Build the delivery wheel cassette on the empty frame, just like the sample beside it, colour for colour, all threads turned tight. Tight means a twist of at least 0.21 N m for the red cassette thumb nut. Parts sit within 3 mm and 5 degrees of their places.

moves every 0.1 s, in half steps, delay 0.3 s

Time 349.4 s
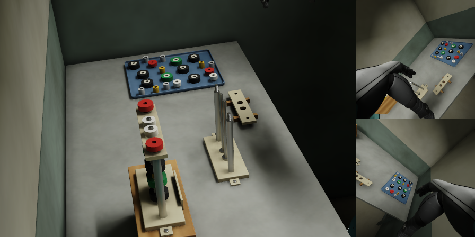C532 R562642701500600500400500502096t515488623i521606624m504606625e634632742 L560644613500600500600500498096t515512623i521394624m504394625e601612542

hold
B503500504
B511502515
B522504529
B532506543
B540507555
B547509563
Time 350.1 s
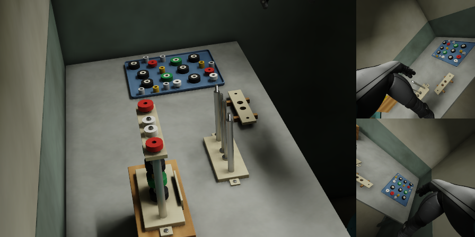C532 R558642698500600500400500499096t515488623i521606624m504606625e630632741 L559643609500600500600500501096t515512623i521394624m504394625e600612540

B551510569
B552511571
B551511570
B548510566
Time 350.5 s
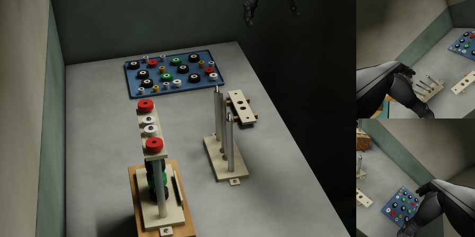C532 R528642672500600500402500482096t515488623i521606624m504606625e595632728 L545644585500600500598500518096t515512623i521394624m504394625e599612526

B543508560
B536507550
B527505537
B517503523
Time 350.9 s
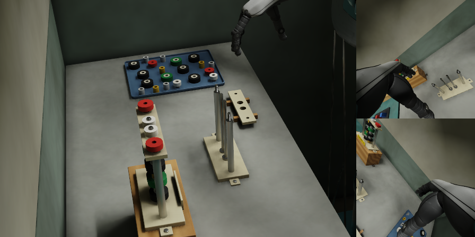C532 R500642634500600500408500461096t515488623i521606624m504606625e553632703 L534644552500600500592500539096t515512623i521394624m504394625e600612506

B506501509
hold
hold
hold
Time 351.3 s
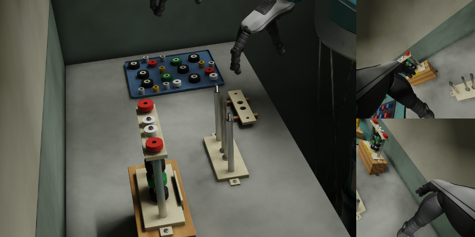C532 R490643614500600501412500452096t515488623i521606624m504606625e533632685 L532644536500600501588500548096t515512623i521394624m504394625e602612495

hold
hold
hold
hold
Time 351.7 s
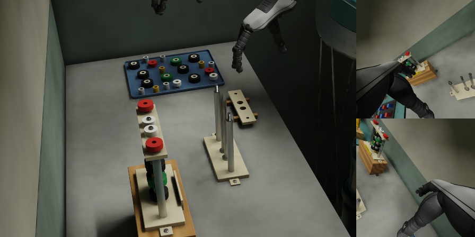C532 R491642615500600500412500452096t515488623i521606624m504606625e533632685 L533644537500600500588500547096t515512623i521394624m504394625e603612495

hold
Ri501500500
Ri502500500m501500500
Rm502500500
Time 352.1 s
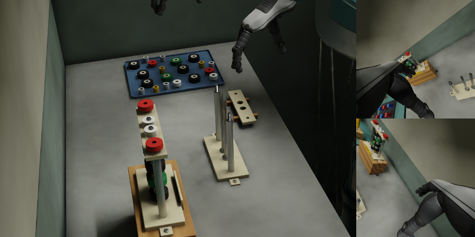C532 R491642615500600500412500452096t515488623i521606624m504606625e533632685 L533644537500600500588500547096t515512623i521394624m504394625e603612495

Rm502500500
Ri501500500
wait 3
R500504500 L500504500e501514503
R500516500e501518498 L500518500e500544509
R500534500e499536497 L500534500e497574514
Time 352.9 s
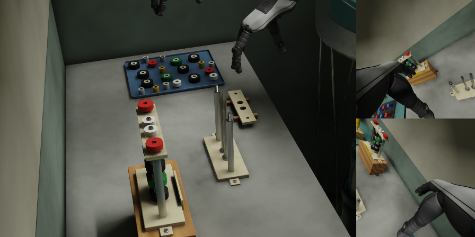C532 R490642615500600500412500452096t515488623i524605624m506606625e533632685 L533644537500600500588500547096t515512623i521394624m504394625e603612495

R498548499e499548497 L500548500e496590516
R498556499e502552501 L498556499e498592517
R500550500e500548500 L500550500e497580514
R502546501e498546499 L500546500e495574513
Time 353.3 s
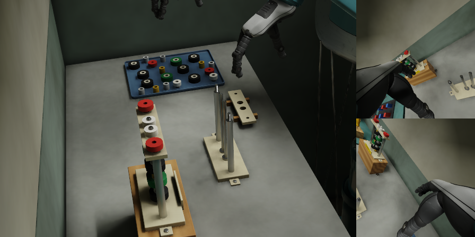C532 R491646615500600500412500452096t515488623i524605624m506606625e533636685 L533648537500600500588500547096t515512623i521394624m504394625e603620497

R500542500e496546498 L500542500e494572515
R500542500e496546498 L500542500e495574518
R500534500e495542497 L500534500e493570519
R502520501e491532495 L501520503e489560521
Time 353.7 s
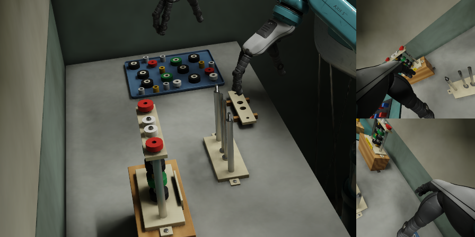C532 R490657615500600500412500452096t515488623i524605624m506606625e533647685 L533659537500600500588500547096t515512623i521394624m504394625e602638500

Le492534516
hold
hold
hold
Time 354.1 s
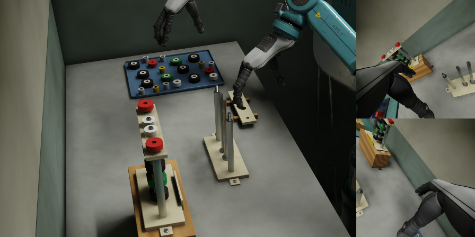C532 R490664615500600500412500452096t515488623i524605624m506606625e532655685 L533666537500600500588500547096t515512623i521394624m504394625e601653504

hold
R499506511500502500500t500502501i500494501m500497500 L499506488500502500500
R501508525500504500500t500508501i500489501m500492500 L500510478500504500500
R500514547500510500500t500512501i500486501m500488500 L500516455500508500500
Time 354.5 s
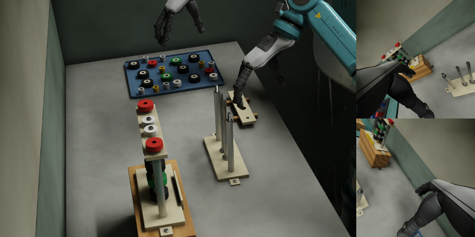C532 R491664615500600500412500452096t515488623i524605624m506606625e531655685 L533665537500600500588500548096t515512623i521394624m504394625e600654505

R500520570500514500500t500513501i500488500m500488500 L499522436500512500500
R500526588500516500500i500489500m500488500 L498530420500514500500
R500528597500518500500i500489500m500488500 L498534411500516500500
R501528599500520500500t500503498i500489500m500488500 L498534407500518500500
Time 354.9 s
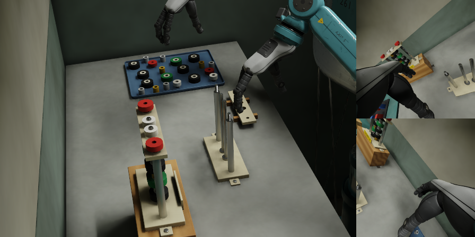C532 R490666620500600500410500456088t515494624i524594626m506599625e534655690 L532667532500600500589500545096t515512623i521394624m504394625e604654502

R501528599500520500500t500507499i500489500m500488500e567488566 L499534405500518500500
R499530598501520498500t500510500i500489500m500488500e571502550 L499534405500516500500
R499532598503520499500t500511500i500494500m500490500e574516536 L499534410500516500500
R500530601503520499500t500511500i500496500m500495500 L499528419499516502500
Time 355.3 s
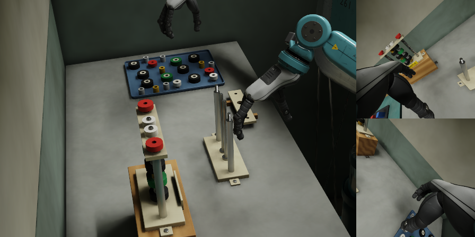C532 R491671640500600499405499467063t515504625i524580626m506583625e546652707 L532674514501600500594499534096t515512623i521394624m504394625e616654494

R502532602503520499500t500511500m500497500 L500526430499514502500
R500530601500520500500t500502499i500497499m500497499 L500520444500510500500
R501530599500520500500t501511498i499493498m500492498 L499518454500508500500
R501530599502520501500t500503500i500501500m501500500 L499512470
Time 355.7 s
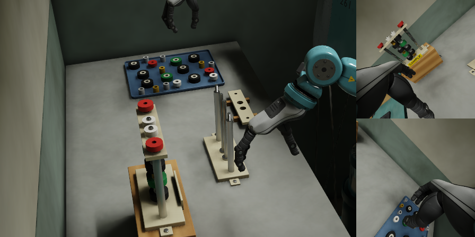C532 R491677661500600500402500481039t515516625i524570626m506571625e562655715 L532681495500600500598499522096t515512623i521394624m504394625e624653489

R500530597503520499500t500507499i500498500m500498500 L500506482
R499526589503518499500t499498501i501504501m500504501 L499502493500502500500
R500522579500516500500 L499500497
R501518564500514500500
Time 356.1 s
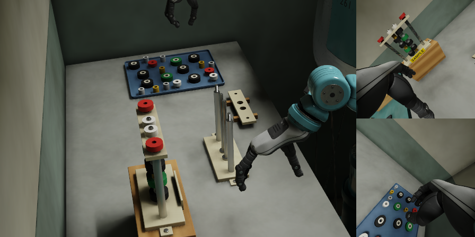C532 R491683682500600499400500496025t516526623i523565624m506566624e575660716 L531685486500600500599500516096t515512623i521394624m504394625e626652488

R502516548500510500500t500499500i500501500
R500510531502506501500
R499506520502504501500
hold
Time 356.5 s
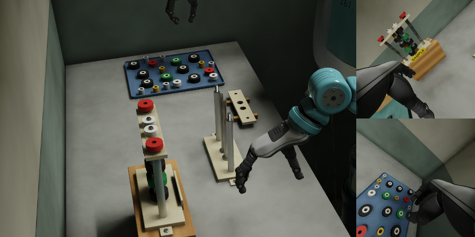C532 R491688699500600499400500508030t515524624i524569625m506569625e582662716 L531685485500600500599500515096t515512623i521394624m504394625e626651488

hold
R500500500
hold
hold
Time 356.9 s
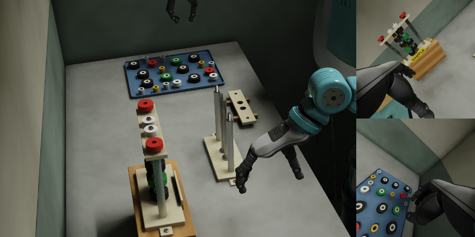C532 R491690704500600500401500511030t515524624i524569625m506569625e583662716 L531685484500600500599500515096t515512623i521394624m504394625e626651488

R500490500
R500474500
R500448500
R500428500
R500420500
R500422500
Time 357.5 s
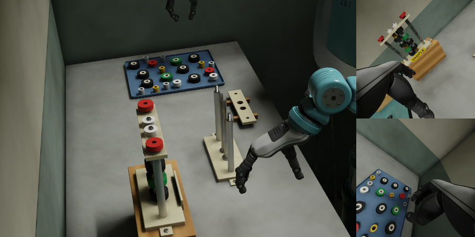C532 R491687704500600500401500511030t515524624i524569625m506569625e583661717 L531685484500600500599500515096t515512623i521394624m504394625e626651488

R500434500
R500448500
R500464500
R498478499
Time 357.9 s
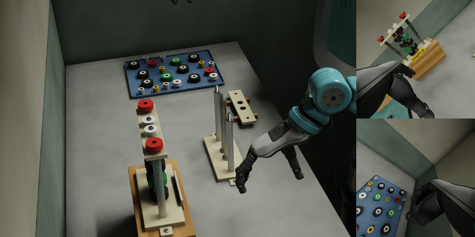C532 R491672704499600500401499511030t515524624i524569625m506569625e578656719 L531685484500600500599500515096t515512623i521394624m504394625e626651488

R498490499
hold
hold
hold
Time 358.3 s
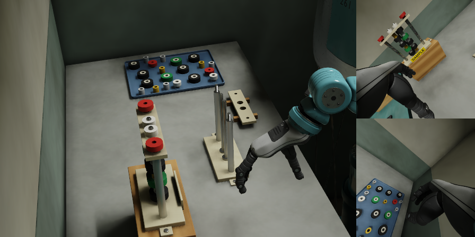C532 R491663704500600500401500511030t515524624i524569625m506569625e574653721 L531685484500600500599500515096t515512623i521394624m504394625e626651488

R501500498498500499500
R499504493
R495506484496500498500
R493510474494498499500
R491514464491498500500
R490516454487496498500e484516487
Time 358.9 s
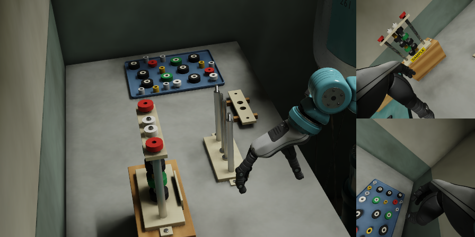C532 R491663703500600499401500511030t515524624i524569625m506569625e573653721 L531685485500600500599500515096t515512623i521394624m504394625e626651488

R489516443486496497500e476520481
R487518433486496497500e473520477
R487516424484494496500e472518476
R487514415482492495500e468518475
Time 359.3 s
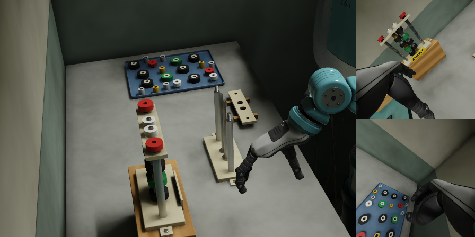C532 R489666696501600493400502509030t515524624i524569625m506569625e571654719 L531685485500600500599500515096t515512623i521394624m504394625e626651488

R490514405482492495500e465518473 L500502500
R493510395482490495500e462516469
R495504387482488495500e457514465
R498498382482488495500e455512461
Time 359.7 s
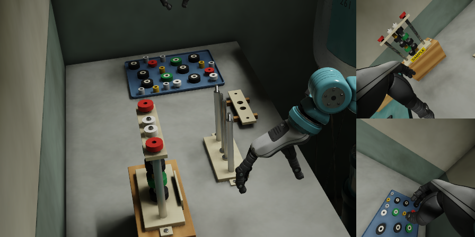C532 R487669679505598482400505505030t515524624i524569625m506569625e565658714 L531685484500600500599500515096t515512623i521394624m504394625e626651488

R502496377482488495500
R508490376482486495500
R516486373485484494500e449500456
R523482372487484495500e447492455
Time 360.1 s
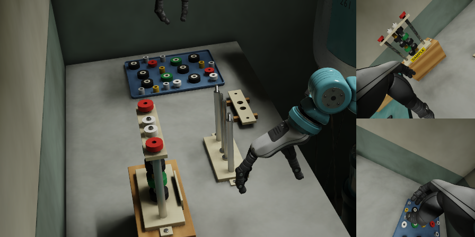C532 R485670656510595471401509496030t515524624i524569625m506569625e555661707 L531685484500600500599500515096t515512623i521394624m504394625e626651488

R528478375489484495500e445486454
R534476381491484495500e446480452
R540476388495484497500e448474453
R544478397498484499500e450468454
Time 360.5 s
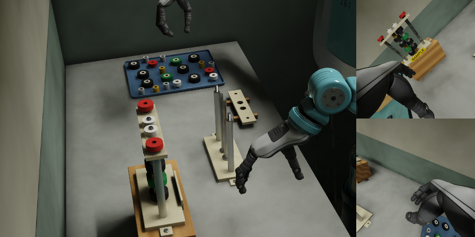C532 R489667628517591463402512484030t515524624i524569625m506569625e544660698 L531685484500600500599500515096t515512623i521394624m504394625e626652488

R547480405500486500500e450462457
R547484416503488499500e452456457
R548488428506488501500e456452459
R546492441510490503500e461446462
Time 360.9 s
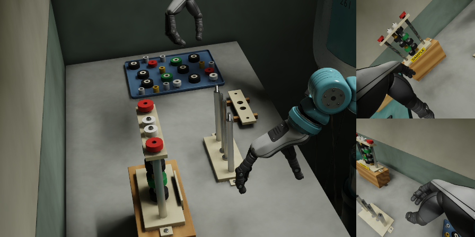C532 R497663605524590462405514472030t515524624i524569625m506569625e533655687 L531685484500600500599500515096t515512623i521394624m504394625e626651488

R541496451511494505500e465442467
R535502462512496506500e469440473
R530506473512498506500e473440473
R523508482514500507500e478442477
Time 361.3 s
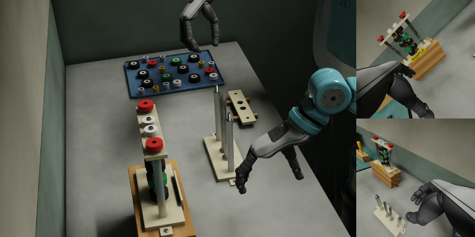C532 R507660589526591469407514465030t515524624i524569625m506569625e523645679 L531685484500600500599500515096t515512623i521394624m504394625e626652488

R515510492514502507500e482440482
R508510502516504508500e486438484
R503510508515506510500e489440486
R496510512514508512500e493444487
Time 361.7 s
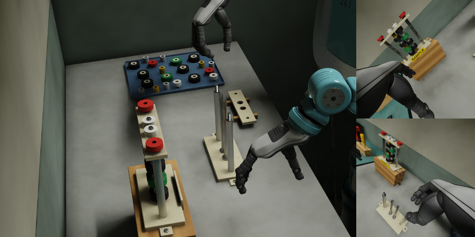C532 R513661583521595478407513465030t515524624i524569625m506569625e517632673 L531685484500600500599500515096t515512623i521394624m504394625e626652488

R492510516512510511500e496448491
R488506519511510510500e498450495
R486506522512510508500e500454496
R485504521512510508500e501458494
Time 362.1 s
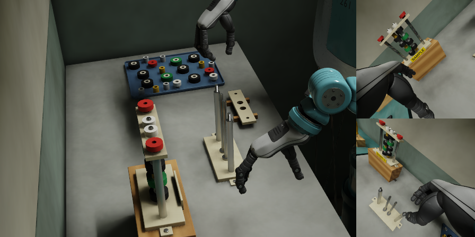C532 R513663584513598488405509471030t515524624i524569625m506569625e515620669 L531685484500600500599500515096t515512623i521394624m504394625e626651488

R485502521509508509500e503466495
R485500520507508508500e503468499
R486500518505508507500e501476498
R488500514504506505500e504480497
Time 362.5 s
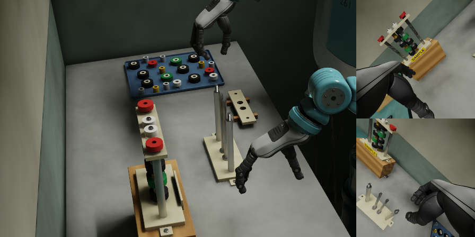C532 R510665589506600495402505479030t515524624i524569625m506569625e515610668 L531685484500600500599500515096t515512623i521394624m504394625e626651488

R493500510503504504500e503482499
R495500506
hold
hold
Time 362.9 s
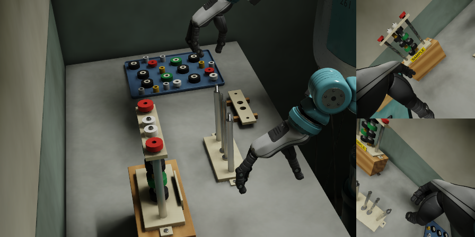C532 R507665593501600499401501484030t515524624i524569625m506569625e515604668 L531685485500600500599500515096t515512623i521394624m504394625e626652488

hold
R500512500
R499528506t500505499i500497499m500498499
R492552520t500502500i500498500m500498500
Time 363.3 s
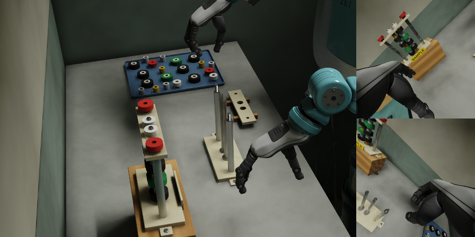C532 R507665594500600500401500485030t515524624i524569625m506569625e515603668 L531685484500600500599500515096t515512623i521394624m504394625e626651488

R485566537500502500500t500505500i500498500m500498500
R476562564500504500500t501511498i499495499m500495499
R468548585500504500500t500501500i500499500m500499500e521520583
R463538598500506500500t500496501i500501501e530514590
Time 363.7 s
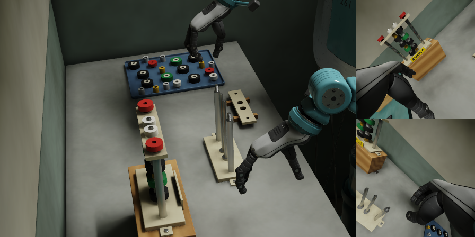C532 R506671596500600500401500485026t515527624i524567625m506568625e515606670 L531685484500600500599500515096t515512623i521394624m504394625e626651488

R462532600m500502501e539516594
R462532600500504500500e546518591
R462534600502506501500e547514583
R461534597502506501500
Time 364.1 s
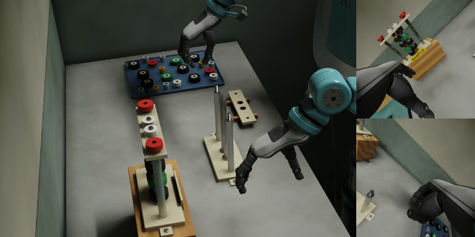C532 R500682612500600500401500488021t515530624i524566625m506566625e519612685 L531685485500600500599500515096t515512623i521394624m504394625e626652488

R461532597500504500500
R462532600500504500500
R462532600500506500500
R460532599500506500500
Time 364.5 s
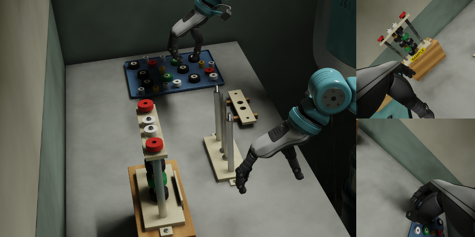C532 R492689633500600500400500492025t515527625i524567626m506567625e529615703 L531685484500600500599500515096t515512623i521394624m504394625e626652488

R460532599500506500500
R463534598
R463532598501504503500
R463532598502506501500
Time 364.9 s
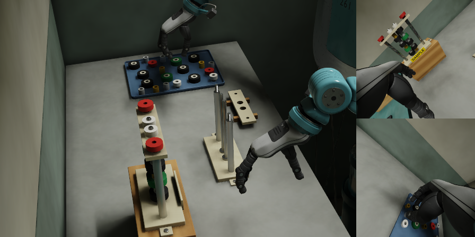C532 R484696654500600500400500495025t515527625i524567626m506567625e541618715 L531685484500600500599500515096t515512623i521394624m504394625e626652487

R462534595500506500500
R466544584500506500500
R475552566
R483556541500504500500
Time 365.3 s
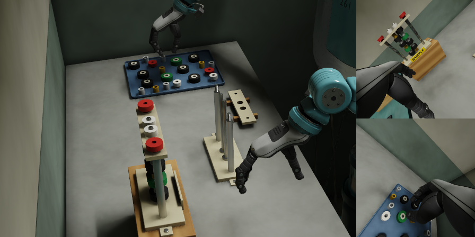C532 R476703675500600500400500499025t515527625i524567626m506567625e547619719 L531685484500600500599500515096t515512623i521394624m504394625e626652487

R492552520
R496538507
R499522502
R500510500
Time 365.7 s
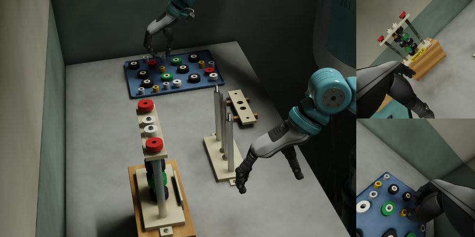C532 R471713689501600500400501502025t515527625i524567626m506567625e545621718 L531685485500600500599500515096t515512623i521394624m504394625e626652488

hold
hold
hold
R500500500500502500500
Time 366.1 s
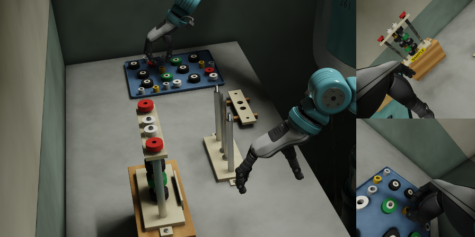C532 R470719690501600500400501502025t515527625i524567626m506567625e542622715 L531685484500600500599500515096t515512623i521394624m504394625e626652488

hold
hold
R501510498
R503520499
R503528499
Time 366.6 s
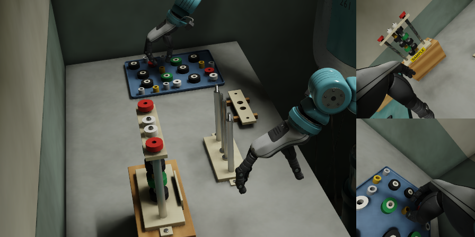C532 R470719690500600500400500503025t515527625i524567626m506567625e542622715 L531685484500600500599500515096t515512623i521394624m504394625e626652488

R502532501
R500526500
R500516500
R500508500
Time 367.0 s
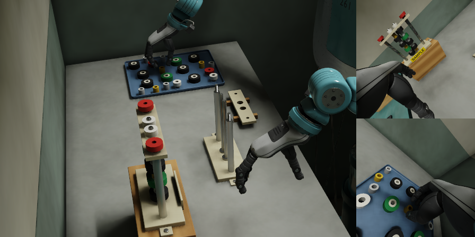C532 R471723690501600500400501503025t515527625i524567626m506567625e540624714 L531685484500600500599500515096t515512623i521394624m504394625e626652488

hold
hold
hold
Rt500507500i500493500m500495500
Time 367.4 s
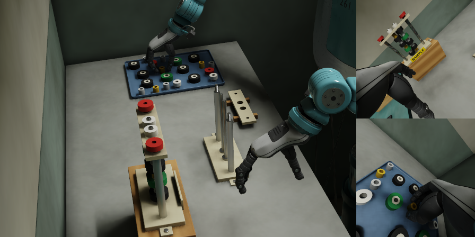C532 R471727690501600500400501503025t515527625i524567626m506567625e539625712 L531685484500600500599500515096t515512623i521394624m504394625e626652488

hold
Ri500493500m500495500
Rt500505500i500493500m500495500
Rt500500499i500498499m500495500
Rt500503499i499497499m500499500
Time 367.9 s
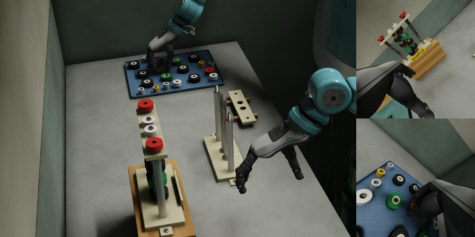C532 R471727690501600500400501503015t515532625i524561626m506563625e539626712 L531685484500600500599500515096t515512623i521394624m504394625e626652488

Rt501509497i499496498m500498498
Rt501515496i499494498m500497497
Rt501515495i499493497m500495497
hold
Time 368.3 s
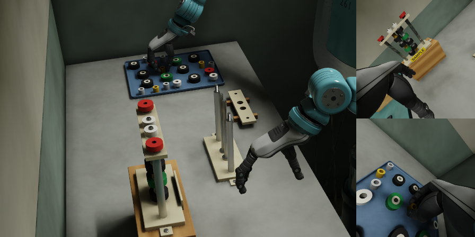C532 R471727690500600500400500503013t515532625i524559626m506560626e539625712 L531685484500600500599500515096t515512623i521394624m504394625e626652488

Rt501513496i498492498
hold
hold
R500488500
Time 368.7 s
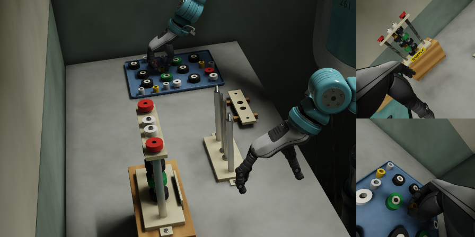C532 R471727690501600500400501503010t515534624i524559625m507561625e539626712 L531685484500600500599500515096t515512623i521394624m504394625e626652488

R500472500
R502450496
R505434489
R513432466500498500500
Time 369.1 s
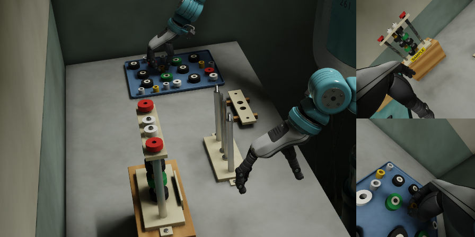C532 R471725690500600500400500503011t515534624i524559626m507561625e539625713 L531685484500600500599500515096t515512623i521394624m504394625e626652488

R522442444500496500500
R529454422
R533460409500496500500
R534460403500496500500
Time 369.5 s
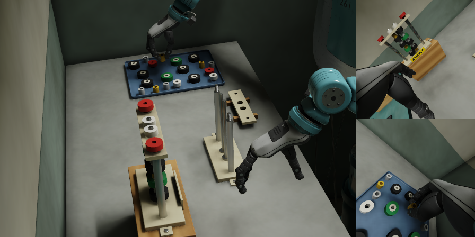C532 R472712685500600500400500502011t515534624i524559626m507561625e545621718 L531685485500600500599500515096t515512623i521394624m504394625e626652488

R536460404500496500500
R538462405500496500500
R536462404500496500500e464494470
R537462402498496499500t502512496i499492497e458492463
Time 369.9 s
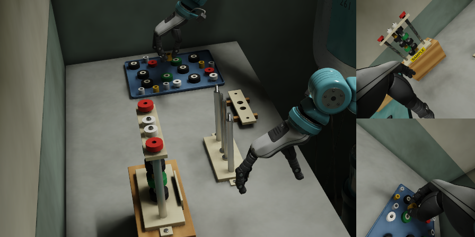C532 R479703667500600501400500500011t515534624i524559626m507561625e544620718 L531685484500600500599500515096t515512623i521394624m504394625e626652488

R537462402498496499500e455492457
R536462404501496498500
R536462404501496498500
R536462404500496500500
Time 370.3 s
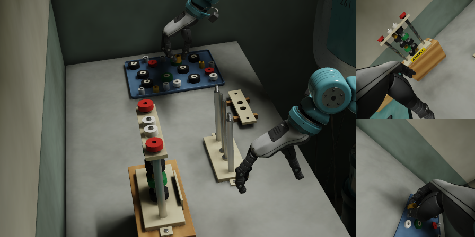C532 R487695646500600500400500497011t515534624i524558626m507561625e537619712 L531685484500600500599500515096t515512623i521394624m504394625e626651488

R536462404500496500500e450486427
R536460404500496500500
R536460404500496500500
R537462402500496500500
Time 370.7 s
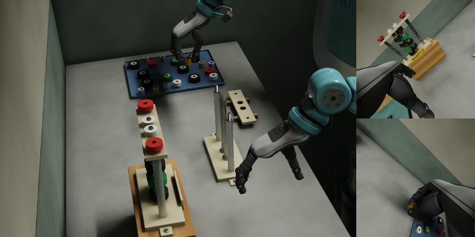C532 R495687626500600500400500494010t515534624i525558626m507561625e527618699 L531685484500600500599500515096t515512623i521394624m504394625e626651488

R537464402498494499500e471484404
R537468402e477482400
R535476401500496500500e483488397
R531486404500496500500e491496399
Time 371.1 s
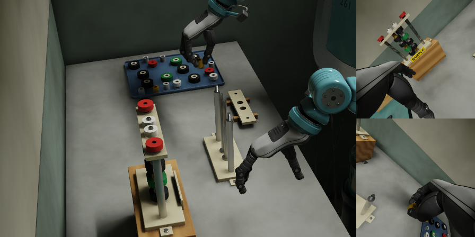C532 R502679605500600500400500491010t515534624i525558626m507561625e517616681 L531685484500600500599500515096t515512623i521394624m504394625e626652488

R527494408500496500500e498498402
R523498424
R518500439500498500500t503512496m499494498
R512504459498498499500
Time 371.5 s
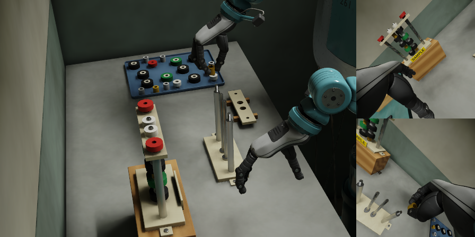C532 R509674584500600500401500488010t515534624i525558626m507561625e514613659 L531685484500600500599500515096t515512623i521394624m504394625e626651488

R509512473t502510497i498494497m500495498
R505516487500498500500t501508498i498495498m500497499
R501516494t500508498
hold
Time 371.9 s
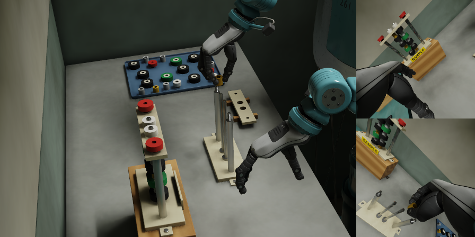C532 R513675573500600500401500487010t517534624i525558626m506560625e514614645 L531685484500600500599500515096t515512623i521394624m504394625e626652487

R500504500
hold
hold
hold
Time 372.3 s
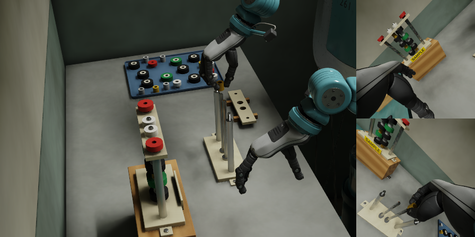C532 R513677571500600501401500486010t517534624i524558625m506560625e515616643 L531685484500600500599500515096t515512623i521394624m504394625e626652487

R500504500
R500510500
R499516502
R500518500
R500516500
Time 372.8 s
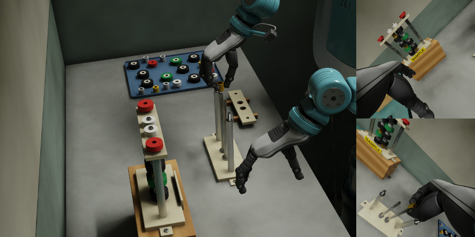C532 R513678571500600500401500486010t517534624i524558625m506560625e515616643 L531685484500600500599500515096t515512623i521394624m504394625e626652487

R500512500
Rt499508498
hold
hold
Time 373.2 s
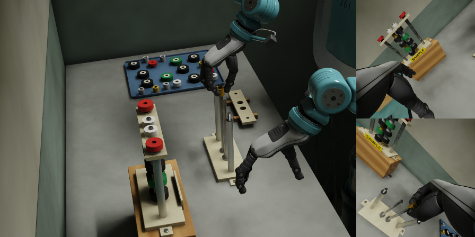C532 R513682571500600500401500486010t517534624i524558625m506560625e515618643 L531685484500600500599500515096t515512623i521394624m504394625e626652487

R500522500t500504499i499497499m500498499
R500546500t501500500i500501500m500499500e503518495
R500568500t501499500m500501500e505530491
R498578499t500499500i500502500m500502500e506540492
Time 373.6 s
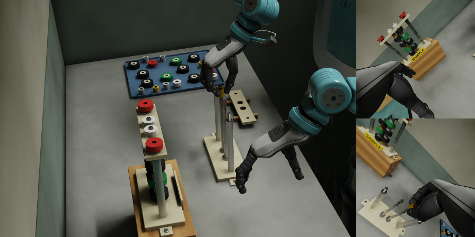C532 R513682571500600500401500486011t516534624i524558625m506560625e515618643 L531685484500600500599500515096t515512623i521394624m504394625e626652487

R500576500t500499500i500502500m500503500e507546495
R500560500t500498500i500503500m500503500e507534495
R499540502t500495499i500506500m500504500e505520496
R500522500t499495500
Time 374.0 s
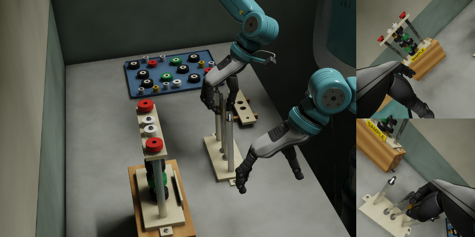C532 R513697571500600501401500486015t516531625i524560626m506562625e516625641 L531685484500600500599500515096t515512623i521394624m504394625e626652488

R500508500t499497500i500504500m501502500
hold
hold
R502488501t500496500i500505500m500505500
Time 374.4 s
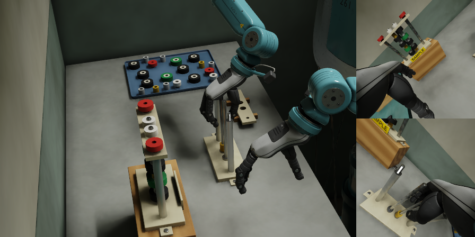C532 R513705571500600501401500486024t516527624i524566625m506566625e517630640 L531685485500600500599500515096t515512623i521394624m504394625e626652488

R500472500t500490500i500510500m500511500
R500446500i500510500
R500424500
R499406502e491446513
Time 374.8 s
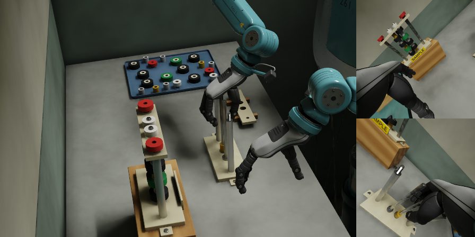C532 R513703572500600501401500486030t515525625i524569626m507569625e517630640 L531685484500600500599500515096t515512623i521394624m504394625e626652488

R497402510e492440516
R485418537t500499500e491446545
R474444568
R466474588
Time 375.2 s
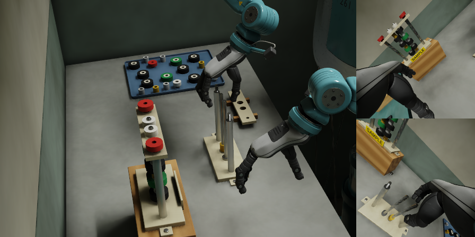C532 R513686572500600500401500486046t515517625i524578626m507577625e515622642 L531685484500600500599500515096t515512623i521394624m504394625e626651488

R461498597
R458514595500502500500e508500607
R454522593e516504600
R452528590500504500500e521508594
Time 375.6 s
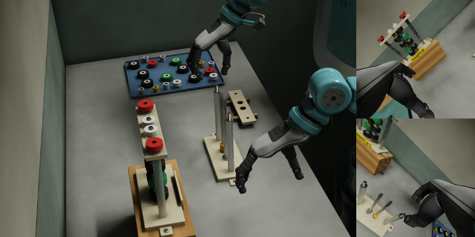C532 R507676587500600500401500486046t515516625i524578626m507577625e514614657 L531685485500600500599500515096t515512623i521394624m504394625e626652488

R448534588500506500500e525512583
R447538585
R447538585502504501500
R449536586502506501500
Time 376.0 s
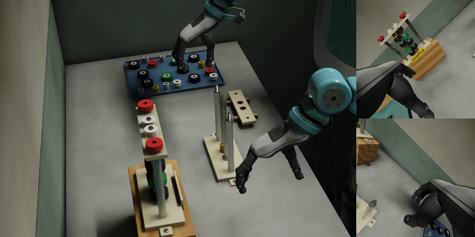C532 R498681606500600500401500488046t515516625i524578626m507577625e517615678 L531685484500600500599500515096t515512623i521394624m504394625e626652488

R449536586500506500500
R447538585500504500500
R447538585500504500500e527502539
R448538584500506500500
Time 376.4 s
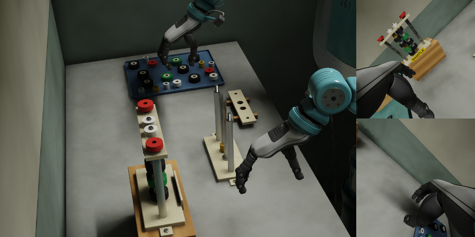C532 R487689624500600500400500492046t515516625i524578626m507577625e523618694 L531685484500600500599500515096t515512623i521394624m504394625e626652488

R448536584
R449538586500504500500
R449536586499506502500
R448536584499506502500
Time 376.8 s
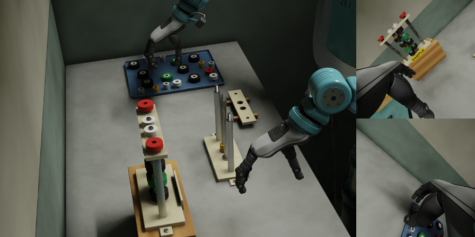C532 R476697642501600500400501495046t515516625i524578626m507577625e530619703 L531685484500600500599500515096t515512623i521394624m504394625e626651488

R449540582502506501500
R458548568
R469556552500504500500
R482556531e484516478
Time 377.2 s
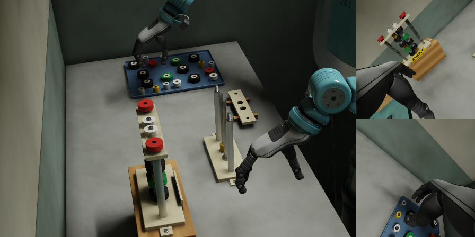C532 R465705661500600500400500499046t515516625i524578626m507577625e533621707 L531685485500600500599500515096t515512623i521394624m504394625e626651488

R490548515e484514478
R495534504501502503500
R499522502
R501510498
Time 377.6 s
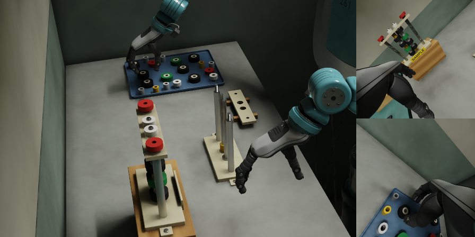C532 R459717670501600500400501501046t515516625i524578626m507577625e531624705 L531685484500600500599500515096t515512623i521394624m504394625e626651488

hold
hold
hold
hold
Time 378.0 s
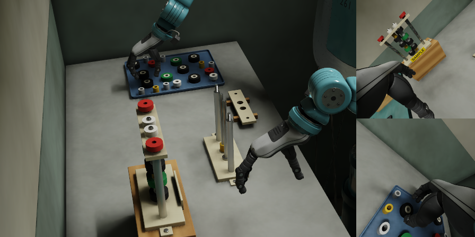C532 R459721671500600500400500502046t515516625i524578626m507577625e530627702 L531685484500600500599500515096t515512623i521394624m504394625e626652488

R500508500
R502516501
R502526501
R500528500
R498522499
R500514500
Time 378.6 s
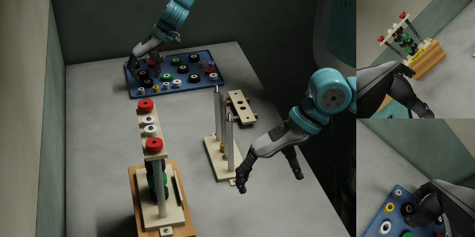C532 R459722671500600500400500502046t515516625i524578626m507577625e530628702 L531685484500600500599500515096t515512623i521394624m504394625e626652488

R500508500
hold
hold
hold
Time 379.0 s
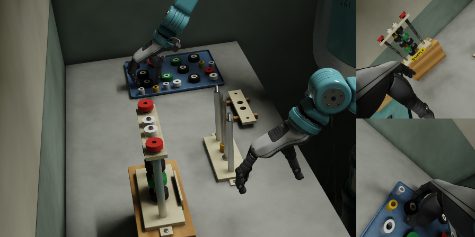C532 R459727671500600500400500502046t515516625i524578626m507577625e529630700 L531685484500600500599500515096t515512623i521394624m504394625e626652488

Rt500505500i500495500m500495500
hold
Rt500505500i500494500m500495500
Rt500505500i500494500m500495500
Rt500505500i500494500m500495500
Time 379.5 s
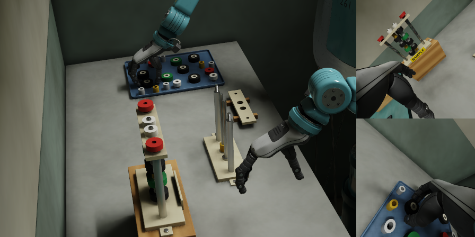C532 R459728671500600500400500502042t515518625i524575626m507575625e529630700 L531685484500600500599500515096t515512623i521394624m504394625e626652488

Rt500499500i500499500m500495500
Rt500505499i499498499m500499499
Rt501511498i499496499m500497499
Rt501514497i499495499m500497498
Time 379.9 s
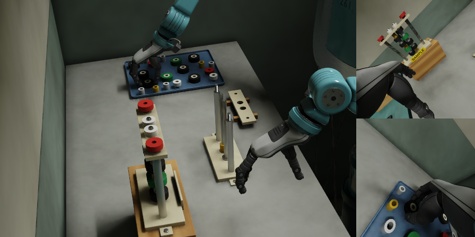C532 R459727671500600500400500502034t515521625i524570626m507570626e529630700 L531685484500600500599500515096t515512623i521394624m504394625e626652488

Ri499494499
Ri499492498m500494498
hold
Rt500512497
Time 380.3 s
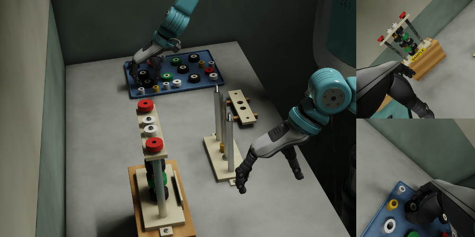C532 R459728671500600500400500502032t516523624i524570626m507570625e529630700 L531685484500600500599500515096t515512623i521394624m504394625e626652488

hold
Rt501513497
R500498500t501514497m499494498
R500488500
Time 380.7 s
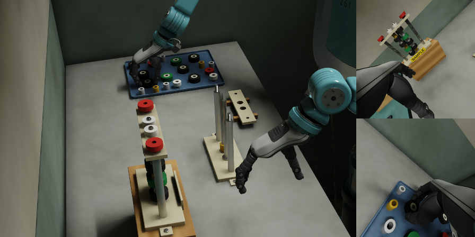C532 R459728671500600500400500502032t515523624i524569625m507570625e529630700 L531685484500600500599500515096t515512623i521394624m504394625e626652488

R500472500
R502452496
R506436492
R516434472
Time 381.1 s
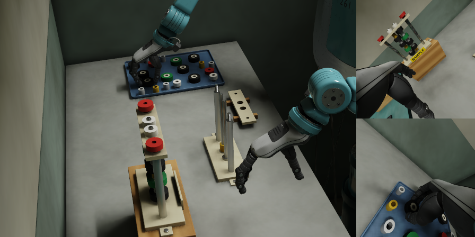C532 R459726671500600501400500502032t515523624i524569625m506570625e529630700 L531685484500600500599500515096t515512623i521394624m504394625e626652488

R528440454499498497500
R539448432499496497500e502480505
R547454421500496500500e496482498
R551458414500496500500
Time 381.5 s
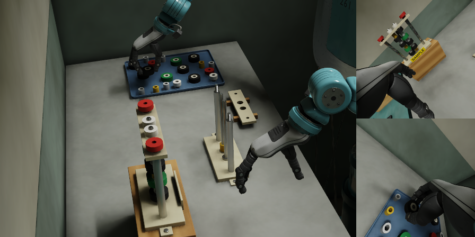C532 R461713667500600500400499502032t515523624i524569625m506570625e532625705 L531685485500600500599500515096t515512623i521394624m504394625e626652488

R552458416500496500500
R552458416500496500500
R550458416500496500500
R551458414501496498500e472488463
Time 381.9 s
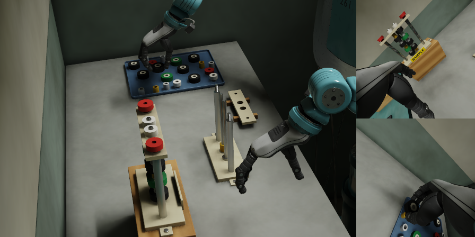C532 R471703650500600500400500499032t515523624i524569625m506570625e532621705 L531685484500600500599500515096t515512623i521394624m504394625e626651488

R550458416501496498500
R550458416500496500500
R552458416498494499500
R553458415e468486439
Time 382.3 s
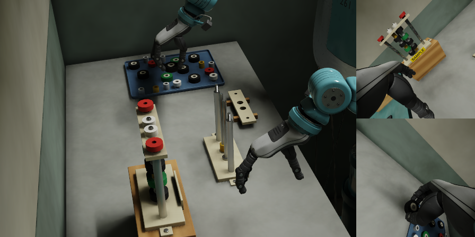C532 R482694632500600501400500496032t515523624i524569625m506570625e527620700 L531685485500600500599500515096t515512623i521394624m504394625e626652488

R551458414501496498500e467480429
R549458413500496500500e470480424
R549460413500494500500
R547466412
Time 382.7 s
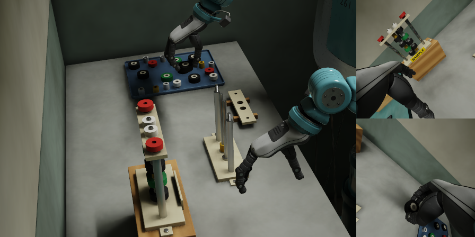C532 R493685614500600500400500493032t515523624i524569625m506570625e521618689 L531685485500600500599500515096t515512623i521394624m504394625e626652488

R545474408501496498500
R543482403500496500500e489492398
R540488401500496500500e497494397
R534494407500496500500e504498405
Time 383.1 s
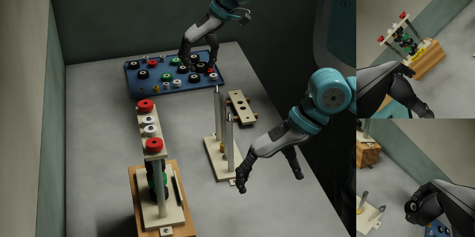C532 R503677596500600500401500490032t515523624i524569625m506570625e515614671 L531685485500600500599500515096t515512623i521394624m504394625e626652488

R530500416498496499500e509504412
R522500430
R517500446500498500500
R511504461500498500500
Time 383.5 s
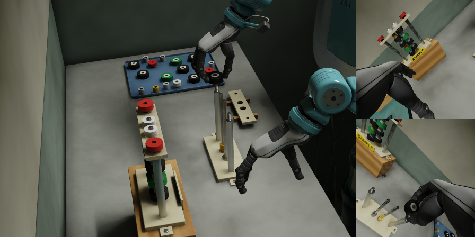C532 R511675576500600501401500487032t515523624i524569625m506570625e514613650 L531685484500600500599500515096t515512623i521394624m504394625e626651488

R508512475
R505516487497498501500
R501514494
R501510498
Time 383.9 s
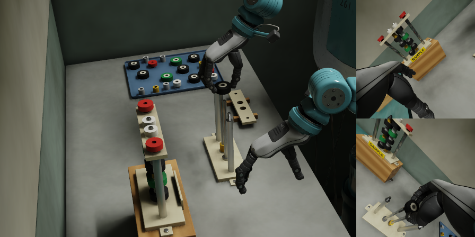C532 R514676565500600501401500486032t515523624i524569625m506570625e516615637 L531685484500600500599500515096t515512623i521394624m504394625e626652487

hold
hold
hold
R497506501
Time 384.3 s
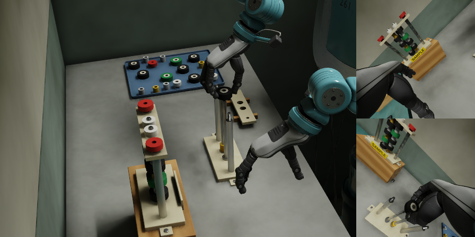C532 R514679563500600500401500485032t515523624i524569625m506570625e516617636 L531685484500600500599500515096t515512623i521394624m504394625e626652487

R497510501
R497514501
R497514501
R498514499
R500512500
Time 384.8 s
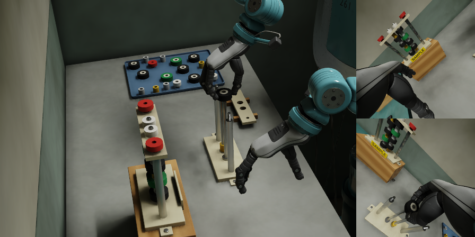C532 R514680564500600500401500485032t515523624i524569625m506570625e516617636 L531685484500600500599500515096t515512623i521394624m504394625e626652487

hold
hold
hold
R500520500t500507499i499496499m500497499
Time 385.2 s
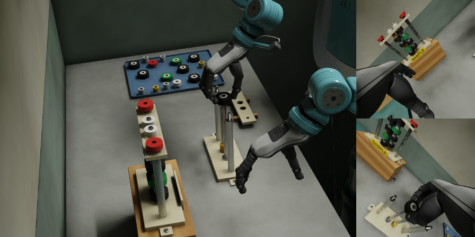C532 R514683564500600500401500485031t515523624i524569625m506569625e516619636 L531685484500600500599500515096t515512623i521394624m504394625e626652487

R500544500t499500500i500499500m500499500e505516491
R500566500t500499500i500501500m500501500
R500576500t500499500i500502500m500502500
R500572500t500499500i500503500m500503500
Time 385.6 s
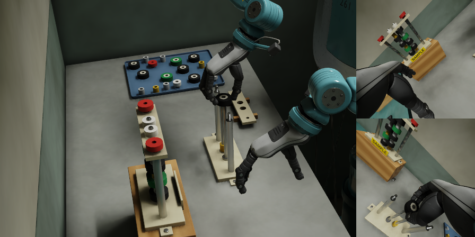C532 R514684564500600500401500485032t515523624i524569625m506570625e517620636 L531685484500600500599500515096t515512623i521394624m504394625e626652487

R500558500t500498500i500503500m500503500
R500538500500500500500t500494500i500506500m500506500
R499522502t500495500
R500510500i500504500
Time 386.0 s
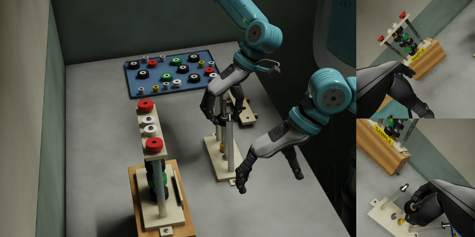C532 R514699564500600500401500485036t515521624i524572625m506572625e518628634 L531685484500600500599500515096t515512623i521394624m504394625e626652488

hold
R500500500
hold
Rm501501500
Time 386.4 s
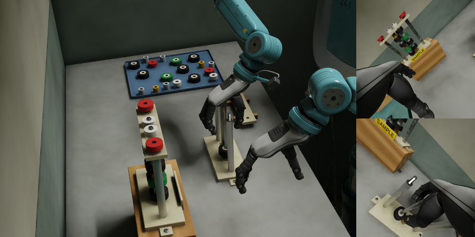C532 R514705564500600500401500485047t515516624i524578625m506577625e519631633 L531685484500600500599500515096t515512623i521394624m504394625e626652488

R500492500t501506500i500494500m501495500
R500482500t501507500i500489500m500489500
R500460500t500504500i500496500m500496500e495472502
R500436500t500506499i500499499m500499499e491458504
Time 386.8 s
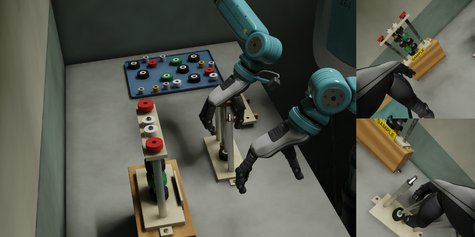C532 R514705564500600500401500485048t515515624i524578625m506578625e519631633 L531685484500600500599500515096t515512623i521394624m504394625e626652488

R499414502t500501500i500497500m500498500e490450511
R500402504t500504500m500496500e490448515
R494408521t500503500e488446528
R482430552i500499500m500499500e484456557
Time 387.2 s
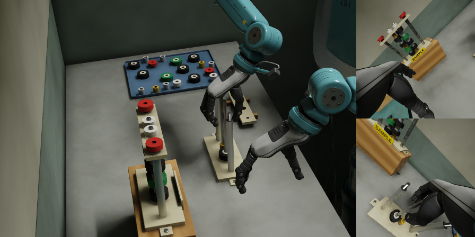C532 R514697564500600500401500485035t515522624i524571625m506572625e518626634 L531685484500600500599500515096t515512623i521394624m504394625e626651488

R471456578t500508498i499497499m500497499e484470584
R466484593t499500500i500499500m500500501e488484597
R461504597t500504500i500497500m500498500
R458514595t500498501i500501500m500500501
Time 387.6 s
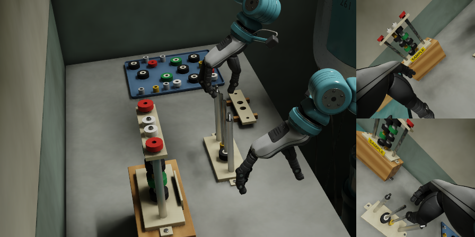C532 R512678569500600500401500485027t515525624i524567625m506568625e515616641 L531685484500600500599500515096t515512623i521394624m504394625e626652488

R454520593i500501500
R451524592502504501500m500501500e514504590
R446528587502508501500
R443532581500510500500
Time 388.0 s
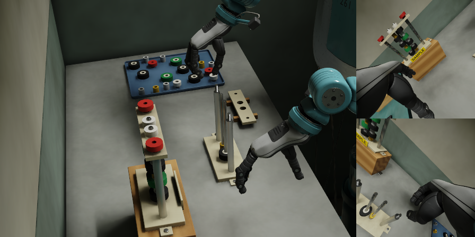C532 R504677589500600500401500485022t515529624i524565625m506566625e514614663 L531685484500600500599500515096t515512623i521394624m504394625e626652488

R441538580500510500500
R439540579500508500500
R440542577500508500500e522508549
R440540577500508500500
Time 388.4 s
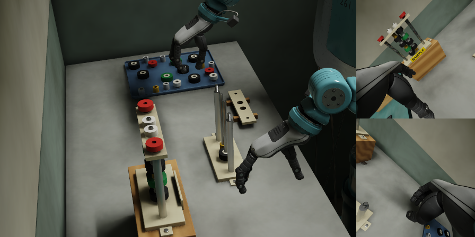C532 R493683607500600500401500489025t515527624i524567625m506567625e518616681 L531685484500600500599500515096t515512623i521394624m504394625e626652488

R438540576500508500500
R440540577500508500500
R440540577502508501500
R440540577501510503500
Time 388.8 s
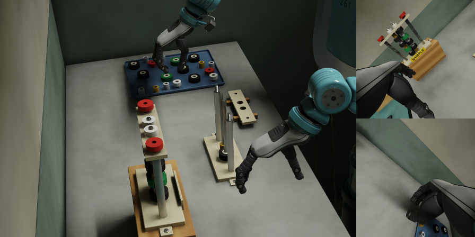C532 R481692624500600500400500495025t515527624i524567625m506567625e523619692 L531685484500600500599500515096t515512623i521394624m504394625e626652488

R438540576499510502500e508506511
R441542575500510500500e504506505
R447546567500508500500e498512495
R459556553500508500500e494520486
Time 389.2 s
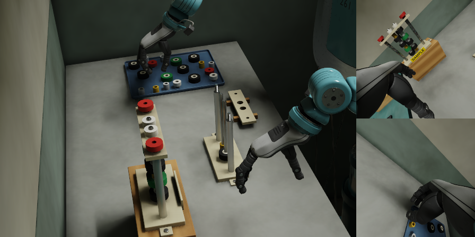C532 R468700640500600501400500502025t515527624i524567625m506567625e526622698 L531685484500600500599500515096t515512623i521394624m504394625e626652488

R471558535499506502500
R484554519499504502500
R494542508502504501500
R498526504
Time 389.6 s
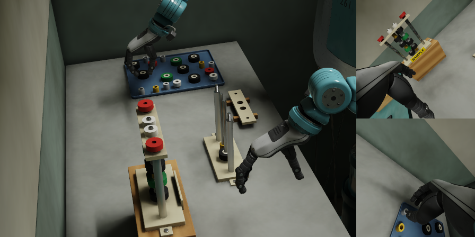C532 R457711655501600500400501508025t515527624i524567625m506567625e526624697 L531685485500600500599500515096t515512623i521394624m504394625e626651488

R500514500
R500506500
hold
hold
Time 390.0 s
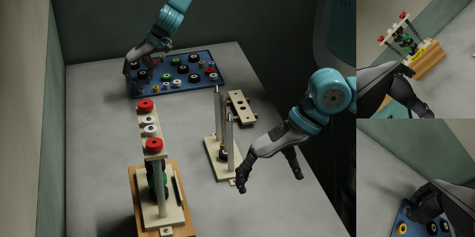C532 R455720658500600501401500511025t515527624i524567625m506567625e524629693 L531685484500600500599500515096t515512623i521394624m504394625e626651488

hold
R501508498
R501516498
R501524498
R500526500
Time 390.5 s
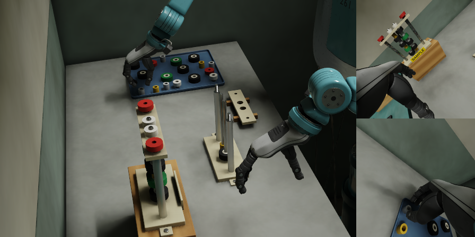C532 R455721658500600501401500511025t515527624i524567625m506567625e524629693 L531685484500600500599500515096t515512623i521394624m504394625e626651488

R500522500
R500512500
R500506500
hold
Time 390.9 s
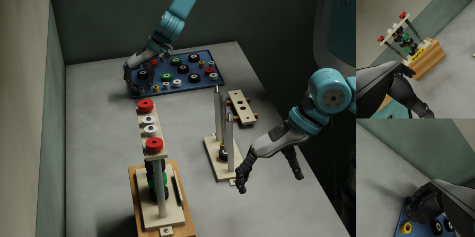C532 R455725657500600501401500511025t515527624i524567625m506567625e524632691 L531685484500600500599500515096t515512623i521394624m504394625e626651488

hold
R500500500
hold
hold
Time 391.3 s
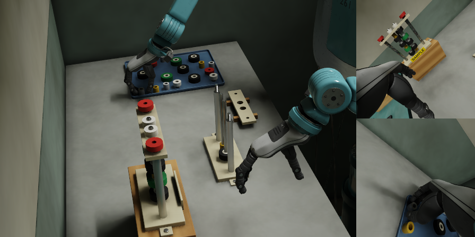C532 R455727657500600501401500511025t515527624i524567625m506567625e524633690 L531685484500600500599500515096t515512623i521394624m504394625e626651488

Rt500505500i500496500m500495500
hold
Ri500495500m500495500
Rt500504500i500495500m500495500
Rt500504500i500495500m500495500
Rt500499500i500495500m500498500
Rt500503499i500499499m500499499
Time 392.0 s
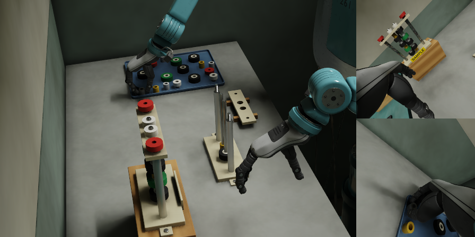C532 R455727657500600501401500511015t515532624i524562625m506562625e524633690 L531685484500600500599500515096t515512623i521394624m504394625e626651488

Rt501509497i499498499m500497498
Rt501515495i499497498m500495497
Ri499495498
Ri499494498m499494498
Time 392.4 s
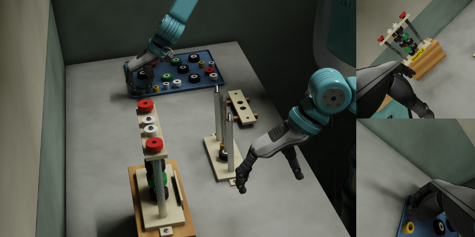C532 R455727657500600501401500511013t515531625i524559625m507560625e524633690 L531685484500600500599500515096t515512623i521394624m504394625e626651488

Rt501511497
hold
hold
R500488500
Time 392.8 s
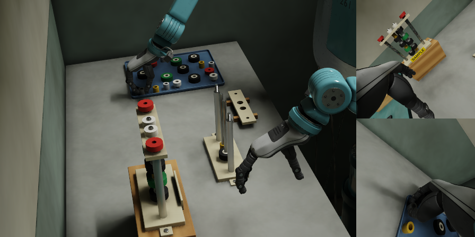C532 R455727657500600501401500511011t515534624i524560625m506560625e524633690 L531685484500600500599500515096t515512623i521394624m504394625e626651488

R500472500
R502448496
R507434490e505460525
R522432475500498500500
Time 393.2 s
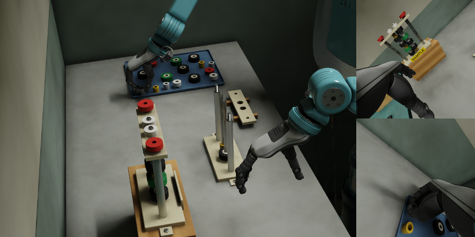C532 R455725657500600501401500511011t515534624i524560625m506560625e524633691 L531685484500600500599500515096t515512623i521394624m504394625e626651488

R536438456500496500500
R548444437498494499500
R555450427500494500500
R560454423500494500500
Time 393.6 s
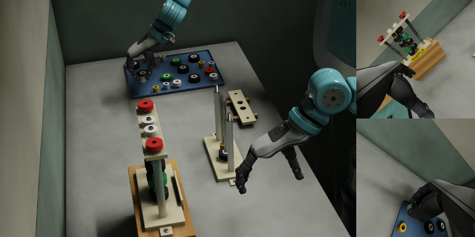C532 R458712653500600501400500510011t515534624i524560625m506560625e525626696 L531685484500600500599500515096t515512623i521394624m504394625e626652488

R561454421501492498500e489484486
R560452423501492498500e485482477
R560454423501494498500e482482470
R560454423498494499500
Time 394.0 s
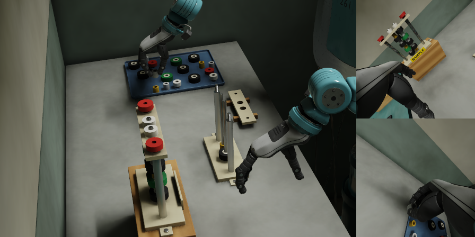C532 R470701638499600500400499505011t515534624i524560625m506560625e525623697 L531685484500600500599500515096t515512623i521394624m504394625e626652488

R561454421498494499500
R561452421500494500500
R563454422501492498500e476480441
R561454421501492498500
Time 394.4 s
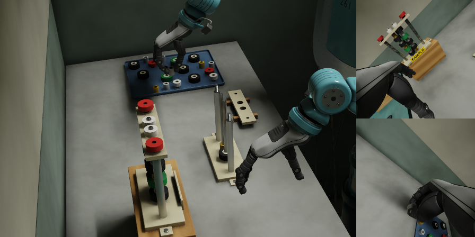C532 R483691622500600500400500500011t515534624i524560625m506560625e522619691 L531685484500600500599500515096t515512623i521394624m504394625e626652488

R559454420500492500500
R556460417500494500500
R555468411501494498500e484486413
R550478407501494498500e490488401
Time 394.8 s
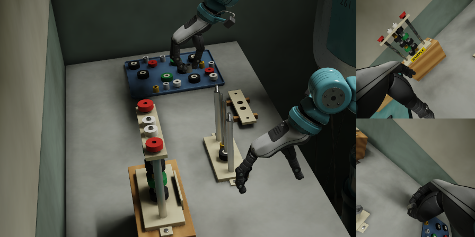C532 R495681605500600500400500495011t515534624i524560625m506560625e517616679 L531685484500600500599500515096t515512623i521394624m504394625e626651488

R545484404500494500500e497492402
R537492406498494499500e503498407
R531498413498494499500
R526500428500494500500
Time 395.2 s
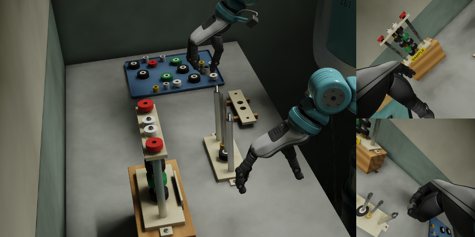C532 R506675586500600501400500491011t515534624i524560625m506560625e514613661 L531685484500600500599500515096t515512623i521394624m504394625e626651488

R520502443500494500500
R514508460
R509512473
R506514485
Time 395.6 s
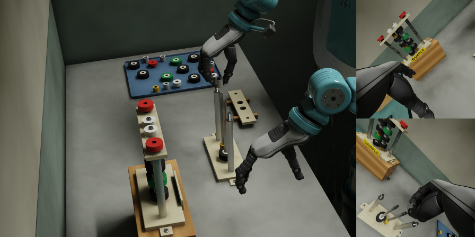C532 R513674569500600501401500486011t515534624i524560625m506560625e515614642 L531685484500600500599500515096t515512623i521394624m504394625e626652488

R501514494499498502500
hold
R500504500
hold
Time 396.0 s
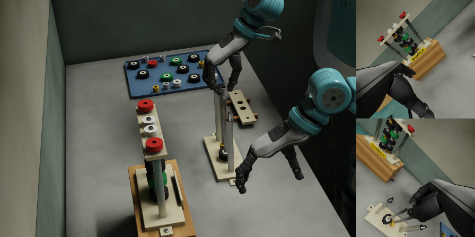C532 R514677564500600501401500485011t515534624i524560625m506560625e516616636 L531685484500600500599500515096t515512623i521394624m504394625e626652488

hold
hold
R499506502
R499510502
R500514500
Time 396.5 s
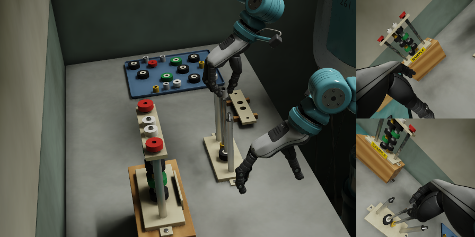C532 R514678563500600500401500485011t515534624i524560625m506560625e517616636 L531685484500600500599500515096t515512623i521394624m504394625e626652488

R500516500
R500514500
R500512500e501500498
hold
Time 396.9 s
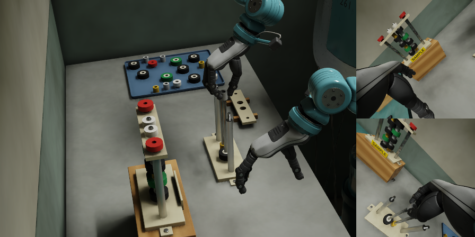C532 R514680564500600500401500485011t515534624i524560625m506560625e517617636 L531685484500600500599500515096t515512623i521394624m504394625e626652488

hold
hold
R500520500t500506499i499497499m500497499
R500544500t500499500i500499500m500499500
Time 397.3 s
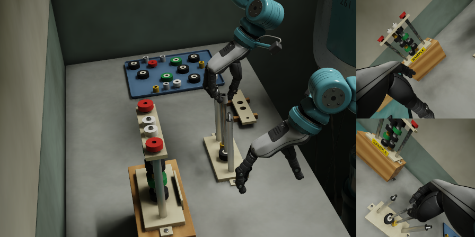C532 R514682564500600500401500485011t515534624i524560625m506560625e517618635 L531685484500600500599500515096t515512623i521394624m504394625e626651488

R500568500i500501500m500501500
R500578500t500499500i500502500m500502500
R500574500t500499500i500503500m500503500e507538495
R500560500t500498500i500503500m500503500e506528492
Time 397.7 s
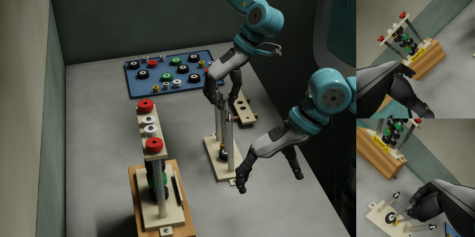C532 R514688564500600500401500485013t515532624i524560625m506560626e517621635 L531685484500600500599500515096t515512623i521394624m504394625e626651488

R500540500t500496500i500504500m500505500e505518496
R500524500
R500508500t500497500i500503500
hold
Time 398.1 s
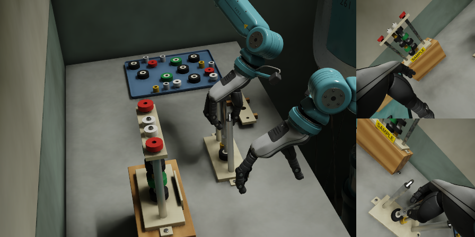C532 R514703564500600500401500485018t515531624i524563625m506564626e519629633 L531685485500600500599500515096t515512623i521394624m504394625e626652488

hold
hold
R500488500t500497500i500502500m500502500
R500470500t500492500i500508500m500508500
R500444500t500489500i500510500m500510500
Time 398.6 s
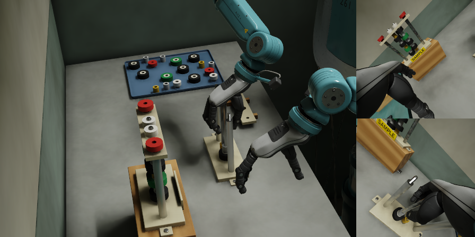C532 R514705564500600500401500485025t515527624i524567625m506567626e519630633 L531685484500600500599500515096t515512623i521394624m504394625e626652488

R499420502
R500404504e489442512
R498400513e489440521
R491420543e485450551
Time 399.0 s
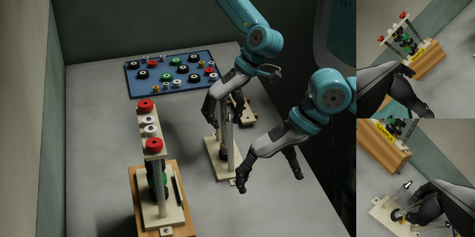C532 R514698564500600500401500485038t515521624i524574625m506574626e518627634 L531685484500600500599500515096t515512623i521394624m504394625e626652488

R484448575e483464577
R479478597e485480600
R479498606e491494610
R479508606e500502610
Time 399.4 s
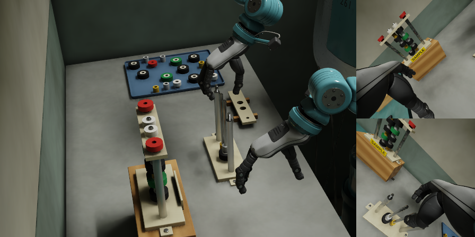C532 R514679568499600500401499484046t515516624i524577625m506577626e516616640 L531685484500600500599500515096t515512623i521394624m504394625e626651488

R479516606e509506610
R478520604501502498500e517502608
R478524604501504498500
R477528603500506500500
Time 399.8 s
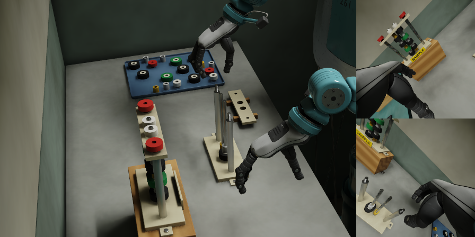C532 R510677589499600500401499484046t515516624i524577625m506577626e514614662 L531685485500600500599500515096t515512623i521394624m504394625e626651488

R477532603500506500500
R479536602502506501500
R477536601502506501500
R477536601
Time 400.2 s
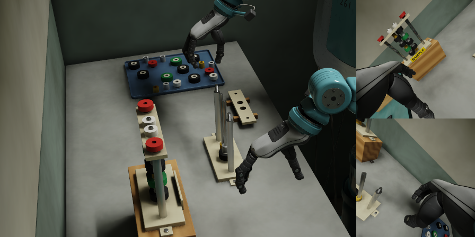C532 R505682611500600500401500487046t515516624i524577625m506577626e519616685 L531685484500600500599500515096t515512623i521394624m504394625e626652488

R477534601500504500500
R477536601500506500500
R477536601500506500500
R477534601500506500500
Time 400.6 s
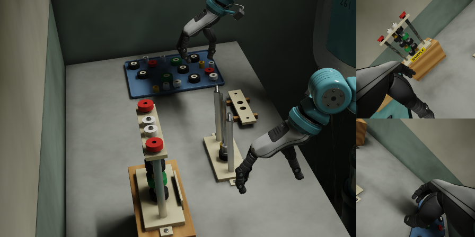C532 R500689633500600500400500490046t515516624i524577625m506577626e531619705 L531685484500600500599500515096t515512623i521394624m504394625e626652488

R477534601500506500500
R477536601
R477536601500504500500
R477536601500506500500
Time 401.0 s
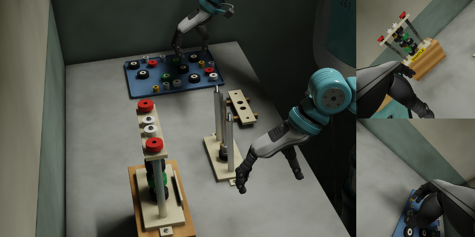C532 R496697654500600500400500494046t515516624i524577625m506577626e546619718 L531685484500600500599500515096t515512623i521394624m504394625e626652488

R478538596500506500500e532502516 Le502500501
R482546583500506500500
R486552562
R491556540502504501500
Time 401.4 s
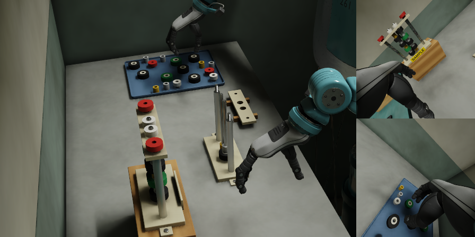C532 R491704676500600500400500498046t515516624i524577625m506577626e556618725 L531685484500600500599500515096t515512623i521394624m504394625e626652488

R494550520
R499536506
R499522502500502500500
R500510500
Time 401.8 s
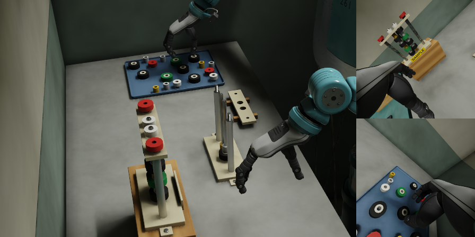C532 R488715690500600500400500501046t515516624i524577625m506577626e555619724 L531685485500600500599500515096t515512623i521394624m504394625e626652488

R500504500
hold
hold
hold
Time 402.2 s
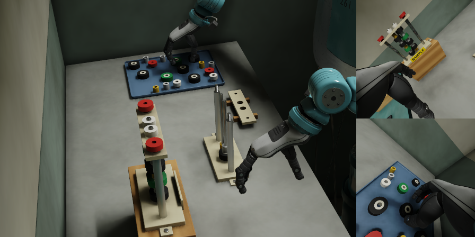C532 R488721691500600500400500502046t515516624i524577625m506577626e552620722 L531685484500600500599500515096t515512623i521394624m504394625e626652488

R500508500
R501518498
R501526498
R500528500
R500522500
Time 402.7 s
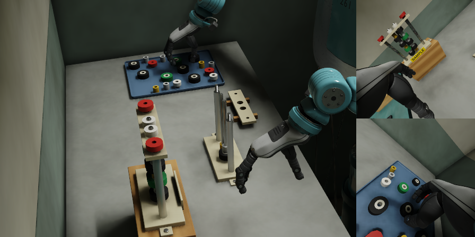C532 R488722691500600500400500502046t515516624i524577625m506577626e551620722 L531685484500600500599500515096t515512623i521394624m504394625e626652488

R500514500
R500508500
hold
hold
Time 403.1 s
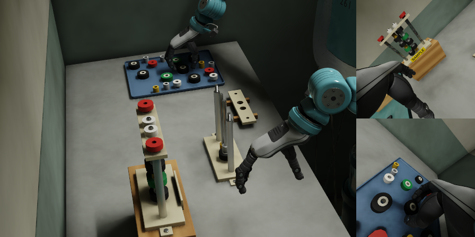C532 R488727690500600500400500502046t515516624i524577625m506577626e547622719 L531685484500600500599500515096t515512623i521394624m504394625e626652488

hold
Rt501506500i500495500m500495500
hold
Rt500506500i500495500m500494500
Rt500504500i500495500m500494500
Rt500504500i500495500m500494500
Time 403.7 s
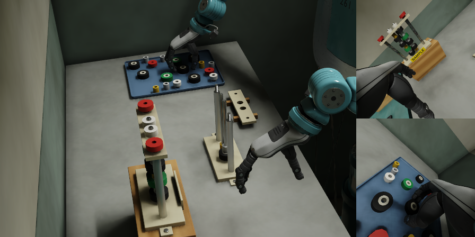C532 R488728690500600500400500502044t515517624i524576625m506576626e546622719 L531685484500600500599500515096t515512623i521394624m504394625e626652488

Rt500499500i499500500m500499499
Rt500505499i499499500m500498499
Rt501511498i499497499m500496498
Rt501514497i500494499m500494498
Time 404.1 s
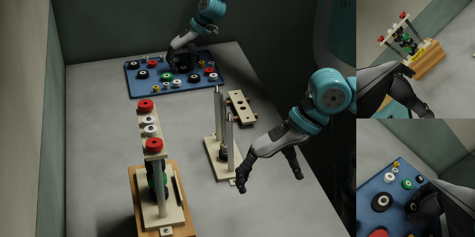C532 R488728690500600500400500502034t515521625i524570625m506570626e546622719 L531685484500600500599500515096t515512623i521394624m504394625e626652488

hold
Rt501513498i500493499m500493498
hold
hold
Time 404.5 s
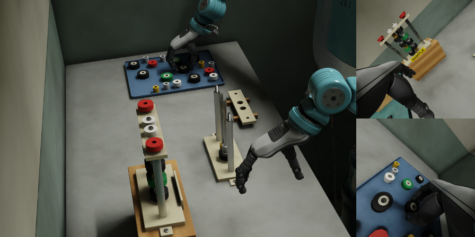C532 R488728690500600500400500502033t515523624i524570625m506570625e546622719 L531685484500600500599500515096t515512623i521394624m504394625e626652488

Rt501513497m500493498
hold
R500498500
R500488500
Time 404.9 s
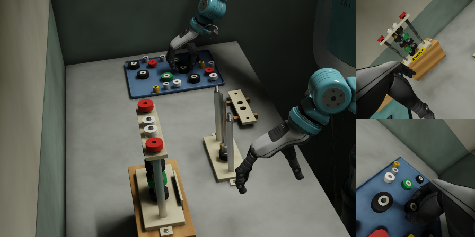C532 R488728690500600500400500502032t515523625i524570626m506570625e546622719 L531685484500600500599500515096t515512623i521394624m504394625e626652488

R500474500
R502454496
R503436490
R507434470500498500500
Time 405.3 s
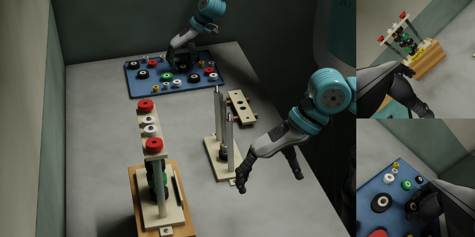C532 R488726690500600500400500502032t515523624i524570626m506570625e547622719 L531685484500600500599500515096t515512623i521394624m504394625e626652488

R512442446
R517452423500496500500
R520458409500496500500
R521460403500496500500
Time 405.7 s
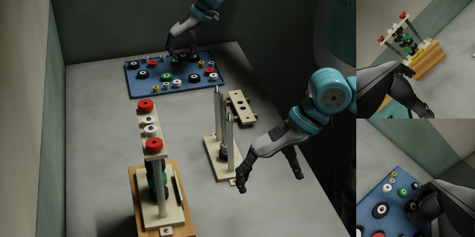C532 R489713686500600500400500502032t515523624i524570626m506570625e555619724 L531685485500600500599500515096t515512623i521394624m504394625e626652488

R521460403500496500500
R521460403500496500500
R521462403500496500500
R522462401498496499500
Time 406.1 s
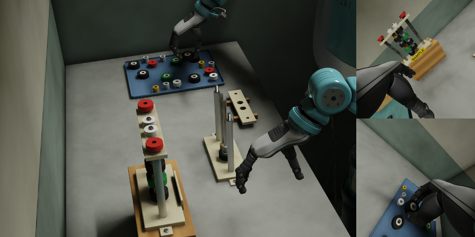C532 R493704667500600500400500499032t515523624i524570626m506570625e552619722 L531685484500600500599500515096t515512623i521394624m504394625e626652488

R522462401498496499500
R521460403500496500500
R521460403501494498500
R521460403
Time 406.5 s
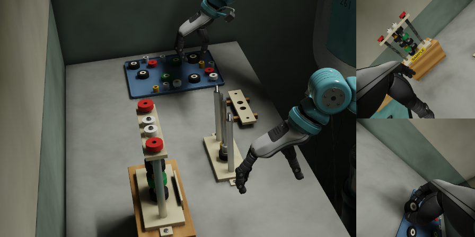C532 R498696646500600500400500496032t515523624i524570626m506570625e541620715 L531685484500600500599500515096t515512623i521394624m504394625e626652488

R522460401500496500500
R522460401500496500500
R521462403500494500500
R521462403
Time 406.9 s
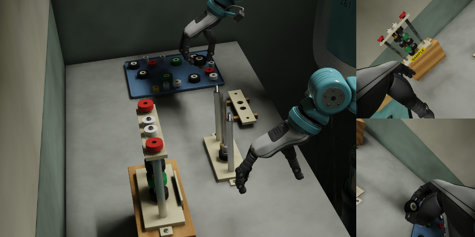C532 R502687626500600500400500493032t515523624i524570626m506570625e528620701 L531685484500600500599500515096t515512623i521394624m504394625e626652488

R523464402498496499500e468484400
R522470401498496499500e476478393
R520478400500496500500e483480392
R520486405499496502500
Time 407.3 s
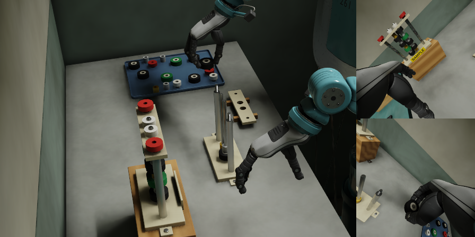C532 R506679605500600500401500490032t515523624i524570626m506570625e518619681 L531685485500600500599500515096t515512623i521394624m504394625e626652488

R518494413499496502500
R515498427500496500500
R513502444
R508508462
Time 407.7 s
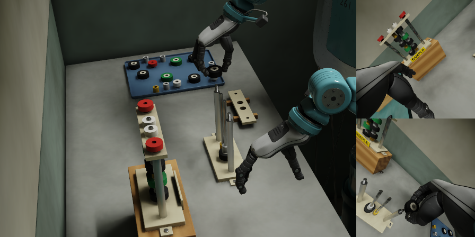C532 R511675584500600500401500487032t515523624i524570626m506570625e514616659 L531685484500600500599500515096t515512623i521394624m504394625e626652488

R505512473497498501500
R501514485
R501514494
hold
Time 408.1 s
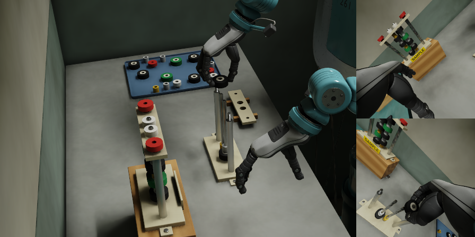C532 R513676573500600501401500485032t515523624i524570626m506570625e514617646 L531685484500600500599500515096t515512623i521394624m504394625e626652488

R500504500
hold
hold
hold
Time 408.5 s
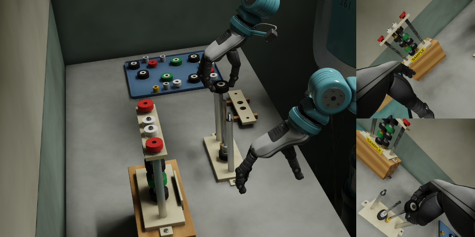C532 R513678571500600500401500485032t515523624i524570626m506570625e515619644 L531685484500600500599500515096t515512623i521394624m504394625e626652488

R499504502
R496510503
R496514503
R499516502e501500498
R500516500
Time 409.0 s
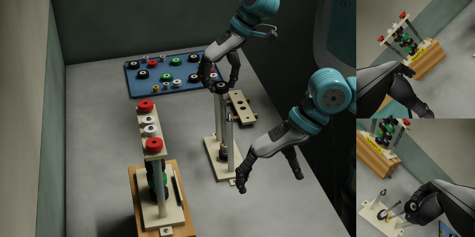C532 R513679572500600500401500485032t515523624i524570626m506570625e515619644 L531685484500600500599500515096t515512623i521394624m504394625e626652488

R501512498
hold
hold
hold
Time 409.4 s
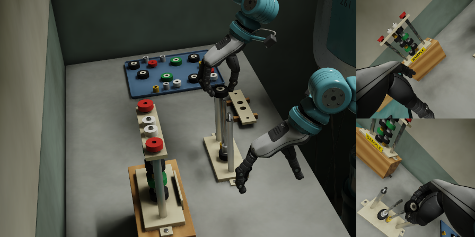C532 R513682572500600500401500485032t515523624i524570626m506570625e515620644 L531685484500600500599500515096t515512623i521394624m504394625e626651488

R499520502t500510498i499495499m500496499
R499542502t500503500i500498500m500498500
R500566500t500499500i500501500m500501500
R500578500t500499500i500501500m500501500
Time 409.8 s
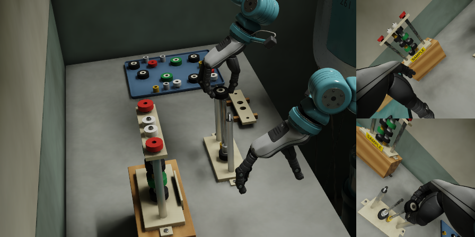C532 R513683572500600500401500485032t515523624i524570626m506570625e515620644 L531685484500600500599500515096t515512623i521394624m504394625e626652488

R500574500t500499500i500502500m500502500e507536490
R500558500500500500500t500498500i500503500m500503500
R500538500t500495500i500506500m500506500
R500522500t500494500i500506500m500506500
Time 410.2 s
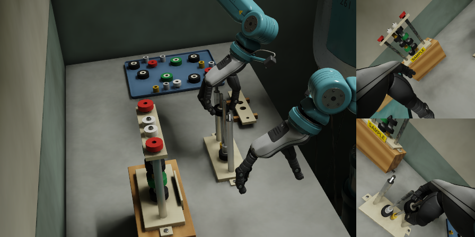C532 R513697572500600500401500485036t515521625i524571626m506571626e516628643 L531685484500600500599500515096t515512623i521394624m504394625e626652488

Rt500496500
R500502500i499502500
hold
hold
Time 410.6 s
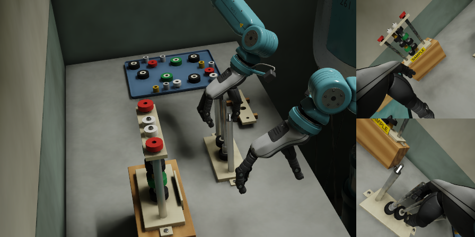C532 R513704572500600500401500485046t515516625i525577626m506577626e517632642 L531685484500600500599500515096t515512623i521394624m504394625e626652488

hold
R500486500t500507500i500493500m500493500
R500470500t500511500i500488500m500489500
R500442500t500505499i500497499m500497499
R500418500i500497499m500498499e491454509
R498402504t500503500i500497500m500497500e490440511
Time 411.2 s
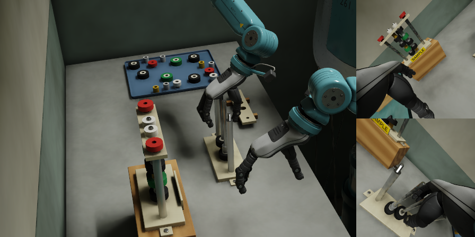C532 R513704572500600500401500485046t515516625i524577626m506577626e517632642 L531685484500600500599500515096t515512623i521394624m504394625e626652488

R496400516t500504500i500495500m500496500
R487422547t500500501i500499500m500499500
R478450578t499500500i500499500m500499500
R472480598t500505499i500497499m500497499
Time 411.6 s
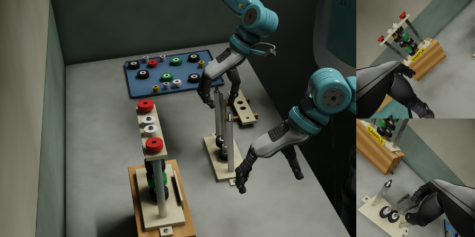C532 R513688572500600500401500485033t515523624i524570625m506570625e515623644 L531685484500600500599500515096t515512623i521394624m504394625e626651488

R471500604t500502500i500499500m500499500e506488611
R470514606t500504500i500499500m500499500
R469520603503504499500t500499500i500501500m500501500
R468526603i500501500
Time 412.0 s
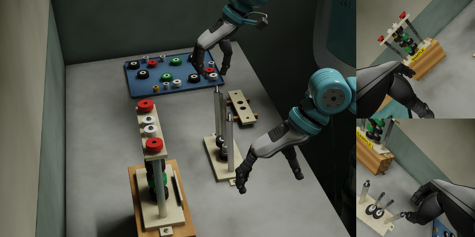C532 R509676587500600500401500485027t515525624i524567625m506567625e514617660 L531685485500600500599500515096t515512623i521394624m504394625e626652488

R468530603500504500500
R468530603500504500500
R468530603500504500500e554504588
R468530603500504500500e558498584
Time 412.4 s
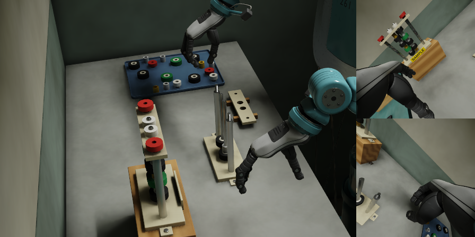C532 R502680609500600500401500486025t515527624i524566625m506567625e519617684 L531685484500600500599500515096t515512623i521394624m504394625e626652488

R468528603500506500500
R468528603
R468530603500504500500
R468530603500504500500
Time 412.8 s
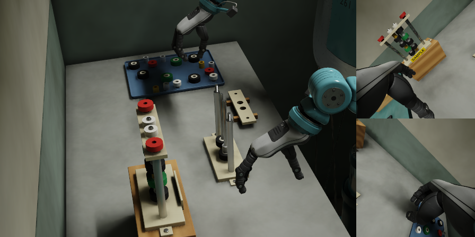C532 R496686631500600500401500489026t515526624i524567625m506567625e530618704 L531685484500600500599500515096t515512623i521394624m504394625e626651488

R469528601502504501500
R469528601502504501500
R468530603500506500500
R468530603
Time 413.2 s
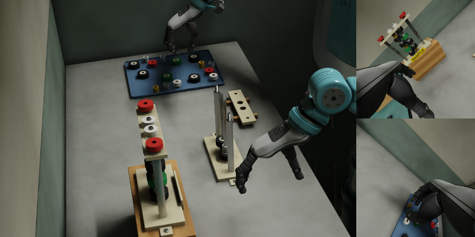C532 R489693652500600500400500492026t515526624i524567625m506567625e543619717 L531685484500600500599500515096t515512623i521394624m504394625e626652488

R468530603500504500500
R466528602499504502500
R469528601499504502500
R469528601502504501500
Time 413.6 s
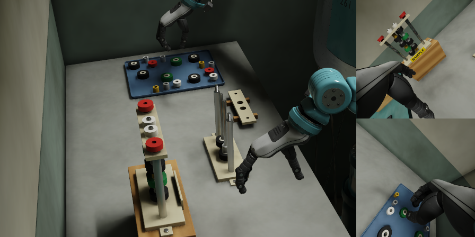C532 R482699674501600500400501495026t515526624i524567625m506567625e552618723 L531685484500600500599500515096t515512623i521394624m504394625e626652488

R469532599502506501500
R472542585
R478550570500504500500
R486554545
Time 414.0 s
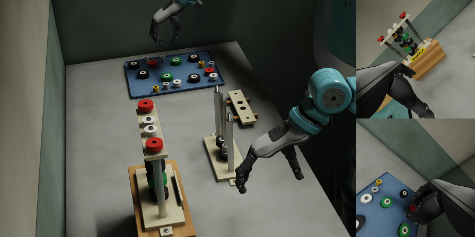C532 R476705696500600500400500498026t515526624i524567625m506567625e555617724 L531685484500600500599500515096t515512623i521394624m504394625e626652488

R493550523
R496536507500502500500
R499522502
R500512500
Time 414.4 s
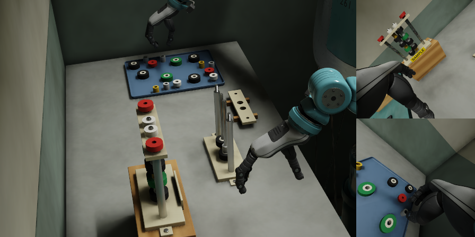C532 R471715710500600500400500501026t515526624i524567625m506567625e549620721 L531685484500600500599500515096t515512623i521394624m504394625e626652488

hold
hold
hold
R500508500
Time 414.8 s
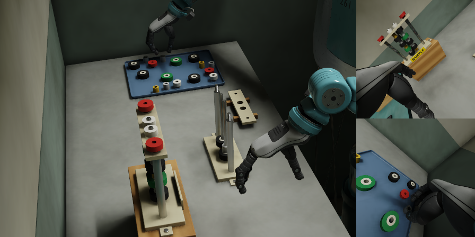C532 R471721711500600500400500502026t515526624i524567625m506567625e546622718 L531685484500600500599500515096t515512623i521394624m504394625e626652488

R500516500
R500524500
R499526502
R502522501
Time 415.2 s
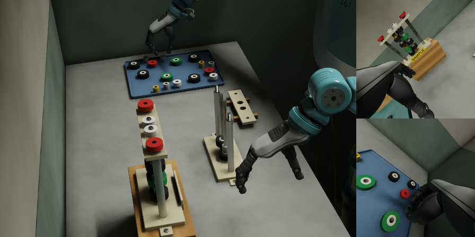C532 R471722711500600500400500502026t515526624i524567625m506567625e546623718 L531685484500600500599500515096t515512623i521394624m504394625e626652488

R500512500
R500506500
hold
hold
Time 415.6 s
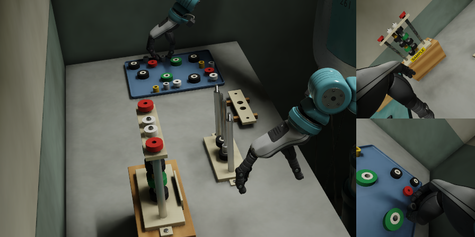C532 R471727712500600500400500502026t515526624i524567625m506567625e544625716 L531685484500600500599500515096t515512623i521394624m504394625e626652488

hold
Rt500504500i500496500m500496500
hold
Rt500504500i500496500m500496500
Rt500503500i500496500m500496500
Rt500503500i500496500m500496500
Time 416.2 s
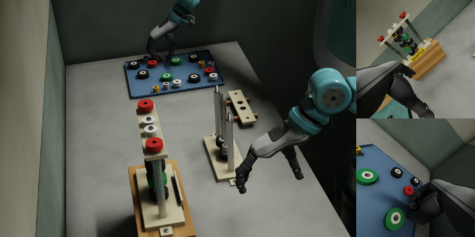C532 R471727712500600500400500502024t515527624i524566625m506567625e543626716 L531685484500600500599500515096t515512623i521394624m504394625e626652488

Rt500503500i500496500m500496500
Rt500499500i500495500m500496500
Rt500501500i500499500m500499500
Rt500507498i499498499m500498499
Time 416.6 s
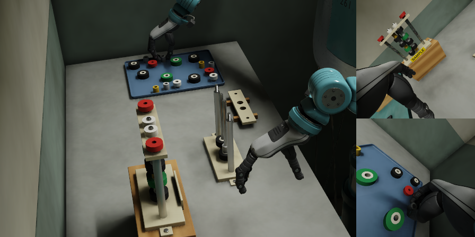C532 R471727712500600500400500502015t515531624i524561625m506561625e543626716 L531685484500600500599500515096t515512623i521394624m504394625e626652488

Rt501514496i499497498m500497498
Rt501514496i499496498m500496498
Ri499494498m499494497
Rt501511497
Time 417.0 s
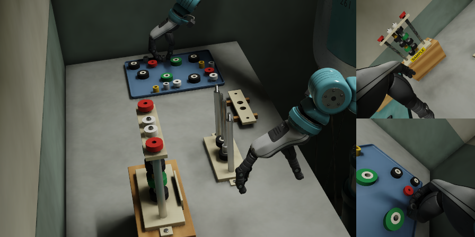C532 R471727712500600500400500502013t515531624i524559625m507559625e543626716 L531685484500600500599500515096t515512623i521394624m504394625e626652488

Ri499493498
Rm500494498
R500498500
R500488500
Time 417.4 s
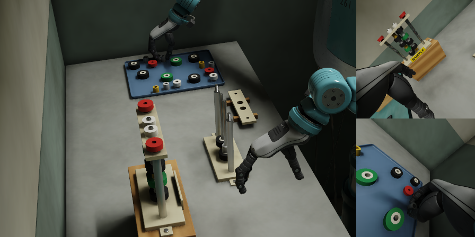C532 R471727712500600500400500502011t516534624i524560625m506560625e543626716 L531685484500600500599500515096t515512623i521394624m504394625e626652488

R500474500
R499452497
R503436490
R513436466
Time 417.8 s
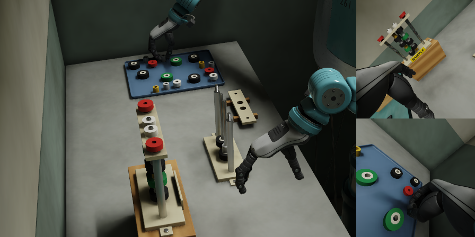C532 R471726712500600500400500502011t515533624i524559625m506559625e544625716 L531685484500600500599500515096t515512623i521394624m504394625e626652488

R520446443500498500500
R524456422
R527464408500496500500
R530468403500496500500
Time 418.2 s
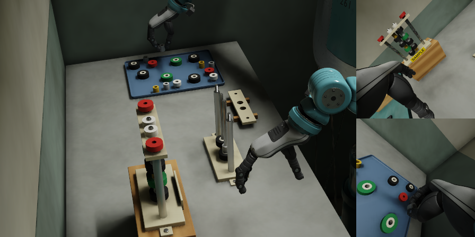C532 R472715709500600500400500502011t515533624i524559625m506559625e550620721 L531685485500600500599500515096t515512623i521394624m504394625e626652488

R531468401500496500500
R532468402
R531468401498496499500
R530468403498496499500
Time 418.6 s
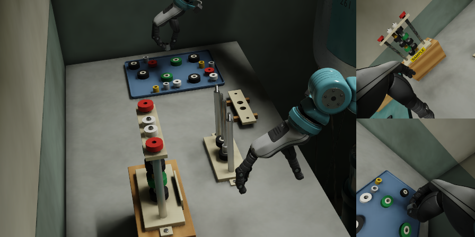C532 R477706690500600500400500499011t515533624i524559625m506559625e553618723 L531685484500600500599500515096t515512623i521394624m504394625e626652488

R530470403501496498500
R531468401500496500500
R531468401500496500500
R531468401e449504463
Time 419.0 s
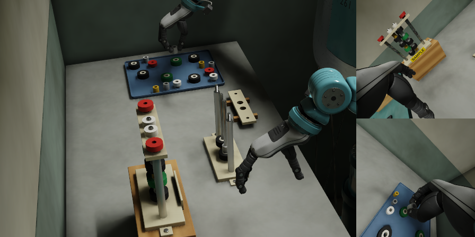C532 R484699670500600500400500497011t515533624i524559625m506559625e550618721 L531685484500600500599500515096t515512623i521394624m504394625e626652488

R530468403499496497500e444500451
R530468403
R532470402500496500500
R532468402500496500500
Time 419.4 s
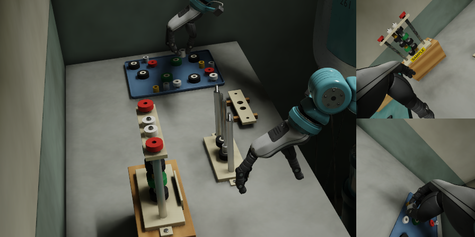C532 R490692649500600500400500495011t515533624i524559625m506559625e541620715 L531685484500600500599500515096t515512623i521394624m504394625e626651488

R530466403500496500500
R531466401500496500500e446496412
R531468401500496500500e451490407
R530470403500496500500
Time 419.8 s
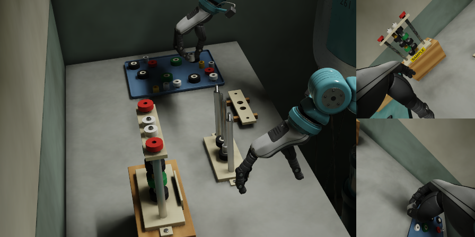C532 R497686628500600500400500492011t515533624i524559625m506559625e528621701 L531685484500600500599500515096t515512623i521394624m504394625e626651488

R531470401500496500500
R531476399498496499500
R531482401498496499500e482494394
R528490406e490492396
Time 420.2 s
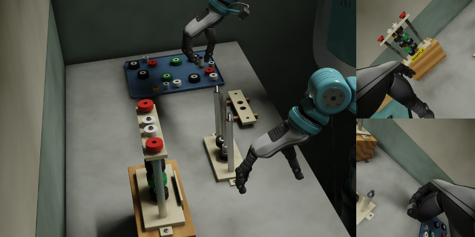C532 R503679607500600501401500489011t515533624i524559625m506559625e518620682 L531685484500600500599500515096t515512623i521394624m504394625e626651488

R524496413500498500500
R521500428500498500500
R516502443500496500500
R511506461
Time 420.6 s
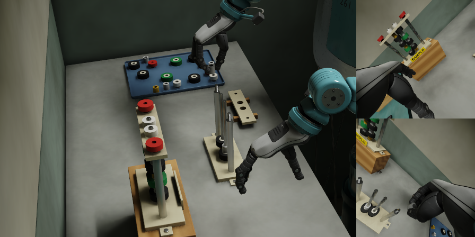C532 R509675586500600500401500487011t515533624i524559625m506559625e514619660 L531685484500600500599500515096t515512623i521394624m504394625e626652488

R507512474
R503514486
R501514494
R500508500
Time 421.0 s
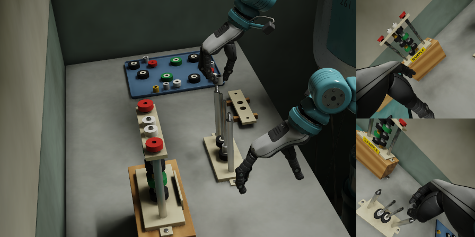C532 R513675574500600501401500485011t515533624i524559625m506559625e514620646 L531685484500600500599500515096t515512623i521394624m504394625e626652488

R499504502
hold
hold
hold
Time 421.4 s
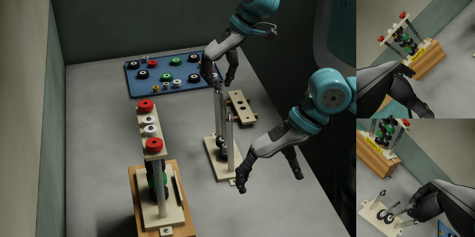C532 R513678572500600500401500485011t515533624i524559625m506559625e515621644 L531685484500600500599500515096t515512623i521394624m504394625e626652488

R500506500
R500512500
R500514500
R500514500
R500514500
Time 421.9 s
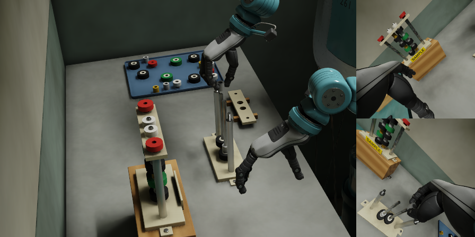C532 R513678572500600500401500485011t515533624i524559625m506559625e515622645 L531685484500600500599500515096t515512623i521394624m504394625e626652488

R500512500
hold
R500502500
hold
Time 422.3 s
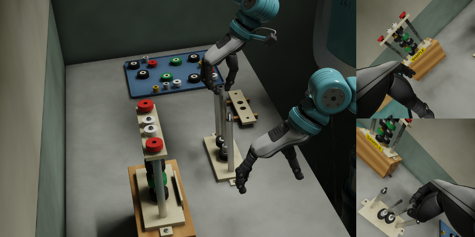C532 R513681572500600500401500485011t515533624i524559625m506559625e515624645 L531685484500600500599500515096t515512623i521394624m504394625e626652488

hold
R500522500t500506498i499497499m500497499
R500544500t500499500i500499500m500499500
R500568500i500501500m500501500e505528494
R500578500t500499500i500502500m500502500
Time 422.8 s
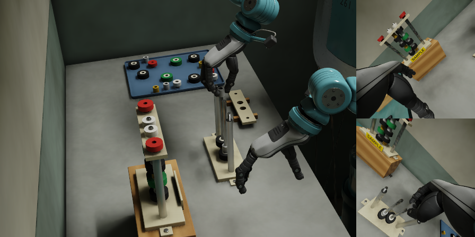C532 R513682572500600500401500485011t515533624i524559625m506559625e515624645 L531685484500600500599500515096t515512623i521394624m504394625e626652488

R500574500t500499500i500503500m500503500
R500562500t500498500i500503500m500503500
R500540500t500496500i500505500m500505500
R502522501
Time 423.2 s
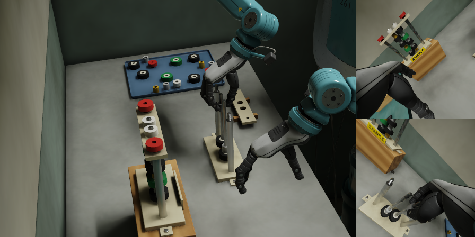C532 R513695572500600501401500485014t515531624i524560625m506561625e516630644 L531685484500600500599500515096t515512623i521394624m504394625e626652488

R500508500
hold
R500500500
hold
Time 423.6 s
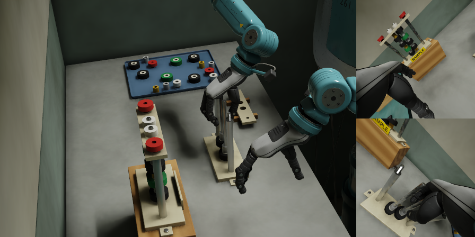C532 R513704572500600501401500485023t515528624i524565625m506566625e518636643 L531685484500600500599500515096t515512623i521394624m504394625e626652488

hold
R500488500t500494500i500506500m500506500
R500472500t500489500i500511500m500511500
R500446500e491466504
R499424502e488454505
R499406502e488448510
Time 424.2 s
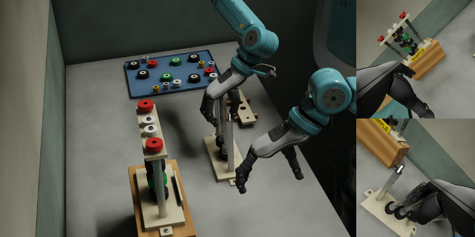C532 R513704572500600500401500485026t515526624i524567625m506568625e518635643 L531685484500600500599500515096t515512623i521394624m504394625e626652488

R497402510e489448517
R489418539e489454544
R480444569e489468578
R472474589e495480597
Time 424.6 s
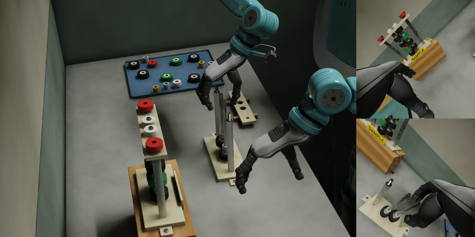C532 R513689572500600500401500485045t515517624i524577625m506577625e515627644 L531685484500600500599500515096t515512623i521394624m504394625e626652488

R469496599e503492607
R469514601e511500609
R468524598500502500500e519502607
R464530596500504500500
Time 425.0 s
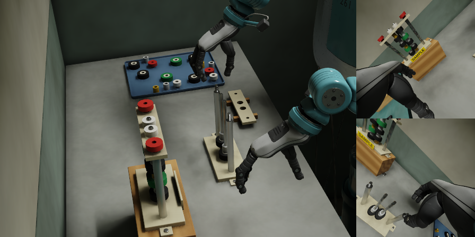C532 R509676585500600500401500485046t515516624i524577625m506577625e514620659 L531685484500600500599500515096t515512623i521394624m504394625e626651488

R463534594500506500500
R463538594502506501500
R463538594502506501500
R463538594500506500500
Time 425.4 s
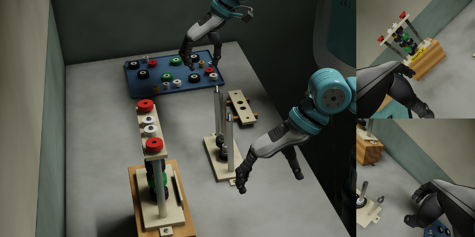C532 R502680605500600500401500486046t515516624i524577625m506577625e518620681 L531685484500600500599500515096t515512623i521394624m504394625e626652488

R463538594500506500500
R463538594500506500500
R464536592
R464536592500504500500
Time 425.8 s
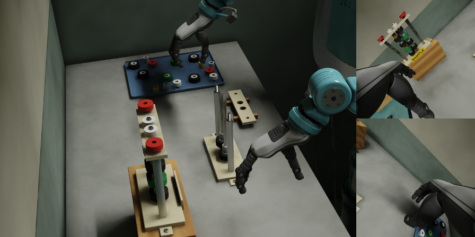C532 R495688625500600500400500490046t515516624i524577625m506577625e527622699 L531685484500600500599500515096t515512623i521394624m504394625e626652488

R463538594500506500500
R463538594500506500500
R463538594500506500500
R464538592500506500500
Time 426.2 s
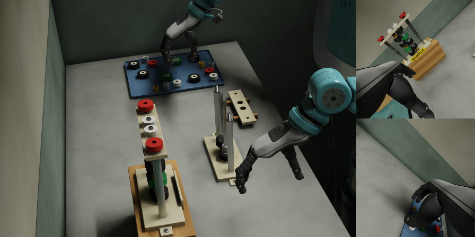C532 R487696645500600500400500494046t515516624i524577625m506577625e537622711 L531685484500600500599500515096t515512623i521394624m504394625e626652488

R466540588502506501500
R471548575502506501500
R480556557
R487556534499502502500
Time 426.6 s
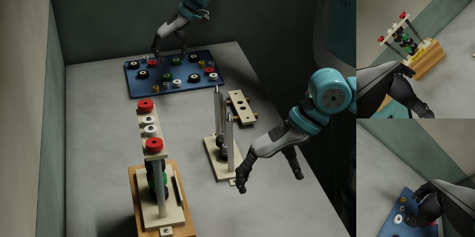C532 R480704665501600500400501498046t515516624i524577625m506577625e543621717 L531685484500600500599500515096t515512623i521394624m504394625e626652488

R494548517499504502500e481510484
R497534505
R497520501
R500512500
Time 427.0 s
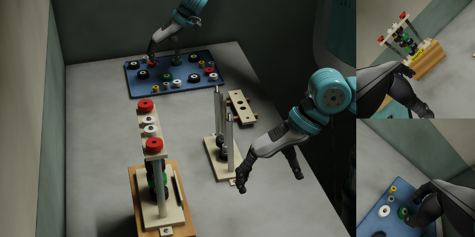C532 R475715678500600500400500501046t515516624i524577625m506577625e543623716 L531685484500600500599500515096t515512623i521394624m504394625e626652488

hold
hold
R500500500
hold
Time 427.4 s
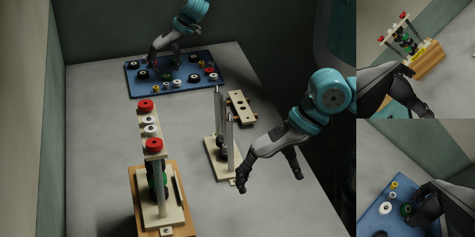C532 R475721678500600500400500502046t515516624i524577625m506577625e540624714 L531685484500600500599500515096t515512623i521394624m504394625e626651488

hold
R500508500
R500518500
R500526500
R500528500
R501522498
R500514500
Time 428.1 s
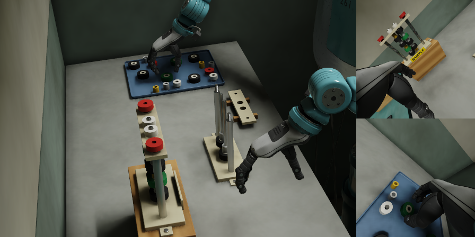C532 R474723678500600500400500502046t515516624i524577625m506577625e540625713 L531685484500600500599500515096t515512623i521394624m504394625e626651488

R500506500
hold
R500502500
hold
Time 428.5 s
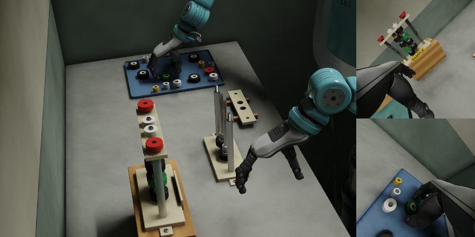C532 R474727678500600500400500502046t515516624i524577625m506577625e538627711 L531685484500600500599500515096t515512623i521394624m504394625e626651488

R500500500
hold
hold
Rt500505500i500495500m500495500
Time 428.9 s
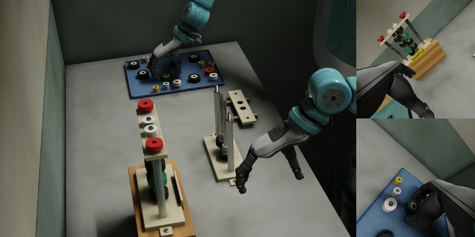C532 R475728678500600500400500502046t515516624i524577625m506577625e538628711 L531685484500600500599500515096t515512623i521394624m504394625e626651488

hold
Rt500505500i500495500m500495500
Rt500504500i500495500m500495500
Rt500503500i500495500m500495500
Rt500499500i500498500m500495500
Rt500504499m500499499
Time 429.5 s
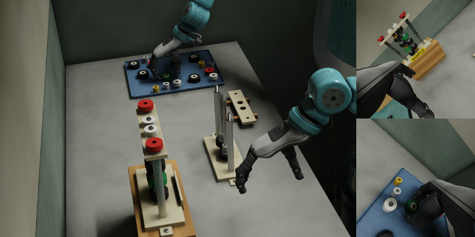C532 R475728678500600500400500502037t515521624i524572625m506573625e538628711 L531685484500600500599500515096t515512623i521394624m504394625e626651488

Rt501510498i499497499m500498498
Rt501513498i499496499m500497498
Rt500509499i499497499
Ri499495499m500495499
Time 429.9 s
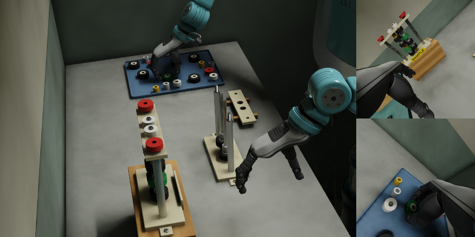C532 R475728678500600500400500502034t515520624i524570625m506569626e538628711 L531685484500600500599500515096t515512623i521394624m504394625e626651488

hold
Rt501509498
Rt501510498
hold
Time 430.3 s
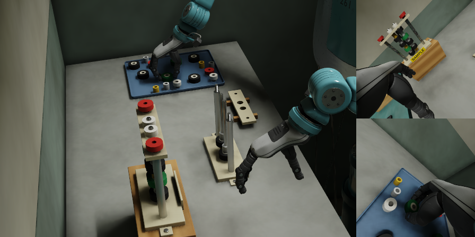C532 R475728678500600500400500502032t515523624i524570625m506570625e538628711 L531685484500600500599500515096t515512623i521394624m504394625e626651488

R500498500
R500488500
R500472500t500511498i500495499m500495499
R502452496
R503434490i499494499m500494498
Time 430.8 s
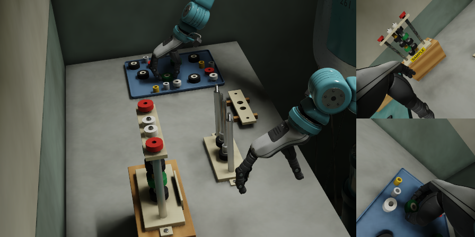C532 R475728678500600500400500502032t515523624i524570625m506570625e538628711 L531685484500600500599500515096t515512623i521394624m504394625e626651488

R513434471
R521440450501498498500t501511498
R529450427501496498500t501512497
R531454413500496500500
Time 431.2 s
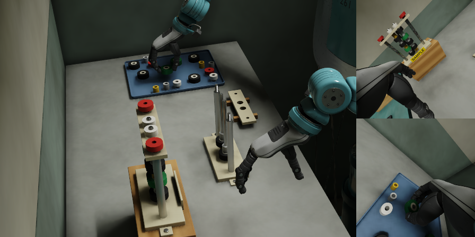C532 R475718677500600500400500502032t515523624i524570625m506570625e541624715 L531685484500600500599500515096t515512623i521394624m504394625e626651488

R536458408498496499500
R536458408500494500500
R537458406e465498468
R535458406500496500500
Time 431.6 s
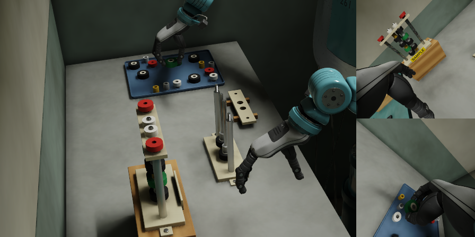C532 R480707663500600501400500500032t515523624i524570625m506570625e541622715 L531685484500600500599500515096t515512623i521394624m504394625e626651488

R534456407500496500500
R536458408499496497500
R536458408498496499500
R537458406500496500500e453496433
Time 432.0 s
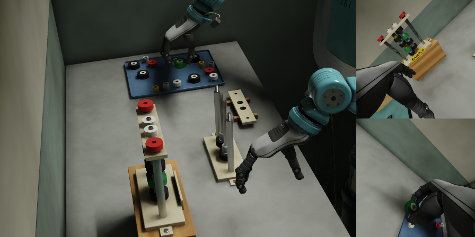C532 R488698644499600501400499497032t515523624i524570625m506570625e535622709 L531685485500600500599500515096t515512623i521394624m504394625e626652488

R537458406500496500500e453492424
R536458408500496500500e457490417
R536458408500494500500e462490411
R535460406500494500500
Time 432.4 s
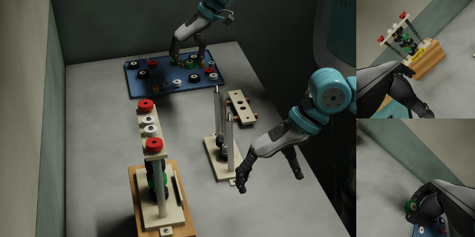C532 R495689624500600500400500494032t515523624i524570625m506570625e525622697 L531685485500600500599500515096t515512623i521394624m504394625e626652488

R534466403
R532472402501496498500
R531480399500496500500e486492396
R530488398498496499500e495496396
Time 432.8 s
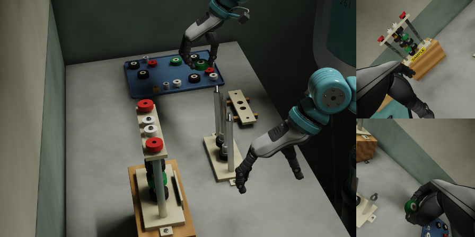C532 R503680604500600500400500491032t515523624i524570625m506570625e517620678 L531685485500600500599500515096t515512623i521394624m504394625e626651488

R526494405498496499500e503500403
R524498413500496500500e507504416
R519500429499496502500e511500427
R515502445
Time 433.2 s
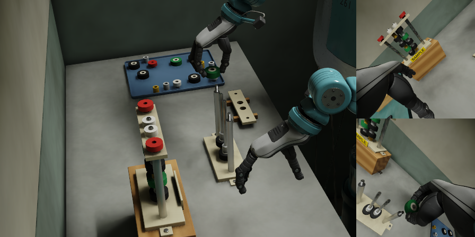C532 R509675583500600500401500488032t515523624i524570625m506570625e514619656 L531685484500600500599500515096t515512623i521394624m504394625e626651488

R511506461
R507512474500498500500
R503516486
R500514496
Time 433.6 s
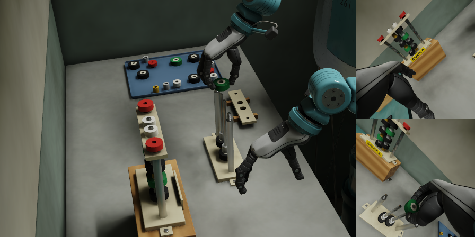C532 R513675567500600500401500486032t515523624i524570625m506570625e516619640 L531685484500600500599500515096t515512623i521394624m504394625e626652488

R500508500
R500504500
hold
hold
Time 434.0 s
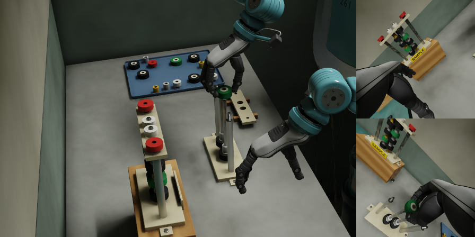C532 R514678564500600501401500485032t515523624i524570625m506570625e517621636 L531685484500600500599500515096t515512623i521394624m504394625e626652488

hold
R498504499
R497510501
R497516501
R497516501
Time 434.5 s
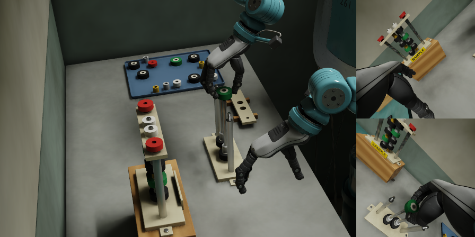C532 R514679564500600500401500485032t515523624i524570625m506570625e517622636 L531685484500600500599500515096t515512623i521394624m504394625e626652488

R500514500
R500512500
hold
hold
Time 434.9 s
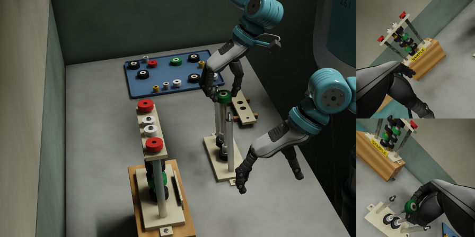C532 R514681564500600501401500485032t515523624i524570625m506570625e517623637 L531685484500600500599500515096t515512623i521394624m504394625e626652488

R500500500
hold
hold
R500520500t501506499i500497499m500497499
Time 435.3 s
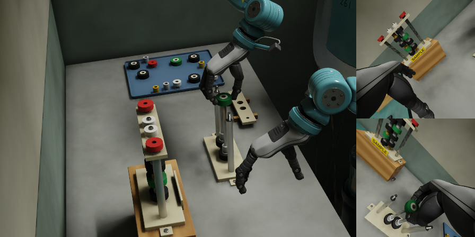C532 R514683564500600500401500485032t515523624i524570625m506570625e517624636 L531685484500600500599500515096t515512623i521394624m504394625e626652488

R500542500t501500500i500499500m500499500
R500566500t500499500i500501500m500501500
R500576500t500499500i500502500m500502500e509536496
R500572500t499499500i500503500m500503500e509532496
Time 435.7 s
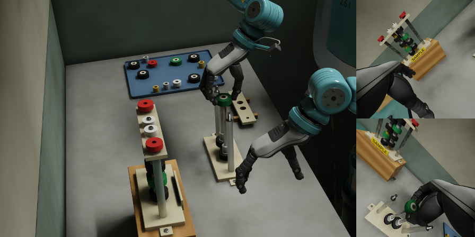C532 R514684564500600500401500485032t515523624i524570625m506570625e517625636 L531685484500600500599500515096t515512623i521394624m504394625e626652488

R500558500t500498500i500503500m500503500e508528497
R500540500t500493500i500506500m500506500e505520498
R500522500t500495500
hold
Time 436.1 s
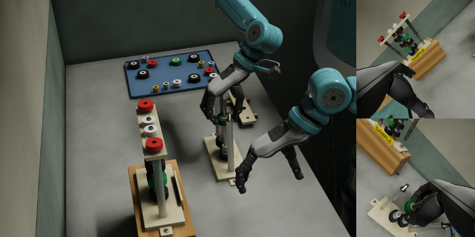C532 R514699564500600501401500485036t516521624i524572625m506572625e519632635 L531685484500600500599500515096t515512623i521394624m504394625e626651488

R500502500
hold
hold
R500486500t500507500i500494500m500494500
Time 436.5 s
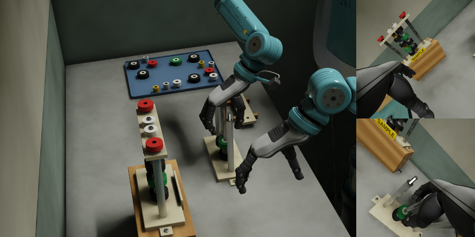C532 R514705564500600501401500485047t515515624i524578625m506578625e520635635 L531685484500600500599500515096t515512623i521394624m504394625e626652488

R500468500t500511500i500489500m500489500
R500442500t500505500i500498500m500498500
R502420501i500499500m500499500
R499402506t500503500i500497500m500497500e486442509
R498398517t500503500
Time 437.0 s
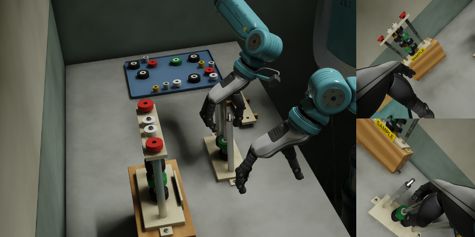C532 R514702563500600500401500485037t515521624i524572626m506573625e519634635 L531685484500600500599500515096t515512623i521394624m504394625e626651488

R494420546t500504500
R490452580t500504499i499497499m500497499
R485480603t500501500i500499500m500499500
R483498608t500502500i500498500m500498500e493490611
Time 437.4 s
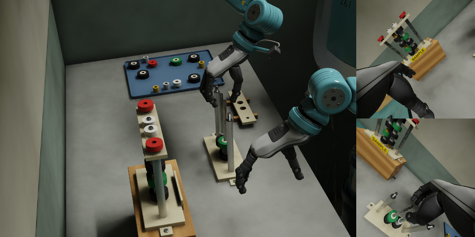C532 R514682565500600500401500485029t515525624i524569626m506569626e516623638 L531685484500600500599500515096t515512623i521394624m504394625e626652488

R482510610t500505499i500497499m500497499e502496614
R481516607501496498500t500499500i500501500m500501500e513498619
R479522606501490498500e525500627
R475526606500484500500e540504628
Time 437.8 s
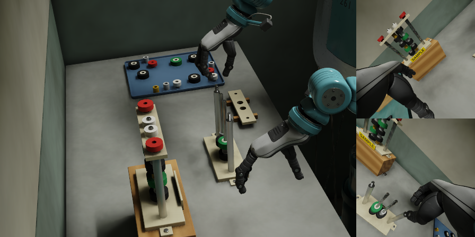C532 R511676585500600500401500485024t515527624i524566625m506566625e514620658 L531685485500600500599500515096t515512623i521394624m504394625e626652488

R473530605500482500500e552502626
R472532603500482500500
R475534602500484500500
R477536603502484501500
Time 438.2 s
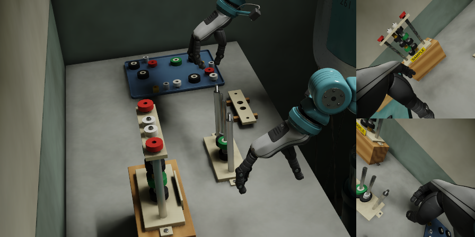C532 R507681607500600500402500478025t515527624i524567625m506567625e519620684 L531685484500600500599500515096t515512623i521394624m504394625e626652488

R480536604502484501500
R485536604500484500500
R489534605500484500500
R493536606500484500500
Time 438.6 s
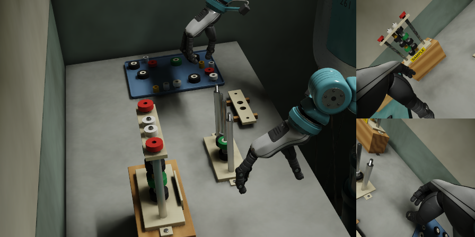C532 R502688629500600500406500466026t515526624i524567625m506567625e534620708 L531685484500600500599500515096t515512623i521394624m504394625e626652488

R500536606500484500500
R502534605500484500500
R507534605500484500500e559484526
R510534599500484500500e548478520
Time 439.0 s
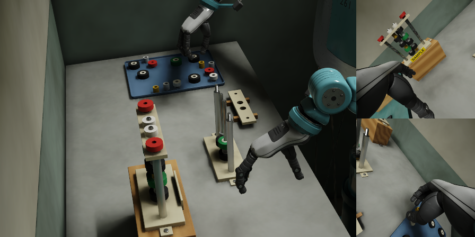C532 R499695651500600500411500455026t515526624i524567625m506567625e552618722 L531685484500600500599500515096t515512623i521394624m504394625e626652488

R510526582500486500500e529478510
R506518559500490500500
R505516547501492498500
R506516546501492498500
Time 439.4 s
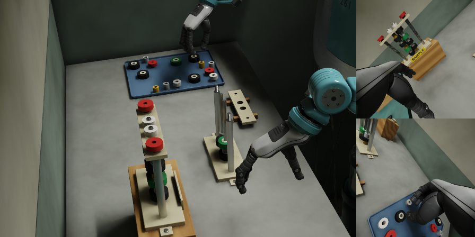C532 R501703673500600500417500445026t515526624i524567625m506567625e564614728 L531685484500600500599500515096t515512623i521394624m504394625e626651488

R505522547500490500500e508500502
R503530547502490501500
R504536540500488500500
R505540534500488500500
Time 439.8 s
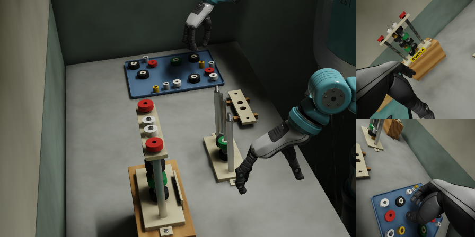C532 R502706685501600500420500439026t515526624i524567625m506567625e565609728 L531685484500600500599500515096t515512623i521394624m504394625e626651488

R504548522499490502500
R502544510500492500500
R498530504
R499516502
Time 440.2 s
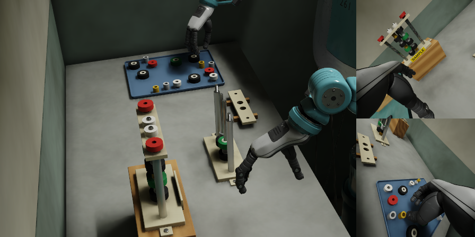C532 R503714694500600500425500434026t515526624i524567625m506567625e568617729 L531685484500600500599500515096t515512623i521394624m504394625e626652488

R502508501
hold
hold
hold
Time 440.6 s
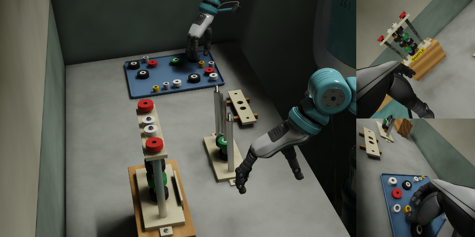C532 R503720695500600500427500431026t515526624i524567625m506567625e567622729 L531685484500600500599500515096t515512623i521394624m504394625e626652488

R501508498
R503516499500498500500e493504496
R501522498499498502500e481500493
R500524500
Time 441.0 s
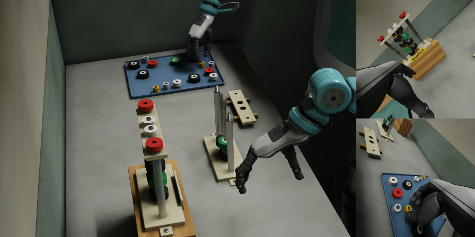C532 R503721695500600500427500431026t515526624i524567625m506567625e567622729 L531685484500600500599500515096t515512623i521394624m504394625e626652488

R499520502
R499510502503502499500
R502504501
R503500499500500500500
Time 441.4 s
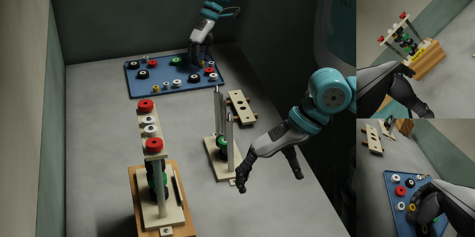C532 R504726695500600500428500431026t515526624i524567625m506567625e563622727 L531685484500600500599500515096t515512623i521394624m504394625e626651488

R500500500
hold
hold
hold
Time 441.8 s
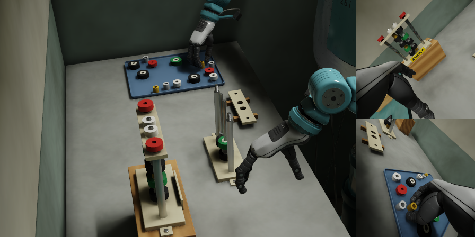C532 R504726695500600501428500431026t515526624i524567625m506567625e561622727 L531685485500600500599500515096t515512623i521394624m504394625e626651488

Rt500504500i500495500m500495500
hold
Ri500495500m500495500
Rt500503500i500495500m500495500
Rt500503500i500495500m500495500
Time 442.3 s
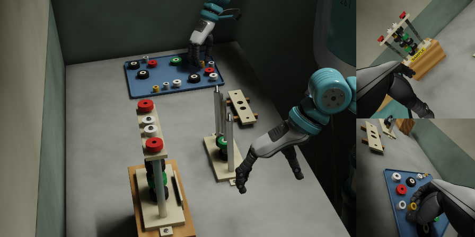C532 R504726695500600501428500431022t515528624i524565625m506565625e561622727 L531685484500600500599500515096t515512623i521394624m504394625e626651488

Ri500495500m500495500
Rt500499500i500498500m500499500
Rt500505499i499498499m500498499
Rt501510497i499496498m500496497
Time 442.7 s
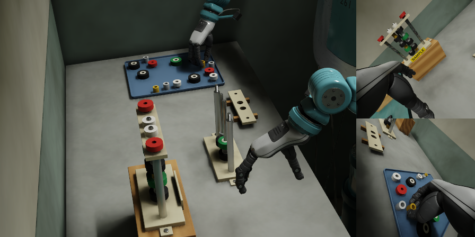C532 R504726695500600501428500431014t516531624i524559626m506559626e561622727 L531685484500600500599500515096t515512623i521394624m504394625e626651488

Rt501514496i499495498m500495497
hold
Ri499494498m499494498
hold
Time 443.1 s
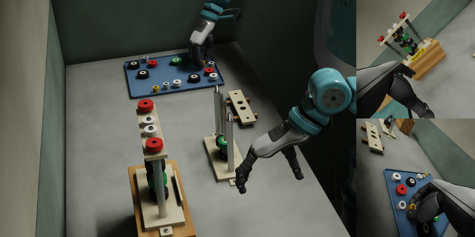C532 R504726695500600501428501431012t516532624i524558625m507558625e561622727 L531685484500600500599500515096t515512623i521394624m504394625e626651488

hold
R500488500
R501472498
R500452496e521472511 Le501500498
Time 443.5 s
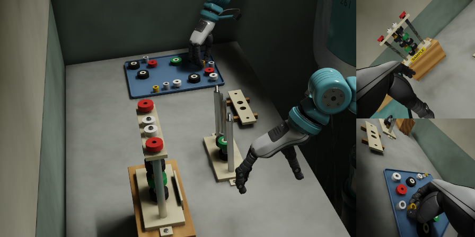C532 R504726695500600501428500431011t516532624i524558625m506558625e561622727 L531685484500600500599500515096t515512623i521394624m504394625e626651488

R498436490e524462510 Le501500498
R497438476500504500500e510456503
R495450457501506498500e489456495
R492462453500508500500
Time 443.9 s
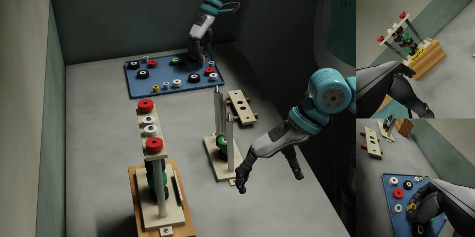C532 R504719695500600501428500431011t516532624i524558625m506558625e563618728 L531685484500600500599500515096t515512623i521394624m504394625e626651488

R495478461
R497488471498504499500
R497492476e480484487
R497492476500504500500e489490495
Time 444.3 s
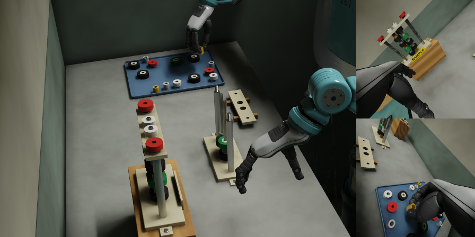C532 R503709687500600501425501434011t516532624i524558625m506558625e562609727 L531685484500600500599500515096t515512623i521394624m504394625e626651488

R498490474500504500500e500504500
R495488470e512512508
R498492474500504500500e512516508
R497490476500504500500
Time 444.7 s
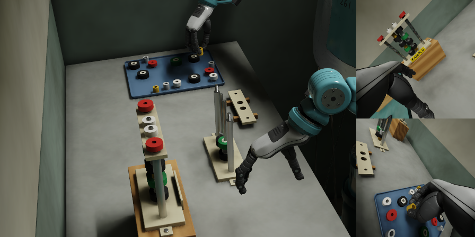C532 R502707682501600501424501435011t516532624i524558625m506558625e558605725 L531685484500600500599500515096t515512623i521394624m504394625e626651488

R495484453500506500500
R491472421500510500500
R489462402500514500500
R491458399500514500500
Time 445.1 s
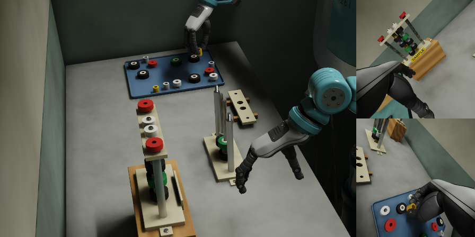C532 R502705676501600501422501437011t516532624i524558625m506558625e560608726 L531685484500600500599500515096t515512623i521394624m504394625e626651488

R496460399499514502500
R502460400500514500500
R506460400500514500500
R508460401500512500500
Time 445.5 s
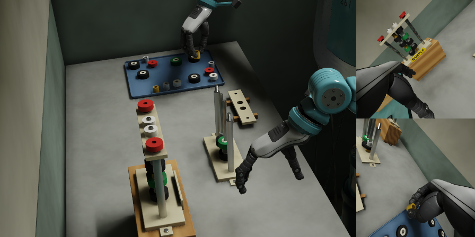C532 R500697656500600501417501445011t516532624i524558625m506558625e555614724 L531685484500600500599500515096t515512623i521394624m504394625e626651488

R513462401500512500500
R517462401500514500500
R523462402500514500500
R525460403500512500500e431520411
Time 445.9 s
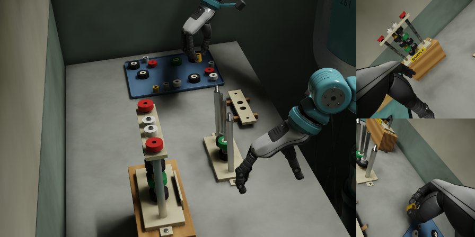C532 R501689635500600501412501453011t516532624i524558625m506558625e543621716 L531685484500600500599500515096t515512623i521394624m504394625e626651488

R527462404500512500500
R525462403500514500500
R526468401500514500500e449508380
R524472400500514500500e459498373
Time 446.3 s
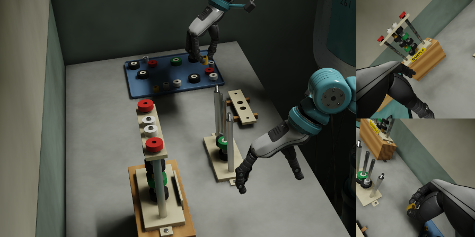C532 R505681614500600500408500462011t516533624i524558625m506558625e528627700 L531685485500600500599500515096t515512623i521394624m504394625e626651488

R521480398500512500500e472498371
R518488395500512500500e484504373
R515496400500512500500e496506381
R513498408500510500500e505504395
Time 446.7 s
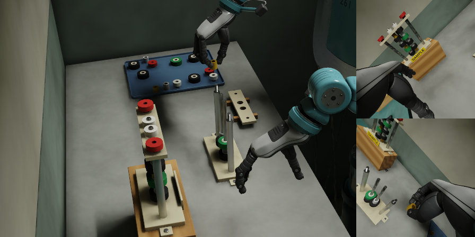C532 R510674593500600500404500472011t516533624i524558625m506558625e517629675 L531685484500600500599500515096t515512623i521394624m504394625e626651488

R512500425499508502500e510502415
R509500439499508502500
R506506458
R504512471498504499500
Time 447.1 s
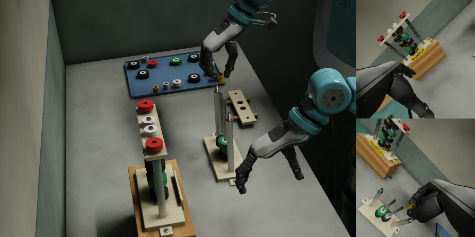C532 R513673572501600501402501480011t516533624i524558625m506558625e515629649 L531685484500600500599500515096t515512623i521394624m504394625e626651488

R501514485
R501514494500502500500
R501510498
hold
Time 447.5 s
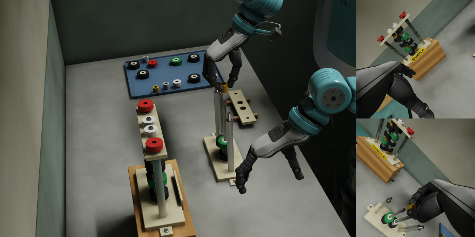C532 R514675564501600500401501484011t516533624i524558625m506558625e517630639 L531685484500600500599500515096t515512623i521394624m504394625e626651488

hold
R497506501
R496514500
R497518501
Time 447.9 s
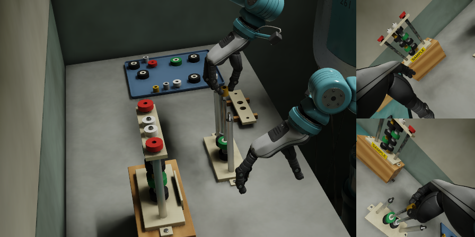C532 R515676563500600501401501484011t516533624i524558625m506558625e518631637 L531685484500600500599500515096t515512623i521394624m504394625e626651488

R498518499
R498518499
R500514500
R500508500
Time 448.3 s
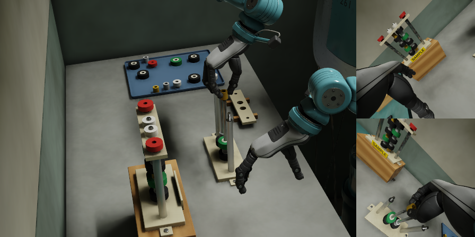C532 R514679564501600501401501484011t516533624i524558625m506558625e518633638 L531685484500600500599500515096t515512623i521394624m504394625e626651488

hold
hold
hold
R500522500t500506499i499497499m500497499
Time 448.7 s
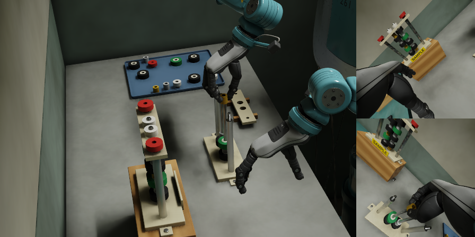C532 R514682563500600501401501484011t516533624i524558625m506558625e519634638 L531685484500600500599500515096t515512623i521394624m504394625e626651488

R500546500t500501500i500499500m500499500
R500568500t500499500i500501500m500501500e508528502
R500580500t500499500i500502500m500502500e509532500
R500576500t500498500i500503500m500502500e512534499
R500564500t500498500i500503500m500503500e512530499
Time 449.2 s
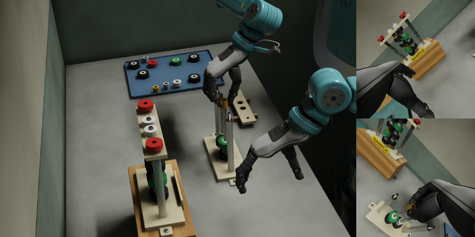C532 R514686563501600501401501484012t515531624i524558625m506559626e519637638 L531685484500600500599500515096t515512623i521394624m504394625e626651488

R500540500t500496500i500506500m500506500
R502524501t500497500
R500510500t500499500
hold
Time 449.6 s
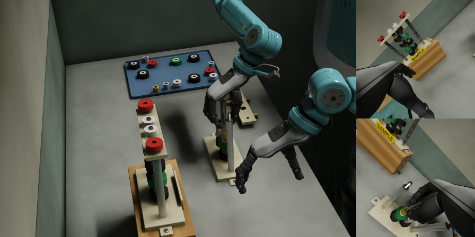C532 R514702563501600501401501484017t515529624i524561625m506561626e521643638 L531685484500600500599500515096t515512623i521394624m504394625e626651488

hold
hold
R500486500t500495500i499505500m500505500
R500468500t500489500i499511500m500511500
R500440500
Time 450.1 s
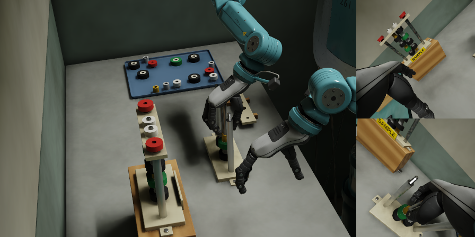C532 R514705563501600501401501484024t515527624i524566625m506566626e522645638 L531685484500600500599500515096t515512623i521394624m504394625e626651488

R499416502e484458501
R497400505e482448504
R495398518e482448513
R484422548e479462545
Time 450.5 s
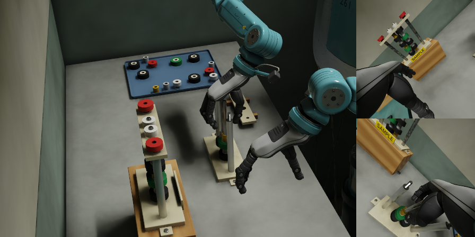C532 R514698563500600501401501484041t515519624i523575625m506575626e521642638 L531685484500600500599500515096t515512623i521394624m504394625e626651488

R474454581e479476579
R466482602e485486603
R461500606e496492613
R460512603e505494613
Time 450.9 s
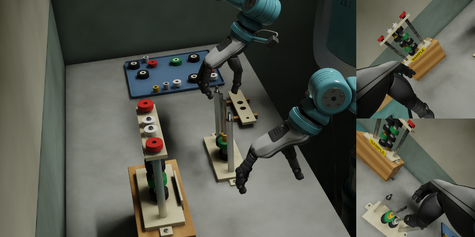C532 R513679568500600500401500484046t515516624i523577625m506577626e517632643 L531685484500600500599500515096t515512623i521394624m504394625e626651488

R459516602500502500500
R455522601500504500500
R452524599500506500500
R451530596500506500500
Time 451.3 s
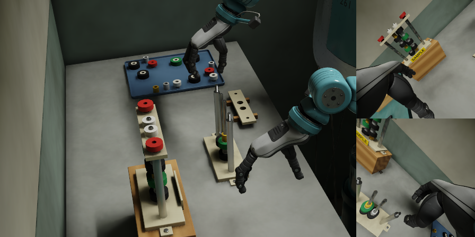C532 R505677590500600500401500484046t515516624i523577625m506577626e516630666 L531685485500600500599500515096t515512623i521394624m504394625e626651488

R449532595500506500500
R449534595e538484576
R449534595500504500500
R447534594500506500500
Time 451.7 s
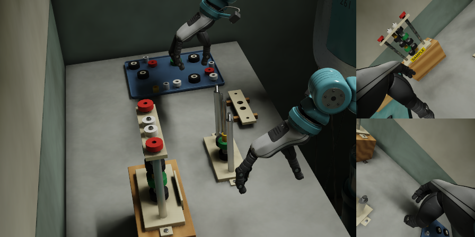C532 R495682611500600500401500488046t515516624i523577625m506577626e522629688 L531685485500600500599500515096t515512623i521394624m504394625e626651488

R449534595
R450534593500504500500
R448534592500506500500
R448534592500506500500
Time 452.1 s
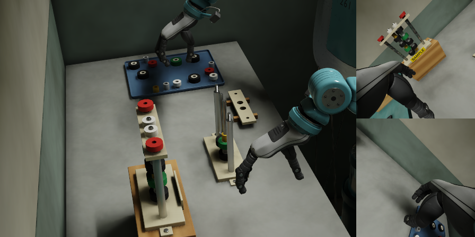C532 R484690631501600500400501491046t515516624i523577625m506577626e530627703 L531685484500600500599500515096t515512623i521394624m504394625e626651487

R449534595502504501500
R449534595501504503500
R449536595500506500500
R448534592500506500500
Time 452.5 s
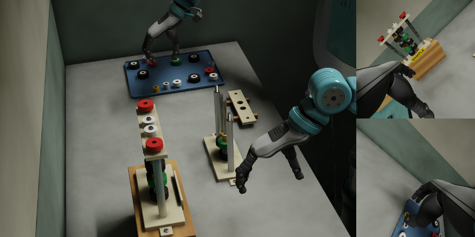C532 R474697651501600500400501495046t515516624i523577625m506577626e537625710 L531685484500600500599500515096t515512623i521394624m504394625e626651487

R449536591
R457544579500504500500e489508487
R464554565500506500500
R475554539
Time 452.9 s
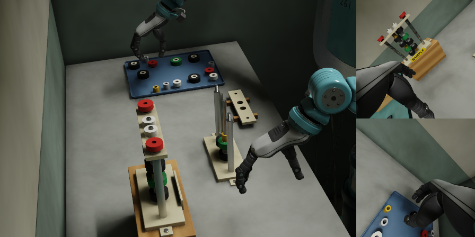C532 R463704671501600500400501498046t515516624i523577625m506577626e539625713 L531685484500600500599500515096t515512623i521394624m504394625e626651487

R489554521502504501500
R495540509
R499524502
R500510500
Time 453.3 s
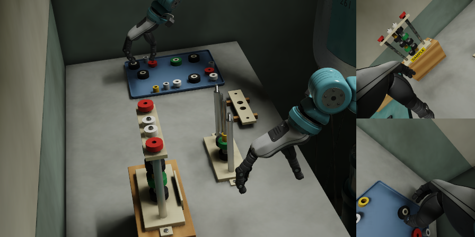C532 R455715685501600500400501501046t515516624i523577625m506577626e536628709 L531685484500600500599500515096t515512623i521394624m504394625e626651488

R500504500
hold
hold
hold
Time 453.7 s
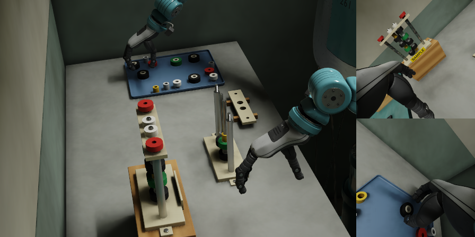C532 R455721686501600500400501502046t515516624i523577625m506577626e535632707 L531685484500600500599500515096t515512623i521394624m504394625e626651488

R500508500
R500518500
R500526500
R500528500
R500522500
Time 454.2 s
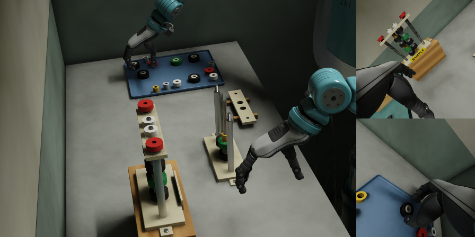C532 R455722686501600501400501502046t515516624i523577625m506577626e535632706 L531685484500600500599500515096t515512623i521394624m504394625e626651488

R500514500
R500506500
R500504500
hold
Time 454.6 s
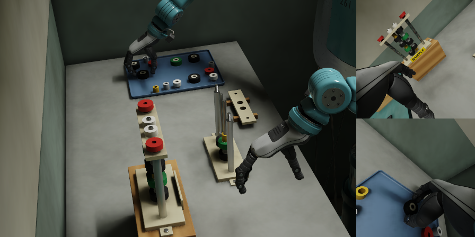C532 R455727686501600501400501502046t515516624i523577625m506577626e534635704 L531685484500600500599500515096t515512623i521394624m504394625e626651488

hold
hold
Rt500506500i500495500m500494500
hold
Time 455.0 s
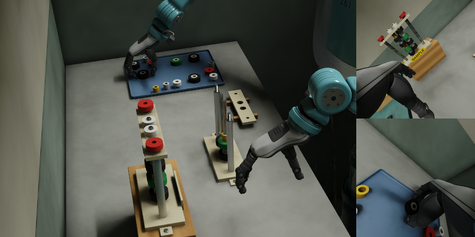C532 R455728686501600501400501502046t515516624i523577625m506577626e533636703 L531685484500600500599500515096t515512623i521394624m504394625e626651488

Ri500495500m500494500
Rt500504500i500495500m500494500
Rt500501500i500495500m500494500
Ri500499500m500499499
Rt500506499i500499500m500498499
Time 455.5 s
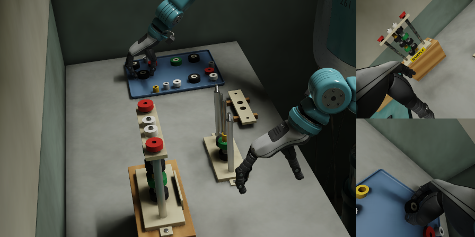C532 R455728686501600501400501502035t515521624i523572625m506571626e533636703 L531685484500600500599500515096t515512623i521394624m504394625e626651488

Rt501513498i500497499m500496498
Rt501514497i500495499m500494498
Ri499494498
Rt501513497i499492498m500492497
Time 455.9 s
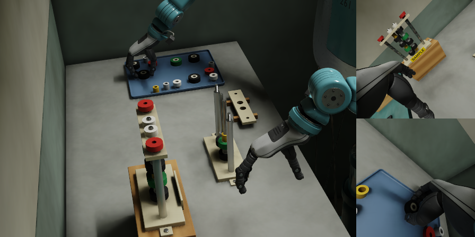C532 R455728686501600501400501502034t515522624i524571626m506570626e533636703 L531685484500600500599500515096t515512623i521394624m504394625e626651488

hold
Rm500492498
hold
hold
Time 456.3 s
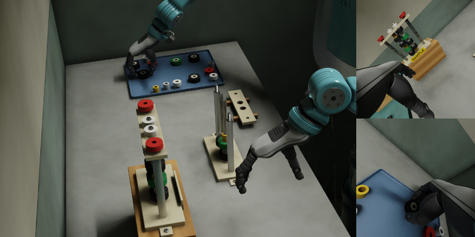C532 R455728686501600501400501502032t515523624i524570625m506569625e533636703 L531685484500600500599500515096t515512623i521394624m504394625e626651488

R500486500
R500470500
R502448496
R508434488
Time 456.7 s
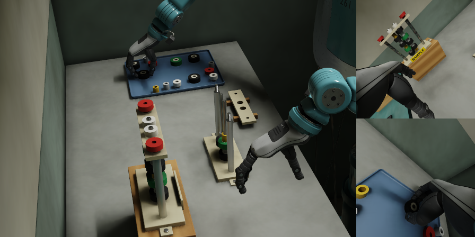C532 R455728686501600501400501502032t516523624i524570625m506569626e533636703 L531685484500600500599500515096t515512623i521394624m504394625e626651488

R519434467500498500500
R531442444
R541452424500496500500
R547460414500496500500
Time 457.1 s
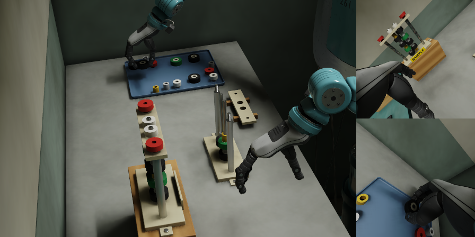C532 R456716684501600501400501502032t516523624i524570625m506569626e536630708 L531685484500600500599500515096t515512623i521394624m504394625e626651488

R548462410498496499500
R549462408498496499500
R549462408500496500500e488496489
R550462407500496500500e481498481
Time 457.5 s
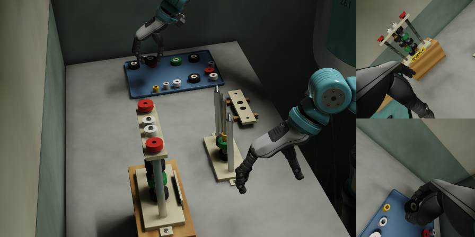C532 R464706668500600501400500499032t516523624i524570625m506569626e538626712 L531685484500600500599500515096t515512623i521394624m504394625e626651488

R549462408501496498500
R551464409499496497500
R551462409498496499500
R551462409500494500500
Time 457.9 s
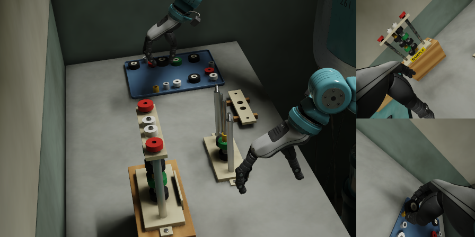C532 R475698649500600501400500497032t516523624i524570625m506569626e536626710 L531685484500600500599500515096t515512623i521394624m504394625e626651488

R549462408
R550462407501496498500e459506436
R550462407501496498500e458502429
R549462408500496500500e461506422
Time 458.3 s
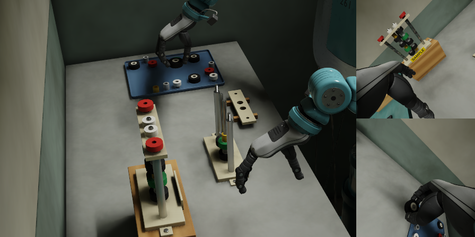C532 R486690629500600500400500493032t516523624i524570625m506569626e530628702 L531685484500600500599500515096t515512623i521394624m504394625e626651488

R549462408500496500500e465506419
R549464408500496500500e468502409
R548470406500496500500e473502399
R548476403500494500500e481504398
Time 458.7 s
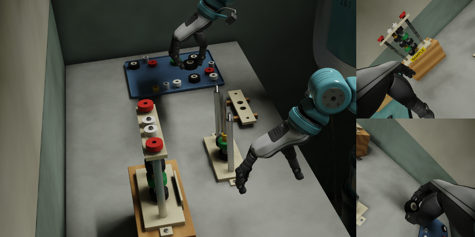C532 R496682610500600501400500491032t516523624i524570625m506569626e522629688 L531685484500600500599500515096t515512623i521394624m504394625e626651488

R542486405e489504400
R537494411498496499500e496504408
R529498425
R524500440500498500500
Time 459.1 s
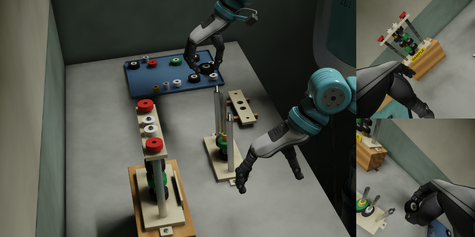C532 R506676589500600501401500487032t516523624i524570625m506569626e516630667 L531685484500600500599500515096t515512623i521394624m504394625e626651488

R517506457500498500500
R512512472
R505516487
R501514494
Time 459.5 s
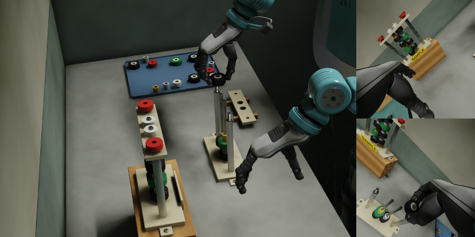C532 R512676575500600501401500486032t516523624i524570625m506569626e516631649 L531685484500600500599500515096t515512623i521394624m504394625e626651488

R501510498
hold
hold
hold
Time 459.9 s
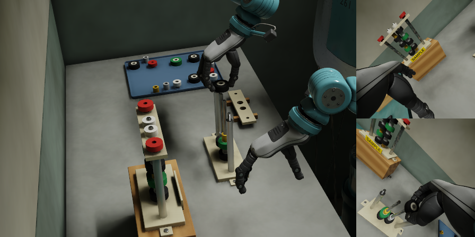C532 R513679572500600500401501485032t516523624i524570625m506569626e517633646 L531685484500600500599500515096t515512623i521394624m504394625e626651488

R497506501
R496510503
R497514501
R500516500
R500516500
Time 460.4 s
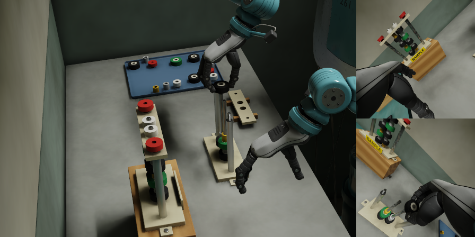C532 R513679572500600500401500485032t516523624i524570625m506569626e517633646 L531685484500600500599500515096t515512623i521394624m504394625e626651488

R500512500
R500506500
hold
hold
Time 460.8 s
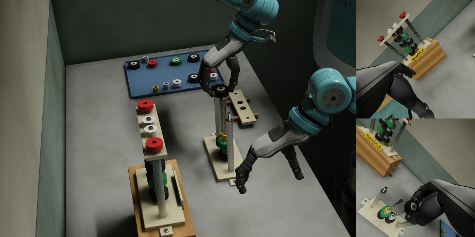C532 R513682572500600501401501485032t516523624i524570625m506569626e517635646 L531685484500600500599500515096t515512623i521394624m504394625e626651488

R500520500t500510498i499495499m500495498
R500542500t500504500i500498500m500498500
R500564500t500499500i500501500m500501500e506522501
R500576500t500499500i500501500m500501500
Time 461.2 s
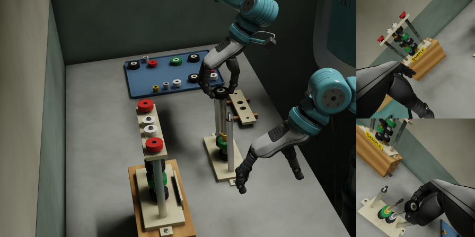C532 R513683572500600500401501485032t516523624i524570625m506569626e517635646 L531685484500600500599500515096t515512623i521394624m504394625e626651488

R500572500t500499500i500502500m500502500
R500558500t500498500i500503500m500502500
R500538500t500494500i500506500m500507500
R502522501t500494500m500507500
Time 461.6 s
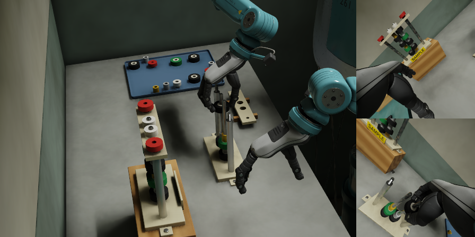C532 R513695572500600501401501485035t515521625i524571625m506570626e519640646 L531685484500600500599500515096t515512623i521394624m504394625e626651488

R500510500t500497500i500504500
Rt500499500m500502499
hold
hold
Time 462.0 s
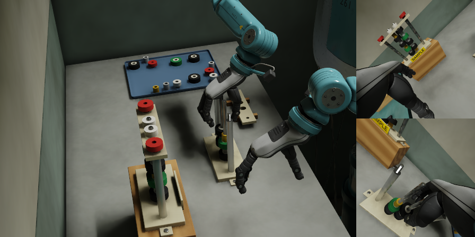C532 R513704572501600501401501485045t515516625i524577625m506576626e520645646 L531685484500600500599500515096t515512623i521394624m504394625e626651488

hold
R500486500t500507500i500494500m500495500
R500470500t500511500i500489500m500489500
R500446500t500504500i500498500m500499500
R499422502t500501500i500499500m500499500e485458499
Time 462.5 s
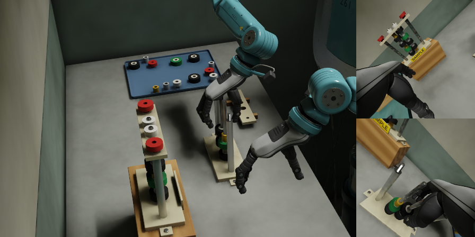C532 R513705572500600500401501485048t515515625i524578625m506578625e521645646 L531685484500600500599500515096t515512623i521394624m504394625e626651488

R498404504t500504500i500496500m500496500
R496402512t500505499i499496499m500496499
R491420540t500502500i500498500m500499500
R480446570t500501500i500499500m500501500
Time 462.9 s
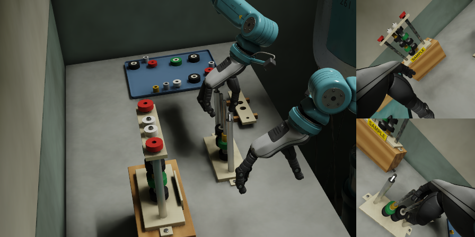C532 R513694572500600500401500485036t515522625i524573626m506573625e519640646 L531685484500600500599500515096t515512623i521394624m504394625e626651488

R471476591t500505499i500497500m500498500e493478597
R468500598t500501500i500498500m500499500e502484606
R466516597500508500500t500502500e511494600
R464526592500516500500t500506499i500497500m500498500e518502588
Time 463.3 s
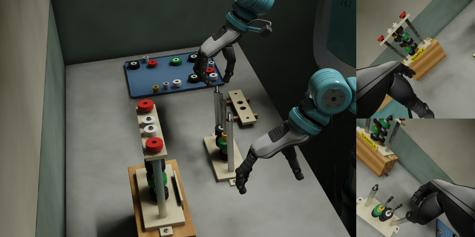C532 R510677580500600500401500485029t515525624i524569625m506570625e516632655 L531685484500600500599500515096t515512623i521394624m504394625e626651488

R462534588501522498500t500499500i500501500e522504576
R459540589503526499500i500501500e523504570
R459544589502528501500e525504565
R459544589500526500500e527502561
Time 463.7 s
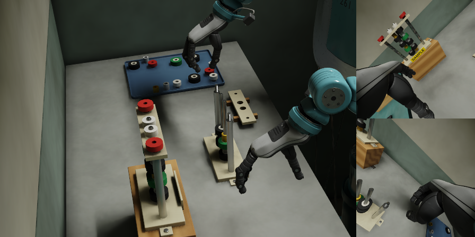C532 R503679600500600500400500491023t515529624i524566625m506568625e518630676 L531685484500600500599500515096t515512623i521394624m504394625e626651488

R457544588500526500500e527498557
R456544590500526500500
R457542588500526500500
R459544589500526500500
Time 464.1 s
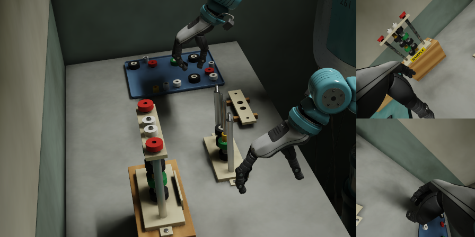C532 R495688619501600500400501510025t515527624i524567625m506567625e523631690 L531685484500600500599500515096t515512623i521394624m504394625e626651488

R459544589502526501500
R459542589502526501500
R460542583499528502500
R463544576499528502500
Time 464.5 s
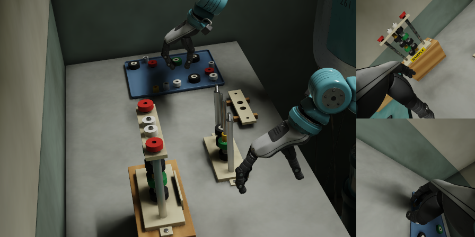C532 R486698638501600500404501528025t515527624i524567625m506567625e529631700 L531685484500600500599500515096t515512623i521394624m504394625e626651488

R471548561500524500500
R479554545500520500500
R488554528500514500500e492516485
R493550514502512501500
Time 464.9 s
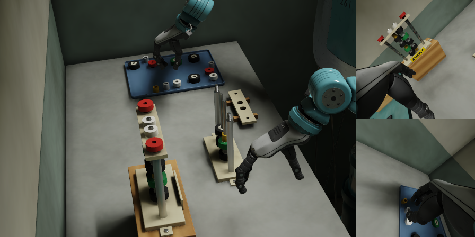C532 R478707656501600500412501547025t515527624i524567625m506567625e532631704 L531685484500600500599500515096t515512623i521394624m504394625e626651488

R496534507502508501500
R501522503500504500500
R500510500
hold
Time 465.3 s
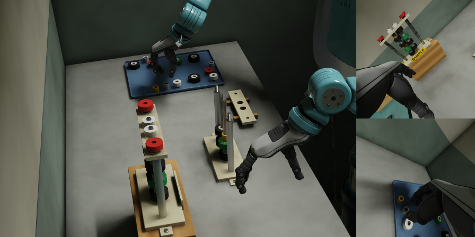C532 R474718663501600500418501557025t515527624i524567625m506567625e532635702 L531685485500600500599500515096t515512623i521394624m504394625e626651488

hold
hold
R499508497
R500516496
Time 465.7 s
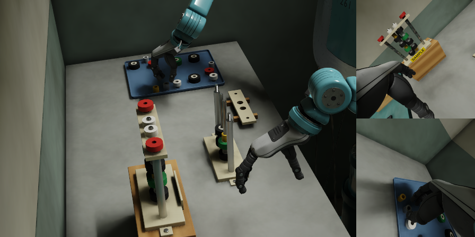C532 R474721663501600500419501559025t515527624i524567625m506567625e531636701 L531685484500600500599500515096t515512623i521394624m504394625e626651488

R500524496
R500526500500502500500
R500520500
R500512500
R500506500
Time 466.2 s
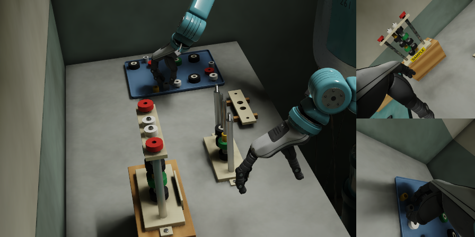C532 R474724663501600500419501559025t515527624i524567625m506567625e531638699 L531685484500600500599500515096t515512623i521394624m504394625e626651488

R500504500
hold
hold
hold
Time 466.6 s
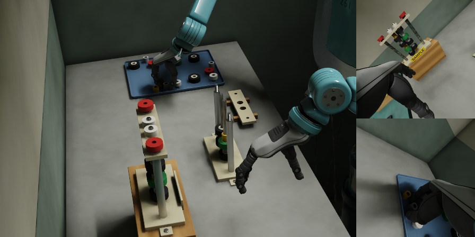C532 R474727663501600500419501559025t515527624i524567625m506567625e531640698 L531685484500600500599500515096t515512623i521394624m504394625e626651488

Rt500504500i500495500m500496500
hold
Rt500504500i500495500m500496500
Rt500504500i500495500m500496500
Ri500495500m500496500
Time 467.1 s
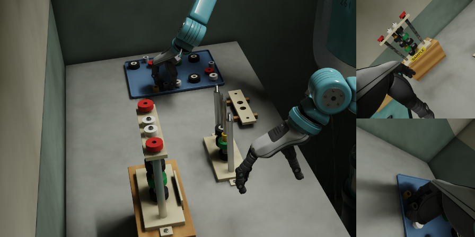C532 R474727662501600500419501559021t515528624i524565625m506565625e531640698 L531685484500600500599500515096t515512623i521394624m504394625e626651488

Rt500504500i500495500m500496500
Rt500499500i500494500m500501500
Rt500504499i499498499m500499499
Rt501509497i499497498m500497498
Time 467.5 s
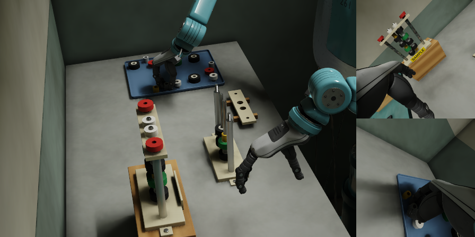C532 R474727662501600500419501559013t515531624i524559626m506561625e531640698 L531685484500600500599500515096t515512623i521394624m504394625e626651488

Rt501511497m500495498
hold
Rt500508498
Ri499497499
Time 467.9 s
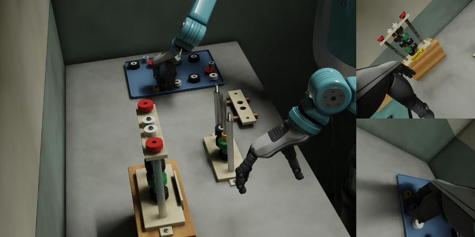C532 R474727663501600500419501559011t516533624i524557625m506561625e531640698 L531685484500600500599500515096t515512623i521394624m504394625e626651488

hold
hold
R500486500
R500470500
R502450496
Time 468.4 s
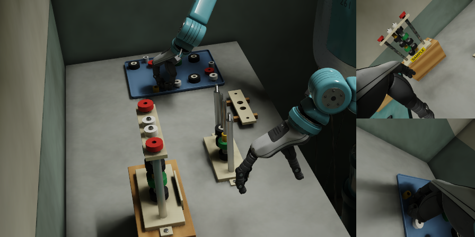C532 R474727663501600500419501559011t516533624i524557625m506561625e531640698 L531685484500600500599500515096t515512623i521394624m504394625e626651488

R505434489500498500500
R512432472500494500500
R521440455500488500500
R532446433500482500500t500510497i499496499m500494498e490484493
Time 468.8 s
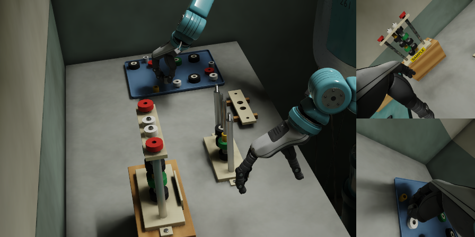C532 R475720662501600500419501559011t516533624i524557625m506561625e531637700 L531685484500600500599500515096t515512623i521394624m504394625e626651488

R539448419500478500500t500508498i500497499
R543450412501478498500m500495498
R543452412501478498500
R541450411500478500500t500510497i499497499m499494498
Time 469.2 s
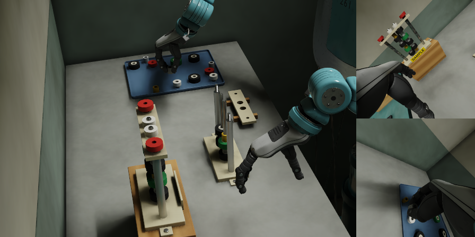C532 R480707651500600500414500551011t516533624i523557625m507561625e531633701 L531685484500600500599500515096t515512623i521394624m504394625e626651488

R541450411500478500500t500508498i499498500m499495498e473498457
R541450411500478500500e471494451
R543452412501478498500
R541450411498478499500
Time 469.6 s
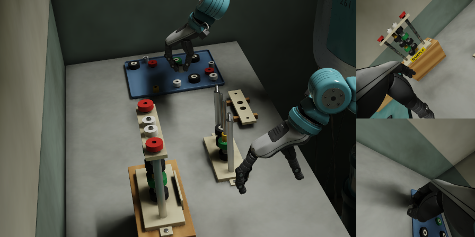C532 R489696632500600500407500536010t516533624i524557625m506561625e526633695 L531685484500600500599500515096t515512623i521394624m504394625e626651488

R541450411498478499500
R541452411500476500500
R541454411500476500500e478486424
R540462408500476500500
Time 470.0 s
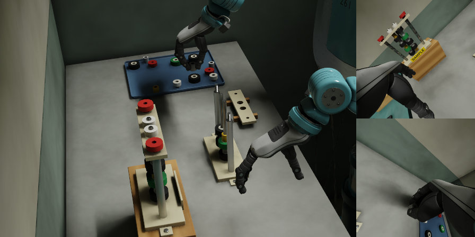C532 R497685613500600500402500520011t516533624i524557626m506561625e520633683 L531685484500600500599500515096t515512623i521394624m504394625e626651488

R539472406501478498500
R534484407501480498500
R530492412498482499500
R523498424497484501500e502494434
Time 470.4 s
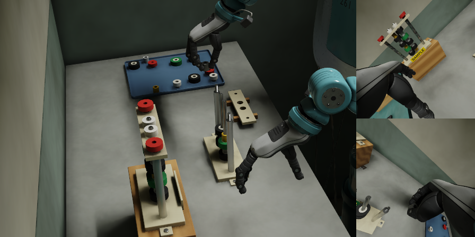C532 R506677594500600500400500503011t516533624i524557626m506561625e516631667 L531685484500600500599500515096t515512623i521394624m504394625e626651488

R519500442500486500500
R511506461500490500500
R507512474498492499500
R504516488
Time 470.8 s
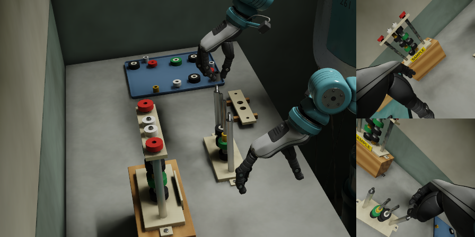C532 R512675577500600501400500490011t516533624i524557626m506561625e515631650 L531685484500600500599500515096t515512623i521394624m504394625e626651488

R502514496500496500500
R501510498
hold
hold
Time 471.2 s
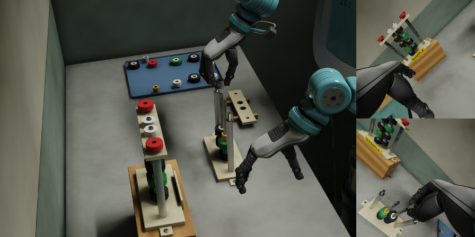C532 R513677572501600501401501485011t516533624i524557626m506561625e516631645 L531685484500600500599500515096t515512623i521394624m504394625e626651488

hold
R498506499
R497510496t499508498
R499514497
R499516497
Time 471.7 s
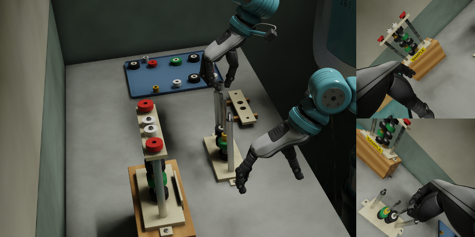C532 R513678572501600501401501485011t516533624i524557626m506561625e516632645 L531685484500600500599500515096t515512623i521394624m504394625e626651488

R501514498
R500512500
hold
hold
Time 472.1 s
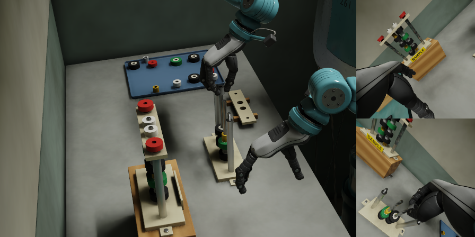C532 R513681571501600501401501485011t515533624i524557626m506561625e517633645 L531685484500600500599500515096t515512623i521394624m504394625e626651488

R500500500
hold
hold
R500522500t500504499i500499499m500497499
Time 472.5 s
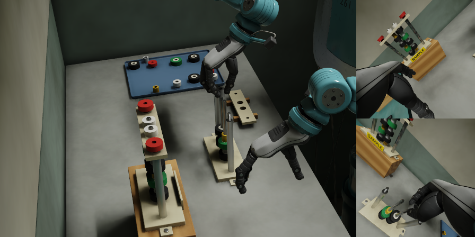C532 R513683571501600501401501485011t515533624i524557626m506561625e517634645 L531685484500600500599500515096t515512623i521394624m504394625e626651488

R500544500t500501500i500500501m500499500
R500566500t500499500i500501500m500501500
R500576500t500498500i500502500m500502500e511532501
R500574500t500498500i500503500m500503500e511530501
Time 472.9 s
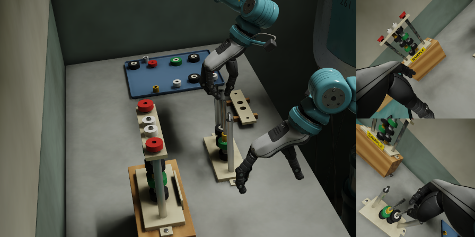C532 R513686571501600501401501485011t515533624i524557625m506561625e517635645 L531685484500600500599500515096t515512623i521394624m504394625e626651488

R500560500t500497500i500503500m500503500e509526500
R500540500t500495500i500508500m500504500e507518499
R500522500t500497500
hold
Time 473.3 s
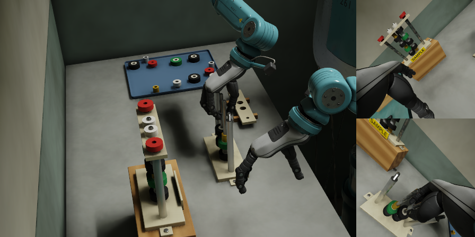C532 R513700571501600501401501485016t515530625i524560626m506564625e519641645 L531685484500600500599500515096t515512623i521394624m504394625e626651488

R500504500
hold
R500500500
hold
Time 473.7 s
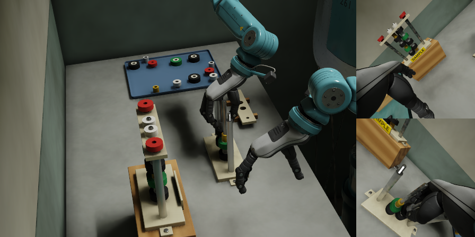C532 R513705571501600501401501485025t515527625i524567626m506567625e520644645 L531685484500600500599500515096t515512623i521394624m504394625e626651488

R500492500t500496500i500504500m500504500
R500480500t500490500i500509500m500510500
R500460500t500490500i500510500m500510500
R500434500
R499412502e485456503
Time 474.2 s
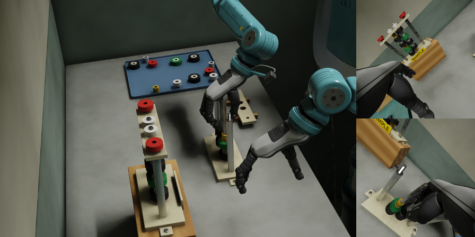C532 R513704571501600501401501485026t515526625i524568626m506568625e520644645 L531685484500600500599500515096t515512623i521394624m504394625e626651488

R499398506e482448504
R495408527e484454523
R491434561e485464555
R485462587
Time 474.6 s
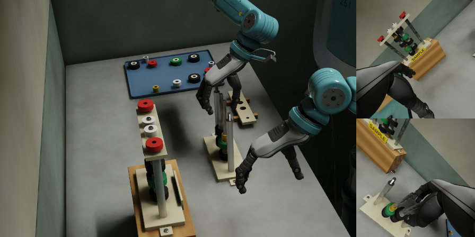C532 R513692571501600501401501485046t515517625i524578626m506578625e518638646 L531685484500600500599500515096t515512623i521394624m504394625e626651488

R482490601
R478510604
R477522603500502500500
R475530602e527494609
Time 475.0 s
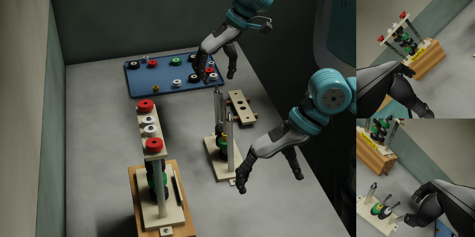C532 R511677582500600500401500485046t515517625i524578626m506578625e515630656 L531685484500600500599500515096t515512623i521394624m504394625e626651488

R474538599500504500500e534492605
R473542596e540492597
R474542595
R476542595500502500500
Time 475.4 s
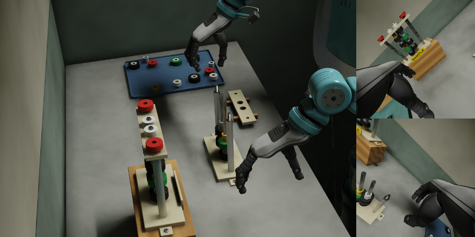C532 R506680604500600500401500485046t515517625i524578626m506578625e519630680 L531685484500600500599500515096t515512623i521394624m504394625e626651488

R479542597500504500500
R483542599
R485542600500504500500
R489542600
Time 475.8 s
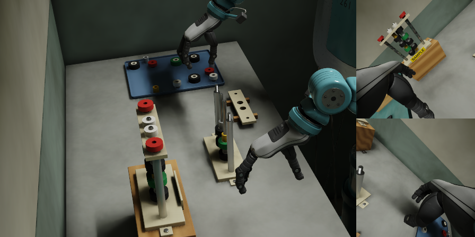C532 R501689624500600500401500487046t515517625i524578626m506578625e529628700 L531685484500600500599500515096t515512623i521394624m504394625e626651487

R492542599500504500500
R494542600
R494542598500504500500
R496548590
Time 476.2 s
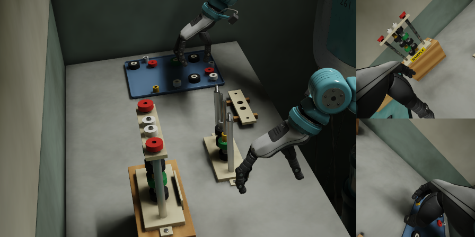C532 R498698646500600500401500489046t515517625i524578626m506578625e541624715 L531685484500600500599500515096t515512623i521394624m504394625e626651487

R498556573502502501500
R499560549502502501500
R500556527500502500500
R499544511
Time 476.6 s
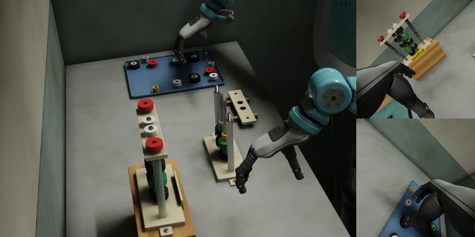C532 R497707666500600500400500492046t515517625i524578626m506578625e550618722 L531685484500600500599500515096t515512623i521394624m504394625e626651487

R498528504500502500500
R499514502
R500506500
hold
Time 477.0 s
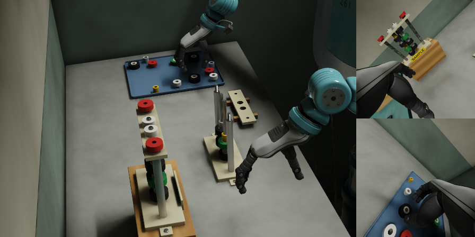C532 R497719673500600500400500493046t515517625i524578626m506578625e549621721 L531685484500600500599500515096t515512623i521394624m504394625e626651487

hold
hold
R500508500
R500518500
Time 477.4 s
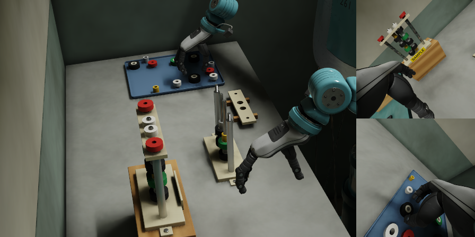C532 R497721673500600500400500493046t515517625i524578626m506578625e548622720 L531685484500600500599500515096t515512623i521394624m504394625e626651487

R500526500
R499528497
R500524500
R501516498
hold
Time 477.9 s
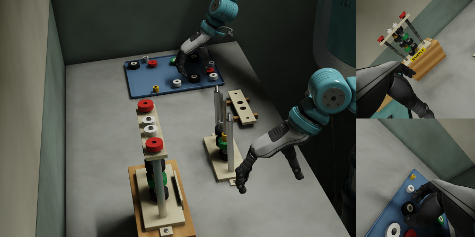C532 R497724673500600500400500493046t515517625i524578626m506578625e547624719 L531685484500600500599500515096t515512623i521394624m504394625e626651488

R500502500
hold
hold
hold
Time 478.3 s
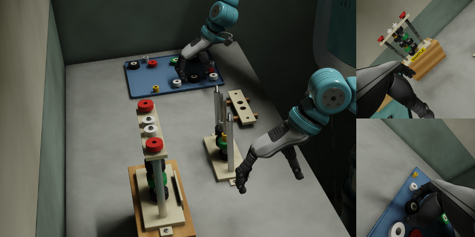C532 R497728673500600500400500494046t515517625i524578626m506578625e546626718 L531685484500600500599500515096t515512623i521394624m504394625e626651488

Rt500506500i500494500m500495500
hold
Rt500506500i500494500m500495500
Rt500505500i500493500m500495500
Rt500500499i500496500m500495500
Rt500501499m500499499
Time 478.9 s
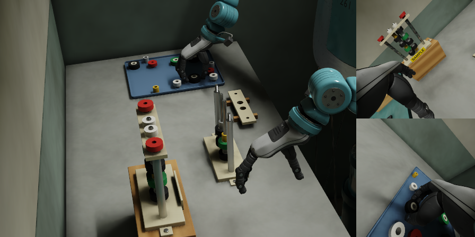C532 R497728673500600500400500493037t515521625i524573626m506573625e546626718 L531685484500600500599500515096t515512623i521394624m504394625e626651487

Rt501508499i499497499m500499499
Rt501514498i499495499m500497499
Rt501516497i499493498m500495499
Rt501514497m500494498
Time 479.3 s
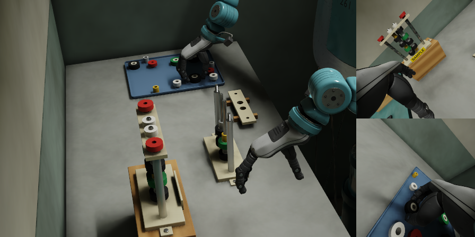C532 R497728673500600500400500493034t515521624i524570626m506571625e546626718 L531685484500600500599500515096t515512623i521394624m504394625e626651487

Ri499491498m500493498
hold
Rt502514497
hold
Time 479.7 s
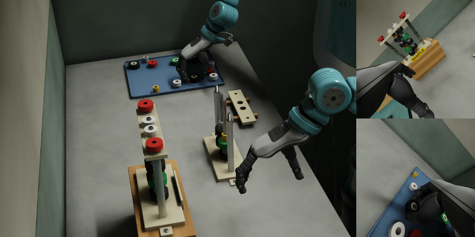C532 R497728673500600500400500493032t515524624i524570626m506571625e546626718 L531685484500600500599500515096t515512623i521394624m504394625e626651487

hold
R500488500
R500472500
R500450496
R501434489
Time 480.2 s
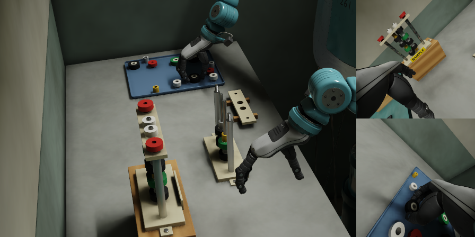C532 R497728673500600500400500493032t515523624i524570626m506571625e546626718 L531685484500600500599500515096t515512623i521394624m504394625e626651487

R501430467
R502436443500498500500
R503446420
R503452407501498498500
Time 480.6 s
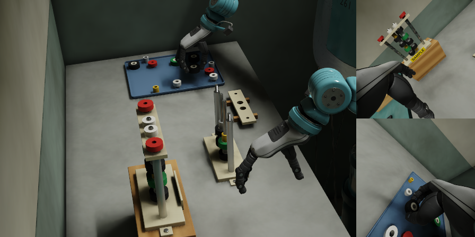C532 R497716672500600500400500494032t515523624i524570626m506571625e549621721 L531685484500600500599500515096t515512623i521394624m504394625e626651488

R504454401e453520465
R506454402500498500500
R507452403499496502500
R514454404
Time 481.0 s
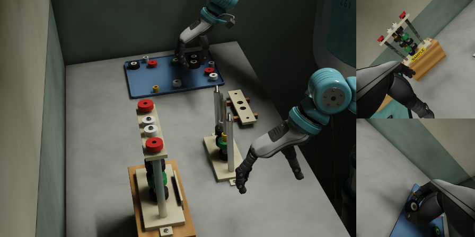C532 R497705654501600501400501492032t515523624i524570626m506571625e546622718 L531685484500600500599500515096t515512623i521394624m504394625e626651488

R516452403500498500500
R517452401500498500500
R521452403
R524452405500498500500e449506411
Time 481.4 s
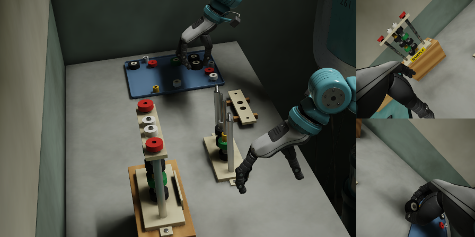C532 R499695634500600500400500490032t515523624i524570626m506571625e535627708 L531685485500600500599500515096t515512623i521394624m504394625e626651488

R526452405500496500500e454502409
R526454405e460498403
R525462403e466498395
R526468401500498500500
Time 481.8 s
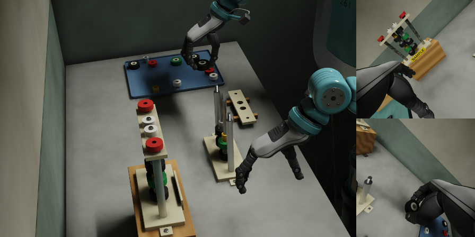C532 R504685613500600501401500489032t515523624i524570626m506571625e523630691 L531685484500600500599500515096t515512623i521394624m504394625e626651488

R524476396498496499500
R523484395
R519494402500498500500
R516498412500498500500e506500409
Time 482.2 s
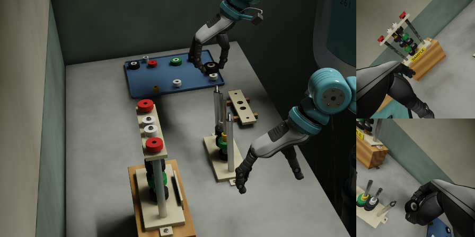C532 R509677592500600501401500487032t515523624i524570626m506570625e516630669 L531685484500600500599500515096t515512623i521394624m504394625e626651488

R513500426e509494426
R510502440
R508506459
R505512473500498500500
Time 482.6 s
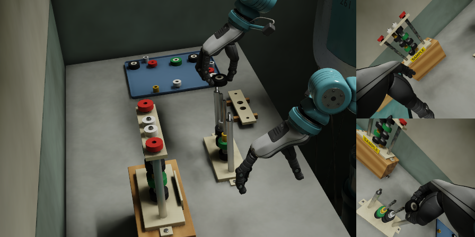C532 R513675572501600501401501486032t515523624i524570626m506571625e516630648 L531685484500600500599500515096t515512623i521394624m504394625e626651488

R503514486
R501514494
hold
R500504500
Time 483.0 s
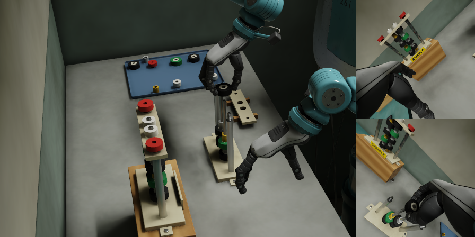C532 R514677564501600501401501485032t515523624i524570626m506571625e518631638 L531685484500600500599500515096t515512623i521394624m504394625e626651488

hold
hold
hold
R498506499
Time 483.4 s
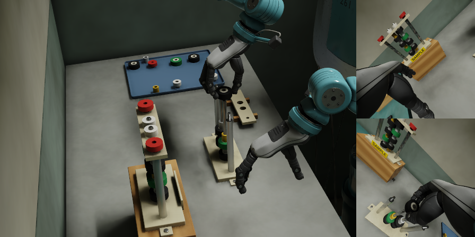C532 R514679564501600501401501485032t515523624i524570626m506571625e518632637 L531685484500600500599500515096t515512623i521394624m504394625e626651488

R498510499
R500514500
R500516500
R499516502
R499512502
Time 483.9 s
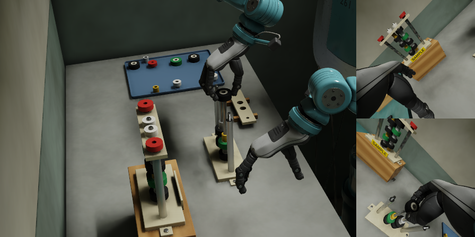C532 R514680563501600501401501485032t515523624i524570626m506571625e518632637 L531685484500600500599500515096t515512623i521394624m504394625e626651488

R500506500
R500502500
hold
hold
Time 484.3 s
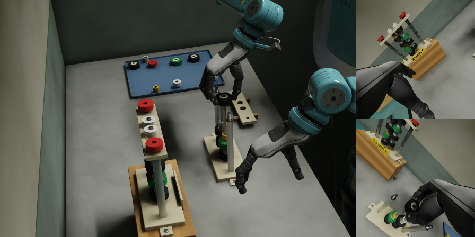C532 R514683564501600501401501485032t515523624i524570626m506570625e518634638 L531685484500600500599500515096t515512623i521394624m504394625e626651488

R500520500t500507498i500496499m500497499
R500542500t499500500i500499500m500499500
R500566500t500499500i500501500m500501500e507526499
R500576500t500499500i500502500m500502500
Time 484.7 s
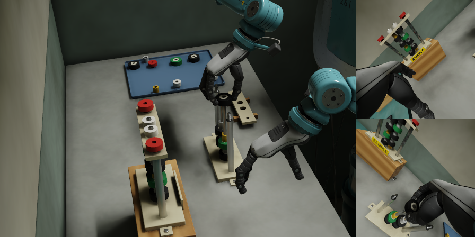C532 R514683563501600501401501485032t515523624i524570626m506570625e519634638 L531685484500600500599500515096t515512623i521394624m504394625e626651488

R500572500t500499500i500503500m500503500
R500558500t500498500i500503500m500503500
R500538500t500494500i500507500m500506500
R500522500
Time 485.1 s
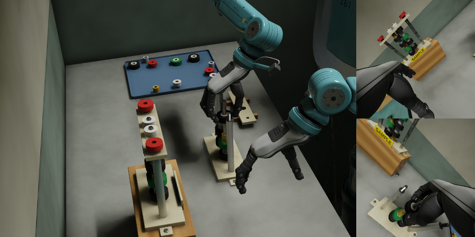C532 R514697564501600501401501485036t515521625i524572626m506572625e520639638 L531685484500600500599500515096t515512623i521394624m504394625e626651488

Rm500503500
hold
Ri499500500
hold
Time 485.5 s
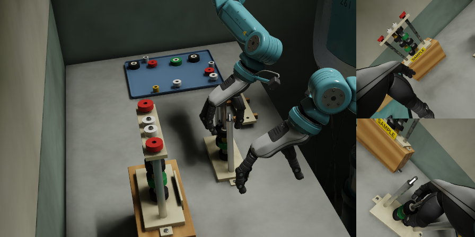C532 R514705563501600501401501485047t515516625i524578626m506578625e522644638 L531685484500600500599500515096t515512623i521394624m504394625e626651488

hold
R500488500t500507500i500493500m500494500
R500472500t500512500i500488500m500489500
R500446500t500504499i500498499m500498499e488470501
R500422500t500501500i500497500m500499500e484458501
R500404504t500503500i500497500m500496500e483452503
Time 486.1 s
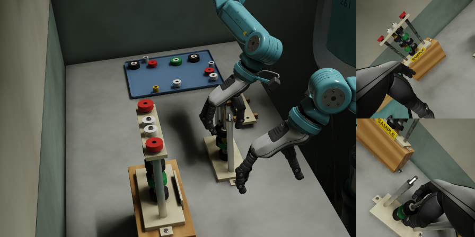C532 R514704563501600501401501485046t515516625i523577626m506577625e522644638 L531685484500600500599500515096t515512623i521394624m504394625e626651488

R500400513t501504500i500496500m500497500e484452510
R496418543t500501500i500497500m500499500
R491446574t500501500i500498500m500499500
R489476596t500506499i500496499m500497499
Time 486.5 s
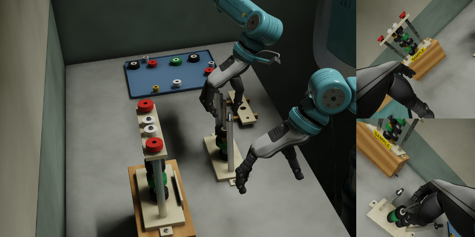C532 R514689564500600500401501485033t515522624i524570626m506571625e519636638 L531685484500600500599500515096t515512623i521394624m504394625e626651488

R487496604t500502500i500499500m500498500
R486510605t500503500i500499500m500499500e500494610
R485514604500502500500t500498500i500502500e509492610
R486516598500514500500t500499500i500501500e514496590
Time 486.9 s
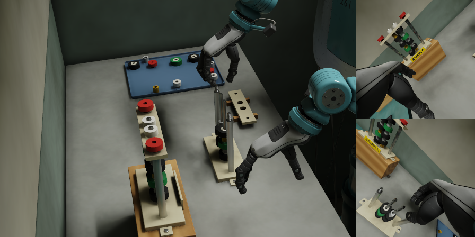C532 R513676577500600500401500485026t515526624i524566625m506568625e515631651 L531685484500600500599500515096t515512623i521394624m504394625e626651488

R486520589501528498500
R484526588501536498500
R482528592502538501500
R482532596502538501500
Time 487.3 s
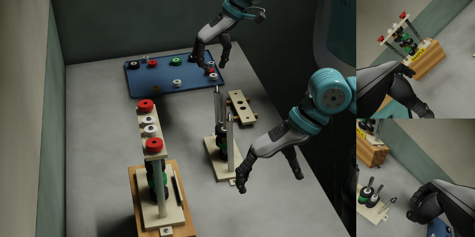C532 R510679599500600500401500489025t515527624i524567625m506567625e517630674 L531685485500600500599500515096t515512623i521394624m504394625e626651488

R483534599500538500500
R485536600500536500500e534492565
R489536600502536501500
R494534600500538500500
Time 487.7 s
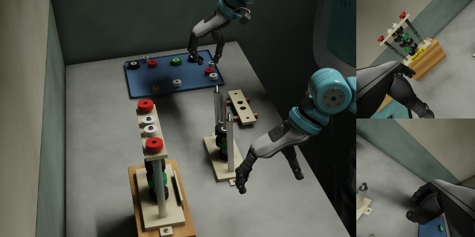C532 R507685619501600500401501515025t515527624i524567626m506567625e522631687 L531685484500600500599500515096t515512623i521394624m504394625e626651488

R498534600500538500500
R503534600500536500500
R505534599503536499500
R510532599503538499500
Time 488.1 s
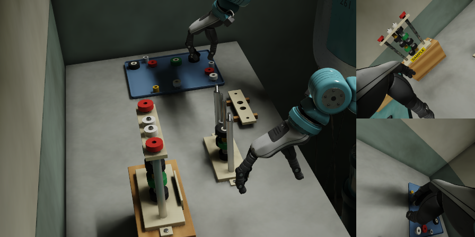C532 R504692640500600500409501542025t515527624i524567626m506567625e530630702 L531685484500600500599500515096t515512623i521394624m504394625e626651488

R514534599500538500500
R519534599500538500500
R520534598500536500500
R517532590500536500500
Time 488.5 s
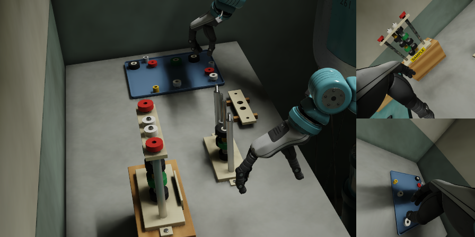C532 R505699661501600500424501565025t515527624i524567626m506567625e539626712 L531685484500600500599500515096t515512623i521394624m504394625e626651488

R514532577500536500500
R512538560500532500500
R508544545502526501500
R505548530503520499500
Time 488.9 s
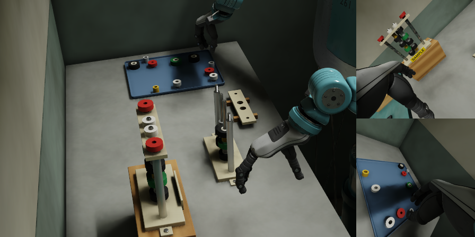C532 R509706682501600499444501583025t515527624i524567626m506567625e547621719 L531685485500600500599500515096t515512623i521394624m504394625e626651488

R503548515500516500500
R502536505500512500500
R499522502500508500500
R500510500
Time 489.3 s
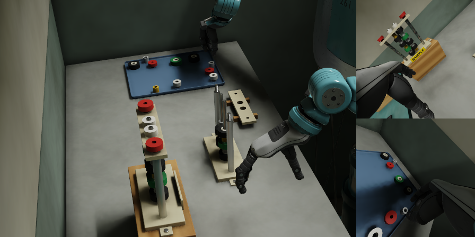C532 R511715692500600500462500592025t515527624i524567626m506567625e547623719 L531685484500600500599500515096t515512623i521394624m504394625e626651488

hold
R500500500500500500500
R500500500
hold
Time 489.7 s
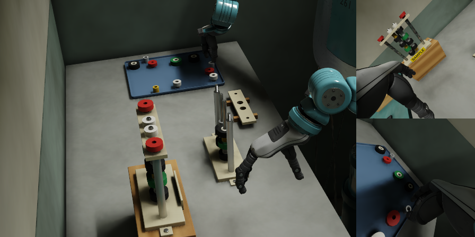C532 R512721693501600500468501595025t515527624i524567626m506567625e545626717 L531685484500600500599500515096t515512623i521394624m504394625e626651488

hold
R498508499
R498516499
R500524500
R500526500
R501520498
R500512500
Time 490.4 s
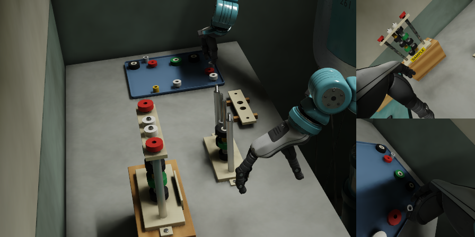C532 R511723693501600500468501595025t515527624i524567626m506567625e544627717 L531685484500600500599500515096t515512623i521394624m504394625e626651488

R500506500
R500504500
hold
hold
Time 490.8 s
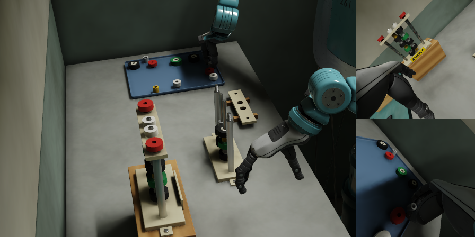C532 R511727693501600500468501595025t515527624i524567626m506567625e543629715 L531685484500600500599500515096t515512623i521394624m504394625e626651488

hold
Rt500504500i500495500m500496500
hold
Rt500504500i500494500m500496500
Rt500504500i500494500m500496500
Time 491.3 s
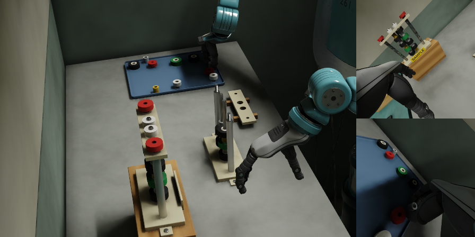C532 R511727693501600500468501595025t515527624i524567626m506567625e543630715 L531685484500600500599500515096t515512623i521394624m504394625e626651488

Ri500494500m500496500
Rt500501500m500496500
Rt500499500i500500499m500495500
Rt500503499i500497499m500499500
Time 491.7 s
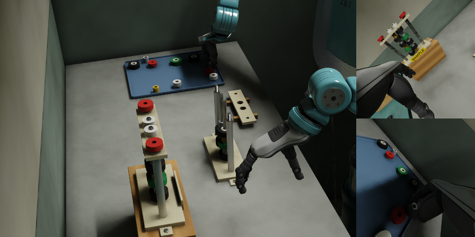C532 R511727693501600500468501595014t515532624i524560626m506562625e543630715 L531685484500600500599500515096t515512623i521394624m504394625e626651488

Rt501509498i499495499m500499499
Rt501512497i499494498m500498498
hold
Ri499494498m500496498
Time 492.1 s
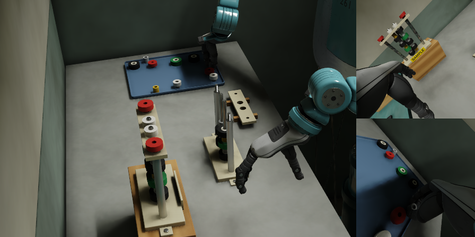C532 R511727693500600500468501595013t515531624i524558626m506559626e543630715 L531685484500600500599500515096t515512623i521394624m504394625e626651488

hold
hold
R500488500
R500472500
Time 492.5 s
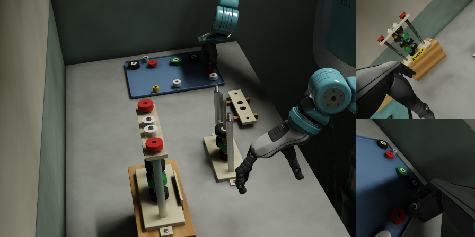C532 R511727693501600500468501595011t515532624i524558626m506560625e543630715 L531685484500600500599500515096t515512623i521394624m504394625e626651488

R500450496
R498436490
R498436474500492500500
R495446453500484500500t502511497i498493498
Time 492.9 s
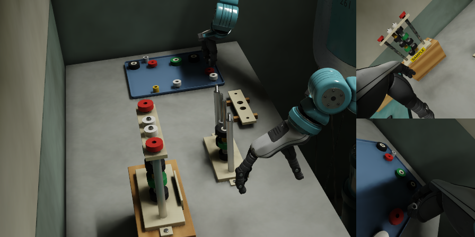C532 R511723693500600500468501595011t515532624i524557626m506560625e544628716 L531685484500600500599500515096t515512623i521394624m504394625e626651488

R494456429500476500500t502513496m500495498
R491462408500472500500i498492497e465514471
R490462401500470500500e460520464
R489460400500470500500e458522458
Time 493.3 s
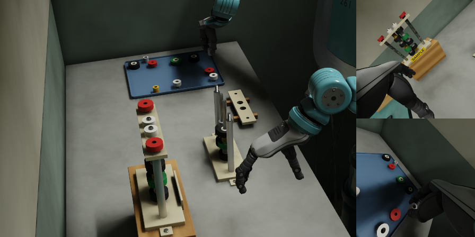C532 R511711685500600500460500592011t515532624i524557626m506560625e546624718 L531685485500600500599500515096t515512623i521394624m504394625e626651488

R493462400501470498500t502513496
R493462400500468500500
R495462401500468500500
R497462402500470500500
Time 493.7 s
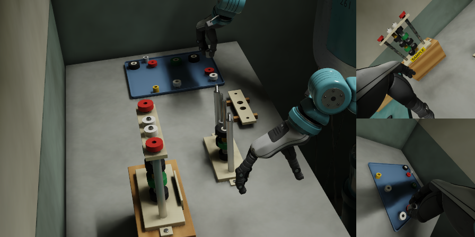C532 R509702665500600500441500581011t515533624i524557626m507559625e538627711 L531685484500600500599500515096t515512623i521394624m504394625e626651488

R499462401498470499500
R502462400498470499500e460504430
R506460402500470500500e461498424
R508460401500470500500e460480421
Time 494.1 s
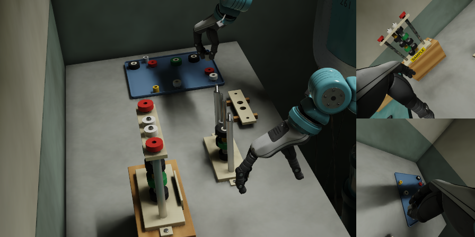C532 R508694643500600500425500566011t515533624i524557626m507559625e529632699 L531685484500600500599500515096t515512623i521394624m504394625e626651488

R508460401500468500500e462460417
R508460401500468500500e465442415
R511462400498468499500e472434414
R511464400498468499500e481432414
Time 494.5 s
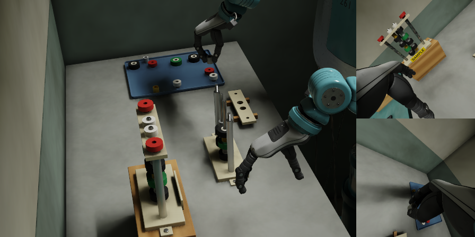C532 R509686622501600500412500547011t515533624i524557626m507559625e520631684 L531685484500600500599500515096t515512623i521394624m504394625e626651488

R511470400500468500500e489452420
R511476400500470500500e496470419
R510484397498470499500
R511490395498472499500
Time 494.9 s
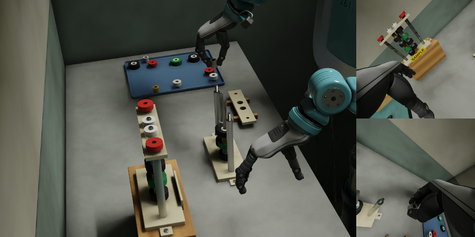C532 R511678601500600501403500525011t515533624i524557626m507559625e514618665 L531685484500600500599500515096t515512623i521394624m504394625e626651488

R510496402498472499500
R511500413500474500500
R508500432499478502500
R504502448497484501500e509496464
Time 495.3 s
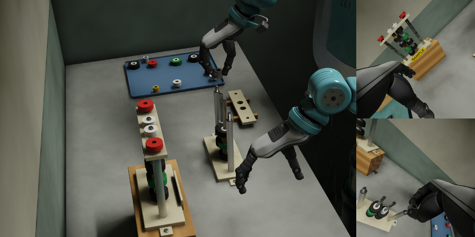C532 R513675579501600501400501504011t515533624i524557626m507559625e514614648 L531685484500600500599500515096t515512623i521394624m504394625e626652487

R502508465497488501500
R502510479498492499500
R502514492500494500500
R500514496500494500500
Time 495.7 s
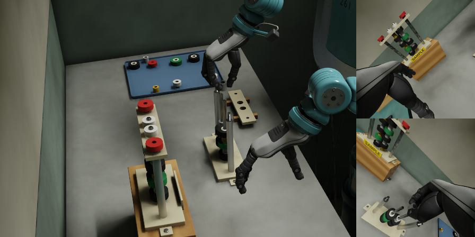C532 R514675566500600501401501489011t515533624i524557626m507559625e516614637 L531685484500600500599500515096t515512623i521394624m504394625e626652487

R500510500
R500504500
hold
Rt503513496m499494498
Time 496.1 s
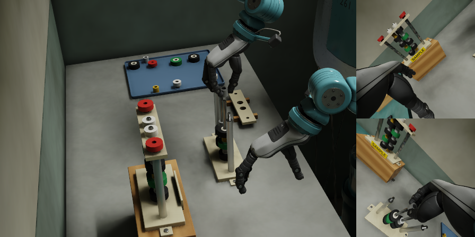C532 R514678563501600501401501484011t515533624i524557626m507559625e517615636 L531685484500600500599500515096t515512623i521394624m504394625e626651488

hold
hold
R498506499
R498512499
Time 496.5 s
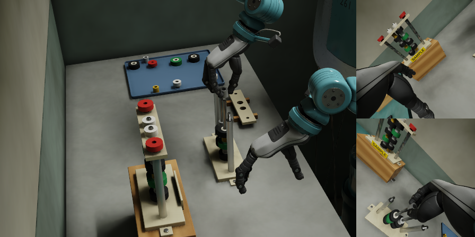C532 R514678563501600501401501484011t515533624i524557626m506559625e517616636 L531685484500600500599500515096t515512623i521394624m504394625e626651487

R498514499
R498514499
R500514500
R500512500
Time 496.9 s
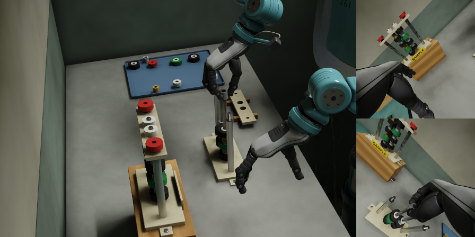C532 R514680563501600501401501484010t516533624i524557626m506559625e517617635 L531685484500600500599500515096t515512623i521394624m504394625e626651487

R500508500
hold
hold
hold
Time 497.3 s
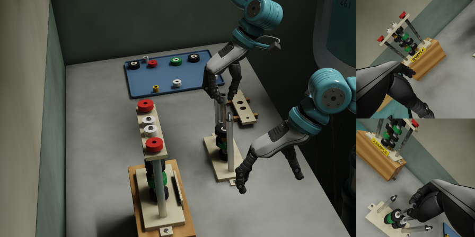C532 R514683563501600501401501485010t516533624i524557626m506559625e517618635 L531685484500600500599500515096t515512623i521394624m504394625e626651487

R500516500t500507498i499496499m500498499
R500536500t500501500i500499500m500499500
R500558500t500499500i500501500m500501500
R500568500t500498500i500501500m500502500e506532492
R500564500t500498500i500502500m500502500
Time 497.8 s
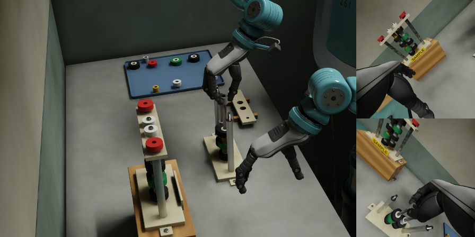C532 R514684563501600501401501485011t516533624i524558626m506559625e517619635 L531685484500600500599500515096t515512623i521394624m504394625e626651487

R500550500t500498500i500503500m500503500
R500534500t500495500i500508499m500505500
R500518500t500497500m500505500
R500508500
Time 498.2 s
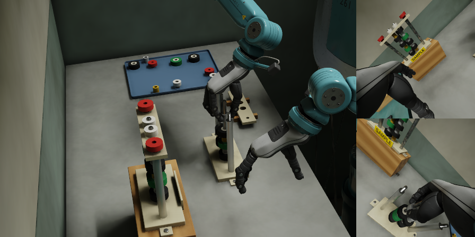C532 R514697563501600501401501485015t516530624i524560626m506561625e518626634 L531685484500600500599500515096t515512623i521394624m504394625e626651488

Ri499501500
hold
hold
R500486500t500495500i500505500m501506500
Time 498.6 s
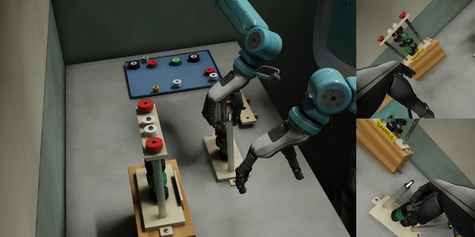C532 R514702563501600501401501485025t516527624i524567625m506566625e519629633 L531685484500600500599500515096t515512623i521394624m504394625e626651488

R500470500t500490500i500511500m501511500
R500444500
R499422502m500506500e491452509
R498406513e489440517
R495406527
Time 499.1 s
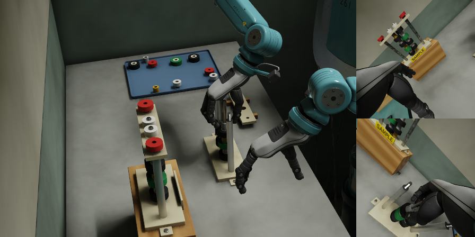C532 R514699563501600501401501485035t515522624i524572625m507572625e518628634 L531685484500600500599500515096t515512623i521394624m504394625e626651488

R488434559
R481466589
R478492604e488488602
R477502605e495490610
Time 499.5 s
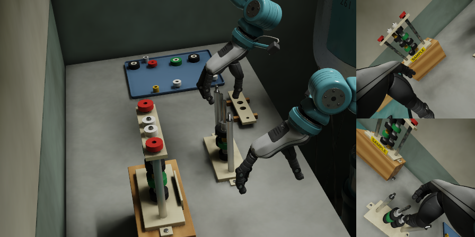C532 R514681566500600500401500484046t515517624i523578625m507578625e516617638 L531685484500600500599500515096t515512623i521394624m504394625e626651488

R477510605e505500608
R477514605500502500500e513504615
R477522605500506500500e521508603
R476524604502512501500
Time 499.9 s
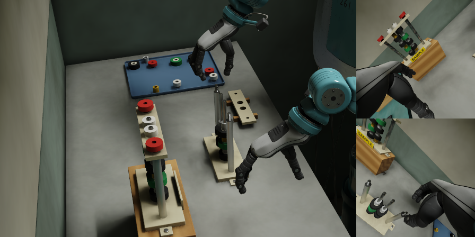C532 R509677586500600500401500484046t515517624i523578625m507578625e514614659 L531685485500600500599500515096t515512623i521394624m504394625e626651488

R477528603503514499500
R477530603501512498500
R475532602500512500500
R475530602500512500500
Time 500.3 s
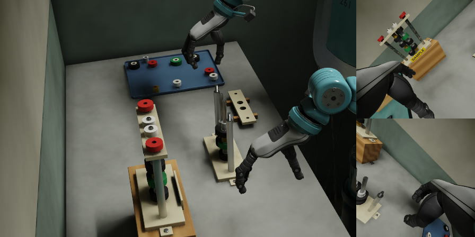C532 R505681609500600500401500489046t515517624i523578625m507578625e518615682 L531685485500600500599500515096t515512623i521394624m504394625e626651488

R475530602500510500500
R475532602500510500500
R475532602502510501500
R477530603502510501500
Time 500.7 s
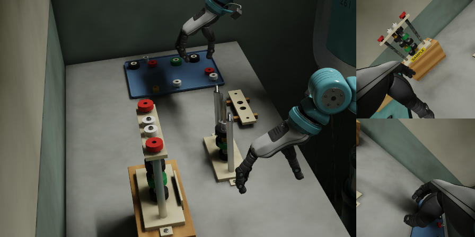C532 R500687630501600500400501498046t515517624i523578625m507578625e528618701 L531685485500600500599500515096t515512623i521394624m504394625e626651488

R475530602500512500500
R475532602500512500500
R475530602500510500500
R477530601500510500500
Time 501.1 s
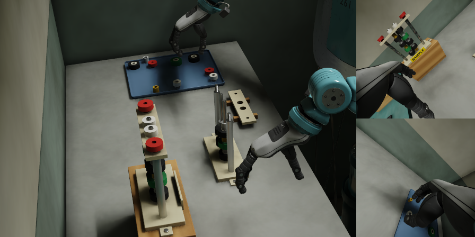C532 R494694652501600501400501505046t515517624i523578625m507578625e542619716 L531685484500600500599500515096t515512623i521394624m504394625e626651488

R477530601500512500500e541500521
R475530602500512500500e535502516
R473530601499512502500e524502510
R475534597501512503500e515500506
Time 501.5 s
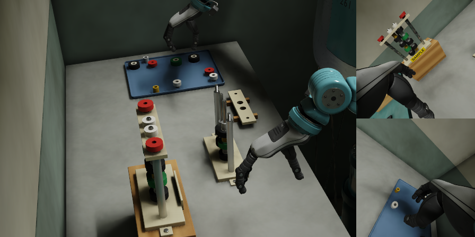C532 R490700673501600500401501513046t515517624i523578625m507578625e553618723 L531685484500600500599500515096t515512623i521394624m504394625e626651488

R481544585502510501500
R484552566500510500500
R490554542500508500500
R494548520502506501500
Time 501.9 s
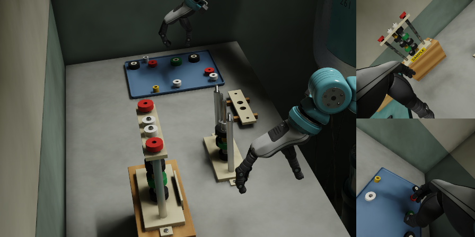C532 R484707695500600500402500521046t515517624i523578625m507578625e558618725 L531685484500600500599500515096t515512623i521394624m504394625e626651488

R499536506
R499522502500502500500
R500512500
hold
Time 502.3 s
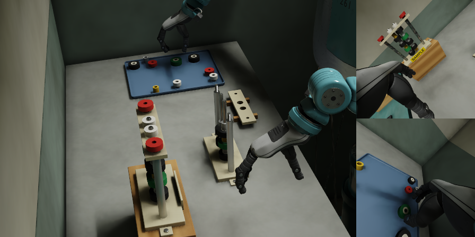C532 R482718705501600500404501527046t515517624i523578625m507578625e553620723 L531685484500600500599500515096t515512623i521394624m504394625e626651488

hold
hold
R501508498
R504516497
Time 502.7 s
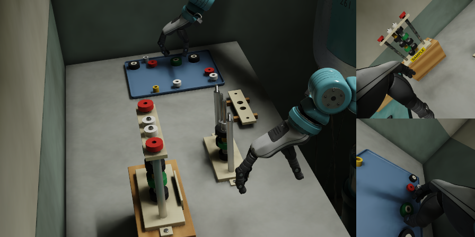C532 R482721705501600500404501528046t515517624i523578625m507578625e550620721 L531685484500600500599500515096t515512623i521394624m504394625e626651488

R504524497
R501528498
R500524500
R500516500
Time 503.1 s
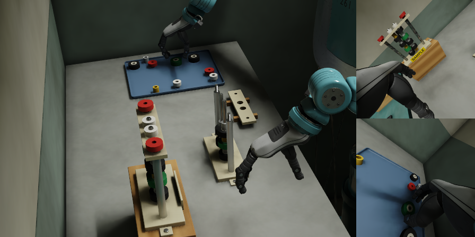C532 R482723705501600500404501528046t515517624i523578625m507578625e549621721 L531685484500600500599500515096t515512623i521394624m504394625e626651488

R500508500
hold
hold
hold
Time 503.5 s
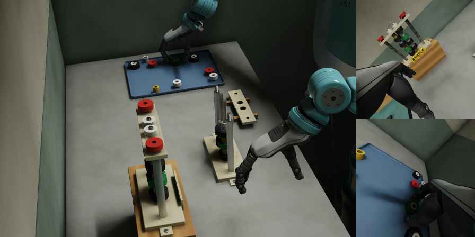C532 R482728705501600500404501528046t515517624i523578625m507578625e546622718 L531685484500600500599500515096t515512623i521394624m504394625e626651488

Rt500506500i500495500m500495500
hold
Ri500495500m500495500
Rt500504500i500495500m500495500
Rt500504500i500495500m500495500
Rt499500500i501500500m500499500
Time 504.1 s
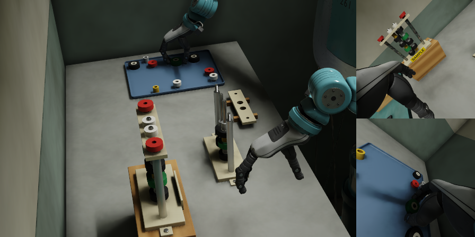C532 R483728705501600500404501528039t516521624i523574625m507574625e546622718 L531685484500600500599500515096t515512623i521394624m504394625e626651488

Rt500506499i500499500m500499499
Rt501511497i499497499m500496498
Rt501514497i499494499m500494498
Rt501512497
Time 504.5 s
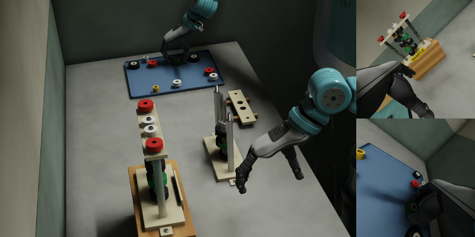C532 R483728705501600500404501528034t515521625i524571626m507571626e546622718 L531685484500600500599500515096t515512623i521394624m504394625e626651488

Rt501512497i499493498m499493498
hold
hold
R500488500
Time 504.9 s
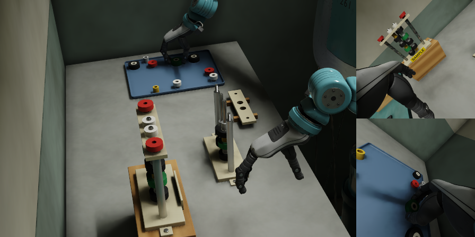C532 R483728705501600500404501528033t515524624i524571625m507572625e546622718 L531685484500600500599500515096t515512623i521394624m504394625e626651488

R500472500
R502450496
R504434488
R508434466500498500500
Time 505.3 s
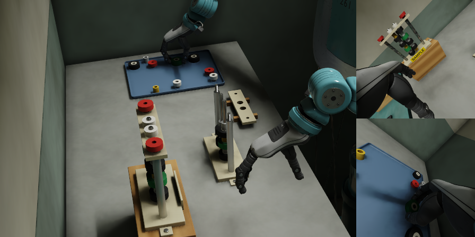C532 R483727705501600500404501528032t516524624i523571625m506571625e546622719 L531685484500600500599500515096t515512623i521394624m504394625e626651488

R514446442500494500500
R519456420500492500500
R522462405500490500500
R523466399500490500500
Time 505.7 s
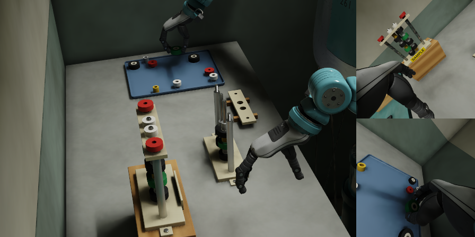C532 R483715701500600500404500527032t516524624i523571625m506571625e554619724 L531685485500600500599500515096t515512623i521394624m504394625e626651488

R523466399500490500500
R523466399500492500500
R524466400499492497500
R524464400499490497500
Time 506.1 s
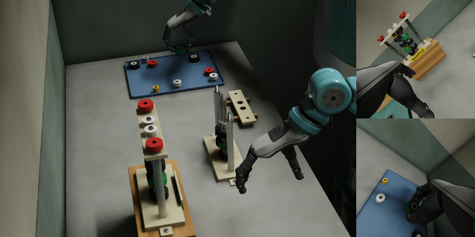C532 R488706683500600500402500521032t516524624i523571625m506571625e553619723 L531685484500600500599500515096t515512623i521394624m504394625e626651488

R524464400500490500500
R523466399500490500500
R523466399500490500500
R524466400500490500500e440498438
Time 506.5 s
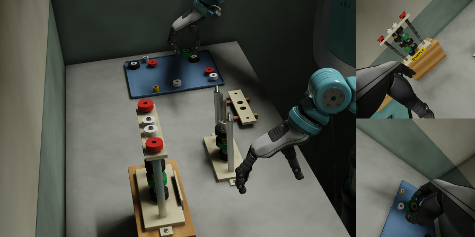C532 R493699661501600500401501514032t516524624i523571625m506571625e545619718 L531685484500600500599500515096t515512623i521394624m504394625e626651488

R524466400498490499500e440492429
R524464400498490499500
R524464400500492500500
R524464400500492500500
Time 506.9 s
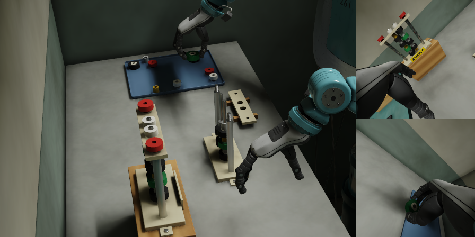C532 R498691640500600501400500507032t516524624i523571625m506571625e533620707 L531685484500600500599500515096t515512623i521394624m504394625e626651488

R523466399500490500500
R524466400500488500500e463482405
R524468400500490500500
R523472397498490499500e479478397
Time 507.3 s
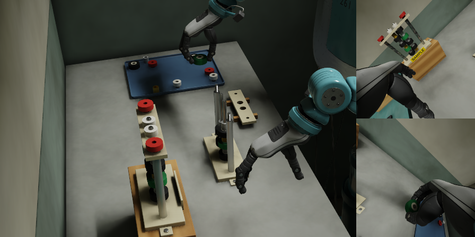C532 R502684619500600500400500501032t516524624i523571625m506571625e521618690 L531685484500600500599500515096t515512623i521394624m504394625e626651488

R523480397498490499500t500513497e486482401
R522488404500492500500e493492404
R521494412500494500500e500500408
R516498425500494500500e503502429
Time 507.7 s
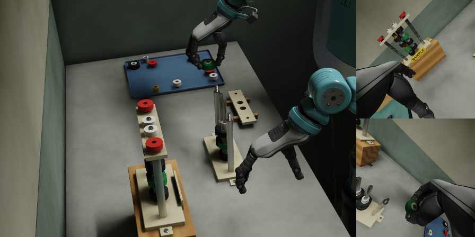C532 R507677597500600500400500493032t516524624i523571625m506571625e515615669 L531685484500600500599500515096t515512623i521394624m504394625e626651488

R513500439498494499500e505502446
R510506458498494499500
R507512474
R502516487499498502500
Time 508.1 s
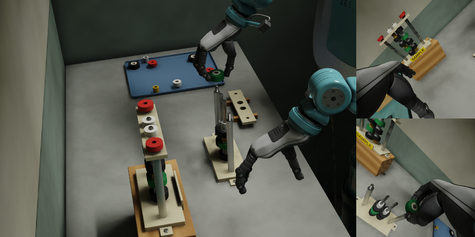C532 R512676578501600501401501488032t515524624i523571625m506571625e514614650 L531685484500600500599500515096t515512623i521394624m504394625e626651488

R501514494499498502500
R501510498
R500504500
hold
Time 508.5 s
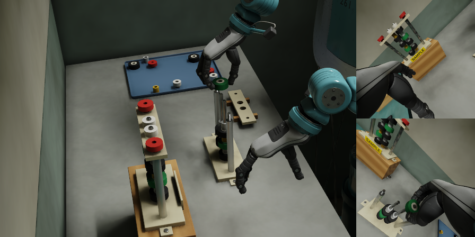C532 R513678572501600500401501485032t515524624i523571625m506571625e515615644 L531685484500600500599500515096t515512623i521394624m504394625e626651488

hold
R500504500
R498510499
R498516499
R500516500
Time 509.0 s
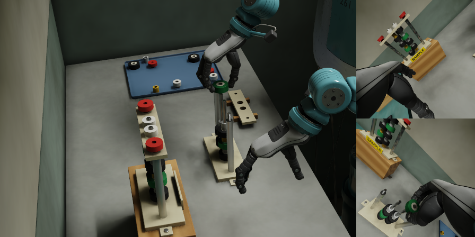C532 R513679572500600500401500485032t515524624i523571625m506571625e515616644 L531685484500600500599500515096t515512623i521394624m504394625e626651488

R502514501
R501512498
R500508500
hold
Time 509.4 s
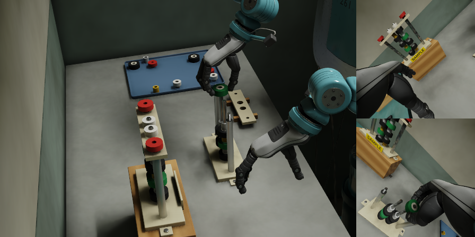C532 R513682572500600500401500485032t515524624i523571625m506571625e515618643 L531685484500600500599500515096t515512623i521394624m504394625e626651488

hold
R500500500
hold
R500510500t500506499i500497500m500497499
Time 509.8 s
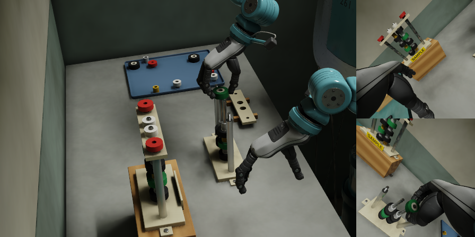C532 R513683571500600500401500485032t515524624i523571625m506571625e515619643 L531685484500600500599500515096t515512623i521394624m504394625e626651488

R500526500t501500500i500500501m500499500
R500544500t500499500i500501500m500501500
R500560500t500499500i500501500m500502500e505528491
R500564500t500498500i500502499m500503500e505528489
R500556500t500498500i500503500m500503500
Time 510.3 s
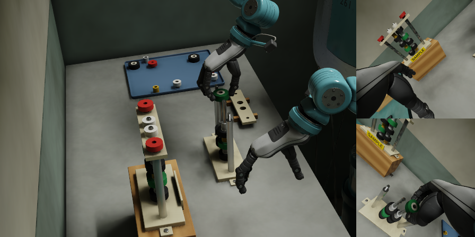C532 R513686571500600500401500485034t515523624i523571625m506571625e515620643 L531685484500600500599500515096t515512623i521394624m504394625e626651488

R500542500500500500500t500494500i500505500m500505500
R500526500
R500512500i500503500
hold
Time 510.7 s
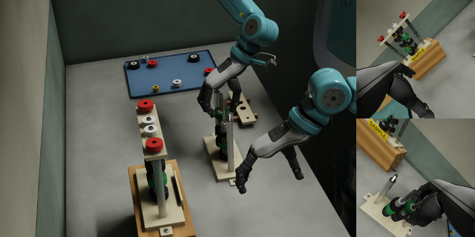C532 R513698571500600500401500485038t515520624i523573625m506574625e516626641 L531685484500600500599500515096t515512623i521394624m504394625e626651488

hold
hold
R500486500t500506500i500495500m501494500
R500470500t500511500i500489500m501489500
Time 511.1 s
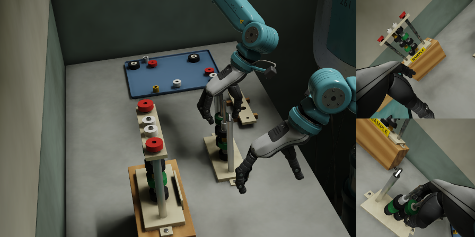C532 R513702571500600500401500485047t515516624i524578625m506578625e517629641 L531685484500600500599500515096t515512623i521394624m504394625e626651488

R500442500t500504500i500499500m500499500
R499418502i500499500m500499500e492452512
R495402513t500503500i500496500m500496500e490440524
R488406532t500503500i500495500m500495500e491442540
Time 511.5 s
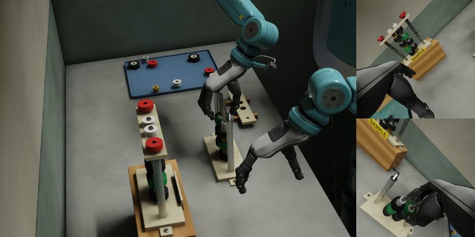C532 R513698572500600500401501485033t515522624i524571625m507571625e516627641 L531685484500600500599500515096t515512623i521394624m504394625e626651488

R479436563t500504500i500496500m500496500e491460570
R468470589e494478598
R460496603t500507499i500497499m500496499e502490611
R460510605t500499500i500499500m500499500
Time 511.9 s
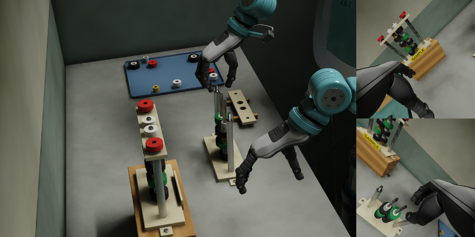C532 R511678576500600500401500485029t515524624i524568625m507568625e514616647 L531685484500600500599500515096t515512623i521394624m504394625e626651488

R460518603501508498500t500504499i500497499m500497499
R460522601500516500500t500498500i500501500m500501500
R458526600500520500500
R458528600502518501500t500498501i500502501e531506579
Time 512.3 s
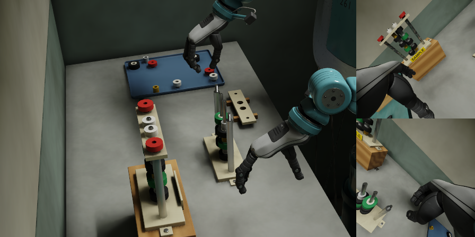C532 R503678598500600500401500485024t515527624i524566625m507566625e515614669 L531685485500600500599500515096t515512623i521394624m504394625e626652488

R457530602502516501500
R458528600500516500500
R457530602500516500500
R455528601500516500500
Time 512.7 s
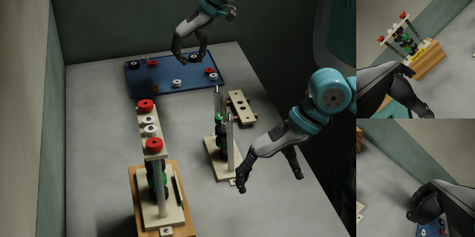C532 R495683619500600500400500498026t515526624i524567625m507566625e521616688 L531685484500600500599500515096t515512623i521394624m504394625e626651487

R458528600500516500500
R458528600502516501500
R458528600502516501500
R458528600500516500500
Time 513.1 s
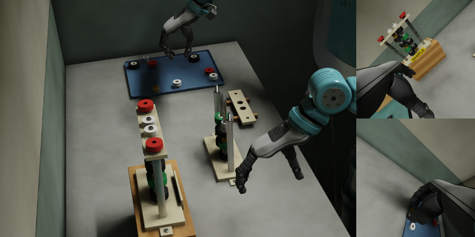C532 R486689640501600500400501510026t515526624i524567626m507567625e530618704 L531685484500600500599500515096t515512623i521394624m504394625e626651488

R458528600500516500500
R458530600500516500500
R458528600500516500500
R458528600500516500500
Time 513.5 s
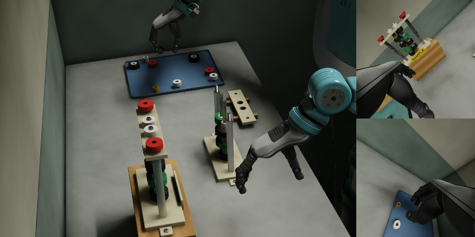C532 R477695662501600500402501521026t515526624i524567626m507567625e538619712 L531685484500600500599500515096t515512623i521394624m504394625e626651488

R458528600501516503500
R458528600501516503500
R458528600500516500500e488502492
R458530595500516500500e483502485
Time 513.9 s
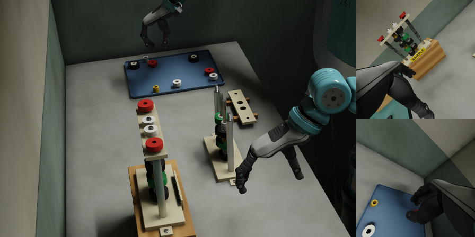C532 R468702683501600500406501533026t515526624i524567626m507567625e542620716 L531685484500600500599500515096t515512623i521394624m504394625e626651488

R462538582502516501500e474510476
R473550565502516501500e471516469
R483554543502512501500
R491550522502508501500
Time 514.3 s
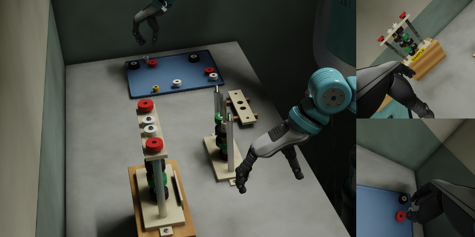C532 R459708704501600500410501544026t515526624i524567626m507567625e540620714 L531685484500600500599500515096t515512623i521394624m504394625e626651488

R496538507500506500500
R499524502
R500512500
hold
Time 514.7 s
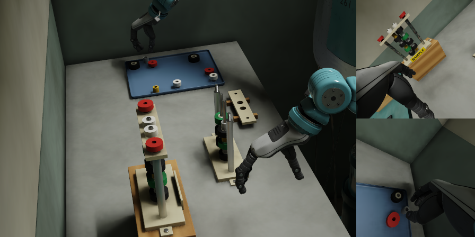C532 R456719712501600500414501551026t515526624i524567626m507567625e534625708 L531685484500600500599500515096t515512623i521394624m504394625e626651488

hold
R501506498t500502500i500498500m500499500
R502514496t500505499
R501522498t500502500
R501522498
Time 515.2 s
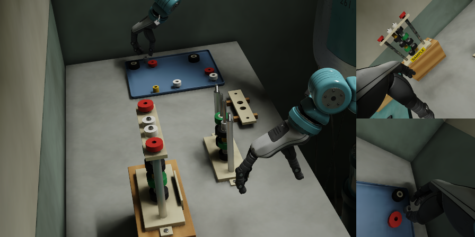C532 R456721712501600500414501551026t515526624i524567626m507567625e533627706 L531685484500600500599500515096t515512623i521394624m504394625e626651488

R501518498
R500512500
hold
hold
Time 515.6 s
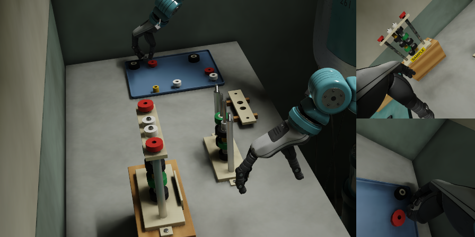C532 R456725711501600500414501551022t515529624i524565626m507566625e532629704 L531685484500600500599500515096t515512623i521394624m504394625e626651488

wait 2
Rt500503500i500497500m500498501
Rt500505500i500495500m500496501
Ri500494500m500496500
Rt500505500i500494500m500495500
Rt500500499i500494500m500495500
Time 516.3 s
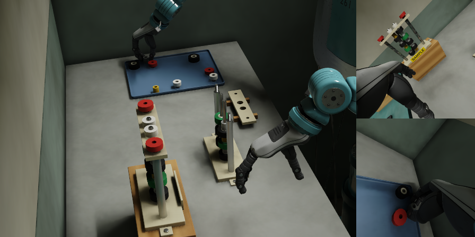C532 R456726711501600500414501551021t515529624i524565626m507565625e531630703 L531685484500600500599500515096t515512623i521394624m504394625e626651488

Rt500503499i500498499m500499499
Rt501509497i499497498m500498498
Rt502515496i499496498m499496498
Ri499495498
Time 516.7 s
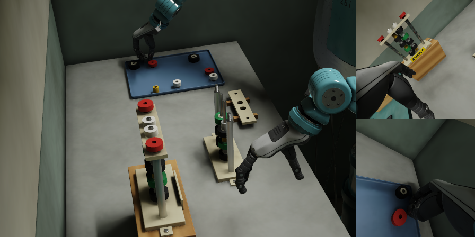C532 R456726711501600500414501551013t515532625i524559626m507561626e532630703 L531685484500600500599500515096t515512623i521394624m504394625e626651488

Rm500495498
Ri499494498m500494498
Rt501511496
hold
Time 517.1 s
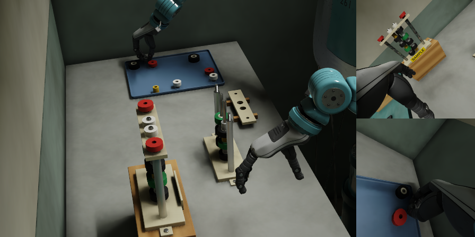C532 R456726711501600500414501551010t516534624i524559625m506561625e531630703 L531685484500600500599500515096t515512623i521394624m504394625e626651488

R500502500
R500494500
R500482500
R501462498
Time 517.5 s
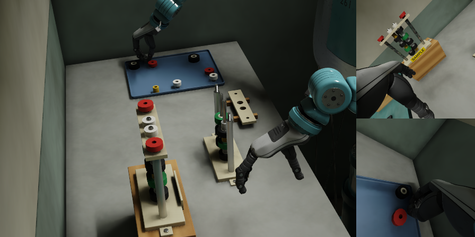C532 R456726711501600500414501551010t516535624i524559625m506561625e532630703 L531685484500600500599500515096t515512623i521394624m504394625e626651488

R504440493
R509434478500498500500
R518442455500494500500
R528454431500490500500
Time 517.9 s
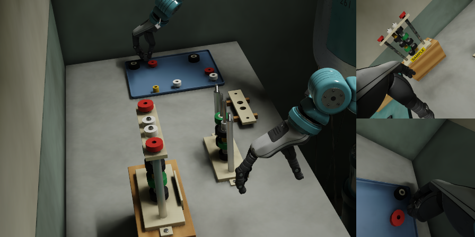C532 R456722711501600500414501551010t516535624i524558625m506561625e533628706 L531685484500600500599500515096t515512623i521394624m504394625e626651488

R537462415500488500500
R539466406500486500500
R541468402500486500500
R541470402498486499500
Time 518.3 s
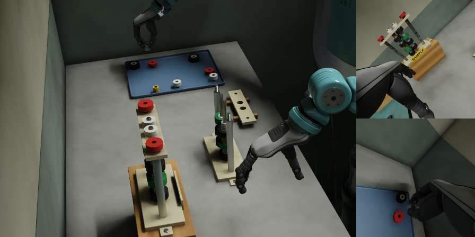C532 R460710702501600500412500548010t516535624i524558625m506561625e539622713 L531685484500600500599500515096t515512623i521394624m504394625e626651488

R541470402498486499500
R540468404501486498500
R541468402501486498500e478492482
R540468404498486499500t500511497m500494497e475488478
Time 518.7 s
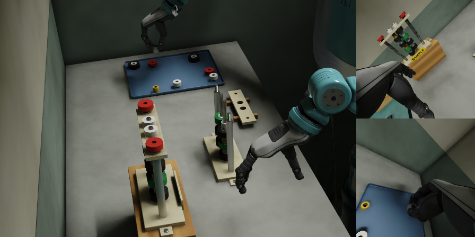C532 R469703682500600500408500539010t516535624i524558625m506561625e541620714 L531685484500600500599500515096t515512623i521394624m504394625e626651488

R539468403498486499500
R540470404501486498500
R541470402501486498500
R541470402498486499500
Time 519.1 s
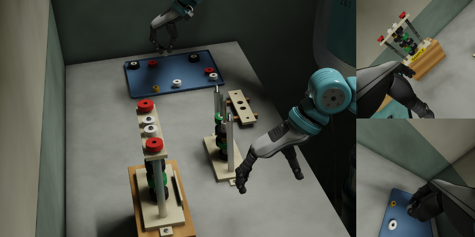C532 R477696661500600500404500529010t516535624i524558625m506561625e537619711 L531685484500600500599500515096t515512623i521394624m504394625e626651488

R540468404498486499500
R540468404500486500500e459486441
R541468402500486500500
R541468402500486500500
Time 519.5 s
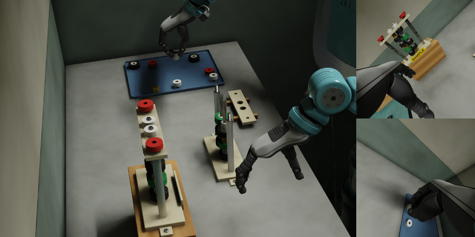C532 R486689641500600500402500519010t515534624i524558625m506561625e529618703 L531685484500600500599500515096t515512623i521394624m504394625e626651488

R542468405501486498500
R540468404501486498500
R540468404500484500500e474482410
R541472402498484499500e479482413
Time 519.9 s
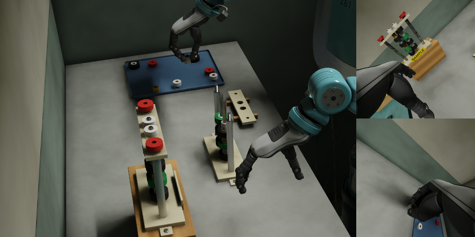C532 R494682620500600500400500509010t515534624i524558625m506561625e521616689 L531685484500600500599500515096t515512623i521394624m504394625e626651488

R540478399498486499500e485488407
R537486402498488499500e491494403
R534494407500488500500
R530498419500490500500
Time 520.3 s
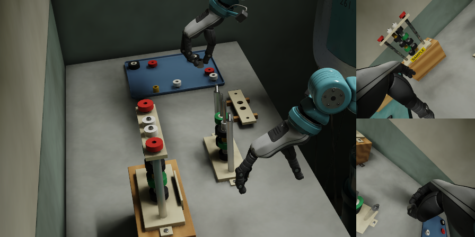C532 R503676600500600501400500498010t515534624i524558625m506561625e515613671 L531685484500600500599500515096t515512623i521394624m504394625e626651488

R525500434500492500500
R518502451498492499500
R511508465497494501500
R506514480499496502500
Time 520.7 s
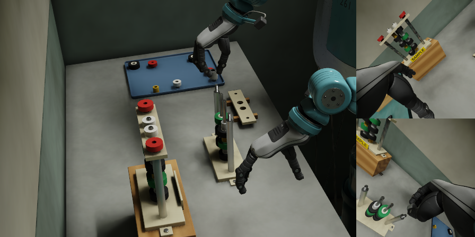C532 R510674580501600501401501490010t515534624i524558625m506561625e514612651 L531685484500600500599500515096t515512623i521394624m504394625e626652487

R503516490500496500500
R501512498
R500506500
hold
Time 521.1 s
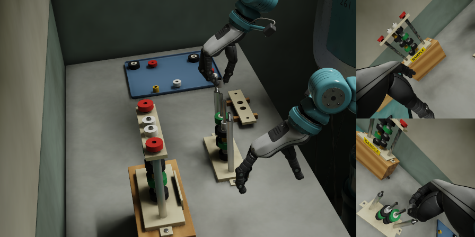C532 R513676572500600500401500486010t515534624i524558625m506561625e515614644 L531685484500600500599500515096t515512623i521394624m504394625e626651487

hold
R500506500
R500512500
R500516500e502500492
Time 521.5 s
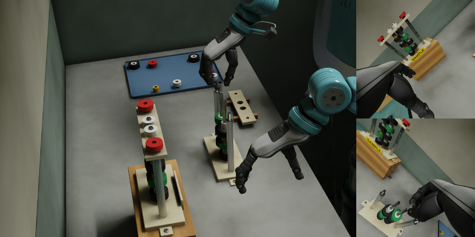C532 R513677572501600500401501485010t515534624i524558625m506561625e515615644 L531685484500600500599500515096t515512623i521394624m504394625e626652487

R501516498e502500492
R501514498e501508498
R500512500e501508498
hold
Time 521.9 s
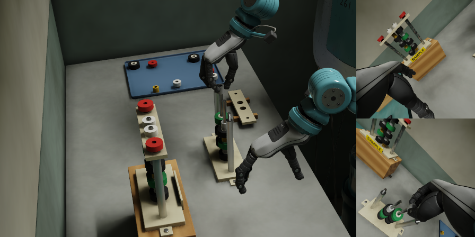C532 R513680572501600501401501485010t515534624i524558625m506561625e515615643 L531685485500600500599500515096t515512623i521394624m504394625e626652487

hold
hold
R500516500t500509497i499496498m500495498
R500536500t500503499i499499499m500498499
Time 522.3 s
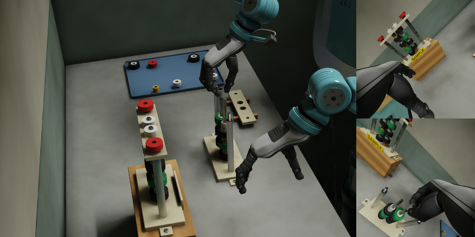C532 R513682571501600500401501485010t515534624i524558625m506561625e515616643 L531685485500600500599500515096t515512623i521394624m504394625e626651488

R500552500t500499500i500501500m500501500
R500558500t500499500i500501500m500501500
R500550500t500498500i500502500m500502500
R500536500t500498500i500503500m500503500
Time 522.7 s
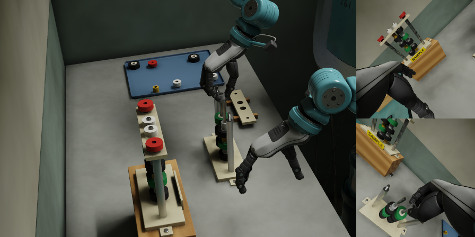C532 R513687571501600500401501485012t515533624i524559625m506561625e515619643 L531685484500600500599500515096t515512623i521394624m504394625e626651488

R500518500t500495500i500507500m500505500
hold
R500500500m500502500
hold
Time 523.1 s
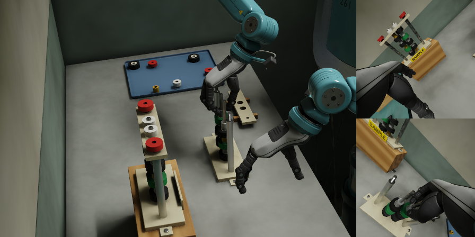C532 R513696571501600500401501485017t515531624i524562625m506564625e516625642 L531685484500600500599500515096t515512623i521394624m504394625e626651488

hold
R500488500t500494500i500505500m500505500
R500470500t500489500i500511500m500510500e497478501
R500444500e495462504
R499424506e494454515
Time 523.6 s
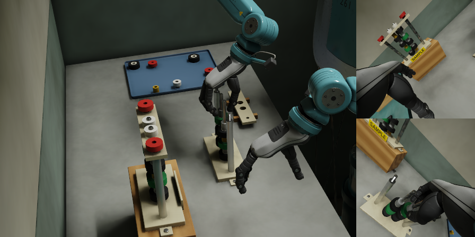C532 R513696571501600500401501485025t515527624i524567625m506567625e516625642 L531685484500600500599500515096t515512623i521394624m504394625e626651488

R494420533m500502500e492450537
R490432563e491458565
R487462588e493478593
R484488602e500490606
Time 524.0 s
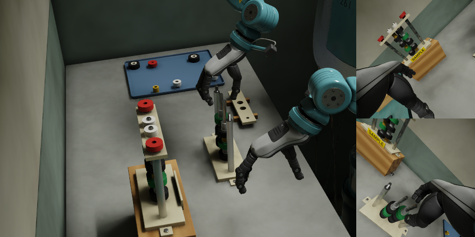C532 R513686572501600500401501485045t515517624i524577625m506577625e515619643 L531685484500600500599500515096t515512623i521394624m504394625e626651488

R481508607e508500612
R477516605502502501500e515504611
R474524603500504500500e525510609
R470528602501506498500e533512607
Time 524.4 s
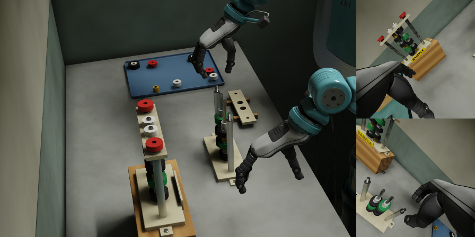C532 R510676589500600500401500485046t515516624i524578625m506577625e514613661 L531685484500600500599500515096t515512623i521394624m504394625e626651488

R470530602e542514602
R471530600502504501500e547510596
R473530601502504501500
R473530601500504500500
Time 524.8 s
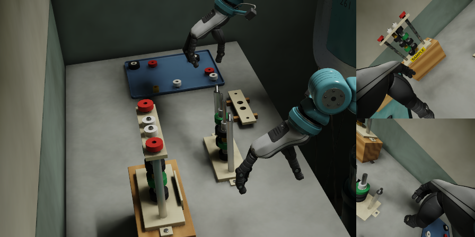C532 R505681611501600500401501487046t515516624i524578625m506577625e519615685 L531685484500600500599500515096t515512623i521394624m504394625e626651488

R477532603500504500500
R480532604500506500500
R483530604
R487530604500504500500
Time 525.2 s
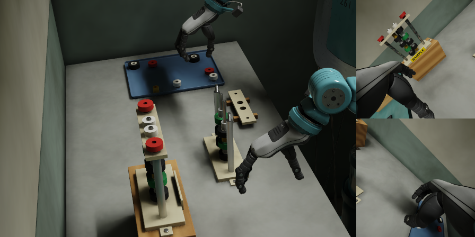C532 R500687632501600500401501490046t515516624i524578625m506577625e531617705 L531685484500600500599500515096t515512623i521394624m504394625e626651488

R492530604500504500500
R494530605500506500500
R498530605
R500532606502504501500e568500530
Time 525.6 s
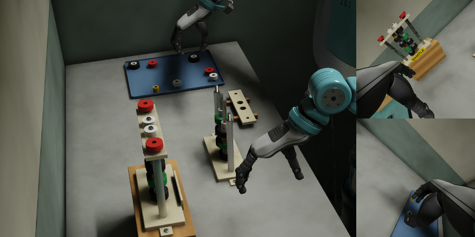C532 R496694654501600500400501493046t515516624i524578625m506577625e547619719 L531685484500600500599500515096t515512623i521394624m504394625e626651488

R502532605502504501500e563502526 Le498506499
R505530604500506500500
R505528604
R506534602500504500500
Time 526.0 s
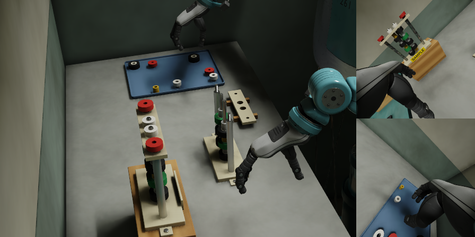C532 R496700676501600500400501496046t515516624i524578625m506577625e562618727 L531685484500600500599500515096t515512623i521394624m504394625e626652487

R505542586500504500500
R506552568500506500500
R503554542
R500550522
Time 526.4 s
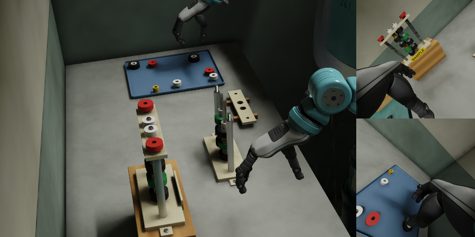C532 R497707698501600500400501499046t515516624i524578625m506577625e571617730 L531685484500600500599500515096t515512623i521394624m504394625e626652487

R498536508
R499522502502502501500
Re488500496
R500504500
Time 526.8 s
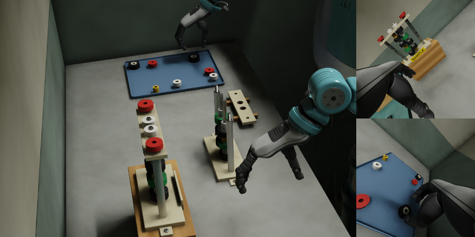C532 R498718709501600500400501501046t515516624i524578625m506577625e569619730 L531685485500600500599500515096t515512623i521394624m504394625e626652487

hold
hold
hold
hold
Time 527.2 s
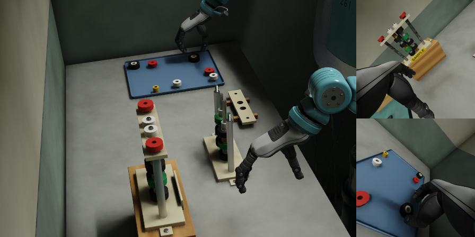C532 R498721709500600501400500502046t515516624i524578625m506577625e567620729 L531685484500600500599500515096t515512623i521394624m504394625e626651488

R500508500
R498516499
R496524498e473502491
R498528499
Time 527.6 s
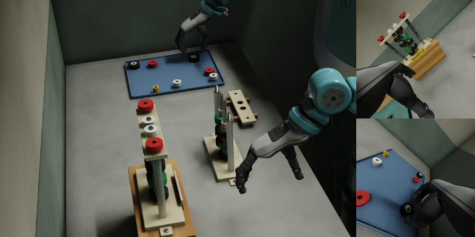C532 R498721709500600501400500502046t515516624i524578625m506577625e567620729 L531685484500600500599500515096t515512623i521394624m504394625e626652488

R500524500
R500514500
R503508499
R502504501
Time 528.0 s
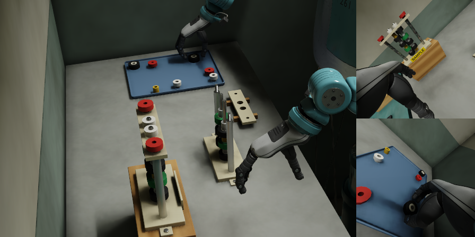C532 R497726709501600501400501502046t515516624i524578625m506577625e563621727 L531685484500600500599500515096t515512623i521394624m504394625e626652488

Re492494498
hold
hold
hold
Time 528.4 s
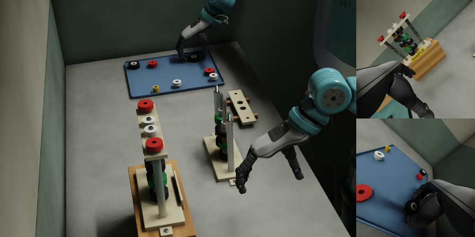C532 R497728709500600501400500502046t515516624i524578625m506577625e561622727 L531685484500600500599500515096t515512623i521394624m504394625e626652488

Rt500505500i500495500m500495500
hold
Rt500505500m500495500
Rt500504500i500496500m500495500
Rt500504500i500496500m500495500
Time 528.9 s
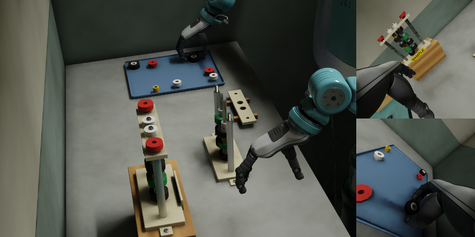C532 R497728709500600501400500502044t515517624i524577625m506576625e560621726 L531685484500600500599500515096t515512623i521394624m504394625e626652488

Rt500499500i500496500m499500500
Ri500499500m500501500
Rt501505499i499500500m500497499
Rt501511498i499498499m500494498
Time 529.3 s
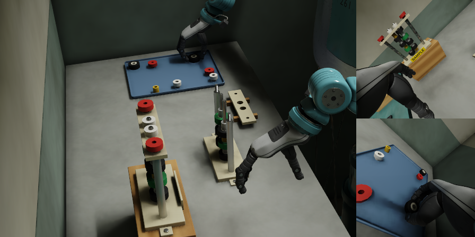C532 R497728709500600501400500502034t515522624i524571625m506571625e560621726 L531685484500600500599500515096t515512623i521394624m504394625e626652488

Rt501509499i499498500m500496499
Ri500497500m500496499
Rt500508499m500495499
Rt500509498i500495499
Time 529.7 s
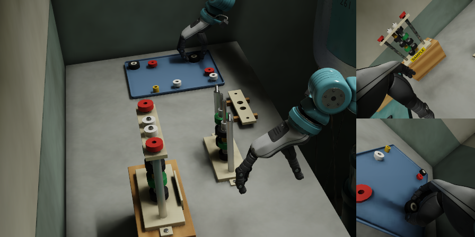C532 R497728709500600501400500502033t515522624i524571625m506570625e560621726 L531685484500600500599500515096t515512623i521394624m504394625e626652488

Rm500494498
hold
R500498500
R500488500
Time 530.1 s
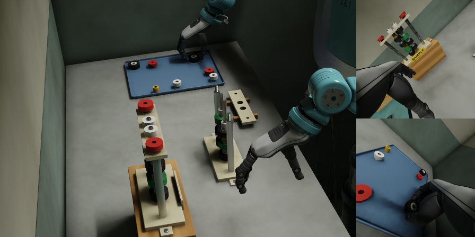C532 R497728709500600501400500502032t515523624i524570625m506570625e560621726 L531685484500600500599500515096t515512623i521394624m504394625e626652488

R501474498
R500452496
R499436488
R498434465500498500500
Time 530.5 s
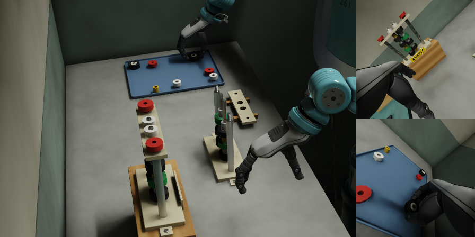C532 R497726709500600501400500502032t515523624i524570625m506570625e561621727 L531685484500600500599500515096t515512623i521394624m504394625e626652488

R497444440
R496456417500496500500
R494464402t500510498i499496499m500494499
R492466397498496499500t500512498i499495499
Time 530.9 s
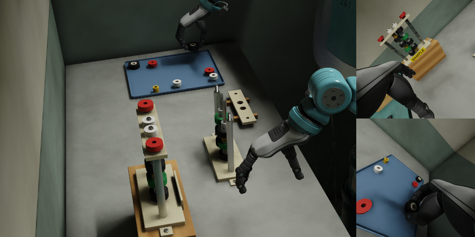C532 R497714704500600501400500502032t515523624i524570625m506570625e566615729 L531685485500600500599500515096t515512623i521394624m504394625e626652488

R493466395498496499500t500513497m500493498
R495466396500496500500i499494499
R498464398500496500500
R501464397
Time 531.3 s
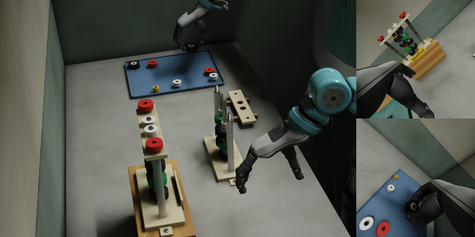C532 R496706684501600500400501499032t515523624i524570625m506570626e562615727 L531685484500600500599500515096t515512623i521394624m504394625e626652488

R504466396500496500500
R508466396500496500500
R512466398500496500500
R514466399
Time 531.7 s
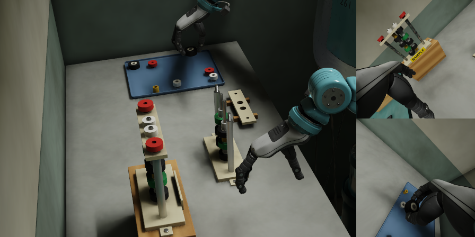C532 R495698662501600500400501497032t515523624i524570625m506570625e552618723 L531685484500600500599500515096t515512623i521394624m504394625e626652488

R516466398500496500500
R521466398e434504428
R524466400498496499500e437498421
R526466401500496500500
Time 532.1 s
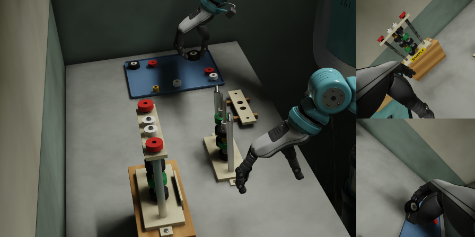C532 R498691640501600501400501494032t515523624i524570625m506570625e538621712 L531685484500600500599500515096t515512623i521394624m504394625e626652488

R528466402500496500500
R529466400500496500500
R529468400e458488398
R527474399500496500500e466482391
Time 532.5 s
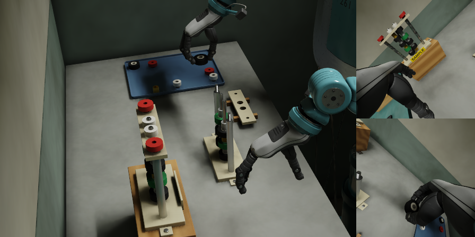C532 R503684619501600501400501491032t515523624i524570625m506570625e525622696 L531685485500600500599500515096t515512623i521394624m504394625e626652488

R525478398500496500500e476486389
R523484395500496500500
R520490396497496501500
R517496401
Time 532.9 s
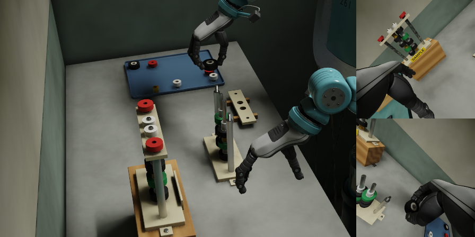C532 R509678598501600501401501489032t515523624i524570625m506570625e516620673 L531685484500600500599500515096t515512623i521394624m504394625e626651488

R513500412500498500500
R511500427500496500500e511496427
R510502442
R508504459
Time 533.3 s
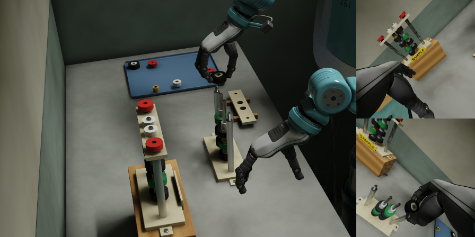C532 R513676576501600501401501487032t515523624i524570625m506570625e514621651 L531685484500600500599500515096t515512623i521394624m504394625e626652488

R505510473
R500514487
R498514495
R501510498
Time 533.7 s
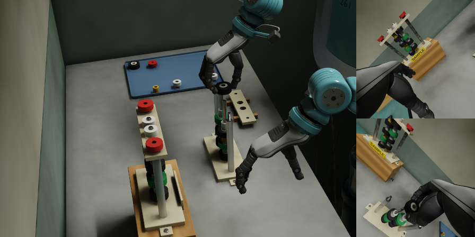C532 R514676565501600501401501485032t515523624i524570625m506570625e516621638 L531685484500600500599500515096t515512623i521394624m504394625e626652488

R502506501500498500500
R500502500
hold
hold
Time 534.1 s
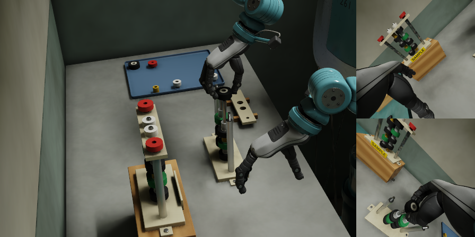C532 R514679563500600500401501485032t515523624i524570625m506570625e517622636 L531685484500600500599500515096t515512623i521394624m504394625e626652488

hold
R499504502
R499510502
R499516502
R498516499
R498514499
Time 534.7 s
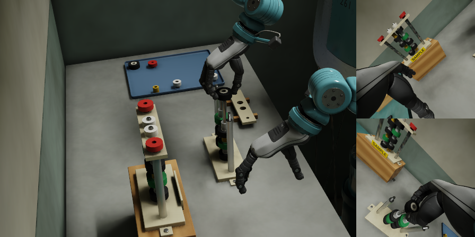C532 R514679563500600501401501484032t515523624i524570625m506570625e517623637 L531685484500600500599500515096t515512623i521394624m504394625e626652488

R500512500
hold
hold
Rt501509499i499496499m500494498
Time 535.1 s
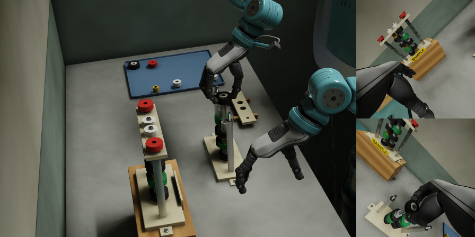C532 R514682564500600501401501485032t515523624i524570625m506570625e517624637 L531685484500600500599500515096t515512623i521394624m504394625e626652488

hold
hold
R500516500t500505499i500498500m500497499
R500534500t500500499i501500500m500500501
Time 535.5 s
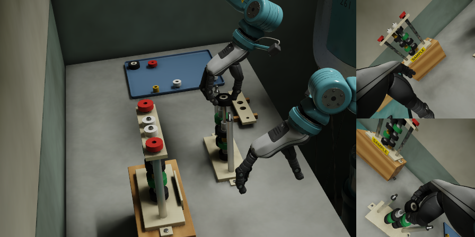C532 R514683564501600501401501485032t515523624i524570625m506570625e517625637 L531685484500600500599500515096t515512623i521394624m504394625e626652488

R500550500i500501500m500501500
R500556500t500499500i500502500m500502500e506524496
R500548500t500498500i499502500m500502499
R500534500t500497500i500503500m500503500
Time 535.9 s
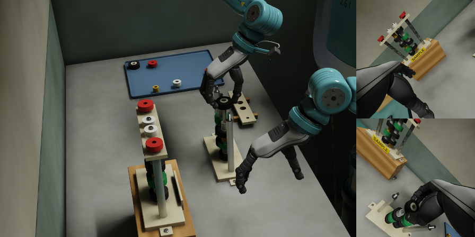C532 R514687564501600501401501485033t515522624i524570625m506570626e517627637 L531685484500600500599500515096t515512623i521394624m504394625e626652488

R500518500t500494500i500506500m500507500
Rt500496500
hold
hold
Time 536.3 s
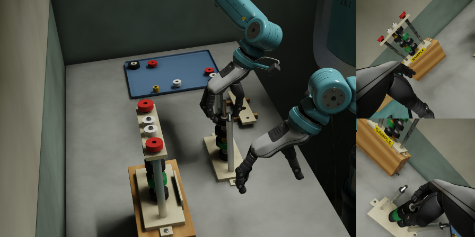C532 R514696564501600501401501485038t515520624i524573625m506573625e518632636 L531685484500600500599500515096t515512623i521394624m504394625e626651488

hold
R499488502t500506500i500494500m500494500
R499472502t500508500i500489500m500488500
R500448500t500505500i500495500m500493500
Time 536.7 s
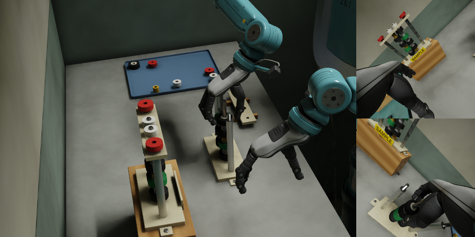C532 R514697564501600501401501485047t515516624i524578625m506579626e519632636 L531685484500600500599500515096t515512623i521394624m504394625e626651488

R499426502t500504500i500495500m500494500e490458506
R494416521t500503500e485450524
R486424545t500503500e482456552
R478452574t500499500e483472577
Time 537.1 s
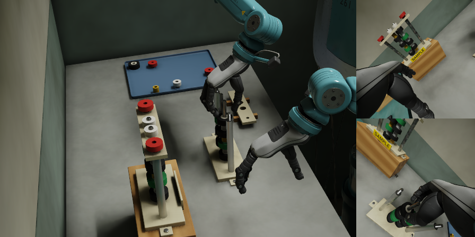C532 R514689564500600500401500484033t515522624i524570625m506570626e518629637 L531685484500600500599500515096t515512623i521394624m504394625e626651488

R471482591t500504499i499497499m500497499e486486596
R467504600t500501500i500499500m500500499e494494605
R463512598t500502500i500499500m500499499e502498606
R461518597500502500500t500505499i500498499m500498499e510502604
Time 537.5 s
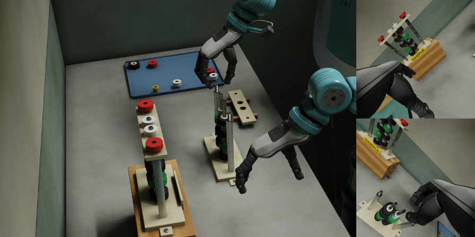C532 R511676575500600500401500484028t515524624i524567625m506567626e515621646 L531685484500600500599500515096t515512623i521394624m504394625e626651488

R459524593t501509498i499495499m500496499e517504599
R456530590500504500500t500500501i500501501m500502501e522506592
R453534588500508500500i500503501m500503501e527508583
R452540585500508500500e529508575
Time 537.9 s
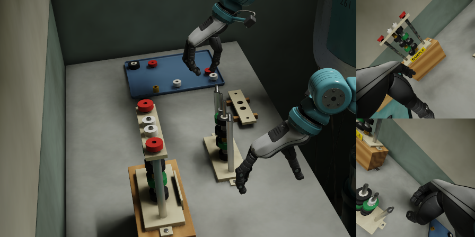C532 R503679596500600500401500485021t515528623i524565625m506565624e515620669 L531685484500600500599500515096t515512623i521394624m504394625e626652488

R450542584502506501500t500498500
R449544582500506500500
R449542582500506500500
R451542583500506500500
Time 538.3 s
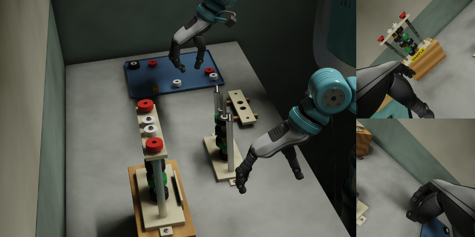C532 R493687614500600500401500490024t515527625i524567625m506567625e520622687 L531685484500600500599500515096t515512623i521394624m504394625e626652488

R451542583500506500500
R449544582500506500500
R449542582500506500500e518498523
R449544582500506500500
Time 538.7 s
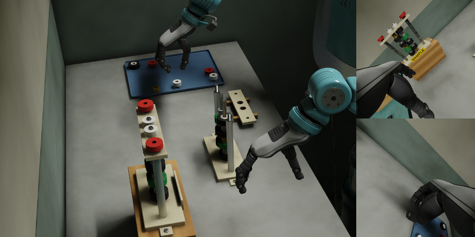C532 R483696632501600500400501494025t515527624i524567625m506567625e527623699 L531685484500600500599500515096t515512623i521394624m504394625e626652488

R451544578501506503500
R462554566501506503500
R471558548500506500500
R484556528
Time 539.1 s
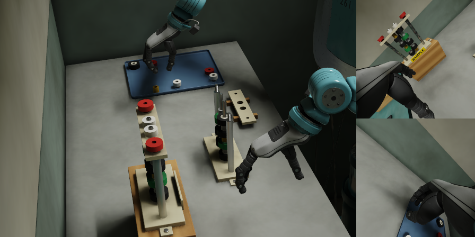C532 R472705650501600500400501498025t515527624i524567625m506567625e531624705 L531685484500600500599500515096t515512623i521394624m504394625e626651488

R491548513500502500500
R498534504
R500522500
R500510500
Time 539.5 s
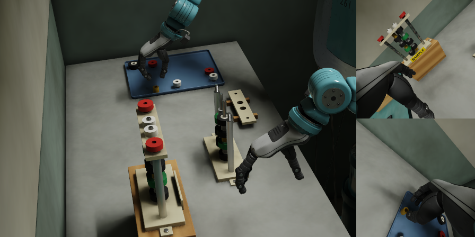C532 R467717658501600500400501501025t515527624i524567625m506567625e531627704 L531685484500600500599500515096t515512623i521394624m504394625e626652488

hold
R500500500
R500500500500502500500
hold
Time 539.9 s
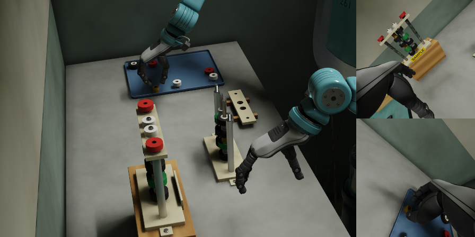C532 R466721659501600500400501501025t515527624i524567625m506567625e531630702 L531685484500600500599500515096t515512623i521394624m504394625e626652488

hold
R500508500
R500516500
R499524502
R500526500
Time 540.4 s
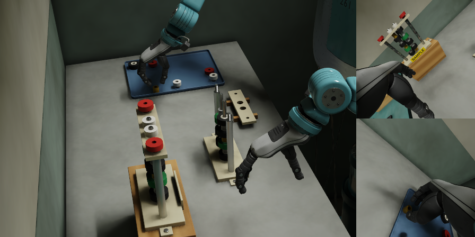C532 R466721659501600500400501502025t515527624i524567625m506567625e530630702 L531685484500600500599500515096t515512623i521394624m504394625e626651488

R498520499
R500514500
hold
R500502500
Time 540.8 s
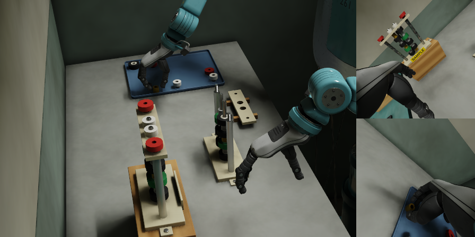C532 R466725659501600500400501502025t515527624i524567625m506567625e530632700 L531685484500600500599500515096t515512623i521394624m504394625e626652488

hold
hold
Rt500503500i500497500m500498500
Rt500505500i500495500m500495500
Ri500495500
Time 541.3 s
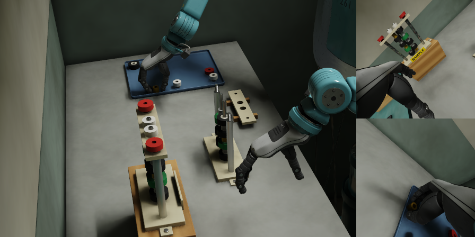C532 R466727659501600500400501502025t515527624i524567625m506567625e530633700 L531685484500600500599500515096t515512623i521394624m504394625e626651488

Rt500504500i500495500m500495500
Rt500504500i500495500m500495500
Rt500504500i500494500m500495500
Rt500501500i500499500m500499500
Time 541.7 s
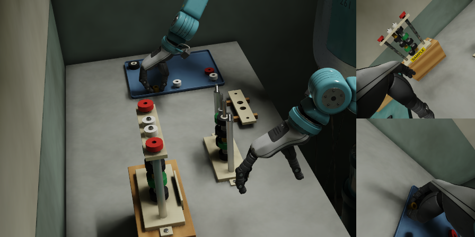C532 R466727659501600500400501502016t515531624i524562625m506562625e530633700 L531685484500600500599500515096t515512623i521394624m504394625e626652488

Rt501506498i499498499m500499499
Rt501512496i499496498m500497498
Rt501514495i499494497m499495497
Rt501512496
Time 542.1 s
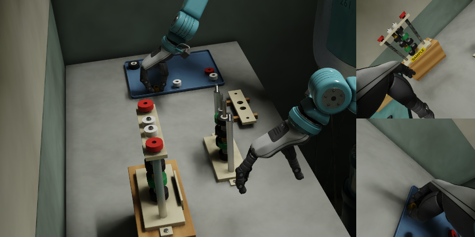C532 R466727659501600500400501502013t515531625i524559626m507560626e530633700 L531685484500600500599500515096t515512623i521394624m504394625e626651488

Ri499492497m500493497
hold
Ri498493498
hold
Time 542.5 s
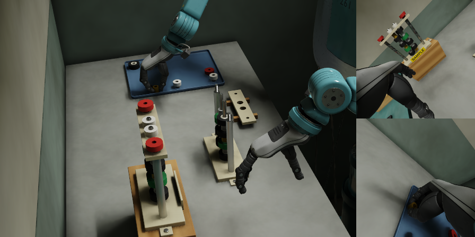C532 R466727659501600500400501502011t515534624i524560625m506560625e530633700 L531685484500600500599500515096t515512623i521394624m504394625e626652488

hold
R500488500
R500472500
R502450496e503470515
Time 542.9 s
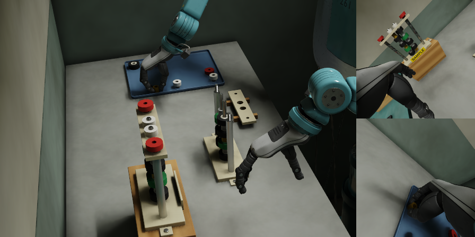C532 R466727659501600500400501502011t515533624i524559625m507560625e530633700 L531685484500600500599500515096t515512623i521394624m504394625e626652488

R505436491
R515432476500498500500
R526438457
R539444437500496500500
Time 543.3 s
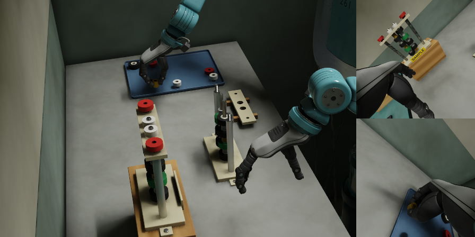C532 R466720658501600500400501502011t515533624i524559625m507559625e530630702 L531685484500600500599500515096t515512623i521394624m504394625e626651488

R546450424500496500500
R549450417500496500500
R551452418501494498500
R551452418e475488469
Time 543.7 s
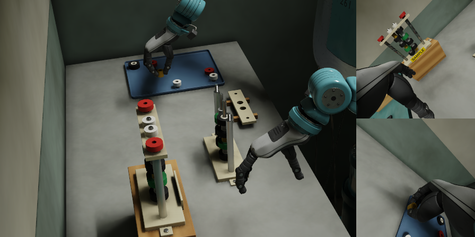C532 R473707648500600500400500500011t515533624i524559625m507559625e531625704 L531685484500600500599500515096t515512623i521394624m504394625e626651488

R548452419500496500500
R549452417500496500500
R549452417500494500500
R548452419
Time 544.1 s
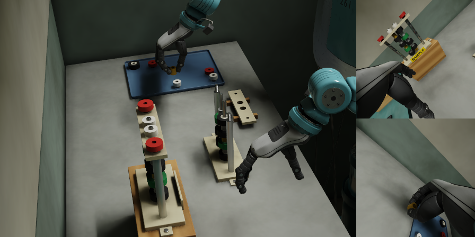C532 R483697631500600500400500497011t515533624i524559625m507559625e527624699 L531685485500600500599500515096t515512623i521394624m504394625e626652488

R548452419501496498500e468486434
R549452417501494498500e469480428
R550454416500494500500
R547462412500496500500t502512497
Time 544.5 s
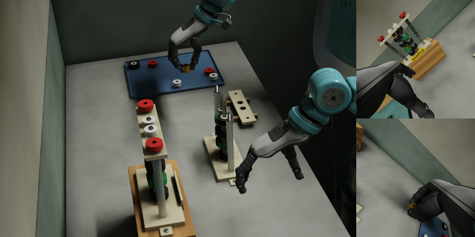C532 R493686614500600500400500494011t515533624i524559625m507559625e521623689 L531685485500600500599500515096t515512623i521394624m504394625e626652488

R545470408498496499500
R540478404498496499500e489494400
R536486404500496500500e496496399
R531494408500496500500e503498403
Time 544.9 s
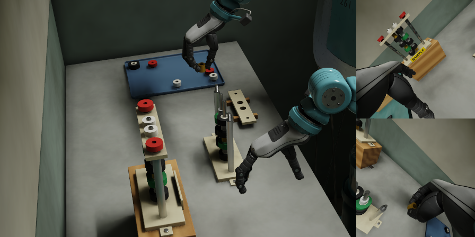C532 R504677595500600501400500490011t515533624i524559625m507559625e515620672 L531685485500600500599500515096t515512623i521394624m504394625e626652488

R528498415500496500500
R520500430500496500500
R517502446
R512508463498498499500
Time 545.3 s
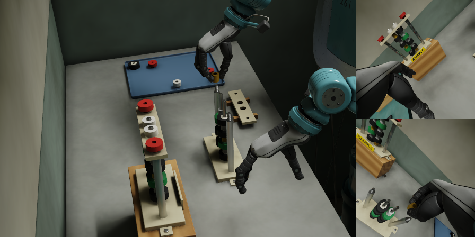C532 R511675575501600501401501487011t515533624i524559625m507559625e514620651 L531685484500600500599500515096t515512623i521394624m504394625e626651488

R508512475
R503514486499498502500
R500512496
R500508500
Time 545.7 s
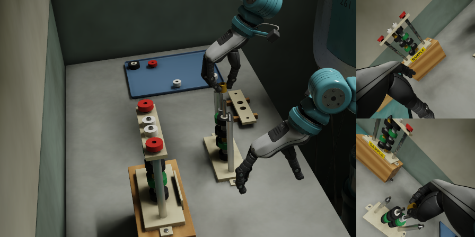C532 R514676565501600501401501486011t515533624i524559625m507559625e516621638 L531685484500600500599500515096t515512623i521394624m504394625e626652488

R500504500
R500502500
hold
hold
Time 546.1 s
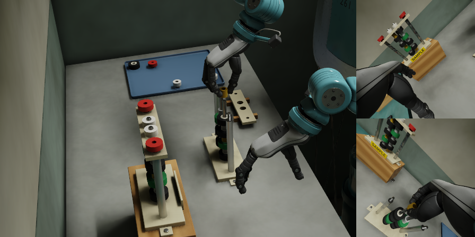C532 R514678564500600500401500485011t515533624i524559625m507559625e517622637 L531685484500600500599500515096t515512623i521394624m504394625e626652488

R500504500
R500510500
R500516500
R500516500
R500514500
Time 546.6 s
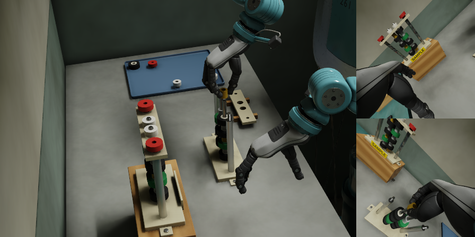C532 R514679564500600500401500485011t515533624i524559625m507559625e517623637 L531685484500600500599500515096t515512623i521394624m504394625e626652488

R500512500
hold
hold
hold
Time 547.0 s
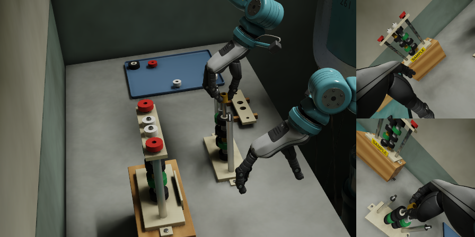C532 R514682564500600500401500485011t515533624i524559625m507559625e517624637 L531685484500600500599500515096t515512623i521394624m504394625e626652488

R500512500t501507498i500497499m500497499e501498498
R500524500t500499500i500499500m500499500
R500534500i500501500m500501500
R500540500t500499500i499502500m500502500
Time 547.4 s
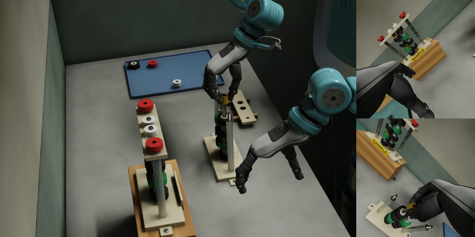C532 R514683564500600500401500485011t515533624i524559625m507559625e517625637 L531685484500600500599500515096t515512623i521394624m504394625e626652488

R500534500t500498500i500503500m500503500
R500524500t500497500i500503500m500503500
R500512500t500495500i500505500m500505500
R500506500t500497500
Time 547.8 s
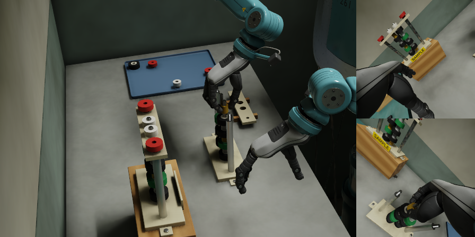C532 R514690564500600500401500485015t515531624i524561625m507561625e518628636 L531685484500600500599500515096t515512623i521394624m504394625e626651488

hold
hold
hold
R500486500t500495500i500505500m499505500
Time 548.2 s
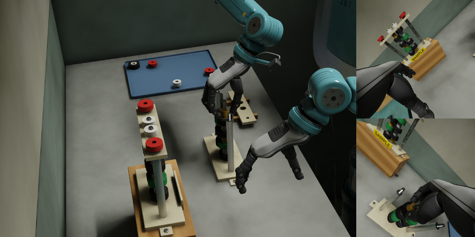C532 R514693563500600500401500485024t515527624i524566625m507566625e518630636 L531685484500600500599500515096t515512623i521394624m504394625e626651488

R499468502t500491500i500508500m499508500
R496442507m500507500
R494426517i500504500e487454520
R484434548
R472458580
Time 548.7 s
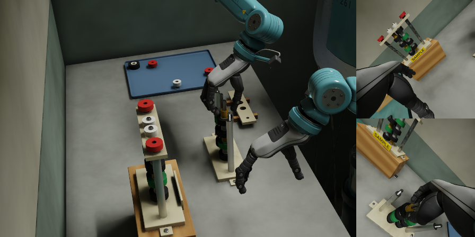C532 R514690564500600500401500485033t515523624i524571625m506571625e518628636 L531685484500600500599500515096t515512623i521394624m504394625e626651488

R462482600501500498500
R460500603e494490612
R459510602e503492612
R457512602500502500500e513498610
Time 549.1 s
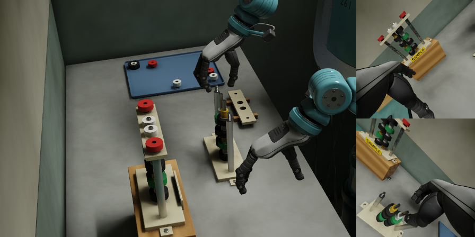C532 R511677573500600500401500485041t515518624i524575625m507575625e514621647 L531685484500600500599500515096t515512623i521394624m504394625e626652488

R457516597500512500500e518502592
R457520593502524501500
R455524592502530501500
R453526593500530500500
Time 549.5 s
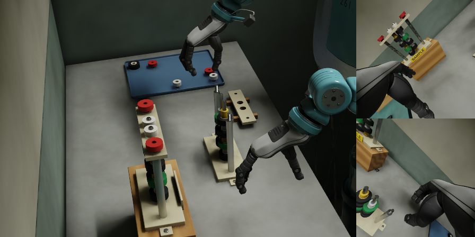C532 R502678595500600500401500485041t515518624i524575625m507575625e515620671 L531685484500600500599500515096t515512623i521394624m504394625e626652488

R449528595500528500500
R449528595500526500500e527498557
R449530595500526500500
R450528593500526500500
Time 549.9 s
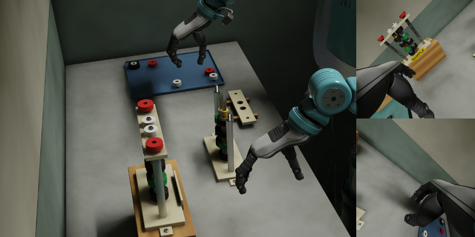C532 R493683615500600500400500504041t515518624i524575625m507575625e520621686 L531685484500600500599500515096t515512623i521394624m504394625e626651488

R449530595502526501500
R449528595502526501500
R449530595500526500500
R449528595500526500500
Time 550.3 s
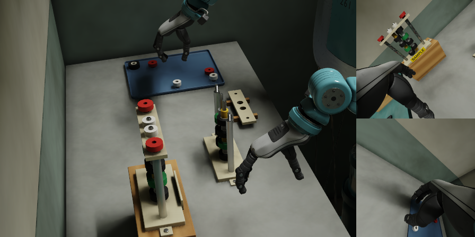C532 R482689635501600500403501523041t515518624i524575625m507575625e526622698 L531685484500600500599500515096t515512623i521394624m504394625e626652488

R451528596500526500500
R452530594500528500500e505496507
R450530593502528501500e500500500
R447528594501526503500
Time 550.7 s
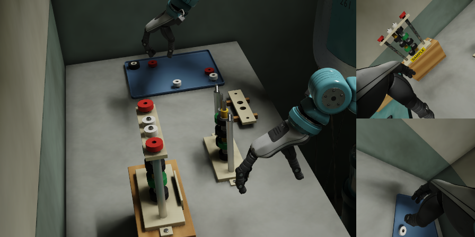C532 R471695655501600500409501541041t515518624i524575625m507575625e531623704 L531685484500600500599500515096t515512623i521394624m504394625e626652488

R449530595500526500500
R452528594500526500500
R452528590502526501500
R454530584501528503500
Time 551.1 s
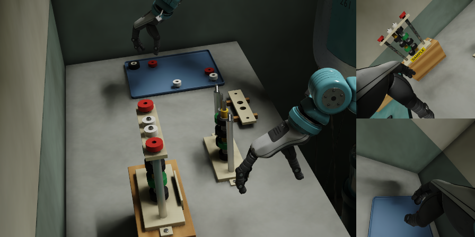C532 R461701676501600500419501559041t515518624i524575625m507575625e532623705 L531685484500600500599500515096t515512623i521394624m504394625e626652488

R462538570501526503500
R473546553502522501500
R484550532500516500500
R491550518500512500500
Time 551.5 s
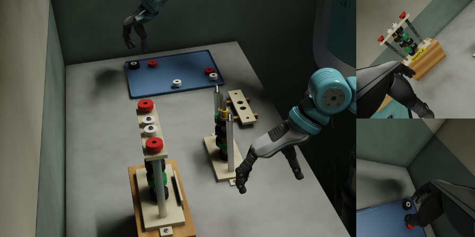C532 R451708695501600500432501573041t515518624i524575625m507575625e529627701 L531685484500600500599500515096t515512623i521394624m504394625e626652488

R496538507502508501500
R497524501502506501500
R498510499
R500504500
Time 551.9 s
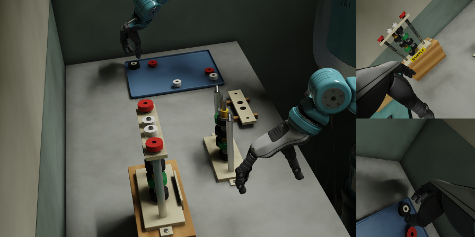C532 R447718703501600499442501582041t515518624i524575625m507575625e525635692 L531685484500600500599500515096t515512623i521394624m504394625e626652488

hold
R500502500
hold
hold
hold
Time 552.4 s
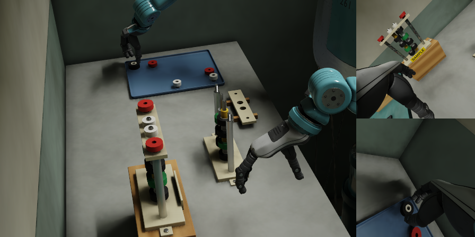C532 R446721704501600500444501583041t515518624i524575625m507575625e524638688 L531685484500600500599500515096t515512623i521394624m504394625e626652488

R497506501
R497516501
R497526501
R499528502
R500524500
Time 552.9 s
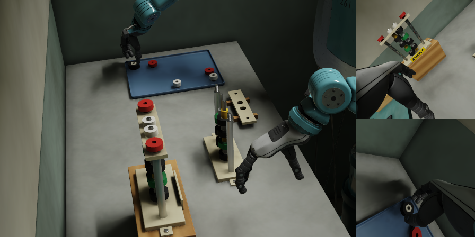C532 R446722704501600500444501583041t515518624i524575625m507575625e524638688 L531685484500600500599500515096t515512623i521394624m504394625e626652488

R500516500
hold
hold
R500500500
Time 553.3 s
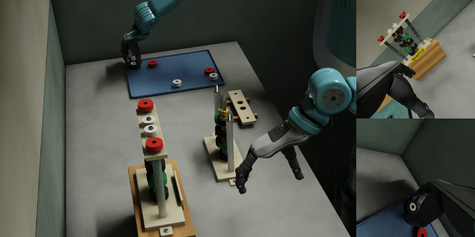C532 R446727704501600500444501583041t515518624i524575625m507575625e524643682 L531685484500600500599500515096t515512623i521394624m504394625e626652488

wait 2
Rt500507500i500495500m500495500
hold
Ri500495500m500495500
Rt500501500i500499500m500499500
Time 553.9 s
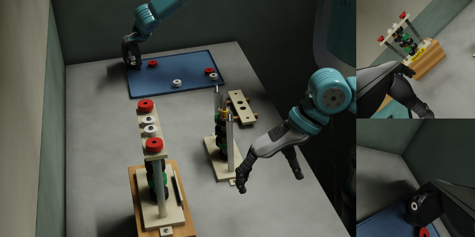C532 R446728704501600500444501583041t515518624i524575625m507575625e524644681 L531685484500600500599500515096t515512623i521394624m504394625e626652488

Rt500506499i500498499m500497499
Rt501511498i499496499m499495498
Rt501515497i499494499m499493498
Rt501514497
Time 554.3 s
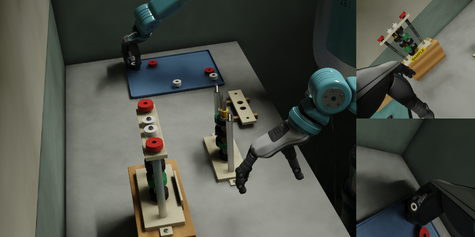C532 R446728704501600500444501583034t515522625i524571626m507571626e524644681 L531685484500600500599500515096t515512623i521394624m504394625e626652488

Ri500493499m500493498
hold
hold
R500488500
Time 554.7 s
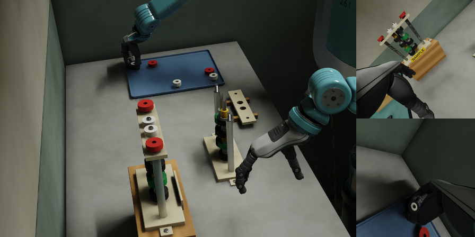C532 R446728704501600500444501583032t515524625i523570625m506571625e524644681 L531685484500600500599500515096t515512623i521394624m504394625e626652488

R500472500e499466529
R502448496
R507434490
R516438472500494500500
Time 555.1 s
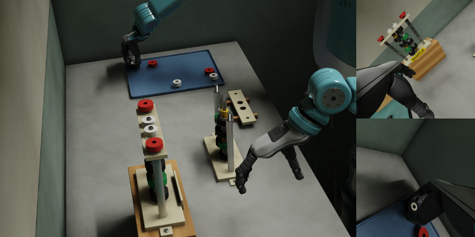C532 R446726704501600500444500583032t515524625i524570626m506571625e524643682 L531685484500600500599500515096t515512623i521394624m504394625e626652488

R526450453500486500500
R536460431498482499500
R544464415498478499500
R548468406500476500500
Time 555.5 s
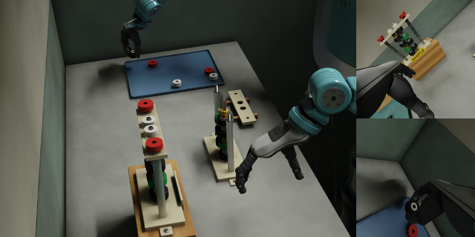C532 R448714700500600500442500581032t515524625i524570626m506571625e525632693 L531685484500600500599500515096t515512623i521394624m504394625e626652488

R551468405500476500500
R549468404499478497500e504480509
R550468407499478497500e499482502
R548468406499476497500
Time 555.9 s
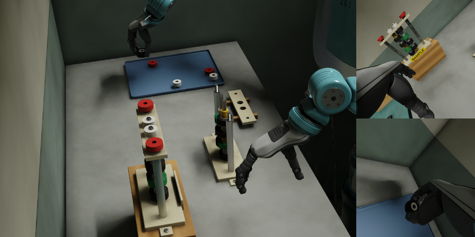C532 R457706682500600500430499571032t515524625i524570626m506571625e529626701 L531685484500600500599500515096t515512623i521394624m504394625e626652488

R550468407498476499500
R550468407498478499500
R550468407501478498500
R547468407501478498500e478492468
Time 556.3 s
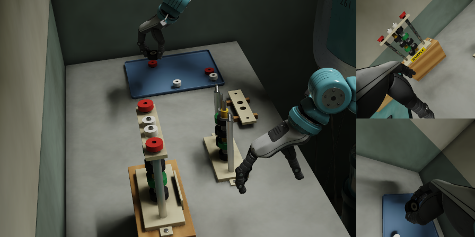C532 R468699662500600500419500558032t515524625i524570626m506571625e529623702 L531685484500600500599500515096t515512623i521394624m504394625e626651488

R547468407498476499500
R550468407498476499500
R550468407501478498500
R549468408501478498500
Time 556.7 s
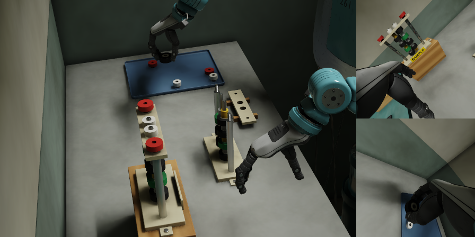C532 R478692642500600500410500544032t515524625i524570626m506571625e526622698 L531685484500600500599500515096t515512623i521394624m504394625e626652488

R547468407500476500500e474490442
R550468407500476500500e474486433
R550468407498478499500e477488432
R549470408498476499500e481492432
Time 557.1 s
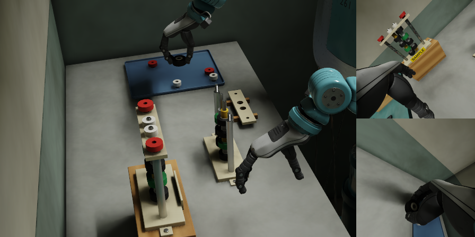C532 R489685623501600500404500529032t515524625i524570626m506571625e521622688 L531685484500600500599500515096t515512623i521394624m504394625e626652488

R547472409500474500500e484490431
R547476409500476500500
R546482407500480500500
R540490408500482500500
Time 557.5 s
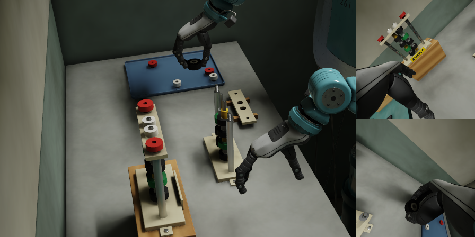C532 R499679603500600500401500511032t515524625i524570626m506571625e516619674 L531685484500600500599500515096t515512623i521394624m504394625e626652488

R538496414498482499500e501498424
R532500429498484499500
R524500445500486500500
R516506461500490500500
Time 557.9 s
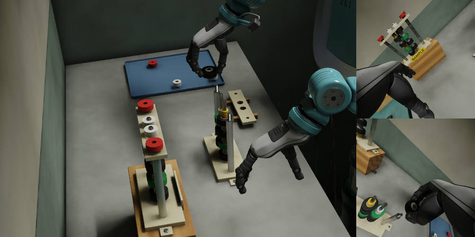C532 R508676584500600501400500496032t515524625i524570626m506571625e514619657 L531685484500600500599500515096t515512623i521394624m504394625e626651488

R510512476498492499500
R505514489498494499500
R502514496500496500500
hold
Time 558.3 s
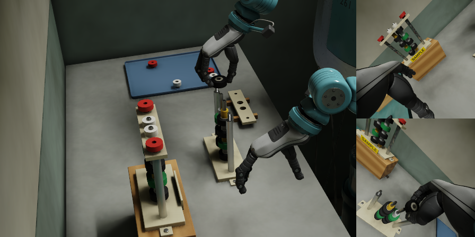C532 R513676573500600501401500487032t515524625i524570626m506571625e515619645 L531685484500600500599500515096t515512623i521394624m504394625e626651488

R500504500
hold
hold
hold
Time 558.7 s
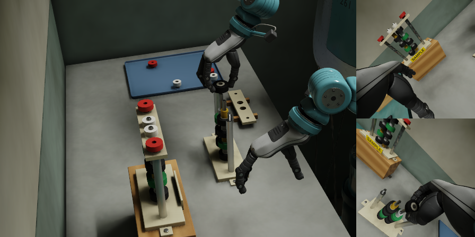C532 R513679572500600501401501485032t515524625i524570626m506571625e515621644 L531685484500600500599500515096t515512623i521394624m504394625e626651488

R498506499i498493498m500493498
R498512499
R498514499
R500514500
R500514500
R500514500
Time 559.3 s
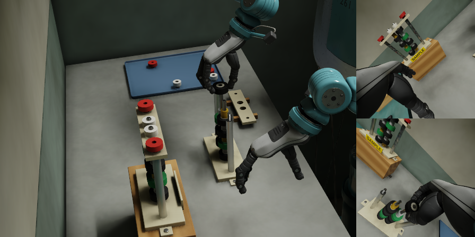C532 R513680572501600501401501485032t515524625i523570625m506571625e515621644 L531685484500600500599500515096t515512623i521394624m504394625e626651488

R500508500
hold
hold
R500510500t500507498i500497499m500497499
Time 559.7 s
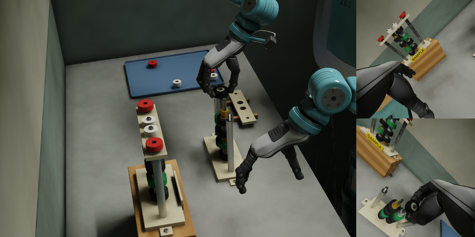C532 R513683572501600500401501485032t515524625i523570625m506571625e515623644 L531685484500600500599500515096t515512623i521394624m504394625e626651488

R500522500t499500500i500499500m500499500
R500534500t500499500i500501500m500501500e502512496
R500538500t500499500i500502500m500502500e502514496
R500534500t500499500i500503500m500503500e503516499
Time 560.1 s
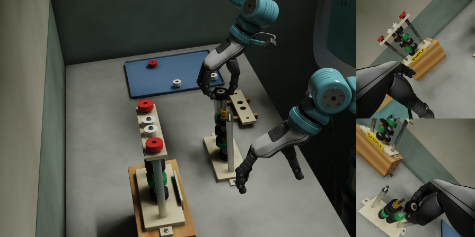C532 R513685572501600500401501485032t515523624i523570625m506571625e515624644 L531685484500600500599500515096t515512623i521394624m504394625e626651488

R500524500t500498500i500503500m500503500e503512499
R500512500t500493500i500506500m500506500
Rt500494500
Rt500496500
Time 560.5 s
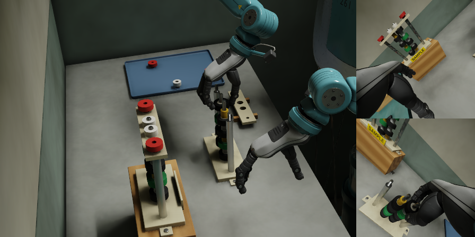C532 R513692572501600501401501485037t515521625i523572625m506573626e516627644 L531685484500600500599500515096t515512623i521394624m504394625e626652488

Rm500501500
hold
R500492500t500497500i500503500m500503500
R500480500
R501460503i500503500
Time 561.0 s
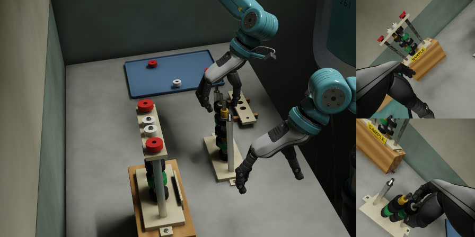C532 R513693572501600500401501485048t515515625i524578625m507579626e516628643 L531685484500600500599500515096t515512623i521394624m504394625e626651488

R500436509
R498428530
R498442564e489462564
R498470591e493474588
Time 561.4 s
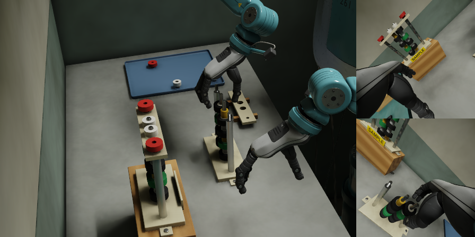C532 R513688572501600500401501485053t515513625i524581625m507581626e515626644 L531685484500600500599500515096t515512623i521394624m504394625e626651488

R499498603e499492603
R505528599e506510598
R515554589e512524582
R524570575e515534564
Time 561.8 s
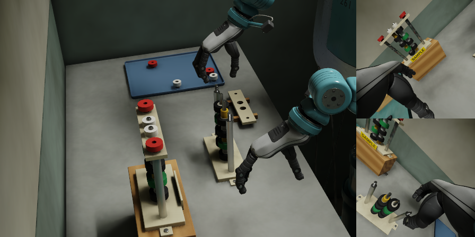C532 R513677584500600500401500485054t515512625i524581625m507582626e514619656 L531685484500600500599500515096t515512623i521394624m504394625e626651488

R531576570e517538554
R540574568e519538546
R548570569500502500500
R548566565
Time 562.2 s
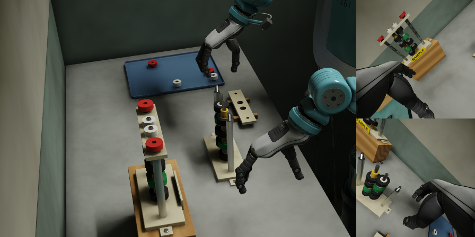C532 R515686603500600500401500485054t515512625i524581625m507582626e516623674 L531685484500600500599500515096t515512623i521394624m504394625e626652488

R542562558
R532558543
R520554526
R510544512e504518497
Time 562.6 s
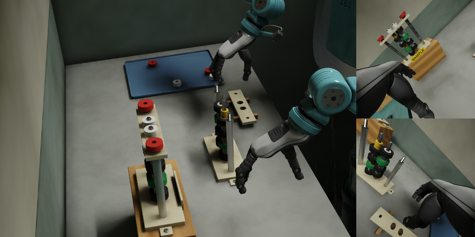C532 R525701617500600500401500486054t515512625i524581625m507582626e521631684 L531685484500600500599500515096t515512623i521394624m504394625e626652488

R504530505
R500516500
hold
hold
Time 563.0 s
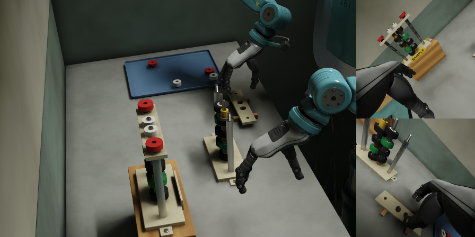C532 R530712623500600500401500486054t515512625i524581625m507582626e524637687 L531685485500600500599500515096t515512623i521394624m504394625e626652488

R500500500
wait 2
R500510500
R500520500
R500532500500498500500
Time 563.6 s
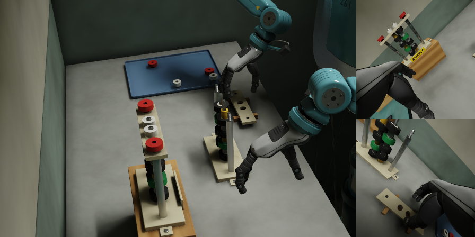C532 R530715623500600500401500486054t515512625i524581625m507582626e524638687 L531685484500600500599500515096t515512623i521394624m504394625e626652488

R498540499
R498542499
R500536500e500514487
R500524500
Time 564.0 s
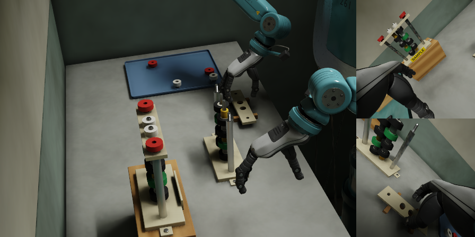C532 R530720624500600500401501485054t515512625i524581625m507582626e524640686 L531685484500600500599500515096t515512623i521394624m504394625e626652488

R501514498
R500508500
hold
hold
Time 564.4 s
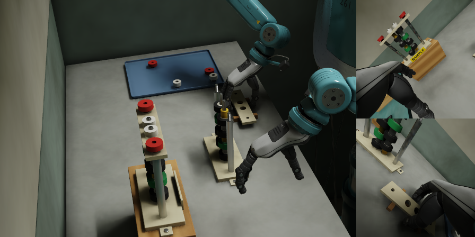C532 R530726623500600500401500485054t515512625i524581625m507582626e524643684 L531685484500600500599500515096t515512623i521394624m504394625e626652488

hold
Rt500505500i500495500m500495500
hold
Rt500506500i500495500m500495500
Rt500504500i500495500m500494500
Rt500504500i500495500m500494500
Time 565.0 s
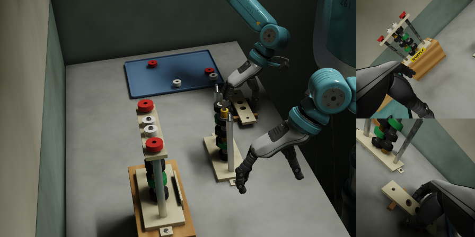C532 R530727623500600500401500485052t515513625i524580625m507581626e524644684 L531685484500600500599500515096t515512623i521394624m504394625e626652488

Rt500505500i500495500m500494500
Rt500505500i500496500m500499500
Rt500504499i500499500m500497499
Rt501513497i500495499m500493498
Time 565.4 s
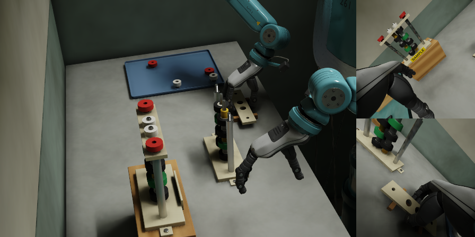C532 R530727623500600500401500485039t515519625i524573625m507573626e524644684 L531685484500600500599500515096t515512623i521394624m504394625e626652488

Rt502522494i499490498m499489496
Rt502524494i499489498m499488496
Rt502524493i499488497m499486495
hold
Rm500487496
hold
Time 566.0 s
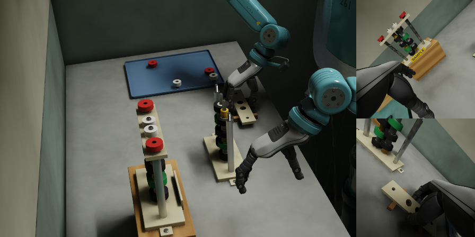C532 R530727623500600500401500485034t515522624i524571625m506571625e524644684 L531685484500600500599500515096t515512623i521394624m504394625e626652488

R500498500
R500488500
R500472500
R498454499
R496438498
R488430494e492460512
R478428491e491456509
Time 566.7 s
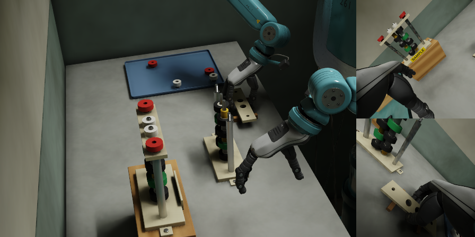C532 R530724623500600500401500485034t515522624i524571625m507571625e524643685 L531685484500600500599500515096t515512623i521394624m504394625e626652488

R464422486e492450512
R455414482e494448512
R450406479e495444511
R448406478e495444506
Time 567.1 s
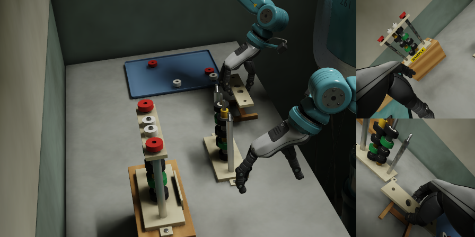C532 R527710622500600500401500485034t515522624i524571625m507571625e523635687 L531685484500600500599500515096t515512623i521394624m504394625e626652488

R445410472
R445416463
R446434443
R446454425
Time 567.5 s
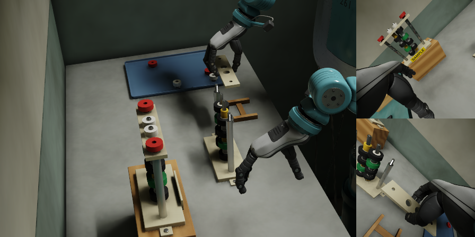C532 R517691618501600500401501485034t515522624i524571625m507571625e522623690 L531685484500600500599500515096t515512623i521394624m504394625e626651488

R450478409e472488414
R454492402e475492408
R455500400e481498405
R459500400e488502404
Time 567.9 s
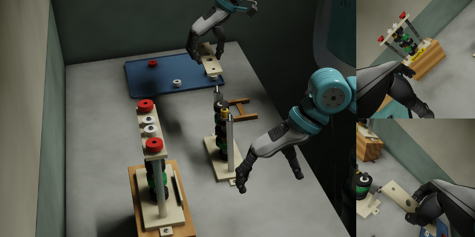C532 R505678607501600500401501485034t515522624i524571625m507571625e518617682 L531685485500600500599500515096t515512623i521394624m504394625e626652488

R480500400e496506403
R508502405e502504404
R544502428
R568500454
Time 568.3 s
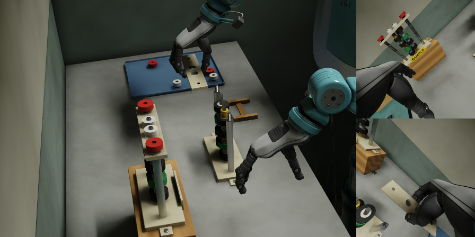C532 R496677586501600501401501485034t515522624i524571625m507571625e514616662 L531685484500600500599500515096t515512623i521394624m504394625e626652488

R571500476
R561502486
R543506491
R529512492
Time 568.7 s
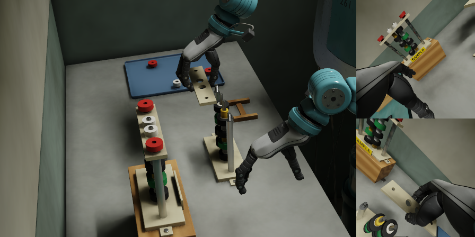C532 R503677570501600501401501485034t515522624i524571625m507571625e514617646 L531685484500600500599500515096t515512623i521394624m504394625e626651488

R515514497
R507514499
hold
R500504500
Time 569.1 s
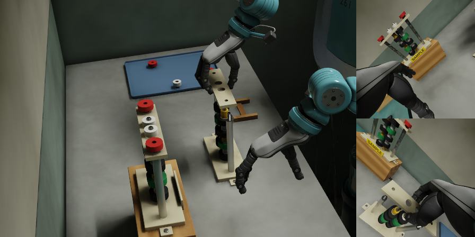C532 R513678568500600500401500485034t515522624i524571625m507571625e515618641 L531685484500600500599500515096t515512623i521394624m504394625e626651488

hold
hold
hold
R498504499
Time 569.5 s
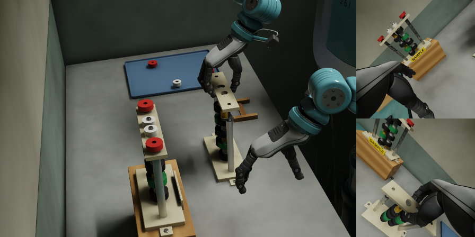C532 R514680568500600500401500485034t515522624i524571625m507571625e516620640 L531685484500600500599500515096t515512623i521394624m504394625e626651488

R498512499
R500516500501500498500
R500516500e500504500
R500516500e500504500
R500516500e501504498
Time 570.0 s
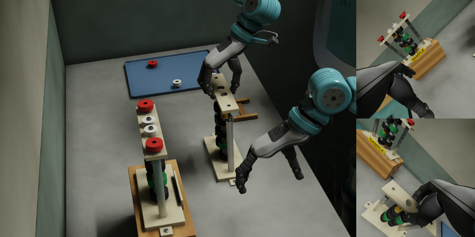C532 R513681568500600500401500485034t515522624i524571625m507571625e516620640 L531685484500600500599500515096t515512623i521394624m504394625e626651488

R500518500
R500520500
R500520500
R500516500
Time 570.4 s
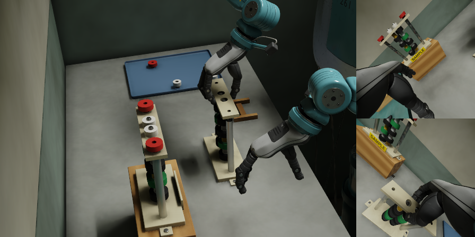C532 R513685568501600501401501485034t515522624i524571625m507571625e516622640 L531685484500600500599500515096t515512623i521394624m504394625e626651488

R500508500
hold
hold
R499504502t501512498i499494499m500493498
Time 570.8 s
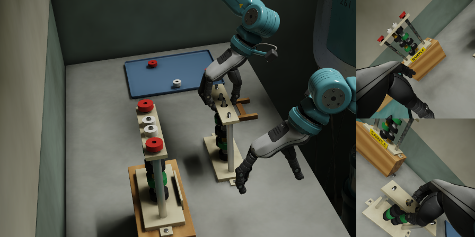C532 R513689568501600501401501485034t515522624i524571625m507571625e516624639 L531685484500600500599500515096t515512623i521394624m504394625e626651488

Rt500501500i500500501m500499500
Rt500499500i500501500m500501500
Rt500499500i500502500m500502500
R500502500t500499500i500502500m500502500
Rt500498500i500503500m500503500
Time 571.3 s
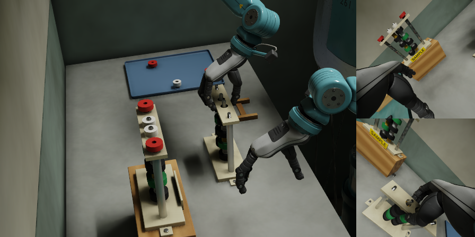C532 R513689568501600501401501485037t515520624i524572626m507572626e516624639 L531685484500600500599500515096t515512623i521394624m504394625e626651488

Rt500492500i500508500m500508500
Rt500493500
Rm499505500
Rt500499500
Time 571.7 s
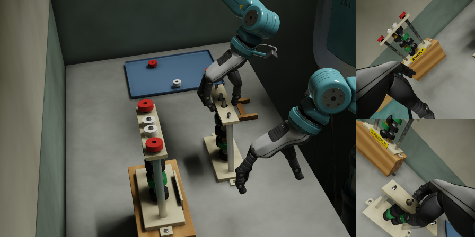C532 R513690568501600501401501485042t515518624i524575626m507575626e516624639 L531685484500600500599500515096t515512623i521394624m504394625e626651488

hold
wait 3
R500488500t500506500i500495500m500495500
R499474502
R497450510i500495500m500494500
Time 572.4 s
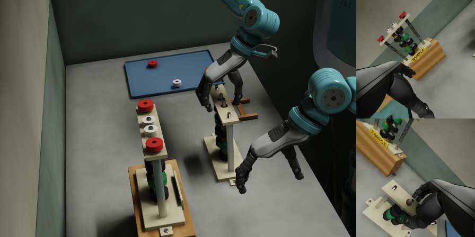C532 R513690568501600501401501485054t515512624i524581626m506581626e516624639 L531685484500600500599500515096t515512623i521394624m504394625e626651488

R494436524t500504500i500494500m500494500e491460527
R488446554t500504500e488462559
R482468583t500504500e489474582
R477492598i499498499m500498499
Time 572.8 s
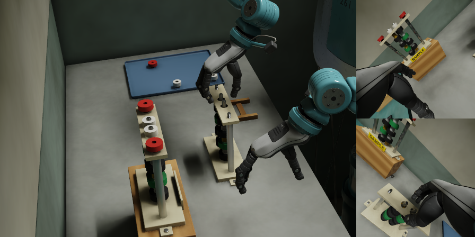C532 R513682569501600501401501485043t515518625i524576626m506575626e516622641 L531685484500600500599500515096t515512623i521394624m504394625e626651488

R475508602t500508498i499495499m500495498
R471518600t500501500i500499500m501500500
R472524598502504501500i500501500
R471532595502506501500m500502501e521504594
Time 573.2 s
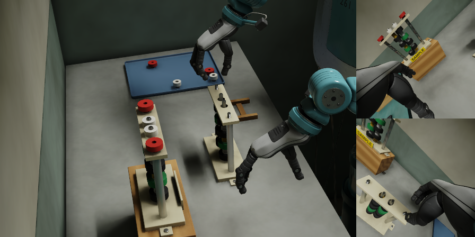C532 R509677586501600500401501485034t515522624i524571625m506571625e514616657 L531685485500600500599500515096t515512623i521394624m504394625e626652488

R470536593500506500500i500501500
R469540592500506500500
R469542592500506500500
R467544591500506500500
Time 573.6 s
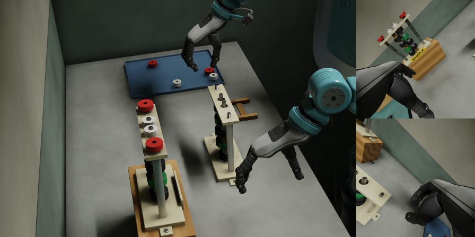C532 R503682607501600501401501487033t515523624i524571625m507571625e517618679 L531685484500600500599500515096t515512623i521394624m504394625e626652488

R467544591500506500500
R468544589500506500500
R470544590500506500500
R470542590500506500500
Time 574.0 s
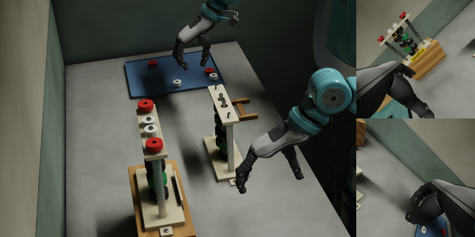C532 R496691626501600500400501492033t515523625i524571625m506571625e525621697 L531685484500600500599500515096t515512623i521394624m504394625e626652488

R467542591500506500500
R468544589502506501500
R470546586502506501500
R475554570499506502500
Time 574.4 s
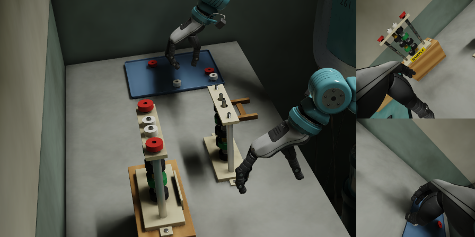C532 R490700646501600500400501496033t515523625i524571625m506571625e535622709 L531685484500600500599500515096t515512623i521394624m504394625e626652488

R482560553499506502500e496504495
R489556530500504500500e487508486
R493546514500502500500
R499536506500502500500
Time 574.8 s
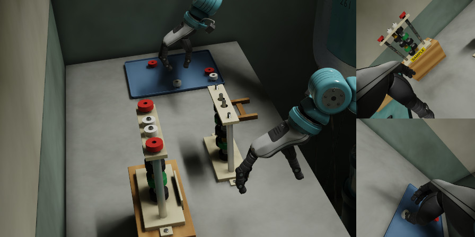C532 R484711662501600500400501500033t515523625i524571625m506571625e541622714 L531685485500600500599500515096t515512623i521394624m504394625e626652488

R499520502
R501508498
R500502500
hold
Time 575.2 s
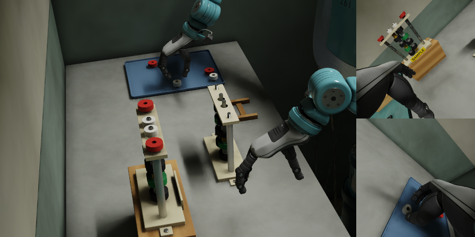C532 R483720665501600500400501502033t515523625i524571625m506571625e538624712 L531685484500600500599500515096t515512623i521394624m504394625e626651488

R500500500
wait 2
R500508500
R500514500
R500522500
R500524500
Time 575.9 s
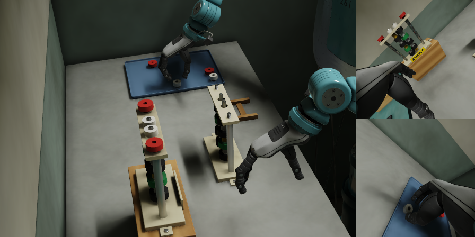C532 R483721665501600500400501502033t515523625i524571625m506571625e538625711 L531685484500600500599500515096t515512623i521394624m504394625e626651488

R498518499
R500512500
hold
R500502500
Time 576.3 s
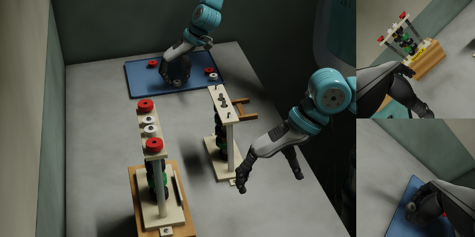C532 R483726665501600500400501502033t515523625i524571625m506571625e536627709 L531685484500600500599500515096t515512623i521394624m504394625e626651488

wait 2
Rt500506500i500496500m500495500
hold
Ri500496500m500495500
Rt500505500i500496500m500495500
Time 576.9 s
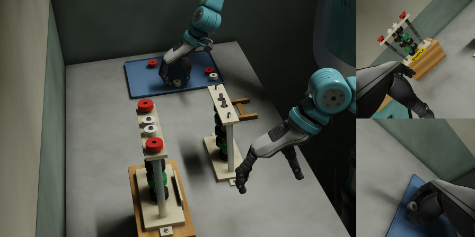C532 R483727665501600500400501502033t515523625i524571625m506571625e536628709 L531685484500600500599500515096t515512623i521394624m504394625e626651488

Rt500504500i500496500m500495500
Rt500499500i500496500m500497500
Rt500503499i500499500m500498499
Rt501511497i499498499m500496498
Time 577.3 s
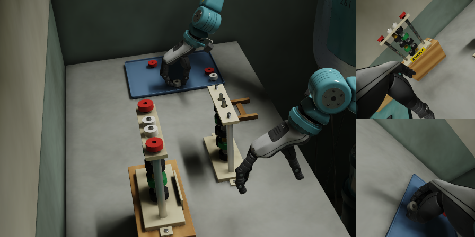C532 R483727665501600500400501502022t515529625i524566625m506565626e536628709 L531685484500600500599500515096t515512623i521394624m504394625e626651488

Rt501518495i499495498m500493497
Rt501519495i499493498m500492497
Rt501517495
Ri499492498m499491496
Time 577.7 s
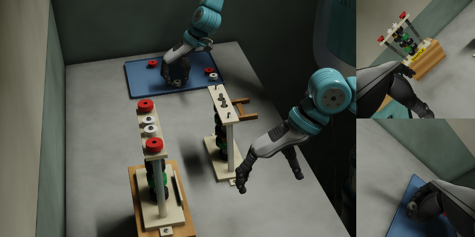C532 R483727665501600500400501502020t515529625i524564625m506563626e536628709 L531685484500600500599500515096t515512623i521394624m504394625e626651488

hold
hold
R500488500
R500472500
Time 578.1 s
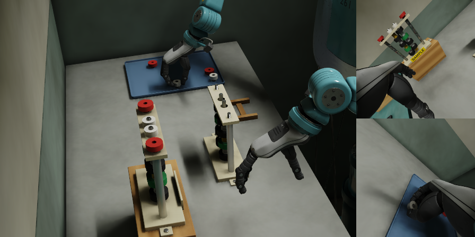C532 R483727665501600500400501502018t516531624i524564625m506563625e536628709 L531685484500600500599500515096t515512623i521394624m504394625e626651488

R499450497
R505436491
R510432471
R517438453500498500500
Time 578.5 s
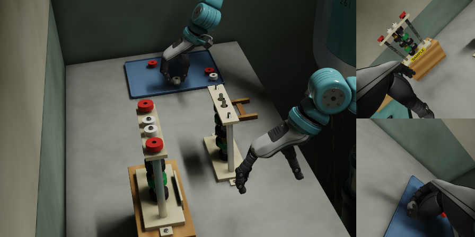C532 R483723665501600500400501502017t516531624i524564625m506563625e537626710 L531685484500600500599500515096t515512623i521394624m504394625e626651488

R524446431500496500500
R529450418500496500500e473492475
R530450410500496500500
R530452410501494498500
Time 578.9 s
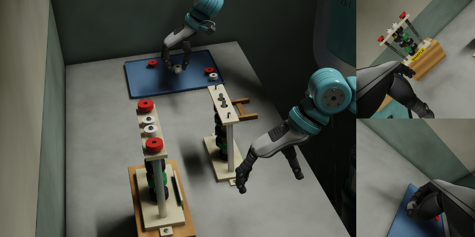C532 R485709658500600500400500501017t516531624i524564625m506563625e539622713 L531685484500600500599500515096t515512623i521394624m504394625e626651488

R532454411
R530452410500496500500
R530450410500496500500
R532452411500494500500e456486432
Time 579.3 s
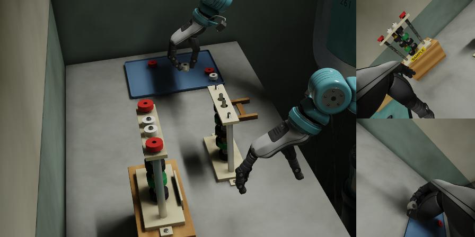C532 R492699639501600500400501497017t516531624i524564625m506563625e533621707 L531685484500600500599500515096t515512623i521394624m504394625e626651488

R532452411500494500500
R530452410500496500500
R531452408500496500500
R531454408500494500500
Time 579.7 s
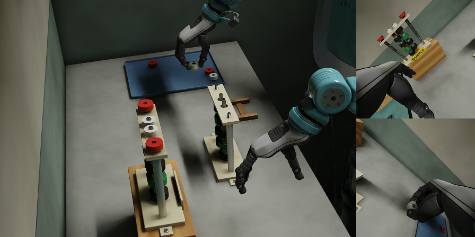C532 R498688620500600501400500494017t516531624i524564625m506563625e524620694 L531685484500600500599500515096t515512623i521394624m504394625e626651488

R531462406e475482408
R529470405498496499500e482482403
R529478400498494499500e490486396
R527486399
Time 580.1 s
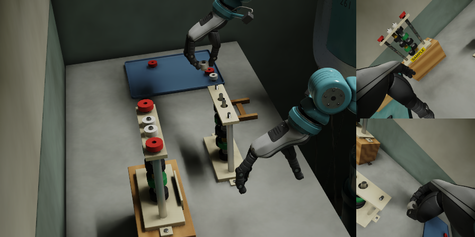C532 R505678601500600501400500491017t516531624i524564625m506563625e516617676 L531685484500600500599500515096t515512623i521394624m504394625e626652488

R523494406500496500500t500516495m500492497
R521500416500496500500
R515500431
R512502446
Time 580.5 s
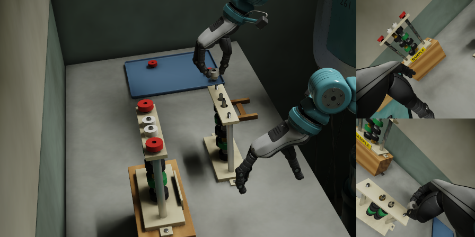C532 R511674580501600500401501488017t516531624i524564625m506563625e514615655 L531685484500600500599500515096t515512623i521394624m504394625e626652488

R508506462500498500500
R507512474500496500500
R503514486
R500514496
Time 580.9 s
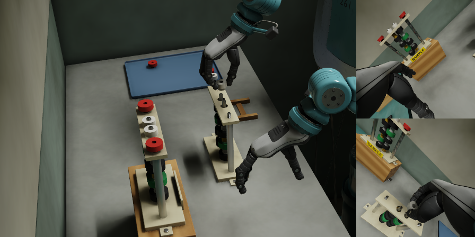C532 R514675566501600501401501486017t515531624i524564625m506563625e516616640 L531685484500600500599500515096t515512623i521394624m504394625e626652488

R500510500
hold
hold
hold
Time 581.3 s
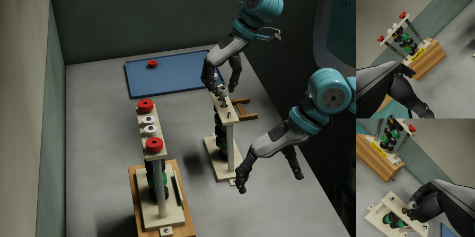C532 R514677564501600501401501485017t515531624i524564625m506563625e516618636 L531685484500600500599500515096t515512623i521394624m504394625e626652488

R500506500
R502510501e501498498
R502514501
R500514500
R500516500
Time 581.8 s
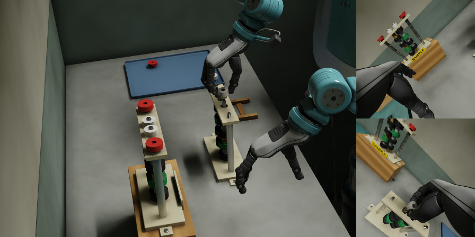C532 R514679564501600501401501485017t515531624i524564625m506563625e516619636 L531685484500600500599500515096t515512623i521394624m504394625e626652488

R500512500
R500508500
hold
hold
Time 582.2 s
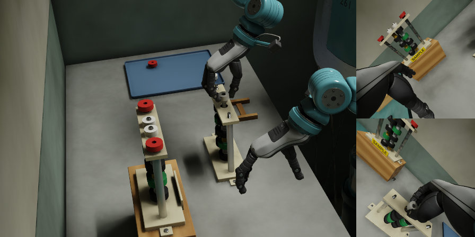C532 R514682564501600501401501485017t515531624i524564625m506563625e517619636 L531685484500600500599500515096t515512623i521394624m504394625e626651488

hold
R500506500500504500500
R500512500500510500500
R500516500500520500500
R500514500499528502500
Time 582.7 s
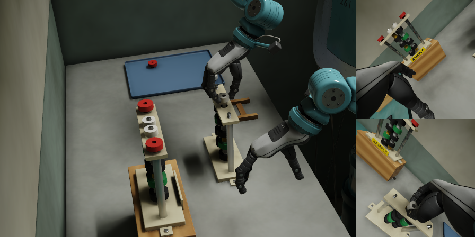C532 R514682564501600501401501485017t515531624i524564625m506563625e517620636 L531685484500600500599500515096t515512623i521394624m504394625e626651488

R500510500499534502500
R500506500500536500500
R500504500500536500500
R500502500500532500500e511504474
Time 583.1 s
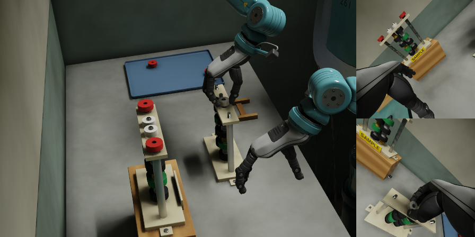C532 R514685564500600500400500501017t515531624i524564625m506563625e518623633 L531685484500600500599500515096t515512623i521394624m504394625e626651488

R502500501500520500500
hold
hold
hold
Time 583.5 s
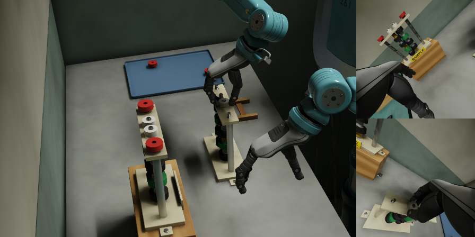C532 R514686564501600500403501525017t515531624i524564625m506563625e520625627 L531685484500600500599500515096t515512623i521394624m504394625e626651488

hold
Rt500508498i499496499m500496499
Rt500499500i500499500m500499500
Ri500501500m500501500
Rt500499500i500502500m500502500
Rt500499500i500502500m500503500
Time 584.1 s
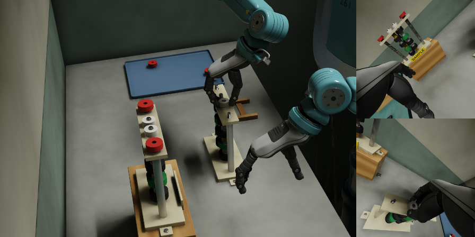C532 R515686564500600500404500526018t515531624i524565625m506564626e521625626 L531685484500600500599500515096t515512623i521394624m504394625e626652488

Rt500498500i500503500m500503500
Rt500493500i500506500m500507500
Rm500507500
Ri500502500
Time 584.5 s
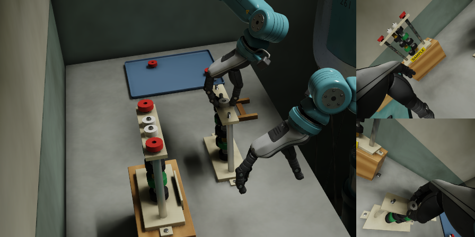C532 R515686564500600500404500526023t515529625i524567625m506566626e521625626 L531685484500600500599500515096t515512623i521394624m504394625e626652488

Rm501504500
hold
Rm501501500
hold
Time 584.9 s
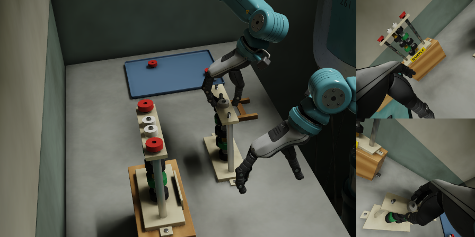C532 R515686564500600500404500526035t515523625i524572625m506573625e521625626 L531685484500600500599500515096t515512623i521394624m504394625e626652488

Rm500499500
Rm500498500
R500498500
R500488500m499498500
R499474502
R497458519e489468517
R493448539e483444534
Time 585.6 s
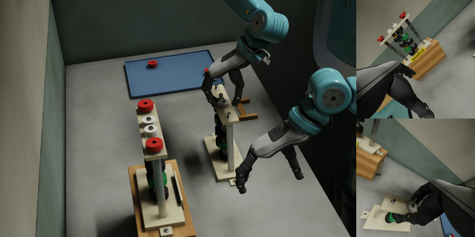C532 R515686564500600500404500526035t515522625i524571625m507572625e521625626 L531685484500600500599500515096t515512623i521394624m504394625e626652488

R491464570e477436558
R488488593e475456584
R486504605e478482596
R485510604501498498500e484498602
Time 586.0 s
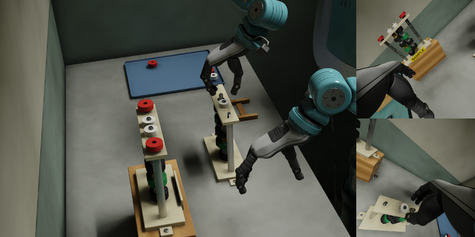C532 R514678568500600500404500526034t515522625i524571625m506571625e518618630 L531685484500600500599500515096t515512623i521394624m504394625e626652488

R483518595503490499500e490504603
R484520584502480501500e497498602
R484524575500472500500
R485526569501466498500
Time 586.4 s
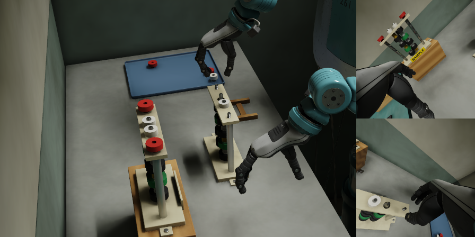C532 R511677589501600500403501526034t515522625i524571625m506571625e514613650 L531685485500600500599500515096t515512623i521394624m504394625e626652488

R484530566501464498500
R484534566500464500500
R486536567500464500500
R490538567500464500500
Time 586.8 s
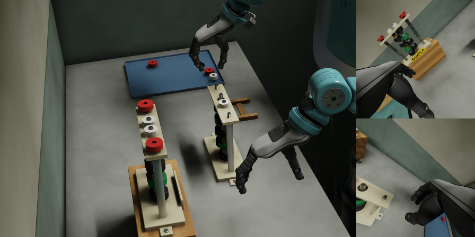C532 R508682605501600500400501507034t515522625i524571625m506571625e515613671 L531685484500600500599500515096t515512623i521394624m504394625e626652488

R495536567500464500500
R498534569500462500500
R504532567500462500500
R507532564500464500500
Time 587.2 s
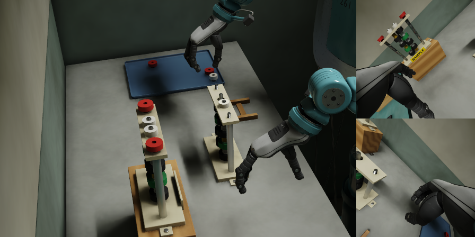C532 R505690619501600500402501480034t515522625i524571625m506571625e523616693 L531685484500600500599500515096t515512623i521394624m504394625e626652488

R510532564500464500500
R514532565500464500500
R517530567500464500500
R519532568500462500500
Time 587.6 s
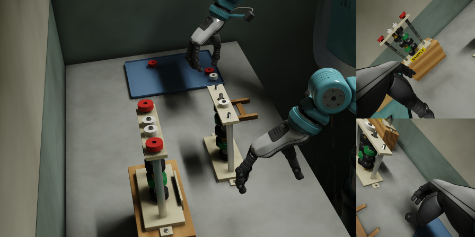C532 R506697633501600501411501454034t515522625i524571625m506571625e537619711 L531685485500600500599500515096t515512623i521394624m504394625e626652488

R517530563500462500500
R516530560500462500500
R513528554500464500500
R508530551500470500500
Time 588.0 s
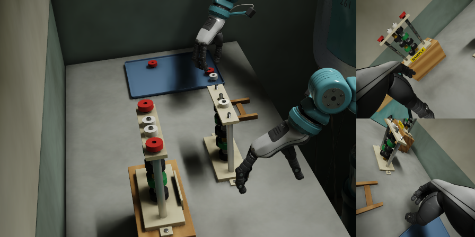C532 R510703647500600501426501432034t515522625i524571625m506571625e552620722 L531685485500600500599500515096t515512623i521394624m504394625e626652488

R504540554500482500500
R502548557500492500500
R500546552
R498538539
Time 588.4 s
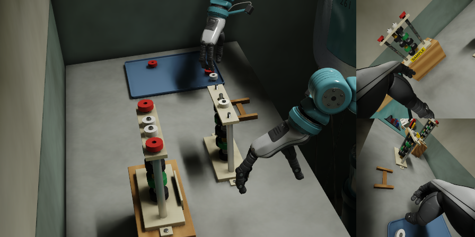C532 R512709659500600500445501416034t515522625i524571625m506571625e558618726 L531685484500600500599500515096t515512623i521394624m504394625e626652488

R496526525
R497516514
R499508506
R501504503
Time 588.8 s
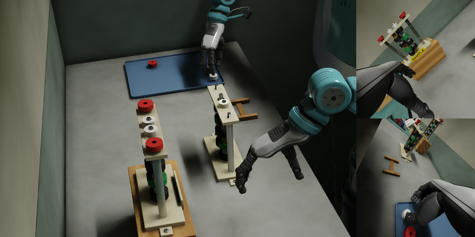C532 R513719670500600500448501415034t515522625i524571625m506571625e557618725 L531685484500600500599500515096t515512623i521394624m504394625e626652488

hold
hold
R499506502
R499514502
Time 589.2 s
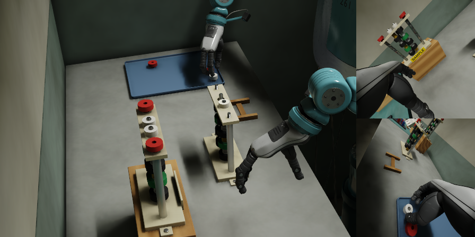C532 R512721672500600500448501414034t515522625i524571625m506571625e557619725 L531685484500600500599500515096t515512623i521394624m504394625e626652488

R500522500
R500524500
R497518501
R499512502
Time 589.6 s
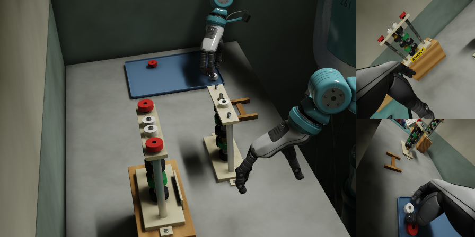C532 R512722672500600501448501414034t515522625i524571625m506571625e556620725 L531685484500600500599500515096t515512623i521394624m504394625e626652488

hold
R500502500
hold
hold
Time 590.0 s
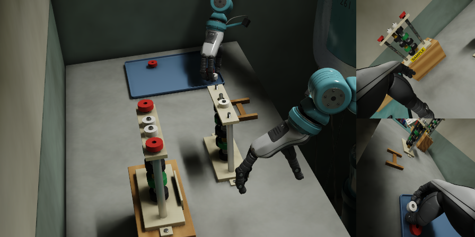C532 R512726672500600501448501414034t515522625i524571625m506571625e554621723 L531685484500600500599500515096t515512623i521394624m504394625e626652488

Rt500503500i500497500m500497500
Rt500506500i500495500m500495500
Ri500495500m500495500
Rt500505500i500495500m500495500
Rt500505500i500495500m500495500
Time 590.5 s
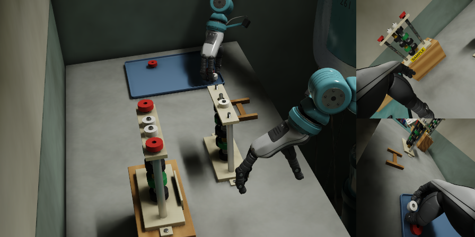C532 R512727672500600501448501414033t515523625i524571625m506571625e554621723 L531685484500600500599500515096t515512623i521394624m504394625e626652488

Rt500505500i500494500m500495500
Rt500501500i500499500m500499500
Rt501507498i499497499m500498499
Rt501514495i498494497m500495497
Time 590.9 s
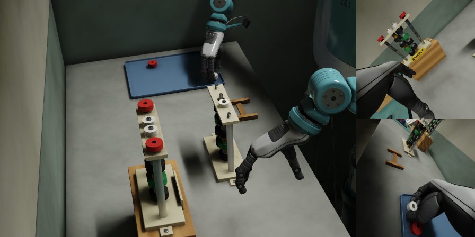C532 R512727672500600501448501414021t515529625i524565626m506564625e554621723 L531685484500600500599500515096t515512623i521394624m504394625e626652488

Rt502518494i498491497m500492496
hold
hold
R501488498
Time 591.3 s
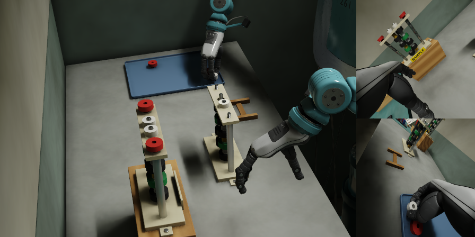C532 R512727672500600501448501414019t515530624i524564626m506563625e554621723 L531685484500600500599500515096t515512623i521394624m504394625e626652488

R501472498
R500452496
R497438492e525466513 Le502500501
R495440479500504500500
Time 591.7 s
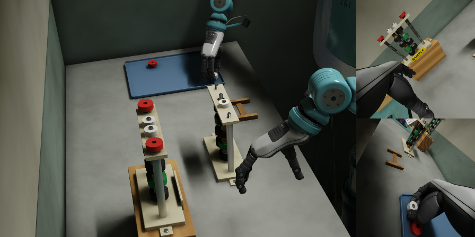C532 R512726672500600500448500414018t515531624i524564625m506563625e554621724 L531685484500600500599500515096t515512623i521394624m504394625e626652488

R491452464500510500500
R488460453500514500500
R484462440500516500500
R480460425499520502500
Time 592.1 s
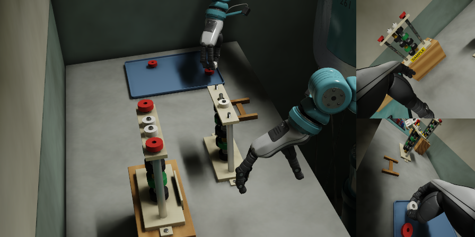C532 R512715670500600501448501415018t515531624i524564625m506563625e558615726 L531685484500600500599500515096t515512623i521394624m504394625e626651488

R479460413499522502500
R477456405499524502500
R479452401500526500500
R485450402500526500500
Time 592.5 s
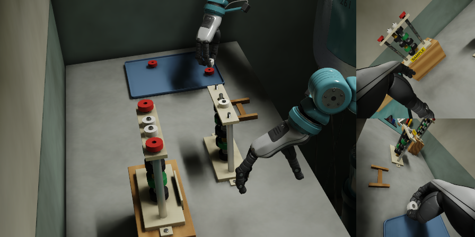C532 R509706658500600501438501421018t515531624i524564625m506563625e556616725 L531685485500600500599500515096t515512623i521394624m504394625e626652488

R492450402498526499500
R501450402498526499500
R508450401500524500500
R514450402500524500500e426506408
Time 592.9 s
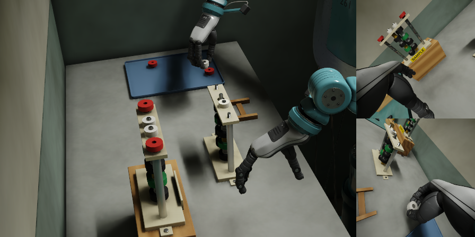C532 R505696637500600501425501433018t515531624i524564625m506563625e544620717 L531685484500600500599500515096t515512623i521394624m504394625e626652488

R520450405500524500500
R522450405500526500500
R522454404500526500500
R521462398502526501500e452496365
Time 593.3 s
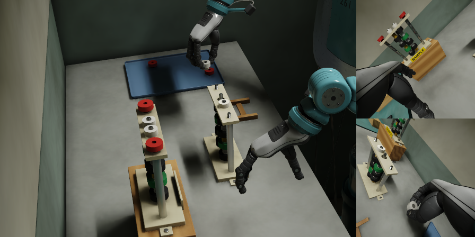C532 R506686616501600500415501448018t515531624i524564625m506563625e529623701 L531685484500600500599500515096t515512623i521394624m504394625e626652488

R519474397502524501500e465486363
R515488400500520500500e481488371
R511496413500518500500e493498391
R508500428499516502500e501504411
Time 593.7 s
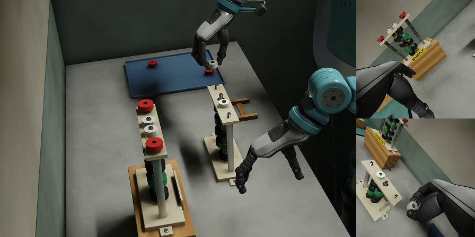C532 R510676596501600500406501465018t515531624i524564625m506563625e516623676 L531685485500600500599500515096t515512623i521394624m504394625e626652488

R505502446499512502500
R504508466500508500500
R502514483500506500500
R502516492498506499500
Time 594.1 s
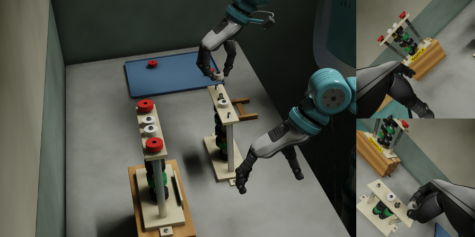C532 R512674577500600501402501479018t515531624i524564625m506563625e514622652 L531685484500600500599500515096t515512623i521394624m504394625e626652488

R501512498
R500506500
hold
Rt500516495
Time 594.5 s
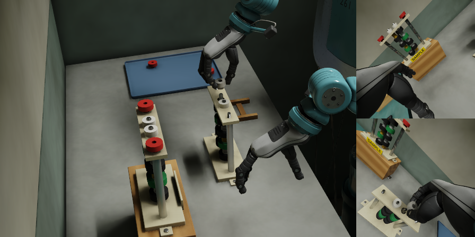C532 R513677572501600501401501484018t515531624i524564625m506563625e515623645 L531685484500600500599500515096t515512623i521394624m504394625e626652488

hold
hold
R500506500
R501512498
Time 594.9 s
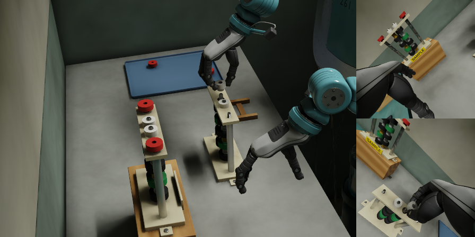C532 R513678572501600500401501485018t515531624i524564625m506563625e515624645 L531685484500600500599500515096t515512623i521394624m504394625e626652488

R501516498
R500516500
R499514502
R499512502
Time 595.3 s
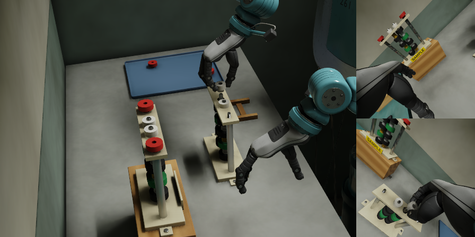C532 R513679572501600500401501485017t514531624i524563625m506563625e515625645 L531685484500600500599500515096t515512623i521394624m504394625e626652488

R500508500
Rt503516495
hold
hold
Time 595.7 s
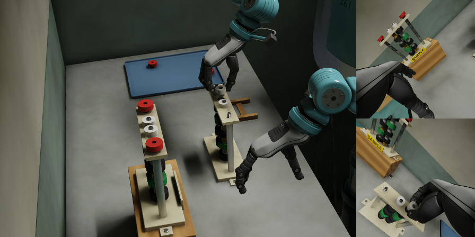C532 R513682572501600500401501485017t514531624i524563625m506563625e515626645 L531685484500600500599500515096t515512623i521394624m504394625e626652488

R500506500500504500500
R500512500500510500500
R500516500502520501500
R500514500502528501500
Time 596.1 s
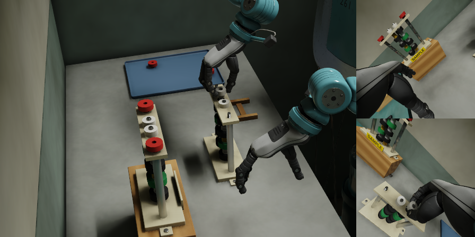C532 R513682572501600500401501485018t515531624i524563625m506563625e515627645 L531685484500600500599500515096t515512623i521394624m504394625e626652488

R501510498500534500500e508508471
R500506500500536500500e509506469
R500502500500536500500e507494468
R502502501500532500500e506488471
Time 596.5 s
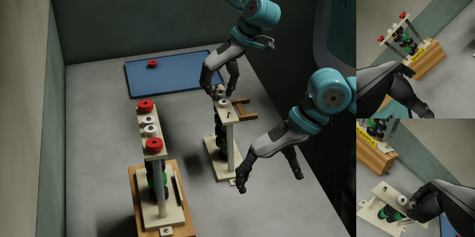C532 R513685572501600501400501498018t515531624i524563625m506563625e516629642 L531685484500600500599500515096t515512623i521394624m504394625e626652488

R500500500500520500500
hold
hold
Rt501512497i499493498m500494498
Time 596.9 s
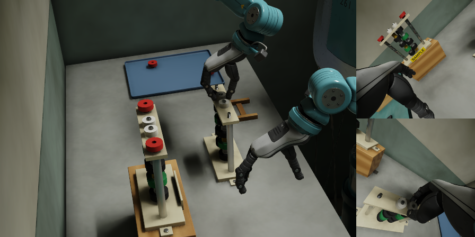C532 R513686572501600500403501523018t515531624i524563625m506563625e518628635 L531685484500600500599500515096t515512623i521394624m504394625e626652488

Rt500504499i500498499m500498499
Rt500499500i500501500m500501500
Rt500499500
Rt500499500i500502500m500502500
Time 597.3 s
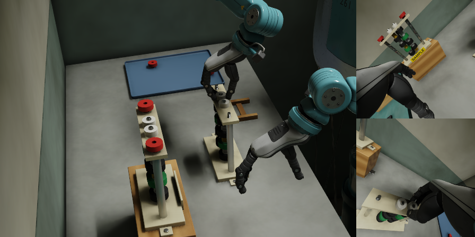C532 R513686572501600500404501526018t515531624i524563625m506563625e518628635 L531685485500600500599500515096t515512623i521394624m504394625e626652488

Rt500498500i500503500m500502500
Rt500494500i500506500m500506500
hold
hold
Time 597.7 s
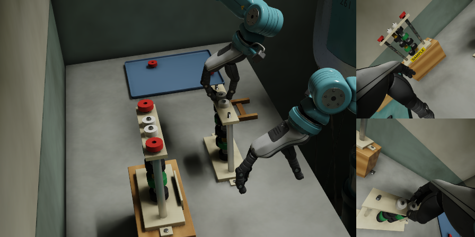C532 R513686572501600500403501526022t515528624i524565625m506565625e518628635 L531685484500600500599500515096t515512623i521394624m504394625e626652488

hold
hold
hold
R500486500t500497500i500503500m500503500e497484501
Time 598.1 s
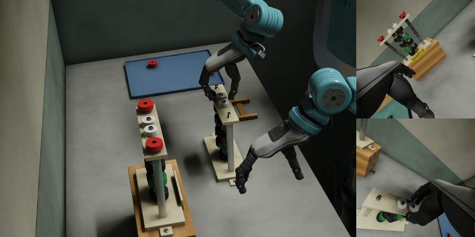C532 R513686572501600500403501526033t515523624i524571625m506571625e518628635 L531685484500600500599500515096t515512623i521394624m504394625e626652488

R498472504e495472502
R494456521m500503500e489468521
R485452546e484472548
R473468574e481478576
R467492595e484488597
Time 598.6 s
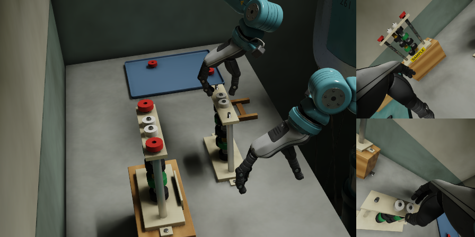C532 R513682572501600500403501526038t515520624i524574625m506573625e518625635 L531685484500600500599500515096t515512623i521394624m504394625e626652488

R462508604e491496605
R460514603e499498612
R461520602500496500500
R461524602500494500500
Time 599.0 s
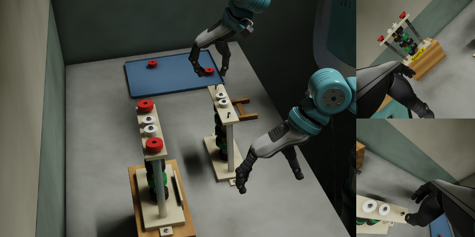C532 R507677589501600500403501526039t515520624i524574625m506574625e514621650 L531685484500600500599500515096t515512623i521394624m504394625e626652488

R460528601502494501500
R460532601502494501500
R460530599500494500500e541496600
R460530599500494500500e546492594
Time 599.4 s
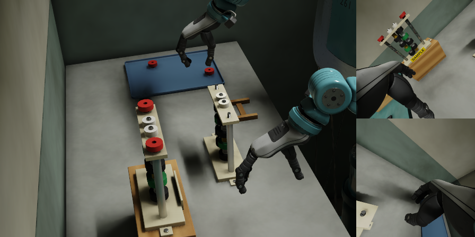C532 R499681611501600500403501523039t515520624i524574625m506574625e516621674 L531685484500600500599500515096t515512623i521394624m504394625e626652488

R459530598500494500500
R458532600500494500500
R460532601500494500500
R460530599500494500500
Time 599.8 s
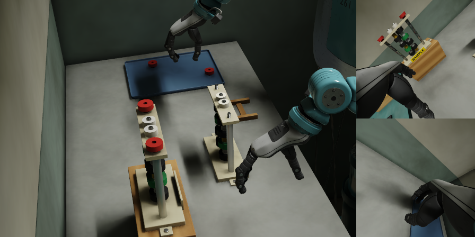C532 R491688632501600500402501519039t515520624i524574625m506574625e524621695 L531685484500600500599500515096t515512623i521394624m504394625e626652488

R460530599500494500500
R460530599499494502500
R460530601499496502500
R460530601500496500500
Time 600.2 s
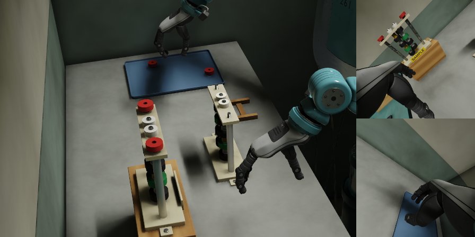C532 R482694653501600500401501514039t515520624i524574625m506574625e536621710 L531685484500600500599500515096t515512623i521394624m504394625e626652488

R459530598500494500500
R459530598502494501500
R460530599502494501500
R461532597499494502500
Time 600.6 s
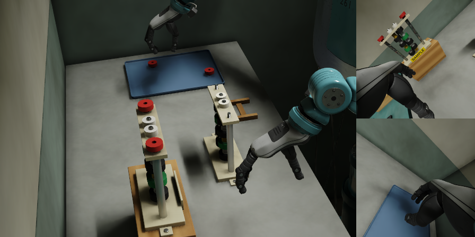C532 R474701674501600500401501510039t515520624i524574625m506574625e544620717 L531685484500600500599500515096t515512623i521394624m504394625e626652488

R466542584499494502500
R471552566500494500500
R481556542500496500500
R489550521502496501500e474514476
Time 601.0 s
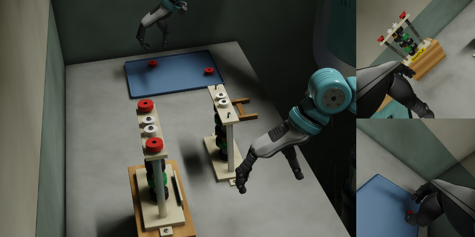C532 R466708695501600500400501506039t515520624i524574625m506574625e546620719 L531685484500600500599500515096t515512623i521394624m504394625e626652488

R498538508502498501500
R497520501
R500512500500500500500
R499504502
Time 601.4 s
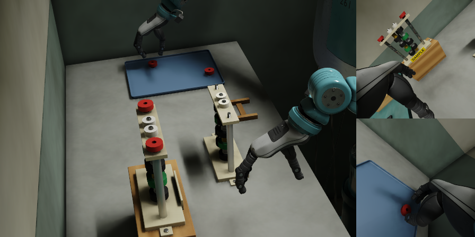C532 R462719703501600500400501502039t515520624i524574625m506574625e541624714 L531685484500600500599500515096t515512623i521394624m504394625e626651488

hold
R500500500
hold
hold
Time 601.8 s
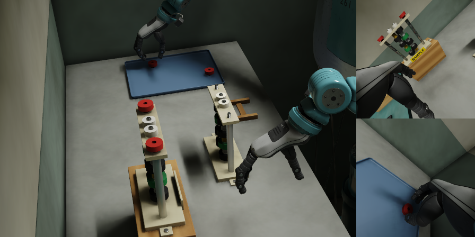C532 R462721703501600500400501502039t515520624i524574625m506574625e539625713 L531685484500600500599500515096t515512623i521394624m504394625e626651488

R500508500
R502516501
R500524500
R500526500
R500522500
R500514500
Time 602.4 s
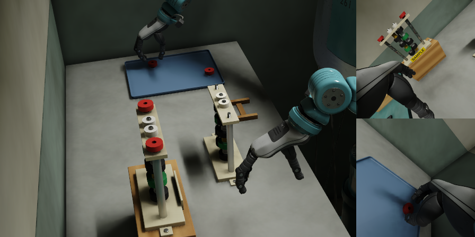C532 R462723703501600500400501502039t515520624i524574625m506574625e539626712 L531685484500600500599500515096t515512623i521394624m504394625e626651488

R500506500
hold
hold
hold
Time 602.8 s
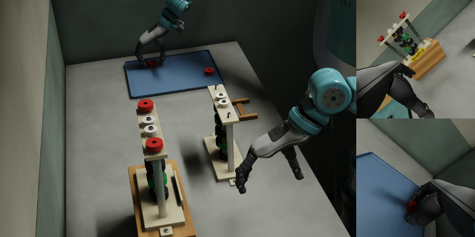C532 R462727703501600500400501502039t515520624i524574625m506574625e537629710 L531685484500600500599500515096t515512623i521394624m504394625e626651488

Rt500506500i500495500m500495500
hold
Ri500495500
Rt500504500i500495500m500495500
Rt500504500i500495500
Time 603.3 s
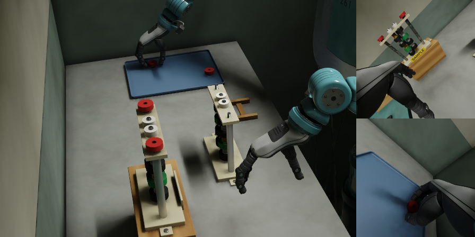C532 R462727703501600500400501502034t515523624i524572625m506572625e537629710 L531685484500600500599500515096t515512623i521394624m504394625e626651488

Rt500499500i500499500m500495500
Rt501504499i499498499m500499499
Rt501511497i499495498m500497498
Rt501516496i499494498m500496498
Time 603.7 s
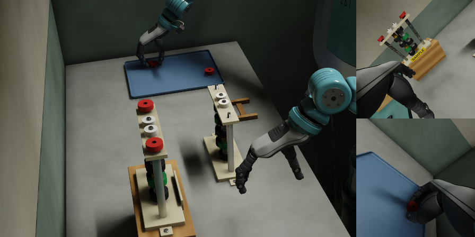C532 R462727703501600500400501502027t515526625i524567626m506567625e537629710 L531685484500600500599500515096t515512623i521394624m504394625e626651488

hold
Ri499493499m500495499
Rm500494498
Ri499492498
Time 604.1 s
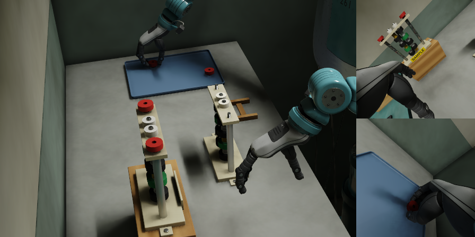C532 R462727703501600500400501502025t515527624i524567625m506567625e537629710 L531685484500600500599500515096t515512623i521394624m504394625e626651488

hold
hold
R500488500t501514496
R500472500
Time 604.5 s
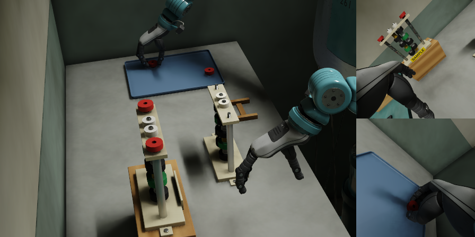C532 R462727703501600500400501502024t515528624i524567625m506567625e537629710 L531685484500600500599500515096t515512623i521394624m504394625e626651488

R502448496
R506434488
R515434467500496500500
R523446442500492500500
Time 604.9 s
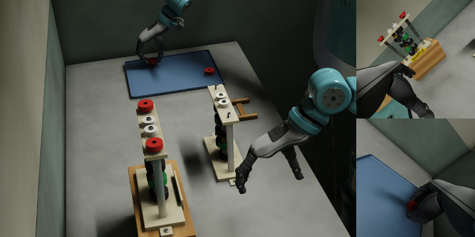C532 R462723703501600500400501502024t515528624i524567625m506567625e538627711 L531685484500600500599500515096t515512623i521394624m504394625e626651488

R532456420500490500500
R537462406500488500500
R539466403500488500500
R540468404498488499500
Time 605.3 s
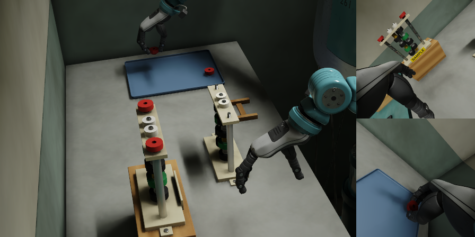C532 R466711694500600501400500499024t515528624i524567625m506567625e544621717 L531685484500600500599500515096t515512623i521394624m504394625e626651488

R539466403498488499500
R539466403501488498500
R540466401501490498500
R540466401498490499500
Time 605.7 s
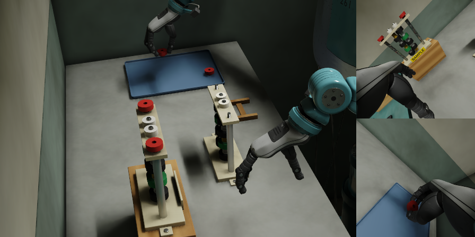C532 R474703674500600500401500490024t515528624i524567625m506567625e546619719 L531685484500600500599500515096t515512623i521394624m504394625e626651488

R539466403498488499500
R539466403500488500500e464500470
R540466404500488500500e457496460
R539466403500488500500
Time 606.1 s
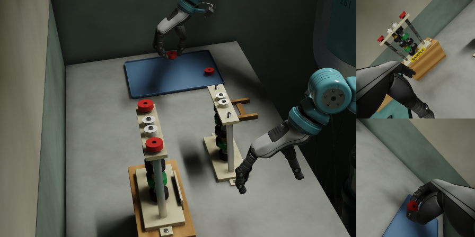C532 R482696653500600500402500482024t515528624i524567625m506567625e542620716 L531685484500600500599500515096t515512623i521394624m504394625e626651488

R539466403501488498500
R540466404499488497500
R540466404498490499500
R540466401500488500500e452492423
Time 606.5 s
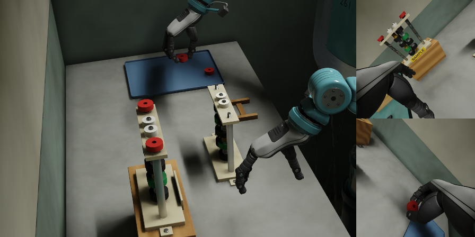C532 R490688632500600501404500474024t515528624i524567625m506567625e534620708 L531685484500600500599500515096t515512623i521394624m504394625e626652488

R538468400500486500500e453486415
R538470400500486500500
R536478399498488499500
R534480398498488499500
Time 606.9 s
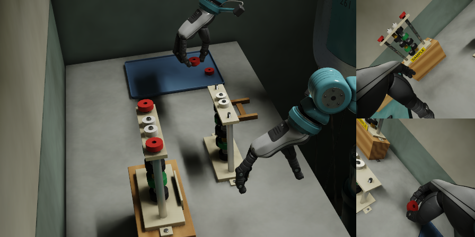C532 R499681611500600501406501465024t515528624i524567625m506567625e524619694 L531685485500600500599500515096t515512623i521394624m504394625e626652488

R533486396500490500500
R532490395500490500500e484494391
R530496394500490500500e492494393
R527498395499490502500e499500401
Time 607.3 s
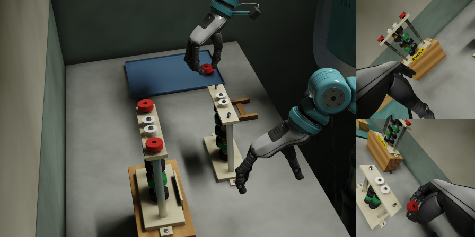C532 R506676590501600500410501457024t515528624i524567625m506567625e516618675 L531685485500600500599500515096t515512623i521394624m504394625e626652488

R525500403497490501500e507506407
R522502413498490499500e511502418
R519500429498492499500e512502432
R516502443499494502500
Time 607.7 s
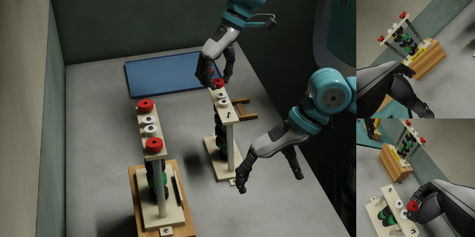C532 R512676567500600501413501451024t515528624i524567625m506567625e514618652 L531685484500600500599500515096t515512623i521394624m504394625e626652488

R511506461499494502500
R507512474
R502514487498496499500
R501514494
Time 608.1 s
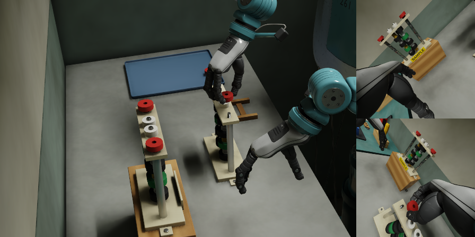C532 R516676553500600501416501446024t515528624i524567625m506567625e516618638 L531685484500600500599500515096t515512623i521394624m504394625e626652488

hold
R500504500
hold
hold
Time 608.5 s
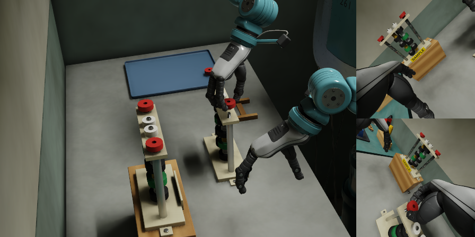C532 R516679550501600500417501444024t515528624i524567625m506567625e517620635 L531685484500600500599500515096t515512623i521394624m504394625e626652488

hold
R500506500
R500512500
R500516500
R500516500
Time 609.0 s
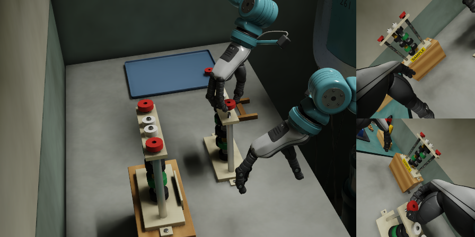C532 R516679550500600500417500444024t515528624i524567625m506567625e517621635 L531685484500600500599500515096t515512623i521394624m504394625e626652488

R500514500
R500512500
R500512500
R500510500
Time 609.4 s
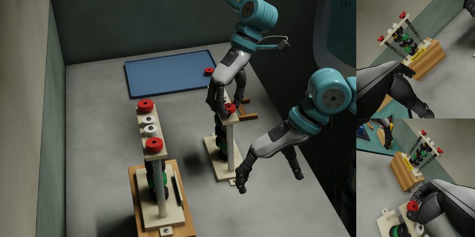C532 R516682550500600500417500444024t515528624i524567625m506567625e517622635 L531685484500600500599500515096t515512623i521394624m504394625e626652488

R500506500
hold
R500504500
hold
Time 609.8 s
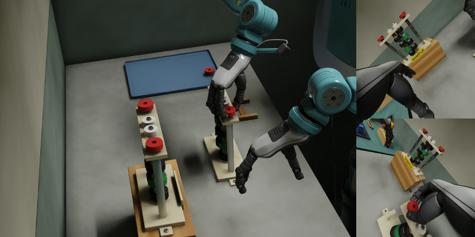C532 R516684550500600500417500444024t515528624i524566625m506567625e517624635 L531685485500600500599500515096t515512623i521394624m504394625e626652488

hold
R500504500502516501500
R500504500502536501500
R498504499500560500500e520508452
R498504499501582498500
R499504502501594498500
R499504502502596501500e545518426
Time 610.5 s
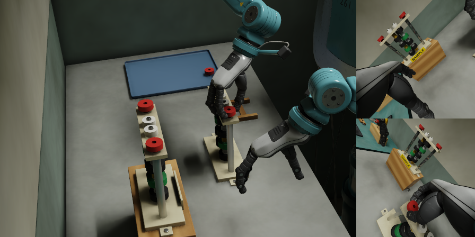C532 R516684550500600500411500454024t514527624i524566625m506567625e518625632 L531685485500600500599500515096t515512623i521394624m504394625e626652488

R499504502502594501500
R499504502502594501500
R501504503500584500500e549502440
R501504503500566500500
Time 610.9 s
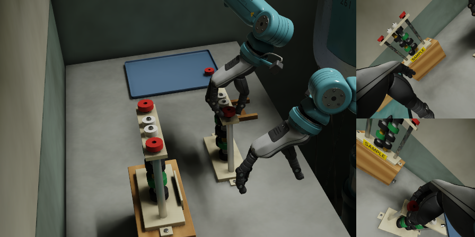C532 R516684550501600500401501515024t514527624i524566625m506567625e526628618 L531685484500600500599500515096t515512623i521394624m504394625e626652488

R501502503502538501500
R501504503502516501500
R501504503500504500500
hold
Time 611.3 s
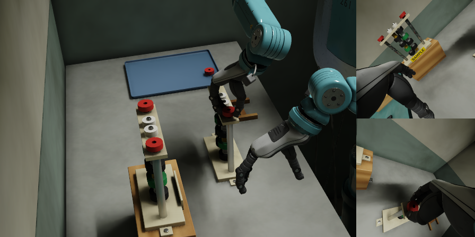C532 R516684550501600499426501567024t514527624i524566625m506567625e535629605 L531685484500600500599500515096t515512623i521394624m504394625e626652488

hold
R502500501500498500500t501508498i499496499m500497499e497492501
R501498503500492500500t499500500i500500501m500500501
R501498503501478498500t500499500i500501500m500501500
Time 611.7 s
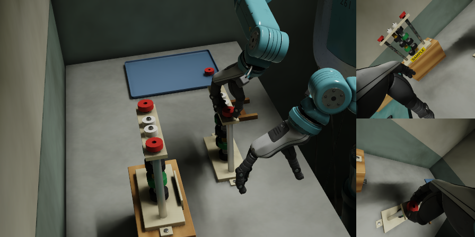C532 R516684550500600499431501572024t515527624i524566625m506567625e537629604 L531685484500600500599500515096t515512623i521394624m504394625e626652488

R500500500501460498500t500498500i500501500m500502500
R498500499500432500500i500502499m500502499
R498500499500408500500t500498500i500502500m500503500e445480568
R499500502500396500500i500502500
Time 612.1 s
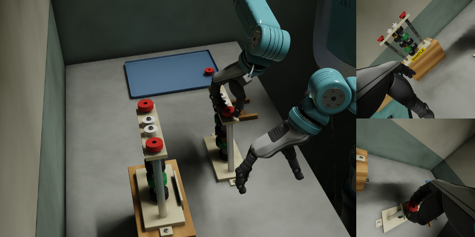C532 R516684550501600500425501567027t515526624i525567626m507567625e535628605 L531685484500600500599500515096t515512623i521394624m504394625e626651488

R501500503500392500500m500501500
R502500501500392500500t500499500i500501500e453476586
R501498498500392500500
R500500500501392498500t500499500i499501500m500501500
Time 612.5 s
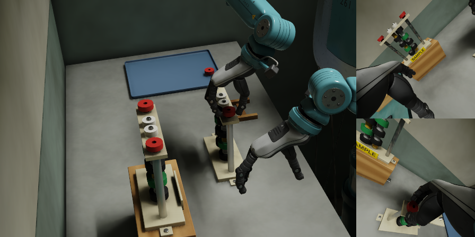C532 R516684550500600500401500512031t515524624i525570625m507570625e525624618 L531685484500600500599500515096t515512623i521394624m504394625e626652488

R500500500499394497500m500501501e477484571
R498500499499402497500
R498498499499408497500e492474534
R498500499499416497500
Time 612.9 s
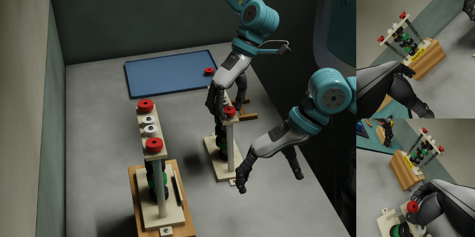C532 R516684550500600501422501437033t515523624i524571625m507571625e517621635 L531685484500600500599500515096t515512623i521394624m504394625e626652488

R496498498498424499500
R496500498500430500500
R499498497499428502500
R501500498500422500500e511568483
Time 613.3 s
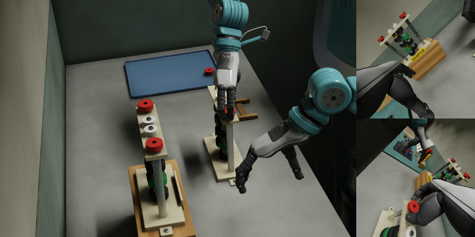C532 R517684551500600501479501402034t515523624i524571625m507572626e515616644 L531685484500600500599500515096t515512623i521394624m504394625e626651488

R501500498498416499500e518576460
R499502502500408500500
R500500500500398500500
R503500499500406500500
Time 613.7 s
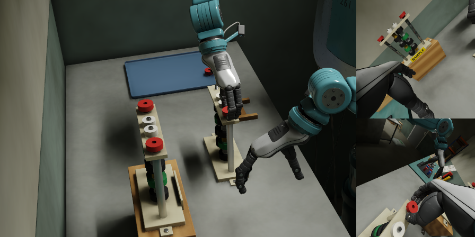C532 R516684550499600501531501405034t515523624i524571625m507572626e516624642 L531685484500600500599500515096t515512623i521394624m504394625e626652488

R503500499500424500500
R500500500501454503500
hold
R497500501
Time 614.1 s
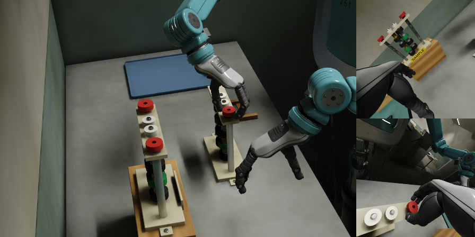C532 R516684550500600500584500446034t515523624i524571625m507572626e523630624 L531685484500600500599500515096t515512623i521394624m504394625e626652488

hold
hold
Rt500504500i500496500m500495500
Rt500505500i500495500
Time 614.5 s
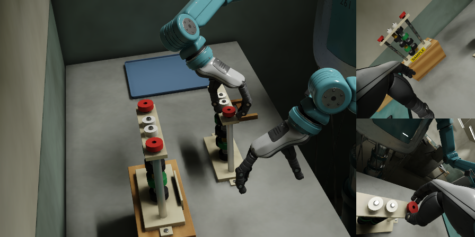C532 R516684550500600500593500464034t515522624i524571625m507572626e527629616 L531685485500600500599500515096t515512623i521394624m504394625e626652488

Ri500495500m500494500
R500502500500502500500t500499500i500495500m500494500
R500502500500504500500t500502500i500499500m500498499
R500500500500506500500t501509498i499497499m500497498
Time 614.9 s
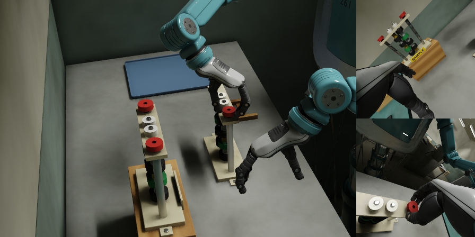C532 R516684550499600500593501464028t515524624i524567625m507568626e527629616 L531685484500600500599500515096t515512623i521394624m504394625e626652488

R497502501500510500500t502516496i499495498m499495497
R500502500500518500500t502517496i499494498m499493497
R500500500500538500500i499493498m499492497
R500500500500558500500e464506578
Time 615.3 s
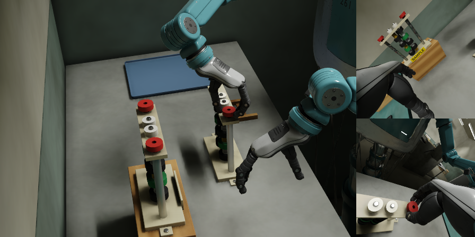C532 R516684550499600500592501461026t515525624i524566625m507566625e526629617 L531685484500600500599500515096t515512623i521394624m504394625e626652488

R500500500498580499500
R500500500498594499500t501515496
R500500500498594499500e474482577
R500500500500588500500
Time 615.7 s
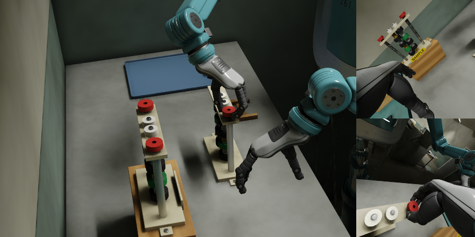C532 R516684550499600501574501433025t515526624i524566625m506566625e521630627 L531685485500600500599500515096t515512623i521394624m504394625e626652488

R500500500500582500500
R500500500498580499500e494484520
R499500502498582499500
R497500501500588500500
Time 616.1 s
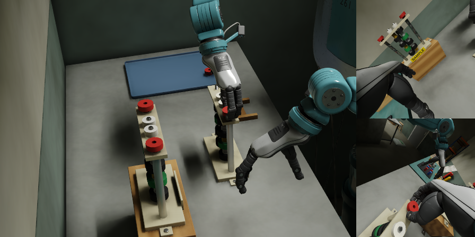C532 R516684550499600501518501402025t515526624i524566625m506566625e516627643 L531685484500600500599500515096t515512623i521394624m504394625e626652488

R498500499500594500500
R498500499500602500500
R498500499500604500500
R499500502500604500500e525512425
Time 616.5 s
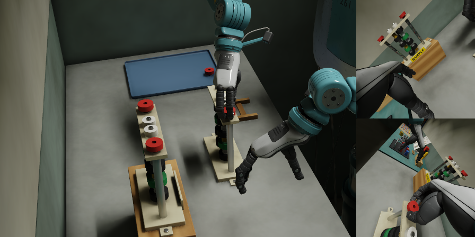C532 R516684550500600501459501409025t514527624i524566625m506567625e515625645 L531685484500600500599500515096t515512623i521394624m504394625e626651488

R499500502500604500500
R499500502500604500500
R499500502502604501500e546514416
R501500503502604501500e548490415
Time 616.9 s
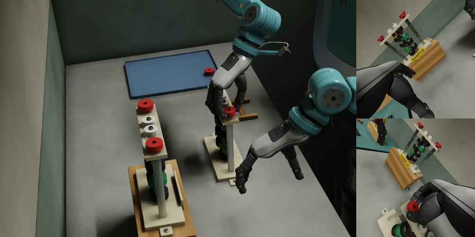C532 R516684550501600500408501461025t515527624i524566625m506567625e519629633 L531685484500600500599500515096t515512623i521394624m504394625e626651488

R501500503502602501500e552484421
R501500503502590501500e550482433
R501498503500572500500
R502498501500544500500
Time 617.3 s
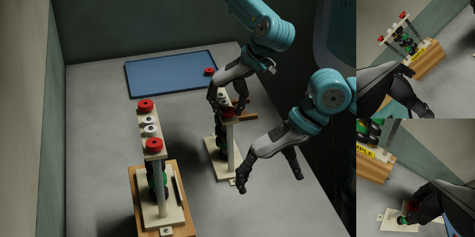C532 R516684550501600500407501536025t515527624i524566625m506566625e528630615 L531685484500600500599500515096t515512623i521394624m504394625e626652488

hold
hold
hold
R502500501500496500500t500509498i499495499m500495499
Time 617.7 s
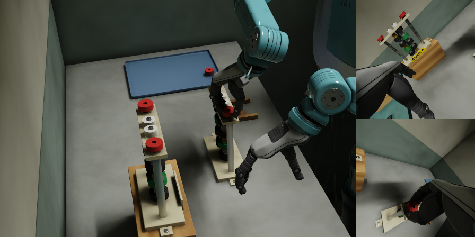C532 R516684550501600500431501572025t515527624i524566625m506566625e537629604 L531685484500600500599500515096t515512623i521394624m504394625e626652488

R502500501500490500500t500501500i500499500m500499500
R500500500500476500500t500499500i500501500m500501500
R500500500498458499500t500499500i500501500m500502500e469490529
R500500500498430499500t499498500i500502500m500502500
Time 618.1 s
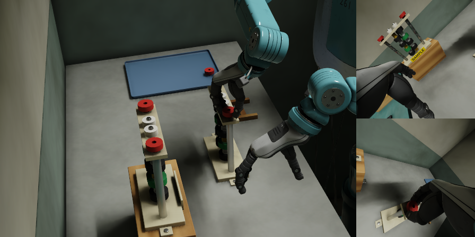C532 R516684550501600500430500572025t516526624i524567625m506566625e537629604 L531685484500600500599500515096t515512623i521394624m504394625e626652488

R498500499500406500500t499497500i500502500m500503500
R497500501500394500500t500498500e442476578
R499500502500392500500t500499500m500502500
R502500501501392498500i500501500
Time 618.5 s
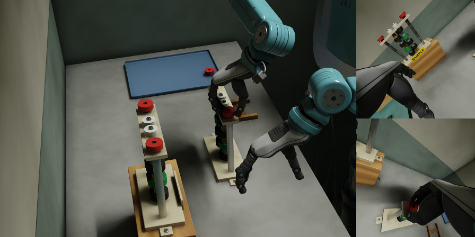C532 R516684550500600500408500540030t516524624i524569626m506569626e531627610 L531685484500600500599500515096t515512623i521394624m504394625e626652488

R500500500501392498500t500499500e462478584
R500500500499392497500
R500498500499394497500
R500500500498400499500e485484555
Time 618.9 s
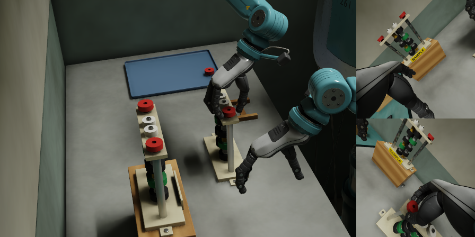C532 R516684550500600501407501463033t515523624i524571626m506571626e520623626 L531685484500600500599500515096t515512623i521394624m504394625e626652488

R498500499498408499500e492472534
R496498498499418497500
R496498498499426497500
R496500498500428500500
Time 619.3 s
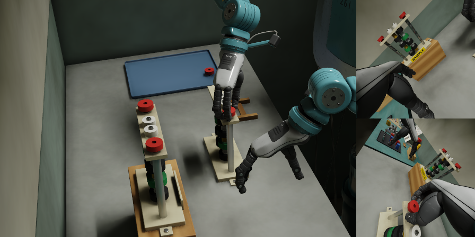C532 R517685551499600501458501409034t515522624i524571626m506571626e515619641 L531685485500600500599500515096t515512623i521394624m504394625e626652488

R498500499499426502500
R501500498500422500500e511570479
R503500499498418499500e517576462
R501502503500408500500
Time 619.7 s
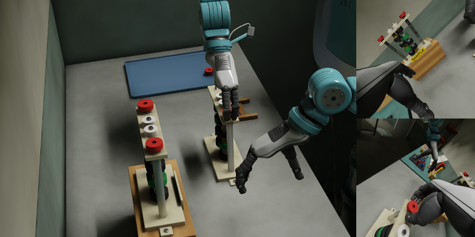C532 R516684551499600501511501401034t515522624i524571626m506571626e515618643 L531685484500600500599500515096t515512623i521394624m504394625e626652488

R499500502500398500500
R501500498500406500500
R501500498499424502500
R500498500501454503500
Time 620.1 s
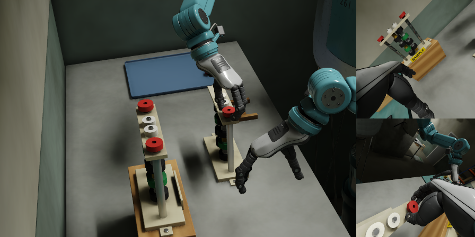C532 R516684551499600500567501426034t515522624i524571626m506571626e518630636 L531685485500600500599500515096t515512623i521394624m504394625e626652488

hold
hold
hold
hold
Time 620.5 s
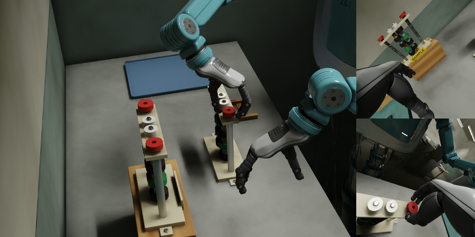C532 R516684550500600500593500464034t515522624i524571626m506571626e527629617 L531685484500600500599500515096t515512623i521394624m504394625e626652488

Rt500504500i500495500m500495500
R500502500t500505500i500494500
Ri500494500m501494500
R500500500500502500500t500499500i500494500m501494500
R500500500t500503499i500498499m500498499
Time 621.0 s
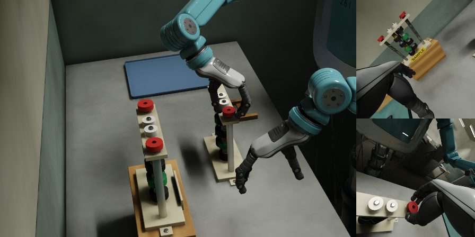C532 R516684550499600500593501464030t515524624i524569626m506569626e527629616 L531685484500600500599500515096t515512623i521394624m504394625e626652488

R500502500500506500500t501510498i499496499m499496498
R497502501500510500500t501517496i499494498m499494497
R498500499498518499500t501517496i499493498m500493497
R500500500500538500500i499492498m500491497
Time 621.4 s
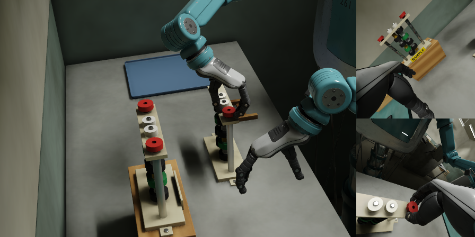C532 R516684550499600500593501462027t515524624i524565626m507566626e527629616 L531685484500600500599500515096t515512623i521394624m504394625e626652488

R500500500500560500500e463506577
R500500500500580500500
R497500501500594500500t502516496
R497500501498594499500e473482578
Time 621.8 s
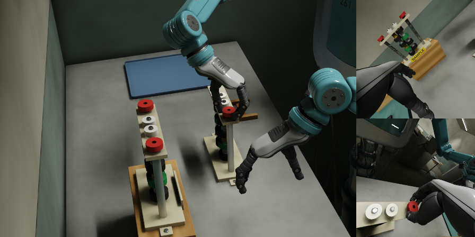C532 R516684550499600501583501444024t515526624i524565625m506566626e523630623 L531685484500600500599500515096t515512623i521394624m504394625e626652488

R499500502497588501500
R499500502500582500500
R499500502500580500500e494484520
R499502502500580500500
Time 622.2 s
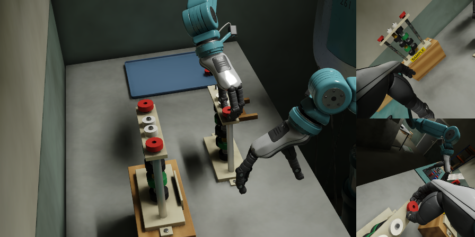C532 R516684550499600501532501405024t515526624i525565626m506566626e517629640 L531685484500600500599500515096t515512623i521394624m504394625e626652488

R499502502500588500500
R499500502500596500500
R500500500502600501500
R500500500501604503500
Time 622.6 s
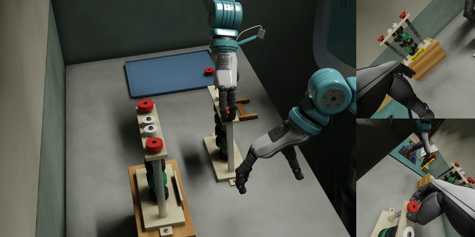C532 R516684550500600501475501403024t515527624i525565626m506567626e515625646 L531685484500600500599500515096t515512623i521394624m504394625e626652488

R499500502501604503500t504515496i498491497m499490496e526512423
R499500502502604501500
R500500500502606501500
R502500501502606501500e547514412
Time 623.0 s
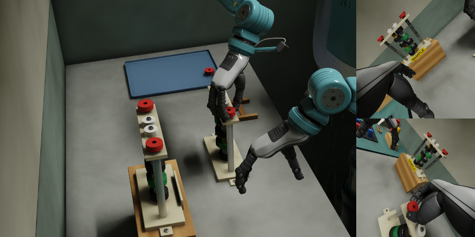C532 R516684550501600500417501445024t515527624i525565626m506567626e517628637 L531685484500600500599500515096t515512623i521394624m504394625e626652488

R502500501502604501500e549490413
R502500501504602502500e554484417
R504500502504590502500e553482428
R502498501502574501500
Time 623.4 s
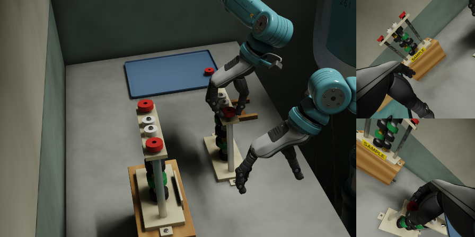C532 R516685550501600499401501517024t516526624i524565625m506566625e525632620 L531685485500600500599500515096t515512623i521394624m504394625e626652488

R502498501500546500500t501515496m500492497
hold
hold
R502498501502496501500t500513497i499493498m500493498
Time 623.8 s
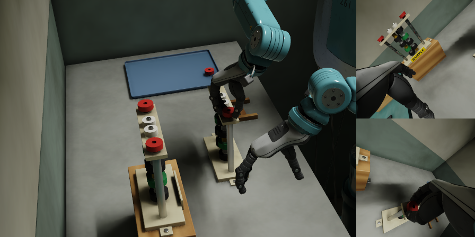C532 R516685550500600499428501570024t517526624i524565625m506566625e535628606 L531685484500600500599500515096t515512623i521394624m504394625e626652488

R502498501502492501500t500505499i499497499m500497499
R502500501501478498500t500499500i500501500m500501500
R502500501501460498500t500499500e473490527
R500498500500432500500t499498500i500501500m500502500
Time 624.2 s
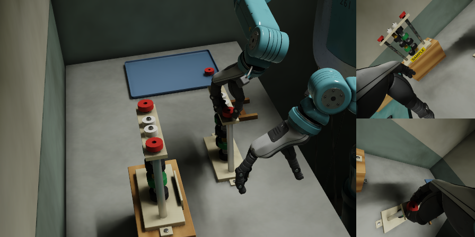C532 R516685550500600500430500571024t517526624i524565625m506566626e537629604 L531685484500600500599500515096t515512623i521394624m504394625e626652488

R498500499500406500500t499498500i500501500m500502500
R500500500500394500500t500497500i500503500m500504500e442476578
R500500500500392500500t500498500
R500500500500392500500t499499500i500503500
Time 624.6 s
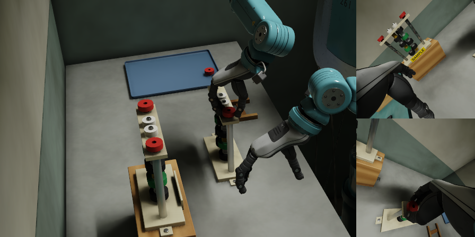C532 R516684550500600500408500540029t517524624i524568626m506568626e531627610 L531685484500600500599500515096t515512623i521394624m504394625e626652488

R500500500501392498500e462478584
R500500500501394498500
R500498500499394497500t499500500
R500500500499400497500m501500500e484482557
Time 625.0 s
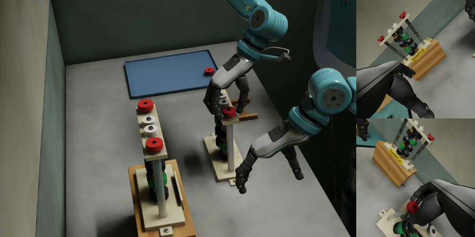C532 R516685550500600501407500463034t516522624i524571626m506571626e520623627 L531685484500600500599500515096t515512623i521394624m504394625e626652488

R499500502499408497500e491472536
R498498499498418499500
R496498498498426499500
R496500498500430500500
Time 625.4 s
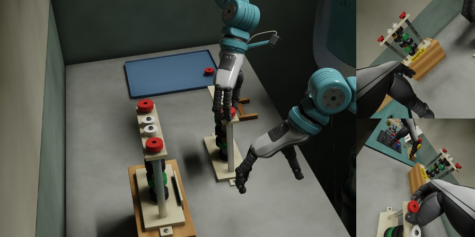C532 R517685551500600502458501409035t515522624i524572626m506571626e515619641 L531685485500600500599500515096t515512623i521394624m504394625e626652488

R496500498500428500500
R501500498500422500500e511568479
R503500499498416499500e518576460
R501502503500406500500
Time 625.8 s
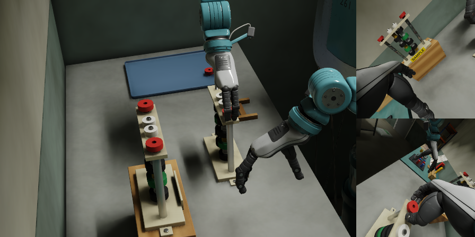C532 R516684551499600501510501401035t515522624i524572626m507571626e515618644 L531685485500600500599500515096t515512623i521394624m504394625e626652488

R500502500500398500500
R501500498500406500500
R503500499499424502500
R500498500499454502500
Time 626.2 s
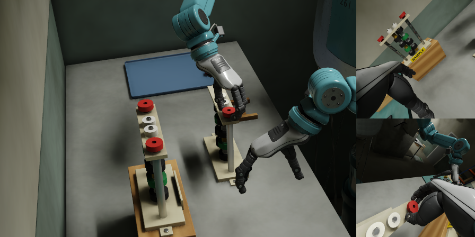C532 R516684551500600500567501426035t515522624i524572626m507571626e518630635 L531685485500600500599500515096t515512623i521394624m504394625e626652488

R499498502501482503500
hold
hold
R498500499
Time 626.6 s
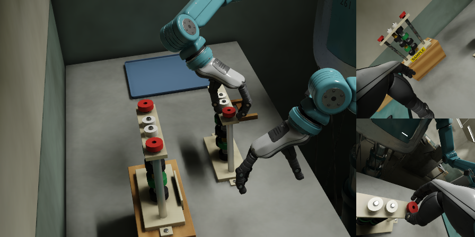C532 R516684550501600499593499464035t515522624i524572626m507571626e527629617 L531685484500600500599500515096t515512623i521394624m504394625e626652488

hold
hold
R500502500t500505500i499494500m500495500
Rm500494500
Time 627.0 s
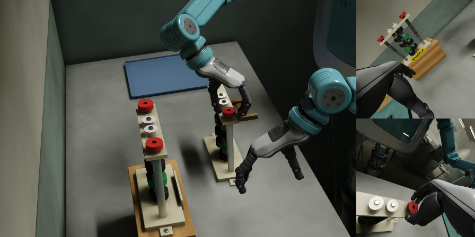C532 R516684550499600500593500464035t515522624i524572626m507571626e527629616 L531685484500600500599500515096t515512623i521394624m504394625e626652488

R500502500500502500500t500505500i500493500m500494500
Rt500499500i500493500m500499500
R500500500500504500500t500502499i500498499m500498499
R500500500500506500500t500508498i499497498m499495498
R498500499500510500500t501515497i499495498m499493498
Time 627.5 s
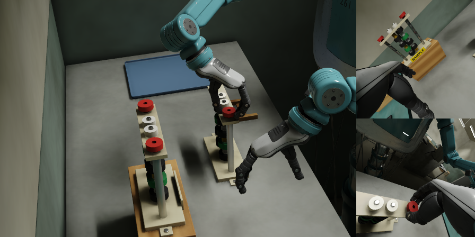C532 R516685550499600500593501463027t515525625i524566626m507567626e527629616 L531685484500600500599500515096t515512623i521394624m504394625e626652488

R498500499500518500500t501513498
R500500500500538500500m500494498
R500500500500558500500t501511497i499493498e463506576
R500500500500580500500t501512497
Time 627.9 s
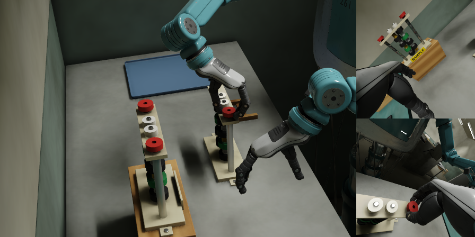C532 R516685550499600500591501459025t515526624i524565625m506566626e526630618 L531685484500600500599500515096t515512623i521394624m504394625e626652488

R500500500500594500500m500494497
R499500502498594499500t502514496i498493498m500493497e474480577
R499500502498586499500t502516496i498492498m500492497
R499500502498582499500t503515496
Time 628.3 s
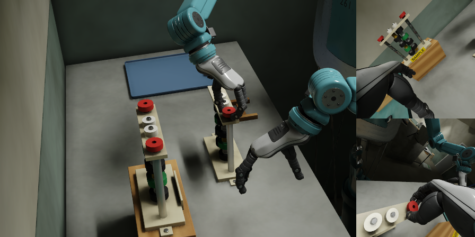C532 R516685550499600501568502427024t515526624i524565625m506566626e519631632 L531685484500600500599500515096t515512623i521394624m504394625e626652488

R500500500500582500500e494486520
R500500500500582500500
R500500500500586500500
R499500502500594500500
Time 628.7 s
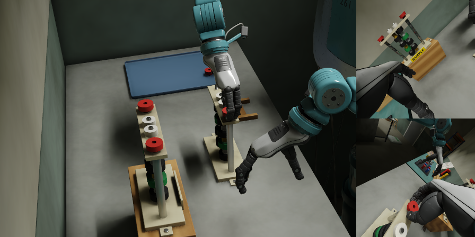C532 R516685550500600501511501401024t514527624i524565625m507566625e515626645 L531685484500600500599500515096t515512623i521394624m504394625e626652488

R499500502501600503500
R500500500501604503500e519512433
R500500500502606501500
R500500500502606501500
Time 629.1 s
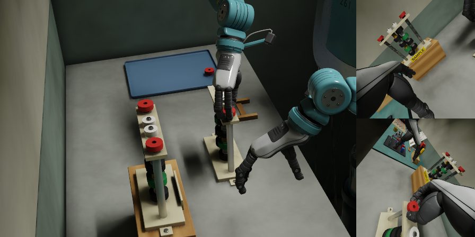C532 R516685550501600501451501413024t515527624i524565626m507566626e516627643 L531685484500600500599500515096t515512623i521394624m504394625e626652488

R500500500502604501500
R500500500502604501500e547516416
R502500501504604502500e551496414
R502500501504604502500e555482416
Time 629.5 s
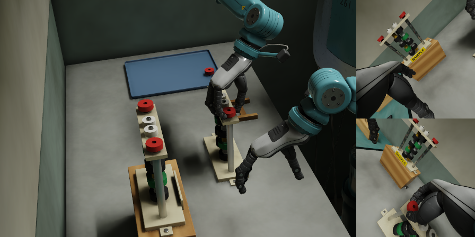C532 R516685550501600500405501470024t515527624i524565626m507566625e521630629 L531685484500600500599500515096t515512623i521394624m504394625e626652488

R502498501502592501500e551478427
R502498501502574501500
R502498501502544501500
R504498502501518498500
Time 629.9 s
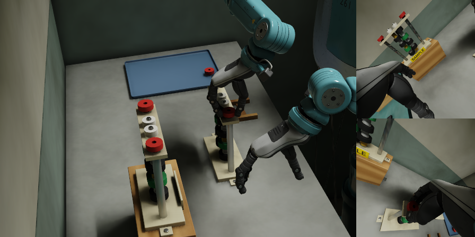C532 R516685550501600499410501543024t515527624i524565626m507566625e530630612 L531685484500600500599500515096t515512623i521394624m504394625e626652488

hold
R502500501500500500500
hold
R502498501502498501500t501509498i499494498m500495498
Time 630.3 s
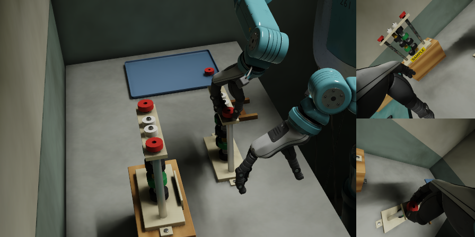C532 R516685550501600500431501572024t516527624i524565626m507566625e537629604 L531685484500600500599500515096t515512623i521394624m504394625e626652488

R502498501500494500500t500501500i500499500m500499500
R502498501500488500500t500499500i500501500m500501500
R500498500500474500500t500499500i500501500m500501500e482490518
R500500500500452500500t500498500i500502500m500502500
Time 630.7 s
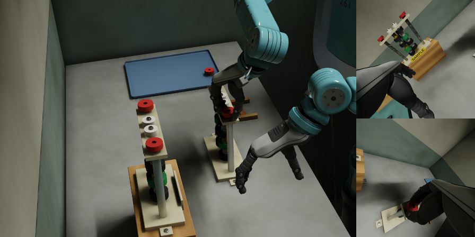C532 R516685550501600500431500572024t516526624i524565626m507566625e537629604 L531685484500600500599500515096t515512623i521394624m504394625e626652488

R500500500500422500500t500498500i500502500m500502500
R500500500500402500500t499496500i499504500m500504500e443482572
R500500500500394500500t500498500
R500500500501392498500t499499500i500503500e449474582
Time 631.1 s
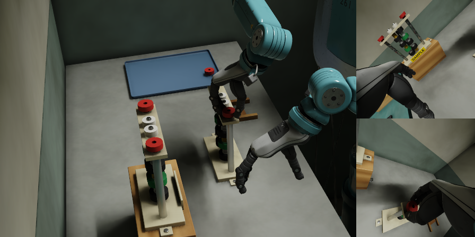C532 R516684550500600500418500557029t517524624i524568626m507568626e533628608 L531685484500600500599500515096t515512623i521394624m504394625e626651488

R500500500501392498500
R500500500500392500500i500500499
R500500500500392500500e471484582
R500498500499396497500
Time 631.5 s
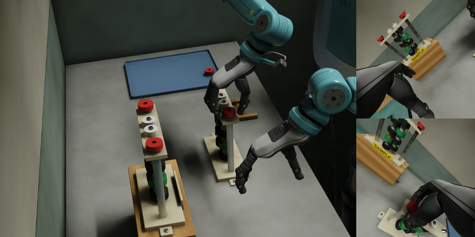C532 R516685550500600500401500486035t516522624i523572626m507572626e522624623 L531685484500600500599500515096t515512623i521394624m504394625e626652488

R500498500499404497500e487476547
R498502499499410497500
R496500500500420500500e496482516
R496498500500428500500
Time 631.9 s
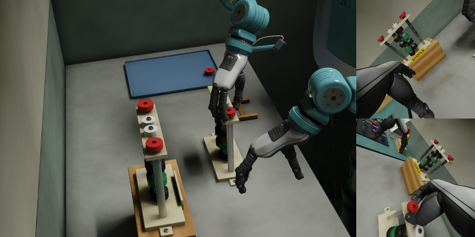C532 R517685551500600501440501420035t516522624i524572625m507572626e516620640 L531685485500600500599500515096t515512623i521394624m504394625e626651488

R496498498500430500500
R499500497498426499500e505550489
R501500498498420499500e513576475
R502500501500414500500
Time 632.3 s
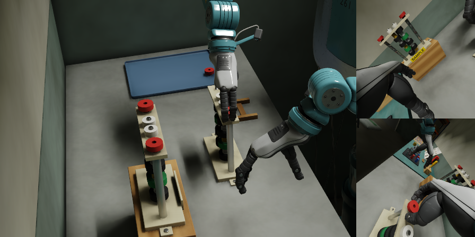C532 R516685551499600502495501400035t515522624i524572625m507572626e515617644 L531685485500600500599500515096t515512623i521394624m504394625e626652488

R502502501500404500500
R501500498500398500500
R503500499500410500500
R503500499499434502500
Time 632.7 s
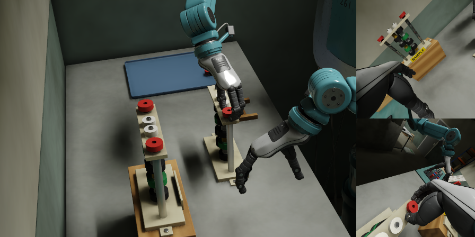C532 R516685551500600501550501413035t515522624i524572625m507572626e517629638 L531685485500600500599500515096t515512623i521394624m504394625e626652488

R499500502501464503500
hold
hold
hold
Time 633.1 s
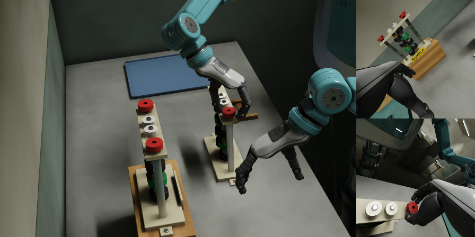C532 R517685550500600499591499459035t515522624i524572625m507572626e525630619 L531685484500600500599500515096t515512623i521394624m504394625e626652488

hold
Rt500504500i500498500m500495499
R500502500t500505500i500496500m500494499
Rt500505500m500494500
R500502500500502500500t499500500i500496500m500495500
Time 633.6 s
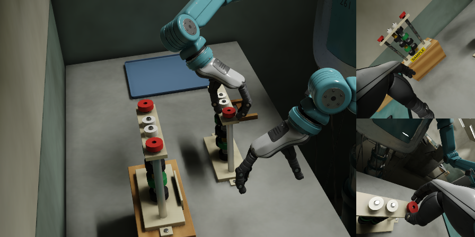C532 R516685551499600500593501464035t515522624i524572625m507572626e527629616 L531685484500600500599500515096t515512623i521394624m504394625e626652488

Ri500496500m499500500
R500500500500504500500
R498500499500510500500i500496501
R498500499500520500500t500505499i500499500m500497499
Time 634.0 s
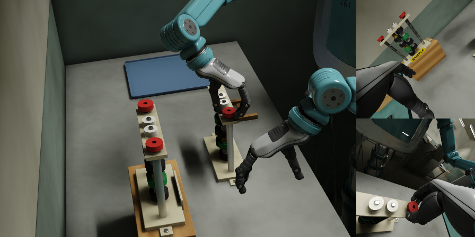C532 R516685550499600500593501463028t515524625i524568625m507567626e527629616 L531685484500600500599500515096t515512623i521394624m504394625e626652488

R500500500500538500500t501510498i499497499m500495499
R500502500498558499500t501514497i499495498m500493498
R500502500498580499500t501511497m500494498e461504593
R500500500500594500500t501511497
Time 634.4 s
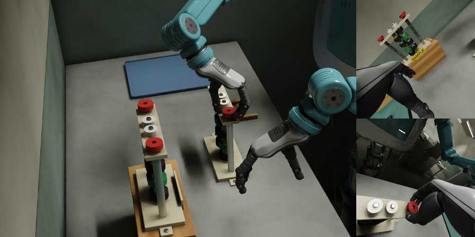C532 R516685550499600501590501456027t515524625i524565626m506567625e525630619 L531685484500600500599500515096t515512623i521394624m504394625e626652488

R500500500500594500500t501513497i499494498m500494498
R500500500498588499500t502514497i499493498m500493498
R499500502498582499500t502515496m500492497
R500500500500580500500
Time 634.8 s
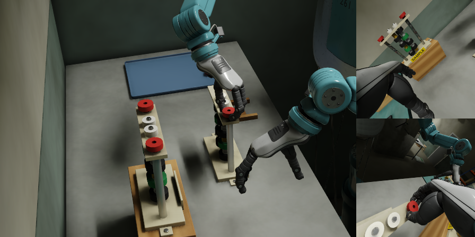C532 R516685550499600501554501416025t515526624i524566625m506566625e518630637 L531685485500600500599500515096t515512623i521394624m504394625e626652488

R500500500501582498500
R500500500501588498500
R500500500500594500500
R500500500500600500500
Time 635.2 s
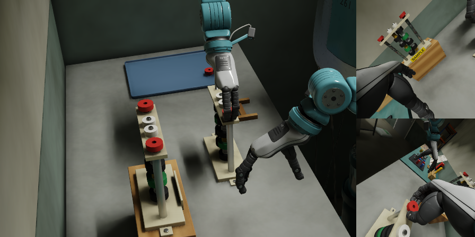C532 R516685550499600501497501400024t515527624i524565625m506566625e515625645 L531685484500600500599500515096t515512623i521394624m504394625e626652488

R500500500500604500500
R500500500502606501500
R500500500502606501500
R500500500502606501500e542516414
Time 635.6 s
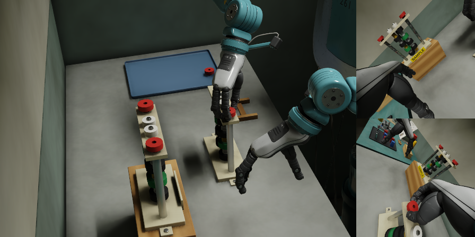C532 R516685550501600500436501423024t515527624i524566625m506566625e516627641 L531685484500600500599500515096t515512623i521394624m504394625e626652488

R500500500502606501500
R502500501503606499500e551498414
R502500501503604499500e554484417
R502500501503590499500e550478429
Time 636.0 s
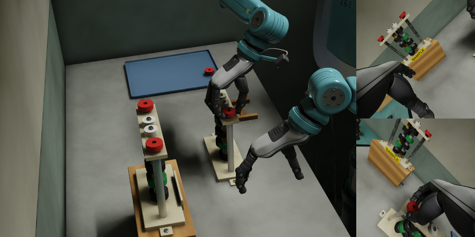C532 R516685550501600499401501488024t515526624i524565625m506566625e523631625 L531685484500600500599500515096t515512623i521394624m504394625e626652488

R504498502502572501500
R504498502502546501500
Rt502513497i499494498m500493497
Rt502514497i498493498m500492497
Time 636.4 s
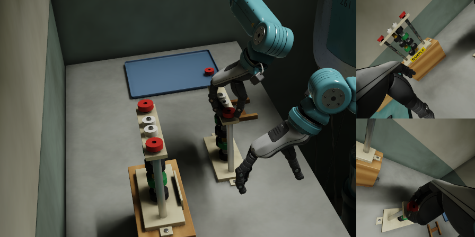C532 R516685550501600500418501557024t515526624i524565625m506565625e533629608 L531685484500600500599500515096t515512623i521394624m504394625e626652488

hold
hold
R502500501500496500500t500509498i499496499m500495498
R500500500500492500500t500501500i500499500m500499500
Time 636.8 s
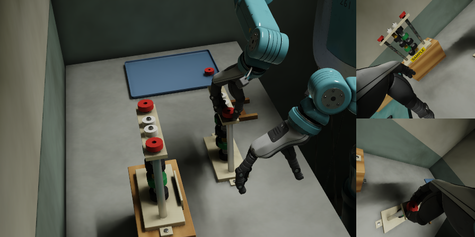C532 R516685550500600500431500572024t516526624i524566625m506565625e537629604 L531685484500600500599500515096t515512623i521394624m504394625e626652488

R500498500500478500500t500499500i500501500m500501500e484492514
R500498500500460500500t499498500i500501500m500502500
R500500500500432500500t499498500i500502500m500502500
R500502500501408498500t499498500i500502500m500502500e446484567
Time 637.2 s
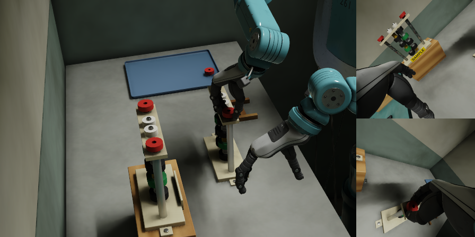C532 R516685550500600500429500570025t517526624i524566625m506566625e537629604 L531685484500600500599500515096t515512623i521394624m504394625e626652488

R500500500501394498500t500498500i500502500m500502500
R500500500500392500500i500502500m500502500e446474583
R500500500498392499500t500499500m500502500
R500500500499392497500m500502500
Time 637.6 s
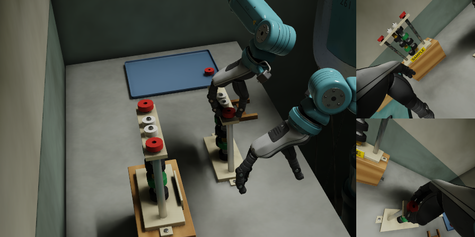C532 R516685550500600500405500531030t516524624i524569626m506568625e528627614 L531685484500600500599500515096t515512623i521394624m504394625e626652488

R500498500501392498500t499500500i500501500e469480583
R500500500500394500500
R500500500498402499500e485480555
R500500500499408497500e491474536
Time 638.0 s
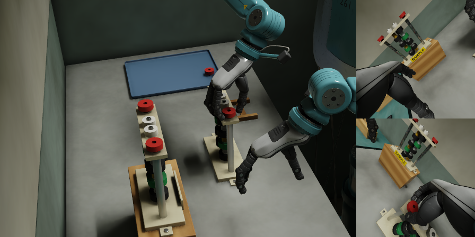C532 R516685550500600501411501454034t516522624i524571626m506571625e518623631 L531685484500600500599500515096t515512623i521394624m504394625e626652488

R496498498501416498500
R496498498498426499500
R496498498498430499500
R498500499500428500500
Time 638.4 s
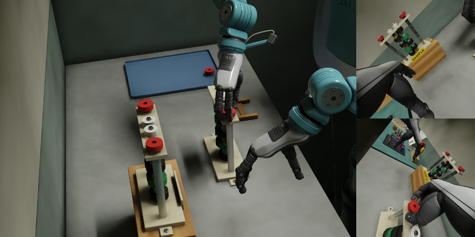C532 R517685551500600501465501406034t515522624i524572626m506572625e515618643 L531685484500600500599500515096t515512623i521394624m504394625e626652488

R499500497500422500500e512568477
R501500498500416500500e520576461
R501504503500406500500
R502502501500398500500
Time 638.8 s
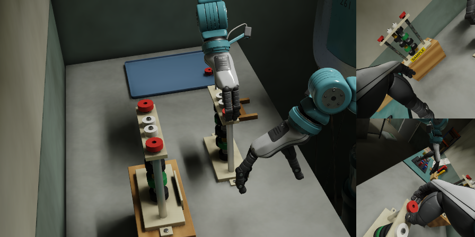C532 R516685551499600501517501401034t515522624i524572626m506572625e515620643 L531685485500600500599500515096t515512623i521394624m504394625e626652488

R501500498500408500500
R501498498499426502500
R500498500501454503500
hold
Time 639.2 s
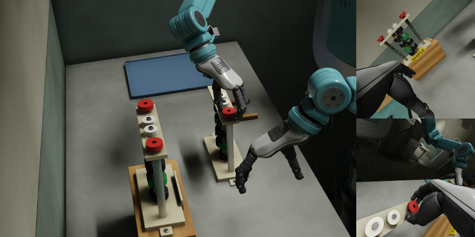C532 R516685551500600500574500433034t515522624i524572626m506572625e520631630 L531685485500600500599500515096t515512623i521394624m504394625e626652488

R497500501501496503500
hold
hold
R500502500t500505500i500495500m500495500
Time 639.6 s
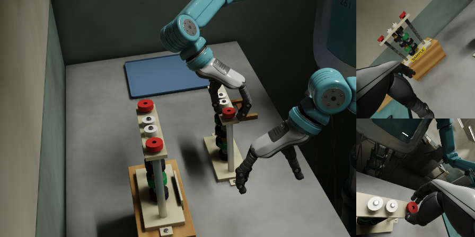C532 R516685550500600500593500464035t515522624i524572626m506572625e527629616 L531685484500600500599500515096t515512623i521394624m504394625e626652488

Ri500494500
R500502500500502500500t500505500i500494500m500495500
Rt500499500i500494500m500495500
R500500500500504500500i500499500m500494500
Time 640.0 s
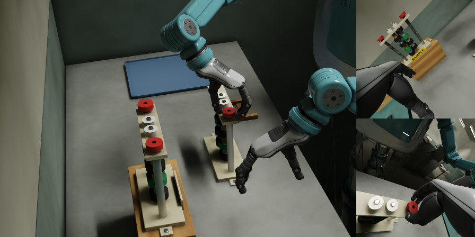C532 R516685550499600500593501464030t515524625i524569626m506569625e527629616 L531685484500600500599500515096t515512623i521394624m504394625e626652488

R500500500500506500500t501506499i499497499m500498499
R497502501500510500500t501514497i499496498m500498498
R497502501500518500500t502518496i499493498m500496497
R500500500500538500500t502516496m500494497e471504552
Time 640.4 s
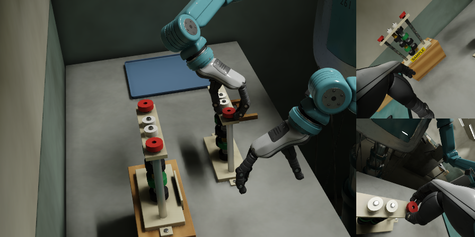C532 R516685550499600500592501462027t515523625i524566626m506565626e527629616 L531685484500600500599500515096t515512623i521394624m504394625e626652488

R500500500500558500500i499492498m499493498
R500500500500580500500
R500500500500594500500t502516496i498491498m499492498
R500500500498594499500e474480577
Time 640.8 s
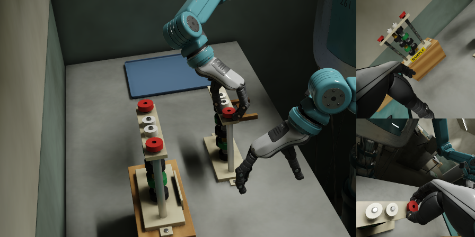C532 R516685550499600500583501444025t515526624i524566626m507566625e523630623 L531685484500600500599500515096t515512623i521394624m504394625e626652488

R500500500498588499500
R500500500498582499500m500493497
R500500500498580499500e494486521
R499502502501582498500
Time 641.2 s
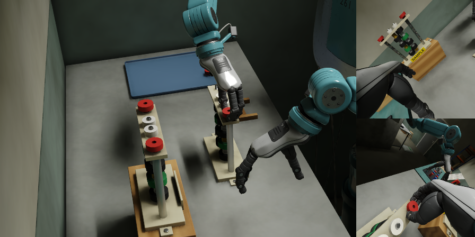C532 R516685550499600501532501405024t515526624i524566626m506566625e517629640 L531685484500600500599500515096t515512623i521394624m504394625e626652488

R500500500501588498500
R500500500500594500500
R500500500500600500500
R500500500500604500500
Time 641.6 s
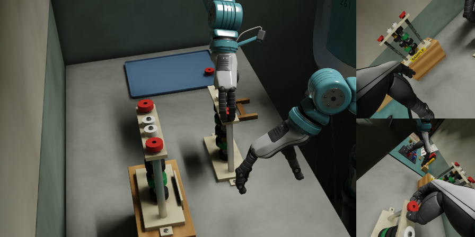C532 R516685550500600501474501403024t514527624i524566626m506566625e515625645 L531685484500600500599500515096t515512623i521394624m504394625e626652488

R500500500502606501500e526514423
R500500500502606501500
R500500500502606501500
R500500500502606501500e548516415
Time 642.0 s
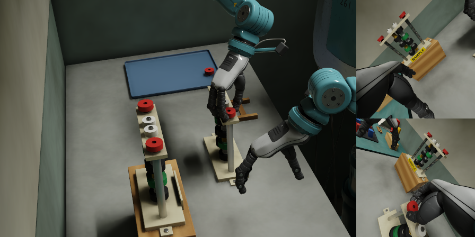C532 R516685550501600500417501444024t514527624i524566626m506566625e517629637 L531685484500600500599500515096t515512623i521394624m504394625e626652488

R502500501503604499500e551498414
R502500501503604499500e554478417
R502500501503592499500e552476430
R502498501502572501500
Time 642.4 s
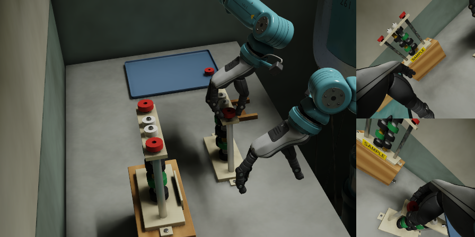C532 R516685550501600499401501517024t514526624i524566626m506566625e525632620 L531685485500600500599500515096t515512623i521394624m504394625e626652488

R504498502500544500500
R504500502500518500500
R502500501
hold
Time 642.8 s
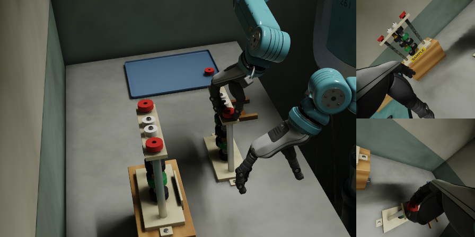C532 R516685550501600500428501570024t514526624i524566626m506566625e535629605 L531685484500600500599500515096t515512623i521394624m504394625e626652488

hold
R502500501500496500500t501510498i499494499m500496499
R502500501500490500500t500502500i500499500m500499500
R502500501500476500500t500499500i500501500m500501500
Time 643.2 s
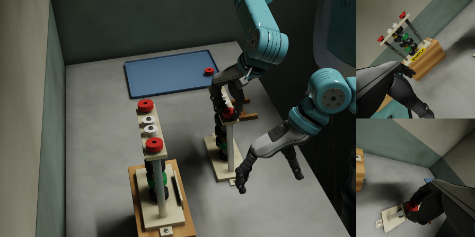C532 R516685550500600500431500573024t515526624i524566626m506566625e537629604 L531685484500600500599500515096t515512623i521394624m504394625e626652488

R500500500501460498500t500499500i500501500m500502500e473490527
R500500500500432500500t499498500i500502500m500502500
R498500499500406500500t499497500m500503500
R500500500500394500500t500496499i500505499m500504499e442476578
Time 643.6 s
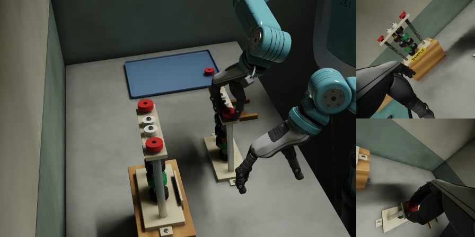C532 R516685550500600500423500564027t515525625i524568626m506567626e535629605 L531685484500600500599500515096t515512623i521394624m504394625e626652488

R500498500501392498500t500498500i500503499m500503500
R500500500501392498500
R500500500498394499500e461480585
R499500502498394499500
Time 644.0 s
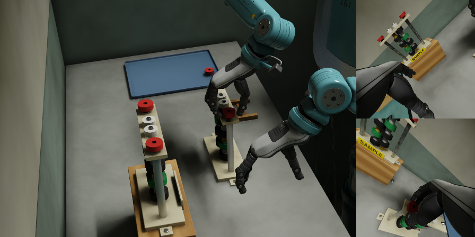C532 R516685550500600500400500501034t515522624i524571626m506571625e525626618 L531685485500600500599500515096t515512623i521394624m504394625e626652488

R500498500501394498500
R500500500501400498500e485482555
R498500499499408497500e492472534
R498500499498416499500
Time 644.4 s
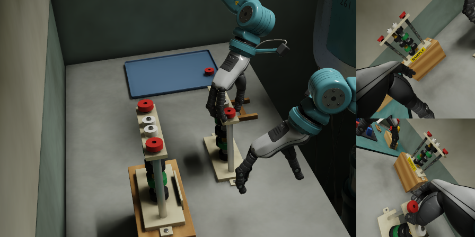C532 R516685551500600501428501430035t515522625i524572625m506572626e517621635 L531685484500600500599500515096t515512623i521394624m504394625e626652488

R496498498498426499500
R496498498500430500500
R497498496500428500500
R501500498500422500500e511570479
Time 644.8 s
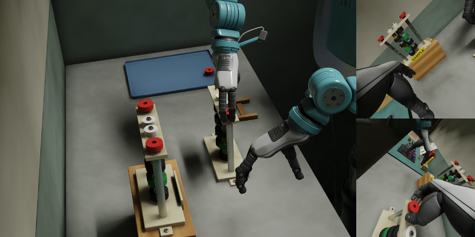C532 R517685551499600501486501401035t515522625i524572625m506572626e515617644 L531685484500600500599500515096t515512623i521394624m504394625e626651488

R503500499498416499500e519576463
R499502502500406500500
R500502500500398500500
R503500499500408500500
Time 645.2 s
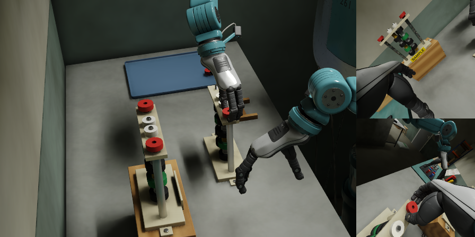C532 R516685550499600501538501408035t515522625i524572625m506572626e516625641 L531685484500600500599500515096t515512623i521394624m504394625e626652488

R501500498500426500500
R500498500501454503500
hold
R497500501501496503500
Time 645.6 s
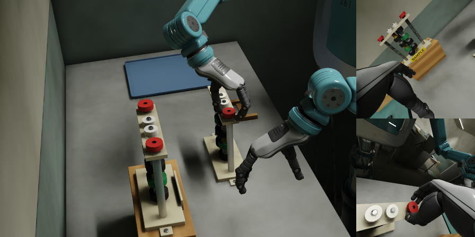C532 R516685550500600500587500451035t515522625i524572625m506572626e523631624 L531685484500600500599500515096t515512623i521394624m504394625e626651488

hold
hold
Rt500506500i500495500m500495500
R500502500t500507500
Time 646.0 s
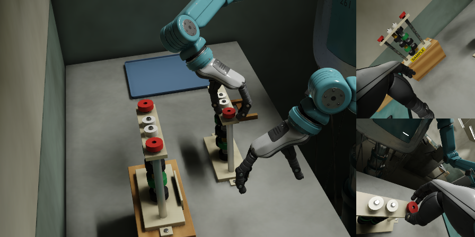C532 R516685550500600500593500464036t515521625i524572625m506572626e527629616 L531685485500600500599500515096t515512623i521394624m504394625e626651488

R500502500500502500500t500507500i500495500m500494500
Rt500501500i500495500m500494500
R502500501500502500500i499494500m500499500
R500500500500506500500t501509498i499498499m500497498
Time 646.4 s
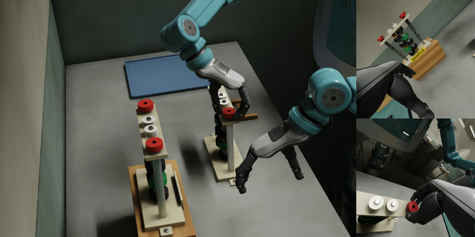C532 R516685550499600500593501464028t515525625i524568625m506568626e527629615 L531685485500600500599500515096t515512623i521394624m504394625e626651488

R497502501500512500500t502517496i499497499m500496498
R497502501500518500500t502521494i499495498m500493497
R500500500500536500500t502519495i499493498
R501500498500558500500i499492498m500491497e463506577
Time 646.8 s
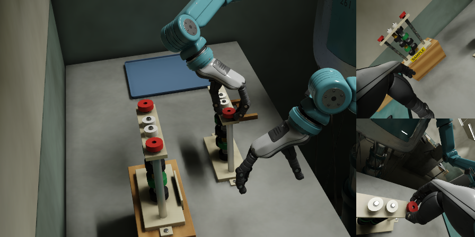C532 R516685550499600500592501460026t515525625i524566626m506566625e527629617 L531685484500600500599500515096t515512623i521394624m504394625e626651488

R500500500500580500500
R500500500500594500500t501513497i499495499m500494498
R500500500498592499500m500493498
R500500500498586499500t501515496i499493498m500492497
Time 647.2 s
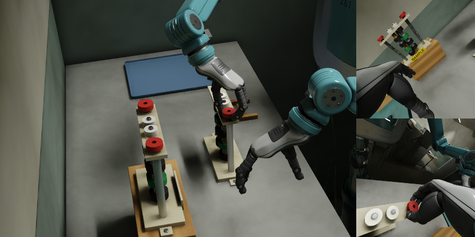C532 R516685550499600501574501433024t515527625i524566625m506566625e521631627 L531685485500600500599500515096t515512623i521394624m504394625e626652488

R500500500498582499500t502517496i499492498m499491497
R500500500500580500500
R500500500501580498500
R500502500501586498500
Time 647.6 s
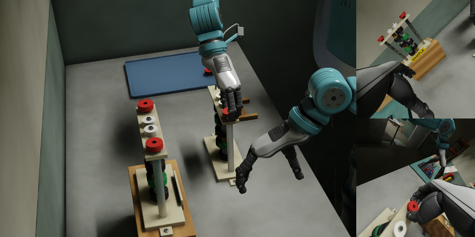C532 R516685551499600501519501402025t515527625i524566625m507567626e516629643 L531685484500600500599500515096t515512623i521394624m504394625e626652488

R500502500500594500500
R500500500499600502500
R500500500500604500500
R498500499500606500500
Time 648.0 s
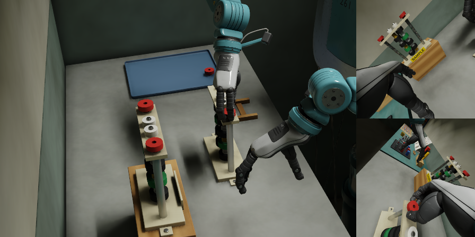C532 R516685550500600501460501408024t515527625i525566626m506567626e515626645 L531685484500600500599500515096t515512623i521394624m504394625e626652488

R498500499500606500500e533514418
R500500500502604501500
R499500502502604501500
R501500503500604500500e549504417
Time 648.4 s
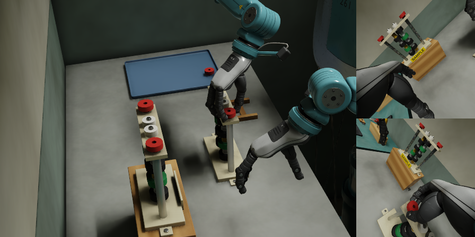C532 R516685550501600500408501460024t515527625i525566626m506567626e519630633 L531685484500600500599500515096t515512623i521394624m504394625e626652488

R501500503500602500500e549480417
R502500501502590501500e548472428
R502500501502574501500
R501500503500548500500
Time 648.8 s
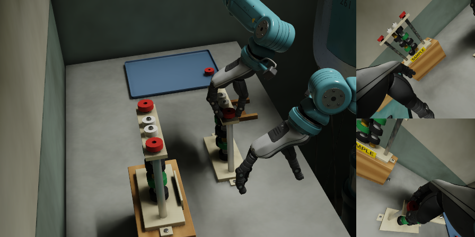C532 R516685550501600500406501534024t515527625i525566626m506567626e528632616 L531685484500600500599500515096t515512623i521394624m504394625e626652488

hold
hold
R502500501500496500500t501516496i498493498m500492497
R500500500500490500500t500507498i499497499m500497499
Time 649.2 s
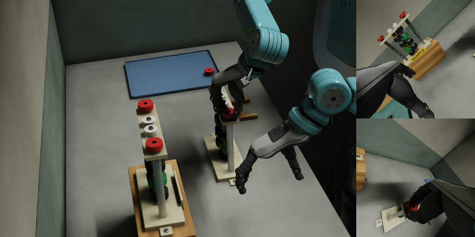C532 R516685550501600500431501572024t515527625i525566626m506566626e537629604 L531685484500600500599500515096t515512623i521394624m504394625e626652488

R500500500500476500500t500499500i500501500m500501500
R500500500500458500500t500499500m500501500
R500500500498430499500t500499500i500501500m500502500e454484546
R498500499498406499500t499498500i500501500m500502500
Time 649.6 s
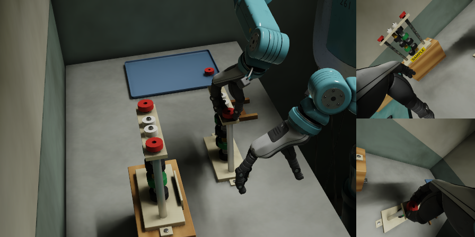C532 R516685550501600500428500570025t516526625i525566626m506567626e537629604 L531685484500600500599500515096t515512623i521394624m504394625e626652488

R499500502500394500500t499496500i500503500m500504500
R499500502500392500500i500504500m500504500e447480585
R500500500501392498500i499503500m500502500
R500500500501392498500e462478584
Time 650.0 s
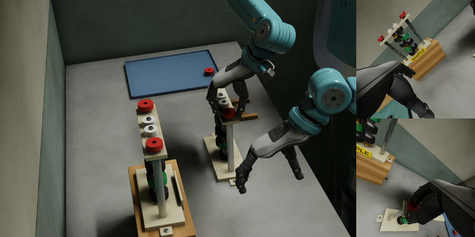C532 R516685550500600500402500521030t516524625i525568626m506569626e528627614 L531685484500600500599500515096t515512623i521394624m504394625e626652488

R500500500498392499500t500500499
R500500500498394499500
R500500500499402497500e484480557
R500500500501408498500e492468529
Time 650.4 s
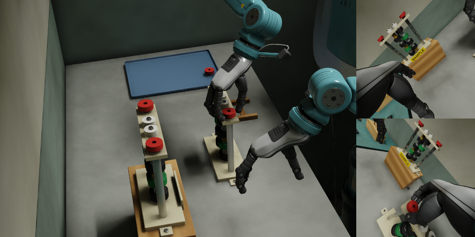C532 R516685550500600501416501445036t515521625i524572626m506572626e519623631 L531685484500600500599500515096t515512623i521394624m504394625e626652488

R496498498500416500500
R496498498498424499500
R496498498498430499500
R497498496500428500500
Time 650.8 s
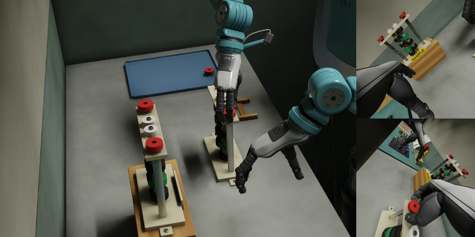C532 R517685551499600502472502404035t515521624i524572626m506572626e515618643 L531685484500600500599500515096t515512623i521394624m504394625e626652488

R501500498500422500500e511568479
R503500499498416499500e518576464
R501502503500408500500
R500502500500398500500
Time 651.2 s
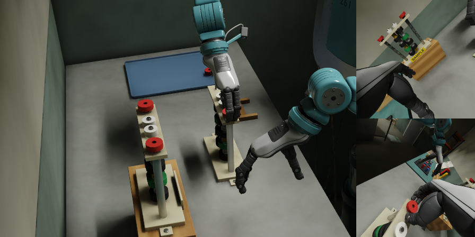C532 R516685550499600501524501403035t515521624i524572626m506572626e515620643 L531685485500600500599500515096t515512623i521394624m504394625e626651488

R501500498500406500500
R503500499500426500500t500501500
R500498500501454503500
hold
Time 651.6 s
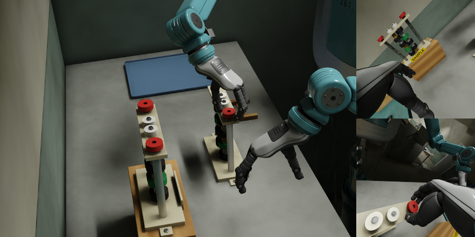C532 R516685550500600500580500440035t515521624i524572626m506572626e520631630 L531685485500600500599500515096t515512623i521394624m504394625e626652488

hold
hold
R500500500
hold
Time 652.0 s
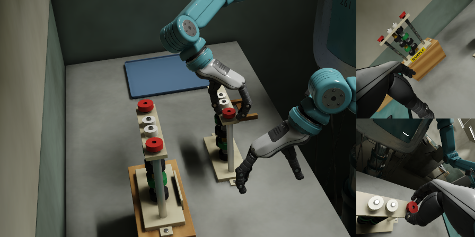C532 R516685550500600500593500464035t515522624i524572626m506572626e527629615 L531685484500600500599500515096t515512623i521394624m504394625e626652488

hold
Rt500503500i500494499m501495499
Rt500504500m501494499
Ri500494500m500494500
R500500500500502500500t500499500i500496500m500495500
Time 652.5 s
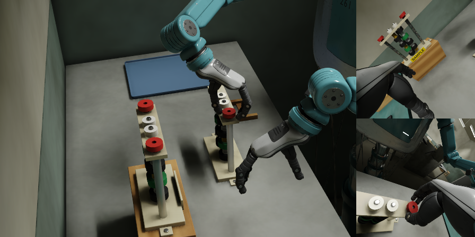C532 R516685550499600500593501464035t515522624i524572626m506572626e527629616 L531685484500600500599500515096t515512623i521394624m504394625e626652488

R500500500500504500500i500496500m500501500
R500502500500506500500t500506499i499498499m500497498
R497502501500510500500t501518496i499494498m499493497
R497502501500518500500t502525493i498489497m499488496
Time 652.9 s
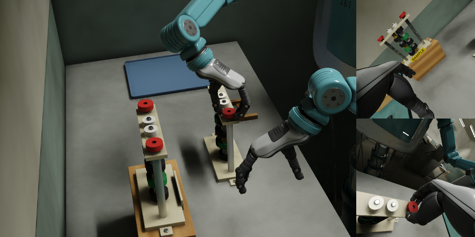C532 R516685550499600500593501463027t516524624i524566625m506566626e527629616 L531685484500600500599500515096t515512623i521394624m504394625e626652488

R500500500500538500500t502518495i499491497m499490497
R500500500500558500500t502519495i498489497m500489497e464506578
R498500499500580500500t502521494m500489496
R498500499500594500500t502524492i498488496m500488495
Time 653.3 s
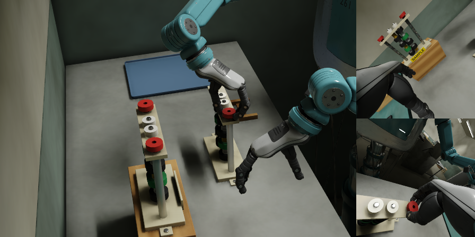C532 R516685550499600500590501456024t515527624i524565625m506566625e525630619 L531685484500600500599500515096t515512623i521394624m504394625e626652488

R499500502498592499500t503526491i498486495m499487494e473482578
R499500502497584501500m499486494
R499500502500580500500t503526491
R499500502500580500500e494484521
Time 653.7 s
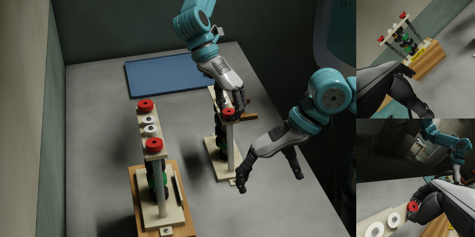C532 R516685550499600501554502416023t515526624i524564625m506565625e518631637 L531685484500600500599500515096t515512623i521394624m504394625e626652488

R499502502500580500500
R499502502500588500500
R499500502500594500500
R499500502500600500500
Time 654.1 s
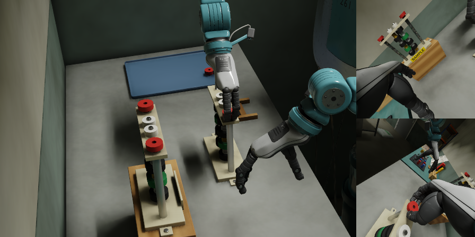C532 R516685550500600501498501400023t514527624i524564625m505565625e515626645 L531685484500600500599500515096t515512623i521394624m504394625e626652488

R499500502502604501500
R499500502502606501500e526514423
R499500502502606501500
R499500502502604501500
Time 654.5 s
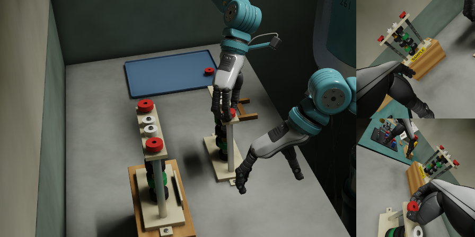C532 R516685550501600500437501422023t514527624i524564625m505565625e516628641 L531685484500600500599500515096t515512623i521394624m504394625e626652488

R501500503504604502500
R501500503504604502500e552500412
R501500503502604501500e551476414
R503500504502592501500e549470426
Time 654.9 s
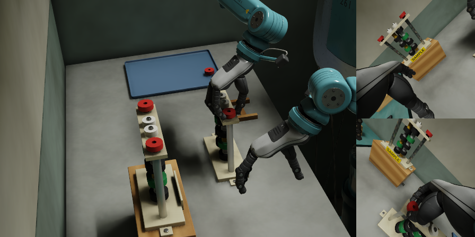C532 R516685550501600499401501487023t514527624i524564625m505565625e523632625 L531685484500600500599500515096t515512623i521394624m504394625e626652488

R503500504502576501500
R504498502500548500500
R504500502501520498500t506526491
hold
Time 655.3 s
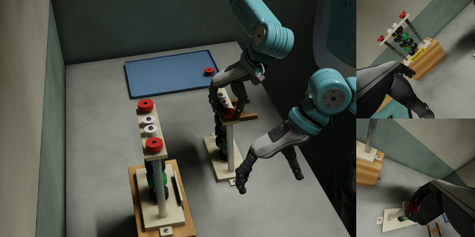C532 R516685550501600500417501556023t514527624i525564625m505565625e533629608 L531685484500600500599500515096t515512623i521394624m504394625e626652488

hold
R503498504500498500500t507524492i497487496m500487495
R503498504500492500500t503511497i498494498m500494498
R504500502500478500500t499500500i500501500m499500500
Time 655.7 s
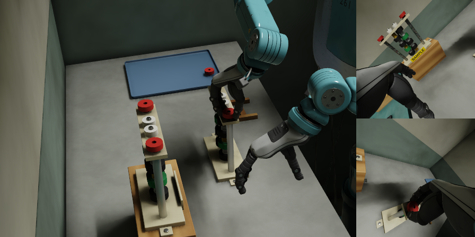C532 R516685550501600500431501572022t512527624i525564625m506565625e537629604 L531685484500600500599500515096t515512623i521394624m504394625e626651488

R504500502501462498500t499499500m500501500
R502500501501440498500t499499500i500501500m500502500e461488541
R500500500500422500500t499498500i500501500m500502500
R500500500500424500500t499497500i500503500m500504500
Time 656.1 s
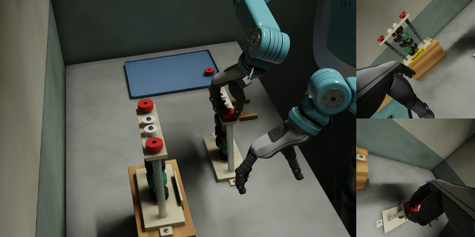C532 R516685550500600499426500567024t513526624i525565625m505566625e535629605 L531685484500600500599500515096t515512623i521394624m504394625e626651488

R500498500500436500500t501496500i499504500
R502500501500462500500t502498500i499504500m501503500
Ri499502500m501501500
Rt502500500
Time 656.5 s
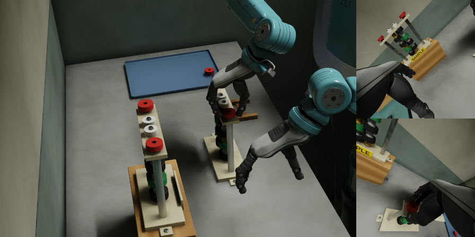C532 R516685550500600500403500524030t512524624i525568625m505569625e527627615 L531685485500600500599500515096t515512623i521394624m504394625e626652488

hold
hold
Rt500505500i500495500m500495500
hold
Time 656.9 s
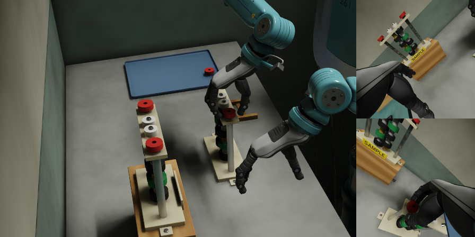C532 R516685550500600500400500507035t515522624i524571625m506572626e525626619 L531685484500600500599500515096t515512623i521394624m504394625e626652488

Rt500504500i500495500m500494500
R500500500500502500500t500503500i499500500m500499500
Rt501505499i499497499m500497498
R500500500501504498500t502518495i499491497m500491496
R500500500500510500500t503529490i498484495m499485494
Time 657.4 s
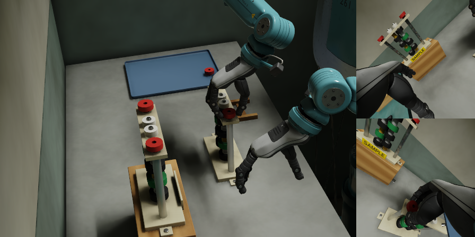C532 R516685550500600500400500508027t515525624i524568626m506567626e525626619 L531685484500600500599500515096t515512623i521394624m504394625e626652488

R500500500500520500500t503531488i498484495m499484494
R500498500500538500500i498483495e519502472
R500498500500554500500t505531488
R499498502500562500500m500484493
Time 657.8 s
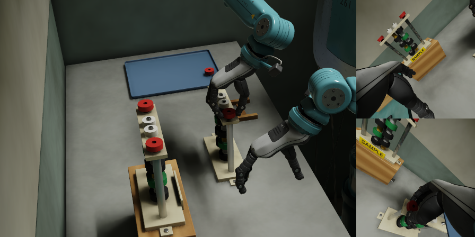C532 R516685550501600500401501512024t515528624i524566625m506566625e525627618 L531685484500600500599500515096t515512623i521394624m504394625e626652488

R501498503500562500500t509531488i497486495
R503500504502554501500
R503500504502542501500t513531488m498483493
R503498504500526500500
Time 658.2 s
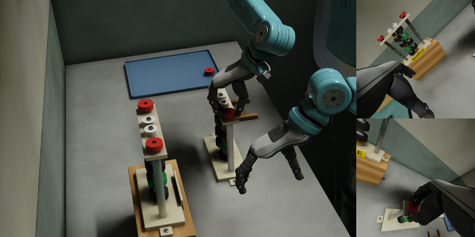C532 R516685550501600500410501544022t509528623i525564625m507566625e530628611 L531685484500600500599500515096t515512623i521394624m504394625e626652488

hold
Rt515531487i496486495
hold
Rt514531488i496484495m500486494
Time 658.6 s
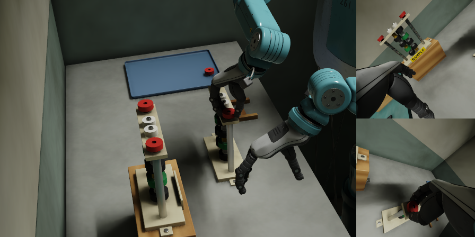C532 R516685550500600500427500569022t508528623i526564625m507566625e536630605 L531685484500600500599500515096t515512623i521394624m504394625e626652488

hold
Rt511523492i497487496m500489495
Rt503508498i499496499m499496499
Rt499500500i500501500m499500500
Rt500499500m499501500
Rt501499500i500502500m500502500
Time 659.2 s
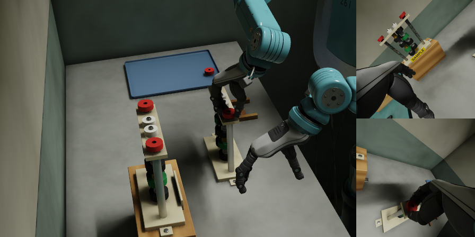C532 R516685551500600500428500569021t511529624i525566625m507564625e536630605 L531685485500600500599500515096t515512623i521394624m504394625e626652488

Rt501499500i500502500m500502500
Rt502495500i500506500m500506500
Rt504494500i499505500
Rt505496500i499503500m501504500
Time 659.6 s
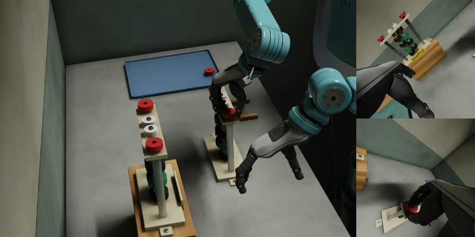C532 R516685551500600500428500570026t509526624i526568625m506567625e536630605 L531685484500600500599500515096t515512623i521394624m504394625e626652488

Ri499500500
Rt502500501i499500500
hold
hold
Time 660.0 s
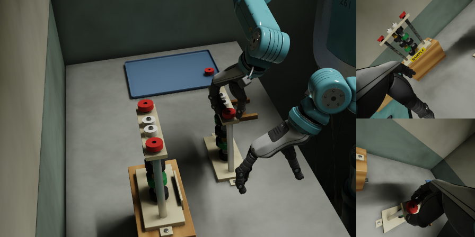C532 R516685550500600500428501570037t514521624i525572625m506572625e536630605 L531685484500600500599500515096t515512623i521394624m504394625e626652488

R500488500t500499500i500502500m500502500
R499474502e492478503
R495458522e471460521
R493454548e452450545
R490468580e439454570
R486488601e438456585
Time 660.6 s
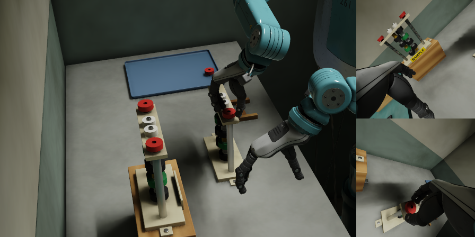C532 R516683551500600500428501570039t515520625i524574625m507574625e536628605 L531685484500600500599500515096t515512623i521394624m504394625e626652488

R486498610e444448595
R487502613e456438594
R488504611e469434587
R490506612e479438586 Le500502500
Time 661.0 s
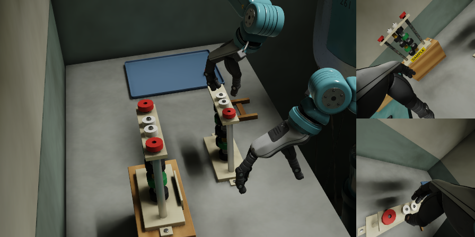C532 R514676565500600499428500570040t515520624i524574625m507574625e524618619 L531685484500600500599500515096t515512623i521394624m504394625e626652488

R492510613e481462589
R493512611501504498500e484486597
R495514610e491496597
R495516610503506499500
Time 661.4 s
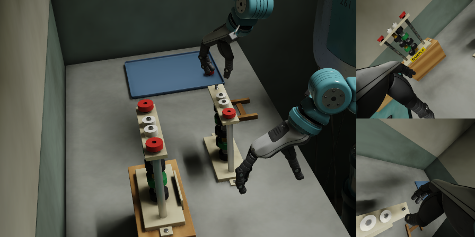C532 R512677589500600499428501570040t515520624i524574625m507574625e517605638 L531685484500600500599500515096t515512623i521394624m504394625e626652488

R498518609503506499500
R498520609500506500500
R498520609500506500500
R499520607
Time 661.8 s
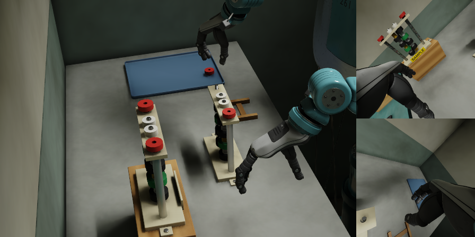C532 R511680612501600499430501571040t515520624i524574625m507574625e515603659 L531685485500600500599500515096t515512623i521394624m504394625e626652488

R499522607502504501500
R501522608502506501500e550532613
R501522608e565542614
R501524608501506498500e581548614
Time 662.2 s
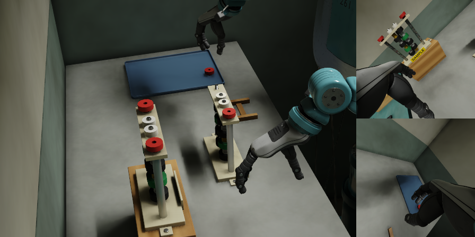C532 R511684635501600499433501574040t515520624i524574625m507574625e518606682 L531685485500600500599500515096t515512623i521394624m504394625e626652488

R498534605500506500500e587542601
R497548597502506501500e578530576
R496570579e553522545
R494586560
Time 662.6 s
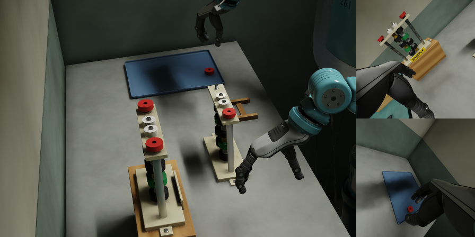C532 R511689658501600499435501576040t515520624i524574625m507574625e532615706 L531685484500600500599500515096t515512623i521394624m504394625e626652488

R496590543
R495584531
R497572523
R497556519
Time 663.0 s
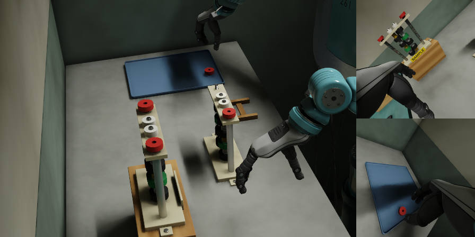C532 R510703675501600500437501578040t515520624i524574625m507574625e544620717 L531685484500600500599500515096t515512623i521394624m504394625e626652488

R498536513e496516494
R499520506e502510501
R499510502e502508501
R498504499
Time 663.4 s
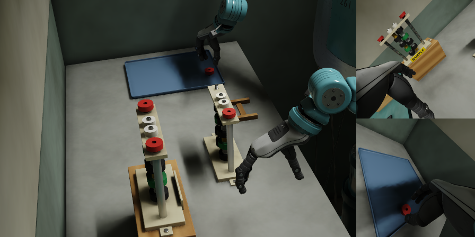C532 R510718681501600500437500578040t515520624i524574625m507574625e541623714 L531685484500600500599500515096t515512623i521394624m504394625e626652488

hold
hold
hold
R501508498
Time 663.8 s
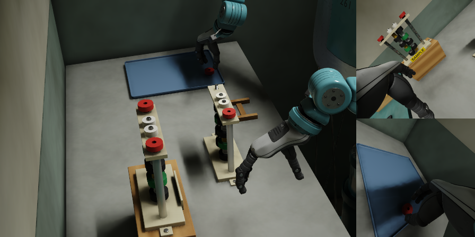C532 R509721682501600500437500578040t515520624i524574625m507574625e541625714 L531685485500600500599500515096t515512623i521394624m504394625e626652488

R499516497
R499524497
R500526500
R500520500
R501514503
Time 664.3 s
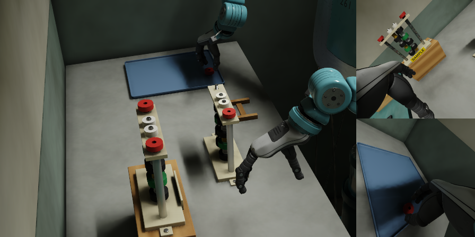C532 R509723682501600500437501578040t515520624i524574625m507574625e540626713 L531685484500600500599500515096t515512623i521394624m504394625e626652488

R500506500
R500502500
hold
hold
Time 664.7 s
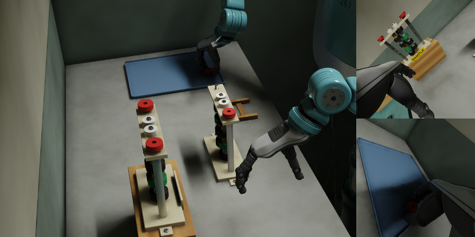C532 R509727682501600500438500578040t515520624i524574625m507574625e538628711 L531685484500600500599500515096t515512623i521394624m504394625e626652488

Rt501506500i500495500m500495500
hold
Ri500495500m500495500
Rt500504500i500495500m500495500
Rt500504500i500495500m500495500
Rt500499500i500495500m500499500
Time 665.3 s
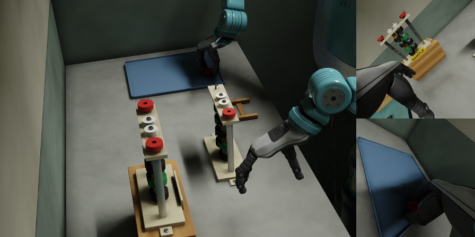C532 R509727682501600500437500578032t515524624i524571625m507571625e538628711 L531685484500600500599500515096t515512623i521394624m504394625e626652488

Rt500504499i499499500m500498499
Rt501510497i499497499m500496498
Rt501517495i499495498m499493497
Rt501517496i499493498
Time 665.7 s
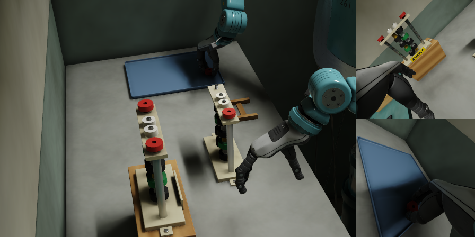C532 R509727682501600500437500578027t515525625i524566626m507567626e538628711 L531685484500600500599500515096t515512623i521394624m504394625e626652488

Rt501515496i499492498m500492497
hold
hold
R500488500
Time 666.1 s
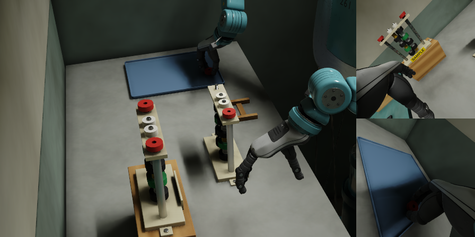C532 R509727682501600500437500578024t515528624i524566625m506567625e538628711 L531685484500600500599500515096t515512623i521394624m504394625e626652488

R501470498
R498448495
R497434489500498500500
R495438475500490500500
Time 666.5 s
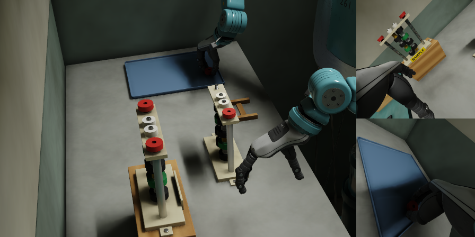C532 R509727682501600500437500578024t515527624i524566625m507567625e538628711 L531685484500600500599500515096t515512623i521394624m504394625e626652488

R492450458500480500500
R487458437500472500500
R485462420500466500500
R483462410500462500500
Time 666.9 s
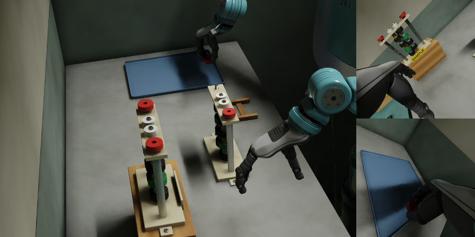C532 R509714679501600500435500576024t515527624i524566625m507567625e542623716 L531685485500600500599500515096t515512623i521394624m504394625e626652488

R483462410500460500500
R485462411500460500500e465494464
R489462411500462500500
R492462410498462499500
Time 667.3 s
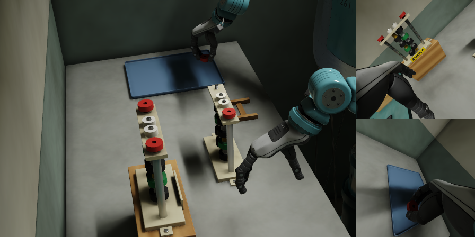C532 R506706664501600500419500559024t515527624i524566625m507567625e538624712 L531685484500600500599500515096t515512623i521394624m504394625e626652488

R496462412498462499500
R500462412500462500500
R504460410500462500500
R508458410500462500500
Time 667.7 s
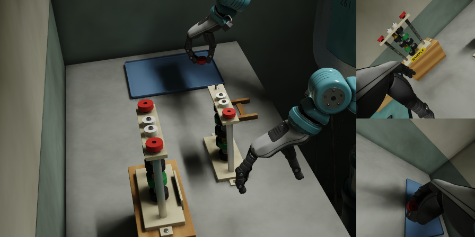C532 R503698645501600500406500533024t515527624i524566625m507567625e531623704 L531685484500600500599500515096t515512623i521394624m504394625e626652488

R514458411498462499500e471480451
R518458413498462499500
R521460412500460500500
R522460413500460500500
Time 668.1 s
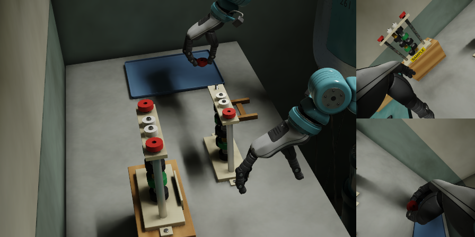C532 R504689626501600501400501506024t515527624i524566625m507567625e524621694 L531685484500600500599500515096t515512623i521394624m504394625e626652488

R521460414498462499500
R518466421498466499500e484478447
R515476427500468500500e486480448
R509490435500474500500e489492456
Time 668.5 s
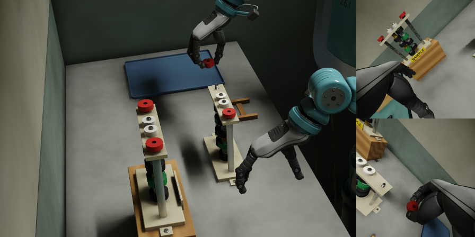C532 R508681607500600501403501477024t515527624i524566625m507567625e518617683 L531685484500600500599500515096t515512623i521394624m504394625e626652488

R504500444498478499500e492500462
R501508462497482501500
R500512478499486502500
R501516489500490500500
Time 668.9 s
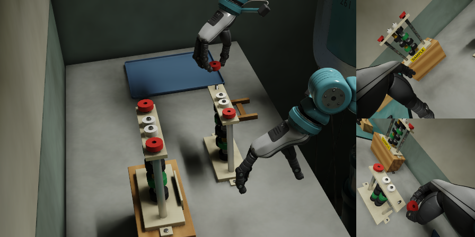C532 R511675591500600501411501455024t515527624i524566625m507567625e515614672 L531685484500600500599500515096t515512623i521394624m504394625e626652488

R500516496500494500500
R498510499498496499500
hold
hold
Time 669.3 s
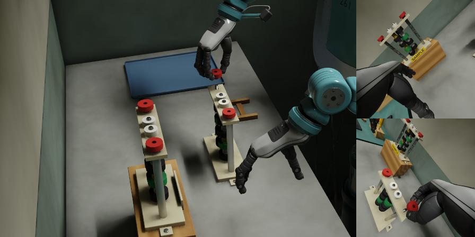C532 R511678585500600501416501446024t515527624i524566625m507567625e514615669 L531685485500600500599500515096t515512623i521394624m504394625e626652488

hold
R501506498
R501514498
R501516498
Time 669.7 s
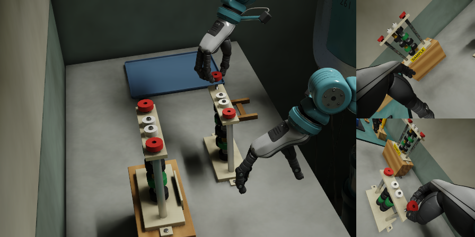C532 R511679585500600500417500444024t515527624i524566625m507567625e515616669 L531685484500600500599500515096t515512623i521394624m504394625e626652488

R501514498
R500514500
R500514500
R500512500
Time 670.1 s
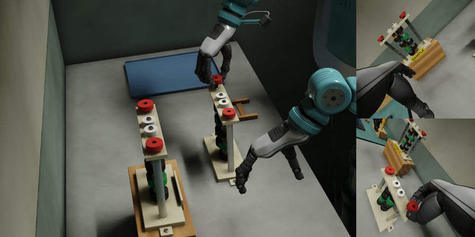C532 R511681585500600500417501444024t515527624i524566625m507567625e515617669 L531685484500600500599500515096t515512623i521394624m504394625e626652488

R500510500
R500506500
hold
hold
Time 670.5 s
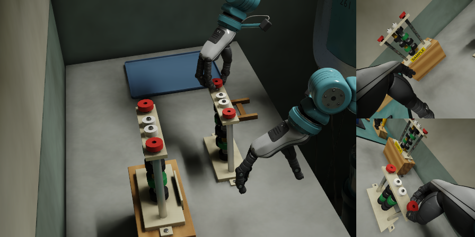C532 R511684585500600500417501444024t515527624i524565625m507567625e515619668 L531685485500600500599500515096t515512623i521394624m504394625e626652488

R500504500500516500500
R500504500500536500500e497502467
R498504499503560499500
R498504499503582499500
R500504500500594500500
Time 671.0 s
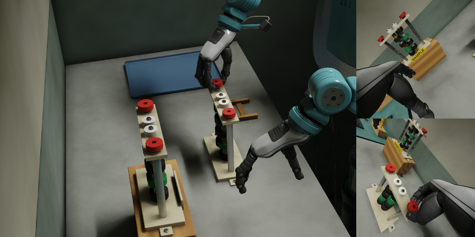C532 R511684585500600500415500448024t515527624i524565625m507566625e514619668 L531685485500600500599500515096t515512623i521394624m504394625e626652488

R500504500500596500500e506520418
R500504500500594500500e509490412
R502504501502592501500t504515496m499493498e511468418
R502502501503582499500e513462430
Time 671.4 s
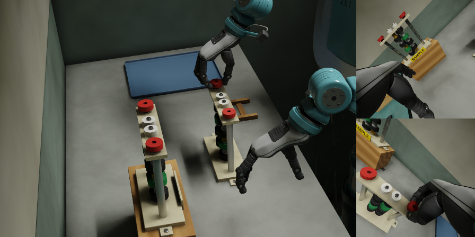C532 R511684585501600500400501498024t514527624i524565625m507566625e514623654 L531685484500600500599500515096t515512623i521394624m504394625e626652488

R500502500501568498500e514464442
R500502500500540500500
hold
hold
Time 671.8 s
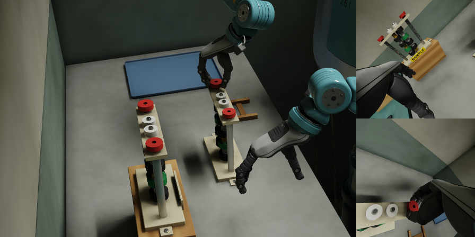C532 R511684585501600500419501559024t515527624i524565625m506566625e516618638 L531685484500600500599500515096t515512623i521394624m504394625e626652488

R500500500500498500500t502511498i499494499m500495499e501486498
R500498500500492500500t501504499i500498499m500498499e501478498
R500498500500478500500t500499500i500501500m500501500e499470506
R500500500500462500500t500499500i500501500m500501500
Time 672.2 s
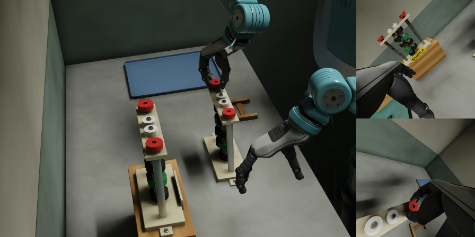C532 R511684585500600500431501572024t515527624i524565625m506566625e517616634 L531685485500600500599500515096t515512623i521394624m504394625e626652488

R500500500500436500500t499498500i500502500m500502500
R500500500501412498500t499498500i500502500m500503500
R500500500501400498500t499497500i500503500m500503500
R500500500500398500500t500498500i500503500
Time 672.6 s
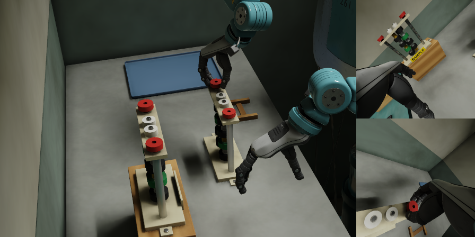C532 R511684585500600500420500560027t516525624i524567625m506568625e517611635 L531685484500600500599500515096t515512623i521394624m504394625e626652488

R500500500500400500500t500499500
R500498500500400500500e498484591
R499500502498398499500
R499500502498398499500e510480577
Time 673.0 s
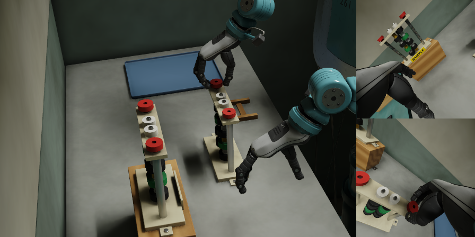C532 R511684585501600501400501496033t515523624i524570625m506571625e514607649 L531685484500600500599500515096t515512623i521394624m504394625e626652488

R499500502500402500500
R500500500501406498500
R499500497499426497500e509456496
R497498496498452499500
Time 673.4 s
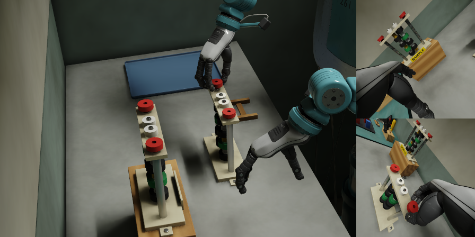C532 R511684585500600501429501429034t515522624i524571625m506571625e515604667 L531685485500600500599500515096t515512623i521394624m504394625e626652488

R500498500500464500500e508454466
R500500500500468500500
R496498498499470502500e501494489
R498500499499468502500
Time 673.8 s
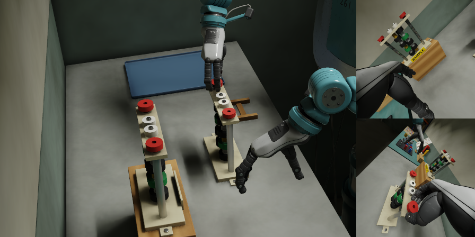C532 R511684585500600501475501403034t515522624i524571625m506571625e517595668 L531685484500600500599500515096t515512623i521394624m504394625e626652488

R502502501500458500500e484586548
R502500501500442500500e485608542 Le500500500
R500500500500432500500e490610520
R499500502500420500500
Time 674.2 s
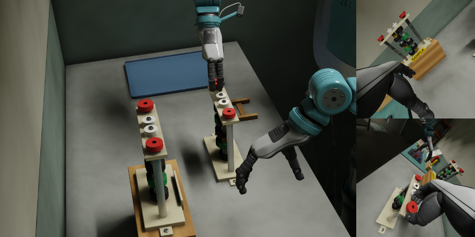C532 R511684584499600501498501400034t515522624i524571625m506571625e517594667 L531685484500600500599500515096t515512623i521394624m504394625e626652488

R499500502500408500500
R501500498500398500500
R501500498500398500500e495520410
R501500498500408500500
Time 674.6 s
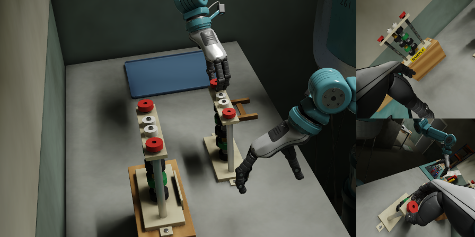C532 R511684585499600501544501410034t515522624i524571625m506571625e515615671 L531685485500600500599500515096t515512623i521394624m504394625e626652488

R500500500500424500500
R499500502502452501500
R499500502501480503500
hold
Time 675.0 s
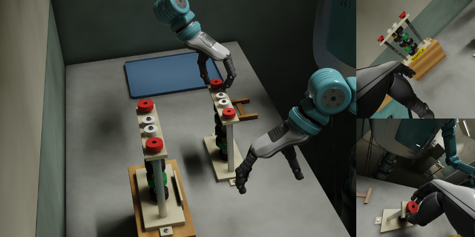C532 R511684585500600500592500460034t515522624i524571625m506571625e514620654 L531685484500600500599500515096t515512623i521394624m504394625e626652488

R500500500
hold
Rt500504500i499496500m500496500
Rt500505500i499495500m500495500
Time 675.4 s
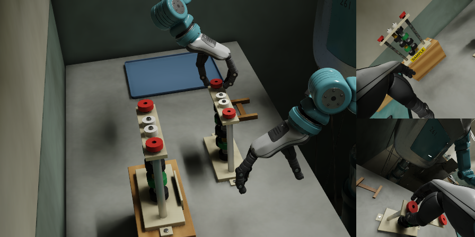C532 R511684585499600500598500481034t515522624i524571625m506571625e514621648 L531685484500600500599500515096t515512623i521394624m504394625e626652488

Rt500505500i500495500m501495500
R500502500500502500500t500499500i500495500m501495500
Rt500501500i500499500m500499500
R500502500500504500500t500508498i499497499m500497499
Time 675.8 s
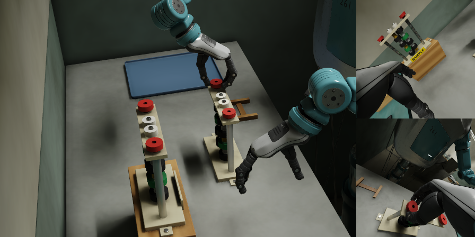C532 R511684585499600500598501481028t515525624i524568626m506567625e514621648 L531685484500600500599500515096t515512623i521394624m504394625e626652488

R499500502500506500500t501515496i499495498m499495497
R500500500500512500500t501517496i499493498m500494497
R500500500500522500500e498492521
R500500500500542500500i499492498m500493498
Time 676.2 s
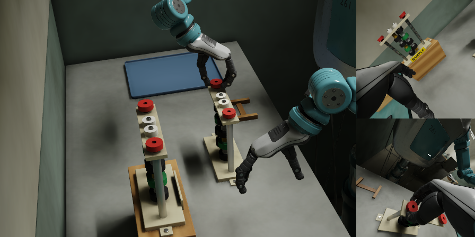C532 R511684585499600500598501479026t515525624i524566625m507566625e514621648 L531685484500600500599500515096t515512623i521394624m504394625e626652488

R500500500500564500500t502515496
R500500500500586500500t503515496e501486581
R500500500500598500500
R500500500498598499500e508468572
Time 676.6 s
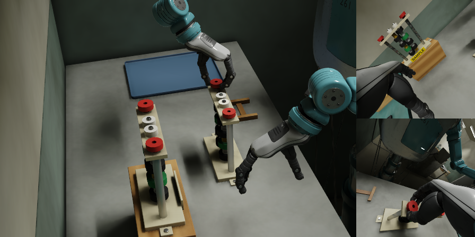C532 R511684585499600500590501457024t514527624i524566625m507566625e514620653 L531685484500600500599500515096t515512623i521394624m504394625e626652488

R500500500498594499500e508450549
R500500500500582500500
R500500500500568500500
R500500500498558499500e504464505
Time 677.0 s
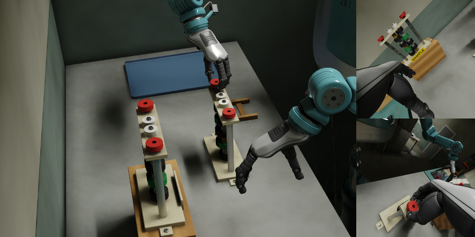C532 R511684585499600501542501409024t515527624i524566625m507566625e515616669 L531685484500600500599500515096t515512623i521394624m504394625e626652488

R502500501498556499500e502494510
R503502499501562498500e501528516 Le502502501
R501502498501570498500e498546513
R500500500500576500500 Le501494498
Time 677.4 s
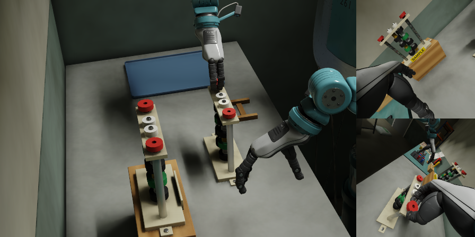C532 R511684585499600501495501400024t515527624i524566625m506566625e516605673 L531685484500600500599500515096t515512623i521394624m504394625e626652488

R500500500499588502500
R501500498500602500500t505515496
R501500498500610500500
R499500497502610501500
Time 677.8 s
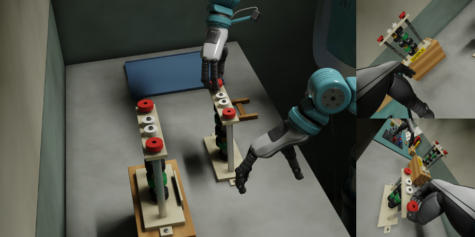C532 R511684585501600501447501415024t514527624i524566625m506566625e516612675 L531685485500600500599500515096t515512623i521394624m504394625e626652488

R501500498502610501500e497520397
R501500498502612501500
R501500498502612501500e510504397
R501500498502608501500e515476400
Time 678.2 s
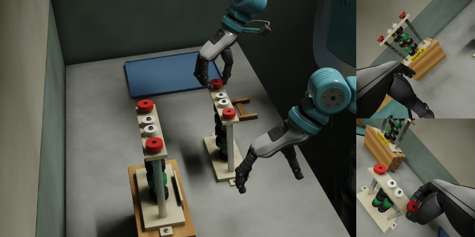C532 R511684585501600500403501476024t515527624i524566625m506566625e514618662 L531685485500600500599500515096t515512623i521394624m504394625e626651488

R501500498502594501500e517458419
R501498498503574499500e517462437
R501498498501544498500e511472465
hold
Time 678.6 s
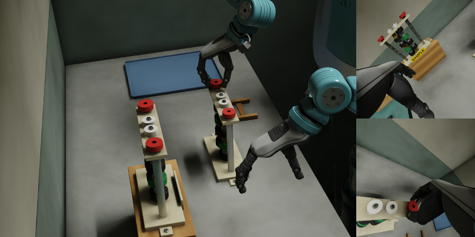C532 R511684585500600500414500551024t515527624i524566625m506566625e515618642 L531685485500600500599500515096t515512623i521394624m504394625e626651488

hold
hold
R499500497501498498500t503512497i499494499m500494498
R499500497500494500500t501505499i500498499m500498499
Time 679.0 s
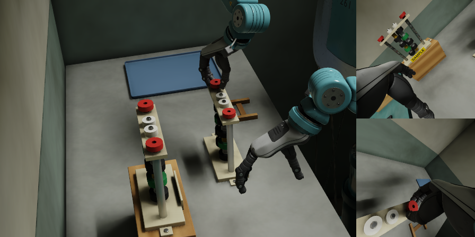C532 R511684585500600499430501572024t516527624i524566625m506566625e517612633 L531685485500600500599500515096t515512623i521394624m504394625e626651488

R500498500500480500500t500499500i500501500m500501500
R498500499500460500500t500499500i500501500m500501500
R498500499501434498500t500498500i500501500m500502500
R500500500501412498500t500498500i500502500m500502500e491470549
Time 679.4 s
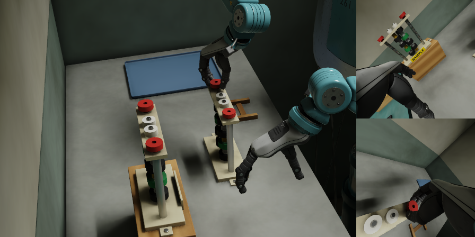C532 R511684585500600500428500569025t516526624i524567625m506566625e517612633 L531685485500600500599500515096t515512623i521394624m504394625e626651488

R502500501500402500500t500497500i500504500m500503500
R500500500500398500500i500503500
R500500500500398500500t499499500m500502500e494482582
R500500500500400500500
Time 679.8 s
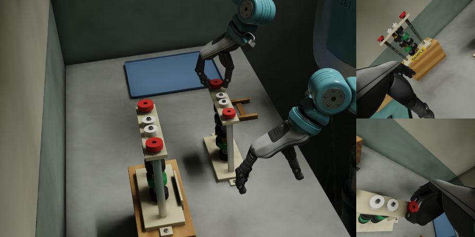C532 R511684585501600500403501524030t516524624i524569625m506569625e516608641 L531685484500600500599500515096t515512623i521394624m504394625e626651488

R502500501500400500500
R499500502501400498500
R499500502501400498500
R499500502499404497500
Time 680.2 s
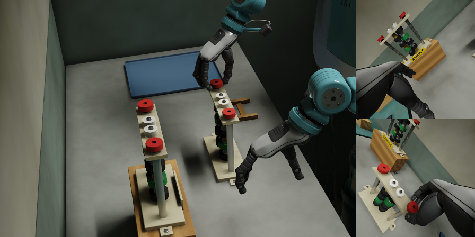C532 R511684585500600501412501452034t515522624i524571625m506571626e514604657 L531685484500600500599500515096t515512623i521394624m504394625e626651488

R498500499498426499500
R497498496498448499500
R499498497500458500500e506464476
R496498498499462502500e502488492
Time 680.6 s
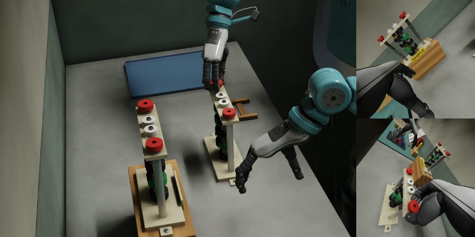C532 R511685585500600502464502407034t515522624i524571625m506571626e516600670 L531685485500600500599500515096t515512623i521394624m504394625e626651488

R498500499499462502500
R500502500500454500500e489572535
R502502501501442498500e488604537 Le500500500
R501500503501434498500e492598516
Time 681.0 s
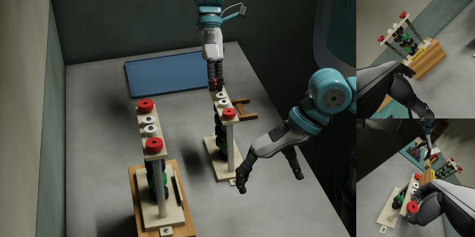C532 R511684585499600501494501400034t515522624i524571625m506571626e517594667 L531685484500600500599500515096t515512623i521394624m504394625e626651488

R499498502500424500500
R500500500500410500500
R501500498498400499500
R501500498498396499500e496522412
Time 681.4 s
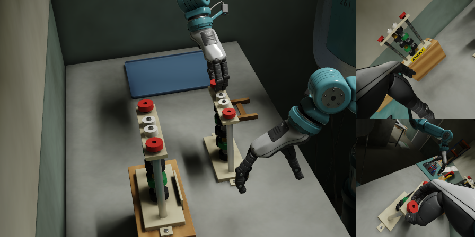C532 R511684585500600501535501406034t515522624i524571625m506571626e515611672 L531685485500600500599500515096t515512623i521394624m504394625e626651488

R500500500499406502500
R502500501501424503500
R502500501502450501500
R500500500502478501500
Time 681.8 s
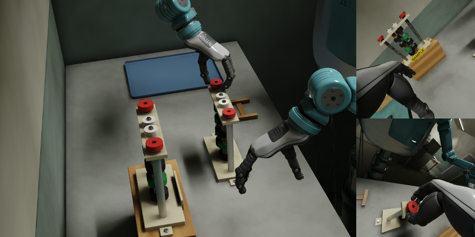C532 R511684585500600499588500452034t515522624i524571625m506571626e514620659 L531685484500600500599500515096t515512623i521394624m504394625e626651488

hold
hold
R500500500500500500500
hold
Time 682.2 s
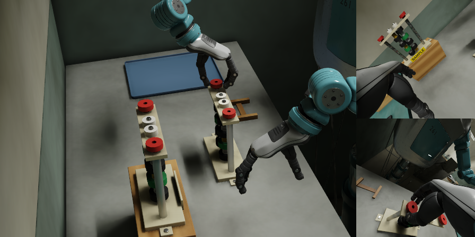C532 R511684585500600500598500480034t515522624i524571625m506571626e514621648 L531685484500600500599500515096t515512623i521394624m504394625e626651488

hold
Rt500504500i499496500m500496500
R500502500t500505500i499495500m500494500
Rt500505500i500495500
R500500500500502500500t500499500i500495500m500494500
R500500500500504500500t500503499i500498499m500498499
R500500500500506500500t501510498i499497499m500496498
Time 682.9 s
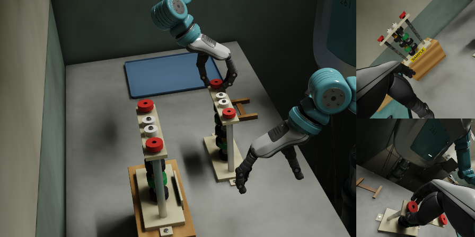C532 R511684585500600500598500480029t515524624i524568625m506568626e514621648 L531685484500600500599500515096t515512623i521394624m504394625e626651488

R498500499500510500500t501516496i499495498m500494497
R500500500500518500500t501517496i499493498m500493497
R500500500500538500500m499492497e496490538
R500500500500558500500
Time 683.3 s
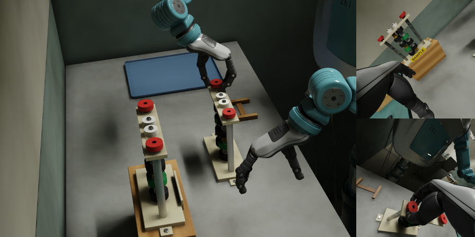C532 R511684585500600500598500478026t515525624i524566625m506566625e514621649 L531685484500600500599500515096t515512623i521394624m504394625e626651488

R500500500500582500500t502516496
R500500500500598500500i499493498e504478588
R500500500500602500500
R498500499500598500500e509450556
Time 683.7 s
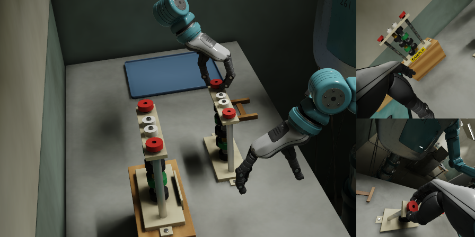C532 R511684585499600500588501453024t515526624i524565625m506565625e514620656 L531685484500600500599500515096t515512623i521394624m504394625e626652488

R498500499497584501500
R500500500497570501500
R500500500498560499500
R500500500501556498500e502484505
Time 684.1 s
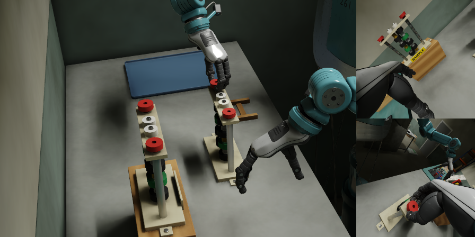C532 R511684585499600502537502407024t515526624i524565625m506565625e515613671 L531685484500600500599500515096t515512623i521394624m504394625e626651488

R503500499501560498500e501526516 Le500500500
R500500500500568500500e499550515
R500500500500572500500
R500500500500584500500
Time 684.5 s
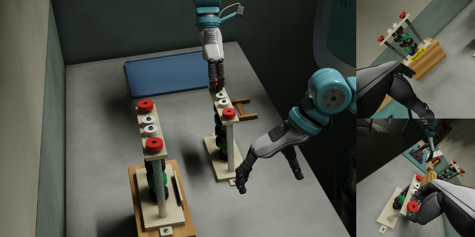C532 R511684585499600501492501400024t514527624i524565625m506565625e516605673 L531685484500600500599500515096t515512623i521394624m504394625e626651488

R498500499500598500500t504515496
R498500499499608502500e488526431
R500500500499612502500
R500500500500612500500e496520403
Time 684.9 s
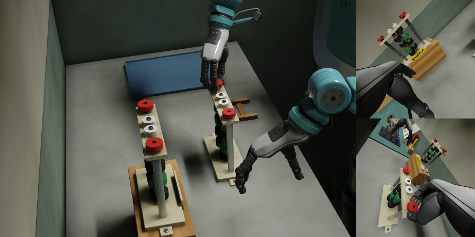C532 R511684585500600501443501418024t514527624i524565625m506566625e516613674 L531685484500600500599500515096t515512623i521394624m504394625e626651488

R500500500502612501500
R501500498502610501500e508508396
R501500498503610499500e514480399
R501498498503598499500e516460416
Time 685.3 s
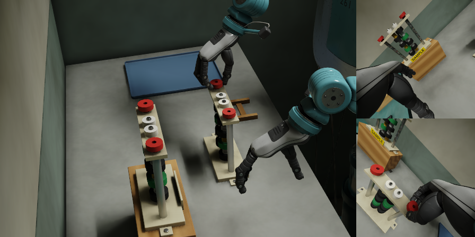C532 R511685585501600500402501482024t515527624i524565625m506565625e514618658 L531685485500600500599500515096t515512623i521394624m504394625e626651488

R501498498503578499500e518456435
R500498500502550501500e513470457
hold
hold
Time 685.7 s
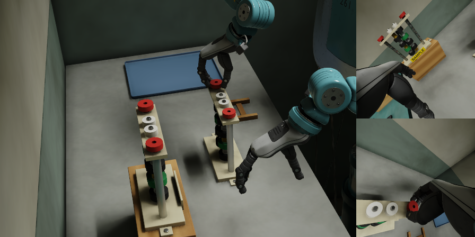C532 R511685585501600499417501555024t515527624i524565625m506565625e516616638 L531685484500600500599500515096t515512623i521394624m504394625e626651488

hold
hold
R501498498500498500500t502510498i499495499m500495499
R500498500500494500500t500502500i500499500m500499500
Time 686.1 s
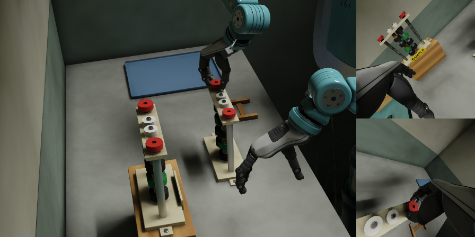C532 R511685585500600500430500572024t515527624i524565625m506565625e517612633 L531685484500600500599500515096t515512623i521394624m504394625e626652488

R500498500500480500500t500499500i500501500m500501500
R500500500501460498500t500499500i500501500
R500500500501434498500t500498500i500502500m500502500
R500500500500412500500t500498500i500502500m500502500e490474551
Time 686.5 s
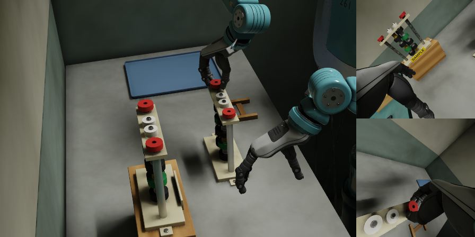C532 R511684585500600500428500569026t515525625i524566625m506566626e517612633 L531685484500600500599500515096t515512623i521394624m504394625e626652488

R500500500500402500500t500497500i500503500m500503500
R500500500500398500500e490470580
R500500500498398499500t500499500m500502500
R502500501501400498500i500501500
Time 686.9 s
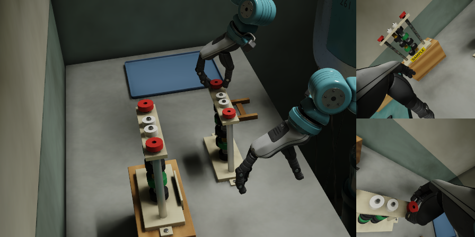C532 R511684585500600500403500524030t515523625i524569625m506569626e516608640 L531685484500600500599500515096t515512623i521394624m504394625e626652488

R502502501501400498500e503488587
R500502500500400500500m501501499e506498580
R499502502498400499500
R499502502499404497500
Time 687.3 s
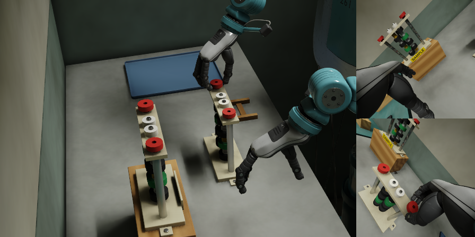C532 R511684585500600501412501452034t515522625i524571625m506571626e514604658 L531685485500600500599500515096t515512623i521394624m504394625e626651488

R498498499498426499500
R497496496498448499500
R498498499500460500500
R496498500500464500500e505474482
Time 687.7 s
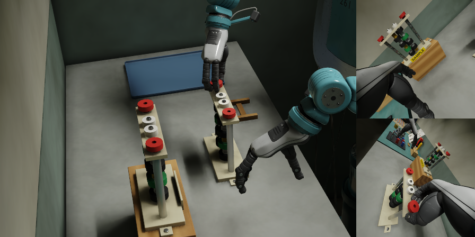C532 R511685585500600501464501407035t515522625i524571625m507572625e516601670 L531685485500600500599500515096t515512623i521394624m504394625e626651488

R498500499500464500500
R501502498500458500500e488568532
R502502501500446500500e487600538 Le502500501
R501500503500436500500e491600522
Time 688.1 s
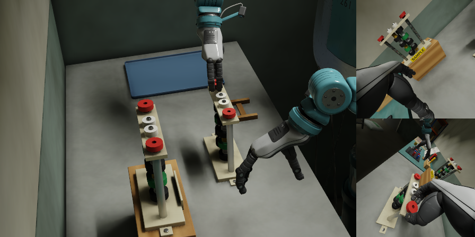C532 R511684585500600501493501400035t515522625i524571625m507572625e518593666 L531685484500600500599500515096t515512623i521394624m504394625e626651488

R499500502500424500500
R500500500500412500500
R501500498500402500500
R501500498500398500500
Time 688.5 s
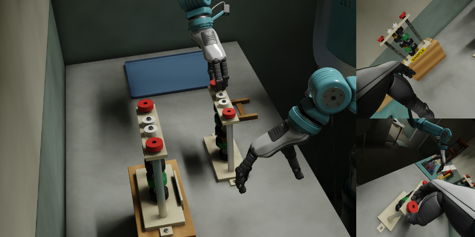C532 R511684585500600501533501406035t515522625i524571625m507572625e515610672 L531685485500600500599500515096t515512623i521394624m504394625e626651488

R500500500500404500500e500512412
R502500501499420502500
R500500500499444502500
R500500500502472501500
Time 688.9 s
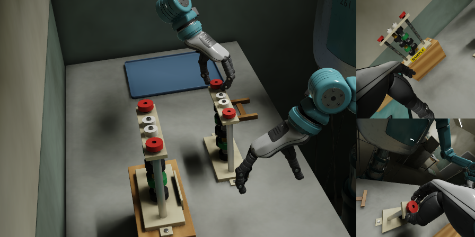C532 R511684585500600500586500449035t515522625i524571625m507572625e514620660 L531685484500600500599500515096t515512623i521394624m504394625e626651488

hold
hold
hold
R500502500t500503500i500498500m500498500
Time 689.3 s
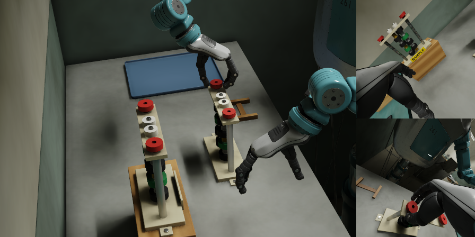C532 R511684585500600500598500480035t515522625i524571625m507572625e514621648 L531685484500600500599500515096t515512623i521394624m504394625e626651488

Rt500506500i500495500m500496500
hold
R500500500500502500500t500501500i500495500m500496500
Rt500499500m500496501
R500500500500506500500i499500500m500496501
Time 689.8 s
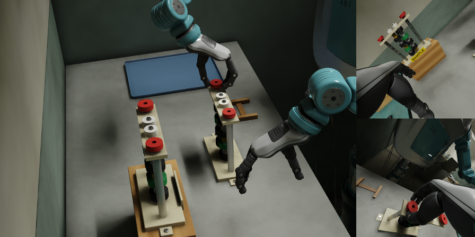C532 R511685585499600500598501480029t515525625i524568625m507569625e514621648 L531685484500600500599500515096t515512623i521394624m504394625e626651488

R500500500500512500500m500498500
R500500500500518500500t501508498i499496499m500498498
R499502502500536500500t501513497i499493498m500496498e497494537
R499500502500558500500
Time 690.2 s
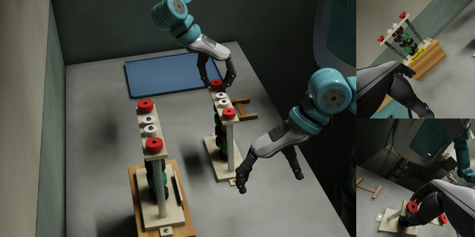C532 R511684585499600500597501477028t515524625i524567626m507566626e514621648 L531685484500600500599500515096t515512623i521394624m504394625e626651488

R499500502500582500500t502512497
R500500500499600502500t502512497i499493498m499495498e504478589
R500500500497602501500t503514497i499492498m499494498
R500500500498598499500t503516496i499491498m499493497e509450561
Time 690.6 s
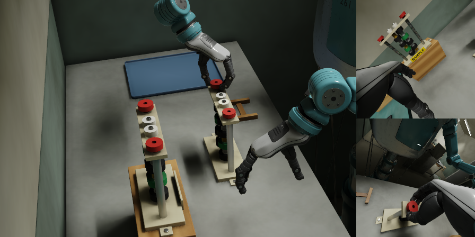C532 R511685585499600501585501447025t514526624i524566625m507566625e514620656 L531685484500600500599500515096t515512623i521394624m504394625e626651488

R500500500500584500500
R500500500500568500500e504438509
R500500500498558499500e505452498
R502500501499554497500e503484504
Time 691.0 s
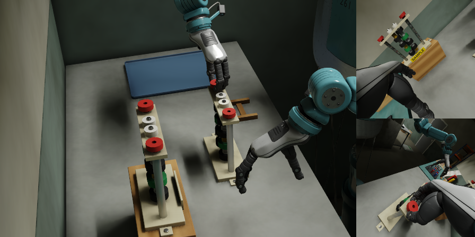C532 R511685585499600501529501404024t514526624i524566625m506565625e515613671 L531685485500600500599500515096t515512623i521394624m504394625e626652488

R502500501501558498500e501522516 Le500500500
R502500501500566500500e500548518
R500500500500572500500
R500500500500584500500
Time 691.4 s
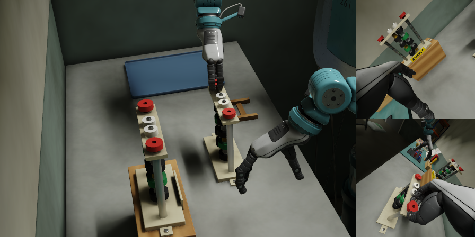C532 R511685585500600501488501401024t514527624i524565625m506565625e516604673 L531685484500600500599500515096t515512623i521394624m504394625e626652488

R500500500500598500500
R500500500499608502500e488526431
R500500500502612501500
R500500500502612501500
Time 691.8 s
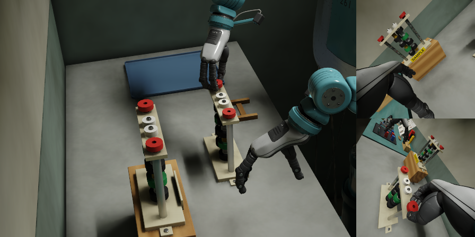C532 R511685585501600501437501422024t514527624i524565626m506566625e516613674 L531685484500600500599500515096t515512623i521394624m504394625e626651488

R500500500502610501500e502522400
R500500500502610501500e508516401
R501500498503612499500t505516496i498491497e514496404
R501498498503600499500e516472416
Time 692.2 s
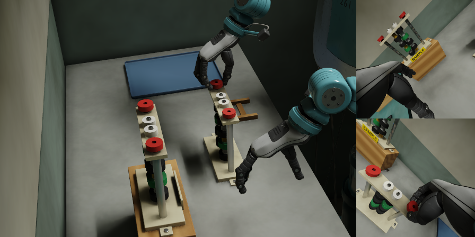C532 R511685585501600500400501490024t514527624i524565626m506565625e514618658 L531685484500600500599500515096t515512623i521394624m504394625e626652488

R503498499502580501500e516460434
R502498501502552501500e512470455
R501498498501524498500
hold
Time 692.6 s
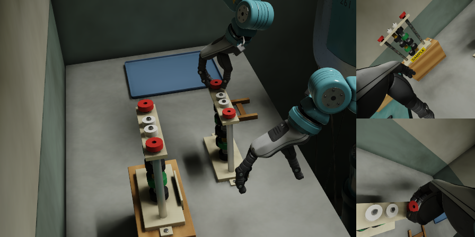C532 R511685585501600500420501560024t514527624i524565625m506565625e516617639 L531685484500600500599500515096t515512623i521394624m504394625e626651488

hold
hold
R501498498501498498500t502511497i499493498m500495498
R501498498501492498500t501503500i500498500m500499500
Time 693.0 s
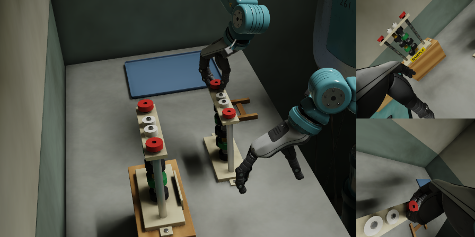C532 R511685585500600499430501572024t515527624i524566625m506565625e517613634 L531685485500600500599500515096t515512623i521394624m504394625e626652488

R501498498500478500500t500499500i500501500m500501500
R501498498500462500500t500499500i500501500m500501500
R500500500501436498500t500498500i500502500m500502500e493480532
R500500500503412499500t500498500i500502500m500502500
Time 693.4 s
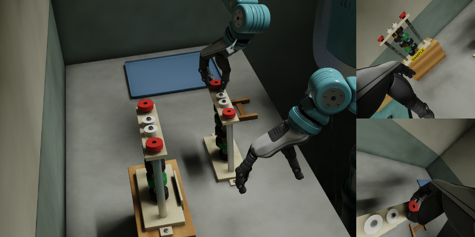C532 R511685585500600499427501569025t515526624i524566626m505566625e517613634 L531685485500600500599500515096t515512623i521394624m504394625e626652488

R500500500502400501500t500497500i500503500m500503500e489470564
R499500502500398500500t500497500
R499500502501400498500t500499500i500502500
R502500501501400498500m501501500e497482589
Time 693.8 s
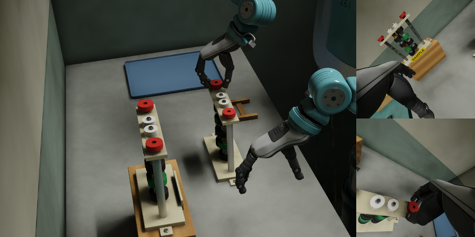C532 R511685585500600500403500524030t515524624i524569626m505569625e515609641 L531685484500600500599500515096t515512623i521394624m504394625e626652488

R500500500498400499500
R500500500498400499500
R499502502501400498500
R499500502501404498500
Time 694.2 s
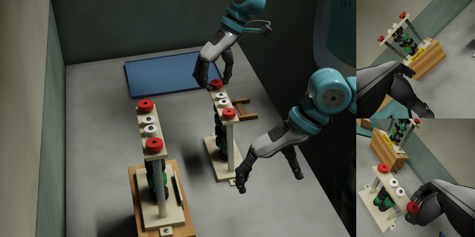C532 R511685585500600501412501452034t515522624i524571626m506571625e514605658 L531685485500600500599500515096t515512623i521394624m504394625e626652488

R498498499498424499500
R499498497498446499500
R499500497500458500500e505468478
R496498498500462500500e500496496
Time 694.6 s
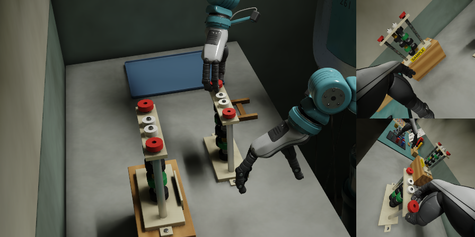C532 R511685585500600502464502407034t515522624i524571626m506571625e516601670 L531685485500600500599500515096t515512623i521394624m504394625e626651488

R498500499500460500500
R500500500500452500500e489576535
R502502501500440500500e490598529
R499500502498434499500e494592512
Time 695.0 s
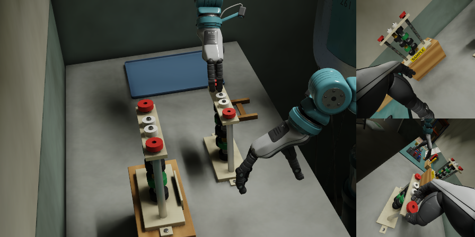C532 R511684585500600501494501400034t515522624i524571626m506571625e517595667 L531685484500600500599500515096t515512623i521394624m504394625e626652488

R500500500498422499500
R500500500500410500500
R501500498500400500500
R501500498499398502500e496516412
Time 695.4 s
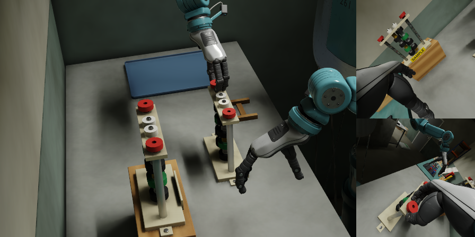C532 R511685585500600501537501407034t515522624i524571626m506571625e515612672 L531685485500600500599500515096t515512623i521394624m504394625e626651488

R502500501499408502500
R500498500502424501500
R500500500502452501500
R500500500
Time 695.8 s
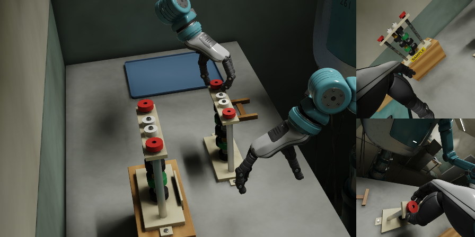C532 R511685585500600499589500453034t515522624i524571626m506571625e514620658 L531685484500600500599500515096t515512623i521394624m504394625e626651488

hold
R499500502500500500500
R500500500
hold
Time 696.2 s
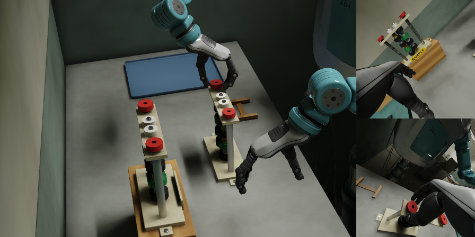C532 R511684585500600500598500480034t515522624i524571626m506571625e514621648 L531685484500600500599500515096t515512623i521394624m504394625e626651488

hold
Rt500502500i500498500m500499500
R500502500t500505500i500494500m500495500
Rt500505500i500494500
R500500500500502500500t500501500i500494500m500495500
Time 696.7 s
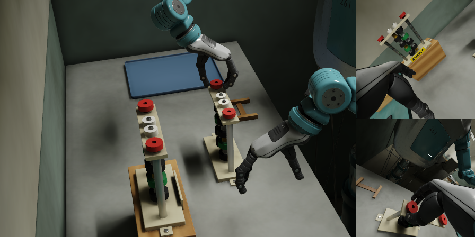C532 R511685585500600500598500481034t515522624i524571626m506571625e514621648 L531685484500600500599500515096t515512623i521394624m504394625e626651488

R500500500500504500500t500499500i500498500m500495500
R500500500500506500500m500495500
R500500500500510500500t501508499i499496499m500498499
R497500501500518500500t501514497i499493498m500497498
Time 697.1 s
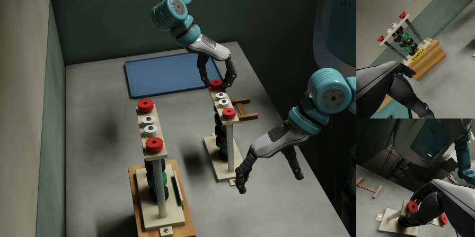C532 R511685585500600500598500480027t515524625i524566626m506566626e514621648 L531685484500600500599500515096t515512623i521394624m504394625e626651488

R497502501500538500500e496490534
R500502500500560500500t502513497i499492498m500494498
R500500500500582500500t502513497
R500500500500598500500i498491498e504482585
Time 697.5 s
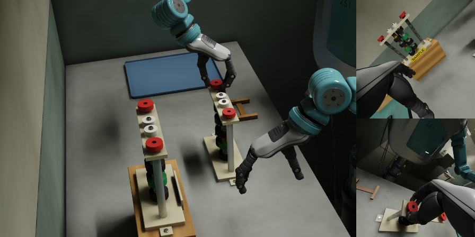C532 R511685585500600500595500469025t514526624i524565626m506565625e514622650 L531685484500600500599500515096t515512623i521394624m504394625e626651488

R500500500500600500500t503515496m499493497
R499500502500596500500t503517496i498490497e508454558
R497500501500582500500m499492497
R500500500500568500500e505440512
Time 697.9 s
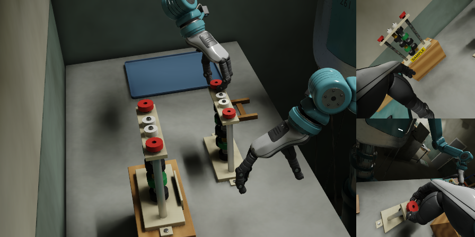C532 R511685585499600501559501420024t514526624i524565626m507565625e514618665 L531685485500600500599500515096t515512623i521394624m504394625e626651488

R500500500500560500500e504450500
R502500501500556500500e503482508
R502502501500560500500e503522517 Le499500502
R502502501500568500500e500550518
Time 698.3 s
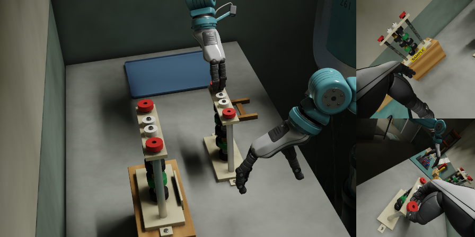C532 R511685585499600501507501400024t514526624i524565626m506565625e516608673 L531685484500600500599500515096t515512623i521394624m504394625e626652487

R499500502500574500500
R499500502500586500500
R500502500500600500500
R500500500500608500500e488522427
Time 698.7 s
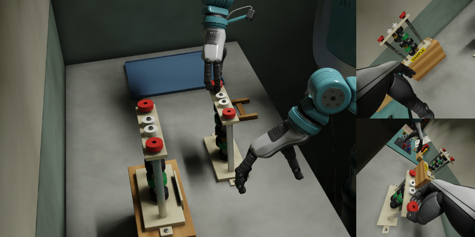C532 R511685585500600501463501407024t514526624i524565626m506565625e516610675 L531685484500600500599500515096t515512623i521394624m504394625e626652488

R500500500500612500500
R500500500502612501500
R500500500502612501500e503526398
R502500501502610501500e509510399
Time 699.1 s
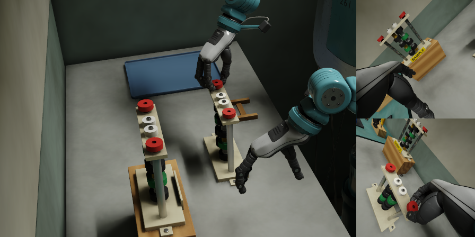C532 R511685585501600500411501454024t514526624i524565626m506565625e514617667 L531685485500600500599500515096t515512623i521394624m504394625e626652488

R503500499503610499500e514478399
R503500499503596499500e516460412
R503498499502578501500e517460432
R503498499502550501500e513472457
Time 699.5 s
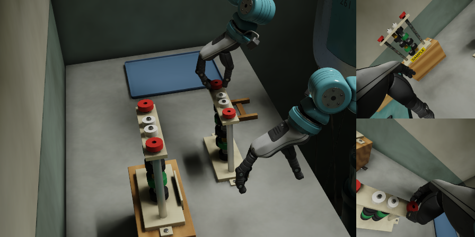C532 R511685585501600499405501531024t514526625i524565626m506565625e514620648 L531685485500600500599500515096t515512623i521394624m504394625e626652488

hold
R501500498501506498500
hold
hold
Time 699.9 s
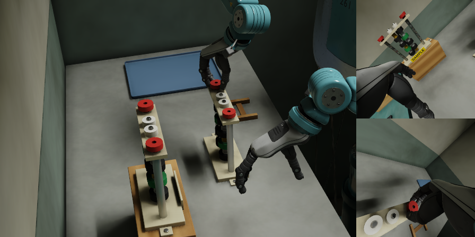C532 R511685585500600499430500571024t514526625i524565626m506565625e517613634 L531685484500600500599500515096t515512623i521394624m504394625e626652488

R501498498501496498500t503511497i499493498m500495498
R501498498501492498500t501503500i500498500m500499500
R501500498501478498500t500499500i500501500m500501500
R501500498500462500500t500499500i500501500m500501500
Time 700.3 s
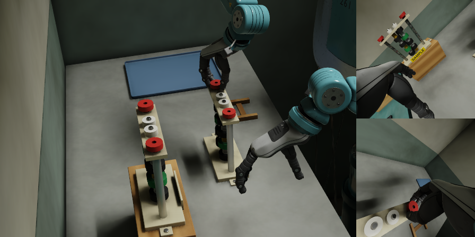C532 R511685585500600499431501572024t514526625i524565626m506565625e517613633 L531685485500600500599500515096t515512623i521394624m504394625e626652488

R500500500500434500500t500498500i500502500m500502500
R500500500500412500500t500497500i500502500m500502500e490472551
R502500501502402501500t500495499i500506499m500505499
R502500501502400501500t500497499i499504499m501504499
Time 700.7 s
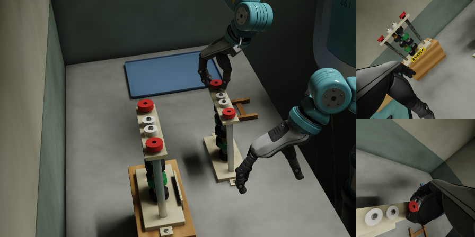C532 R511685585500600499417501556027t514525625i524567626m505567626e517612636 L531685484500600500599500515096t515512623i521394624m504394625e626652488

R500500500501398498500t501499500m501502500e494478587
R499500502501398498500t501501500
R499500502500400500500e504482583
R499502502498400499500e507492582
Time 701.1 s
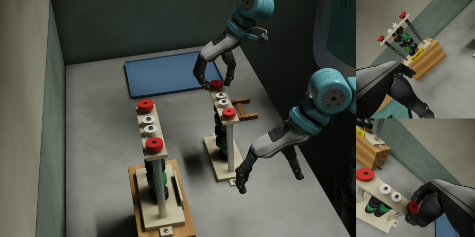C532 R511685585500600501401500487036t514520624i524571625m506572625e514607649 L531685484500600500599500515096t515512623i521394624m504394625e626652488

R500500500499400497500e509494565
R499500502501406498500
R498500499500426500500
R497498496498448499500
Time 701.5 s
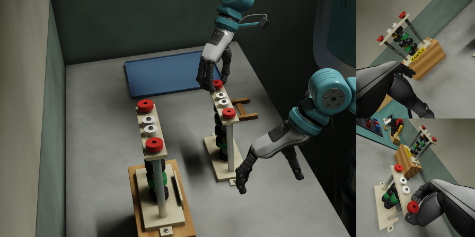C532 R511685585500600501436501423035t515521624i523572625m506571625e515603666 L531685484500600500599500515096t515512623i521394624m504394625e626652488

R499498497498458499500
R497498501500462500500e504480484
R496498498499462502500
R501502498500454500500e488578537
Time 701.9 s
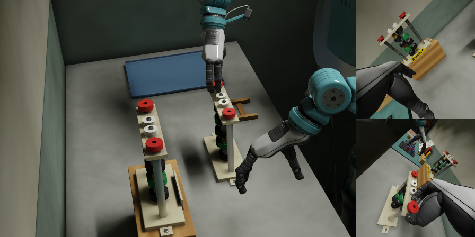C532 R511685585500600501480501402035t515521624i523572625m506571625e517597669 L531685484500600500599500515096t515512623i521394624m504394625e626651488

R502502501500442500500e488602537 Le500498500
R500500504500434500500e493596519
R499500502500422500500
R500500500500410500500
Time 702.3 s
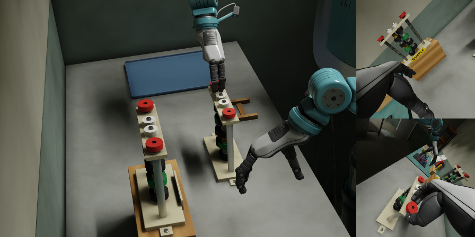C532 R511685584499600501511501401035t515521624i523572625m506571625e516601670 L531685484500600500599500515096t515512623i521394624m504394625e626652488

R501500498500400500500
R501500498500398500500e495520410
R503500499500408500500
R503500499500422500500
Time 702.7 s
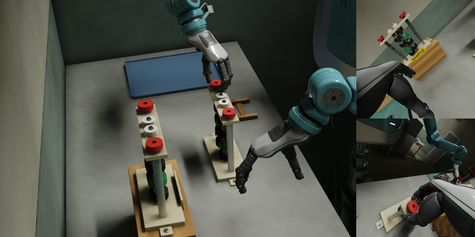C532 R511685585499600500565501424035t515521624i523572625m506571625e514617668 L531685484500600500599500515096t515512623i521394624m504394625e626652488

R499500502502448501500
hold
R499500502
hold
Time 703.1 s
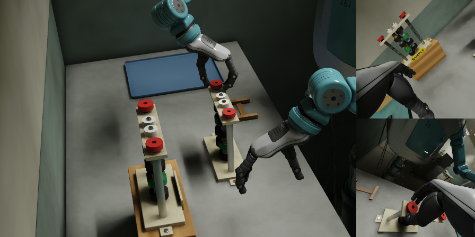C532 R511685585500600499597500476035t515521624i523572625m506571625e514621651 L531685484500600500599500515096t515512623i521394624m504394625e626652488

hold
Rt500503500i500498500m500496500
R500502500t500504500i500496500m500495500
Rt500504500m500495500
Rt500504500i500496500m500495500
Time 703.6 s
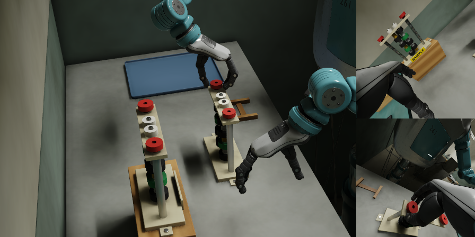C532 R511685585500600500598500480035t515521624i523572625m506571625e514621648 L531685485500600500599500515096t515512623i521394624m504394625e626652488

R500500500500502500500t500499500i500496500m500495500
R500500500500506500500i500496500m500500499
R500500500500512500500t500503500i500499500m500498499
R498500499500520500500t501511498i500498499m500495498e498492517
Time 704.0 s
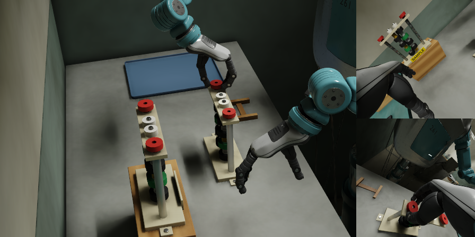C532 R511685585500600500598500480027t515525624i523568625m506566626e514621648 L531685484500600500599500515096t515512623i521394624m504394625e626652488

R498500499500538500500t501513497i500497499m500494498
R500500500500558500500i499496499
R500500500499582502500i499495499m499493498e499490580
R500500500499598502500
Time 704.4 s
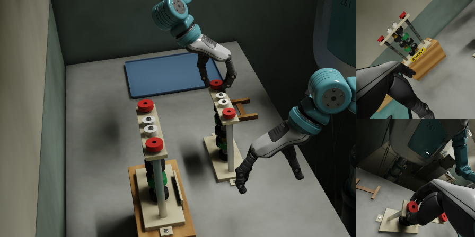C532 R511685585500600500596500472026t515525624i524566625m506566625e514621650 L531685484500600500599500515096t515512623i521394624m504394625e626652488

R500500500498602499500e507468578
R498500499498598499500t502513497i499494498
R498500499500584500500t502515496m500492497e508438529
R500500500500568500500t502516496i499493498
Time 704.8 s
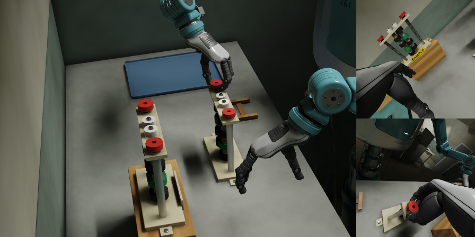C532 R511685585498600501567502425025t515526624i524566625m506565625e514618665 L531685485500600500599500515096t515512623i521394624m504394625e626652488

R500500500498558499500e505452503
R502500501498554499500e502490510
R502500501501558498500e501522516 Le499500497
R502500501501566498500e500548518
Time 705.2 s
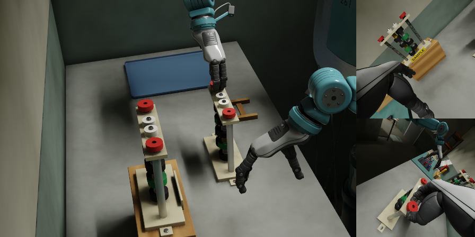C532 R511685585499600501512501401024t515526624i524566625m506565625e516607672 L531685484500600500599500515096t515512623i521394624m504394625e626651488

R500500500500572500500
R500500500500582500500
R500500500500598500500
R500500500500608500500e488524431
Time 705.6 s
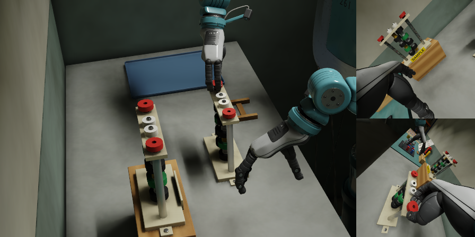C532 R511685585500600501470501405024t514526624i524566625m506565625e516609675 L531685484500600500599500515096t515512623i521394624m504394625e626651488

R500500500500612500500
R500500500502612501500
R500500500502612501500e502522395
R501500498502610501500e508508396
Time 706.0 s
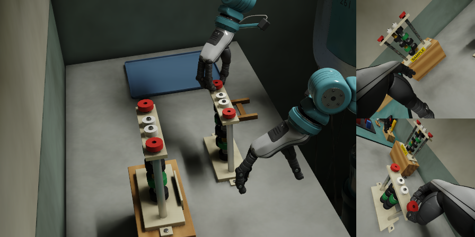C532 R511685585501600500417501444024t514527624i524566625m506565625e514616668 L531685485500600500599500515096t515512623i521394624m504394625e626651488

R501500498503610499500e514482399
R501498498503600499500e517464410
R502498501503582499500e517462432
R502498501502552501500e513472457
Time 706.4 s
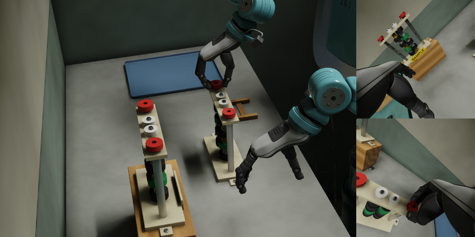C532 R511685585501600499402501520024t514526624i524566625m506565625e514620648 L531685485500600500599500515096t515512623i521394624m504394625e626651488

R501498498500524500500
hold
hold
hold
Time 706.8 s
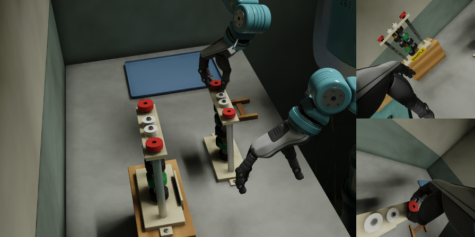C532 R511685585500600500429500570024t514526624i524566625m506565625e517613634 L531685484500600500599500515096t515512623i521394624m504394625e626651488

R501498498501498498500t502511498i499495499m500494498
R500498500501492498500t501503500i500498500m500498500
R500498500500478500500t500499500i500501500m500501500
R501500498500460500500t500499500i500501500m500501500
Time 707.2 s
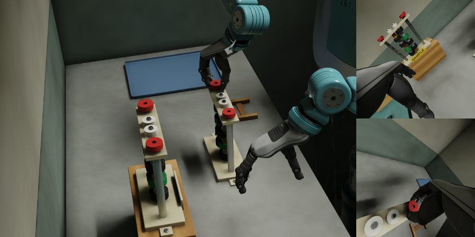C532 R511685585500600500431501572024t514527624i524566625m506565626e517613633 L531685485500600500599500515096t515512623i521394624m504394625e626651488

R501500498500434500500t499498500i500502500m500502500e493476532
R500500500500412500500t499498500i500502500m500502500
R500500500500402500500t499497499i500502499m500502499
R499500502500400500500e490476576
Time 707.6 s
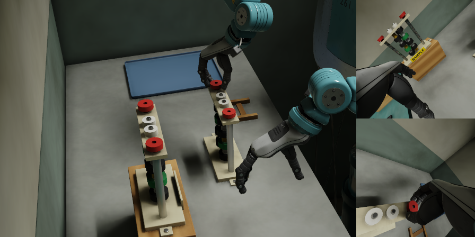C532 R511685585501600500417501555028t515525624i524568625m506568626e517612635 L531685484500600500599500515096t515512623i521394624m504394625e626651488

R499500502500400500500t500499500i500502500m500503500
R500500500501398498500t501500501e499482585
R500498500500398500500
R502500501498400499500e506500584
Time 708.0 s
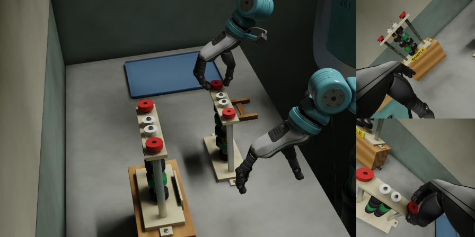C532 R511685585500600501401500487033t514522624i524570625m506570625e515606648 L531685485500600500599500515096t515512623i521394624m504394625e626652487

R501502503501402498500
R497502501501404498500
R499500497498424499500
R499498497498450499500
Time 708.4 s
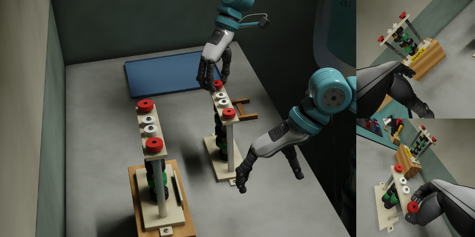C532 R511685585500600501435501424034t515522625i524571625m506572626e515604666 L531685485500600500599500515096t515512623i521394624m504394625e626651488

R500500500500462500500
R498500499500464500500
R496500498500466500500e498504499
R499500497500462500500
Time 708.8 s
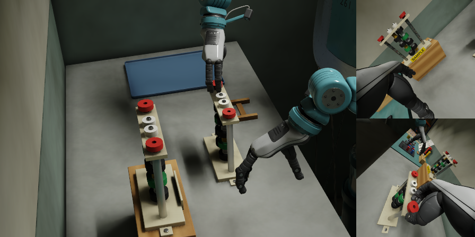C532 R511685585500600501479501402034t515522625i524571625m506572626e517597669 L531685484500600500599500515096t515512623i521394624m504394625e626651488

R502502501500448500500e485600546 Le500500500
R501500503500436500500e490610533
R499500502500428500500
R500500500500414500500
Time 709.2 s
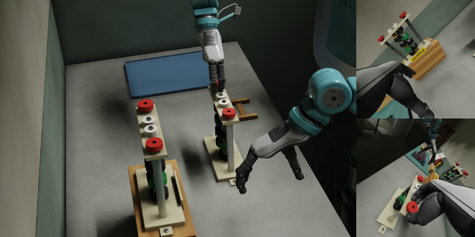C532 R511685585500600501507501400034t515522625i524571625m506572626e516598668 L531685484500600500599500515096t515512623i521394624m504394625e626651488

R501498498498402499500
R500500500498398499500e495526419
R500500500500402500500
R501500498499416502500
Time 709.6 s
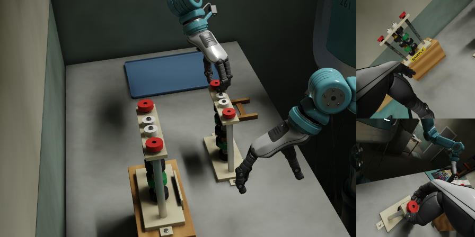C532 R511685585499600501559501419034t515522625i524571625m506572626e514616669 L531685484500600500599500515096t515512623i521394624m504394625e626652487

R503502499502438501500
R499500502502468501500
hold
hold
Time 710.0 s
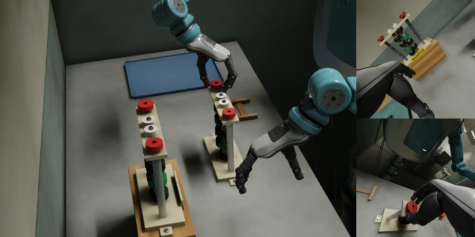C532 R511685585500600499596500472034t515522625i524571625m506572626e514621652 L531685484500600500599500515096t515512623i521394624m504394625e626651488

hold
Rt500502500m501498500
R500502500t500506500i500496501m501494500
Rt500506500
Rt500506500i500495500m500494500
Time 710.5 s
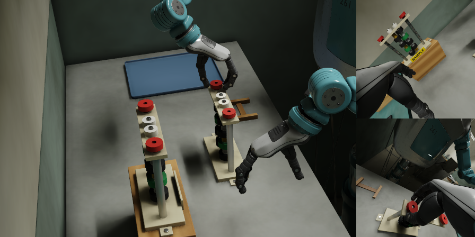C532 R511685585500600500598500480034t515522625i524571625m506572626e514621648 L531685484500600500599500515096t515512623i521394624m504394625e626651488

R501500498500502500500t500500499i500493499m500498499
R501500498500506500500t500503499i500497499m500498499
R500500500500512500500t501510498i499496499m499496498
R500500500500518500500t501515497i498495499m499494498e498492517
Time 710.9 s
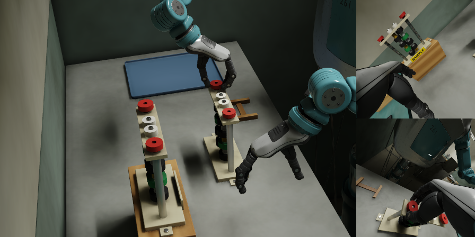C532 R511685585500600500598500480026t515526625i524567626m507567626e514621648 L531685484500600500599500515096t515512623i521394624m504394625e626651488

R500500500500538500500i499494499
R500500500500558500500
R500500500500582500500e498488578
R500500500500598500500
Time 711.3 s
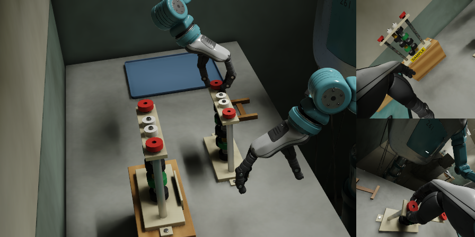C532 R511685585500600500595500469025t515526625i524566626m506566625e514621650 L531685484500600500599500515096t515512623i521394624m504394625e626651488

R500500500500602500500e507468578
R500500500499598502500t502515496i498493498m500494498e509450556
R500500500497584501500t503517495i498492497m500493497e508440529
R498500499498568499500i498491497m500492497
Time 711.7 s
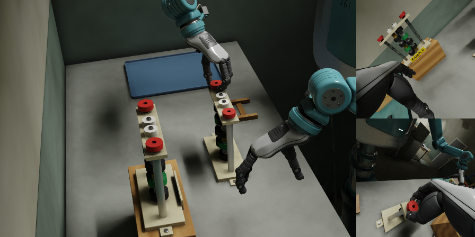C532 R511685585499600501560501420024t514526625i525566626m506566625e514618665 L531685485500600500599500515096t515512623i521394624m504394625e626652488

R498500499499558497500e505454496
R501500498501554498500t502514497i499493498m500494498e503480504
R503500499500556500500t501512497e502518514 Le500502500
R503500499500564500500t502513497e500548522
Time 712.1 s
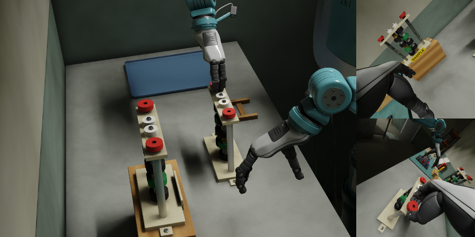C532 R511685585499600501507501400024t515527624i524566625m506566625e516607672 L531685484500600500599500515096t515512623i521394624m504394625e626651488

R500500500500570500500t503515496m500493498
R498500499500582500500t504517495i498492498m500492497
R498500499500596500500
R498500499499608502500e487526437
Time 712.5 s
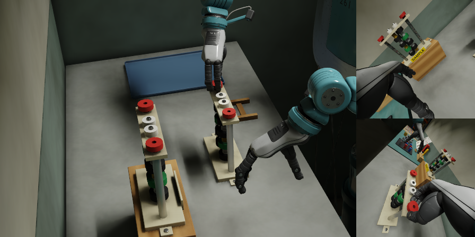C532 R511685585500600501465501406024t513527624i524566625m506566625e516608674 L531685484500600500599500515096t515512623i521394624m504394625e626651488

R498500499499612502500
R498498499502612501500e494520402
R500498500502612501500
R500498500502612501500e508522401
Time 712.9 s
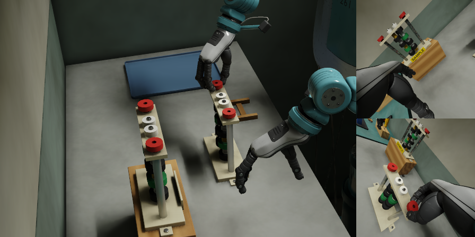C532 R511685585501600500413501451024t514527624i524566625m506566625e514615668 L531685485500600500599500515096t515512623i521394624m504394625e626651488

R500500500503610499500e513498405
R501500498503600499500e516470412
R501498498502582501500e517460428
R500498500502556501500e513468453
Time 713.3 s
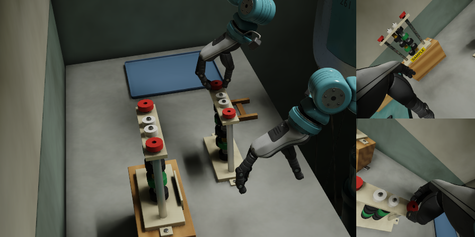C532 R511685585501600499404501528024t514527624i524566625m506566625e514620648 L531685484500600500599500515096t515512623i521394624m504394625e626651488

R500498500501528498500
hold
hold
hold
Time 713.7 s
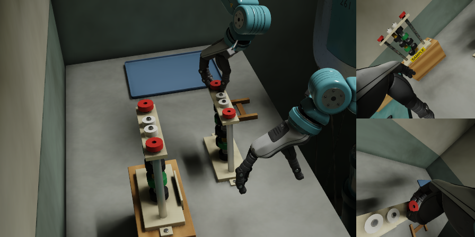C532 R511685585500600500430500571024t514527624i524566625m506566625e517614634 L531685484500600500599500515096t515512623i521394624m504394625e626652488

R500498500500496500500t502513497i499493498m500494498
R500498500500492500500t501504499i500498499m500498499
R500498500500480500500t500499500i500501500m500501500
R501498498500462500500t500499500i500501500
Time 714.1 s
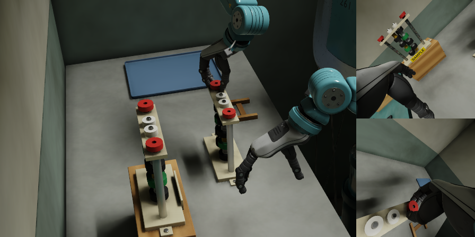C532 R511685585501600500431501572024t514527624i524566625m506566625e517614633 L531685484500600500599500515096t515512623i521394624m504394625e626652488

R500500500500432500500t499498500i500502500m500502500e492478534
R500500500500408500500t499498500i500502500m500502500
R500500500500396500500t499496500i500504500m500504500e489472569
R500500500500394500500m500503500
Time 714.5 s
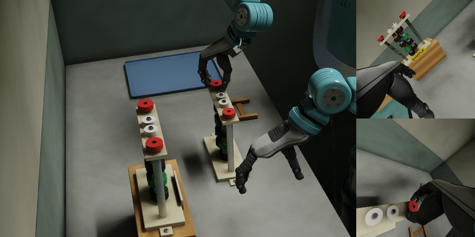C532 R511685585501600500417501556028t515525624i524568626m506568626e517612636 L531685484500600500599500515096t515512623i521394624m504394625e626652488

R502500501500394500500t500498500e495478589
R501502503501394498500t501500500
R499500502501396498500e505484586
R499500502500400500500e508494576
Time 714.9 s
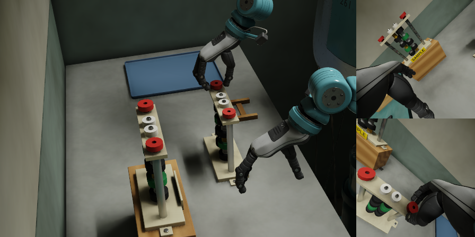C532 R511685585500600501401500484035t514521624i524571625m506571626e514607649 L531685484500600500599500515096t515512623i521394624m504394625e626651488

R500500500498406499500
R500502500499410497500
R498500499499422497500
R496498498498442499500e507452477
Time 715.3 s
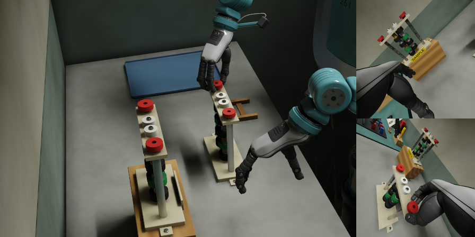C532 R511685585500600501439501421035t515522624i524572626m506571626e515604667 L531685485500600500599500515096t515512623i521394624m504394625e626651488

R496498498499458502500e504474479
R498498499499464502500e497512501
R500500500500462500500
R502502501500460500500e491568531
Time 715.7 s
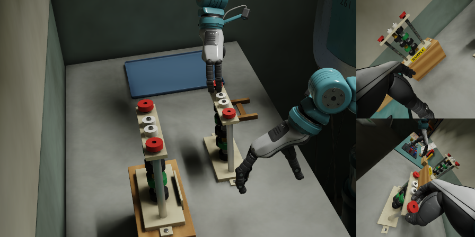C532 R511685585500600501485501401035t515522624i524572626m506571626e517596668 L531685484500600500599500515096t515512623i521394624m504394625e626651488

R503502499500448500500e492590525
R500500500500430500500
R499500502500420500500
R501498498498424499500
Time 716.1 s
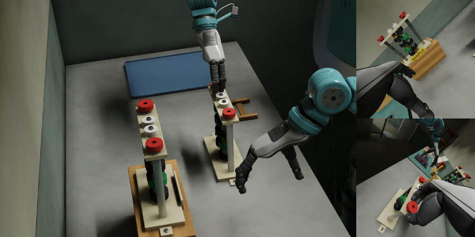C532 R511685585499600501513501401035t515522624i524572626m506571626e516603670 L531685485500600500599500515096t515512623i521394624m504394625e626652488

R501500498500440500500
R502500501500468500500
hold
R500500500500498500500
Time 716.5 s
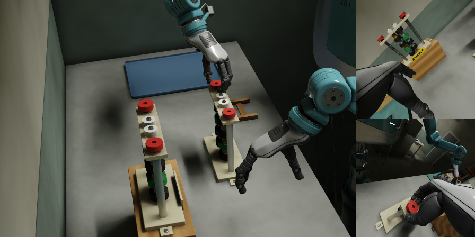C532 R511685585500600500561500421035t515522624i524572626m506571626e514617668 L531685484500600500599500515096t515512623i521394624m504394625e626651488

hold
hold
Rt500502500i500498500m500498500
Rt500506500i500495500m500495500
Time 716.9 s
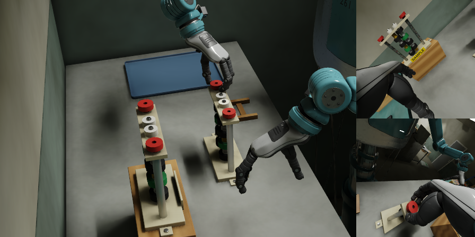C532 R511685585500600500569500427035t515522624i524572626m506571626e514618665 L531685485500600500599500515096t515512623i521394624m504394625e626651488

R499500502500502500500i500495500m500495500
Rt500501500i500494500m500495500
R500502500500504500500t500499500i500497500m500494500
R501502498500506500500t501507499i499497499m500497499
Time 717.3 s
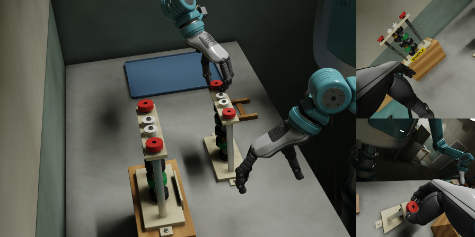C532 R511685585500600500568500427029t515524625i524569626m506568626e514618664 L531685485500600500599500515096t515512623i521394624m504394625e626651488

R500500500500510500500t502519495i499493498m500494497
R499500502500518500500t503530490i498489496m500490495
R500500500500538500500t504530489i498487496m499488495
R500500500502556501500t504529490i498486496m499487495e505474534
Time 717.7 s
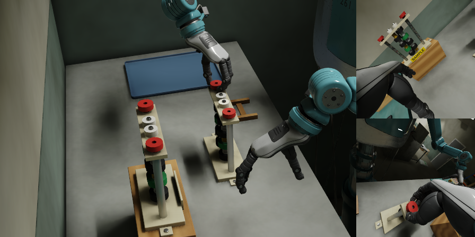C532 R511685585500600500566500425026t515524625i524566625m506565626e514618665 L531685484500600500599500515096t515512623i521394624m504394625e626651488

R500500500501562503500e506458532
R500500500499562502500e505446516
R500500500500560500500
R500500500500558500500
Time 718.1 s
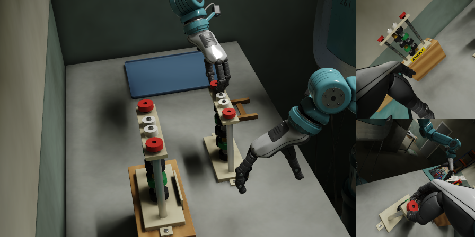C532 R511685585499600501540501408023t514527624i524566625m506565625e515616670 L531685485500600500599500515096t515512623i521394624m504394625e626651488

R502500501501556498500e504472502
R502500501499554497500e500514513
R501502498500554500500e499540520 Le501500498
R501502498500558500500e498556517
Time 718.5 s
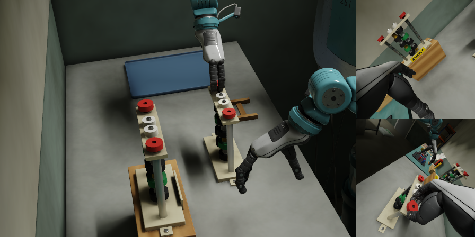C532 R511685585499600501499501400023t514527624i524566625m506565625e516604672 L531685484500600500599500515096t515512623i521394624m504394625e626651488

R500502500500578500500
R500500500500598500500
R500500500500610500500
R500500500500612500500t506529490m500486494
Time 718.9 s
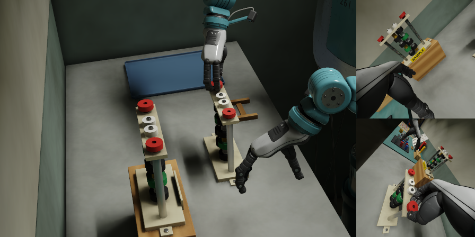C532 R511685585500600501459501409023t513527624i524565625m506565625e516610675 L531685485500600500599500515096t515512623i521394624m504394625e626651488

R500500500500612500500e493522404
R500500500502614501500e498510394
R501500498503614499500
R501500498503610499500e512502403
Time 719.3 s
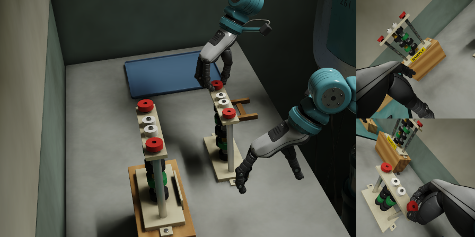C532 R511685585501600500407501464023t514527624i524565625m506565625e514618665 L531685485500600500599500515096t515512623i521394624m504394625e626651488

R501500498503592499500e513476417
R501500498502570501500e513464435
R500498500500542500500t509529489
R502498501501518498500
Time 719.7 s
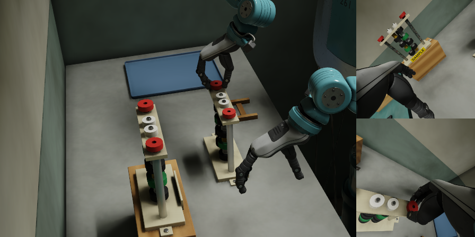C532 R511685585501600500408501540023t513527624i524565625m507566625e515620645 L531685485500600500599500515096t515512623i521394624m504394625e626651488

hold
hold
hold
Rt511529490i497486495
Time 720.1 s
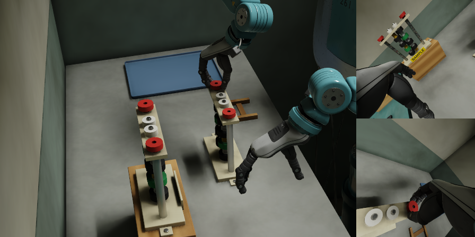C532 R511685585500600500421500562023t511527624i525565625m507566625e516616637 L531685485500600500599500515096t515512623i521394624m504394625e626651488

hold
hold
hold
R500498500500498500500t506515496i499493498m499492497
R500498500500492500500t499500500i500499500m500499500
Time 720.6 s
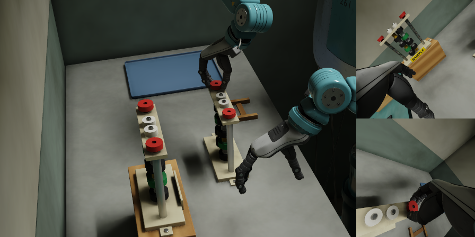C532 R511685585501600500421500561023t512527624i524565625m507566625e516616636 L531685484500600500599500515096t515512623i521394624m504394625e626651488

R502498501500480500500t500499500i500501500m500501500
R503498499500466500500t500499500i500502500m500502500e495482518
R500500500500456500500t500498500i500502500m500502500
R500500500500452500500t500497500i500502500m500502500
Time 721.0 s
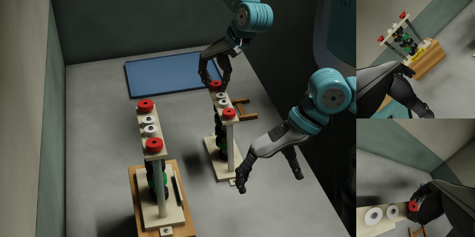C532 R511685585500600500419500559025t512526624i525566626m507567626e516616637 L531685484500600500599500515096t515512623i521394624m504394625e626651488

R500500500500446500500t501496500i499504500m500505500
R500500500500446500500t502497500i499503500m500503500
R502500501500464500500t502499500
R500500500
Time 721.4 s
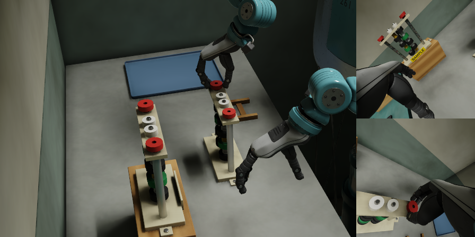C532 R511685585500600500406500533030t512524624i525569626m507569626e515612642 L531685484500600500599500515096t515512623i521394624m504394625e626651488

hold
hold
hold
hold
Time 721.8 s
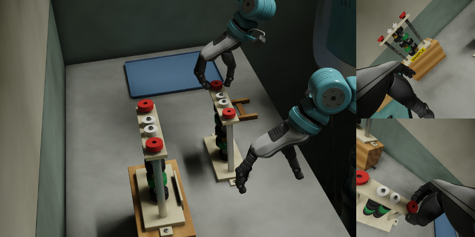C532 R511685585500600500400500507036t514522624i524572626m507572626e514611648 L531685485500600500599500515096t515512623i521394624m504394625e626651488

hold
hold
Rt501500500
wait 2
Rt500505500i500494500m499494500
hold
Rt500505500i500493500m500494500
R500500500500502500500t500500499i500498499m500498499
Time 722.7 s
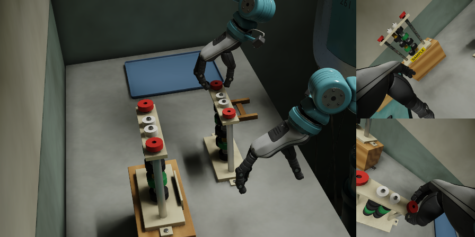C532 R511685585500600500400500508035t515522624i524572626m507572626e514611648 L531685484500600500599500515096t515512623i521394624m504394625e626651488

R500502500500504500500t501512497i499493498m500493497
R500502500500506500500t502525492i498487496m499488495e501494494
R500500500500510500500t504533487i498483494m499484493
R500500500500518500500t503532488
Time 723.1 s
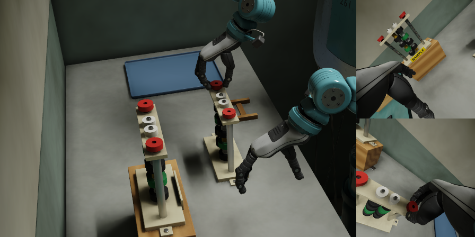C532 R511685585500600500400500508027t515525624i524567626m506567626e514611648 L531685484500600500599500515096t515512623i521394624m504394625e626651488

R499500502501536498500t502525492i498487496m500487495
R499498502501554498500t503522493i498489497m500488496
R502500501500562500500
R501500503500562500500t507526491i497488496m499487494e509512460
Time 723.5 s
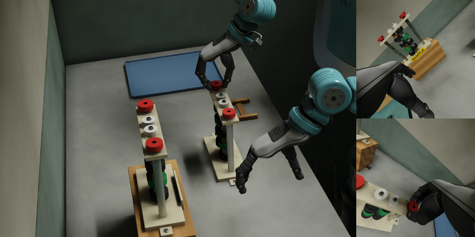C532 R511685585500600500402500519023t514527624i525565625m506566625e515611645 L531685484500600500599500515096t515512623i521394624m504394625e626651488

R503500504500554500500t510529490i497487496m499484494e509498464
R503498504502542501500t511532488i496486495m499483493e509490469
R503498504502524501500t512532488
R503500504500510500500t513531488i496485495
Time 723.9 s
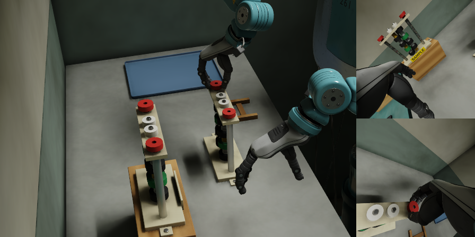C532 R511685585501600500419501558022t509528623i525563625m507566625e516614638 L531685484500600500599500515096t515512623i521394624m504394625e626651488

Rm498482492
hold
Rt515531487
Rt508516496i498492498m500491497
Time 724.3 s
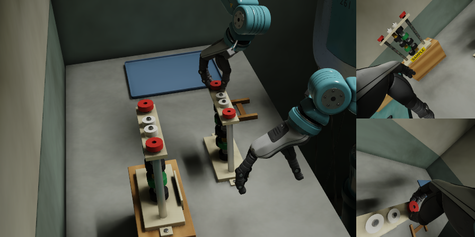C532 R511685585500600500428500569022t509528623i525564625m507567625e517613634 L531685484500600500599500515096t515512623i521394624m504394625e626651488

Rt499500500i500499500m501500500
Rt499499500i500501500m501501500
Rt500499500i500501500m500501500
R502500501t500499500i499502500m500502500
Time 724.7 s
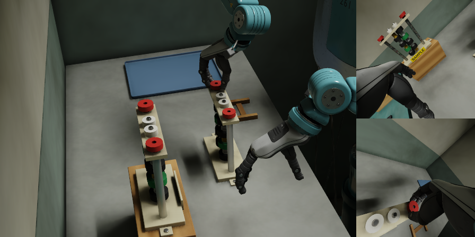C532 R511685585500600500428500569023t510528624i525564626m507567626e517613634 L531685484500600500599500515096t515512623i521394624m504394625e626651488

Rt500498500i499502500m500503500
Rt503494500i499506499m500505499
Rt504495500i499506499m499503499
Rt505497501m499501500
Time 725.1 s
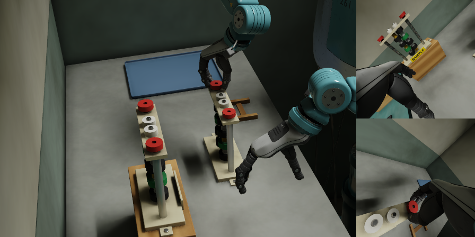C532 R511685585500600500428500570028t509526624i525567626m507569626e517613634 L531685484500600500599500515096t515512623i521394624m504394625e626651488

Ri499501500
hold
Rt501501500
hold
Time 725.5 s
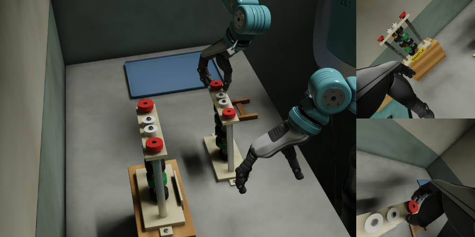C532 R511685585501600500428500570037t513521624i524573625m506573625e517613634 L531685484500600500599500515096t515512623i521394624m504394625e626651488

hold
R500486500t501499500i500501501m500502500
R500472500i500501500e502466501
R502458492500498500500m500501500e506450492
R504454479500494500500t500499500e507468486
R506468462500482500500
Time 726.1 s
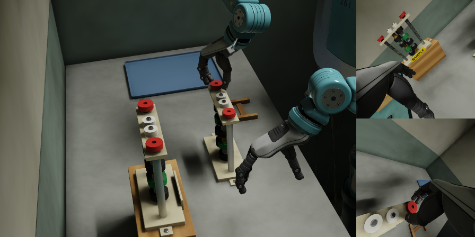C532 R511683585500600500428500570037t515521625i524573626m506573625e517613634 L531685484500600500599500515096t515512623i521394624m504394625e626651488

R508486450501470498500
R510496440500464500500
R512500432500462500500
R511500429500462500500
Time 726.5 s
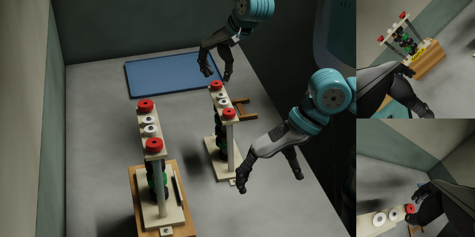C532 R512676579501600500422501563039t515520625i524574625m506574625e518606632 L531685484500600500599500515096t515512623i521394624m504394625e626652487

R511500429500462500500
R510500433497462501500
R510500437497464501500e516496472
R509502453500470500500
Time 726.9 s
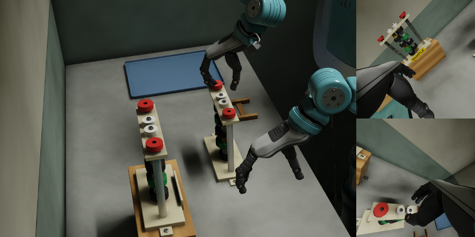C532 R514676565501600501408500539039t515520625i524574625m506574625e522606624 L531685484500600500599500515096t515512623i521394624m504394625e626652487

R506506467500476500500
R502516479
R501524485
R503532490
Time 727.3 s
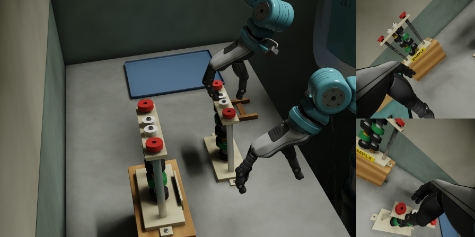C532 R516676553501600501401500516039t515520625i524574625m506574625e525606617 L531685484500600500599500515096t515512623i521394624m504394625e626651488

R502534496
R500528500
R499520502
R500510500
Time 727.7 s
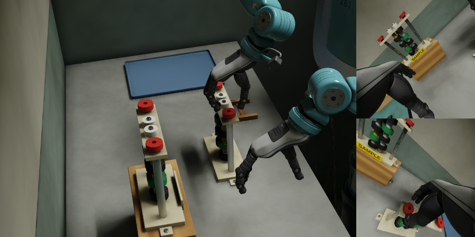C532 R516681550501600501401501513039t515520625i524574625m506574625e526609615 L531685484500600500599500515096t515512623i521394624m504394625e626651488

R500504500500498500500
R500502500
hold
hold
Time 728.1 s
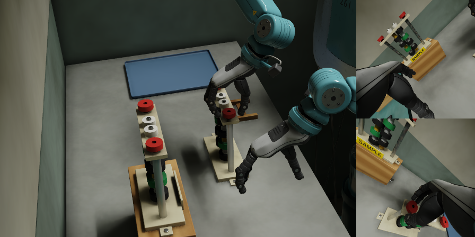C532 R516685550501600500401500513039t515520625i524574625m506574625e527612614 L531685484500600500599500515096t515512623i521394624m504394625e626651488

Rt500506500i500496501m500495500
R500500500500502500500
Rt500506500i500495500m500495500
R500500500500502500500t500505500i500493500m500494500
R500500500500502500500t500500499i500493500m500495500
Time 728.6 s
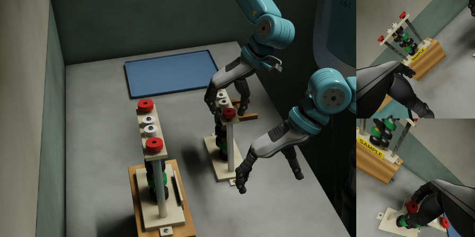C532 R516685551501600501401501512034t515523625i524572626m506571626e526612615 L531685484500600500599500515096t515512623i521394624m504394625e626651488

R500500500500504500500t500502499i500499499m500499499
R503500499500510500500t501515496i499494497m500495497
R503500499500520500500t503528492i498489496m499489495e508516488
R501498498500546500500t504534487i498483495m499484494e517546480
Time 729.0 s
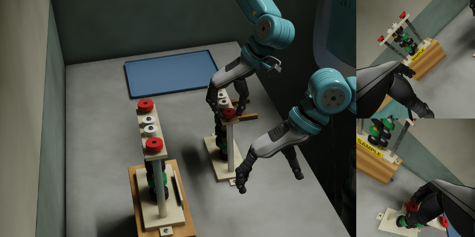C532 R516685551500600500401500514027t515524625i524566626m506567626e527612614 L531685484500600500599500515096t515512623i521394624m504394625e626651488

R498498499500570500500e530568468
R499500502500566500500m500483493
R501500503500548500500t510531488
R502498505500526500500t513531488
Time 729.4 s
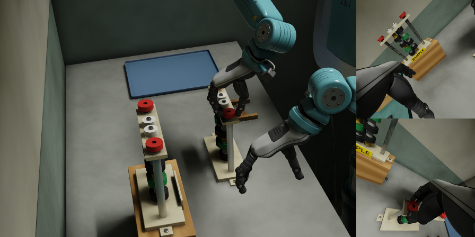C532 R516685550501600500407501537023t512529624i525566625m506567625e529617612 L531685484500600500599500515096t515512623i521394624m504394625e626651488

hold
R503500504t515532487
hold
Rt517532487i496485495
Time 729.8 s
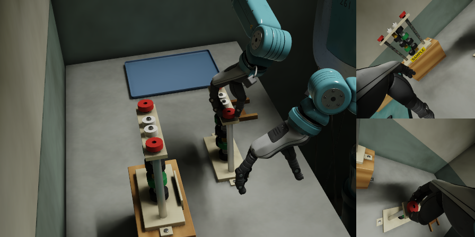C532 R516685550501600500422501562021t507529623i526564625m508567625e534624606 L531685484500600500599500515096t515512623i521394624m504394625e626651488

Rt509517496i497492498m499491497
Rt499500500i500499500m500499500
Rt499499500i500501500m500501500
Rt500499500i500501500m500501500
Rt501499500i499502500m500502500
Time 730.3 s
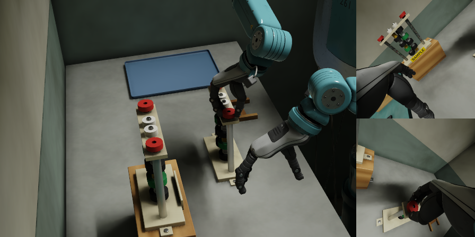C532 R516685550501600500422501562022t508529624i526564625m508567625e534624606 L531685484500600500599500515096t515512623i521394624m504394625e626651488

Rt500498500i499502500m500503500
Rt503493500i499506500m500506500
Rt505494500i499506499m499503499
Rt506497501i498503500m499501500
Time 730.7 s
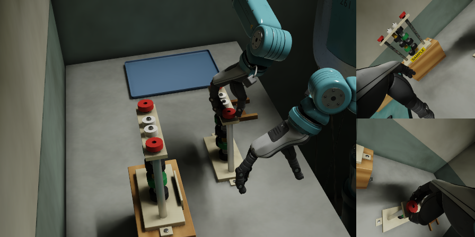C532 R516685551501600500422501563026t507526624i526567626m508569625e534624606 L531685485500600500599500515096t515512623i521394624m504394625e626651488

Rt504500500
Rt503500500
Rt502500500
hold
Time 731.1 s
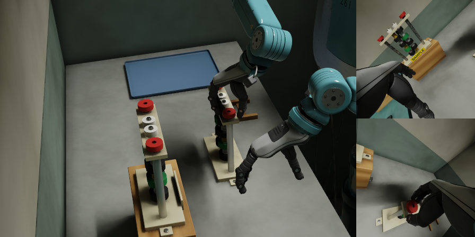C532 R516685551501600500422501563037t512521624i525573625m507573625e534624606 L531685484500600500599500515096t515512623i521394624m504394625e626651488

hold
R500486500t500495500i500506500m500506500
R499470502t500491500i500509500m500509500
R498444508i500508500
R497428519
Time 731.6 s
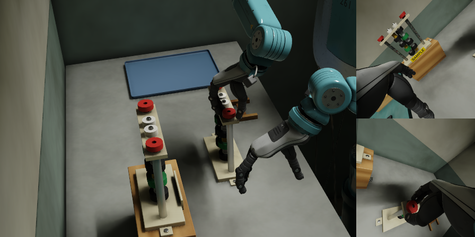C532 R516685551501600500422501563037t515521624i524572626m507573625e534624606 L531685484500600500599500515096t515512623i521394624m504394625e626651488

R491432543
R489448566e456450556
R487464579e456438568
R487476579e464438569
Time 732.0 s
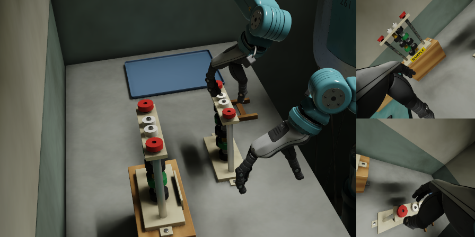C532 R516673553501600499422501563054t515513624i524581626m507581626e531619608 L531685484500600500599500515096t515512623i521394624m504394625e626651488

R490486563e478450552
R493494539e489462530
R495496518
hold
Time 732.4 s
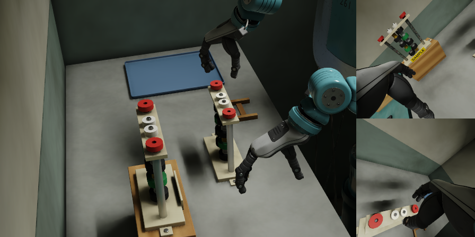C532 R513666569500600499422501563054t515512624i524581626m507581626e522607622 L531685485500600500599500515096t515512623i521394624m504394625e626651488

R500500500
hold
hold
hold
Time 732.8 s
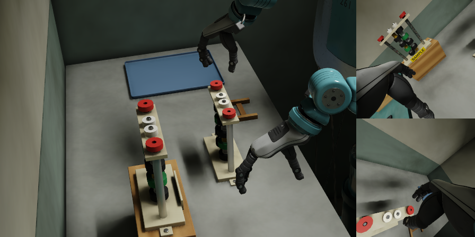C532 R513665573501600500422501563054t515512624i524581626m507581626e521602627 L531685484500600500599500515096t515512623i521394624m504394625e626651488

hold
hold
hold
hold
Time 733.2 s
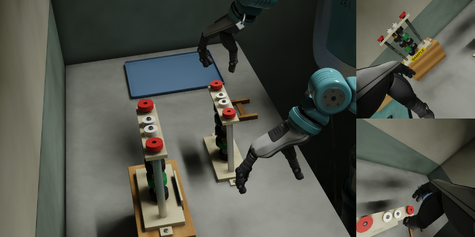C532 R513665573501600500422501563054t515512624i524581626m507581626e521603626 L531685484500600500599500515096t515512623i521394624m504394625e626651488

hold
hold
hold
hold
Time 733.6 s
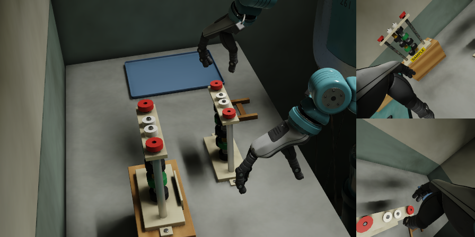C532 R513665573501600500422501563054t515512624i524581626m507581626e521603626 L531685484500600500599500515096t515512623i521394624m504394625e626651488

done
